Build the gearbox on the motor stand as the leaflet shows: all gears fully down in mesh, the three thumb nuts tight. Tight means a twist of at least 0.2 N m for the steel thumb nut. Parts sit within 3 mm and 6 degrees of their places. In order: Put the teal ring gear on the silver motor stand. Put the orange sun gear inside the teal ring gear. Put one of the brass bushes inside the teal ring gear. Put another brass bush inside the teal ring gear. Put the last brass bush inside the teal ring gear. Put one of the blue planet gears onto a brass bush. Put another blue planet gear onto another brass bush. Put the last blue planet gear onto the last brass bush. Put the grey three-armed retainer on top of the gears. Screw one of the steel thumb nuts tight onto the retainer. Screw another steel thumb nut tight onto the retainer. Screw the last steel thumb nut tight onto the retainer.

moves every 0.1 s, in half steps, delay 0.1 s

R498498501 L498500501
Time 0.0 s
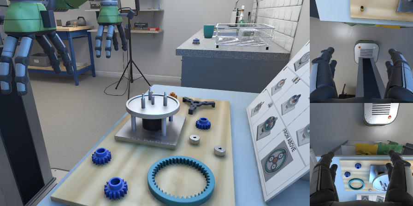C523 R438531370500600500525500597126t518426647i518574647m482574647r482426647e374495403 L461531458500600500475500403126t518574647i518426647m482426647r482574647e398486499

hold
Re500508500
L498498501
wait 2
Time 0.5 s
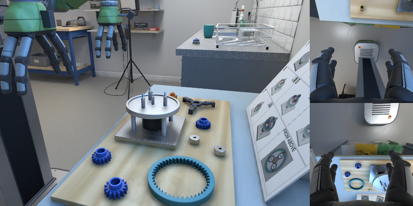C523 R439531370500600500525500597126t518426647i518574647m482574647r482426647e374496403 L461531458500600500475500403126t518574647i518426647m482426647r482574647e398487499

hold
B503497500
B510489499
B520478497
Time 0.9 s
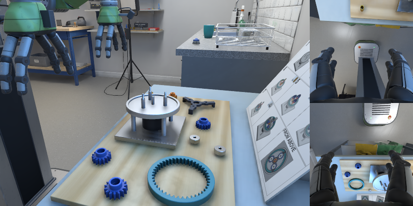C523 R439531370500600500525500597126t518426647i518574647m482574647r482426647e375495402 L461531458500600500475500403126t518574647i518426647m482426647r482574647e399486498

B530468495
B537461494
B540457494
B538458495
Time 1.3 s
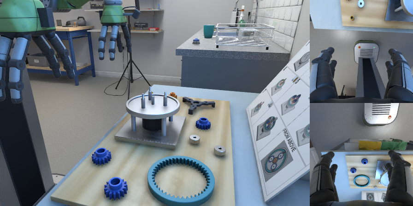C523 R445531355500600500527500596126t518426647i518574647m482574647r482426647e382495388 L469531442500600500473500404126t518574647i518426647m482426647r482574647e407486483

B534463495
B526472496
B516482497
hold
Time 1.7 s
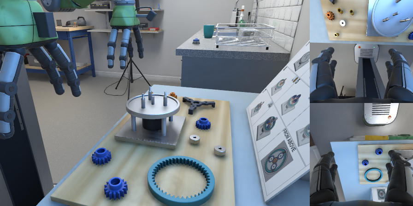C523 R454532334500600501528499596126t518426647i518574647m482574647r482426647e390495369 L479531421500600501472501404126t518574647i518426647m482426647r482574647e417486464

hold
hold
hold
hold
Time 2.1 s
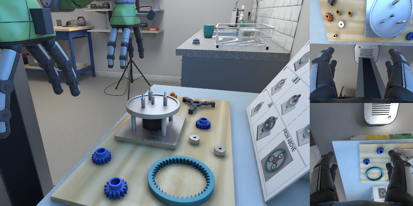C523 R454531333500600500528500596126t518426647i518574647m482574647r482426647e391495367 L479531420500600500472500404126t518574647i518426647m482426647r482574647e418486462

hold
hold
hold
R496498504
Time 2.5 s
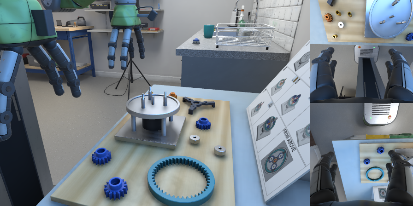C523 R455531331500600500528500596126t518426647i518574647m482574647r482426647e391495366 L480531418500600500472500404126t518574647i518426647m482426647r482574647e418486461

hold
R499498503 Lt500499500i500501500m500501500r500499500
R510502502 L504500504500494500500t500493500i500507500m500507500r500493500
R521506501 L512502510500484500500t500488500i500512500m500512500r500488500
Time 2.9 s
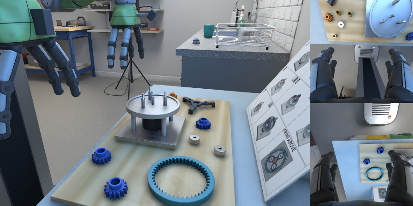C523 R454531332500600500528500596126t518426647i518574647m482574647r482426647e391495366 L480531419500600500472500404126t518574647i518426647m482426647r482574647e418486461

R538512504e526498489 L521502521500472500500t500489500i500511500m500511500r500489500
R555514506e537494484 L530504530500460500500t500491500i500511500m500511500r500489500
R570518510e547494483 L538504537500448500500t500494500i500511500m500511500r500489500
R581522511e560502481 L546506544500440500500t500495500i500511500m500511500r500489500e512506496
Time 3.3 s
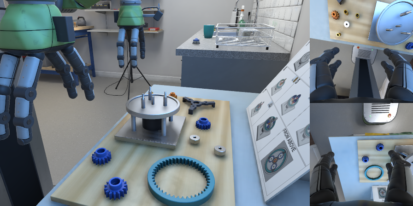C523 R462534333499600500528500596126t518426647i518574647m482574647r482426647e397495364 L484532423500600500491500400105t518560647i518440647m482440647r482560647e420487461

R590524511 L553506547500434500500t500495500i500511500m500511500r500489500
R590524511 L555504547502432499500t500493500i500511500m500511500r500489500
R590524511 L555504548502434499500t500492500i500511500m500511500r500489500
R590524511 L555504548501434497500t500492500i500512500m500512500r500488500
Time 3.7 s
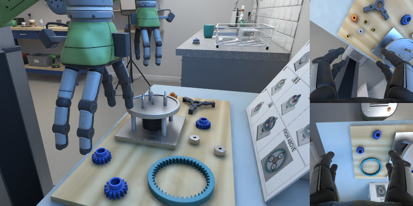C523 R481539335499600500528500596126t518426647i518574647m482574647r482426647e411496360 L495533432499600500537500407084t518553647i518453647m482453647r482547647e426489459

R590524511 L556504550501434497500t500492500i500512500m500512500r500488500
R589524509 L556504550502434499500t500491500i500512500m500512500r500488500
R579520510498502496500 L552504546500442500500t500491500i500510500m500510500r500490500
R564516508 L543504537499452498500t500489500i500506500m500506500r500494500
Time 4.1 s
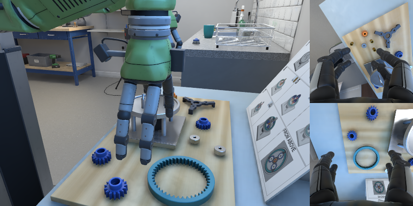C523 R500545337498600500528500596126t518426647i518574647m482574647r482426647e428495357 L508534443500600500577500436059t518543647i518467647m482467647r482533647e435491459

R546512506 L529502528501464497500t500488500i500504500m500504500r500496500
R529506504 L519500520502476499500t500498499i500504499m500504499r500496499
R513502500 L507498510502488499500t500496499i500509498m500509498r500491498
R504500500 Lt500496500i500500499m500500499r500500499
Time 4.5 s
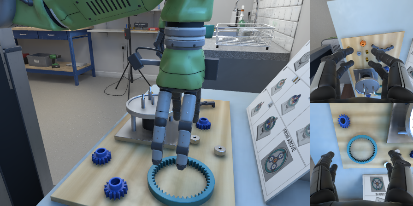C523 R511548338499600500529501596126t518426647i518574647m482574647r482426647e437492357 L515535449499600500592500460040t518530647i518474647m482474647r482526647e441491460

R500500500 L498498501t500494499i500505499m500505499r500495499
Lt500497500i500495501m500495501r500505501
Li500497501m500497501r500503501
hold
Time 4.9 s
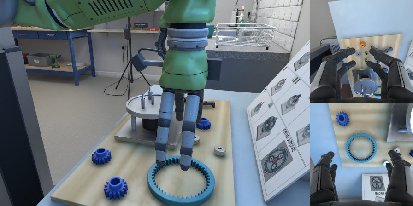C523 R512548338500600500529501596126t518426647i518574647m482574647r482426647e437492357 L516535450500600500592500462032t518526646i518478646m482478646r482522646e441491460

hold
hold
hold
L495498498
R496496500
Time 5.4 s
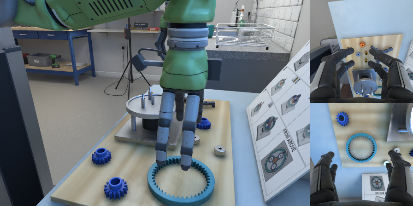C523 R512548338500600500529500596126t518426647i518574647m482574647r482426647e437492357 L516535450500600500592500461036t518526646i518475647m482475647r482525647e441491460

hold
L498498501
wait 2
R497506499e502496499 L498504501e504514500
R497520499e504520498 L497520499e504530500
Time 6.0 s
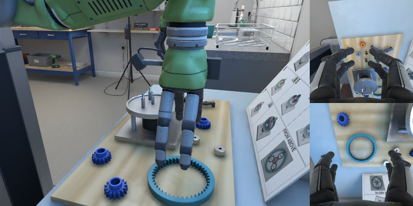C523 R512548338500600500529500596126t518426647i518574647m482574647r482426647e437492357 L516535449500600500592500461036t518526646i518475647m482475647r482525647e441491460

R498536501e504542498 L497536499e503542501
R498548501e504554498 L497548499e503550501
R500550500e504550498 L498550501e503550501
R498546501e502546499 L498546501e503548501
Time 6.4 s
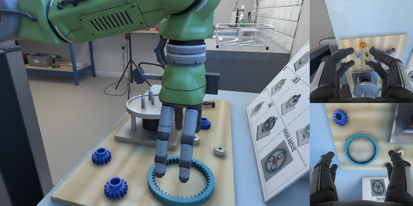C523 R512554338500600500529500596126t518426647i518574647m482574647r482426647e437499357 L515541449500600500592500461036t518526646i518475647m482475647r482525647e441500460

R498532501e502536499 L498534501e503536501
R496516500 L498516501
R497502499
hold
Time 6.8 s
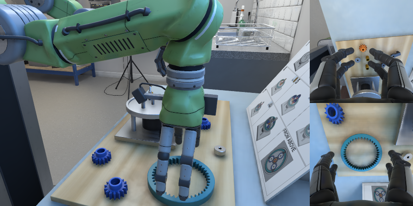C523 R512563338500600500529500596126t518426647i518574647m482574647r482426647e437507357 L516550449500600500592500461036t518526646i518475647m482475647r482525647e441507460

hold
hold
R498514501
R498526501
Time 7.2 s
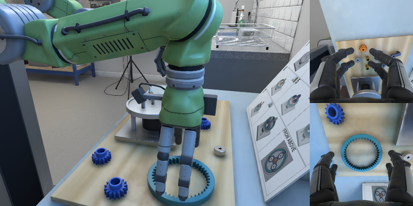C523 R512563338500600500529500596126t518426647i518574647m482574647r482426647e437507357 L516550450500600500592500461036t518526646i518475647m482475647r482525647e441507460

R498534501
R498534501
R498526501
R497514499
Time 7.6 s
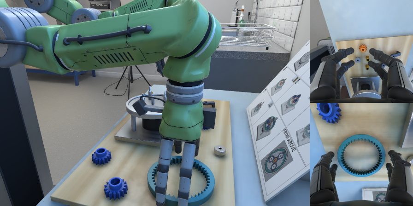C523 R512569338500600500529501596126t518426647i518574647m482574647r482426647e437508357 L516550450500600500592500461036t518526646i518475647m482475647r482525647e441507460

R497506499
hold
hold
R498494501t500503500i500497500m500497500r500503500
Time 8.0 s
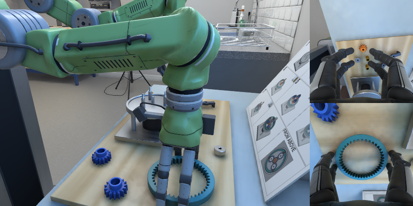C523 R512572338500600500529500596126t518426647i518574647m482574647r482426647e437509357 L516550450500600500592500461036t518526646i518475647m482475647r482525647e441507460

R498492501t500508500i500492500m500492500r500508500
R498492501t500509501i500493501m500493501r500507501
Rt500504501i500494502m500494502r500506502
Rt500507503i500487504m500486504r500513504
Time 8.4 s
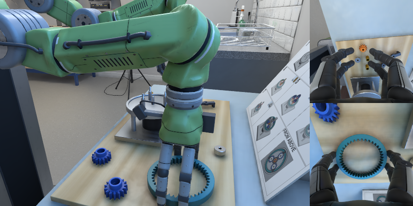C523 R512571338500600500529500596119t518433647i518568647m482569647r482432647e437509357 L516550450500600500592500461036t518526646i518475647m482475647r482525647e441507460

Rt500513503i500477504m500477504r500522504
Ri500479504m500478504r500522504
hold
Rm500480504
R498488501
R498474501
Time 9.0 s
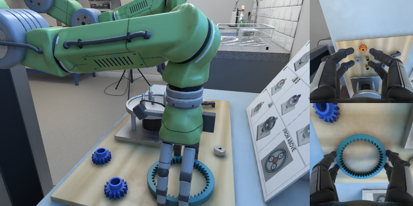C523 R512571338500600500529501596116t519433648i518566648m482566648r482433648e437509357 L516550450500600500592500461036t518526646i518475647m482475647r482525647e441507460

R496454502
R496438509
R490428530
R485424555
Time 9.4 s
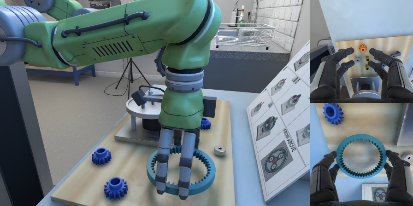C523 R512562339500600500529500596116t519434648i518566648m482567648r482433648e436507357 L516550449500600500592500461036t518526646i518475647m482475647r482525647e441507460

R480428572
R478434580
R477438583
R475440584
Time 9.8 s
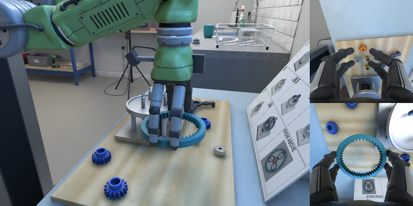C523 R508547352501600499529501596116t519434648i518566648m482567648r482433648e434504363 L516550450500600500592500461036t518526646i518475647m482475647r482525647e441507460

R475448589503502501500 L497498499
R474460591
R472478597
R472494597
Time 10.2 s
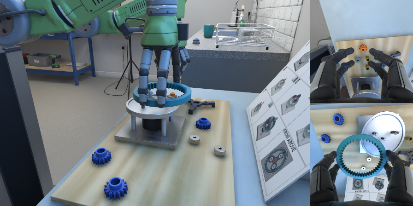C523 R503536371501600500530500595116t519434648i518566648m482567648r482433648e430500369 L515550450500600500592500461036t518526646i518475647m482475647r482525647e441507460

R477514579
R482532558501500502500
R489544532
R495546512
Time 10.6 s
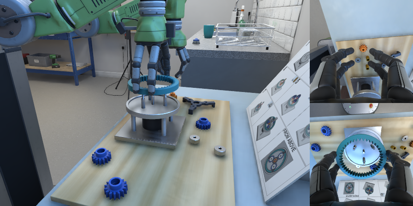C523 R499539388500600499530500595116t519434648i518566648m482567648r482433648e427503375 L515550450500600500592500461036t518526646i518475647m482475647r482525647e442507460

R496538500
R496528497
R497516499
R497506499
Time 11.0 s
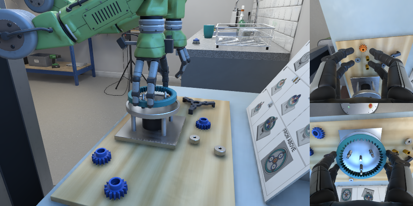C523 R498547389500600500530500595116t519434648i518566648m482567648r482433648e426509376 L516550450500600500592500461036t518526646i518475647m482475647r482525647e441507460

R497500499
hold
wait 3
R499500498
hold
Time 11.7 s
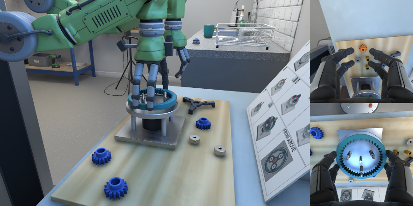C523 R498549389500600500530500595116t519434648i518566648m482567648r482433648e426510376 L516550450500600500592500461036t518526646i518475647m482475647r482525647e441507460

R499504498
R499506498
R499508498
R497508499
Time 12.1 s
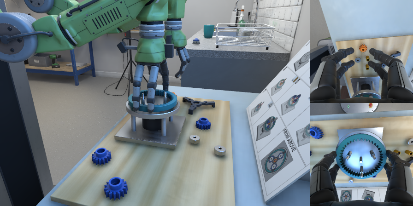C523 R498550389500600500530500595116t519434648i518566648m482567648r482433648e426510375 L516550450500600500592500461036t518526646i518475647m482475647r482525647e441507460

R497506499
hold
hold
R497500499t499510502i500486503m500485503r500517503
R497498499t500503501i500495501m500495501r500505501
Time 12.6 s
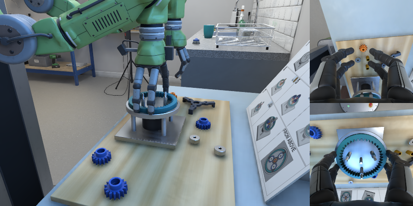C523 R498551389500600500530500595116t519434648i518566648m482567648r482433648e426511375 L515550450500600500592500461036t518526646i518475647m482475647r482525647e441507460

R497496499t500499500i500501500m500501500r500499500
Rt500499500i500501500m500501500r500499500
Rt500498500i500502500m500502500r500498500
Rt500498500i500501501m500501501r500498501
Rt500497500
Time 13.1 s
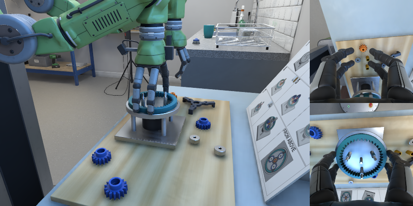C523 R498551389500600500530500595121t519431648i518568648m482569648r482431647e426511375 L516550450500600500592500461036t518526646i518475647m482475647r482525647e441507460

Rt500496500i500502500m500502500r500499500
R498496501t500502499i500501498m500501498r500500498 Lt500498500i500501500m500501500r500498500
R498484501t500510499i500495498m500495498r500506498 L498502496i500504499m500504499r500496499
R497468499t500511499i500492499m500491499r500509499 L497504495t500494499i500510498m500510498r500490498
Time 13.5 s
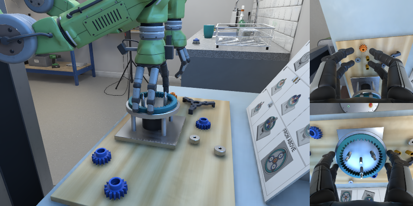C523 R498550389500600500530500595123t519430647i518569648m482570648r482430647e426511375 L516550450500600500592500461034t518525646i518475647m482475647r482525647e441507460

R497448495t500510499i500490499m500490499r500511499 L496508493t500499500i500502500m500502500r500498500
R495434485t500507500i500489500m500489500r500512500 L495510489i500498501m500498501r500502501
R487442455t500505500i500489500m500489500r500512500 L494514487t500502501r500505501
R479460421t500505500i500489500m500488500r500512500 L495516485
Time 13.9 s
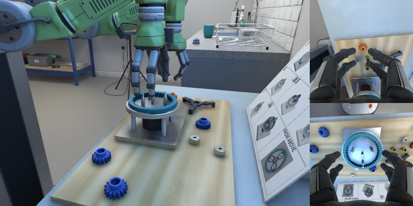C523 R498539387501600500530500595098t519443647i518557647m482557647r482444647e427505375 L515552448500600500592500462029t518523646i518478646m482478646r482522646e441508459

R474480399t500505500i500489500m500488500r500512500 L495516485496510502500
R474492394t500507500i500489500m500488500r500512500 L493516486495522503500
R473500393t500508500i500489500m500488500r500512500 L493518490491534504500
R473500393t500508500i500488500m500488500r500512500 L491520496489544505500
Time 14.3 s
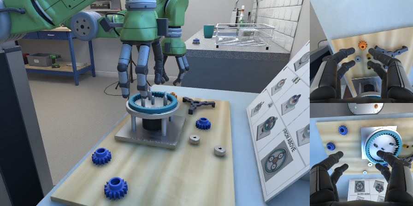C523 R493535366501600501530499595077t519450647i518544647m482543647r482458647e422501368 L514556445498600498588501452031t518524647i518477647m482477647r482524646e441510459

R474500394t500509500i500488500m500488500r500512500 L493520499488550508500
R474500394t500509500i500488500m500488500r500510500 L494518501488550508500
R474500394t500510500i500495500m500495500r500505500 L495516503490542507500
R473498397t500512500i500495500m500495500r500504500 L496512504494532505500
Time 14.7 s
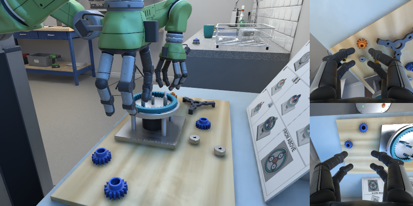C523 R488535343500600501530499595052t519461647i518530647m482529647r482471647e418500362 L513560444490599491565500424031t518524647i518477647m482477647r482524646e443509459

R478498411t500508500i500498500m500499500r500501500 L497508504497522504500
R482500428t500503499i500490498m500491498r500509498 L498504501499516503500
R487500451t500502500i500498500m500499500r500501500 L498502501499510503500
R489498470t500503499i500497499m500497499r500502499 L498500501
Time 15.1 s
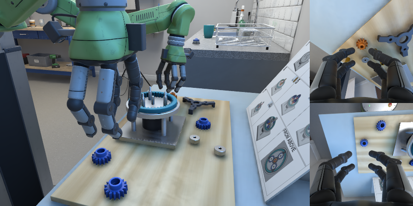C523 R485535327500600501530499595039t519470647i518526647m482526646r482474646e418499355 L513562445486599491554500416031t518524647i518477647m482477647r482524646e445507460

R495498485t500508499i500493498m500493498r500506498
Rt500500501i500502500m500502500r500499500
R498498501t500500501i500504501m500504501r500497501
hold
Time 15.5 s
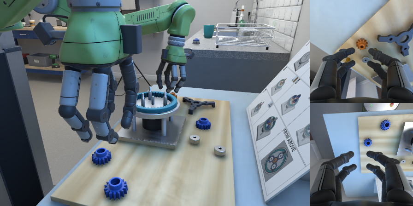C523 R483535323500600500530500595031t519474646i518522646m482522645r482478645e418499354 L512562445485598491552500415031t518524647i518477647m482477647r482524646e445507460

Rr500497501
hold
hold
L499514503
L501528502
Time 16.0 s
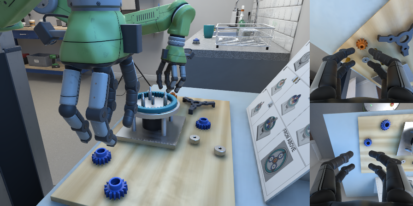C523 R484535323500600500530500595036t519474647i518526647m482526646r482474647e418498354 L513563445485598491552500415031t518524647i518477647m482477647r482524646e445507460

L500526500
L498516501
hold
L498502501
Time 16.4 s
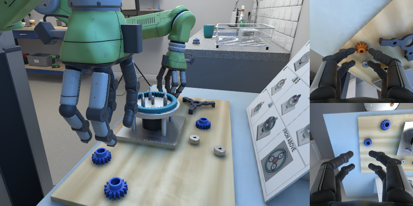C523 R484535323500600500530500595036t519474647i518526647m482526646r482474647e418498354 L513568445485598491552500415031t518524647i518477647m482477647r482524646e446509460

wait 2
Lt500497500i500503500m500503500r500497500
L498498501t500491500i500509500m500509500r500492500
Lt500498499i500502499m500502499r500498499
Lt500494498i500508497m500508497r500492498
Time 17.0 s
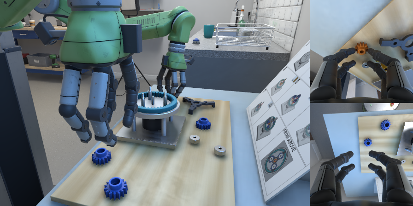C523 R484535323500600500530500595036t519474647i518526647m482526646r482474647e418498354 L513568445485598491552500415028t518522647i518478647m482478647r482523646e445509460

Lt500491497i500513496m500513496r500487496
Lt500492498i500511497m500510497r500490497
Lr500494498
Lm500502500
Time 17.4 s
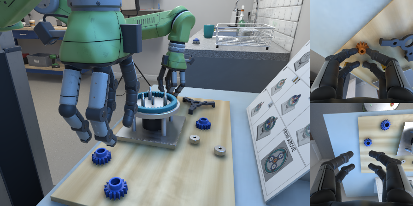C523 R483535323500600500530500595036t519474647i518526647m482526646r482474647e418498354 L513568445485598491552500415017t518517646i518483646m482491643r482510643e445509460

Li500510497m500501500r500499500
Lt500493498m500501500
Li500511497m500501500r500498500
L498498501t500491497i500513495m500504498r500496499
L498490501t500490496i500515494m500505498r500495498
L497476499500502500500t500489496i500516494m500506498r500495498
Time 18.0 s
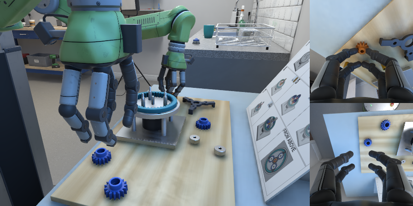C523 R484535323500600500530500595036t519474647i518526647m482526646r482474647e418498354 L513567445485598491552500415017t518517646i518484646m482493643r482507643e445509460

L496454493500508500500m500505498
L491438482500516500500
L482434455500526500500
L471438429500532500500
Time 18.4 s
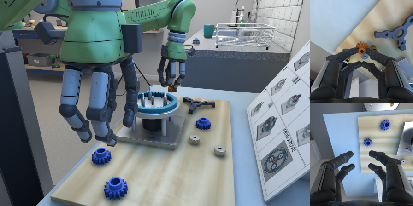C523 R484535323500600500530500595036t519474647i518526647m482526646r482474647e418498354 L512557442485599492545500411017t518516646i518483647m482494643r482507643e445505459

L469444415500536500500
L467448411499538503500
L469450411499538503500
L469450411498536501500
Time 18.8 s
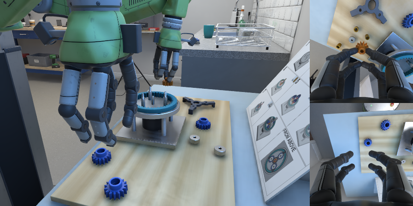C523 R483535323500600500530500595036t519474647i518526647m482526646r482474647e418498354 L505546424483599497520500402017t518516646i518483647m482494643r482507643e444498453

L469452411500536500500
L468454409500536500500
L466466405498536501500e509464455
Re502500499 L467482407498536501500e508472453
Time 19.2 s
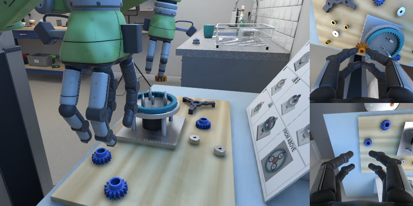C523 R483535323500600500530500595036t519474647i518526647m482526646r482474647e418498354 L499536405483599502493501400017t518516646i518483647m482494643r482507643e445490445

L474502426498530501500
L481520449498524501500
L490528476498516501500
L497526495497510499500
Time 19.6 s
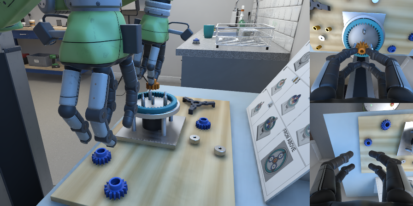C523 R484535322500600500530500595036t519474647i518526647m482526646r482474647e418498354 L495537391483598505474501404017t518516646i518483647m482494643r482507643e447486437

L499518503497506499500
hold
L497502504
hold
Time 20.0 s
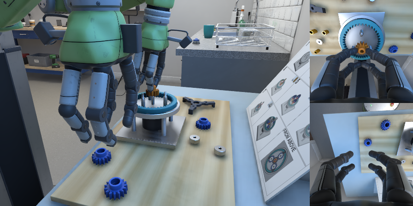C523 R483535323500600500530500595036t519474647i518526647m482526646r482474647e418498354 L494541390483598505468500405017t518516646i518483647m482494643r482507643e447489437

hold
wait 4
L500498504
hold
hold
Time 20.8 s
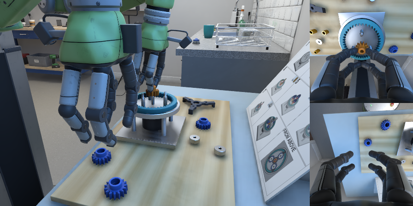C523 R483535323500600500530500595036t519474647i518526647m482526646r482474647e418498354 L495541390483598505468500405017t518516646i518483647m482494643r482507643e447489437

hold
L499500503
L499502503500502500500
L497504504
L496508502
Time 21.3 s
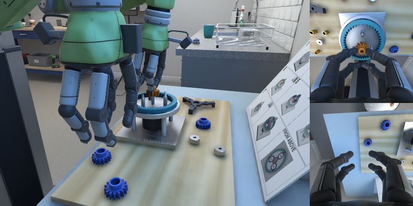C523 R483535323500600500530500595036t519474647i518526647m482526646r482474647e418498354 L495542391483598506468500405017t518516646i518483647m482494643r482507643e447489437

L498510501
L498508501
L499508503
L499510503
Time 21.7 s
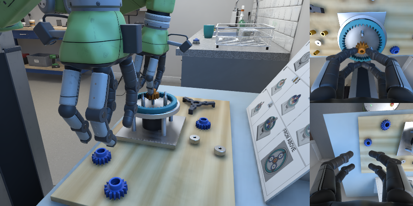C523 R483535323500600500530500595036t519474647i518526647m482526646r482474647e418498354 L495544390483598505468500405017t518516646i518483647m482494643r482507643e447490437

L499510503
L497510504
L497510504
L497510504
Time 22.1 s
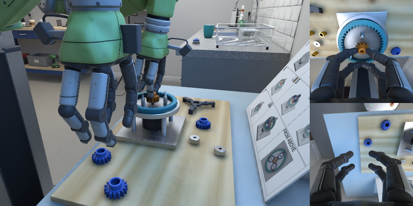C523 R483535323500600500530500595036t519474647i518526647m482526646r482474647e418498354 L495546390483598505468500405017t519517646i518484647m482494643r482507643e446492437

L499510503
L497510504
L497506504
hold
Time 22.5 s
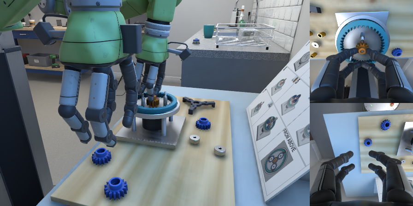C523 R483535323500600500530500595036t519474647i518526647m482526646r482474647e418498354 L495548390483598505468500405017t519517646i518484647m482494643r482507643e446493437

hold
L499500503t500491496i500514494m500502499r500497499
L499498503t500496498i500506497m500495501r500504501
Lt500503499i500497499m500487503r500512503
Lt500505500i500494500m500485503r500515503
L496496502t500505501i500493501m500488503r500511503
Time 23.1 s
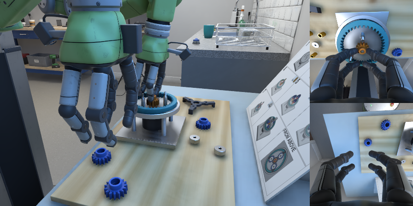C523 R484535323500600500530500595036t519474647i518526647m482526646r482474647e418498354 L495548391483598506468500405019t519518646i518484646m482487645r482513644e446493437

Li500495501
Lr500502501
hold
L499498503r500501500
L499486503
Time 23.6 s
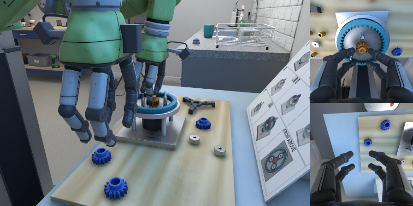C523 R483535323500600500530500595036t519474647i518526647m482526646r482474647e418498354 L494548391483598505468500405029t519522647i518478647m482478647r482521647e446493437

L499470503
L501452506500492500500
L504442513500482500500
L515452539500470500500
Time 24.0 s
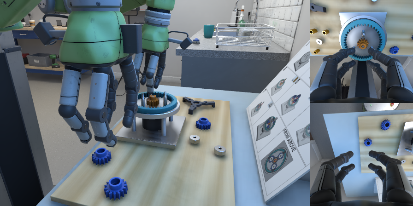C523 R484535323500600500530500595036t519474647i518526647m482526646r482474647e418498354 L495540391483598505472500404029t519523647i518478647m482478647r482522647e446490437

L527470567500462500500
L534498581500458500500
Re502502499 L534520581500458500500e504512534
L529546572503458501500
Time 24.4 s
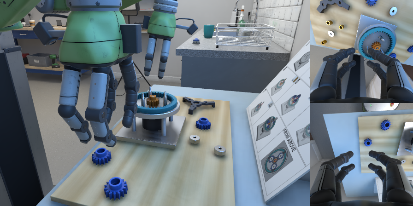C523 R483535323500600500530500595036t519474647i518526647m482526646r482474647e418498354 L501536405483599499499499400029t519523647i518478647m482478647r482522647e446488444

L526562561503458501500
L524574553502458499500
L523576547499460498500
L516568537499466498500
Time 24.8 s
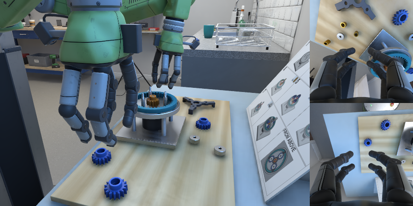C523 R484535323500600500530500595036t519474647i518526647m482526646r482474647e418499354 L506548416483598495526500403029t519523647i518478647m482478647r482522647e447496450

L510554524501472497500
L504538512502480499500
L500526504500488500500
L498516501499494498500
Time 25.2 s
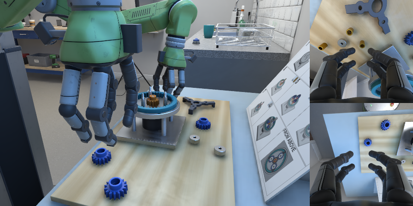C523 R484535323500600500530500595036t519474647i518526647m482526646r482474647e418499354 L509561421484598492547501412029t519523647i518478647m482478647r482522647e446504452

L500508500499496498500
hold
L498498501
hold
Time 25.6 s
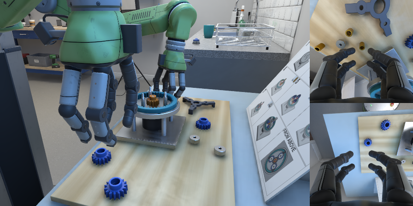C523 R483535323500600500530500595036t519474647i518526647m482526646r482474647e418499354 L509563421485598491549500413029t519523647i518478647m482478647r482522647e446505452

hold
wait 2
L497514499
L497528499
L497526499
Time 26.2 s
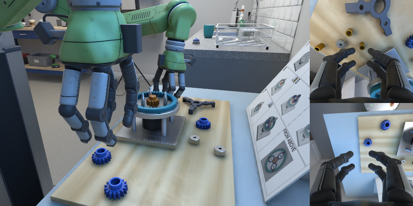C523 R483535323500600500530500595036t519474647i518526647m482526646r482474647e418499354 L509564421485598491549500413029t519523647i518478647m482478647r482522647e446506452

L500514500
L498506501
hold
hold
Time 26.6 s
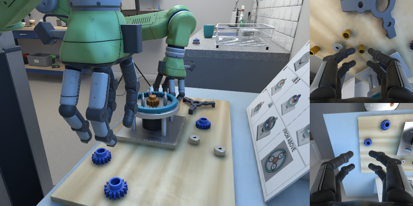C523 R484535323500600500530500595036t519474647i518526647m482526646r482474647e418499354 L509568421484598491549500413029t519523647i518478647m482478647r482522647e446507452

hold
Lt500494500i500506500m500505500r500494500
Li500510500r500490500
Lt500494500i500505500m500505500r500495500
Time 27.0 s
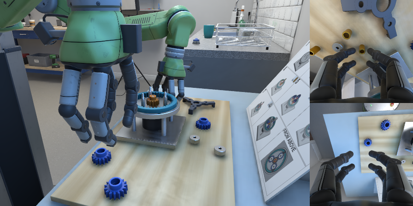C523 R483535323500600500530500595036t519474647i518526647m482526646r482474647e418499354 L509568421485598491549500413024t519520647i518480647m482480647r482520647e446508452

Lt500494500i500505500m500505500r500494500
Li500503500m500505500
Lt500497498i500505498m500505498r500495498
Lt500494497i500511496m500509496r500491496
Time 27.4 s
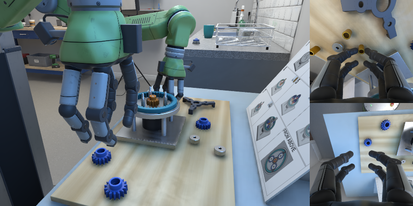C523 R484535323500600500530500595036t519474647i518526647m482526646r482474647e418499354 L509568421485598491549500413013t519514647i518485647m482485647r482513647e446508452

Lt500491496i500515494m500511495r500488495
Lt500490496m500510496r500489495
Lt500489496i500515494m500507497r500492497
Lm500507497
hold
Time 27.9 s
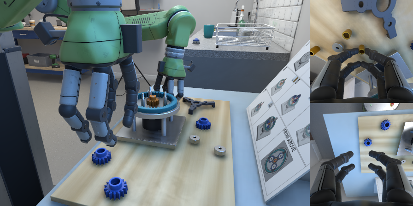C523 R484535323500600500530500595036t519474647i518526647m482526646r482474647e418499354 L509568421485598491549500413010t519513646i518487646m482493643r482505643e446508452

hold
L498488501
L498474501
L498454496502498499500
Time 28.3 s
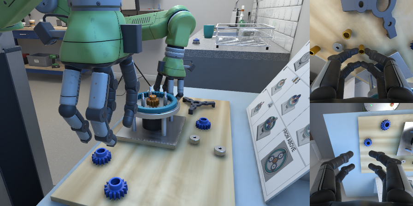C523 R484535323500600500530500595036t519474647i518526647m482526646r482474647e418499354 L509567421485598491549500413010t519513646i518487646m482493643r482505644e446507452

L492436488500496500500
L483422470500492500500
L474416453500490500500
L471416441501488502500
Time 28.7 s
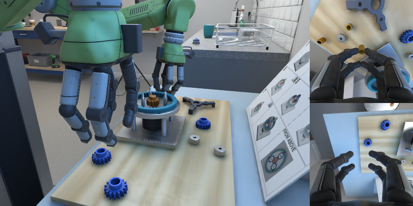C523 R484535323500600500530500595036t519474647i518526647m482526646r482474647e418499354 L508555418486599491552500415010t519513646i518487646m482493643r482505644e445503452

L468422436501488502500
L463434427501488502500
L457448419498490501500
L454468413498490501500
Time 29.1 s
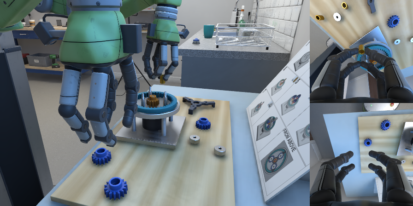C523 R483535323500600500530500595036t519474647i518526647m482526646r482474647e418499354 L501539404487599490559500419010t519513646i518487646m482493643r482505644e444496447

L454486411498488501500
L459498422498490501500
L466504441498492501500
L478510464
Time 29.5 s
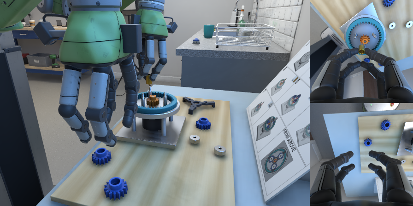C523 R483535323500600500530500595036t519474647i518526647m482526646r482474647e418499354 L492535386487599489565500424010t519513646i518487646m482493643r482505644e444497440

L489514483500498500500
L496512496500498500500
L498506501
hold
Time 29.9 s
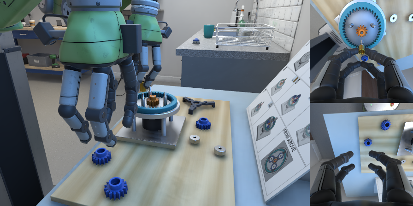C523 R483535323500600500530500595036t519474647i518526647m482526646r482474647e418499354 L489537380487599489567500426010t519513646i518487646m482493643r482505644e443499437

hold
hold
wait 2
L499500503
L498502501
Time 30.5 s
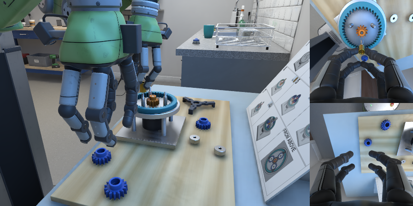C523 R483535323500600500530500595036t519474647i518526647m482526646r482474647e418499354 L489538380487599489567500426010t519513646i518487646m482493643r482505644e443499437

L498504501
L498508501e499500503
L498510501e499500503
L496510502e499504503
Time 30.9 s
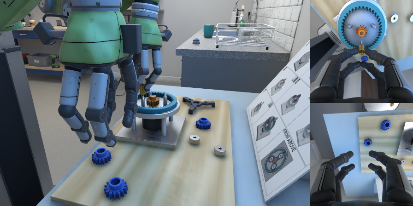C523 R483535323500600500530500595036t519474647i518526647m482526646r482474647e418499354 L489539380487599489567500426010t519513646i518487646m482493643r482505644e443500438

L497510504e501506502
L499508503e499504503
L499508503
L498510501
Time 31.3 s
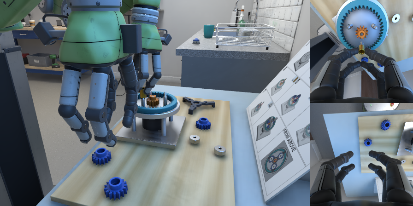C523 R483535323500600500530500595036t519474647i518526647m482526646r482474647e418499354 L489541380487599489567500426010t519513646i518487646m482493643r482505644e443500438

L498510501
L498510501
L499508503
L497510504
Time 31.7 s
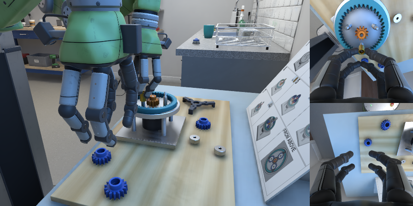C523 R483535323500600500530500595036t519474647i518526647m482526646r482474647e418499354 L489544380487599489567500426010t519513646i518487646m482493643r482505644e443501438

L497510504
L499510503
L499510503
L499510503
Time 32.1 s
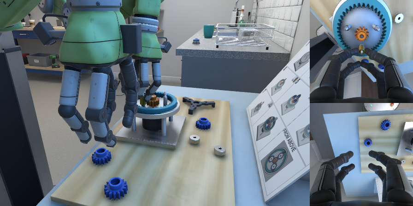C523 R483535323500600500530500595036t519474647i518526647m482526646r482474647e418499354 L489546380487599489567500426010t519513646i518487646m482493643r482505644e442503438

L499510503
L499510503
L499506503
hold
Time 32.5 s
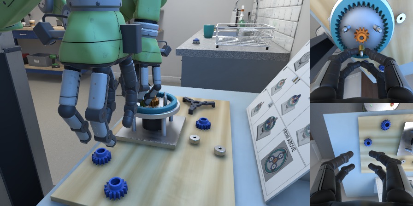C523 R483535323500600500530500595036t519474647i518526647m482526646r482474647e418499354 L489549380487599489567500426010t519513646i518487646m482493643r482505644e442504438

L499500503
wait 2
L499498503t500495498i500507498m500503499r500497499
Lt500501500i500501500m500501500r500499500
L499496503i500499500m500499500r500501500
Lt500501500i500499500m500498500r500502500
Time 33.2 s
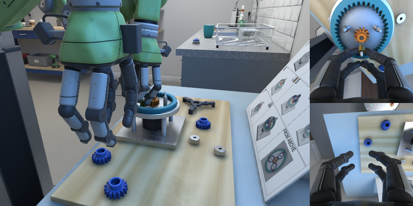C523 R483535323500600500530500595036t519474647i518526647m482526646r482474647e418499354 L489548380487599489567500426012t519514647i518486647m482492644r482505644e442504438

Lt500502500i500498500m500498500r500502500
Lt500503500i500497500m500497500r500503500
Lt500506500i500494500m500492501r500510501
Lt500504500m500491502r500511502
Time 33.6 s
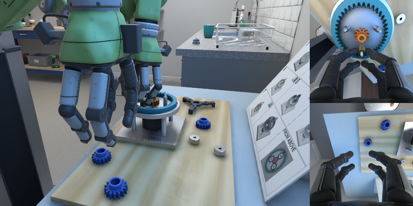C523 R484535323500600500530500595036t519474647i518526647m482526646r482474647e418499354 L490548380487599489567500426017t519517647i518484647m482490644r482508644e442504438

Lm500492502r500510502
L496496502t500501500m500495502r500506502
L496484502t500502500i500498500m500495501r500505501
L499468503500498500500
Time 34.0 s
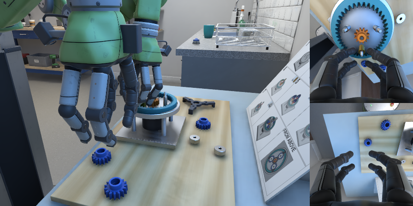C523 R483535323500600500530500595036t519474647i518526647m482526646r482474647e418499354 L489548380487599489567500426026t519521647i518479647m482481646r482519646e442504439

L504450507500490500500
L509440518500482500500
L525450546500470500500
L539470574500460500500
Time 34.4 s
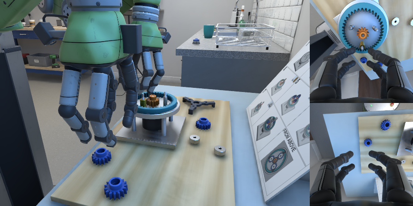C523 R483535323500600500530500595036t519474647i518526647m482526646r482474647e418499354 L490539382488599488572500431029t519523647i518478647m482478647r482522647e443500439

L547492590500456500500
L549510594500454500500
L547530590500454500500
L545544585500454500500
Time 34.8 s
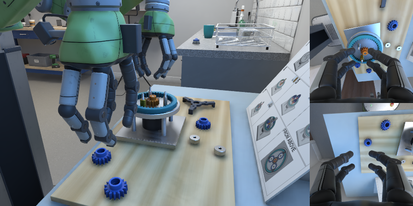C523 R483535323500600500530500595036t519474647i518526647m482526646r482474647e418499354 L498535396492598484588499452029t519523647i518478647m482477647r482522647e443501447

L544554583503456501500
L545556581502456499500
L544558579502454499500
L540558576502456499500
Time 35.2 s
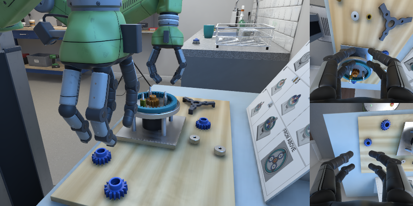C523 R484535323500600500530500595036t519474647i518526647m482526646r482474647e418499354 L510547416498598482599500488029t519523647i518478647m482477647r482522647e442509453

L531554563502464499500
L522546545501470497500
L512536525499478498500
L504526509499486498500
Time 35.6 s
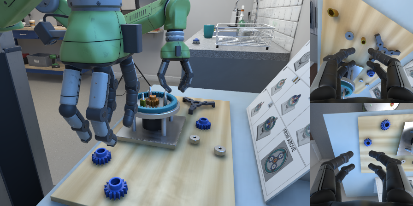C523 R484535323500600500530500595036t519474647i518526647m482526646r482474647e418499354 L517558429502599483599501516029t519523647i518478647m482477647r482522647e442514457

L498516501
L497508499502498499500
hold
hold
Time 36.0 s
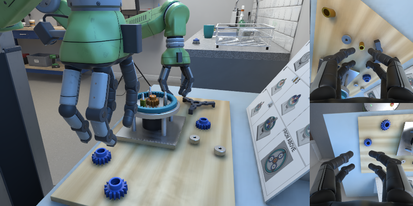C523 R483535323500600500530500595036t519474647i518526647m482526646r482474647e418499354 L518563431504598483597500523029t519523647i518478647m482477647r482522647e442516457

Le494476501
Le494476501
hold
hold
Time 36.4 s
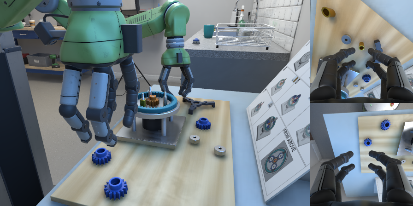C523 R484535323500600500530500595036t519474647i518526647m482526646r482474647e418499354 L518563430504599483597500523029t519523647i518478647m482477647r482522647e441514457

hold
hold
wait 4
L499514498
L499528498
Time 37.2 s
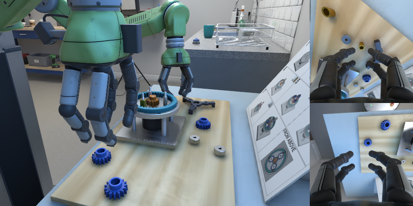C523 R484535323500600500530500595036t519474647i518526647m482526646r482474647e418499354 L518563430504599483597500523029t519523647i518478647m482477647r482522647e441514457

L498526501
L498514501
L498504501
hold
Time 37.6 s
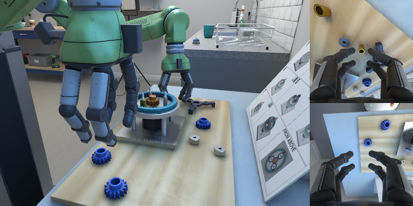C523 R484535323500600500530500595036t519474647i518526647m482526646r482474647e418499354 L518567430504599483597500523029t519523647i518478647m482477647r482522647e441515457

hold
L498500501t500494500i500506500m500506500r500495500
Lt500489500m500511500
Lt500494500i500506500m500505500r500495500
Lt500495500i500506500m500505500r500495500
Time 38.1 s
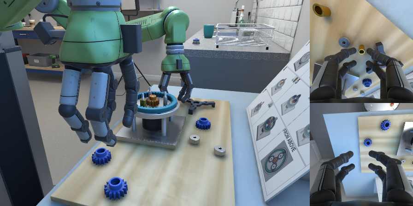C523 R483535323500600500530500595036t519474647i518526647m482526646r482474647e418499354 L518568430504599483597500523024t519520647i518480647m482480647r482520647e441515458

Li500505500m500503500r500495500
Lt500496498i500505498m500505498r500496498
Lt500492496i500510495m500510496r500492496
Lt500490496i500513494m500512495r500489495
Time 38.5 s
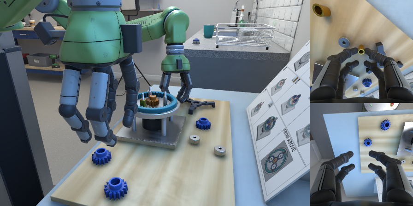C523 R484535323500600500530500595036t519474647i518526647m482526646r482474647e418499354 L518568430504599483597500523013t519514647i518485647m482487646r482514646e441515458

Lt500490496i500514494m500510496
hold
L498498501i500514494r500494498
hold
hold
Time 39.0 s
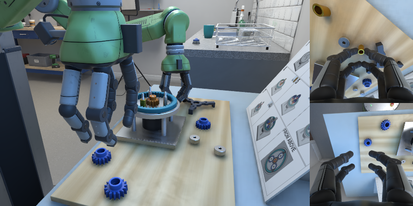C523 R484535323500600500530500595036t519474647i518526647m482526646r482474647e418499354 L518568430504599483597500523010t519512646i518486646m482495643r482507643e441515458

L498488501
L497474499500498500500
L499454494500488500500
L498440483500478500500
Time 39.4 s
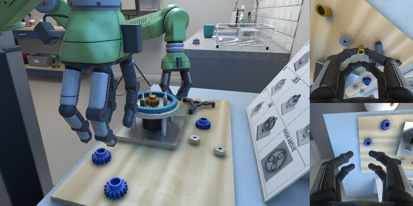C523 R484535323500600500530500595036t519474647i518526647m482526646r482474647e418499354 L518566430504599483597500523010t519512646i518486646m482495643r482507644e441515457

L493432459500466500500
L488432435500456500500
L485436420500450500500
L485440416500450500500
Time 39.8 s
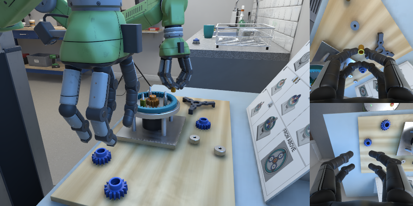C523 R484535323500600500530500595036t519474647i518526647m482526646r482474647e418499354 L517552422508598485589500545010t519512646i518486646m482495643r482507644e441512455

L484442414500450500500
L484444414498450501500
L483450412498450501500
L481460413498452501500
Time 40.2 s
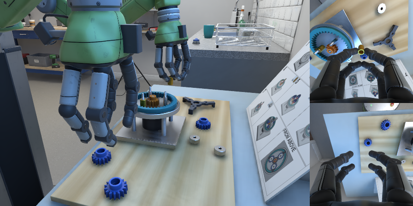C523 R484535323500600500530500595036t519474647i518526647m482526646r482474647e418499354 L514540404513598489566499575010t519512646i518486646m482495643r482507644e444509446

L482478424500460500500
L485494438500468500500e508488462
L490508462498478501500e503496479
L494514483497486499500
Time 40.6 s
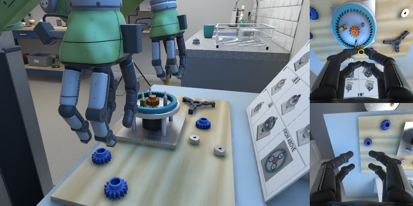C523 R483535323500600500530500595036t519474647i518526647m482526646r482474647e418499354 L511535387516599494541499591010t519512646i518486646m482495643r482507644e447505437

L496512497497492499500
L499506503500496500500
hold
hold
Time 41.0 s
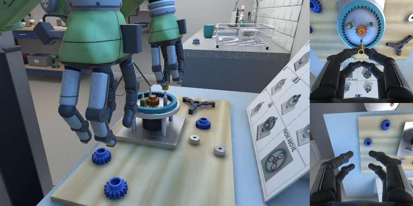C523 R483535323500600500530500595036t519474647i518526647m482526646r482474647e418499354 L511537385517598494534500594010t519512646i518486646m482495643r482507644e447506435

L498498501
hold
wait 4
L497500504
L497504504
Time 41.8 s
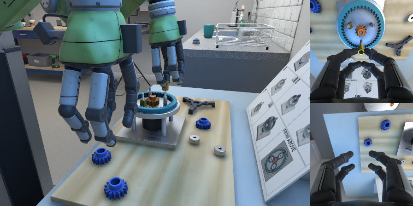C523 R483535323500600500530500595036t519474647i518526647m482526646r482474647e418499354 L511538385516599495534499594010t519512646i518486646m482495643r482507644e447506435

L497506504
L497508504
L499510503
L499510503
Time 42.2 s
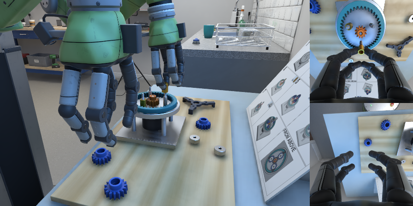C523 R483535323500600500530500595036t519474647i518526647m482526646r482474647e418499354 L511539385516599495534499594010t519512646i518486646m482495643r482507644e447507436

L498508501
L498508501
L498508501
L499510503
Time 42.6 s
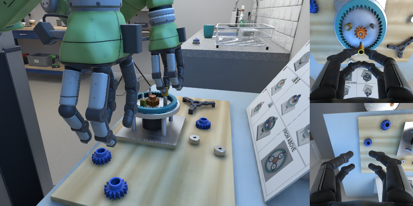C523 R483535323500600500530500595036t519474647i518526647m482526646r482474647e418499354 L511542385516599495534499594010t519512646i518486646m482495643r482507644e446508436

L499510503
L499508503
L496508502
L496510502
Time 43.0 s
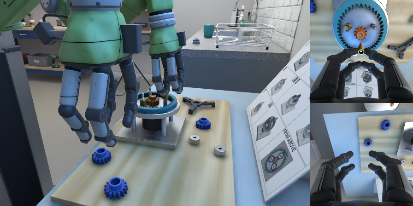C523 R483535323500600500530500595036t519474647i518526647m482526646r482474647e418499354 L511544385516599495534499594010t519512646i518486646m482495643r482507644e446509436

L499510503
L499510503
L499510503
L496510502
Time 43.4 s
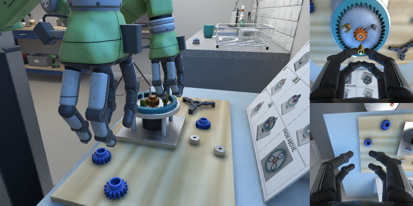C523 R483535323500600500530500595036t519474647i518526647m482526646r482474647e418499354 L511546385516599495534499594010t518512646i518486646m482495643r482507644e446510437

L497510504
L497508504
L499504503
hold
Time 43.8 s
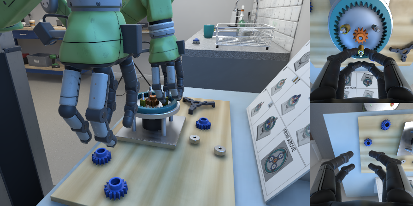C523 R484535323500600500530500595036t519474647i518526647m482526646r482474647e418499354 L511548385516599495534499594010t518512646i518486646m482495643r482507644e445511437

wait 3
Lt500492497i500510496m500504498r500496498
L496496502t500497499i500504499m500501499r500499499
L496494502t500501500i500499500m500499500r500501500
Lt500501500i500499500m500499500r500501500
Lt500502500i500498500m500498500r500502500
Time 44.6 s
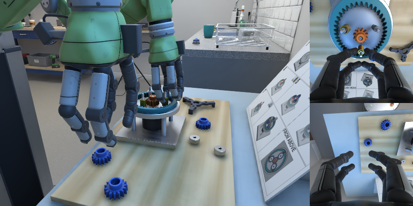C523 R484535323500600500530500595036t519474647i518526647m482526646r482474647e418499354 L511548385516599495534499594012t518513646i518485647m482494643r482508644e445511437

L499498503t500502500i500498500m500498500r500503500
Lt500506500i500495500m500492501r500507501
Lm500490502r500509502
Lt500504500i500497500m500490502r500508502
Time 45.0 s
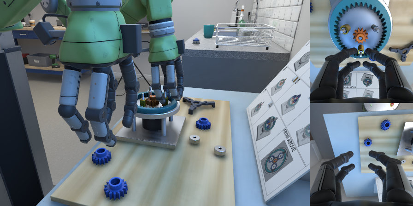C523 R483535323500600500530500595036t519474647i518526647m482526646r482474647e418499354 L511548385516599495534499594021t518518647i518481647m482489644r482513644e445510437

L498496501m500493502r500506502
L498484501t500503500i500498500m500494501r500505501
L499470503t500502500r500504501
L499452507497492499500i500499500
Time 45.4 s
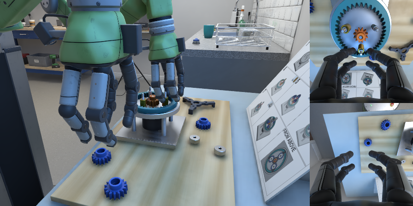C523 R484535323500600500530500595036t519474647i518526647m482526646r482474647e418499354 L511546385516599495534499594027t518522647i518478647m482480646r482520646e446510437

L496442518500482500500
L491450549500472500500
L488470580500466500500
L486494597501462502500
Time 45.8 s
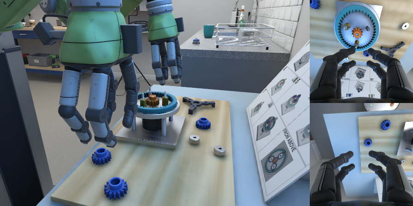C523 R484535322500600500530500595036t519474647i518526647m482526646r482474647e418499354 L510536392518598496519500598029t518522647i518478647m482478646r482522647e445507438

L484514602501460502500
L483530600501460502500
L484540597503460501500
L483544596503460501500
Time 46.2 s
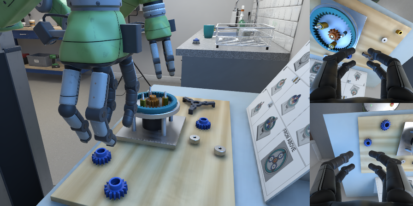C523 R483535323500600500530500595036t519474647i518526647m482526646r482474647e418499354 L506539412517598500491501600029t518522647i518478647m482478646r482522647e438511448

L483544596503460501500
L483544596502460499500
L482544594502460499500
L482544594501460502500
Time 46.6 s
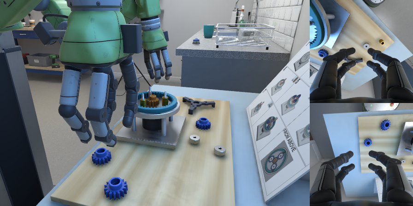C523 R484535323500600500530500595036t519474647i518526647m482526646r482474647e418499354 L504547430517598505466501594029t518522647i518478647m482478646r482522647e429517457

L482544589501462502500
L485542572502468499500
L487538551502474499500
L493532526502482499500
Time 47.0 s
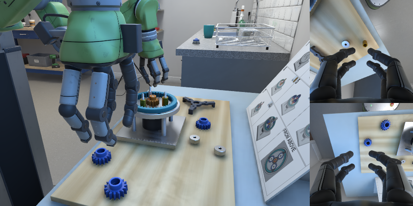C523 R483535323500600500530500595036t519474647i518526647m482526646r482474647e418499354 L500558449514599510440501580029t518522647i518478647m482478646r482522647e422522462

L496526509502488499500
L498516501500494500500
L498506501
hold
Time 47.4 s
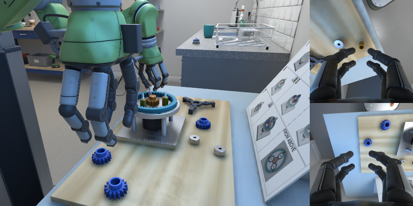C523 R484535323500600500530500595036t519474647i518526647m482526646r482474647e418499354 L499562452513599511434500575029t518522647i518478647m482478646r482522647e419523462

hold
hold
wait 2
L498514501
L498528501500498500500
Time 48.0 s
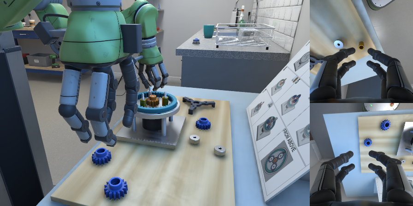C523 R483535323500600500530500595036t519474647i518526647m482526646r482474647e418499354 L499562452513599511434500575029t518522647i518478647m482478646r482522647e419524462

L498526501
L498514501
L498506501
hold
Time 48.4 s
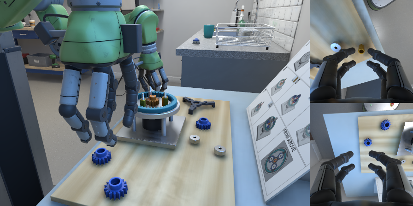C523 R484535323500600500530500595036t519474647i518526647m482526646r482474647e418499354 L499567452513599511434500575029t518522647i518478647m482478646r482522647e418525462

hold
hold
Lt500494500i500506500m500505500r500494500
Lt500490500i500510500m500510500r500490500
Lt500496499i500506498m500505499r500494498
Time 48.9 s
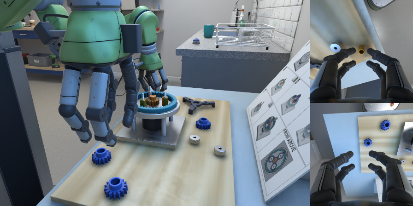C523 R483535323500600500530500595036t519474647i518526647m482526646r482474647e418499354 L499568452513599511434500575026t518521647i518479647m482479646r482521647e418525462

Lt500499500i500502500m500501500r500499500
Lt500499500m500503500r500497500
Lt500496499i500505499m500504499r500496499
Lt500492497i500511496m500510496r500490496
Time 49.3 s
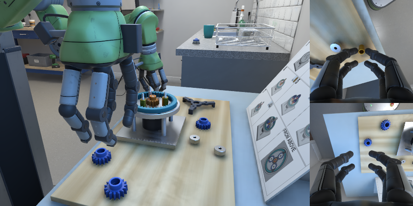C523 R484535323500600500530500595036t519474647i518526647m482526646r482474647e418499354 L499568452513599511434500575015t518515647i518484647m482485646r482514646e418525462

Lt500490496i500516494m500513495r500486494
Lt500490496i500514494r500489496
hold
Li500513495
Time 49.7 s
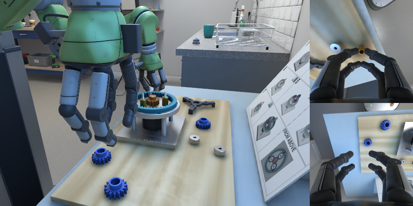C523 R484535323500600500530500595036t519474647i518526647m482526646r482474647e418499354 L499568452513599511434500575011t518513646i518487646m482493643r482506643e418525462

hold
hold
L498488501
L500474500
L499454494500490500500
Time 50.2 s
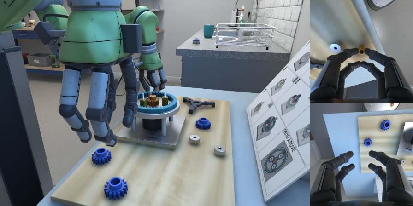C523 R484535323500600500530500595036t519474647i518526647m482526646r482474647e418499354 L499567452513599511434500575011t518513646i518487646m482493643r482506643e418525462

L496438482500478500500
L495432453500464500500
L495434427501454502500
L496438411501448502500
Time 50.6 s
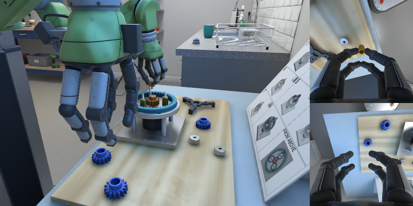C523 R483535323500600500530500595036t519474647i518526647m482526646r482474647e418499354 L499555447512598513423501564011t518513646i518487646m482493643r482506643e423521461

L494440407500448500500
L492442408500448500500
L491442406498448501500
L491450402497448499500
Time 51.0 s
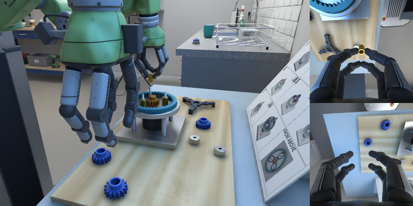C523 R484535323500600500530500595036t519474647i518526647m482526646r482474647e418499354 L498544430506598517407500536011t518513646i518487646m482493643r482506643e432507454

L491460402497450499500
L495478413497456499500
L496494430497466499500
L496508455498476501500
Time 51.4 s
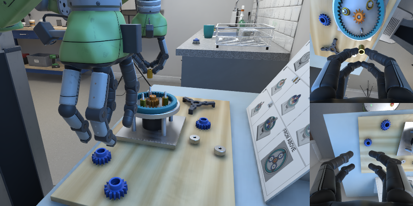C523 R483535323500600500530500595036t519474647i518526647m482526646r482474647e418499354 L496535408499598518400500495011t518513646i518487646m482493643r482506643e439493444

L496514478498484501500
L496512493497492499500
L498506501
hold
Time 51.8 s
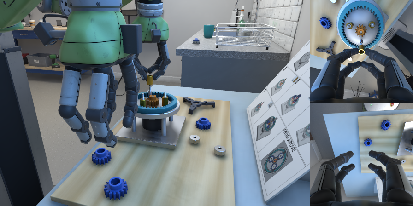C523 R484535323500600500530500595036t519474647i518526647m482526646r482474647e418499354 L496537401496598518402500482011t518513646i518487646m482493643r482506643e442493440

L499500503
hold
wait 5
L497500504
hold
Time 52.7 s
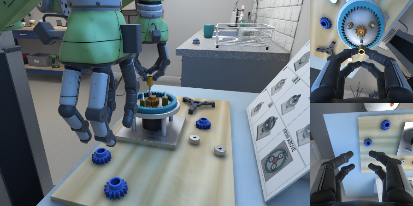C523 R483535323500600500530500595036t519474647i518526647m482526646r482474647e418499354 L496537401497599517402500482011t518513646i518487646m482493643r482506643e442494440

hold
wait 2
L498502501
L500506500
L500508500
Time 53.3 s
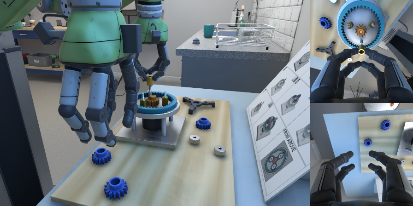C523 R483535323500600500530500595036t519474647i518526647m482526646r482474647e418499354 L496538401497599517402500482011t518513646i518487646m482493643r482506643e441494440

L498508501
L496510502
L497510504
L499508503
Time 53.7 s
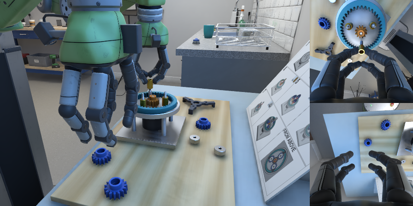C523 R484535323500600500530500595036t519474647i518526647m482526646r482474647e418499354 L496540401497598517402500482011t518513646i518487646m482493643r482506643e442496440

L498508501
L498510501
L499510503
L499508503
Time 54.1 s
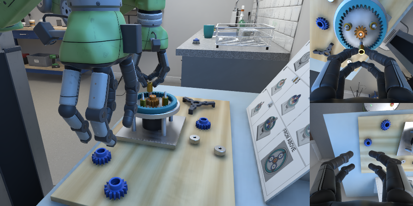C523 R483535323500600500530500595036t519474647i518526647m482526646r482474647e418499354 L496542401497598517402500482011t518513646i518487646m482493643r482506643e441498440

L498508501
L498508501
L498510501
L498510501
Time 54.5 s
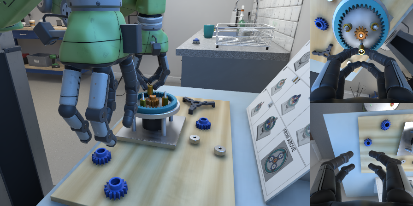C523 R483535323500600500530500595036t519474647i518526647m482526646r482474647e418499354 L496544401497598517402500482011t518513646i518487646m482493643r482506643e441500440

L499510503
L497508504
L497508504
L498510501
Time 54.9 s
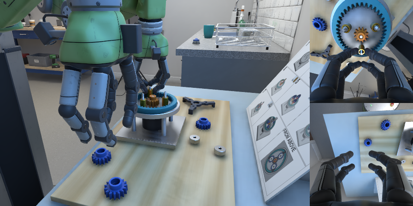C523 R483535323500600500530500595036t519474647i518526647m482526646r482474647e418499354 L496547401497599517402500482011t518513646i518487646m482493643r482506643e441502440

L498508501
hold
hold
L499498503t500493497i500510496m500505498r500496498
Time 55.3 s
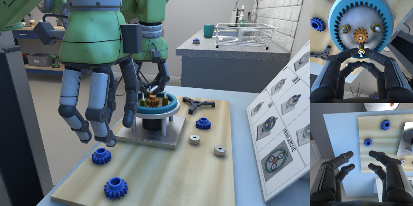C523 R483535323500600500530500595036t519474647i518526647m482526646r482474647e418499354 L496548401497599517402500482011t518513646i518487646m482493643r482506643e441503441

L499496503t500498499i500504499m500502499r500498499
Lt500501500i500499500m500499500r500501500
L498496501t500501500i500499500r500501500
Lt500502500i500498500m500498500r500502500
Lt500502500i500498500m500497500r500502500
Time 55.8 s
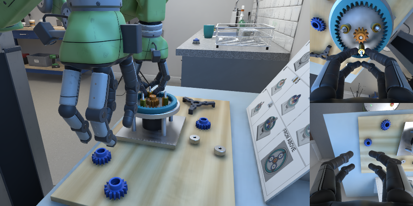C523 R483535323500600500530500595036t519474647i518526647m482526646r482474647e418499354 L496548401497599517402500482014t518515646i518485646m482492644r482507644e441503441

Lt500505500i500495500m500493501r500508501
Lm500491502r500510502
Lm500491502r500510502
L499498503t500502500i500497500m500493502r500507502
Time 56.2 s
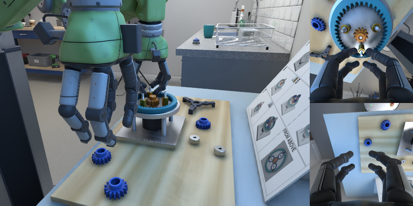C523 R483535323500600500530500595036t519474647i518526647m482526646r482474647e418499354 L496548401497599517402500482022t518519646i518481646m482486644r482513644e441502441

L499486503t500506500i500494500m500491501r500509501
L498470501
L503452501500506500500
L512442501502514499500
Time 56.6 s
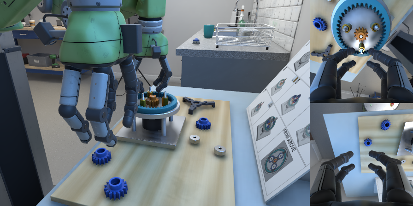C523 R484535323500600500530500595036t519474647i518526647m482526646r482474647e418499354 L496546401497599517402500482031t518524646i518477646m482478646r482522646e441500440

L544450498502522499500m500499500r500501500
L575470494500528500500e553466471
L591504490500532500500
L592532492500532500500
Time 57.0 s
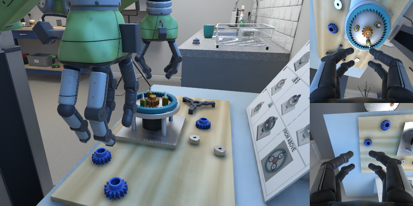C523 R483535323500600500530500595036t519474647i518526647m482526646r482474647e418499354 L505536400499598518400500497036t518526646i518474646m482475646r482525646e447492437

L584552494499532498500
L575560494496534497500
L571566494496534497500
L566568494498532496500
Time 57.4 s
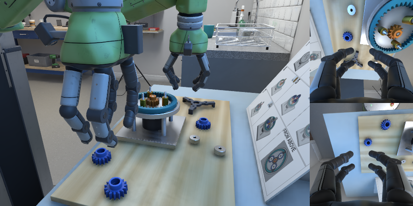C523 R484535323500600500530500595036t519474647i518526647m482526646r482474647e418499354 L521544398502598518402498518036t518526646i518474646m482474646r482526646e459495432

L554562496498528496500
L536552496496522497500
L519538497496516497500
L505528502498510496500
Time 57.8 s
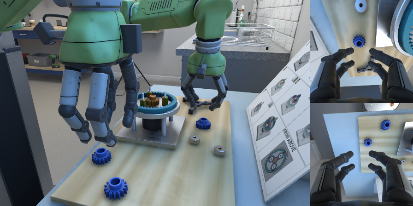C523 R484535323500600500530500595036t519474647i518526647m482526646r482474647e418499354 L535558397506598517408498540036t518526646i518474646m482474646r482526646e467495429

L499516503498506496500
L498508501
L498502501
hold
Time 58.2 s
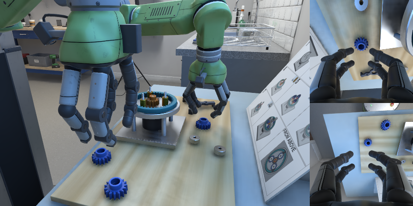C523 R483535323500600500530500595036t519474647i518526647m482526646r482474647e418499354 L536562397508598516411500545036t518526646i518474646m482474646r482526646e467497429

hold
hold
hold
L498514501
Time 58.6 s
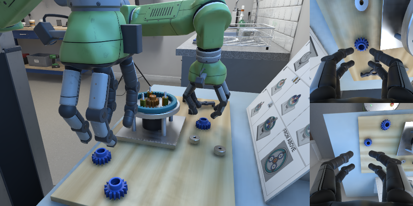C523 R484535323500600500530500595036t519474647i518526647m482526646r482474647e418499354 L536563397508598516411500545036t518526646i518474646m482474646r482526646e467497430

L498526501
L498524501
L498516501
hold
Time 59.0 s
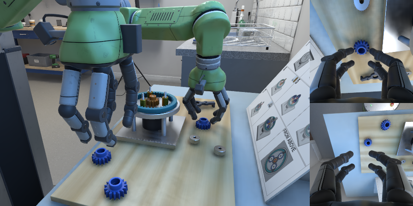C523 R484535323500600500530500595036t519474647i518526647m482526646r482474647e418499354 L536567396508598516410500545036t518526646i518474646m482474646r482526646e467498429

hold
hold
hold
Lt500498500i500502500m500502500r500498500
Lt500493500i500508500m500508500r500492500
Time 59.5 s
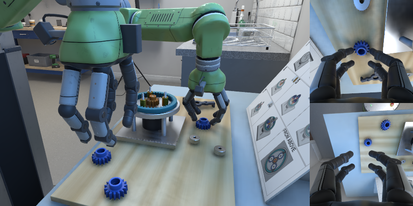C523 R483535323500600500530500595036t519474647i518526647m482526646r482474647e418499354 L536568396508598516410500545036t518526646i518474646m482474646r482526646e467498429

Lt500499500i500502500m500501500r500499500
Lt500495499i500509498m500508498r500492498
Lt500493498i500511497m500510497r500490497
Lt500492498i500512497m500511497r500489497
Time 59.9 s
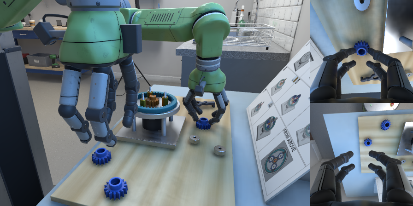C523 R483535323500600500530500595036t519474647i518526647m482526646r482474647e418499354 L536568396508598516411500545026t518521646i518480646m482481645r482519645e467498429

Lt500492498i500511497m500508498r500492498
Li500513495m500506498r500495498
Lt500491497i500514495m500505498r500495498
Lt500490496i500515494m500504498r500496498
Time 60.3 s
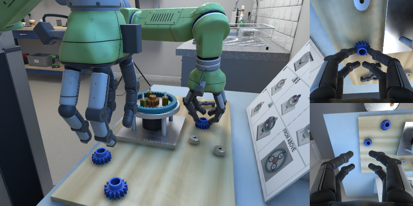C523 R483535323500600500530500595036t519474647i518526647m482526646r482474647e418499354 L536568396508598516411500545025t518521646i518480646m482491643r482509643e467498429

L497490504t500489496i500517493m500504498r500496498
L496476502t500488496i500518493m500504499r500496499
L495458503500494500500
L488442504500486500500
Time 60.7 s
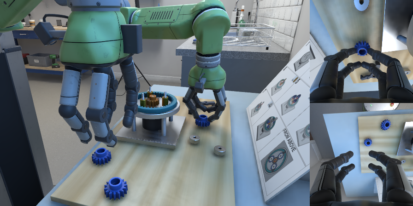C523 R484535323500600500530500595036t519474647i518526647m482526646r482474647e418499354 L536564397508598516410500544025t518521646i518480646m482494642r482507642e467498429

L471426505500476500500
L454418507501470502500i500519493m500504498r500496498
L442418509501466502500
L436422510501466502500
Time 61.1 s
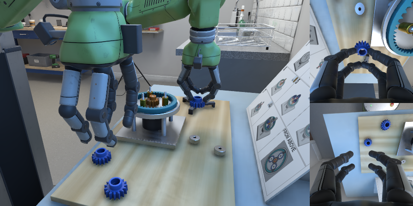C523 R484535323500600500530500595036t519474647i518526647m482526646r482474647e418499354 L529549397505599516404501528025t518521646i518480646m482494642r482507642e463497431

L428432512501466502500
L419442512501466502500
L408464512502464504500
L405482512502466504500
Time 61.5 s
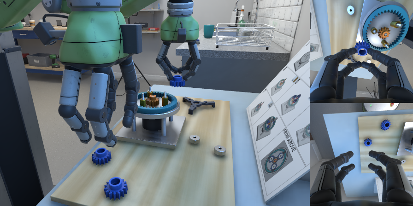C523 R484535323500600500530500595036t519474647i518526647m482526646r482474647e418499354 L514536399502599516400501503025t518521646i518480646m482494642r482506642e454494434

L415496509502472504500
L433504509502476504500
L456512506502482504500
L478514504501490502500
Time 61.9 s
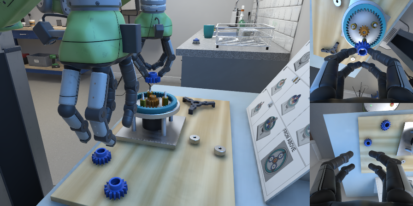C523 R483535323500600500530500595036t519474647i518526647m482526646r482474647e418499354 L497535401498599516401500484025t518521646i518480646m482494642r482506642e443492440

L492512502501494502500
L496506502
hold
hold
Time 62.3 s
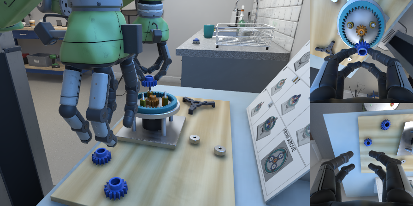C523 R484535323500600500530500595036t519474647i518526647m482526646r482474647e418499354 L496537401496598517402499480025t518521646i518480646m482494642r482506642e442493440

hold
hold
hold
hold
L500502500500494500500
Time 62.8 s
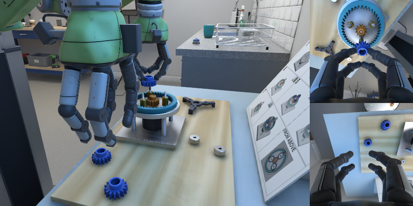C523 R483535323500600500530500595036t519474647i518526647m482526646r482474647e418499354 L496537401496598517402499480025t518521646i518480646m482494642r482506642e442493440

L502504499499490498500
L501506502
L499508503
L499510503
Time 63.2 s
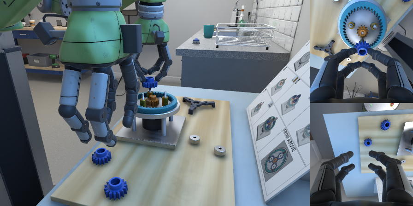C523 R484535323500600500530500595036t519474647i518526647m482526646r482474647e418499354 L496538401496599516403500476025t518521646i518480646m482494642r482506642e442494440

L498510501
L498510501
L498510501
L498508501500500500500
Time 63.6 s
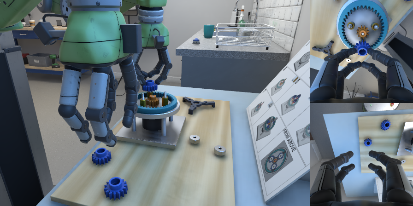C523 R483535323500600500530500595036t519474647i518526647m482526646r482474647e418499354 L496541401496599517403500476025t518521646i518480646m482494642r482506642e442497440

L498510501
L499510503
L499510503
L499508503
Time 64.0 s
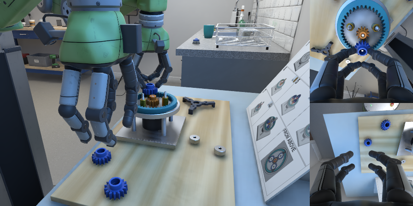C523 R483535323500600500530500595036t519474647i518526647m482526646r482474647e418499354 L496543401496598517403500476025t518521646i518480646m482494642r482506642e442498440

L496510502
L496510502
L498510501
L499510503
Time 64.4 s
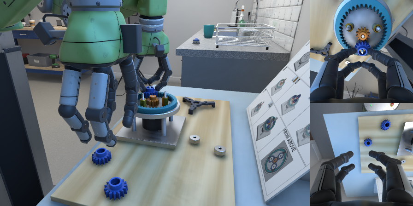C523 R483535323500600500530500595036t519474647i518526647m482526646r482474647e418499354 L496545401496598517403500476025t519521646i518480646m482494642r482506642e442500440

L499510503
L499510503
L498508501
L496504502
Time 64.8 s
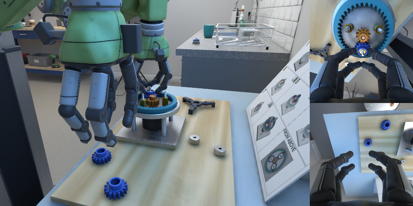C523 R483535323500600500530500595036t519474647i518526647m482526646r482474647e418499354 L496547401496598517403500476025t519521646i518480646m482494642r482506642e442502440

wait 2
L499502503
hold
L498500501t500491497i500513495m500499500r500501500
L498498501t500497499i500504498m500490503r500510503
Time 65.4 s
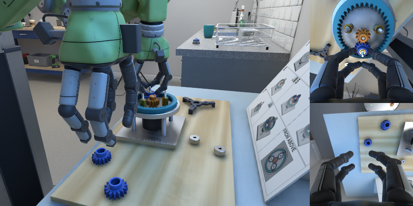C523 R483535323500600500530500595036t519474647i518526647m482526646r482474647e418499354 L496548401496599516403500476025t518521646i518480646m482494642r482507642e442503440

Lt500502500i500497500m500484505r500516505
L497498504i500496500m500485504r500515504
Lt500503500i500495500
Lt500502501i500497501
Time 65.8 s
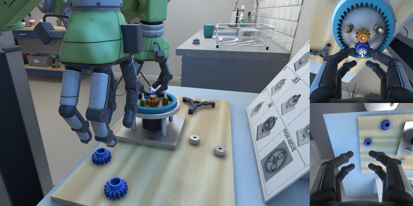C523 R484535323500600500530500595036t519474647i518526647m482526646r482474647e418499354 L496548401496599517403500476029t518522646i518478646m482479646r482521646e442502440

L498498501i500499500
hold
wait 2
R499510507499498498500 L499482503t500502499i500498500m500497500r500503500
R501524511498496496500 L499466503
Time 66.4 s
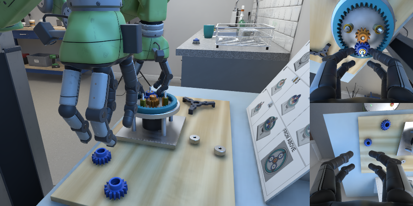C523 R484535323500600500530500595036t519474647i518526647m482526646r482474647e418499354 L496548401496599517403500476032t518524647i518476646m482477646r482523646e442502440

R503542519498492492500 L504448512500508500500t500502500r500502500
R504554525496488488500 L508438525500518500500
R504570530496486487500e468554521 L521450556500530500500
R506576530497484486500 L536472589502538499500e492472538
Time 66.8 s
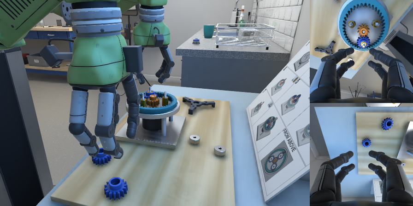C523 R484542325504600499526500597036t519474647i518526647m482526646r482474647e415507356 L497540402497599517402500480036t518526646i518474646m482474646r482526646e442495441

R505570529497486486500e481528512 L541490605503540501500e491488540
R504556521498488487500e480512510 L543498608501542502500e493500539
R501540511499492489500e483504506 L544500606500542500500e495510536
R496528504498496492500 L543500604502542499500e498514532
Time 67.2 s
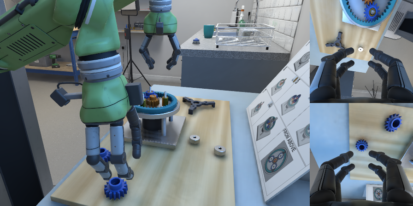C523 R486557331513599498516500599036t519474647i518526647m482526646r482474647e408514360 L504534420501599517400500507036t518526647i518474646m482474646r482526646e440492450

R496514500 L543498604502542499500
R498506501499498498500 L542498602502542499500
R500500500 L535498588502536499500
L527502572502528499500
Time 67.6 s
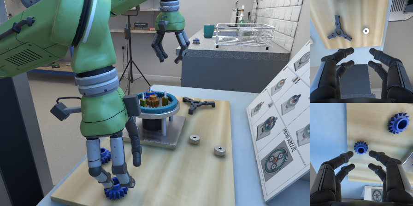C523 R486562331517599498512500599036t519474647i518526647m482526646r482474647e405516361 L515534445507599515409500541036t518526647i518474646m482474646r482526646e440494456

L521500550502520499500
L512498532502512499500
L504498516502506499500
hold
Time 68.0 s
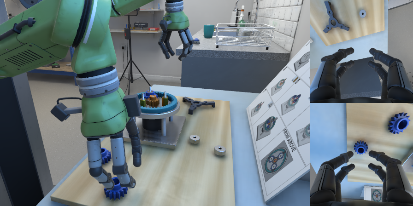C523 R486562332517599498512500599036t519474647i518526647m482526646r482474647e405516361 L520535457509599514417500555036t518526647i518474646m482474646r482526646e441494459

hold
hold
hold
hold
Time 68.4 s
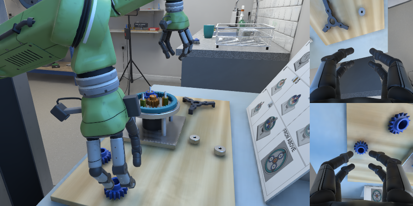C523 R486562331517599498512500599036t519474647i518526647m482526646r482474647e405516361 L520535457509598515417500556036t518526647i518474646m482474646r482526646e441494459

L499500498
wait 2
L497498499
hold
R498502501
R498514501
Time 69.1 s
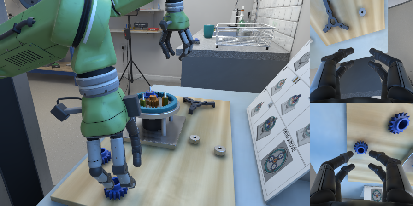C523 R486562331517599498512500599036t519474647i518526647m482526646r482474647e405516361 L520535457509598515417500556036t518526647i518474646m482474646r482526646e441494459

R498526501
R500524500
R497516499
R497506499
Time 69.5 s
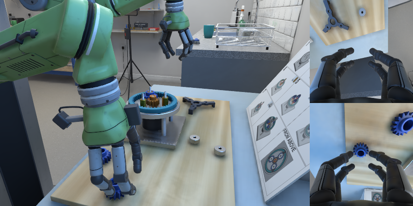C523 R486567332517599498512500599036t519474647i518526647m482526646r482474647e405517361 L520535457509598515417500556036t518526647i518474646m482474646r482526646e441494459

hold
hold
Rt500506500i500495500m500495500r500505500
Rm500490500
Rt500506500i500495500m500495500r500505500
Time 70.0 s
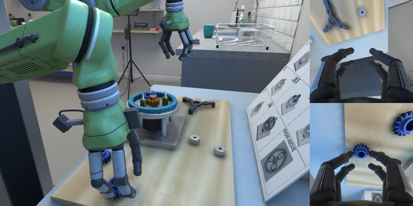C523 R486568331517599498512500599034t519475647i518525647m482525646r482475647e405517361 L520535457509598515417500556036t518526647i518474646m482474646r482526646e441494459

Rt500506500i500495500m500495500r500505500
R498500501i500495500m500497500r500505500
Rt500501500i500494500
Rt500506498i500492498m500494498r500506498
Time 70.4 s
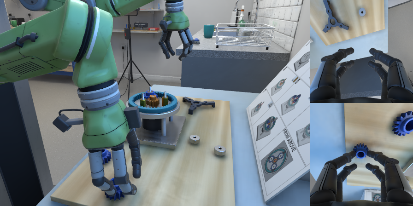C523 R486567331517599498512500599024t519481647i518521647m482518647r482481647e405517361 L520535457509598515417500556036t518526647i518474646m482474646r482526646e441494459

Rt500512495i500485494m500487495r500512495
Rt500515494i500481492m500484493r500515493
Rm500489495r500511495
Rm500495498r500505498
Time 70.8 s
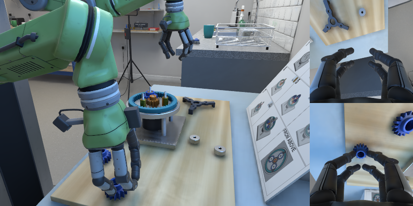C523 R486567331517599498512500599024t519480647i518521647m482509644r482490644e405517361 L520535457509598515417500556036t518526647i518474646m482474646r482526646e441494459

Rt500513495i500482493m500497499r500504499
Rr500503499
R498496501i500483493
R498486501i500483494m500498499r500502499
R500466504t500512495i500484494
R503446510499502498500
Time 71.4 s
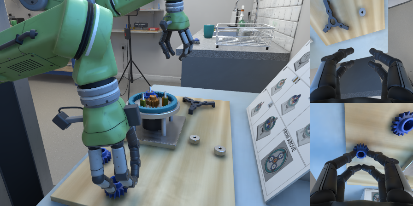C523 R486566332517599498512500599024t519481647i518521647m482506642r482493642e405517361 L520535457509598515417500556036t518526647i518474646m482474646r482526646e441494459

R512438528500504500500i500483494
R524438553500506500500t500513495i500482493m500496498r500504498
R532442573500508500500t500514495i500480493m500495498r500505498
R537446582500508500500i500479492
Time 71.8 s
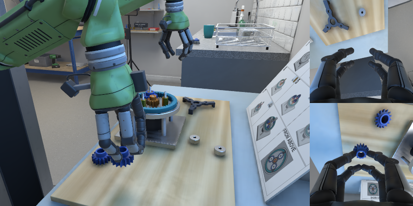C523 R490553339518598497515500599024t519481647i518521647m482506642r482493642e407514362 L520535457509598515417500556036t518526647i518474646m482474646r482526646e441494459

R537450584503508501500r500505498
R537452584503508501500i500480492
R537452584500508500500
R537454584500508500500
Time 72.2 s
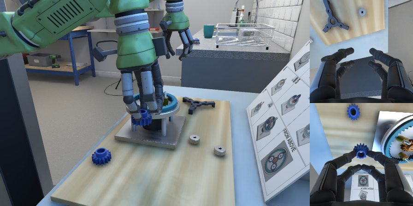C523 R498543357517598496522500598024t519481647i518521647m482506642r482493642e415510365 L520535457509598515417500556036t518526647i518474646m482474646r482526646e441494459

R537458587502508499500
R537468589502508499500t500513495i500481492m500496498r500503498
R535480583502506499500
R529492568502504499500
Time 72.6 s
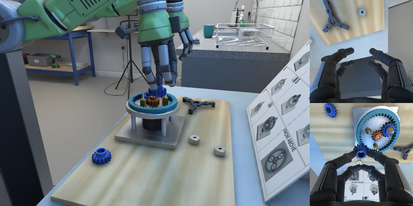C523 R506535376516599495528501596024t519481647i518521647m482506642r482493642e424505371 L520535457510598515417500556036t518526647i518474646m482474646r482526646e441494459

R520502548502504499500
R511510526t500514495i500479492m500495498r500506498
R504512512t500515494m500494497
R499508503
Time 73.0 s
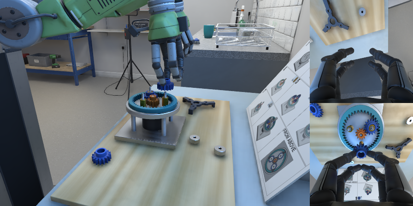C523 R510536385516599495530500595024t519481647i518521647m482506642r482493642e430503376 L520535457509598515417500556036t518526647i518474646m482474646r482526646e441494459

hold
Rm500495498
R497500499500502500500
hold
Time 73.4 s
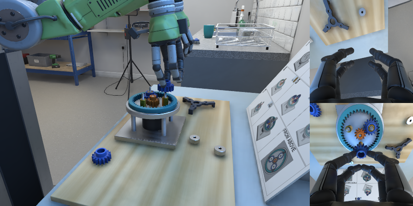C523 R511537385517599495530500595024t519481647i518522647m482506642r482493642e430504376 L520535457509598515417500556036t518526647i518474646m482474646r482526646e441494459

Rt500514495i500480492r500505498
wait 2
Rt500513495m500496498r500504498
R495502498i500481493
R495506498
R497508499
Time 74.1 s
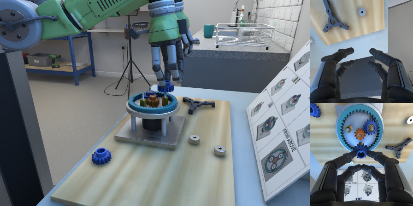C523 R511537385516599495530500595024t519481647i518521647m482506642r482493642e430504376 L520535457509598515417500556036t518526647i518474646m482474646r482526646e441494459

R497508499
R497508499
R497510499
R498508501
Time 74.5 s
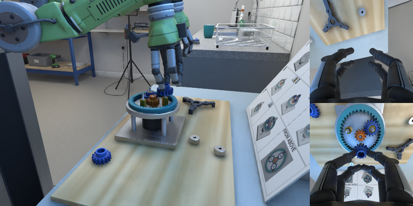C523 R510540385516599495531500595024t519481647i518521647m482506642r482493642e429505376 L520535457509598515417500556036t518526647i518474646m482474646r482526646e441494459

R497508499
R497510499
R497510499
R497510499
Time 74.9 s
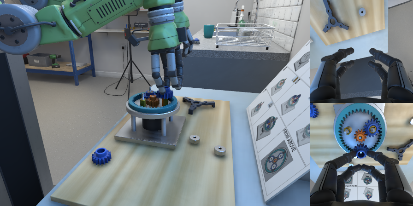C523 R510542385516599495531500595024t519481647i518521647m482506642r482493642e429506376 L520535457509598515417500556036t518526647i518474646m482474646r482526646e441494459

R497508499
R497510499
R497510499
R497510499
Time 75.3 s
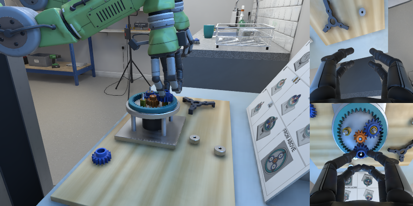C523 R510544385516599495530500595024t519481647i518521647m482506642r482493642e428508376 L520535457509598515417500556036t518526647i518474646m482474646r482526646e441494459

R498508501
R498508501
R497508499
R497510499
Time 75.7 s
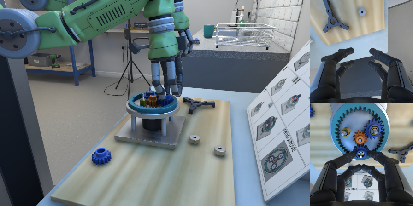C523 R510546385516599495530500595024t519481647i518521647m482506642r482493642e428508376 L520535457509598515417500556036t518526647i518474646m482474646r482526646e441494459

R497508499
hold
hold
R497498499t500512496i500483494m500498499r500502499
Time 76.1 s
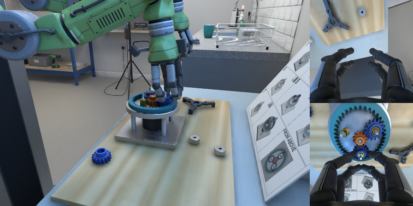C523 R510548385516599495531500595024t519481647i518521647m482506642r482493642e428509375 L520535457509598515417500556036t518526647i518474646m482474646r482526646e441494459

Rt500505498i500490497m500506502r500495502
R497496499t500498499i500499499m500514504r500486504
Rt500496500i500502500m500517504r500484504
Rt500495500
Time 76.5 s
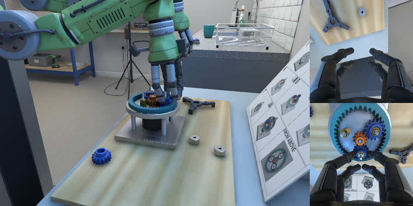C523 R510548385516599495530500595024t519480647i518521647m482511644r482489644e428509375 L520535457509598515417500556036t518526647i518474646m482474646r482526646e441494459

Rt500497500i500503500
hold
hold
R498484501t500498500i500502500m500503500r500497500
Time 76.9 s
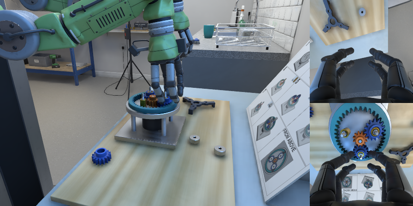C523 R510547385516599495530500595031t519476646i518524647m482523647r482477647e428509375 L520535457509598515417500556036t518526647i518474646m482474646r482526646e441494459

R497466499i500502500
R492446493499510498500
R481438485500522500500
R456456462500536500500
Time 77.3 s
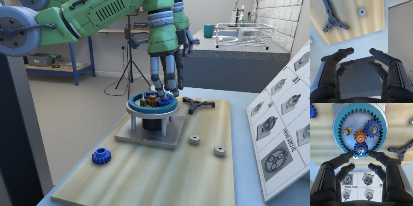C523 R510541385517598494533500594035t519474646i518525647m482526647r482474647e428507376 L520535457509598515417500556036t518526647i518474646m482474646r482526646e441494459

R429488439500546500500e447502479 Le502502499
R418522429499552503500
R418542429499554503500
R419556431499554503500
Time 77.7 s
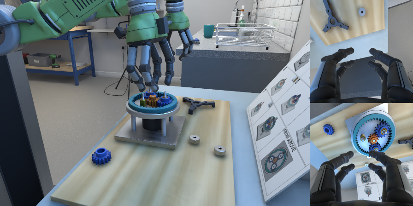C523 R498537374515598490560499580035t519474646i518526647m482526647r482474647e418507372 L520535457509598515417500556036t518526647i518474646m482474646r482526646e441494459

R422560434498554501500
R423562436498554501500
R425560439500552500500
R436554452500544500500
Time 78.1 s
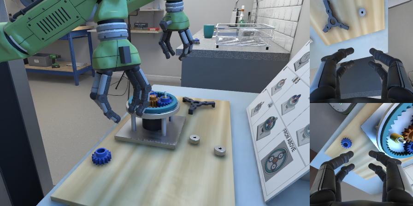C523 R481550360509598485586500551035t519474646i518526647m482526647r482474647e404516368 L520535457509598515417500556036t518526647i518474646m482474646r482526646e441495459

R454546465498534501500
R474536479499524503500
R489528492499516503500
R497518499498508501500
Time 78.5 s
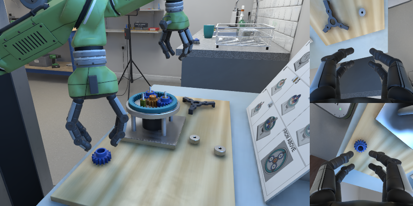C523 R471560352505599484596500527035t519474646i518526647m482526647r482474647e395520368 L520535457510598515417500556036t518526647i518474646m482474646r482526646e441495459

R498508501
R496502502
hold
hold
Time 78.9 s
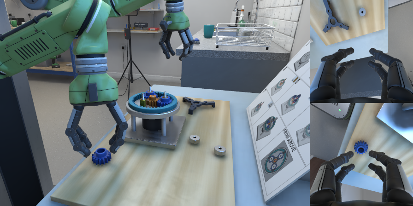C523 R471562351504598483597501523035t519474646i518526647m482526647r482474647e395521368 L520535457509598515417500556036t518526647i518474646m482474646r482526646e441495459

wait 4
R500500500
hold
hold
hold
R498514501502502499500
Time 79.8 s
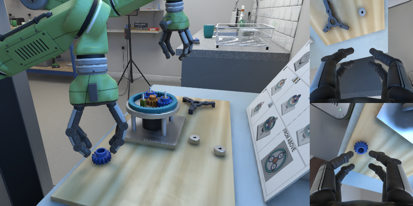C523 R471563351504598483597500523035t519474646i518526647m482526647r482474647e395521368 L520535457509598515417500556036t518526647i518474646m482474646r482526646e441495459

R498528501
R499526498
R499514498
R498506501
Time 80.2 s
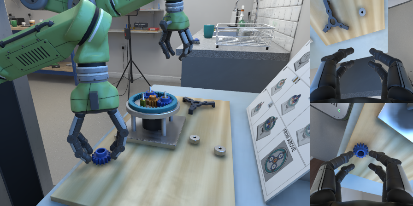C523 R471567351504599483597500523035t519474646i518526647m482526647r482474647e394523368 L520535457509598515417500556036t518526647i518474646m482474646r482526646e441495459

hold
hold
hold
Rt500505500i500495500m500494500r500506500
Rt500510500m500490500r500510500
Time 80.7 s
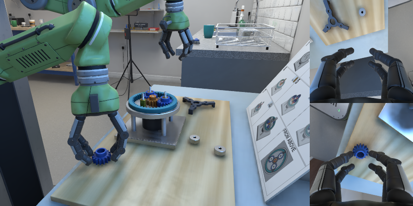C523 R471568352504599483597500523035t519474646i518526647m482526647r482474647e394523368 L520535457509598515417500556036t518526647i518474646m482474646r482526646e441495459

Rt500505500i500495500m500495500r500505500
Rt500505500i500495500m500495500r500505500
R497500499t500501500i500498500m500498500r500502500
Rt500506498i500490497m500491497r500509497
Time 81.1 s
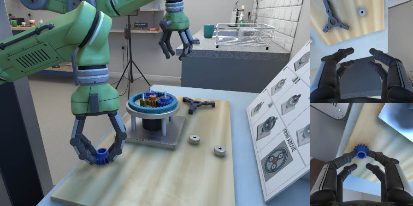C523 R471567352504599483597500523024t519481647i518522647m482518647r482482647e394523368 L520535457509598515417500556036t518526647i518474646m482474646r482526646e441495459

Rt500511496i500483494m500485494r500515494
Rt500514494i500478491m500482492r500518492
Rm500488494r500512494
Rm500493497r500507497
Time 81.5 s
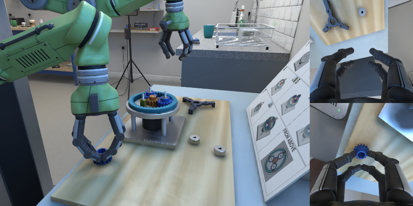C523 R471568352504599483597500523024t519481647i518522647m482506642r482494642e394523368 L520535457509598515417500556036t518526647i518474646m482474646r482526646e441495459

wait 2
R497490499
R498476501500502500500
R500454504500512500500
R506436513498528501500
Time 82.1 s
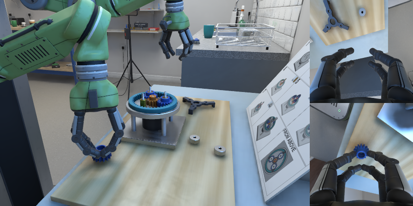C523 R471564352504599483598500521024t519481647i518522647m482506642r482494642e394522368 L520535457509598515417500556036t518526647i518474646m482474646r482526646e441495459

R520426530500544500500
R533424548500558500500
R541424560500564500500
R544428565500564500500
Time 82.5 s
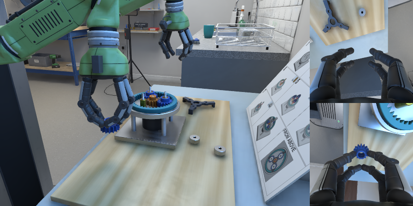C523 R476549359498598483599500486024t519481647i518522647m482506642r482494642e403516368 L520535457509598515417500556036t518526647i518474646m482474646r482526646e441495459

R543432568500564500500
R544438570502562499500
R538460564502552499500
R532484551502542499500
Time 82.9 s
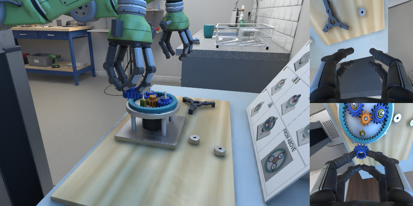C523 R484537372491598485585500448024t519481647i518522647m482506642r482494642e416495372 L520535457509598515417500556036t518526647i518474646m482474646r482526646e441495459

R521504534500530500500
R509512518502520499500
R501512506502510499500
R497506499501504497500
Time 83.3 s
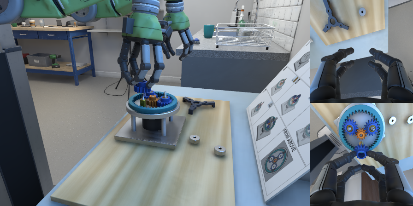C523 R490537380487598488570500428024t519481647i518522647m482506642r482494642e424492375 L520535457509598515417500556036t518526647i518474646m482474646r482526646e441495459

R497502499
hold
hold
hold
hold
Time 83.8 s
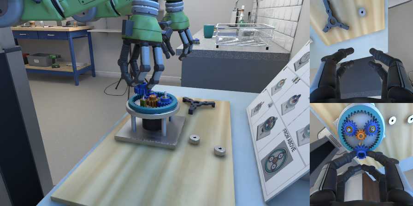C523 R490537380488598488569500428024t519481647i518522647m482506642r482494642e423493375 L520535457509598515417500556036t518526647i518474646m482474646r482526646e441495459

R497500499500498500500
R497502499500494500500
R498506501500492500500
R498508501
R498508501
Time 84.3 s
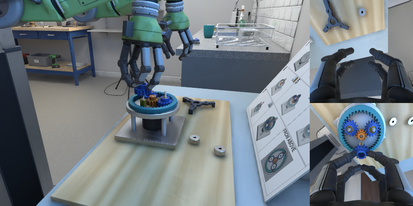C523 R490538380488598487572500430024t519481647i518522647m482506642r482494642e423494375 L520535457509598515417500556036t518526647i518474646m482474646r482526646e441495459

R497508499
R497510499
R497510499
R497508499
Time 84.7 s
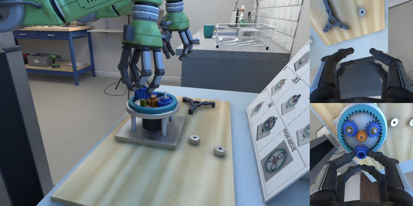C523 R490540380488598487572500430024t519481647i518522647m482506642r482494642e423496375 L520535457509598515417500556036t518526647i518474646m482474646r482526646e441495459

R497508499
R497510499
R500510500
R497510499
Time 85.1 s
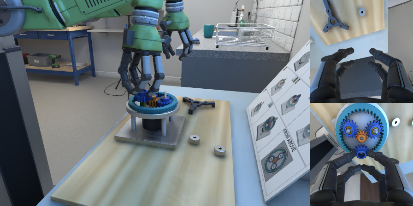C523 R490543380488598487572500431024t519481647i518522647m482506642r482494642e423498375 L520535457509598515417500556036t518526647i518474646m482474646r482526646e441495459

R497510499
R497510499
R497510499
R497510499
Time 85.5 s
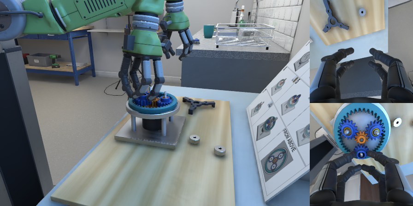C523 R490545380488598487572500430024t519481647i518522647m482506642r482494642e423500375 L520535457509598515417500556036t518526647i518474646m482474646r482526646e441495459

R497510499
R498508501
R497510499
R497506499
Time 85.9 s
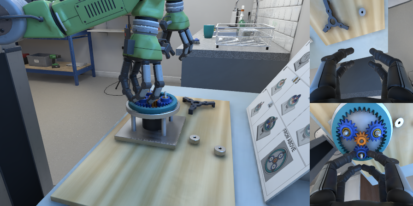C523 R490547380488598487572500430024t519481647i518522647m482506642r482494642e423501375 L520535457509598515417500556036t518526647i518474646m482474646r482526646e441495459

hold
hold
Rt500513495i500481492m500496498r500504498
R498498501t500506497i500489496m500504501r500496501
Rt500498500i500498499m500514504r500486504
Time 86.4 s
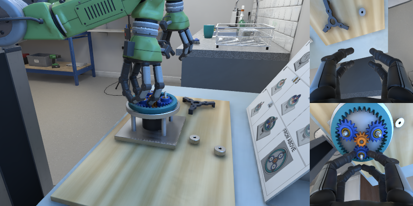C523 R490548380488598487572500430024t519481647i518522647m482506642r482494642e423502375 L520535457509598515417500556036t518526647i518474646m482474646r482526646e441495459

Rt500495500i500502499m500517504r500483504
Rt500495500
hold
R497498499
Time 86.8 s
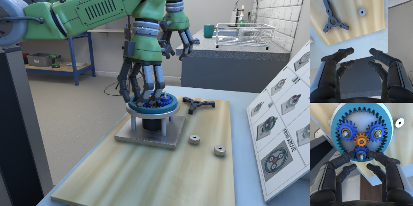C523 R490548380488598487572500430030t519477646i518523646m482522646r482478646e423502375 L520535457509598515417500556036t518526647i518474646m482474646r482526646e441495459

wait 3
R497498499
R496498497
hold
hold
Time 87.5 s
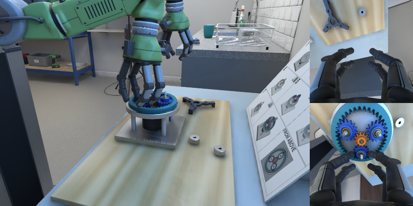C523 R490548380488598487572500430031t519476646i518524646m482524646r482477646e423502375 L520535457509598515417500556036t518526647i518474646m482474646r482526646e441495459

hold
R497484499t500498500i500502500m500502500r500497500 L508508489498508501500t500495500i500505500m500505500r500495500
R497466499500498500500 L518518478496518502500
R497446490500490500500 L531528464495530503500t500498500i500501500m500501500r500499500
R496438473500478500500 L541538453494542505500t500495498i500507498m500507498r500494498
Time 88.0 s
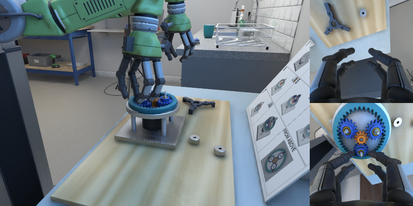C523 R490544380488598487572500431034t519475646i518525646m482525646r482475646e423499375 L522537455509599513421500561029t518523647i518477646m482477646r482523646e443495459

R489452438500464500500 L554548437494552505500t500499500i500501500m500501500r500499500
R482474406500452500500 L562556427492560506500t500495499i500506499m500506499r500494499
R479490390499448503500 L564560421493562508500t500492498i500511497m500511497r500489497
R479496385498448501500 L562558422493562508500t500501501i500498501m500499501r500501501
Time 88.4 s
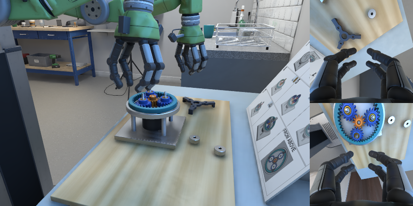C523 R488535368492599485587499451035t519474646i518526646m482525646r482474646e419493371 L533547443507600506447499585023t518520646i518481646m482480646r482520646e454496455

R479500385498448501500 L549552437495554507500
R477500386498446501500 L534546456496542504500m500493502
R479498390498446501500e481512476 L517538476496528502500
R479498394498448501500e491518473 L504528489498520501500t500501500e515496495
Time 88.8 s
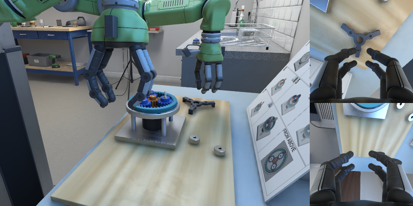C523 R484535344498599483599500488035t519474646i518526646m482525646r482474646e412494365 L544559429500600501483499599024t518520647i518480647m482481646r482519646e469493449

R481498409498456501500e496514478 L499516498498512501500r500501500
R485498425497466499500e497504481 L500504500
R488502448498476501500e498502487 L498504501499502498500
R493500468498484501500
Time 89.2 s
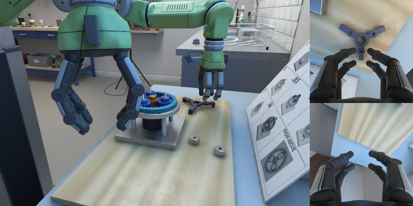C523 R481535324504599483598500520035t519474646i518526646m482525646r482474646e410497360 L545563428499600500493500600026t518521647i518479647m482479646r482521647e471493448

R495498485500492500500
hold
R498498501
hold
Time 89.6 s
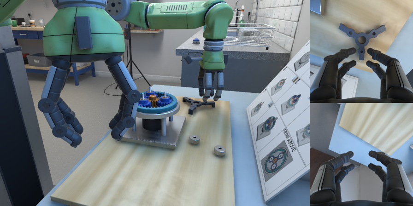C523 R480535320505599484596500528035t519474646i518526646m482525646r482474646e410497359 L545563427500600500493500600026t518521647i518479647m482479646r482521647e471493448

hold
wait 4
R497498504
hold
hold
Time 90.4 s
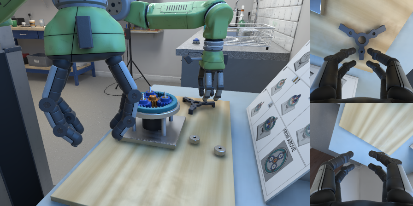C523 R480535320505599484596500527035t519474646i518526646m482525646r482474646e410497359 L545563428500600500493500600026t518521647i518479647m482479646r482521647e471493448

hold
L498508501
L496520502
L498526501500502500500
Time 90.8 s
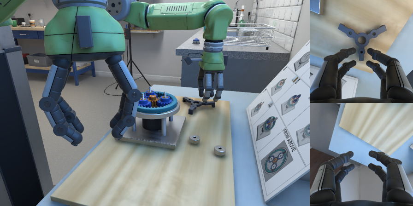C523 R480534320505599484596500527035t519474646i518526646m482525646r482474646e410497359 L545565428500600500493500600026t518521647i518479647m482479646r482521647e471493448

L498524501
L498518501
L496512502
hold
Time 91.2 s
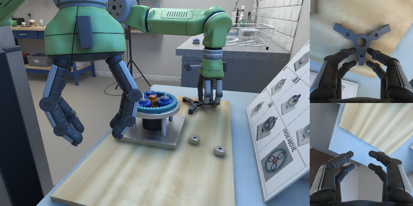C523 R480535320505599484596500527035t519474646i518526646m482525646r482474646e410497359 L545570428500600500494500600026t518521647i518479647m482479646r482521647e471495448

L498500501
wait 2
Lt500497500i500503500m500502500r500497500
Lt500494500i500505500m500508500r500491500
Li500505500m500510500r500493500
Lt500494500i500505500m500505500r500495500
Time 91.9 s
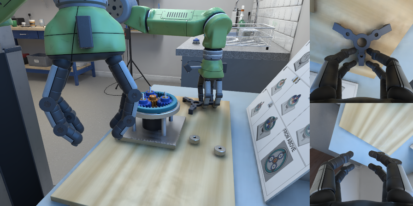C523 R480535320505599484596500527035t519474646i518526646m482525646r482474646e410497359 L545570428500600500494500600021t518518647i518481647m482481647r482518647e471495448

Lt500494500i500505500m500504500r500496500
Lt500498500i500503500m500501500r500499500
Lt500495497i500509496m500510496r500490496
Lt500489494i500517492m500519491r500482492
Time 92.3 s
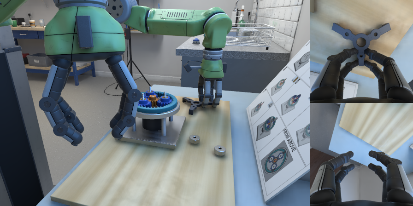C523 R480534320505599484596500527035t519474646i518526646m482525646r482474646e410497359 L545570428500600500494500600012t518513647i518485647m482486647r482514647e471495448

Lt500486493i500520490m500522489r500479489
Lt500486493i500520490m500523489r500478489
Lt500491496i500514494m500516493r500485493
hold
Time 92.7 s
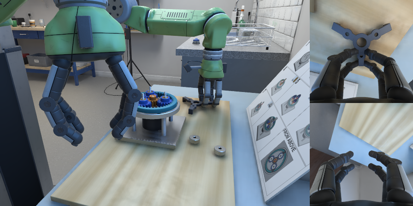C523 R480535320505599484596500527035t519474646i518526646m482525646r482474646e410497359 L545570428500600500494500600009t518512646i518487646m482488646r482512646e471495448

hold
L498488501
L498474501
L495452498500502500500
L488436490500506500500
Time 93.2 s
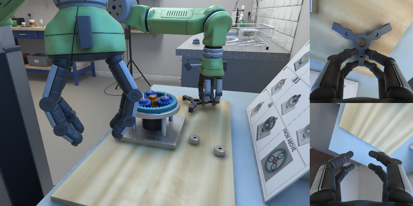C523 R480535320505599484596500527035t519474646i518526646m482525646r482474646e410497359 L545568428500600500494500600009t518512646i518487646m482488646r482513646e471495448

L474426470500510500500t500490496m500518492r500483493
L457426454500514500500t500488495i500517493m500520491r500481492
L444428441501516502500t500487494i500519491m500522489r500479490
L438434435501514502500t500486494i500520491m500523489r500478490
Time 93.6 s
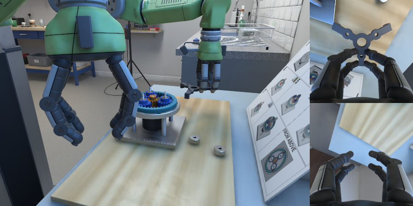C523 R480534320505599484596500527035t519474646i518526646m482525646r482474646e410497359 L541554422501600500501500600009t518512646i518487646m482488646r482513646e466492447

Re502502499 L439438432501514502500r500478489e470472475
L437442431501516502500
L433450428501516502500
R498500501 L429464426499514503500
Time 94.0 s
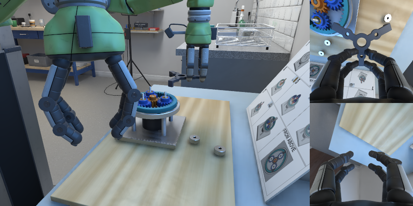C523 R480534320505599484596500527035t519474646i518526646m482525646r482474646e410497359 L530542410501600500510500600008t518512646i518488646m482488646r482512646e459487442

L428478422499514503500
L429494424501516502500
L442510437501514502500t500488495i500516493m500519491r500481491
L459524458498510501500t500487494i500518492m500521490r500479490
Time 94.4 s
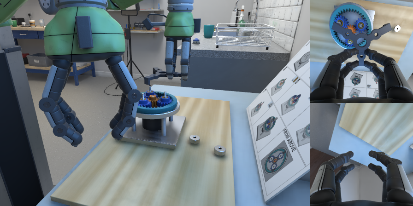C523 R480535320505599484596500527035t519474646i518526646m482525646r482474646e410497359 L513536392500600500522500597008t518512646i518488646m482488646r482512646e452486437

L479528479498506501500t500491496i500513495m500516493r500484493
L491526496498504501500
L498516501
hold
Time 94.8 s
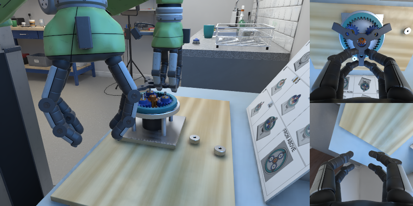C523 R480535320505599484596500527035t519474646i518526646m482525646r482474646e410497359 L508541386500600500528500596009t518512646i518487646m482488646r482513646e449490435

L499500503
hold
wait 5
L497498504
hold
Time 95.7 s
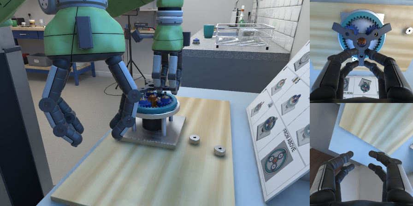C523 R480535320505599484596500527035t519474646i518526646m482525646r482474646e410497359 L508542386500600500528500596009t518512646i518487646m482488646r482513646e449490435

hold
hold
L499500503500502500500
L499502503500504500500
L498504501
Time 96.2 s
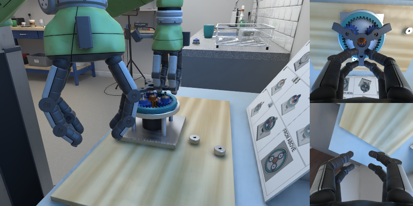C523 R480535320505599484596500527035t519474646i518526646m482525646r482474646e410497359 L508542386500600500528500596009t518512646i518487646m482488646r482513646e449490435

L498508501
L498508501
L499508503
L499508503
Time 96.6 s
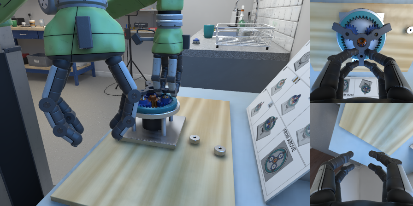C523 R480535320505599484596500527035t519474646i518526646m482525646r482474646e410497359 L508544386500600500529500596009t518512646i518487646m482488646r482513646e449491435

L499510503
L499510503
L499508503
L498506501
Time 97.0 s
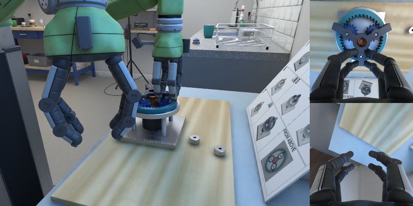C523 R480535320505599484596500527035t519474646i518526646m482525646r482474646e410497359 L508546386500600500529500596009t518512646i518487646m482488646r482513646e449492435

hold
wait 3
L497498504t500493497i500510496m500513495r500488495
L497496504t500498499i500504499m500504499r500496499
Lt500501500i500499500m500499500r500501500
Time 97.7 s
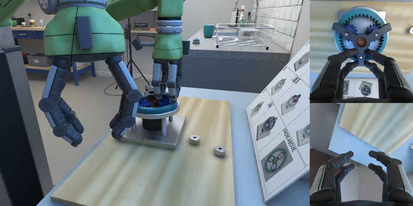C523 R480535320505599484596500527035t519474646i518526646m482525646r482474646e410497359 L508547386500600500529500596009t518512646i518487646m482488646r482513646e449493435

Lt500501500i500499500r500501500
Lt500502500i500498500m500499500r500502500
Lt500502500i500498500m500498500r500502500
Lt500504500i500496500m500496500r500504500
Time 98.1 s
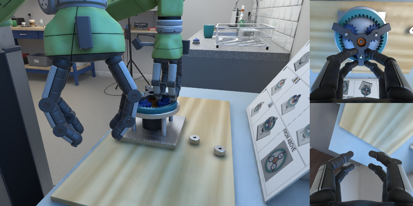C523 R480535320505599484596500527035t519474646i518526646m482525646r482474646e410497359 L508547386500600500529500596014t518515646i518485647m482486647r482515647e449493435

Lt500503500
Li500498500
L498496501t500502500i500498500m500497500r500502500
L498484501t500508500i500493500m500492500r500508500
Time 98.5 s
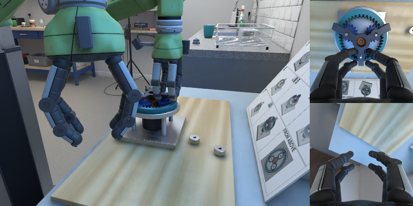C523 R480535320505599484596500527035t519474646i518526646m482525646r482474646e410497359 L508547386500600500529500596020t518518646i518481647m482482647r482518647e449493435

L500470500t500509500i500492500m500492500r500508500
L505454497m500493500r500507500
L512446492500502500500
L535466476500504500500e537462471
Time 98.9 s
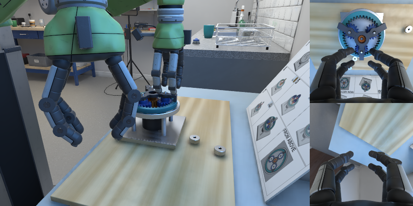C523 R480535320505599484596500527035t519474646i518526646m482525646r482474646e410497359 L509540385500600500530500596037t518527646i518474647m482474647r482526647e450490435

L556502461e555468457
L561538456500504500500
L554562460
L546574466499504498500
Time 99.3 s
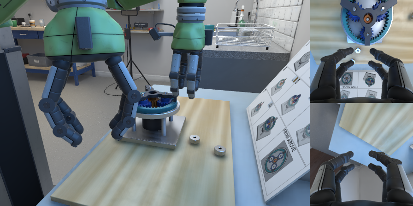C523 R480535320505599484596500527035t519474646i518526646m482525646r482474646e410497359 L520542377499600501532500595038t518527646i518473647m482473647r482527647e460484427

L539578471498504496500
L530568479
L520556486496502497500
L510542493
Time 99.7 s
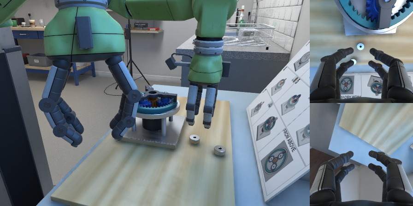C523 R480535320505599484596500527035t519474646i518526646m482525646r482474646e410497359 L528557372499600501534499594038t518527646i518473647m482473647r482527647e469484420

L502530499
L497516504499502498500
L497508504499502498500
hold
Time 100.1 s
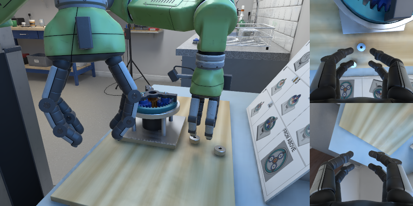C523 R480535320505599484596500527035t519474646i518526646m482525646r482474646e410497359 L529563371499600501535500594038t518527646i518473647m482473647r482527647e470485419

hold
hold
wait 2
L498508501
L496520502
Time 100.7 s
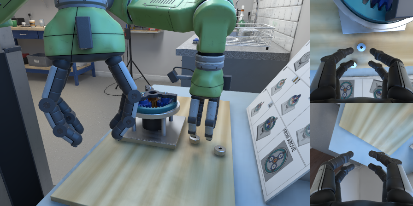C523 R480535320505599484596500527035t519474646i518526646m482525646r482474646e410497359 L529563371500600500535500593038t518527646i518473647m482473647r482527647e470486419

L496528502
L499526503
L499520503
L497512504
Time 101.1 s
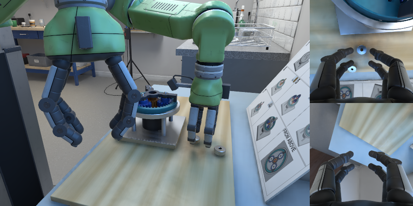C523 R480535320505599484596500527035t519474646i518526646m482525646r482474646e410497359 L529569371500600500536500593038t518527646i518473647m482473647r482527647e471486418

hold
hold
hold
hold
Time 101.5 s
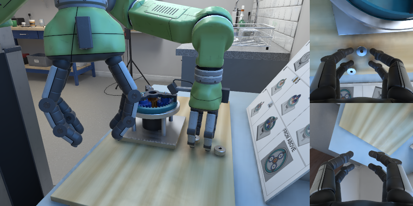C523 R480535320505599484596500527035t519474646i518526646m482525646r482474646e410497359 L529571371500600500536500593038t518527646i518473647m482473647r482527647e471487418

Lt500498500i500503500m500503500r500497500
Lt500492500i500508500m500509500r500491500
Lt500489500i500511500m500511500r500489500
Lt500498500i500504499m500505499r500496499
Lt500495499i500510497m500510497r500490497
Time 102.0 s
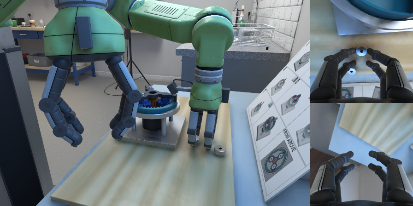C523 R480535320505599484596500527035t519474646i518526646m482525646r482474646e410497359 L529571371500600500535500593023t518519646i518480647m482481647r482519647e471487418

Lt500491496i500515494m500514494r500486494
Lt500489496i500516494m500514494r500485494
Lt500488496i500516494m500510496r500490496
Lm500505499r500495499
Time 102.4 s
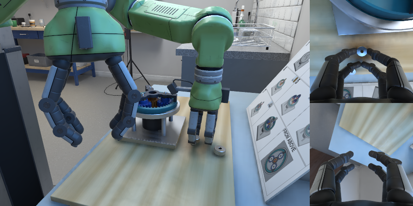C523 R480535320505599484596500527035t519474646i518526646m482525646r482474646e410497359 L529571371500600500535500593020t518519646i518483646m482493642r482506642e471487418

hold
hold
L496492502
L496484502
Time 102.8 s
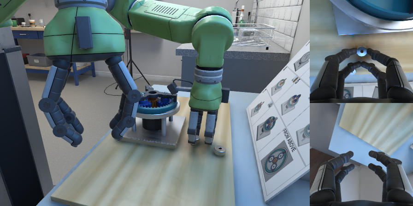C523 R480535320505599484596500527035t519474646i518526646m482525646r482474646e410497359 L529571371500600500535500593020t518519646i518483646m482494643r482506643e471487418

L497472504
L497460504500498500500
L496446506500486500500
L495440512500470500500
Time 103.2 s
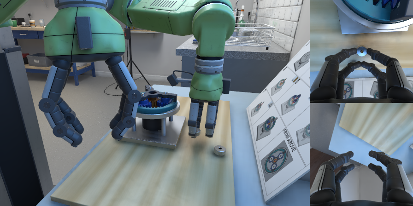C523 R480535320505599484596500527035t519474646i518526646m482525646r482474646e410497359 L529564371500600500534500594020t518519646i518483646m482494643r482506643e470487419

L489438519500452500500
Re504502498 L485440523501438502500e487494518
L480440528501432502500
L479440529501430502500
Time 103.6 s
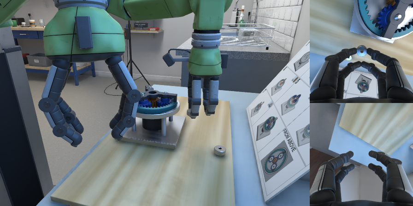C523 R480535320505599484596500527035t519474646i518526646m482525646r482474646e410497359 L527553374500600500504500600020t518519646i518483646m482494643r482506643e466487422

L473444531501430502500
L471444532501430502500
L464452536501430502500
L457462539503430501500
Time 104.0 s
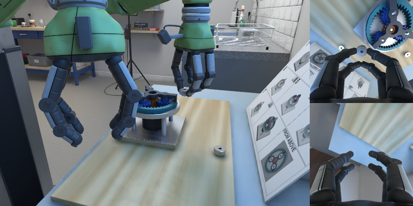C523 R480535320505599484596500527035t519474646i518526646m482525646r482474646e410497359 L522541379500600499455501589020t518519646i518483646m482494643r482506643e461488427

L448478544503430501500
L446494545501432502500
L455510536501442502500
L470520524501454502500
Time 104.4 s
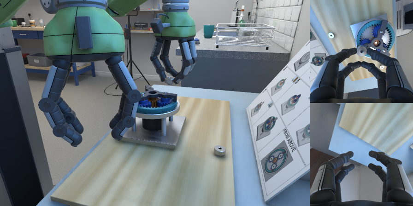C523 R480535320505599484596500527035t519474646i518526646m482525646r482474646e410497359 L511536389501600499415501552020t518519646i518483646m482494643r482506643e453493434

L484522513501466502500
L494518505501478502500
L496510502501488502500
L496504502
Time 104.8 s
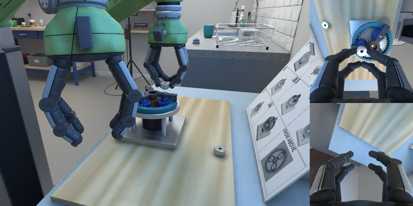C523 R480535320505599484596500527035t519474646i518526646m482525646r482474646e410497359 L508540391500600500405500532020t518519646i518483646m482494643r482506643e449498437

L499500503500498500500
L499498503
hold
hold
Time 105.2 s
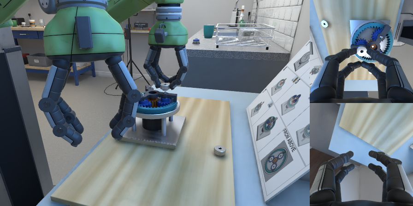C523 R480535320505599484596500527035t519474646i518526646m482525646r482474646e410497359 L508540391500600500405500530020t518519646i518483646m482494643r482506643e449498437

hold
L498502501
L498504501
L498504501
L498504501
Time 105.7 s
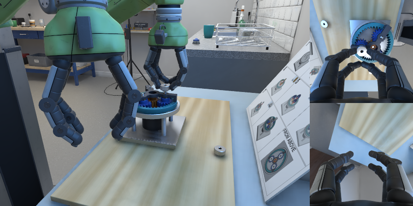C523 R480535320505599484596500527035t519474646i518526646m482525646r482474646e410497359 L508541391500600500405500530020t518519646i518483646m482494643r482506643e450498437

L499504503
L499504503
hold
hold
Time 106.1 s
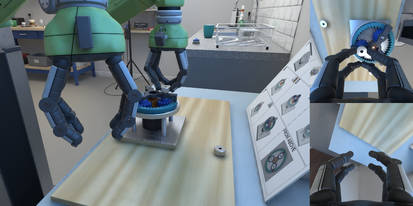C523 R480535320505599484596500527035t519474646i518526646m482525646r482474646e410497359 L508542391500600500405500531020t518518646i518482646m482494643r482506643e450499437

L500500500500522500500
L504500498500550500500
L507500496500580500500
L510500493500602500500
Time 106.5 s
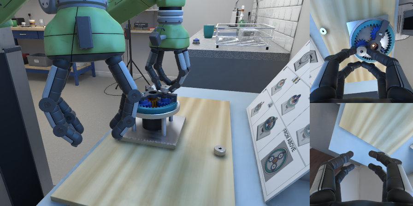C523 R480535320505599484596500527035t519474646i518526646m482525646r482474646e410497359 L509542390500600500415500553020t518518646i518482646m482494643r482506643e450498436

L508498489500612500500
L504498487499614498500
L502500486499614498500
L497500486500614500500
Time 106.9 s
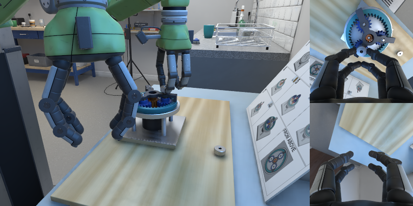C523 R480535320505599484596500527035t519474646i518526646m482525646r482474646e410497359 L511542388500600500470500595020t519518646i518482646m482494643r482506643e452494435

L495500485500614500500
L491498487500614500500
L487498488500614500500
L485500492498616501500
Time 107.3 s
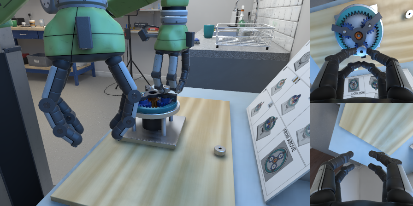C523 R480535320505599484596500527035t519474646i518526646m482525646r482474646e410497359 L510542384500600500559500581020t518518646i518482646m482494643r482506643e452490433

L484500495498614501500
L481500498500614500500
L480500501499614498500
R499498503 L480500505500614500500
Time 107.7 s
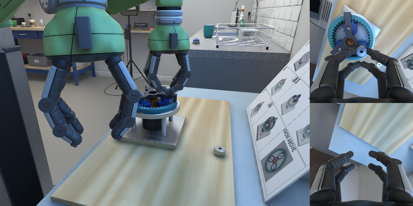C523 R480535320505599484596500527035t519474646i518526646m482525646r482474646e410497359 L507542382500600500600500510020t518518646i518482646m482494643r482506643e450488433

L482498509500614500500
L483500511500614500500
L485500514500614500500e489504510
L488498517500614500500e492510511
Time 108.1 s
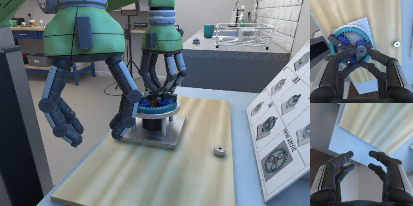C523 R480535320505599484596500527035t519474646i518526646m482525646r482474646e410497359 L504542383500600500574500433020t518518646i518482646m482494643r482506643e447485435

L492498520500614500500e494508510
L495500521500614500500e496506509
L499500521500614500500e497510508
Re498494501 L501498520500614500500e501508506
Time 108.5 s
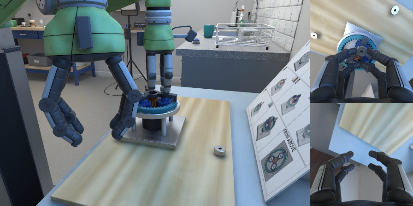C523 R480535320505599484596500527035t519474646i518526646m482525646r482474646e410498359 L502542386500600500499500400020t518518646i518482646m482494643r482506643e445487437

L504498518500614500500e503504505
L508500516500612500500e504498504
L509500513500590500500
L506498508502566499500
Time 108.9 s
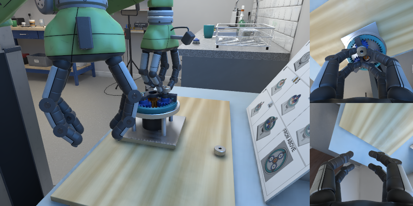C523 R480535320505599484596500527035t519474646i518526646m482525646r482474646e410497359 L504542390500600500427500432020t519518646i518482646m482494643r482506643e444488439

L503498505502536499500
hold
hold
L498500501500500500500
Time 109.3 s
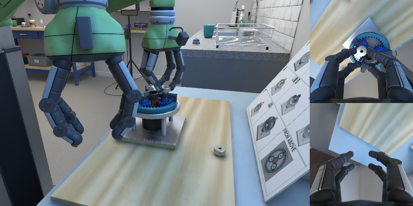C523 R480535320505599484596500527035t519474646i518526646m482525646r482474646e410497359 L504542390500600500414500450020t519518646i518482646m482494643r482506643e445487439

hold
Lt500492497i500512496m500503498r500497498
L499498503t500497499i500504499m500501500r500499500
L496496502500496500500t500501500i500499500m500499500r500501500
L496498500500478500500t500501500i500499500m500499500r500501500
L492500497500452500500t500502500i500498500m500498500r500502500
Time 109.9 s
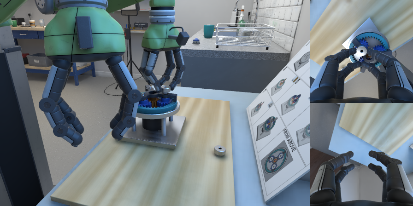C523 R480535320505599484596500527035t519474646i518526646m482525646r482474646e410497359 L504542390500600500415500447023t519520646i518481646m482493643r482507643e445486439

L490500494500422500500t500502500i500498500m500497500r500503500
L488500490500400500500t500503499i500497499m500496500r500504500
L491500487499390498500t500502500i500498500m500495501r500505501
L494498483499386498500t500501500m500491502r500509502
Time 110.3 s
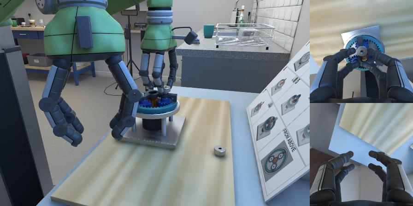C523 R480535320505599484596500527035t519474646i518526646m482525646r482474646e410497359 L503542388500600500460500408028t519523646i518478646m482489643r482510643e445489438

L498498483500386500500m500491503r500510503
L501498484500386500500m500492502
L504500487500386500500m500495502r500505502
L507498487500386500500m500497501r500503501
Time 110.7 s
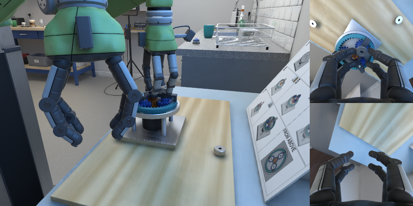C523 R480535320505599484596500527035t519474646i518526646m482525646r482474646e410497359 L503542384500600500542500409030t519523646i518477646m482480646r482520646e446494436

L511498490500388500500
L513498494499388498500m500499500
L514500497499386498500m500499500r500501500
L515498499500386500500
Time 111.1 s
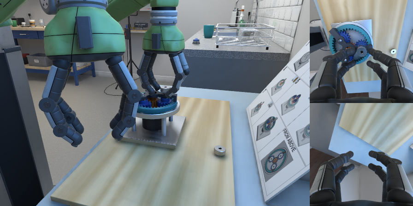C523 R480535320505599484596500527035t519474646i518526646m482525646r482474646e410497359 L505542382500600500595500470030t519523646i518477646m482478646r482522646e449497433

L517498503500388500500
L516498505500388500500
L513498509500386500500
L511498513499386498500
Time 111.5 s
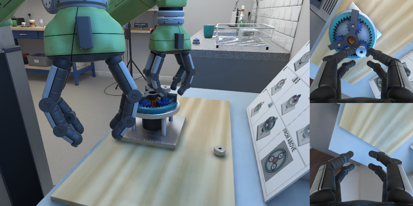C523 R480535320505599484596500527035t519474646i518526646m482525646r482474646e410497359 L509542383499600500586500550030t519523646i518477646m482477646r482523646e452500431

L508500516499388498500
L506498517500388500500
L503498519500386500500
L500498518500388500500
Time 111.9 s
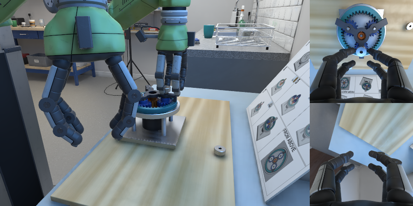C523 R480535320505599484596500527035t519474646i518526646m482525646r482474646e410497359 L511542385500600500521500598030t519523646i518477646m482477646r482523646e454503432

L496500520500388500500
L494498519500388500500
L488500517500386500500
L487498513500390500500
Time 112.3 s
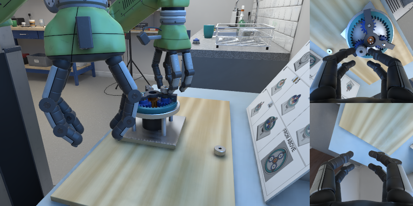C523 R480535320505599484596500527035t519474646i518526646m482525646r482474646e410497359 L510542389500600500442500581030t519523646i518477646m482477646r482523646e454507433

L487498511500410500500
L490500507500436500500
L493500504500466500500
L496498502500488500500
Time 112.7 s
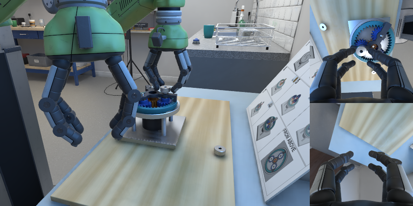C523 R480535320505599484596500527035t519474646i518526646m482525646r482474646e410497359 L508542391500600500406500535030t519523646i518477646m482477646r482523646e452508435

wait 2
Lt500498500i500502500m500502500r500498500
Lt500496500i500505500m500505500r500495500
hold
Lt500496500i500505500m500505500r500495500
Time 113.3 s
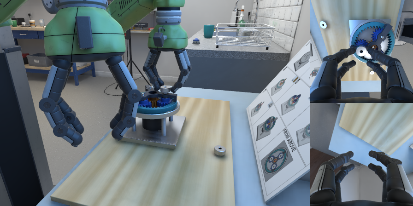C523 R480535320505599484596500527035t519474646i518526646m482525646r482474646e410497359 L508542391500600500406500533026t519521646i518479646m482479646r482521646e451508435

Lt500496500i500499500m500505500r500495500
Lt500498499i500505498m500503499r500497499
Lt500494498i500512496m500508497r500492497
Lt500490496i500518493m500513494r500487494
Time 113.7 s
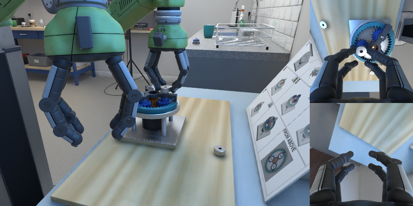C523 R480535320505599484596500527035t519474646i518526646m482525646r482474646e410497359 L508542391500600500406500533023t519519647i518480647m482484646r482516646e451508435

L498498501500504500500i500518493m500512495
L502498499500522500500t500488496i500518494m500509497r500491497
L504498498500548500500i500518494
L507498496500578500500m500505498
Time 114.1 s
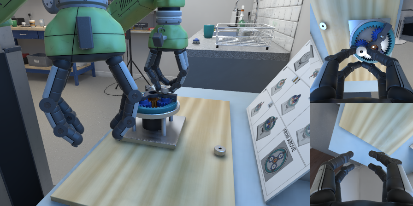C523 R481535320505599484596500527035t519474646i518526646m482525646r482474646e410497359 L508542390500600500408500539020t519518646i518482646m482494642r482507642e452507435

L509498491500598500500
L507498487500610500500
L506498486498612501500
L502500486498612501500
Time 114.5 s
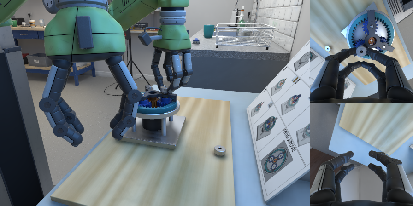C523 R480535320505599484596500527035t519474646i518526646m482525646r482474646e410497359 L510542389500600500443500582020t519518646i518482647m482494643r482506643e453504434

L497498486500612500500
L495498485500612500500
L491498487500612500500
L487498488499612498500
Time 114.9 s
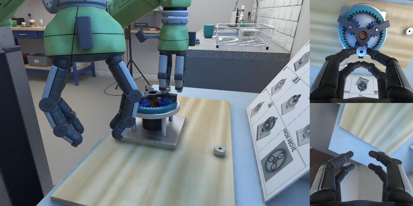C523 R480535320505599484596500527035t519474646i518526646m482525646r482474646e410497359 L511542385499600500531500595020t519518646i518482647m482494643r482506643e454500432

L485498492499612498500
L484498495500612500500
L482500496500612500500
L482498500500612500500
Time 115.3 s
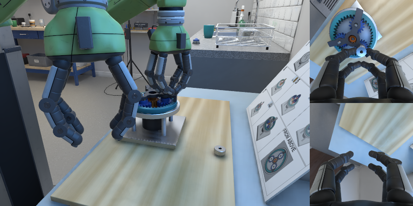C523 R480535320505599484596500527035t519474646i518526646m482525646r482474646e410497359 L509542382500600500591500541020t519518646i518482647m482494643r482506643e452498432

L481498503500612500500
L481498507500612500500
L483498511500612500500
L485498514500612500500
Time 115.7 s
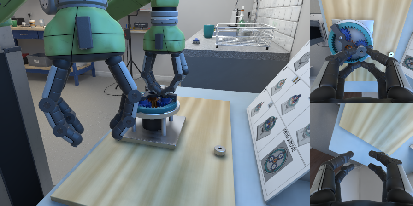C523 R480535320505599484596500527035t519474646i518526646m482525646r482474646e410497359 L505542382500600500592500461020t519518646i518482647m482494643r482506643e449495433

L487498515500612500500
L491500518500612500500
L494498519500612500500
L496498520500612500500
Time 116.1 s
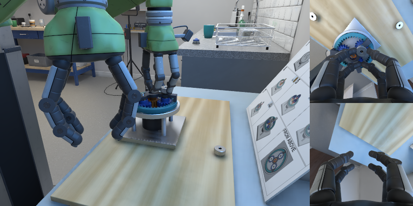C523 R480535320505599484596500527035t519474646i518526646m482525646r482474646e410497359 L503542385500600500534500406020t519518647i518482647m482494643r482506643e446492436

L501498520500612500500
L504498518500612500500
L506498517500608500500
L506498513500588500500
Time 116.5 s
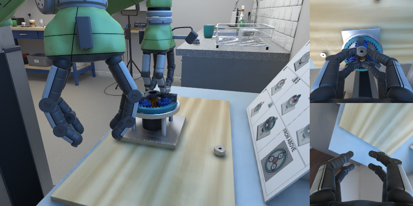C523 R480535320505599484596500527035t519474646i518526646m482525646r482474646e410497359 L503542388500600500454500411020t519518647i518482647m482494643r482506643e444489439

L504498509500564500500
L503498505500536500500
hold
hold
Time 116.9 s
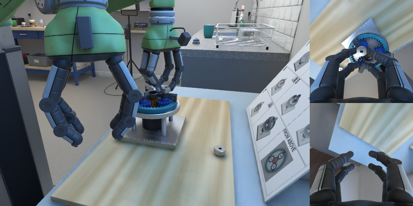C523 R481535320505599484596500527035t519474646i518526646m482525646r482474646e410497359 L504542390500600500418499443020t519518647i518482647m482494643r482506643e445486439

hold
Lt500494498i500509497m500503499r500497499
L498496501500496500500t500501500i500501500m500501500r500499500
L496498500500476500500i500499500m500499500r500501500
L492500497500452500500t500501500i500498500m500498500r500502500
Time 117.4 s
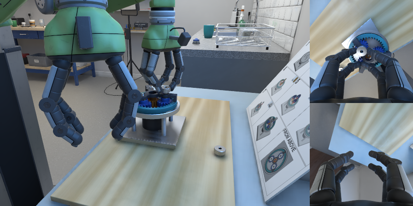C523 R480535320505599484596500527035t519474646i518526646m482525646r482474646e410497359 L504542390499600500418500443021t519519647i518482647m482493643r482507643e445486439

L489500492502424499500t500501500i500498500m500498500r500502500
L490500489502402499500t500502500i500498500m500497500r500503500
L493498486499390498500t500504500i500496500m500490502r500510502
L495498485499388498500t500502499i500498499m500489502r500511502
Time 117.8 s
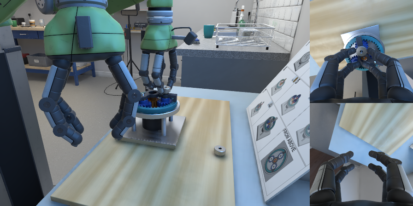C523 R480535320505599484596500527035t519474646i518526646m482525646r482474646e410497359 L503542389500600500448500415025t519521647i518479647m482492643r482508643e445489438

L499498485500388500500m500490502r500510502
L502500486500388500500t500499500m500493502r500507502
L504500487500388500500
L507498487500388500500
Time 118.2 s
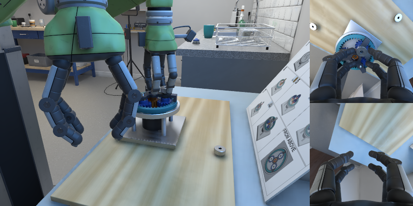C523 R480535320505599484596500527035t519474646i518526646m482525646r482474646e410497359 L503542385500600500537500407030t519523646i518477646m482480646r482520646e446493436

L511498490499388498500
L513498494499388498500m500499500r500501500
L514500497500388500500
L516498501500388500500
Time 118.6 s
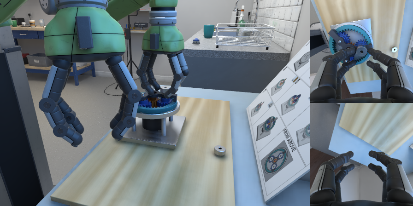C523 R480535320505599484596500527035t519474646i518526646m482525646r482474646e410497359 L505542382500600500593500464029t519523647i518477646m482478647r482522647e449496433

L515498504500388500500
L514498506499388498500
L513498509499390498500
L511498513500390500500
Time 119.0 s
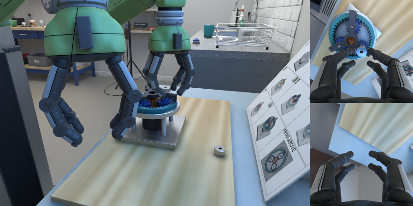C523 R480535320505599484596500527035t519474646i518526646m482525646r482474646e410497359 L509542382500600500590500544029t519523647i518477646m482477647r482523647e452499431

L510498515500388500500
L506500517500388500500
L503500519500388500500e504510507
L499500521500388500500e498502510
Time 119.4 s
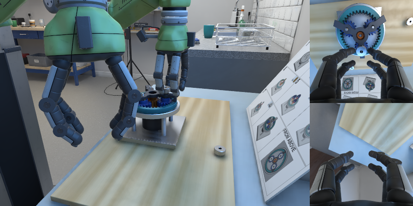C523 R480535320505599484596500527035t519474646i518526646m482525646r482474646e410497359 L511542385500600500538500592029t519523647i518477646m482477647r482523647e454503432

Re502500499 L496498520500388500500e495498512
L493498517500390500500
L487498515500388500500
L487500515500392500500
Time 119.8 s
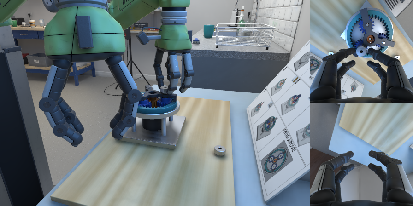C523 R480535320505599484596500527035t519474646i518526646m482525646r482474646e410497359 L511542389500600500450500586029t519523647i518477646m482477647r482523647e453504434

L487500511500412500500
L490498507500436500500
L493498504500464500500
hold
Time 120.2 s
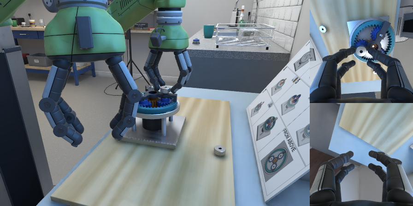C523 R480535320505599484596500527035t519474646i518526646m482525646r482474646e410497359 L508542391500600500407500538029t519523647i518477646m482477647r482523647e451507435

hold
hold
Lt500495500i500504500m500505500r500495500
hold
Lt500495500i500504500m500505500r500495500
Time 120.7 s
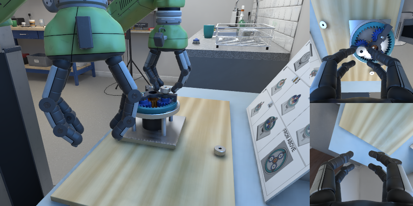C523 R480535320505599484596500527035t519474646i518526646m482525646r482474646e410497359 L508542391500600500405500532028t519522647i518478646m482478647r482522647e451507435

Lt499500500i500499500m500505500r500495500
Lt500496499i500504499m500503499r500496499
Lt500492497i500510497m500509497r500491497
Lt500488495i500517494m500513494r500487494
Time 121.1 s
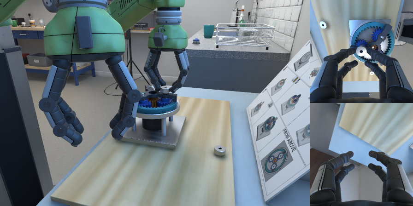C523 R480535320505599484596500527035t519474646i518526646m482525646r482474646e410497359 L508542391500600500405500533024t518519647i518479646m482484646r482516646e451507435

Lt500488495m500512495r500488495
L501498502500512500500t500487496i500517494m500509497r500491497
L504498500500534500500m500505498r500495498
L507498496500562500500
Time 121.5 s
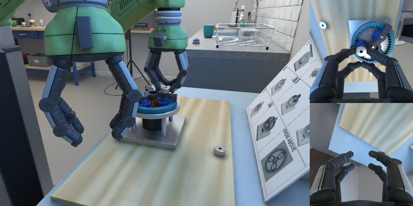C523 R480535320505599484596500527035t519474646i518526646m482525646r482474646e410497359 L508542391500600500407500536020t519517646i518481646m482494642r482506642e451507435

L510498493500590500500
L510498488499606498500
L507498487499610498500
L504498485500612500500
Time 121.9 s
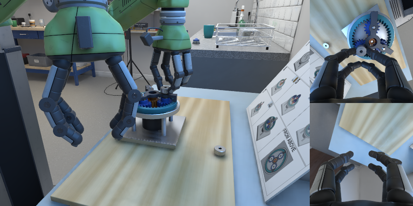C523 R480535320505599484596500527035t519474646i518526646m482525646r482474646e410497359 L510542389500600500443500582020t519517647i518481646m482494642r482506643e453504434

L501498484500612500500
L496498484498612501500
L493498486498612501500
L489498487499612498500
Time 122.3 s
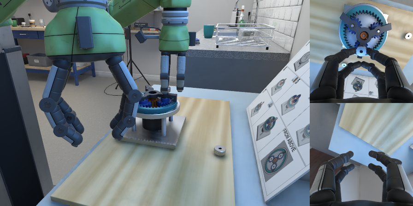C523 R481535320505599484596500527035t519474646i518526646m482525646r482474646e410497359 L511542386500600500512500599020t519517647i518481646m482494642r482506643e454501432

L486498489499612498500
L484498490500612500500
L481498494500612500500
L481498498500612500500
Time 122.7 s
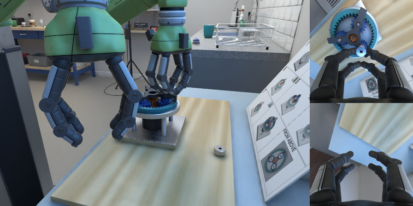C523 R480535320505599484596500527035t519474646i518526646m482525646r482474646e410497359 L509542382500600500586500550020t519517647i518481646m482494642r482506643e452498432

L480498501500612500500
L480498505500612500500
L482498509500610500500
L484498513500610500500
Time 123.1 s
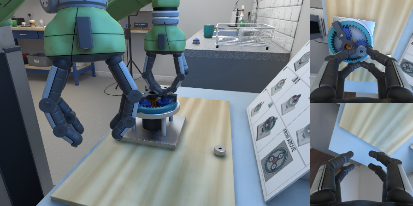C523 R480535320505599484596500527035t519474646i518526646m482525646r482474646e410497359 L505542382500600500596500470020t519517647i518481646m482494642r482506643e449495433

L486498516501612502500
L488498517501612502500
L492498520500612500500
L495498521500612500500
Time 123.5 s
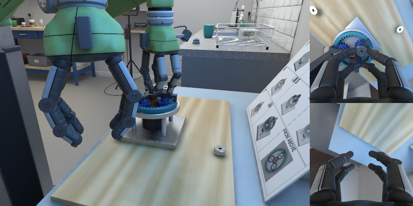C523 R480535320505599484596500527035t519474646i518526646m482525646r482474646e410497359 L503542384500600500544500410020t519518647i518482646m482494642r482506643e446492435

L499498521500610500500
L504500521500610500500
L507500519500612500500
L508498516500600500500
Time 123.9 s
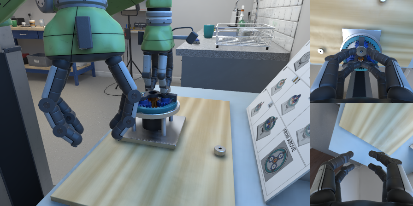C523 R480535320505599484596500527035t519474646i518526646m482525646r482474646e410497359 L502542388500600500464500407020t519518647i518482646m482494642r482506643e445489438

L508498512500578500500
L506498508500550500500
hold
L499498503
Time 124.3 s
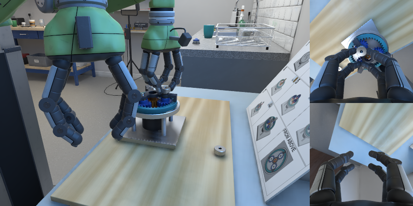C523 R480535320505599484596500527035t519474646i518526646m482525646r482474646e410497359 L504543390500600500420500440020t519518647i518482646m482494642r482506643e445486439

L499498503499500498500
hold
hold
Lt500493497i500508497m500503499r500497499
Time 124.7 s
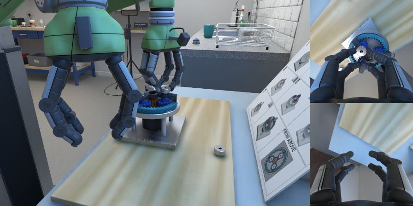C523 R480535320505599484596500527035t519474646i518526646m482525646r482474646e410497359 L504542390500600500417500444020t519518647i518482646m482494642r482506643e445486439

L498496501500494500500t500499500i500501500m500501500r500499500
L496496500500474500500t500501500i500499500m500499500r500501500
L494498496500448500500t500501500i500498500m500498500r500502500
L491500491500418500500t500501500i500498500m500498500r500502500
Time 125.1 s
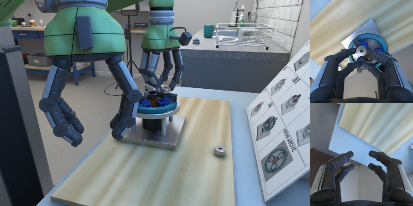C523 R480535320505599484596500527035t519474646i518526646m482525646r482474646e410497359 L504542390500600500425500434024t519520648i518480647m482493643r482507643e445487439

L489500487500392500500t500502500i500497500m500497500r500503500
L490500485500382500500t500504499i500496500m500490502r500510502
L496500484500380500500t500503499i500498500m500489503r500511503
L501498484500378500500t500501499m500490503r500511503
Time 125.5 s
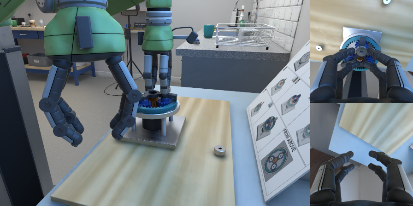C523 R480535320505599484596500527035t519474646i518526646m482525646r482474646e410497359 L502542387500600500492500400030t519523647i518477647m482487644r482513644e445490438

L504498485500378500500m500493502
L506498486500380500500r500504501
L510500488500378500500
L513500491500378500500
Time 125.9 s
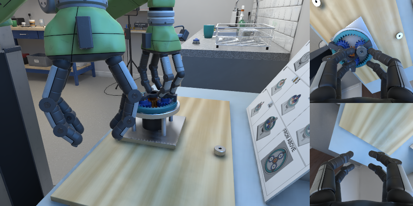C523 R480535320505599484596500527035t519474646i518526646m482525646r482474646e410497359 L504542383500600500573500432031t519523647i518476647m482478646r482522646e447494435

L515498495500380500500m500499500r500501500e517506489
L518498500500380500500
L518498504499380498500
L515498508499380498500
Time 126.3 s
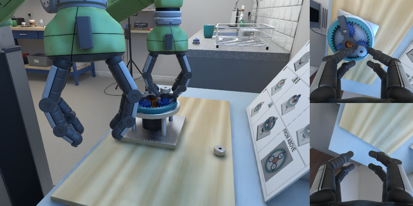C523 R480535320505599484596500527035t519474646i518526646m482525646r482474646e410497359 L507542382499600500600501503031t519523647i518476647m482477646r482523647e451496432

L512498510500378500500
L512498514500378500500
L511500517500380500500
L505500520500380500500
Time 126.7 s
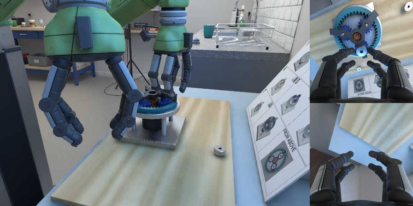C523 R480535320505599484596500527035t519474646i518526646m482525646r482474646e410497359 L510542384500600500561500580031t519523647i518476647m482477646r482523647e453500432

L501498520500380500500
L496498520500380500500e499512507
L494498519500378500500e496502509
L489500519500378500500
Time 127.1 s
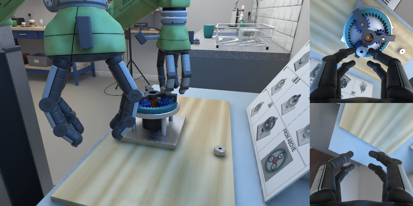C523 R480535320505599484596500527035t519474646i518526646m482525646r482474646e410497359 L511543388500600500466500594031t519523647i518476647m482477646r482523647e453504433

L487498515500384500500
L487500511500404500500
L490498507500430500500
L494500505500462500500
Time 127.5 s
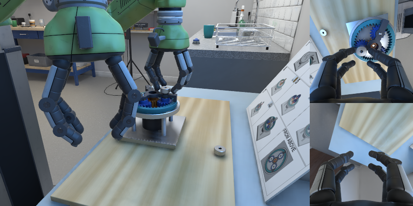C523 R480535320505599484596500527035t519474646i518526646m482525646r482474646e410496359 L509542390500600500410500544031t519523647i518476647m482477646r482523647e452506435

hold
hold
hold
Lt500495500i500505500m500505500r500495500
hold
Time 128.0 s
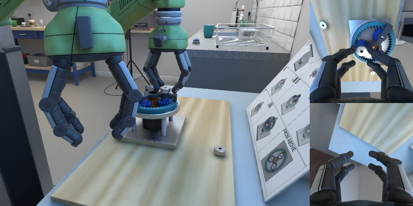C523 R480535320505599484596500527035t519474646i518526646m482525646r482474646e410496359 L508543391500600500406500534031t519523647i518476647m482477646r482523647e451507435

Lt500495500i500505500r500495500
Lt499500500i500505500m500505500r500495500
Lt500497499i500504499m500503499r500497499
L498498501t500492497i500510496m500508497r500492497
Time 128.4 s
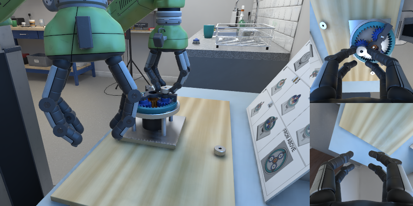C523 R480535320505599484596500527035t519474646i518526646m482525646r482474646e410496359 L508543391500600500406500534023t519520647i518480647m482482646r482518647e451507435

Lt500488495i500516493m500513494r500487494
Lt500487496i500516494m500513495r500487495
L498498501500512500500t500487496i500517494
L502496499500536500500
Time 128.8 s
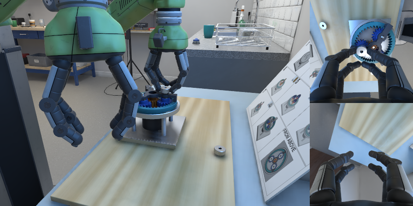C523 R481535320505599484596500527035t519474646i518526646m482525646r482474646e410496359 L508543391500600500406500534021t518519646i518482646m482492643r482508643e451507435

L507498496500568500500
L510498493500598500500i500518493
L509498487500614500500
L505498484500620500500
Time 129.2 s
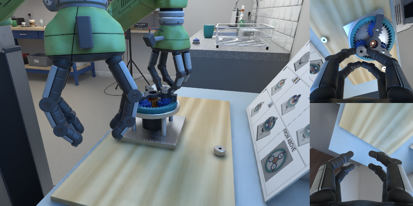C523 R480535320505599484596500527035t519474646i518526646m482525646r482474646e410496359 L510543390500600500431500573020t519518647i518481647m482494642r482506642e452505434

L503498483498622501500
L498498483498622501500
L495498485500620500500
L490498485499620498500
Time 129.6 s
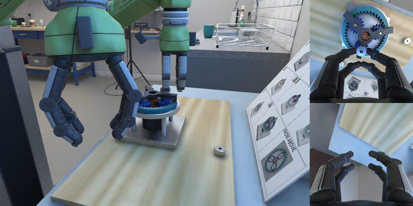C523 R481535320505599484596500527035t519474646i518526646m482525646r482474646e410496359 L511543386499600500513500599020t519518647i518482646m482494642r482506642e453501433

L487498487499620498500
L484498490500622500500
L481498494500622500500
L480498496500620500500
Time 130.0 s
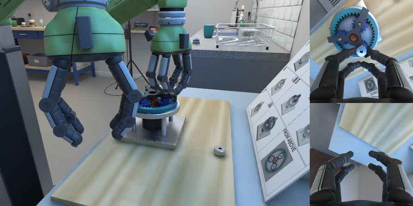C523 R480535320505599484596500527035t519474646i518526646m482525646r482474646e410496359 L510543383500600500578500562020t519518647i518482646m482494642r482506642e452498432

L480498501500620500500
L480498505500620500500
L480498510500622500500
L482498513500622500500
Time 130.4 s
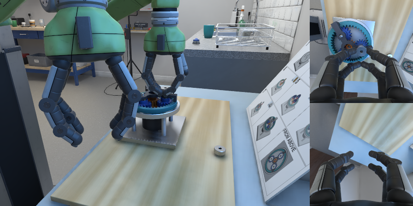C523 R480535320505599484596500527035t519474646i518526646m482525646r482474646e410496359 L506543382500600500598500478020t519518647i518482646m482494642r482506642e449495433

L486498516501620502500
L489498519501620502500
L495498521500622500500
L497498521500622500500
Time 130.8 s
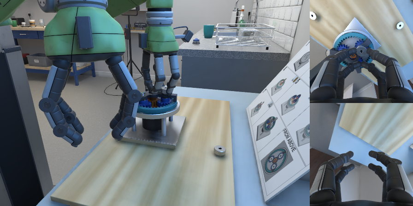C523 R480535320505599484596500527035t519474646i518526646m482525646r482474646e410496359 L502543385500600500534500406020t519518647i518482646m482494642r482506642e446492436

L502498521500620500500
L505498520500620500500
L508498516500608500500
L508498512500584500500
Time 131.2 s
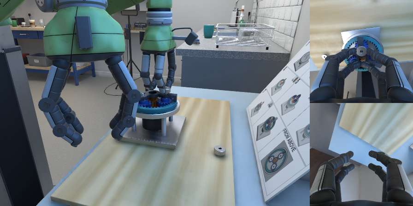C523 R480535320505599484596500527035t519474646i518526646m482525646r482474646e410496359 L503543389500600500449500414020t519518647i518482646m482494642r482506642e444488439

L504498507500554500500
L500498504500524500500
L499498503
hold
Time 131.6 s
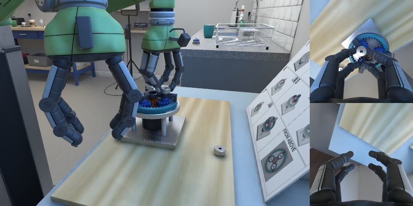C523 R480535320505599484596500527035t519474646i518526646m482525646r482474646e410496359 L504543390500600500417500444020t519518647i518482646m482494642r482506642e445486439

L498498501499500498500
hold
hold
L499496503t500494498i500509497m500502499r500498499
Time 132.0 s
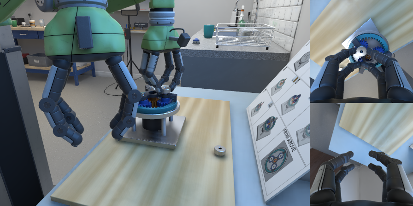C523 R480535320505599484596500527035t519474646i518526646m482525646r482474646e410496359 L504543390500600500417500444020t519518647i518482646m482494642r482506642e445486439

L498494501500496500500t500499500i500501500m500501500r500499500
L496496500500476500500t500501500i500499500m500499500r500501500
L492498497500450500500t500501500i500498500m500498500r500502500
L489500492500416500500t500502500i500498500m500498500r500502500
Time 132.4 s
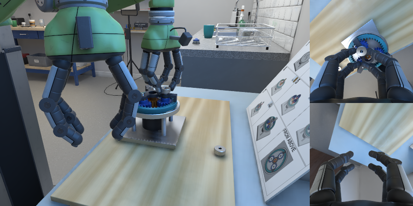C523 R480535320505599484596500527035t519474646i518526646m482525646r482474646e410496359 L504542390500600500425500434024t519520647i518480647m482493643r482507643e445486439

L489500487500392500500t500502499i500498499m500497500r500503500
L492500484500382500500t500504499i500497500m500491502r500510502
L496500484500380500500t500502500i500498500m500489503r500511503
L500498482500380500500t500501500m500490503r500510503
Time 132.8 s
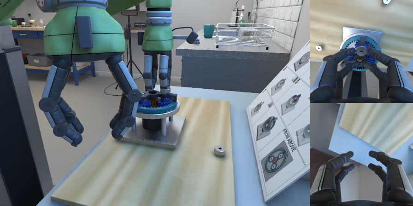C523 R480535320505599484596500527035t519474646i518526646m482525646r482474646e410496359 L502542387500600500493500400029t519523647i518478647m482487644r482513644e445490438

L504500485500378500500m500493502r500507502
L507500487500378500500m500496501e513510487
L511498490500380500500
L513498491500380500500
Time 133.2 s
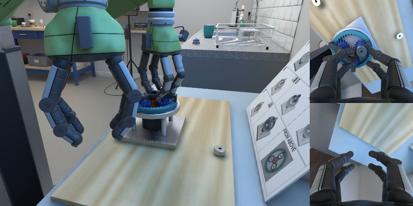C523 R480535320505599484596500527035t519474646i518526646m482525646r482474646e410497359 L504543383500600500573500432030t519523647i518477647m482478646r482522646e447494435

L515498495499378498500m500499500r500501500
L515498499499378498500
L517498503500380500500
L517498507500380500500
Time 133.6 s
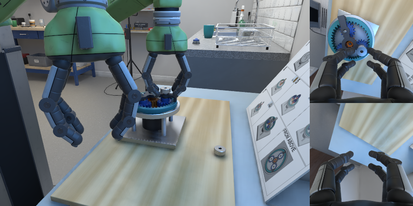C523 R480535320505599484596500527035t519474646i518526646m482525646r482474646e410497359 L507542382500600500599500514030t519523647i518477647m482477646r482523646e450497432

L514498511500378500500
L512500514500378500500
L509498518500380500500
L505498520500380500500
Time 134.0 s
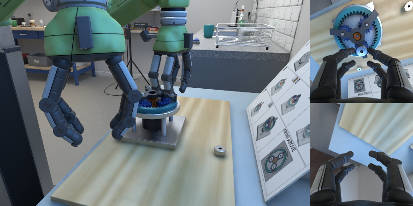C523 R480535320505599484596500527035t519474646i518526646m482525646r482474646e410497359 L510543384500600500551500586030t519523647i518477647m482477646r482523646e453500432

L501498520500380500500
L496500520500380500500
Re502502499 L494500519500380500500e494504510
L491498518500380500500
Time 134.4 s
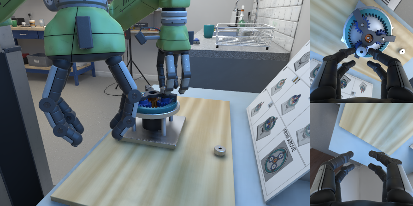C523 R480535320505599484596500527035t519474646i518526646m482525646r482474646e410497359 L511543388500600500466500594030t519523647i518477647m482477646r482523646e453504433

L488498517500382500500
L487500513500404500500
L490498507500430500500
L493498504500462500500
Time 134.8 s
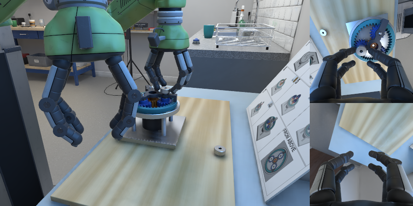C523 R480535320505599484596500527035t519474646i518526646m482525646r482474646e410497359 L509542390500600500413500549030t519523647i518477647m482477646r482523646e452506435

L496500502
hold
hold
Lt500497500i500503500m500502500r500498500
Lt500495500i500505500m500504500r500496500
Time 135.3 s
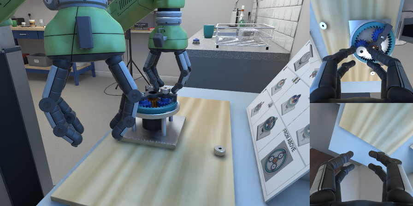C523 R480535320505599484596500527035t519474646i518526646m482525646r482474646e410497359 L508543390500600500406500534030t519523647i518477647m482477646r482523646e451507435

Lt500495500i500505500
Lt500495500i500505500m500504500r500496500
Lt499500500i500500499m500504501r500496501
Li500500499m500504500r500496500
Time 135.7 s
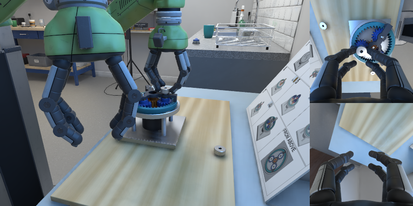C523 R480535320505599484596500527035t519474646i518526646m482525646r482474646e410497359 L508543390500600500406500534023t519519647i518480647m482481646r482519646e451507435

Lt500495498i500506498m500503499r500497499
Lt500490497i500513496m500508496r500492496
Lt500486495i500519494m500513494r500487494
Lr500488495
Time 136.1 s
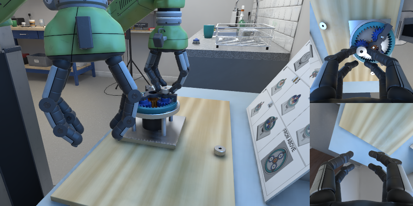C523 R480535320505599484596500527035t519474646i518526646m482525646r482474646e410497359 L508543390500600500406500534022t518519647i518481646m482486645r482514645e451507435

L498498501500504500500t500487495i500518493
L502498499500524500500
L505498497500548500500
L508498494500578500500
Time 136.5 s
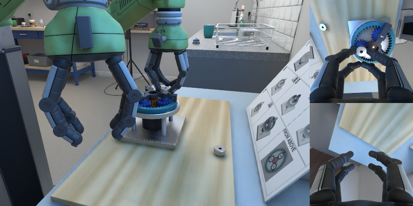C523 R480535320505599484596500527035t519474646i518526646m482525646r482474646e410497359 L509543390500600500409500541020t518518647i518482646m482493642r482506642e451507435

L509498491500602500500
L507496487500614500500
L504498487500616500500
L501498484499616498500
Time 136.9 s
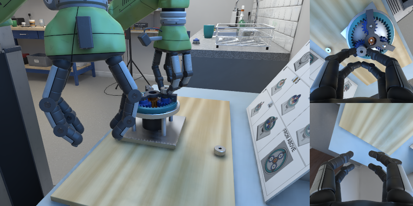C523 R481535320505599484596500527035t519474646i518526646m482525646r482474646e410497359 L511543388500600500455500589020t518518647i518482646m482493642r482506642e453503434

L496496484499616498500
L493496486500618500500
L491498487500618500500
L487498488500616500500
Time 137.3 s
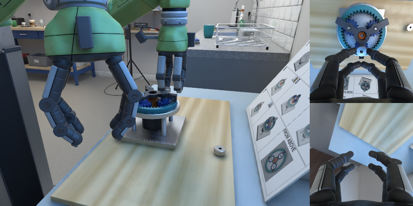C523 R480535320505599484596500527035t519474646i518526646m482525646r482474646e410497359 L511543385500600500539500592020t518518647i518482646m482493642r482506642e453500432

L485498492500616500500i499518494
L482498496500616500500
L481498498500616500500i499518494
L480498501500616500500i499518493
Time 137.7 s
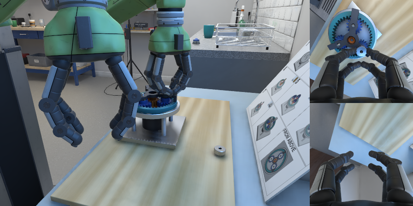C523 R480535320505599484596500527035t519474646i518526646m482525646r482474646e410497359 L508543382500600500595500531020t518518647i518482647m482493642r482506642e451497432

L480498505500616500500i499518493
L482498509500616500500i499518493
L484498513500616500500i498518493
L486498516500616500500i498518493
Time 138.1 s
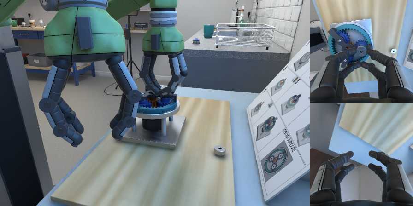C523 R480535320505599484596500527035t519474646i518526646m482525646r482474646e410497359 L504543382500600500586500449020t518518647i518482647m482493642r482506642e448495434

L488498517500616500500i498518493
L494498519500616500500i498517494
L496498520500612500500i498517493
L499498516500594500500i498517493
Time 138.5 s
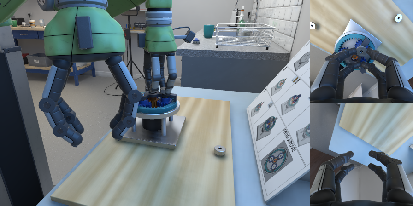C523 R480535320505599484596500527035t519474646i518526646m482525646r482474646e410497359 L502543385500600500529500404020t518518647i518482647m482493642r482506642e445492437

L499498512500568500500i498517493
L499498507500536500500t500487495i498517494
Li498517494
Li498517494
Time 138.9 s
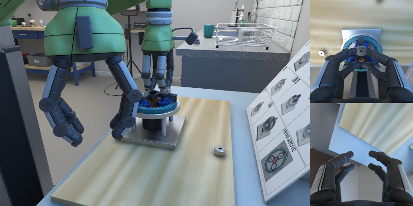C523 R480535320505599484596500527035t519474646i518526646m482525646r482474646e410497359 L502543388500600500467500405020t518518647i518482647m482493642r482506642e444490438

Li498517493
Lt500484494i498522491m500508497r500492497
Lt500474487i498535481m500521488r500480488
L499498503500504500500t500468482i498543473m500529481r500472481
L500498504500524500500i498543472r500472480
L502496508500548500500t500467481i498544471m500529480r500471480
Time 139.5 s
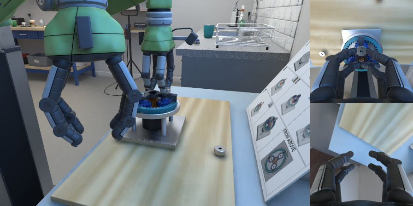C523 R480535320505599484596500527035t519474646i518526646m482525646r482474646e410497359 L502543388500600500466500406018t519517646i518483646m482495642r482505642e445490438

L504496512500564500500t499467482i498545471
L505496511499572498500i499545471
L507496510499568498500i499544471
L506496508500558500500i499545471
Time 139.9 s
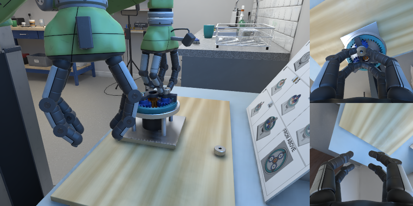C523 R480535320505599484596500527035t519474646i518526646m482525646r482474646e410497359 L503543389500600500430500428018t519517646i518482646m482495641r482505641e445487439

L505496506500546500500i499545471
L504496504500538500500i499545472
L502498504499530498500i499545472
L502498504497522499500i499545472
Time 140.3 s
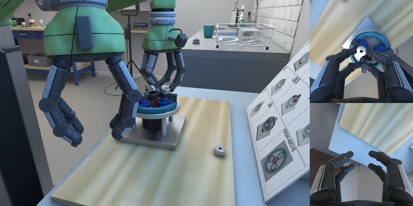C523 R480535320505599484596500527035t519474646i518526646m482525646r482474646e410497359 L505543390500600501410500457018t519517646i518483646m482495641r482505641e445486439

L501496502498516501500i499545472
L501496502500510500500t499468482i499545471
L499498503
hold
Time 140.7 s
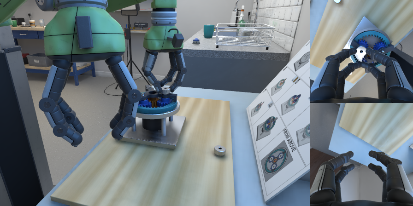C523 R480535320505599484596500527035t519474646i518526646m482525646r482474646e410497359 L505543391500600500405500468018t520517646i518483646m482495641r482505641e445485439

hold
Lt499483493i499525489m500515492r500484492
Lt499500500i500501500m500501500r500499500
Lt500501500i500499500m500499500r500501500
Lt500501500i500499500m500499500r500501500
L498498501500502500500t500501499i500499499m500499499r500501499
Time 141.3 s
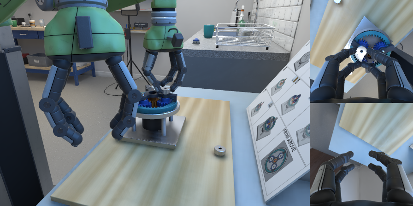C523 R480535320505599484596500527035t519474646i518526646m482525646r482474646e410497359 L505543391500600500405500468022t520519647i518481647m482494643r482507643e445485439

Lt500502499i500498499m500498499r500502499
Lt499504500i500496500m500490502r500509502
Lt499504500m500488503r500512503
Lt499501500i500498500m500488504r500511504
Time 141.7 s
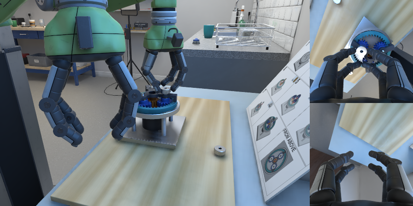C523 R480535320505599484596500527035t519474646i518526646m482525646r482474646e410497359 L505542390500600500405500469027t520522646i518478646m482490642r482510642e445485439

Lr500508503
Lm500495502
hold
hold
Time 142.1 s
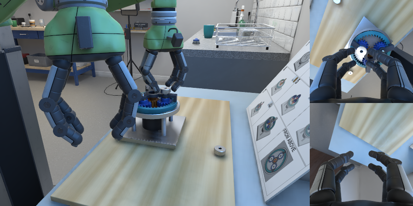C523 R480535320505599484596500527035t519474646i518526646m482525646r482474646e410497359 L505542390500600500405500469030t519523646i518477646m482478646r482522647e445485439

L497492504t500504500i500496500m500495500r500505500
L497484504
L498476505i500497500
L498470510500498500500
Re502498499 L496472524500486500500e498502510
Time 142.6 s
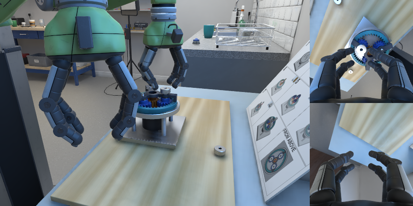C523 R480535320505599484596500527035t519474646i518526646m482525646r482474646e410497359 L505540391500600500405500469037t519526646i518473647m482474647r482526647e445484439

L495478536500470500500
L493488544500452500500
L489494546500438500500
L489498546501432502500
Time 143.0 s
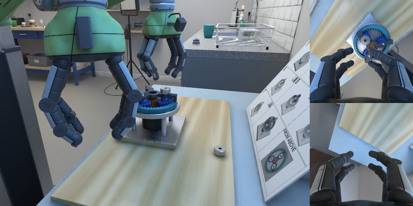C523 R480535320505599484596500527035t519474646i518526646m482525646r482474646e410497359 L504535397500600500413500450038t519527646i518473647m482473647r482527647e443485443

L491500545501430502500
L493500544500430500500
L494502541500432500500
L495506538503432501500
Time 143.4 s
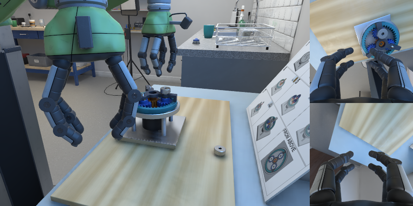C523 R480535320505599484596500527035t519474646i518526646m482525646r482474646e410497359 L503535407500600499449499414038t519527646i518473647m482473647r482527647e439488448

L495512538503432501500
L496518538500430500500
L497522535500430500500
L498526532500432500500
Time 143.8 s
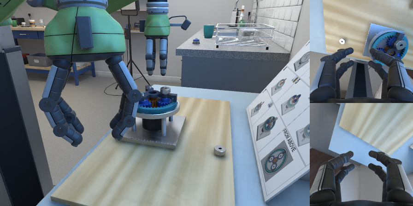C523 R480535320505599484596500527035t519474646i518526646m482525646r482474646e410497359 L502538414500600500497500400038t519527646i518473647m482473647r482527647e436492452

L501530529500432500500
L503534528501430502500
L504534525503430501500
L504534527502432499500
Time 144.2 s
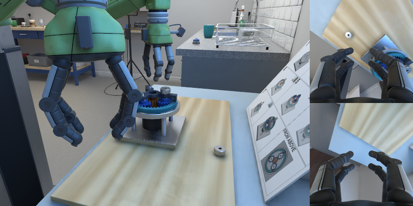C523 R480535320505599484596500527035t519474646i518526646m482525646r482474646e410497359 L502544421499600499547500412038t519527646i518473647m482473647r482527647e435498454

L505534529499432498500
L506534530499432498500
L507534528500430500500
L507536528500430500500
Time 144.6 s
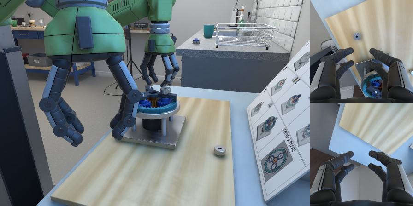C523 R480535320505599484596500527035t519474646i518526646m482525646r482474646e410497359 L504552427500600499584500445038t519527646i518473647m482473647r482527647e434505456

L509538527502432499500
L507534519502444499500
L504528509500456500500
L502520504500468500500
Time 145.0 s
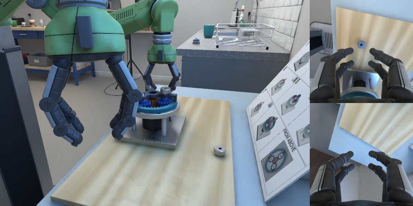C523 R480535320505599484596500527035t519474646i518526646m482525646r482474646e410497359 L506560432500600500600500490038t519527646i518473647m482473647r482527647e434510457

L501514502500478500500
L501506502499488498500
L498502501
L498500501
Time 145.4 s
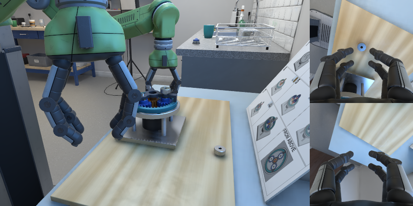C523 R480535320505599484596500527035t519474646i518526646m482525646r482474646e410497359 L506563432500600500600500508038t519527646i518473647m482473647r482527647e434512457

L498500501500500500500
hold
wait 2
L498510501
L498522501
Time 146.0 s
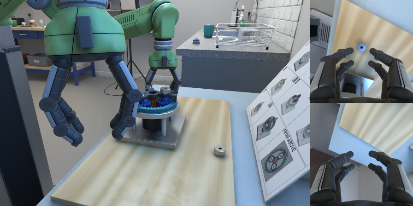C523 R480535320505599484596500527035t519474646i518526646m482525646r482474646e410497359 L506563432500600500600500509038t519527646i518473647m482473647r482527647e434512457

L498528501
L498526501
L498522501
L498514501
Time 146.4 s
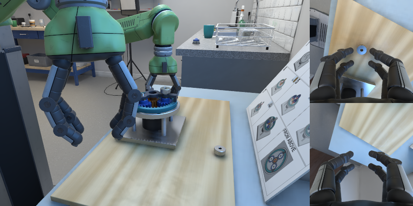C523 R480535320505599484596500527035t519474646i518526646m482525646r482474646e410497359 L506569432500600500600500509038t519527646i518473647m482473647r482527647e434514457

hold
hold
hold
Lt500495500i500505500m500505500r500494500
Lt500490500i500511500m500511500r500489500
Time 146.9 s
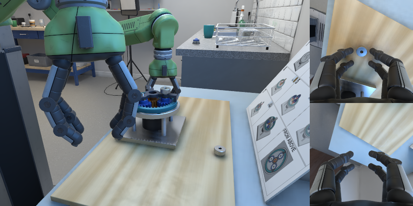C523 R480535320505599484596500527035t519474646i518526646m482525646r482474646e410497359 L506571432500600500600500509038t519527646i518473647m482473647r482527647e434515457

Lt500498500i500504499m500504499r500496499
Lt500495498i500510497m500510497r500491497
Lt500497500i500501500m500503500r500496500
Lt500497501i500498501r500497501
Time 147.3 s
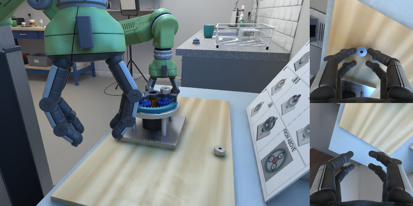C523 R480535320505599484596500527035t519474646i518526646m482525646r482474646e410497359 L506571432500600500600500509024t519521646i518480646m482481645r482519646e434515457

Lt500502501i500499501m500497501r500502501
Lt500498498i500508497m500504498r500496498
Lt500493497i500514496m500511496r500490496
Lt500487496i500518494m500517494r500484494
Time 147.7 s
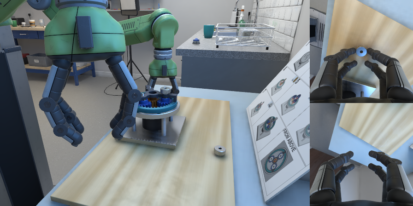C523 R480535320505599484596500527035t519474646i518526646m482525646r482474646e410497359 L506571432500600500600500509023t519520646i518481646m482483646r482516646e434515457

Lm500513496
Lm500507498r500493498
Lr500495498
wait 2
L498494501
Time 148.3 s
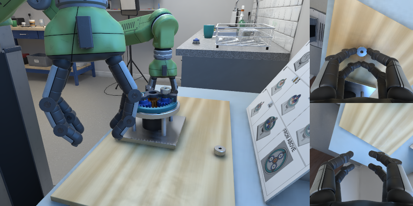C523 R480535320505599484596500527035t519474646i518526646m482525646r482474646e410497359 L506571432500600500600500509020t519519646i518483646m482494643r482506643e434515457

L498488501
L498478501
L500470500500496500500
L502462499500486500500
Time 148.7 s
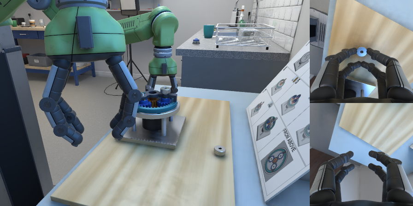C523 R480535320505599484596500527035t519474646i518526646m482525646r482474646e410497359 L506569432500600500600500509020t519518646i518483646m482494643r482506643e434514457

L503456496502472499500
L502456490500452500500
L504458485500438500500
L504462480501432502500
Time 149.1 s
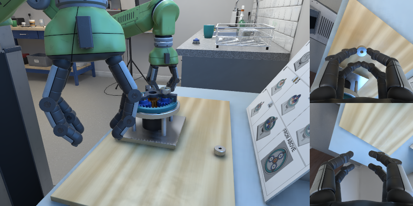C523 R480535320505599484596500527035t519474646i518526646m482525646r482474646e410497359 L507560431501600500596500529020t519518646i518483646m482494643r482506643e435512456

L502464477501430502500
L498468474500430500500
L496470473500432500500
L494472474500432500500
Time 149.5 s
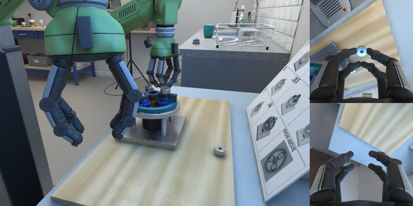C523 R481535320505599484596500527035t519474646i518526646m482525646r482474646e410497359 L508552426500600500569500572020t519518646i518483646m482494643r482506643e439510454

L494470474500430500500e510482488
L495470476500432500500
L493470477498432501500
L490474476498432501500
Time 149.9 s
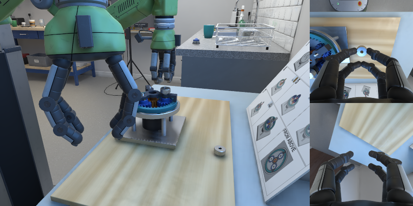C523 R481534320505599483596500527035t519474646i518526646m482525646r482474646e410496359 L507546421500600501525499597020t519518646i518483646m482494643r482506643e440508452

L490472476500430500500
L488472475500432500500
L487472473500432500500
L484474472500432500500
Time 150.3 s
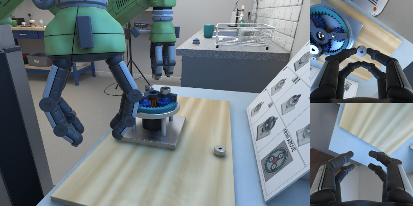C523 R481535320505599484596500527035t519474646i518526646m482525646r482474646e410496359 L505541415500600500474500597020t519518646i518483646m482494643r482506643e442506449

L482476473500430500500
L480482470498430501500
L481488467498430501500
L479496463500430500500
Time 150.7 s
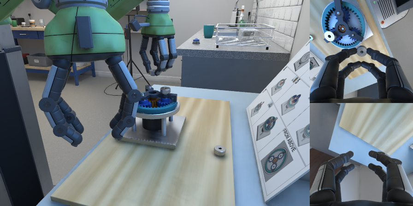C523 R480535320505599484596500527035t519474646i518526646m482525646r482474646e410496359 L502536409500600500430500572020t519518646i518483646m482494643r482506643e441501447

L479504466500432500500
L482514478500444500500
L488518490499456498500
L493516499497468499500
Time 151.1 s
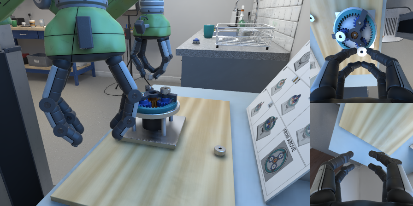C523 R480535320505599484596500527035t519474646i518526646m482525646r482474646e410496359 L498537402500600501405499532020t519518646i518483646m482494643r482506643e440502445

L495512503498478501500
L497506504500488500500
L498502501
hold
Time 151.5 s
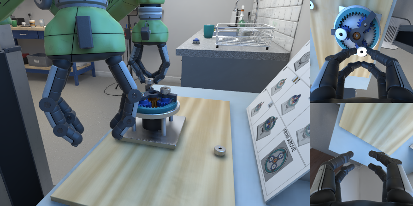C523 R480535320505599484596500527035t519474646i518526646m482525646r482474646e410496359 L497540402500600500401500514020t519518646i518483646m482494643r482506643e440505445

hold
hold
hold
L499498503500498500500
hold
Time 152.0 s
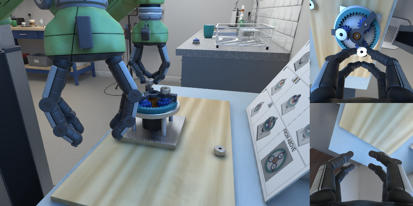C523 R480535320505599484596500527035t519474646i518526646m482525646r482474646e410496359 L497540401500600500401500514020t519518646i518483646m482494643r482506643e440505445

hold
hold
L498502501
L500504500
L500504500e502500499
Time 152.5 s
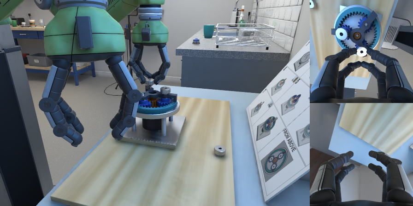C523 R480535320505599484596500527035t519474646i518526646m482525646r482474646e410496359 L497541401500600500401500513020t519518646i518483646m482494643r482506643e440506445

L498504501e500498500
L496504502e499498503
Re502502499 L498504501e497496504
hold
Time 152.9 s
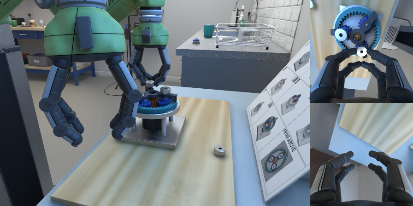C523 R480535320505599484596500527035t519474646i518526646m482525646r482474646e410496359 L497542401500600500401500513020t519519646i518483646m482494643r482506643e440506445

L499500503
hold
hold
L502500504500524500500
L505500502500552500500
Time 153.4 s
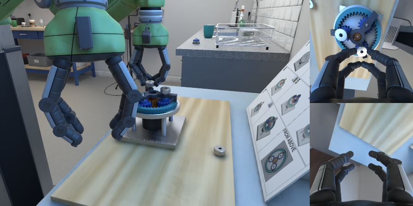C523 R480535320505599484596500527035t519474646i518526646m482525646r482474646e410496359 L497542401500600500401500513020t519519646i518483646m482494643r482506643e440505445

L509500500500582500500
L512500496500602500500
L512500492500614500500
L508500489500616500500
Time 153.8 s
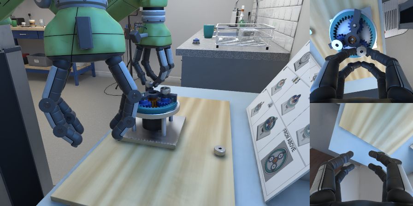C523 R480535320505599484596500527035t519474646i518526646m482525646r482474646e410496359 L499542400500600500422499563020t519518646i518482646m482494643r482506643e441502444

L504500487499618498500
L502500486497618499500
L499500485500616500500
L496500487500616500500
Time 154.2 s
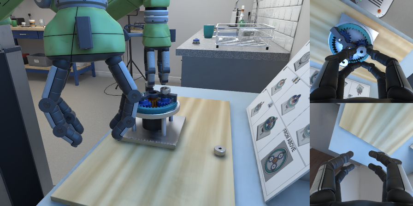C523 R480535320505599484596500527035t519474646i518526646m482525646r482474646e410496359 L501542397500600500496500600020t519518646i518482646m482494643r482506643e442498443

L491500487500616500500
L487500488500616500500
L485500492499616498500
L484500495499616498500
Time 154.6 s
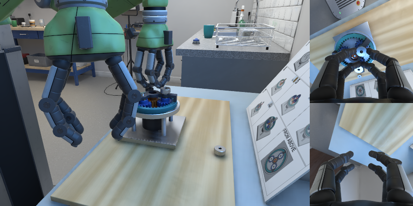C523 R480535320505599484596500527035t519474646i518526646m482525646r482474646e410496359 L500542394500600500572500569020t519518646i518482646m482494643r482506643e441495442

L483500497500616500500
L480500501500616500500
L480500505500618500500
L482500509500616500500e487496511
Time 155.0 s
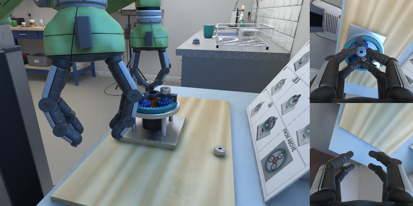C523 R480535320505599484596500527035t519474646i518526646m482525646r482474646e410496359 L496542393500600500600500491020t519518646i518482646m482494643r482506643e439492443

L484500513500616500500e489508510
L487500515500616500500e491510509
L488500517500616500500e492508511
L492500520501616502500e494504510
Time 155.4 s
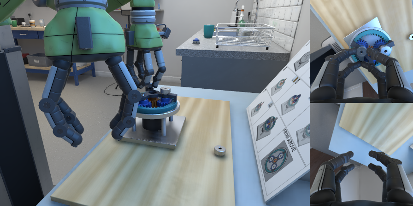C523 R480535320505599484596500527035t519474646i518526646m482525646r482474646e410496359 L493542394501600500558500419020t519518646i518482646m482494643r482506643e436492445

L496500520501616502500e496504509
L501500520500616500500e497504508
L503500519500616500500e499502507
L506500517500612500500e502502504
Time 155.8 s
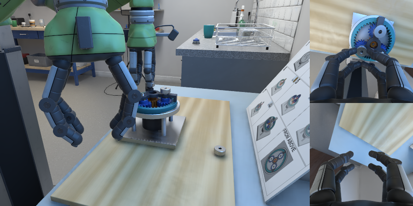C523 R480535320505599484596500527035t519474646i518526646m482525646r482474646e410496359 L492542398500600500477500403020t519518646i518483646m482494643r482506643e434493447

L507500514500592500500e504500503
L505500511500568500500
L503500505500538500500
L500500504
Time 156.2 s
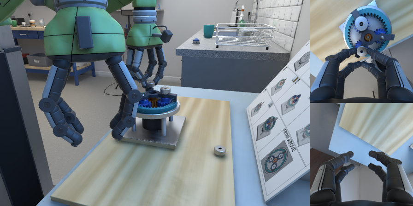C523 R480535320505599484596500527035t519474646i518526646m482525646r482474646e410496359 L494542400500600500421500438020t519518646i518483646m482494643r482506643e434493448

hold
hold
L496498502t499491497i501512496m500504498r500496498
L496498502500496500500t500497499i500504499m500501499r500499499
L496498500500476500500t500501500i500499500m500499500r500501500
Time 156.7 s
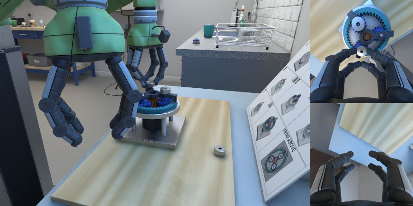C523 R480535320505599484596500527035t519474646i518526646m482525646r482474646e410496359 L494542401500600500418500443020t519518646i518482646m482494643r482506643e434492448

L492500497500450500500t500502500m500499500r500501500
L489500492500420500500t500502500i500498500m500498500r500502500
L489500487500398500500t500502500i500498500m500497500r500502500
L495500485500388500500t500503499i500496499m500496500r500504500
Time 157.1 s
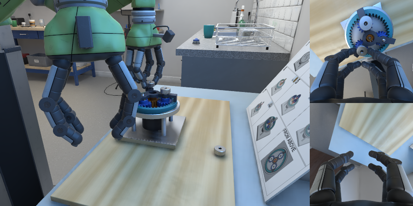C523 R480535320505599484596500527035t519474646i518526646m482525646r482474646e410496359 L493542400500600500442500418025t519521647i518480647m482492643r482508643e434494448

L496500484500384500500t500502500i500497500m500492502r500508502
L501498484500384500500t500501500i500498500m500490503r500510503
L501496484500386500500m500491503r500510503
L506490486500386500500t500499500m500493502r500507502
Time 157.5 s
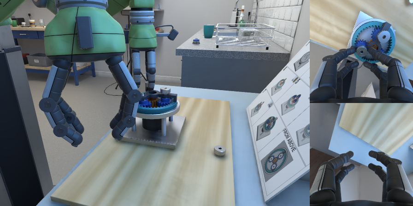C523 R480535320505599484596500527035t519474646i518526646m482525646r482474646e410496359 L492542396500600500522500402030t519524646i518477646m482485644r482515645e436498445

L510482488500384500500r500505501
Re502502499 L512480492500384500500e516488487
Re502504499 L513480494500386500500m500498500e513480489
L516486496499386498500e515490490
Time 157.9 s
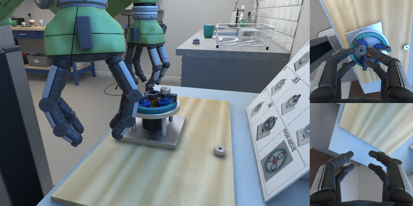C523 R480535320505599484596500527035t519474646i518526646m482525646r482474646e410497359 L494540393500600500582500443030t519523647i518477646m482478646r482522646e439499442

Re498494501 L516496501500386500500e514498493
L515500504500384500500e512496496
L514498506500384500500e510498497
L511500513500384500500e509506500
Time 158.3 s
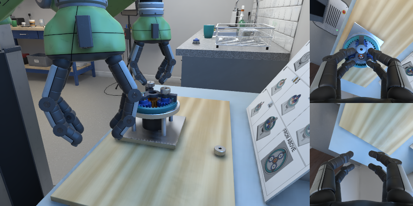C523 R481534320505599484596500527035t519474646i518526646m482525646r482474646e410496359 L498538393500600500594500533030t519523647i518477646m482477646r482523646e442497441

L510498515500386500500e508504503
Re502502499 L508498516500386500500e503496505
L504498518500386500500e501500506
L501498520500384500500e499502507
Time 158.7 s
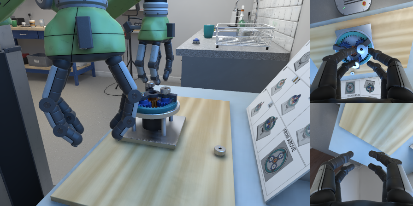C523 R480535320505599484596500527035t519474646i518526646m482525646r482474646e410496359 L501538395500600500538500593030t519523647i518477646m482477646r482523646e443498441

L496500520502384499500e496502509
L494506519502386499500e492504511
L490516516500386500500e490514512
L487520515499384498500e487516511
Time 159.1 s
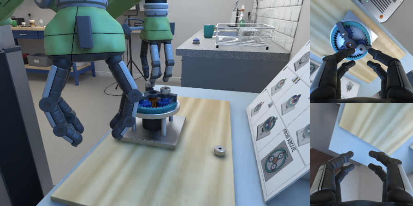C523 R480535320505599484596500527035t519474646i518526646m482525646r482474646e410496359 L501539399500600500455500590030t519523647i518477646m482477646r482523646e442498443

L486518512500388500500
L487508509500408500500
L489502505500434500500
L493500504500464500500
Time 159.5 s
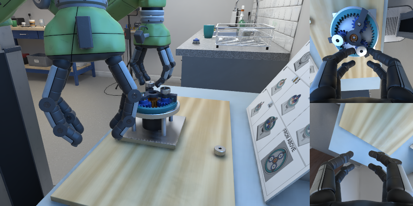C523 R480535320505599484596500527035t519474646i518526646m482525646r482474646e410497359 L498542401500600500405500532029t519523647i518477646m482477646r482523646e439503445

L496500502
hold
hold
Lt500497500i500502500m500502500r500498500
Lt500495500i500504500m500504500r500495500
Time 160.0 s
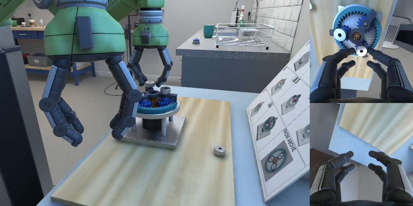C523 R480535320505599484596500527035t519474646i518526646m482525646r482474646e410497359 L497542402500600500401500517029t519523647i518477646m482477646r482523646e439504446

Li500504500m500504500
Li500504500m500504500r500495500
Lt500501500i500499500m500504500r500495500
Lm500504500
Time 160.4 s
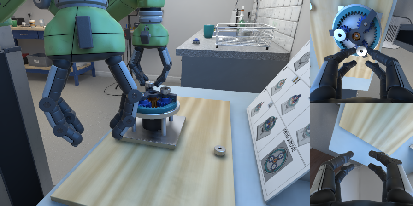C523 R480535320505599484596500527035t519474646i518526646m482525646r482474646e410497359 L497542402500600500401500517024t519519647i518480647m482481646r482518646e439504446

Lt500497499i500504499m500502499r500498499
Lt500492497i500511497m500507497r500493497
Lt500488496i500517495m500512495r500487495
Lt500487496i500517494m500513495r500487495
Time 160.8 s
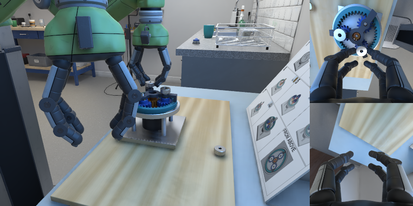C523 R480535320505599484596500527035t519474646i518526646m482525646r482474646e410497359 L497542402500600500401500517022t519519646i518481646m482485645r482513645e439504446

L498498501500504500500i500517494
L502498499500524500500
L505498497500548500500
L509498496500580500500
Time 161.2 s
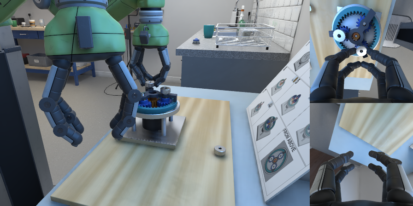C523 R480535320505599484596500527035t519474646i518526646m482525646r482474646e410497359 L498542401500600500403500524020t519518647i518482646m482493642r482505643e439503445

L512498492499604498500
L510500488499614498500
L506498486500618500500
L504498485500618500500
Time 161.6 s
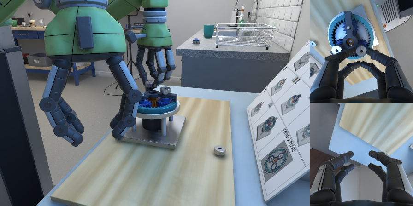C523 R481535320505599484596500527035t519474646i518526646m482525646r482474646e410497359 L500542400500600500432500574020t519518647i518482646m482493642r482505643e441500444

L501500484500618500500
L496498484500618500500
L492498484500616500500
L488500486498616501500
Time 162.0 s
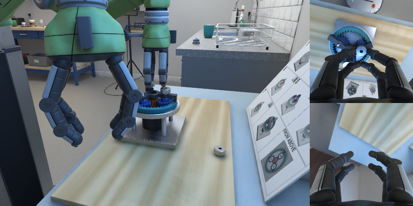C523 R481535320505599484596500527035t519474646i518526646m482525646r482474646e410497359 L501542396500600500512500599020t519517647i518481646m482493642r482505643e442496443

L486498489498618501500
L483498493500618500500
L480500496500618500500
L479498499500616500500
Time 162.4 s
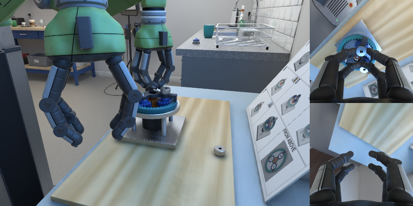C523 R480535320505599484596500527035t519474646i518526646m482525646r482474646e410497359 L499542393500600500589500546020t519518647i518481646m482493642r482505643e441492442

L479498504500616500500
L481498507500618500500e488496508
Re498494501 L481500512500618500500e488508508
L485500514500618500500e489512510
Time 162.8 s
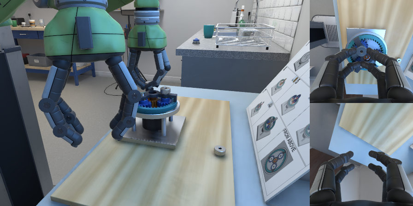C523 R480535320505599484596500527035t519474646i518526646m482525646r482474646e410497359 L495542393500600500593500463020t519518647i518482646m482493642r482505643e438490444

L487498518500616500500e490508512
L492498520500616500500e492508511
L495500521500618500500e494506510
L499498521500618500500e496502509
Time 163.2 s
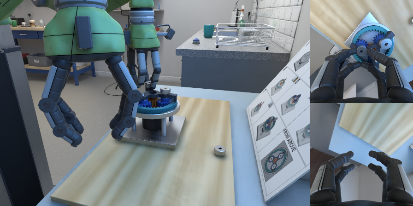C523 R480535320505599484596500527035t519474646i518526646m482525646r482474646e410496359 L492542395500600500532500405020t519518647i518482646m482493642r482505643e435492446

L502498521500618500500e499502507
Re502498499 L507498519500616500500e502506504
L509498518500614500500e504498503
L509498513500594500500e503492501
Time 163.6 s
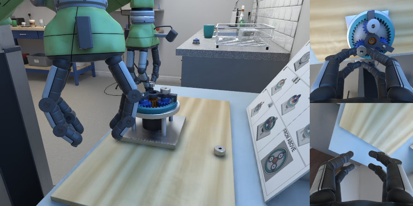C523 R480535320505599484596500527035t519474646i518526646m482525646r482474646e410496359 L493542399500600500449500414020t519518647i518482646m482493642r482505643e434493448

L506500508500568500500
L503500505500536500500
hold
hold
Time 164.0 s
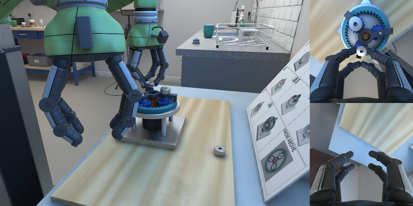C523 R480535320505599484596500527035t519474646i518526646m482525646r482474646e410495359 L494542401499600500413499451020t519518647i518482646m482493642r482505643e435492448

L498496501t499490496i500512495m500504498r500496498
L498496501502496499500t500497499i500504499m500501500r500499500
L496498500500476500500t500501500i500499500m500499500r500501500
L492500497499450498500t500501500i500499500m500499500r500501500
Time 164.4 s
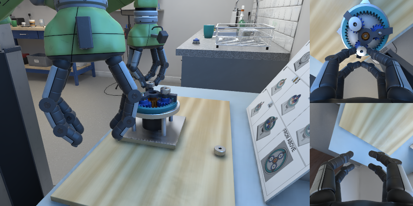C523 R480535320505599484596500527035t519474646i518526646m482525646r482474646e410495359 L494542401500600500413500450021t519519647i518482646m482493642r482506643e435491448

L489500492499420498500t500502500i500498500m500498500r500502500
L487500488500396500500t500502500i500498500m500498500r500503500
L490498485500386500500t500504500i500496500m500493501r500508501
L495500485500382500500t500502499i500498499m500490502r500512502
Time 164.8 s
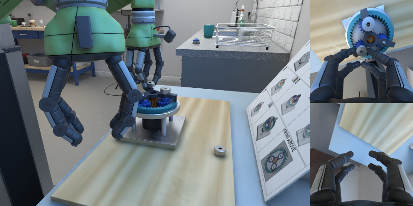C523 R480535320505599484596500527035t519474646i518526646m482525646r482474646e410495359 L493542399500600500451500413026t519521647i518479647m482491643r482508643e434495448

L498498483500382500500i500499500m500490503r500511503
L501498484500382500500m500492502r500508502
L506490486500382500500m500495502r500505501
L509484487500382500500r500503501
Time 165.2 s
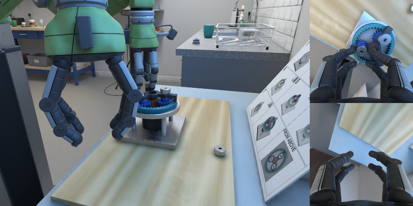C523 R480535320505599484596500527035t519474646i518526646m482525646r482474646e410495359 L492542395500600500535500406030t519523646i518477647m482480645r482520646e436499445

Re502502499 L511480490500382500500e517492485
L513480494500382500500e516484487
L516486496500382500500e515488490
L515494499500382500500e516496492
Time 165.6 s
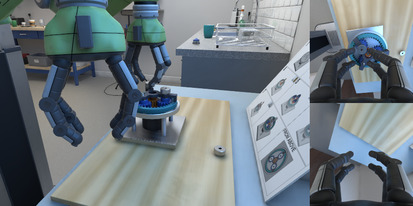C523 R480535320505599484596500527035t519474646i518526646m482525646r482474646e410496359 L495539393500600500594500466030t519523646i518477647m482478647r482523647e440498442

L515498504500384500500e513500496
L515498508499382498500e510500497
L513500512499382498500e509500500
L512498514500382500500e505500502
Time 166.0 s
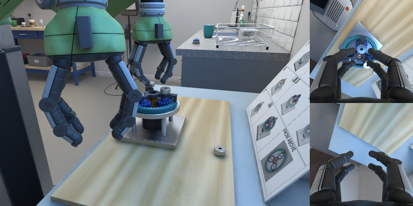C523 R480535320505599484596500527035t519474646i518526646m482525646r482474646e410496359 L499538393500600500587500550030t519523646i518477647m482478647r482523647e442498441

L508498516500384500500e506500504
L504498518500382500500e501500506
L501500520500382500500e499502507
L496500520500382500500e496502509
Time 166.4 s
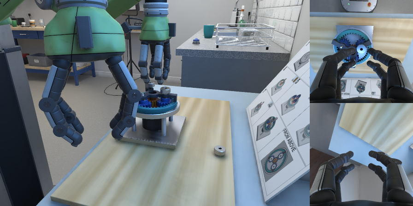C523 R480535320505599484596500527035t519474646i518526646m482525646r482474646e410496359 L501538396500600500518500598030t519523646i518477647m482478647r482523647e443498442

L494508519500382500500e492506511
L491514518500382500500e487512511
L486520516500382500500e486516512
L486518512500388500500
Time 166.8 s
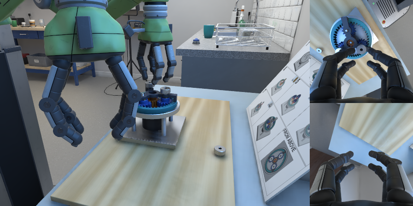C523 R480535320505599484596500527035t519474646i518526646m482525646r482474646e410496359 L500539399500600500446500584030t519523646i518477647m482478647r482523647e441499444

L486510507500408500500
L489502505500432500500
L493500504500462500500
hold
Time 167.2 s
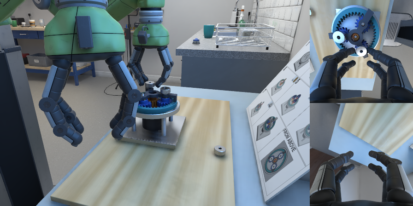C523 R480535320505599484596500527035t519474646i518526646m482525646r482474646e410496359 L497542401500600500402500520030t519523646i518477647m482478647r482523647e439504446

hold
hold
Lt500496500i500505500m500505500r500495500
hold
Lt500496500i500505500m500505500r500495500
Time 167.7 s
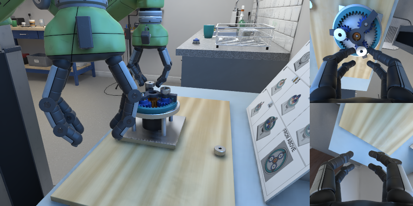C523 R480535320505599484596500527035t519474646i518526646m482525646r482474646e410496359 L497542401500600500401500514030t519523646i518477647m482478647r482523647e439504446

Lt500496500i500501500m500505500r500495500
Lt499500500i500503499m500501500r500498500
Lt500496499i500509497m500506498r500493498
Lt500492497i500516494m500512495r500488495
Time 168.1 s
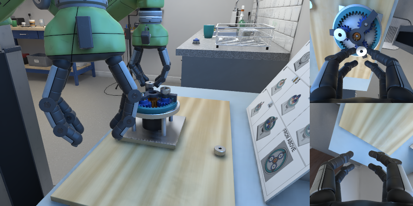C523 R480535320505599484596500527035t519474646i518526646m482525646r482474646e410496359 L497542401500600500401500515023t519519647i518480647m482484647r482516647e439504446

Lt500489496i500518493m500514494r500486494
L500498500500512500500
L503498501500536500500t500488495i500518493m500507497r500493497
L508498498500566500500t500488496
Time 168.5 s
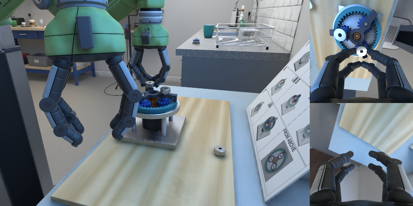C523 R481535320505599484596500527035t519474646i518526646m482525646r482474646e410496359 L497542401500600500402500518020t519518646i518482646m482494643r482506643e439504446

L511498495500594500500m500506498
L511498490500610500500
Re502502499 L510498488499616498500e507474492
L506498486499616498500
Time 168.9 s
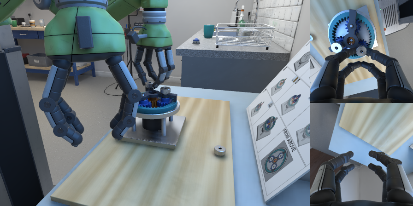C523 R480535320505599484596500527035t519474646i518526646m482525646r482474646e410496359 L500542400499600500423499564020t519518646i518482646m482494643r482506643e441500445

L502498486500616500500
L499498485500618500500
L495498485498618501500
L490498485498616501500
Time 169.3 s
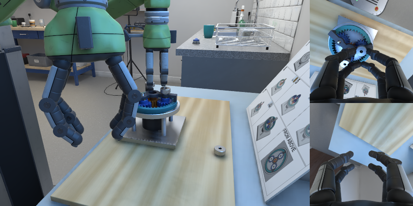C523 R480535320505599484596500527035t519474646i518526646m482525646r482474646e410496359 L501542397500600501498499600020t519517646i518482647m482494643r482506643e442496443

L487498488500616500500
L484498490499616498500
L483498493499616498500
L480498496500616500500
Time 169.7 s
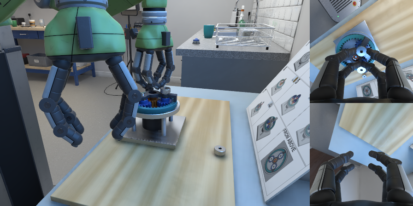C523 R481535320505599484596500527035t519474646i518526646m482525646r482474646e410496359 L500542394500600500574500567020t519518646i518482647m482494643r482506643e441492442

L480498501500616500500
L480498505500616500500e489498505
L482498509500618500500e490508507
L483498511500616500500e490508507
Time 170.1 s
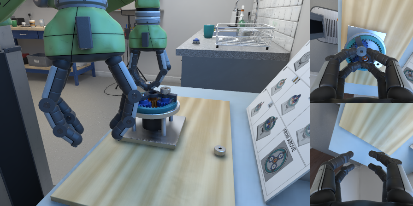C523 R480535320505599484596500527035t519474646i518526646m482525646r482474646e410497359 L496542392500600500599500488020t519518646i518482647m482494643r482506643e438490443

L485498514500616500500e491504509
L488498517500616500500e491506509
Re498494501 L492498520500616500500e494508510
L495498521500618500500e496506509
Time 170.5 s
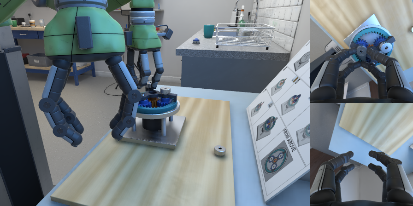C523 R480535320505599484596500527035t519474646i518526646m482525646r482474646e410497359 L493542395500600500547500412020t519518647i518482647m482494643r482506643e435492446

L499498521500618500500e497504508
L503498519500618500500e498502505
L507498519502616499500e502500504
L508498516500604500500e504498503
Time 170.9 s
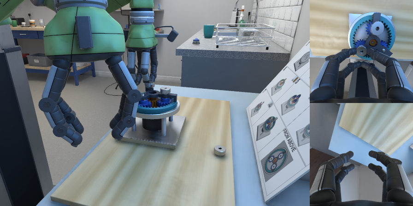C523 R480535320505599484596500527035t519474646i518526646m482525646r482474646e410496359 L492542399500600500464500407020t519518647i518482647m482494643r482506643e434493448

L507498510500582500500
L505498506500552500500
L502498504500522500500
L499498503499506498500
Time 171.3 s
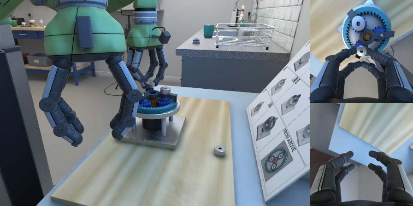C523 R480535320505599484596500527035t519474646i518526646m482525646r482474646e410496359 L494542401499600500417500444020t519518647i518482646m482494643r482506643e435492448

hold
hold
L498496501t500494498i500509498m500503499r500497499
L498496501500496500500t500501500i500501500m500501500r500499500
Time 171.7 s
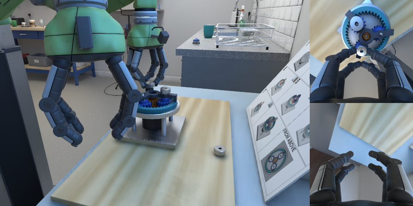C523 R480535320505599484596500527035t519474646i518526646m482525646r482474646e410496359 L494542401500600500416500446020t519518647i518482647m482494643r482506643e434492448

L496498500500476500500i500499500m500499500r500501500
L492500497500450500500t500501500i500499500m500498500r500502500
L489500492500420500500t500501500i500498500m500498500r500502500
L489500487500398500500t500502500i500497500m500497500r500503500
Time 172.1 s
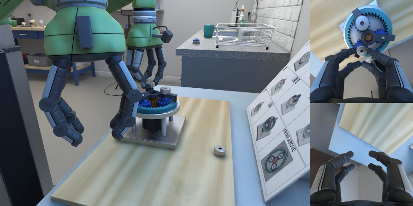C523 R480535320505599484596500527035t519474646i518526646m482525646r482474646e410496359 L494542400500600500427500432024t519520647i518481647m482492643r482508643e434493448

L492498484500388500500t500504499i500496499m500490501r500510501
L495500485500386500500i500497499m500488502r500511502
L499500485500384500500t500501500m500489503r500510503
L501498484500384500500t500499500r500507502
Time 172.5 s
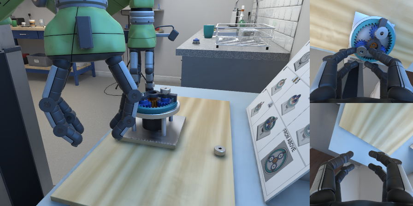C523 R480535320505599484596500527035t519474646i518526646m482525646r482474646e410496359 L492542397500600500507500400031t519524646i518477646m482483645r482517645e435497446

L506490486500384500500
L509484487500386500500m500498500
L511480490500386500500e519496484
L513480494500386500500m500499500e516486487
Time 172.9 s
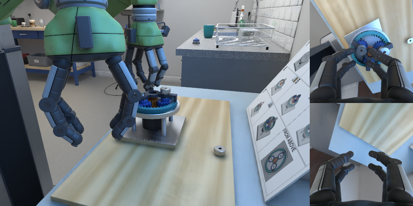C523 R480535320505599484596500527035t519474646i518526646m482525646r482474646e410496359 L494541394500600500573500431031t519523646i518477646m482478646r482522646e438500443

Re502500499 L514486497500384500500e513484491
L515494499500384500500e514496493
L515498504500386500500e511500495
L515498508500386500500e510498497
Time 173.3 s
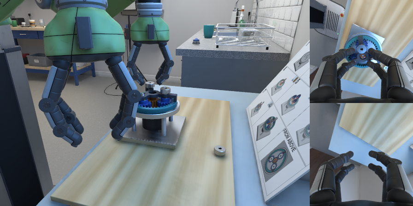C523 R480535320505599484596500527035t519474646i518526646m482525646r482474646e410496359 L497538393500600500598500519031t519523646i518477646m482477646r482522646e441498441

L513498512500386500500e507498501
L512500514500384500500e505504502
L508498516501384497500e504502503
L504498518502384499500e501500506
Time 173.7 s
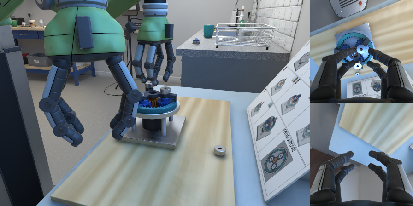C523 R480535320505599484596500527035t519474646i518526646m482525646r482474646e410496359 L500538395500600500550500586031t519523646i518477646m482477646r482522646e443498441

L500498518500386500500e499500507
L498500519500386500500e496500509
L494508519500384500500e492508511
L491516518500386500500e488514513
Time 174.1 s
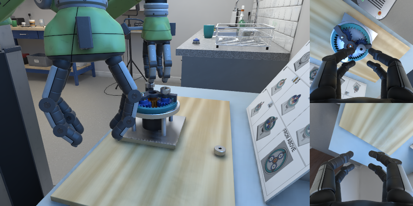C523 R480535320505599484596500527035t519474646i518526646m482525646r482474646e410496359 L501538398500600500469500595031t519523646i518477646m482477646r482522646e442498443

Re502500499 L487520515500386500500e487522511
L486516512500388500500e487516511
Re502496499 L487510509500406500500e490514507
L489502505500434500500
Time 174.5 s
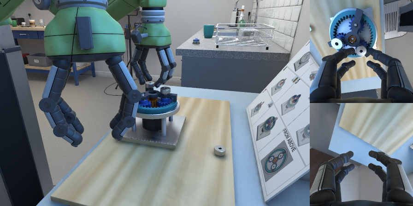C523 R480535320505599484596500527035t519474646i518526646m482525646r482474646e410496359 L498542401499600500409500542031t519523646i518477646m482477646r482522646e440502445

L493500504500464500500
hold
hold
Lt500498500i500502500m500502500r500498500
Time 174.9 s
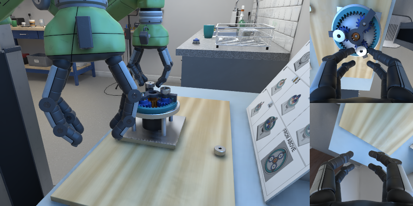C523 R480535320505599484596500527035t519474646i518526646m482525646r482474646e410496359 L497542401500600500402500520031t519523646i518477646m482477646r482522646e439503446

Lt500496500i500504500m500504500r500496500
Lt500496500m500504500
Lt500496500i500504500m500504500r500496500
Lt500496500i500501500m500504500r500496500
Lt500501500i500499500m500504500r500496500
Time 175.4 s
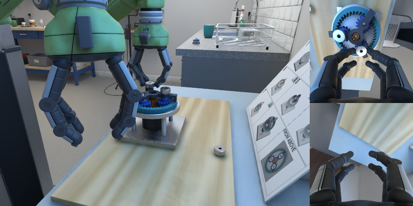C523 R480535320505599484596500527035t519474646i518526646m482525646r482474646e410496359 L497542401500600500402500521024t519519646i518479646m482481646r482518646e439503446

Lt500497499i500506499m500504499r500496499
Lt500492497i500513496m500509496r500491496
L500498500500504500500t500488496i500518494m500514494r500487494
L502498499499524498500m500511495
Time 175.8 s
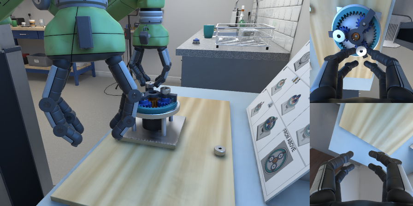C523 R480535320505599484596500527035t519474646i518526646m482525646r482474646e410496359 L497542401500600500402500521022t519518646i518481646m482487645r482513645e439503446

L505498497499550498500t500487496i500517494m500508498r500493498
L509498496500580500500
L512498492500604500500m500505498
L512498487500616500500
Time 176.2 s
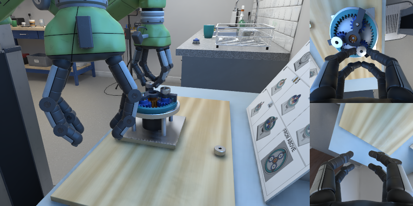C523 R480535320505599484596500527035t519474646i518526646m482525646r482474646e410496359 L499542401500600500415500553020t519517647i518481646m482494643r482506643e440501445

L508500485500620500500e509474491
L503500483500620500500
L498498483499618498500
L494498483497618499500
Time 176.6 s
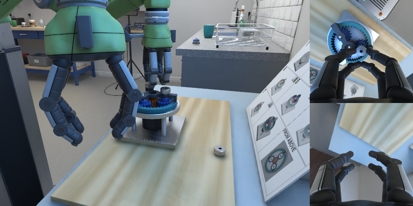C523 R481534320505599484596500527035t519474646i518526646m482525646r482474646e409495359 L501542398500600500485499599020t519517647i518481646m482494643r482506643e442496443

L490500485498618501500
L487500487500618500500
L484500490500618500500
L481498494500618500500
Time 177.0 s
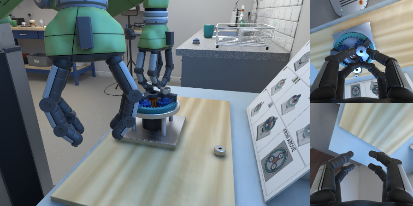C523 R481535320505599484596500527035t519474646i518526646m482525646r482474646e409495359 L500542394500600500566500575020t519517647i518481646m482494643r482506643e441493442

L480498496500618500500
L479500499500618500500
L479498504500618500500e487498506
L479498508500618500500e488506508
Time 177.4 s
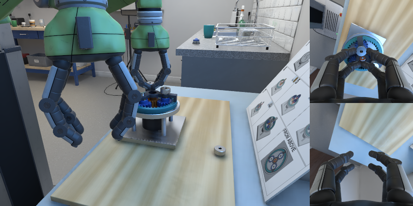C523 R480535320505599484596500527035t519474646i518526646m482525646r482474646e409495359 L497543392500600500600500498020t519517647i518481646m482494643r482506643e439490443

L483500511500618500500e489510510
L486500516500618500500e490510512
L487498518500618500500e490508512
Re502498499 L492498520501618502500e494508510
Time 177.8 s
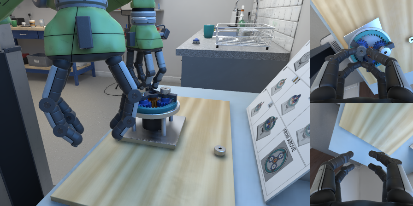C523 R480535320505599484596500527035t519474646i518526646m482525646r482474646e410496359 L493543394501600500563500422020t519518647i518482646m482494643r482506643e436491445

Re502496499 L496500520501618502500e496508509
L499500521500620500500e496504509
Re502496499 L504498521500616500500e499506507
Re500496500 L505498515500594500500e502506504
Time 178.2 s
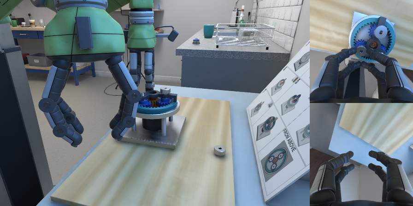C523 R480535320505599484596500527035t519474646i518526646m482525646r482474646e410495359 L492543397500600500492500400020t519518647i518482646m482494643r482506643e434493447

L505500511500568500500
L502498508500538500500
L500498504
hold
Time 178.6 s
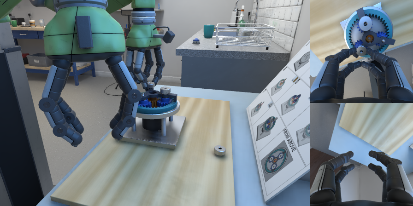C523 R480535320505599484596500527035t519474646i518526646m482525646r482474646e409495359 L493542400500600500434500425020t519518647i518482646m482494643r482506643e434493448

hold
Lt500491496i500512495m500504498r500496498
L498496501500496500500t500497499i500504499m500501500r500499500
L497498499500476500500t500501500i500499500m500499500r500501500
L496500496500450500500t500501500i500499500m500499500
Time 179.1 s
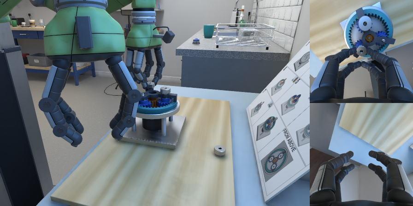C523 R480535320505599484596500527035t519474646i518526646m482525646r482474646e409495359 L493542400500600500435500424021t519518647i518481647m482494643r482506643e434493448

L493500490502418499500t500501500i500498500m500498500r500502500
L493500486502394499500t500501500i500498500m500498500r500503500
L496500484500382500500t500504500i500495500m500492501r500508501
L501498484499380498500t500504499i500497500m500489502r500511502
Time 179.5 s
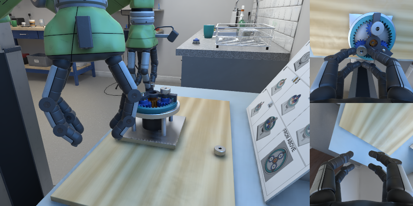C523 R480535320505599484596500527035t519474646i518526646m482525646r482474646e409495359 L492543398500600501484501401025t519521647i518479647m482491643r482509643e435496447

L504490485499380498500t500502499i500499500m500489503r500511503
L506482486500380500500m500492502r500508502
L510478488500382500500t500499500e519498484
L513480491500382500500m500497501e518490487
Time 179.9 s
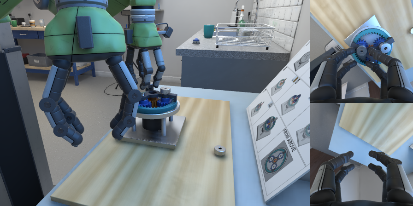C523 R480535320505599484596500527035t519474646i518526646m482525646r482474646e409495359 L493541394500600500566500425031t519524646i518477647m482480646r482520646e438499443

L515488495500380500500r500502501e517492489
Re502498499 L517496498500380500500e516498492
Re502496499 L517498503500382500500e513500496
Re502494499 L515498508500382500500e510500497
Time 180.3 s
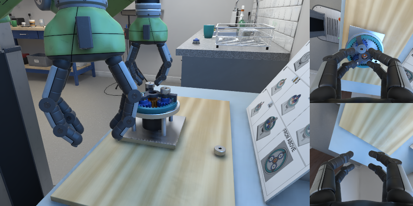C523 R480535320505599484596500527035t519474646i518526646m482525646r482474646e409495359 L496538392500600500600500492030t519523647i518477647m482477647r482522646e441498441

L513498512499380498500e507500501
L512500514499380498500e506500504
L508500516500380500500e504500504
L504498518500380500500e503500505
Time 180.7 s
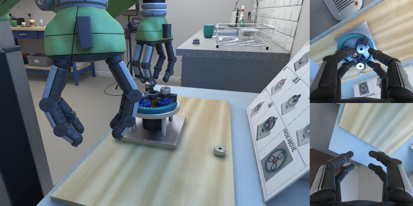C523 R480535320505599484596500527035t519474646i518526646m482525646r482474646e409494359 L500538394500600500562500579030t519523647i518477647m482477647r482523647e443498441

L503498519500380500500e497500508
L499500521500382500500e496502509
L494508519500380500500e492508511
Re504520500 L488514517500380500500e490516512
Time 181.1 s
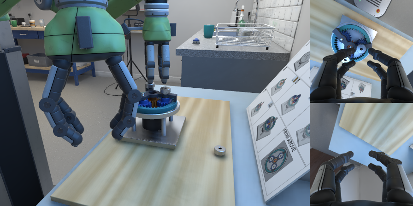C523 R480535320505599484596500527035t519474646i518526646m482525646r482474646e409494359 L501538398500600500479500598030t519523647i518477647m482477647r482523647e442498443

L486518516500380500500
L487516513500384500500e487518511
L487512509500406500500e490508507
L489504505500432500500e493506504
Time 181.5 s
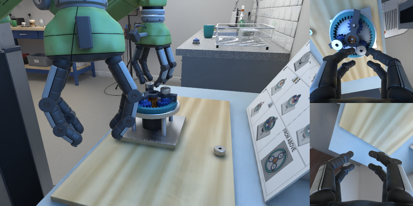C523 R480535320505599484596500527035t519474646i518526646m482525646r482474646e409495359 L499542401500600500412500547030t519523647i518477647m482477647r482523647e440502445

L492500502500462500500
hold
hold
hold
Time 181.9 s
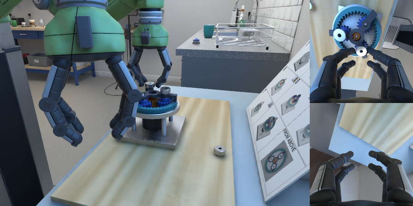C523 R480535320505599484596500527035t519474646i518526646m482525646r482474646e409495359 L497543401500600500401500516030t519523647i518477647m482477647r482523647e439503446

Lt500495500i500505500m500505500r500495500
hold
Lt500495500i500505500m500505500r500494500
Lt499500500i500501500m500505500r500494500
Lt500496499i500507498m500506498r500494498
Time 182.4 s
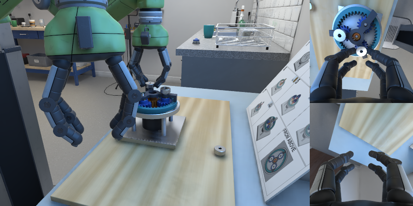C523 R480535320505599484596500527035t519474646i518526646m482525646r482474646e409495359 L497543401500600500401500516023t519519647i518480647m482482647r482519647e439503446

Lt500491497i500513495m500511496r500490496
Lt500488496i500518493m500514494r500487494
Lt500489495
L501498502500512500500t500487495i500519493m500508497r500492497
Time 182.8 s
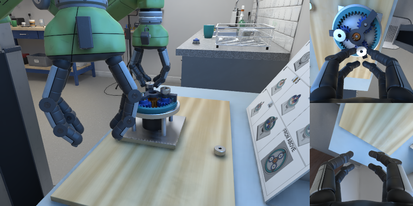C523 R480535320505599484596500527035t519474646i518526646m482525646r482474646e409495359 L497543401500600500401500516020t519518647i518482646m482492643r482508643e439503446

L503498501500534500500m500506498
L508498498499562498500
L511498495499588498500
L512498492500606500500
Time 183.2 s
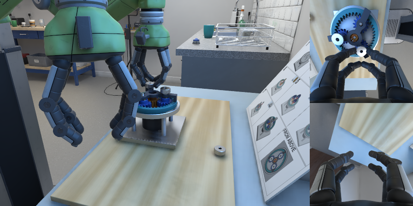C523 R480535320505599484596500527035t519474646i518526646m482525646r482474646e409495359 L498543401500600500408500540020t519518646i518482646m482494643r482506643e439502446

L510498488500612500500
L507498487500612500500
L502498486500612500500e507476492
Re504508498 L499498485500612500500e504476494
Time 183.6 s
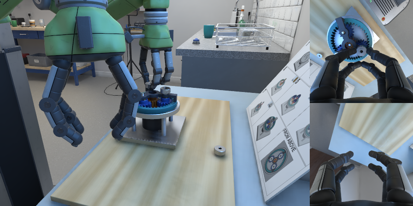C523 R480535320505599484596500527035t519474646i518526646m482525646r482474646e409495359 L501543399500600500464500593020t519518646i518482647m482494643r482506643e441498444

Re505512497 L496498484498612501500e502476495
L493498486498612501500
L489498487499612498500
L486498489499612498500
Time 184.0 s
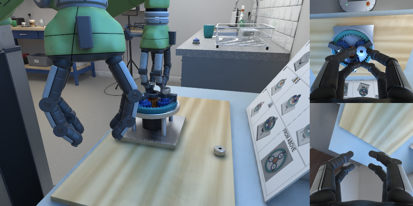C523 R481534320505599484596500527035t519474646i518526646m482525646r482474646e410496359 L501543395499600500544500590020t519518646i518482647m482494643r482506643e441493443

L485498492500612500500
L482498496500612500500
L481498498500612500500
L481498503500612500500e491502504
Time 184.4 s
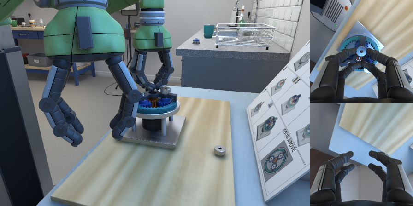C523 R480535320505599484596500527035t519474646i518526646m482525646r482474646e410496359 L498543393500600500596500529020t519518646i518482647m482494643r482506643e440490443

L480498505500612500500e491508504
L482498509500612500500e490506507
L484498513500612500500e491504509
Re502498499 L488498513500600500500e495512507
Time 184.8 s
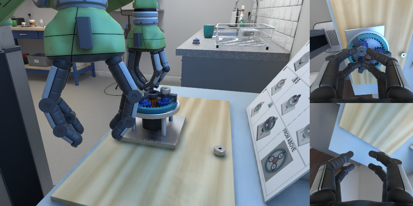C523 R480535320505599484596500527035t519474646i518526646m482525646r482474646e410497359 L494543393500600500586500449020t519518647i518482647m482494643r482506643e437491444

L490498512500578500500e496506504
L496498509500550500500e497500504
L498498505500522500500
hold
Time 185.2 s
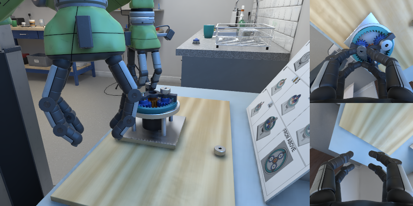C523 R480534320505599484596500527035t519474646i518526646m482525646r482474646e410496359 L493543395500600500544500410020t519518647i518482647m482494643r482506643e435492446

hold
Lt500484494i500522491m500510495r500490495
Lt500474487i500535481m500522486r500478486
L499498503500504500500t499468482i500543473m500530479r500470479
L496498506500524500500t499468482i500544472m500530479r500470479e500504500
L496498509500546500500t499467482m500530479r500470479
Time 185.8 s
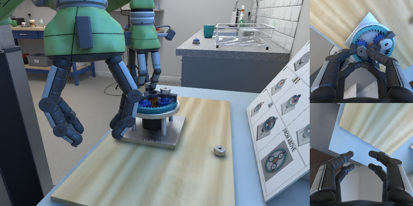C523 R480535320505599484596500527035t519474646i518526646m482525646r482474646e410496359 L493543395500600500541500409018t519517646i518483646m482495642r482505642e435492446

Re502498499 L496498511500562500500e497506504
L497498513500570500500t500468482e497504504
L497498513500566500500e498502505
L499498512500558500500
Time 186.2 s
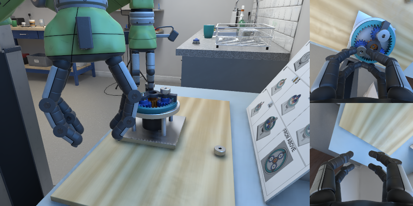C523 R480535320505599484596500527035t519474646i518526646m482525646r482474646e410496359 L492543397500600500501500400018t518517646i518483646m482496642r482505642e435493447

L500498509500546500500
L500498509500536500500
L501498506500528500500
L501498506499522498500
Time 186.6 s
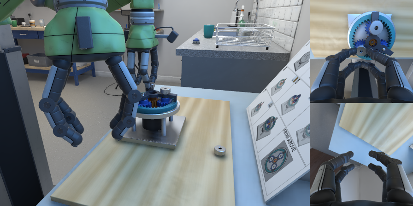C523 R480535320505599484596500527035t519474646i518526646m482525646r482474646e410496359 L492543398499600500467500406018t520517646i518483646m482496642r482505642e434492448

L500498504499516498500
L499498503500510500500
hold
L499498503
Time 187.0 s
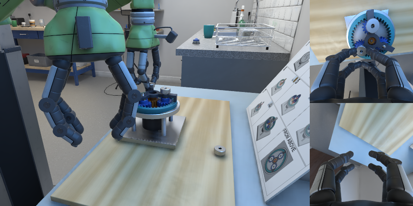C523 R480535320505599484596500527035t519474646i518526646m482525646r482474646e410496359 L493543399500600500456500410018t520517646i518483646m482496642r482505642e434491448

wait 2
Lt499483493i500525489m500516491r500483491
Lt500501500i500501500m500501500r500499500
Li500499500m500499500r500501500
Lt500501500i500499500m500499500r500501500
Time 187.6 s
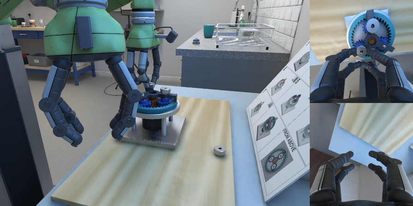C523 R480535320505599484596500527035t519474646i518526646m482525646r482474646e410496359 L493543399500600500456500410021t520519647i518482647m482494643r482506643e434491448

Lt500501499i500499499m500499499r500501499
Lt500502500i500498500m500498500r500502500
Lt499504500i500495500m500490502r500510502
Lt499504500i500496500m500488503r500512503
Lt499502500i500498500m500488503r500511503
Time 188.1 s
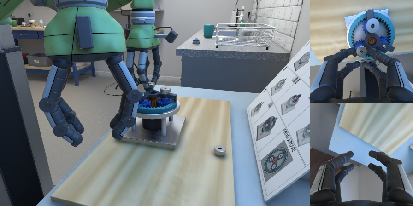C523 R480535320505599484596500527035t519474646i518526646m482525646r482474646e410496359 L493543399500600500455500411029t519523647i518478647m482488644r482512644e434491448

Lt499499500m500492502r500507502
Lr500504501
Lt500499500r500503501
hold
Lm500499500
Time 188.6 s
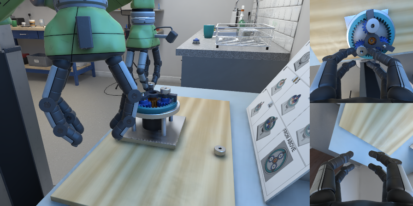C523 R480535320505599484596500527035t519474646i518526646m482525646r482474646e410496359 L493543399500600500455500411030t519523646i518477647m482478646r482522647e434491448

hold
R502500504500494500500t500499500i500501500m500502500r500499500 L498492501t500503500i500497500m500496500r500503500
R508502507500484500500 L498482501
R518504513500472500500 L501472506500492500500i500498500r500503500
R527508518500460500500 L504466518500480500500
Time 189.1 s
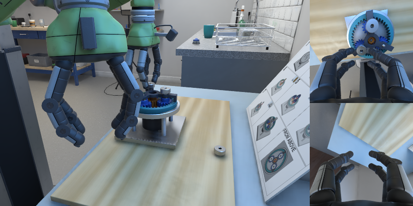C523 R481535320505599484595500530036t519474646i518526646m482526646r482473646e410496359 L493542399500600500455500411033t519524647i518475647m482476646r482524647e434490448

R537510524503446501500 L510470533500462500500
R544514530503434501500 L518482549500446500500
R547514532503428501500 L524492562500436500500
R546514533503428501500 L528496564502434499500
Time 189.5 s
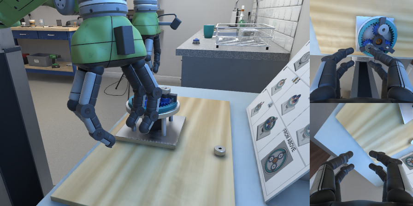C523 R489537325510599488576500565037t519473646i518526646m482527646r482473646e413496359 L495536405500600500480500402035t519526647i518474647m482474646r482526647e434489450

R545514536503428501500 L527500563502432499500
R544514534501428502500 L527500563500432500500
R542514535501426502500e532484497 L528500564500432500500
R540516536501428502500e535482498 L530498565503434501500
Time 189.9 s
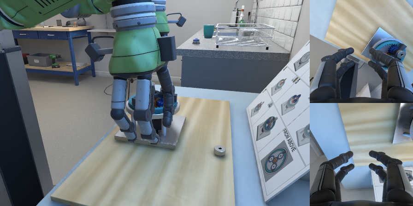C523 R499541333512599496532500595037t519473646i518526646m482527646r482473646e420495358 L501535419500600499529499404035t519526647i518474647m482474646r482526647e434491454

R540516536501428502500 L532498564503434501500
R538514537501428502500 L532500564502434499500
R538514537499428503500 L535500565502432499500
R537514538498426501500 L534500568500432500500
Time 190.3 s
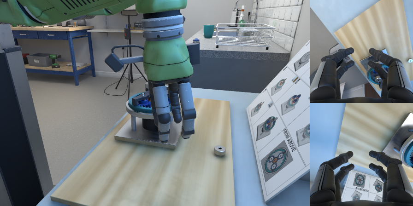C523 R508545340510600502479500598037t519473646i518526646m482527646r482473646e428491358 L508535432500600500571500430035t519526647i518474647m482474646r482526647e437493456

R535514534498426501500 L531498563500438500500
R533514535498428501500 L526498552502450499500
R532514533498428501500 L520498539502462499500
R529514532498428501500 L512498528502474499500
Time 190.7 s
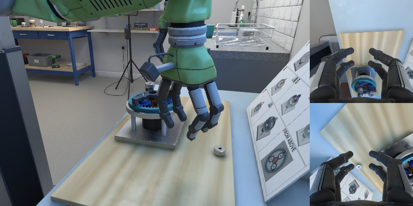C523 R516548348505600505431500573037t519473646i518526646m482527646r482473646e437487359 L515535445499600500595501468035t519526647i518474647m482474646r482526647e442494458

R529514530498428501500 L505498515502486499500
R529514530497428499500 L501498506500494500500
R528514529497428499500
R528514529497428499500
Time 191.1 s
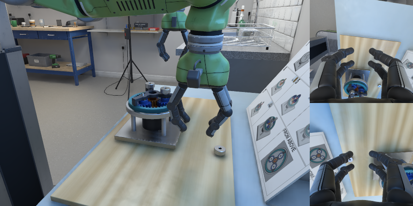C523 R523552355501600505404499527037t519473646i518526646m482527646r482473646e446483361 L517535449499600500598501481035t519526647i518474647m482474646r482526647e444494459

R529514526496426497500
R529516523496426497500
R528518520496428497500
R526518521498428496500
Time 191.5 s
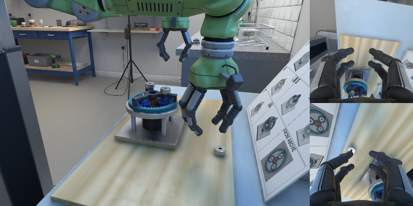C523 R529556360498600503404499474037t519473646i518526646m482527646r482473646e454479364 L517535449499600500598501481035t519526647i518474647m482474646r482526647e444494459

R519522515498434496500
R510524506498446496500
R503522501498460496500
R497516499499474498500
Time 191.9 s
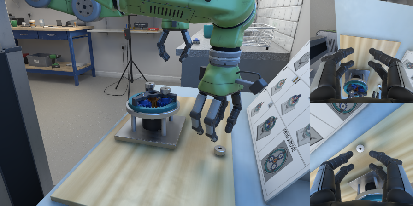C523 R534561363499600500427499432037t519473646i518526646m482527646r482473646e460476366 L517535449499600500598501481035t519526647i518474647m482474646r482526647e444494459

R495508498499484498500
R495502498501492497500
hold
R496500497500500500500
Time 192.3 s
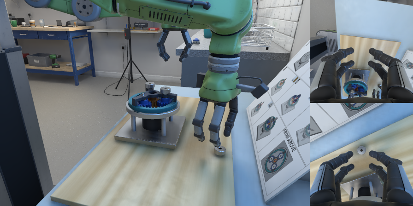C523 R534563363500600500437500422037t519473646i518526646m482527646r482473646e460477366 L517535449499600500598501481035t519526647i518474647m482474646r482526647e444494459

hold
hold
hold
hold
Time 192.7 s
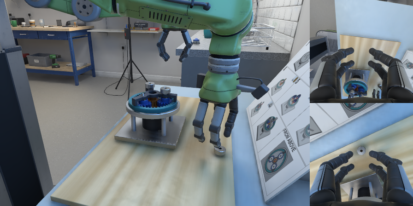C523 R534563363500600500437500422037t519473646i518526646m482527646r482473646e461477366 L517535449499600500598501481035t519526647i518474647m482474646r482526647e444494459

hold
R496498500 L497498499
R494498501 L496498497
hold
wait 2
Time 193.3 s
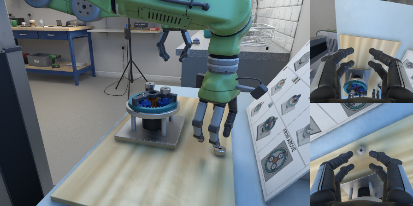C523 R534563363500600500437500422037t519473646i518526646m482527646r482473646e460477366 L517535449499600500598501481035t519526647i518474647m482474646r482526647e444494459

R496508500
R494520501e500516500
R494526501
R495526498
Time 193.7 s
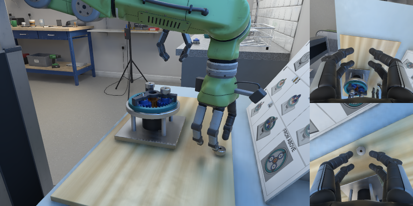C523 R533566363500600500437500422037t519473646i518526646m482527646r482473646e460478366 L517535449499600500598501481035t519526647i518474647m482474646r482526647e444494459

R497520499
R497512499
R496504500
L497498499
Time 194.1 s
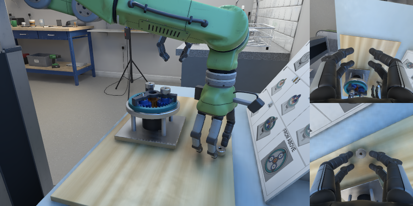C523 R533570363499600500437499422037t519473646i518526646m482527646r482473646e461480366 L517535449499600500598501481035t519526647i518474647m482474646r482526647e444494459

hold
hold
Rt500505500i500495500m500495500r500505500
Rt500510500i500490500m500489500r500510500
Rt500508500i500493500m500492500r500508500
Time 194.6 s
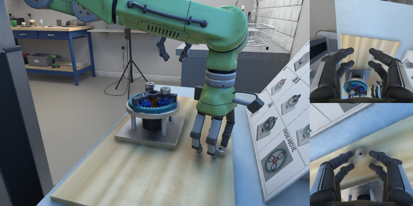C523 R533571363500600500437500422035t519474646i518526646m482527646r482474646e461480366 L517535449499600500598501481035t519526647i518474647m482474646r482526647e444494459

Rt500503499i500495499m500495499r500505499
Rt500506498i500489497m500491497r500510497
Rt500510496i500484494m500486494r500515494
hold
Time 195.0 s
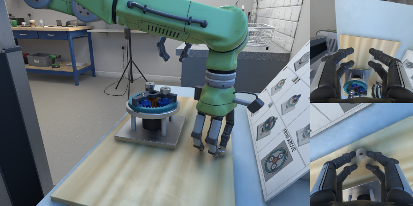C523 R533571363500600500437500422022t519481646i518519646m482517645r482483645e461480366 L517535449499600500598501481035t519526647i518474647m482474646r482526647e444494459

Rt500512496i500485494m500491497r500509497
Ri500485495r500504499
hold
hold
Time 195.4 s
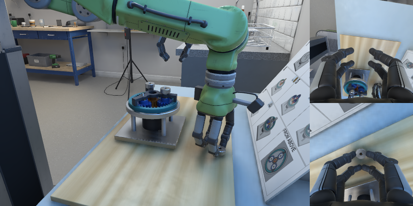C523 R533571363500600500437500422020t519482646i518518646m482507642r482494642e461480366 L517535449499600500598501481035t519526647i518474647m482474646r482526647e444494459

R497486499
R496474500500498500500
R493454499500492500500
R487438502500486500500
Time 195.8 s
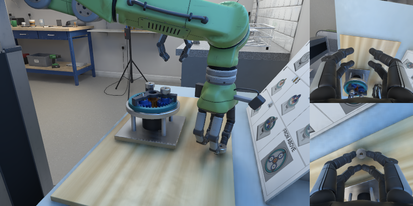C523 R534569363500600500437500422020t519482646i518518646m482507642r482494642e460480366 L517535449499600500598501481035t519526647i518474647m482474646r482526647e444494459

R471424510500480500500
R453418517500474500500
R439418521501470502500
R433424527501468502500
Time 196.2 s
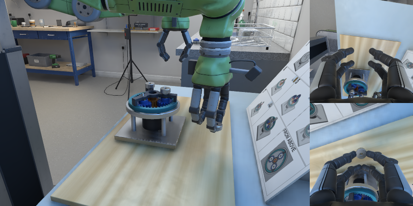C523 R529553365501600500449500414020t519482646i518518646m482507642r482494642e451478367 L517535449499600500598501481035t519526647i518474647m482474646r482526647e444494459

R428432529499468503500
R423440534499470503500
R418456537500470504500
R411474540500468504500
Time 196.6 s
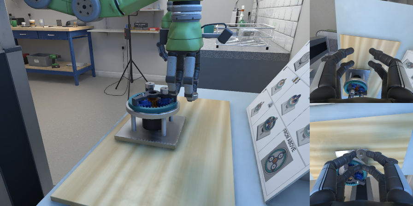C523 R514539371502600500469500405020t519482646i518518646m482507642r482494642e436475369 L517535449499600500598501481035t519526647i518474647m482474646r482526647e444494459

R406488540500468504500i500483494
R408498539499470503500
R422510532501476502500
R441518525502480504500
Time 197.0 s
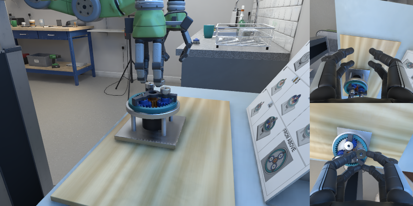C523 R496535379501600500492500400020t519482646i518518646m482507642r482494642e418482372 L517535449499600500598501481035t519526647i518474647m482474646r482526647e444494459

R467524514500486504500
R488524504499490503500
R498516501
R498508501501498502500
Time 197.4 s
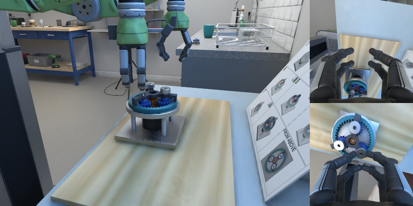C523 R488539383500600500503500400020t519482646i518518646m482507642r482494642e412487372 L517535449499600500598501481035t519526647i518474647m482474646r482526647e444494459

hold
hold
hold
R497498499
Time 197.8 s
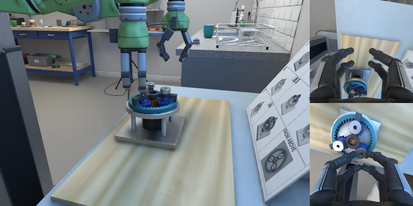C523 R488540383499600500504500400020t519482646i518518646m482507642r482494642e412488372 L517535449499600500598501481035t519526647i518474647m482474646r482526647e444494459

hold
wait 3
R499500498
hold
hold
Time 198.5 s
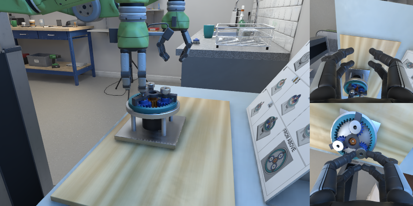C523 R488540383499600500504500400020t519482646i518518646m482507642r482494642e412488372 L517535449499600500598501481035t519526647i518474647m482474646r482526647e444494459

R498498501
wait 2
R497500499
R496502500
R496504500e500514500 Le502498499
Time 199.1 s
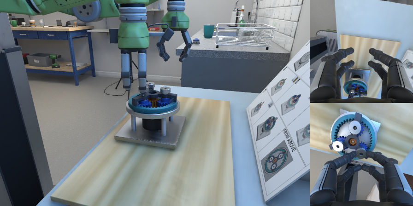C523 R488541383499600500504500400020t519482646i518518646m482507642r482494642e412488372 L517535449499600500598501481035t519526647i518474647m482474646r482526647e444494459

R497504499e500518500 Le502496499
R497504499
R498502501
R498500501
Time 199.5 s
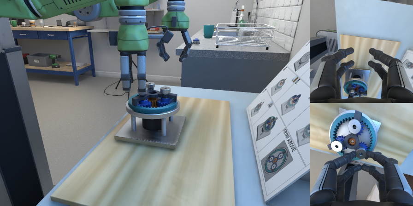C523 R488542383499600500504500400020t519482646i518518646m482507642r482494642e412490372 L517535449499600500598501481035t519526647i518474647m482474646r482526647e444494459

hold
hold
R500500504499524498500
R502500508499552498500
R504500512500584500500
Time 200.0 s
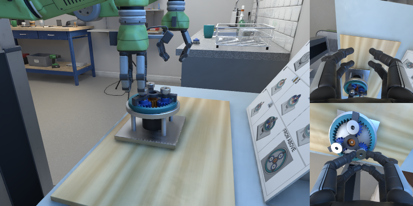C523 R488542383500600500492500400020t518482646i518518646m482507642r482494642e412491372 L517535449499600500598501481035t519526647i518474647m482474646r482526647e444494459

R507500514500608500500
R512500514500620500500
R513500512500622500500
R515500508500622500500
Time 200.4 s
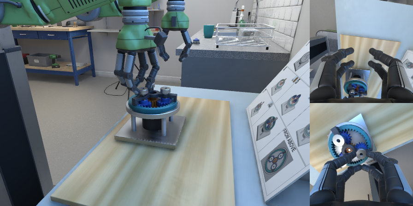C523 R489542386500600500424500435020t518482646i518518646m482507642r482494642e415495373 L517535449499600500598501481035t519526647i518474647m482474646r482526647e444494459

R518500504499622498500
R518500500499622498500
R516500496500622500500
R513500491502622499500
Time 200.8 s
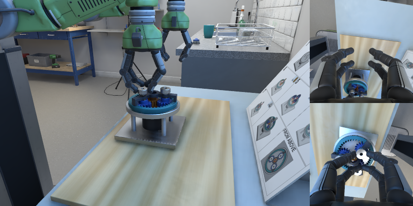C523 R493542387500600500402500518020t518482646i518518646m482507642r482494642e420499374 L517535449499600500598501481035t519526647i518474647m482474646r482526647e444494459

R512500487500620500500
R511500486500620500500e513504498
R507500483500622500500e509502496 Le502496499
R502498481499620498500e502500495
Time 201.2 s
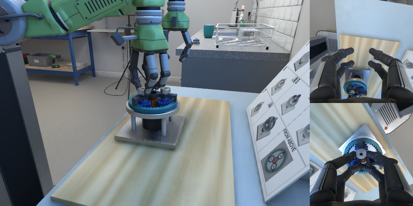C523 R497542385500600500452500588020t518482646i518518646m482507642r482494642e423502374 L517535449499600500598501481035t519526647i518474647m482474646r482526647e444494459

R497498481500620500500e502504495
R493500481500620500500e495500494
R491500482500622500500e492500493 Le502508499
R486500485500622500500e488500495
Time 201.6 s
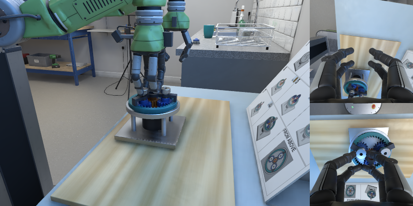C523 R497542382500600500527500596020t518482646i518518646m482507642r482494642e424502373 L517535449499600500598501481035t519526647i518474647m482474646r482526647e444493459

R483498488500622500500e487500496
R482498491500622500500e485502496
R479500495500620500500e485502496
R479500499500620500500e486504498
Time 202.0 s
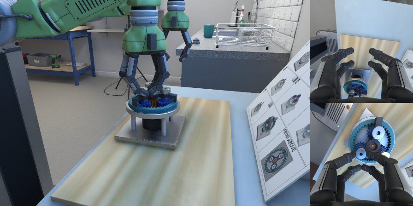C523 R494542378500600500596500528020t518482646i518518646m482507642r482494642e421502372 L517535449499600500598501481035t519526647i518474647m482474646r482526647e444494459

R479500504500616500500e485506501
R483500506500596500500
R487498506500570500500
R493498504500538500500
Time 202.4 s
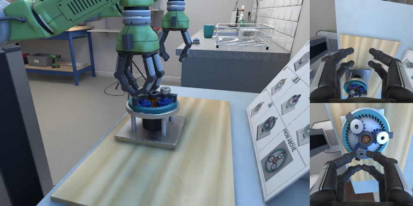C523 R490542379500600500589500455020t518482646i518518646m482507642r482494642e418503371 L517535449499600500598501481035t519526647i518474647m482474646r482526647e444494459

R497500504500514500500
hold
hold
R498498501t500508497i500487495m500498499r500502499
R500496500500494500500t500503499i500495499m500499500r500501500
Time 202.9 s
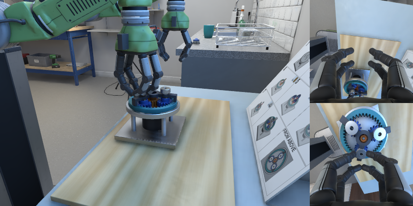C523 R490542379500600500583500445020t518482646i518518646m482507642r482494642e417504371 L517535449499600500598501481035t519526647i518474647m482474646r482526647e444494459

R502498499500474500500t500499500i500501500m500501500r500499500
R506498499500450500500t500499500i500501500m500501500r500499500
R510492497500418500500t500498500i500502500m500502500r500498500
R514484497500394500500t500498500i500502500m500503500r500497500
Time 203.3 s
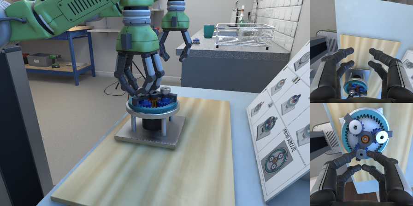C523 R491542379500600500592500461023t518480646i518520647m482508642r482493642e418503371 L517535449499600500598501481035t519526647i518474647m482474646r482526647e444494459

R515480499500382500500t500497500i500503500m500503500r500497500
R517480503500380500500t500498500i500502500m500507502r500493502
R514486506500380500500t500499500m500509503r500491503
R513494512502380499500m500510503r500490503
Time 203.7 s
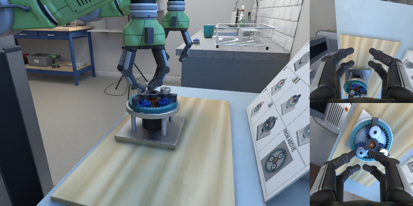C523 R494539379499600500591501541029t518477646i518522647m482511643r482489643e421497372 L517535449499600500598501481035t519526647i518474647m482474646r482526647e444494459

R507498514502380499500m500507502r500492502
R504498516500380500500m500505502r500495502
R500498518499380498500m500503501
R498498519499380498500
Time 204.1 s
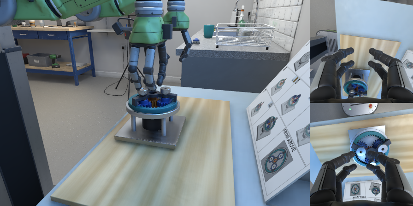C523 R497538382499600500526500597029t518477646i518523647m482521646r482479646e422492373 L517535449499600500598501481035t519526647i518474647m482474646r482526647e444494459

R495500516500380500500r500499500
R490498516500380500500
R487498513500380500500e490494503
R483500511500380500500e489504501
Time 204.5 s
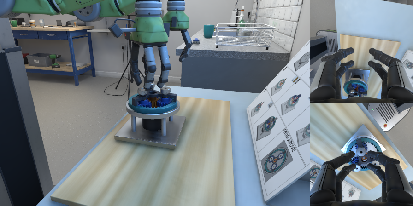C523 R496538386500600500442500581029t518477646i518523647m482523646r482477647e421488374 L517535449499600500598501481035t519526647i518474647m482474646r482526647e444494459

R481500507500380500500e489508501
R479498504500380500500e486508498
R479498499500380500500e487512497 Le502498499
R480500496500380500500e487508496
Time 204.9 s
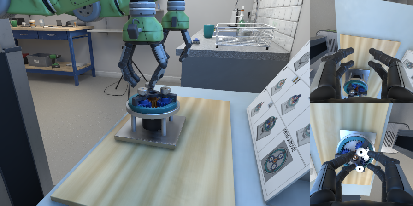C523 R493538387500600500400500507029t518477646i518523647m482523646r482477647e418490374 L517535449499600500598501481035t519526647i518474647m482474646r482526647e444494459

R480500492501380502500e489508496 Le502496499
R483500488500380500500e488506495
R487508487500380500500e488508495
R490514485500382500500
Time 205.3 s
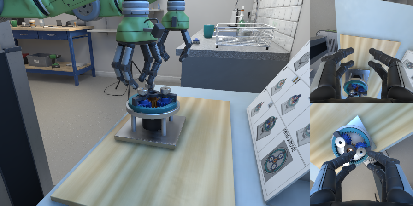C523 R490538386500600500424500435029t518477646i518523647m482523646r482477647e415492373 L517535449499600500598501481035t519526647i518474647m482474646r482526647e444494459

R493518486500404500500
R496516488500430500500
R496512493500462500500
hold
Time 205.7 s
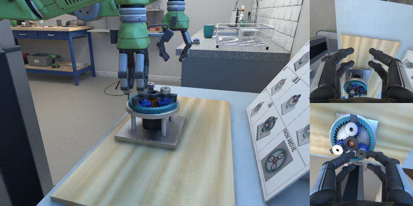C523 R488541383500600500490500401029t518477646i518523647m482523646r482477647e413491372 L517535449499600500598501481035t519526647i518474647m482474646r482526647e444494459

hold
hold
Rt500505500i500495500m500495500r500505500
hold
Rt500505500i500495500r500505500
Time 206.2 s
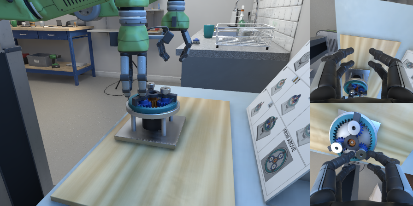C523 R488542383500600500501500400029t518477646i518523647m482523646r482477647e412491372 L517535449499600500598501481035t519526647i518474647m482474646r482526647e444494459

Rt500499500i500499500m500495500r500505500
Rt500503499i500495498m500497499r500503499
Rt500507497i500489496m500492497r500508497
Rt500512496i500483494m500487495r500513495
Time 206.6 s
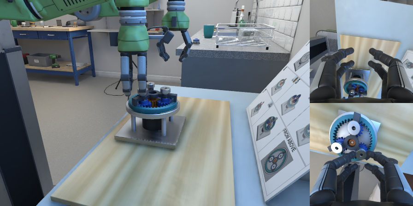C523 R488542383500600500501500400023t518480647i518519647m482516646r482484646e412491372 L517535449499600500598501481035t519526647i518474647m482474646r482526647e444494459

Rt500512496i500483494m500487495r500513495
R497498504500512500500t500513496i500483494
R498498505500536500500
R500498509500564500500t500512496i500482493
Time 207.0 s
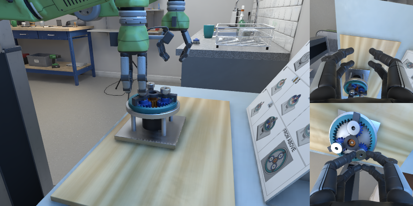C523 R488542383500600500498500400020t518482646i518518646m482506642r482494643e413492372 L517535449499600500598501481035t519526647i518474647m482474646r482526647e444494459

R503498514500592500500
R505498515500610500500
R509498513500616500500
R512498510500616500500
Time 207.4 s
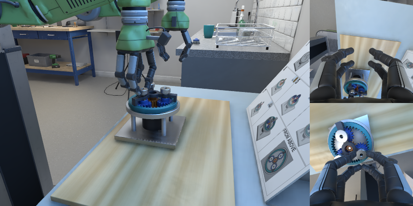C523 R489542385500600500449500414020t518482647i518518647m482506642r482494643e414495373 L517535449499600500598501481035t519526647i518474647m482474646r482526647e444494459

R513498509500616500500
R513498504500616500500
R516498501500616500500
R516498496500616500500
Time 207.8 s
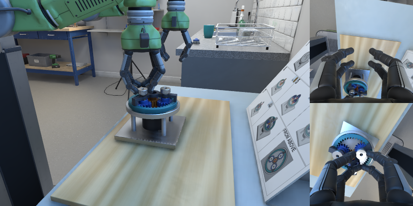C523 R492542387500600500400500493020t518482647i518518647m482506642r482494643e419499374 L517535449499600500598501481035t519526647i518474647m482474646r482526647e444494459

R514498493500616500500
R511498490499616498500e515508499
R510498488500616500500e512500496 Le502498499
R506498486500616500500
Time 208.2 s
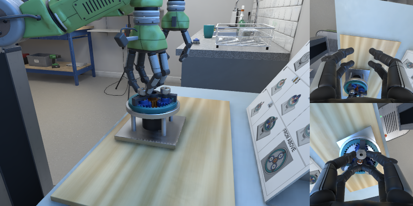C523 R496542386500600500429500570020t518482647i518518647m482506642r482494643e423502374 L517535449499600500598501481035t519526647i518474647m482474646r482526647e444494459

R503498483500616500500e506502495
R500498482500616500500e502494495 Le502508499
R496498484500616500500e497494495
R492498484500616500500e496500496
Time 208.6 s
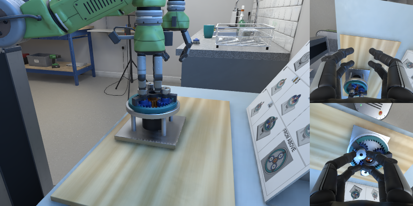C523 R497542383500600500506500600020t518482647i518518647m482506642r482494643e424502373 L517535449499600500598501481035t519526647i518474647m482474646r482526647e444494459

R490498485500618500500e491502496
R487498487500618500500e491500496
R484498490500616500500e489500496
R481498494500616500500e487502497
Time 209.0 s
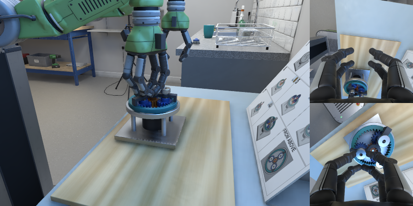C523 R495542379500600500579500561020t518482647i518518647m482506642r482494643e422502372 L517535449499600500598501481035t519526647i518474647m482474646r482526647e444494459

R480498496500616500500e487500497
R480498501500616500500e487504500
R482498504500616500500e487510502
R483498506500604500500e494518501 Le502500499
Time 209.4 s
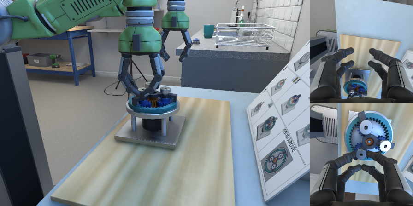C523 R492542379500600500598500480020t518482647i518518647m482506642r482494643e418503371 L517535449499600500598501481035t519526647i518474647m482474646r482526647e444494459

R487498506500582500500
R491498504500552500500
R495498503500522500500
hold
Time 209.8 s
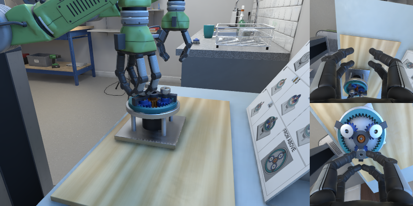C523 R489542380500600500569500428020t518482647i518518647m482506642r482494643e417506372 L517535449499600500598501481035t519526647i518474647m482474646r482526647e444494459

hold
R497496499t500509496i500487495m500497498r500503498
R497496499500496500500t500503499i500495499m500499500r500501500
R501498497500476500500t500499500i500501500m500501500r500499500
R504498494500452500500t500499500i500501500m500501500r500499500
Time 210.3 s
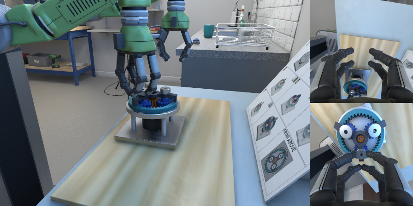C523 R489542380500600500569500427020t518482647i518518647m482506642r482493642e417506372 L517535449499600500598501481035t519526647i518474647m482474646r482526647e444494459

R508498494502422499500t500498500i500502500m500502500r500498500
R512500492500398500500t500498500i500502500m500503500r500497500
R515492495500386500500t500496500i500504499m500508501r500492501
R515484499500384500500t500497500i500503500m500511503r500490503
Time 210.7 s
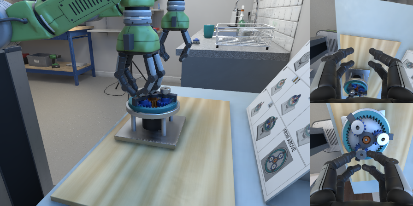C523 R491542379500600500596500472025t518479647i518521647m482509643r482491643e418503371 L517535449499600500598501481035t519526647i518474647m482474646r482526647e444494459

R515478504502384499500t500499500i500501500m500510503r500490503e513462500
R514480506502386499500m500508503r500492503e510460502 Le500506500
R512486510499386498500r500495501
R506496513499386498500m500503501
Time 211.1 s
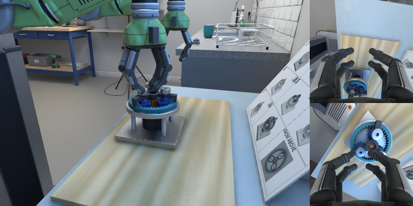C523 R495538379500600500584500554030t518477647i518523647m482520646r482480646e421496372 L517535449499600500598501481035t519526647i518474647m482474646r482526647e444493459

R507496514500384500500
R504498516500384500500r500499500
R500498518500384500500
R495500516500386500500
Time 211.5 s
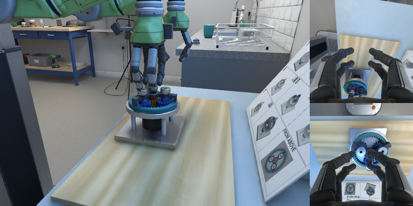C523 R497538382500600500516500599030t518477647i518523647m482522647r482478646e422491373 L517535449499600500598501481035t519526647i518474647m482474646r482526647e444494459

R492498515502386499500
R489498514502386499500
R486498512500384500500e493502504
R483500511500384500500e492510502
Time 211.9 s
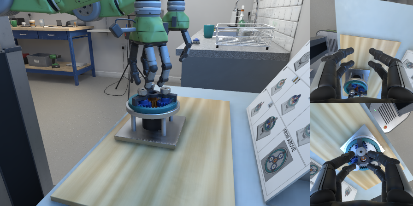C523 R496538386500600500437500577030t518477647i518523647m482522647r482477646e421488374 L517535449499600500598501481035t519526647i518474647m482474646r482526647e444494459

R483500506500386500500e489512501
R481498503500386500500e488510499
R479498499500384500500
R480498496500384500500
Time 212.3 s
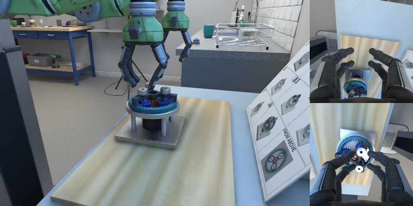C523 R493538387500600500400500504030t518477647i518523647m482522647r482477646e418490374 L517535449499600500598501481035t519526647i518474647m482474646r482526647e444494459

R483498493500384500500
R484500490500386500500
R487508487500386500500
R489516483500390500500
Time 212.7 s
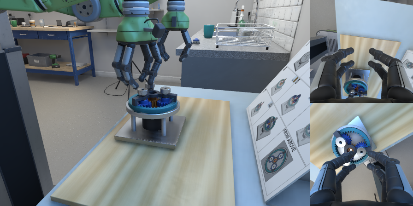C523 R489538386500600500431500427030t518477647i518523647m482522647r482477646e414487373 L517535449499600500598501481035t519526647i518474647m482474646r482526647e444494459

R493520486500408500500
R495518489500432500500
R496510496500464500500
R497502499
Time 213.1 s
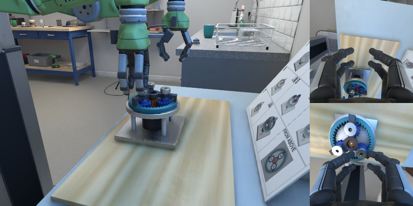C523 R488542383500600500491500400030t518477647i518523647m482522647r482477646e412488372 L517535449499600500598501481035t519526647i518474647m482474646r482526647e444494459

hold
R497498499500500500500
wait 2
Rt500504500i500497500m500497500r500502501
Rt500506500i500494500m500495500r500504501e503510501
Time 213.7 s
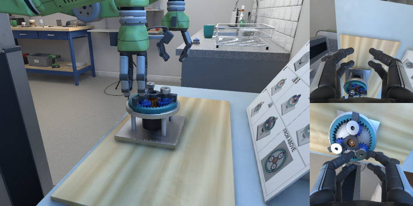C523 R488542383500600500497500400029t518477647i518523647m482522647r482477646e412488372 L517535449499600500598501481035t519526647i518474647m482474646r482526647e444495459

Rt500506500m500495500r500505500
Rt500501500i500498500m500495500r500506500
Rt500504498i500495498m500497499r500504498
Rt500509497i500488496m500492497r500509497
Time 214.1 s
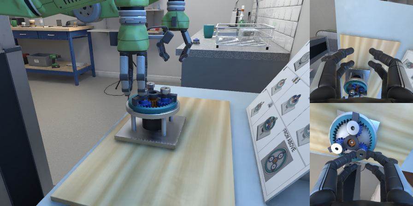C523 R488542383500600500497500400023t518481648i518520647m482517647r482482647e412489372 L517535449499600500598501481035t519526647i518474647m482474646r482526647e444495459

Rt500513495i500483493m500487494r500514494
Rt500513495i500482493m500487495r500513495
R498500501500504500500t500514495i500481493m500491496r500509496
R499498503500524500500r500505498
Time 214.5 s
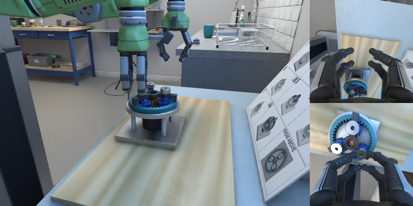C523 R488542383500600500497500400020t518482647i518519647m482506642r482494642e412489372 L517535449499600500598501481035t519526647i518474647m482474646r482526647e444495459

R499498507500548500500m500495498
R503500510499580498500
R506500513499604498500
R509498513500614500500
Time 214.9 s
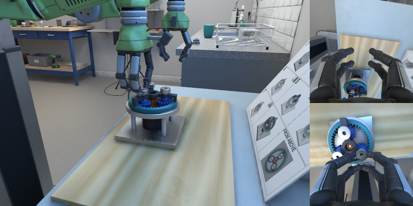C523 R489542385500600500454500411020t518482647i518518647m482506642r482494642e413491372 L517535449499600500598501481035t519526647i518474647m482474646r482526647e444495459

R511498513502616499500
R513500507500616500500
R515498504500616500500
R516500501500618500500
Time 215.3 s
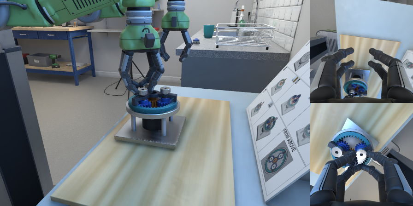C523 R492542387500600500403500476020t518483647i518519647m482506642r482494642e417495374 L517535449499600500598501481035t519526647i518474647m482474646r482526647e444495459

R514498497499618498500
R513498494500616500500
R513498491500616500500
R510500488500616500500
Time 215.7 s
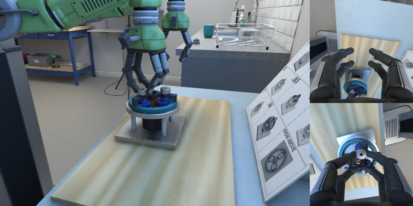C523 R495542387500600500413500549020t518482647i518518647m482506642r482494642e421499374 L517535449499600500598501481035t519526647i518474647m482474646r482526647e444495459

R506498486499616498500
R503498483500616500500e506504495
R500500482500616500500e502496495
R496498484500616500500e499498494
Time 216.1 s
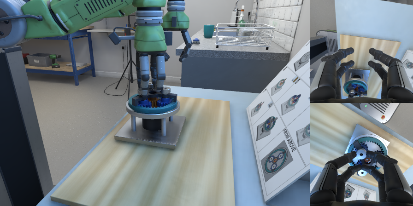C523 R497542383500600500490500599020t518482647i518518647m482506642r482494642e424502373 L517535449499600500598501481035t519526647i518474647m482474646r482526647e444495459

R492498484500618500500e495502494
R490500485500618500500e493502495
R487498487500616500500e490502494
R484498490500616500500e488502495
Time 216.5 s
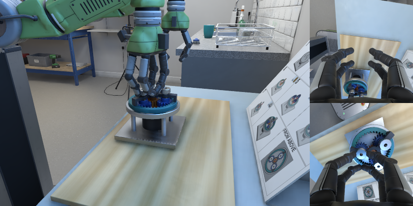C523 R496542380500600500561500580020t518482647i518518647m482506642r482494642e423502372 L517535449499600500598501481035t519526647i518474647m482474646r482526647e444494459

R483500493500618500500e487500496
R480498496500618500500e483498497 Le502500499
R480498501500616500500e486502498
R482500504500616500500e489510501
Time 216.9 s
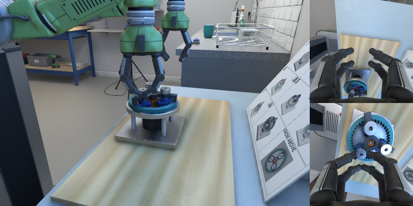C523 R492542378500600500600500496020t518482647i518518647m482506642r482494642e419502371 L517535449499600500598501481035t519526647i518474647m482474646r482526647e444494459

R483498506500614500500e490512503
R486498507500594500500e495512503
R490498507500568500500
R496498504500536500500
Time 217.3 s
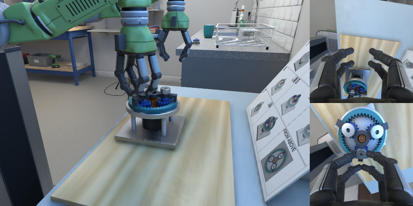C523 R489542380500600500571500429020t518482647i518518647m482506642r482494642e417505371 L517535449499600500598501481035t519526647i518474647m482474646r482526647e444495459

hold
hold
R497498499500500500500t501510496i499486495m500496498r500504498
R499496498500496500500t500503499i500495499m500499500r500501500
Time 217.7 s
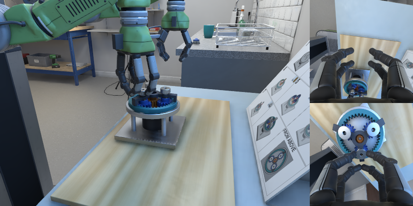C523 R489542380500600500563500423020t518482647i518518647m482506642r482494642e417506372 L517535449499600500598501481035t519526647i518474647m482474646r482526647e444495459

R501498497500476500500t500499500i500501500m500501500r500499500
R504500494500450500500t500499500i500501500m500501500r500499500
R507500492500420500500t500499500i500502500m500502500r500498500
R512498492500396500500t500498500i500502500m500503500r500497500
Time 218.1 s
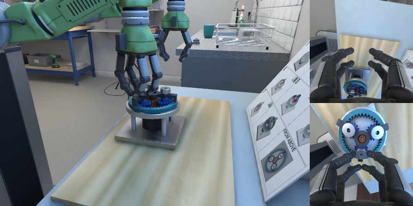C523 R490542380500600500576500435024t518480647i518520647m482507643r482493643e417505372 L517535449499600500598501481035t519526647i518474647m482474646r482526647e444495459

R515490495500386500500t500495499i500505499m500508501r500492501
R517484498500382500500t500497499i500503499m500510502r500490502
R514480502502382499500i500501500m500510503r500490503
R513480504501384497500m500508503r500492503
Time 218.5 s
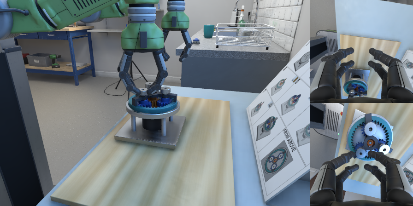C523 R494540379499600500598501521031t518476647i518524646m482516644r482484644e420499371 L517535449499600500598501481035t519526647i518474647m482474646r482526647e444495459

R513486509499384498500e509468504
R511494513500382500500m500503501r500497501
R507498514500382500500
R504500516500382500500
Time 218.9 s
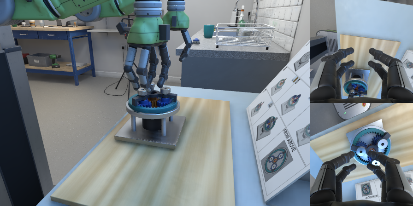C523 R497538381499600500548500588030t518476646i518523647m482522646r482478646e422493372 L517535449499600500598501481035t519526647i518474647m482474646r482526647e444494459

R500498518500384500500m500501500r500499500
R496498518502384499500
R492498515502384499500e494496505
R489498514499382498500e494504505
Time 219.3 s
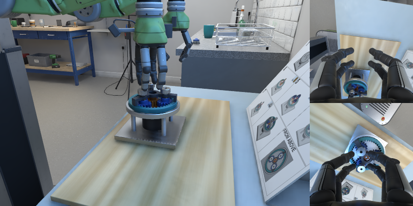C523 R497538384500600500465500594030t518476646i518523647m482523647r482477647e422489373 L517535449499600500598501481035t519526647i518474647m482474646r482526647e444494459

R485498514499382498500e491506504
R483500511500382500500e490506503
R483498506500384500500e489506501
R481498503500384500500e488508499
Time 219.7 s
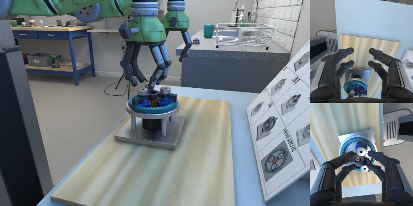C523 R494538387500600500410500544030t518476646i518523647m482523647r482477647e420490374 L517535449499600500598501481035t519526647i518474647m482474646r482526647e444495459

R479498499500384500500e487508497
R479500495500382500500e487510497
R482500491500382500500e487508496
R483502488500382500500e489504496
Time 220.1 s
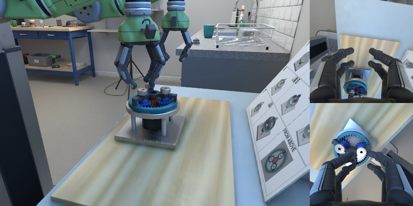C523 R490538387500600500413500451030t518476646i518523647m482523647r482477647e416492373 L517535449499600500598501481035t519526647i518474647m482474646r482526647e444495459

R487506487500382500500e491508496 Le502498499
R490514485500386500500e493512495 Le502496499
R493520486500408500500e496512496 Le500496500
R495518489500432500500e496504497
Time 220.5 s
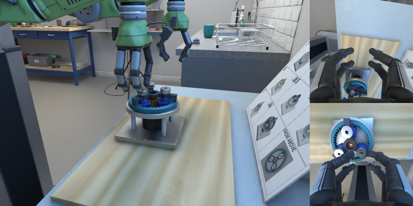C523 R488540384500600500469500405030t518476646i518523647m482523647r482477647e414494372 L517535449499600500598501481035t519526647i518474647m482474646r482526647e444495459

R497510495500464500500e499500498
R496502497500488500500e502500499
R497500499
hold
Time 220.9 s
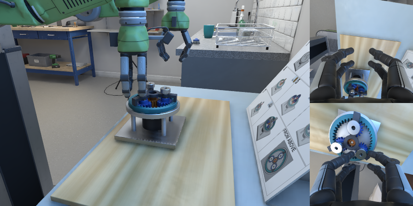C523 R488542383500600500501500400030t518476646i518523647m482523647r482477647e413494372 L517535449499600500598501481035t519526647i518474647m482474646r482526647e444494459

Rt500502500i500496499m500497500r500503500
Rt500505500i500494499m500495500r500505500
Ri500494500
Rt500505500i500495500m500495500r500505500
Rt500501500i500499500m500499500r500501500
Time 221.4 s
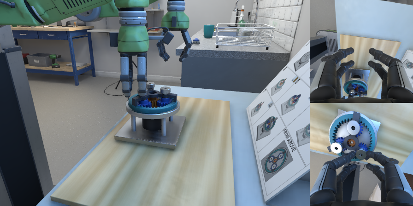C523 R488542383500600500500500400023t518480647i518519647m482519647r482481647e413494372 L517535449499600500598501481035t519526647i518474647m482474646r482526647e444494459

Rt500505498i500493497m500494498r500506498
Rt500509496i500487494m500489495r500512495
Rt500512496i500483493m500485494r500515494
R498498501500502500500t500511496m500489496
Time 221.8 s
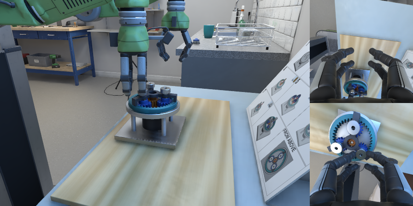C523 R488543383500600500500500400021t518481646i518518646m482513645r482487645e413494372 L517535449499600500598501481035t519526647i518474647m482474646r482526647e444494459

R497498504500522500500t500512496i500483494
R499498507499548498500
R502498513499578498500
R504498513500598500500
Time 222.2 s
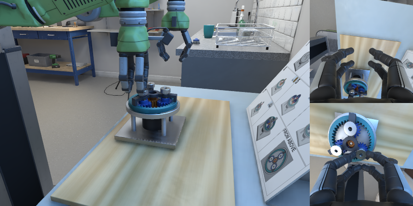C523 R488543383500600500489500401020t518482646i518518646m482506642r482494642e413495372 L517535449499600500598501481035t519526647i518474647m482474646r482526647e444494459

R507498514500610500500
R511498513500612500500
R513498509500612500500
R514498506500612500500
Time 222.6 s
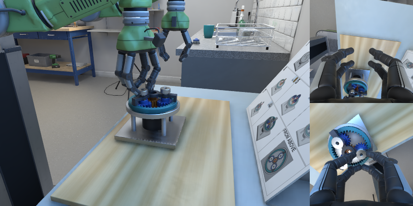C523 R490543386500600500420500440020t518482646i518518646m482506642r482494642e416499373 L517535449499600500598501481035t519526647i518474647m482474646r482526647e444494459

R514498502500612500500
R515498499500612500500e517506503
R513498496500612500500e514498502
R513498494500612500500
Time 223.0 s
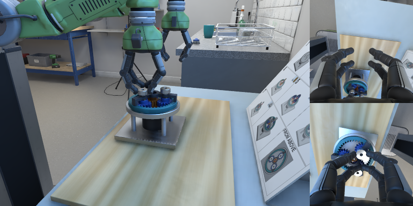C523 R493543387500600500402500519020t518482646i518518647m482506642r482494642e421502374 L517535449499600500598501481035t519526647i518474647m482474646r482526647e444494459

R513498489499612498500e514502497
R509498487499612498500e510500497
R506498486500612500500e507498496
R503500483500612500500e504498496
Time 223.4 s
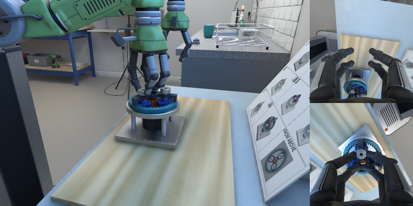C523 R496543385500600500447500585020t518482646i518518647m482506642r482494642e423502374 L517535449499600500598501481035t519526647i518474647m482474646r482526647e444494459

R500498482500612500500e500498496
R496498482500612500500e497500495
R492498484500612500500e496502496
R490498485500612500500e491502496
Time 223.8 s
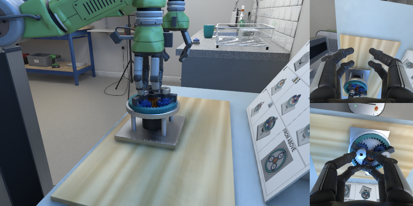C523 R497543382500600500526500597020t518482646i518518647m482506642r482494642e423502373 L517535449499600500598501481035t519526647i518474647m482474646r482526647e444494459

R487498488500612500500e491502496
R484498490500612500500e491502496
R483498493500612500500e487504497
R482498496500608500500e487502497
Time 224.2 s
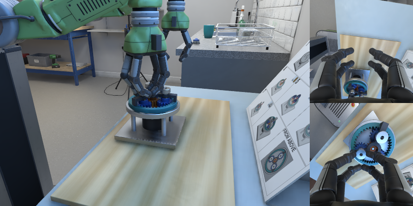C523 R495543379500600500588500547020t518482646i518518647m482506642r482494642e421503372 L517535449499600500598501481035t519526647i518474647m482474646r482526647e444494459

R484498499500590500500e490498498
R488498499500566500500e493498499
R493498499500536500500e499500498
hold
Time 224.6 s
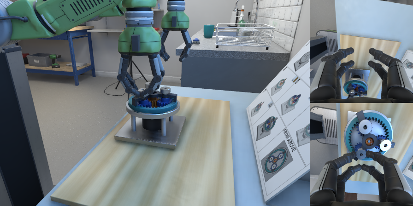C523 R492543378500600500599500488020t518482647i518518647m482506642r482494642e418503371 L517535449499600500598501481035t519526647i518474647m482474646r482526647e444494459

hold
hold
hold
Rt500509497i500487495m500496499r500504499
R500496500500496500500t500503499i500495499m500499500r500501500
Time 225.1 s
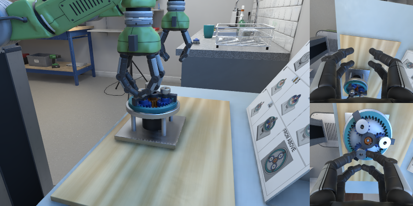C523 R492543378500600500598500478020t518482647i518518647m482506642r482494642e418503371 L517535449499600500598501481035t519526647i518474647m482474646r482526647e444494459

R502498499500478500500t500499500i500501500m500501500r500499500
R504498500500454500500t500499500m500501500
R509492500500424500500t500499500i500502500m500502500r500498500
R513484503502402499500t500498500i500502500m500503500r500497500
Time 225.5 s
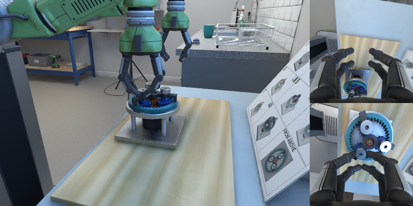C523 R493542378500600500600500501024t518480647i518520647m482508643r482492643e419502371 L517535449499600500598501481035t519526647i518474647m482474646r482526647e444494459

R513478504502390499500t500496500i500504500m500504500r500496500
R511480508500388500500i500503500m500506501r500494501
R510488511499388498500t500499499m500509502r500491502
R507496514500390500500m500510503r500491503
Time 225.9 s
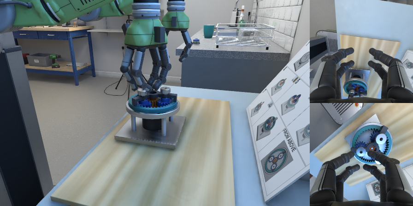C523 R496539380500600500569500572031t518476647i518523647m482512643r482487643e421496372 L517535449499600500598501481035t519526647i518474647m482474646r482526647e444494459

R504498516500390500500t500501500r500492503
R502498517500390500500m500505502
R497498517500388500500m500503501r500497501
R494498514500388500500
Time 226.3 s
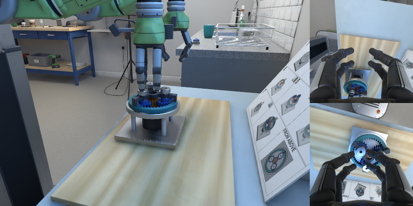C523 R497538383499600500494500600030t518477647i518523647m482521646r482479646e422492373 L517535449499600500598501481035t519526647i518474647m482474646r482526647e444494459

R491498513502390499500
R488498513502390499500r500499500e492498502
R486500512500390500500e490506503
R484500508500388500500e490508503
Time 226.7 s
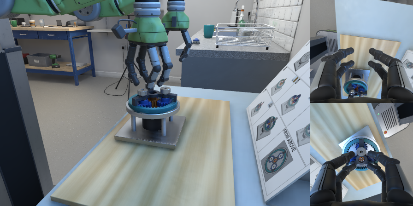C523 R495538386500600500423500564030t518477647i518523647m482522647r482478647e421489374 L517535449499600500598501481035t519526647i518474647m482474646r482526647e444494459

R483498506500388500500e489504501
R481498503500390500500e487508500
R479498499500390500500e486508498
R479500495500388500500e485508496
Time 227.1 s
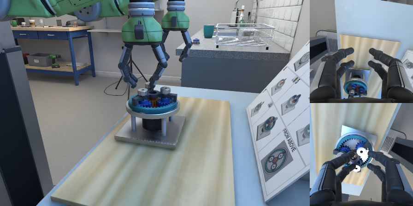C523 R493538387500600500400500498030t518477647i518523647m482522647r482477647e418491374 L517535449499600500598501481035t519526647i518474647m482474646r482526647e444494459

R483498493500388500500e489508496 Le502498499
R486500489500390500500e491508496
R488508486500390500500
R490516485500392500500
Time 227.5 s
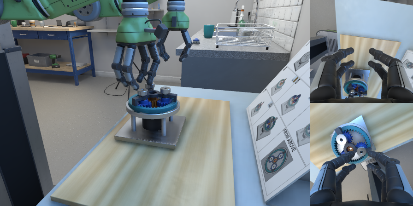C523 R489538386500600500433500426030t518477647i518523647m482522647r482477647e415493373 L517535449499600500598501481035t519526647i518474647m482474646r482526647e444494459

R491520487500412500500
R495518489500436500500
R497510495500466500500
R497502499500488500500
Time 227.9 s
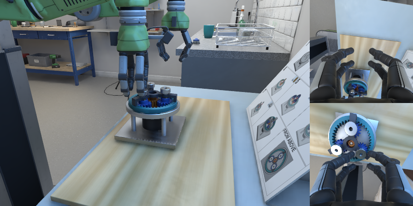C523 R488542383500600500494500400030t518477647i518523647m482522647r482477647e413492372 L517535449499600500598501481035t519526647i518474647m482474646r482526647e444494459

hold
hold
Rt500506500i500494500m500495500r500505500
hold
Rt500506500i500494500m500495500r500505500
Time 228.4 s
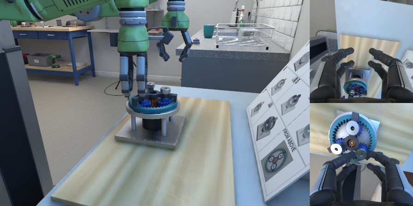C523 R488543383500600500496500400028t518478647i518522647m482522647r482478647e412492372 L517535449499600500598501481035t519526647i518474647m482474646r482526647e444494459

Rt500501500i500499500m500495500r500505500
Rt500504499i500494498m500496499r500504499
Rt500509496i500487495m500491496r500509496
Rt500513495i500481493m500486494r500514494
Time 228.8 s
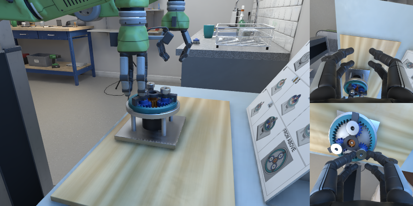C523 R488542383500600500496500400022t518481647i518519647m482515646r482485646e412492372 L517535449499600500598501481035t519526647i518474647m482474646r482526647e444494459

Ri500482493
R498498501500512500500t500513495i500481493m500492497
R500498504500534500500
R502498508500562500500
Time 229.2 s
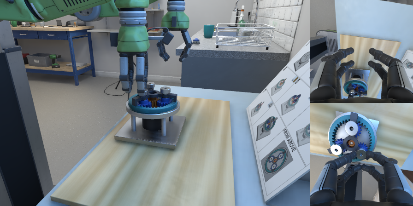C523 R488543383500600500490500401020t518482647i518518647m482506642r482493642e413492372 L517535449499600500598501481035t519526647i518474647m482474646r482526647e444494459

R504498512500590500500
R506500513500606500500
R508498512499610498500
R512498510499612498500
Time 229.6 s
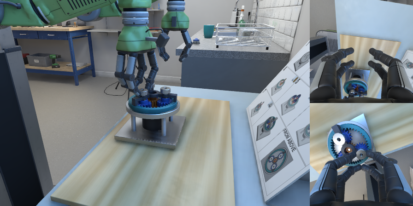C523 R489543386499600500438500421020t518482647i518518647m482506642r482493642e415495373 L517535449499600500598501481035t519526647i518474647m482474646r482526647e444494459

R513498507500612500500
R515498504500612500500
R515498499500612500500
R514498497500612500500
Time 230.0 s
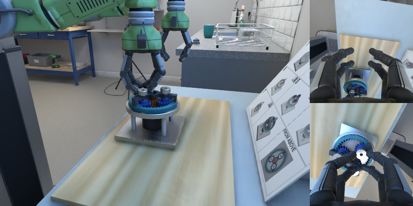C523 R492543387499600500400499492019t518483647i518518647m482506642r482493642e419499374 L517535449499600500598501481035t519526647i518474647m482474646r482526647e444494459

R513498494499612498500
R513498489499612498500
R509498487500612500500e512504496
R506498486500612500500e507494496
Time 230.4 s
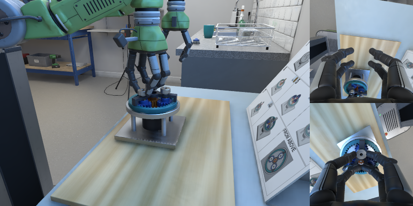C523 R496543386500600500434500575019t518483647i518518647m482506642r482493642e423503374 L517535449499600500598501481035t519526647i518474647m482474646r482526647e444494459

R504498485500612500500e503496496
R501498484500612500500e502500495
R498498483500612500500e497502495
R494498483500612500500e496500496
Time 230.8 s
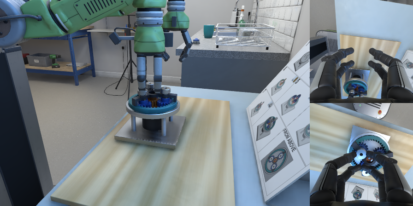C523 R497543383500600500500500600019t518482647i518518647m482506642r482493642e424502373 L517535449499600500598501481035t519526647i518474647m482474646r482526647e444494459

R490498485500612500500e493502495
R487498487500612500500e491504496
R486498489500612500500e489502496
R485498492500600500500e491500496
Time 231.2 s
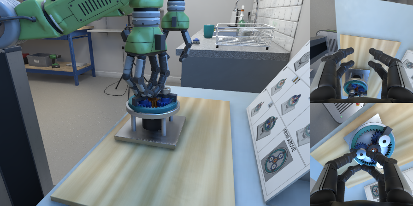C523 R495543379500600500579500561019t518482647i518518647m482506642r482493642e422503372 L517535449499600500598501481035t519526647i518474647m482474646r482526647e444494459

R487498496500578500500e492498497
R492498497500550500500e493494499 Le504512498
R495498498500524500500
R497498499
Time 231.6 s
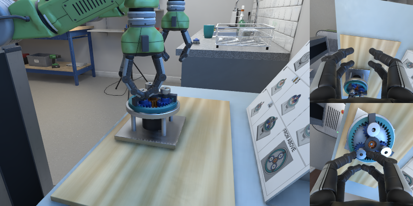C523 R493543378500600500599500515019t518482647i518518647m482506642r482493642e420502371 L517535449499600500598501481035t519526647i518474647m482474646r482526647e444494459

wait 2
Rt501521491i499471486m500485492r500515492
Rt501531483i499458474m500473482r500528482
R497498499500512500500t501533482i499456472m500471480r500530480
R493498499500534500500t500533481i499456471m500470479
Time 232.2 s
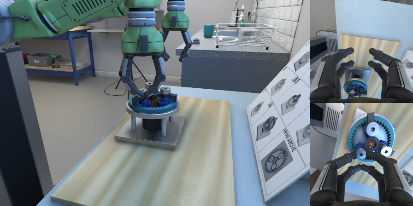C523 R493543378500600500599500514018t518483647i518517647m482505642r482495642e419502371 L517535449499600500598501481035t519526647i518474647m482474646r482526647e444495459

R489498501500556500500i499456471r500529480e496504500
R487498502500568500500t500533481e495504498
R487498502500570500500e494504501
R490498503500562500500
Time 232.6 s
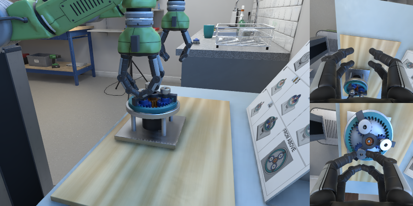C523 R492543379500600500598500479018t518483646i518517647m482505642r482495642e418503371 L517535449499600500598501481035t519526647i518474647m482474646r482526647e444495459

R492498502500552500500
R493498504500542500500
R495498503500532500500
R496498502500524500500
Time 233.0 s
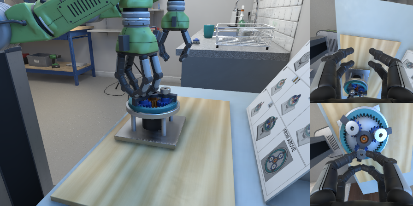C523 R490543379500600500583500444018t517483646i518517647m482505642r482495642e417505371 L517535449499600500598501481035t519526647i518474647m482474646r482526647e444495459

R496498500500518500500
R497498499500512500500
R497498499500508500500
hold
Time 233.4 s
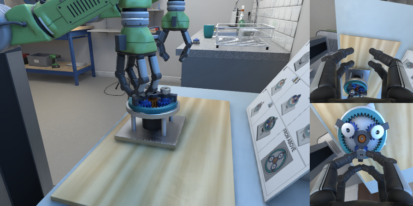C523 R490543380500600500575500433018t517483646i518517646m482505642r482495642e417506372 L517535449499600500598501481035t519526647i518474647m482474646r482526647e444495459

hold
Rt502526488i499464481m500477486r500523486
Rt501509497i500487496m500491496r500508496
Rt500499500i500500501m500500501r500499500
Rt500499500i500501500m500501500
Rt500499499i500501499m500502499r500499499
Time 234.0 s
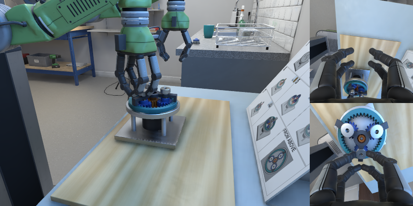C523 R489543380500600500574500432020t517482647i518518647m482505643r482494642e417506372 L517535449499600500598501481035t519526647i518474647m482474646r482526647e444495459

Rt500499499i500502499m500502499r500499499
Rt500496499i500505499m500507501r500493501
Rt501495500m500511503r500489503
Rt501497500i500502500m500512503r500489504
Rt501500500m500509502r500491503
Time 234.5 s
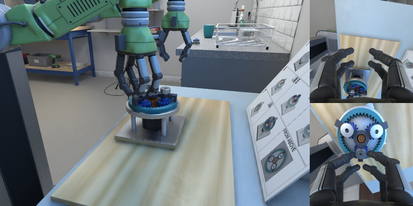C523 R490543379500600500573500432030t517477646i518523646m482512643r482487643e417506372 L517535449499600500598501481035t519526647i518474647m482474646r482526647e444495459

Rm500506502
Rr500497501
Rm500502501r500498501
hold
Rr500499500
R498496501t500497501i500503500m500504500r500496500
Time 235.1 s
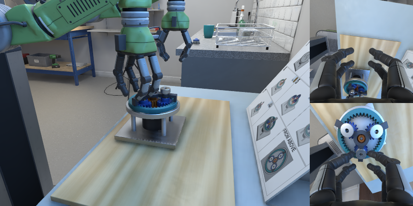C523 R489543379500600500573500432030t518477646i518523647m482522647r482478647e417506372 L517535449499600500598501481035t519526647i518474647m482474646r482526647e444495459

R498484501t500495501i500505500m500506500r500494500
R497472495r500495500
R492466475
R487468451
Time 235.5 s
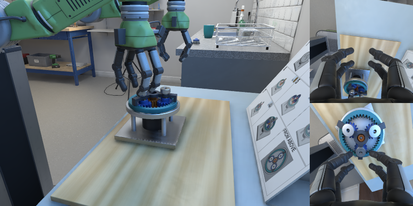C523 R489539379500600500573500432039t518472647i518527647m482527647r482472647e418504372 L517535449499600500598501481035t519526647i518474647m482474646r482526647e444495459

R480478425
R476490407e479484475 Le502502499
R474498399
R476500398
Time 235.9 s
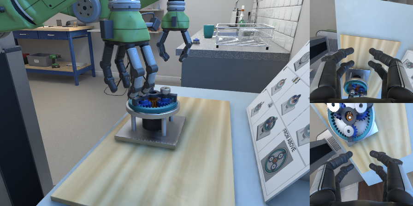C523 R486535362500600500573500432040t518472647i518528647m482528647r482472647e414500367 L517535449499600500598501481035t519526647i518474647m482474646r482526647e444495459

R474500399
R474498399
R474500399
R476500402
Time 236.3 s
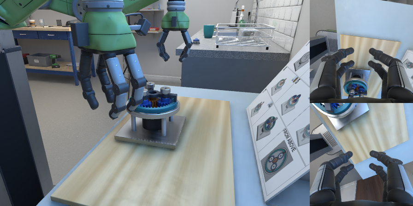C523 R481535340500600501573501432040t518472647i518528647m482528647r482472647e411499362 L517535449499600500598501481035t519526647i518474647m482474646r482526647e444495459

R478500415
R484498432
R488498453
R491498469
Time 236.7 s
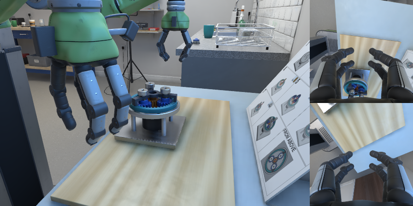C523 R477535324500600501573501432040t518472647i518528647m482528647r482472647e412498357 L517535449499600500598501481035t519526647i518474647m482474646r482526647e444495459

hold
R496498497
hold
hold
R498500501
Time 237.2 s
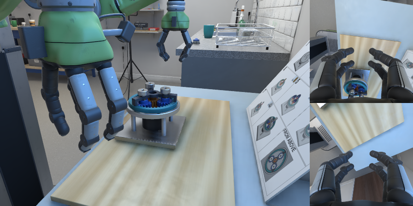C523 R476535321500600500573500432040t518472647i518528647m482528647r482472647e412497355 L517535449499600500598501481035t519526647i518474647m482474646r482526647e444495459

hold
hold
hold
hold
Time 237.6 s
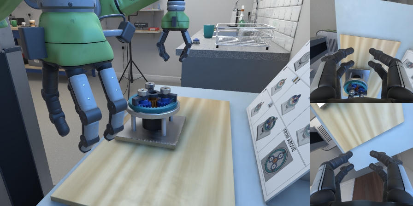C523 R476535321500600500573500432040t518472647i518528647m482528647r482472647e412498355 L517535449499600500598501481035t519526647i518474647m482474646r482526647e444495459

hold
hold
hold
hold
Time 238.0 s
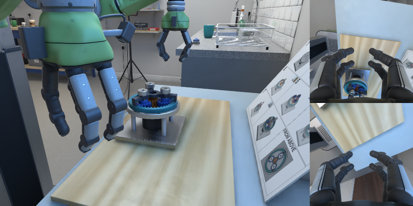C523 R476535321500600500573500432040t518472647i518528647m482528647r482472647e412498355 L517535449499600500598501481035t519526647i518474647m482474646r482526647e444495459

done
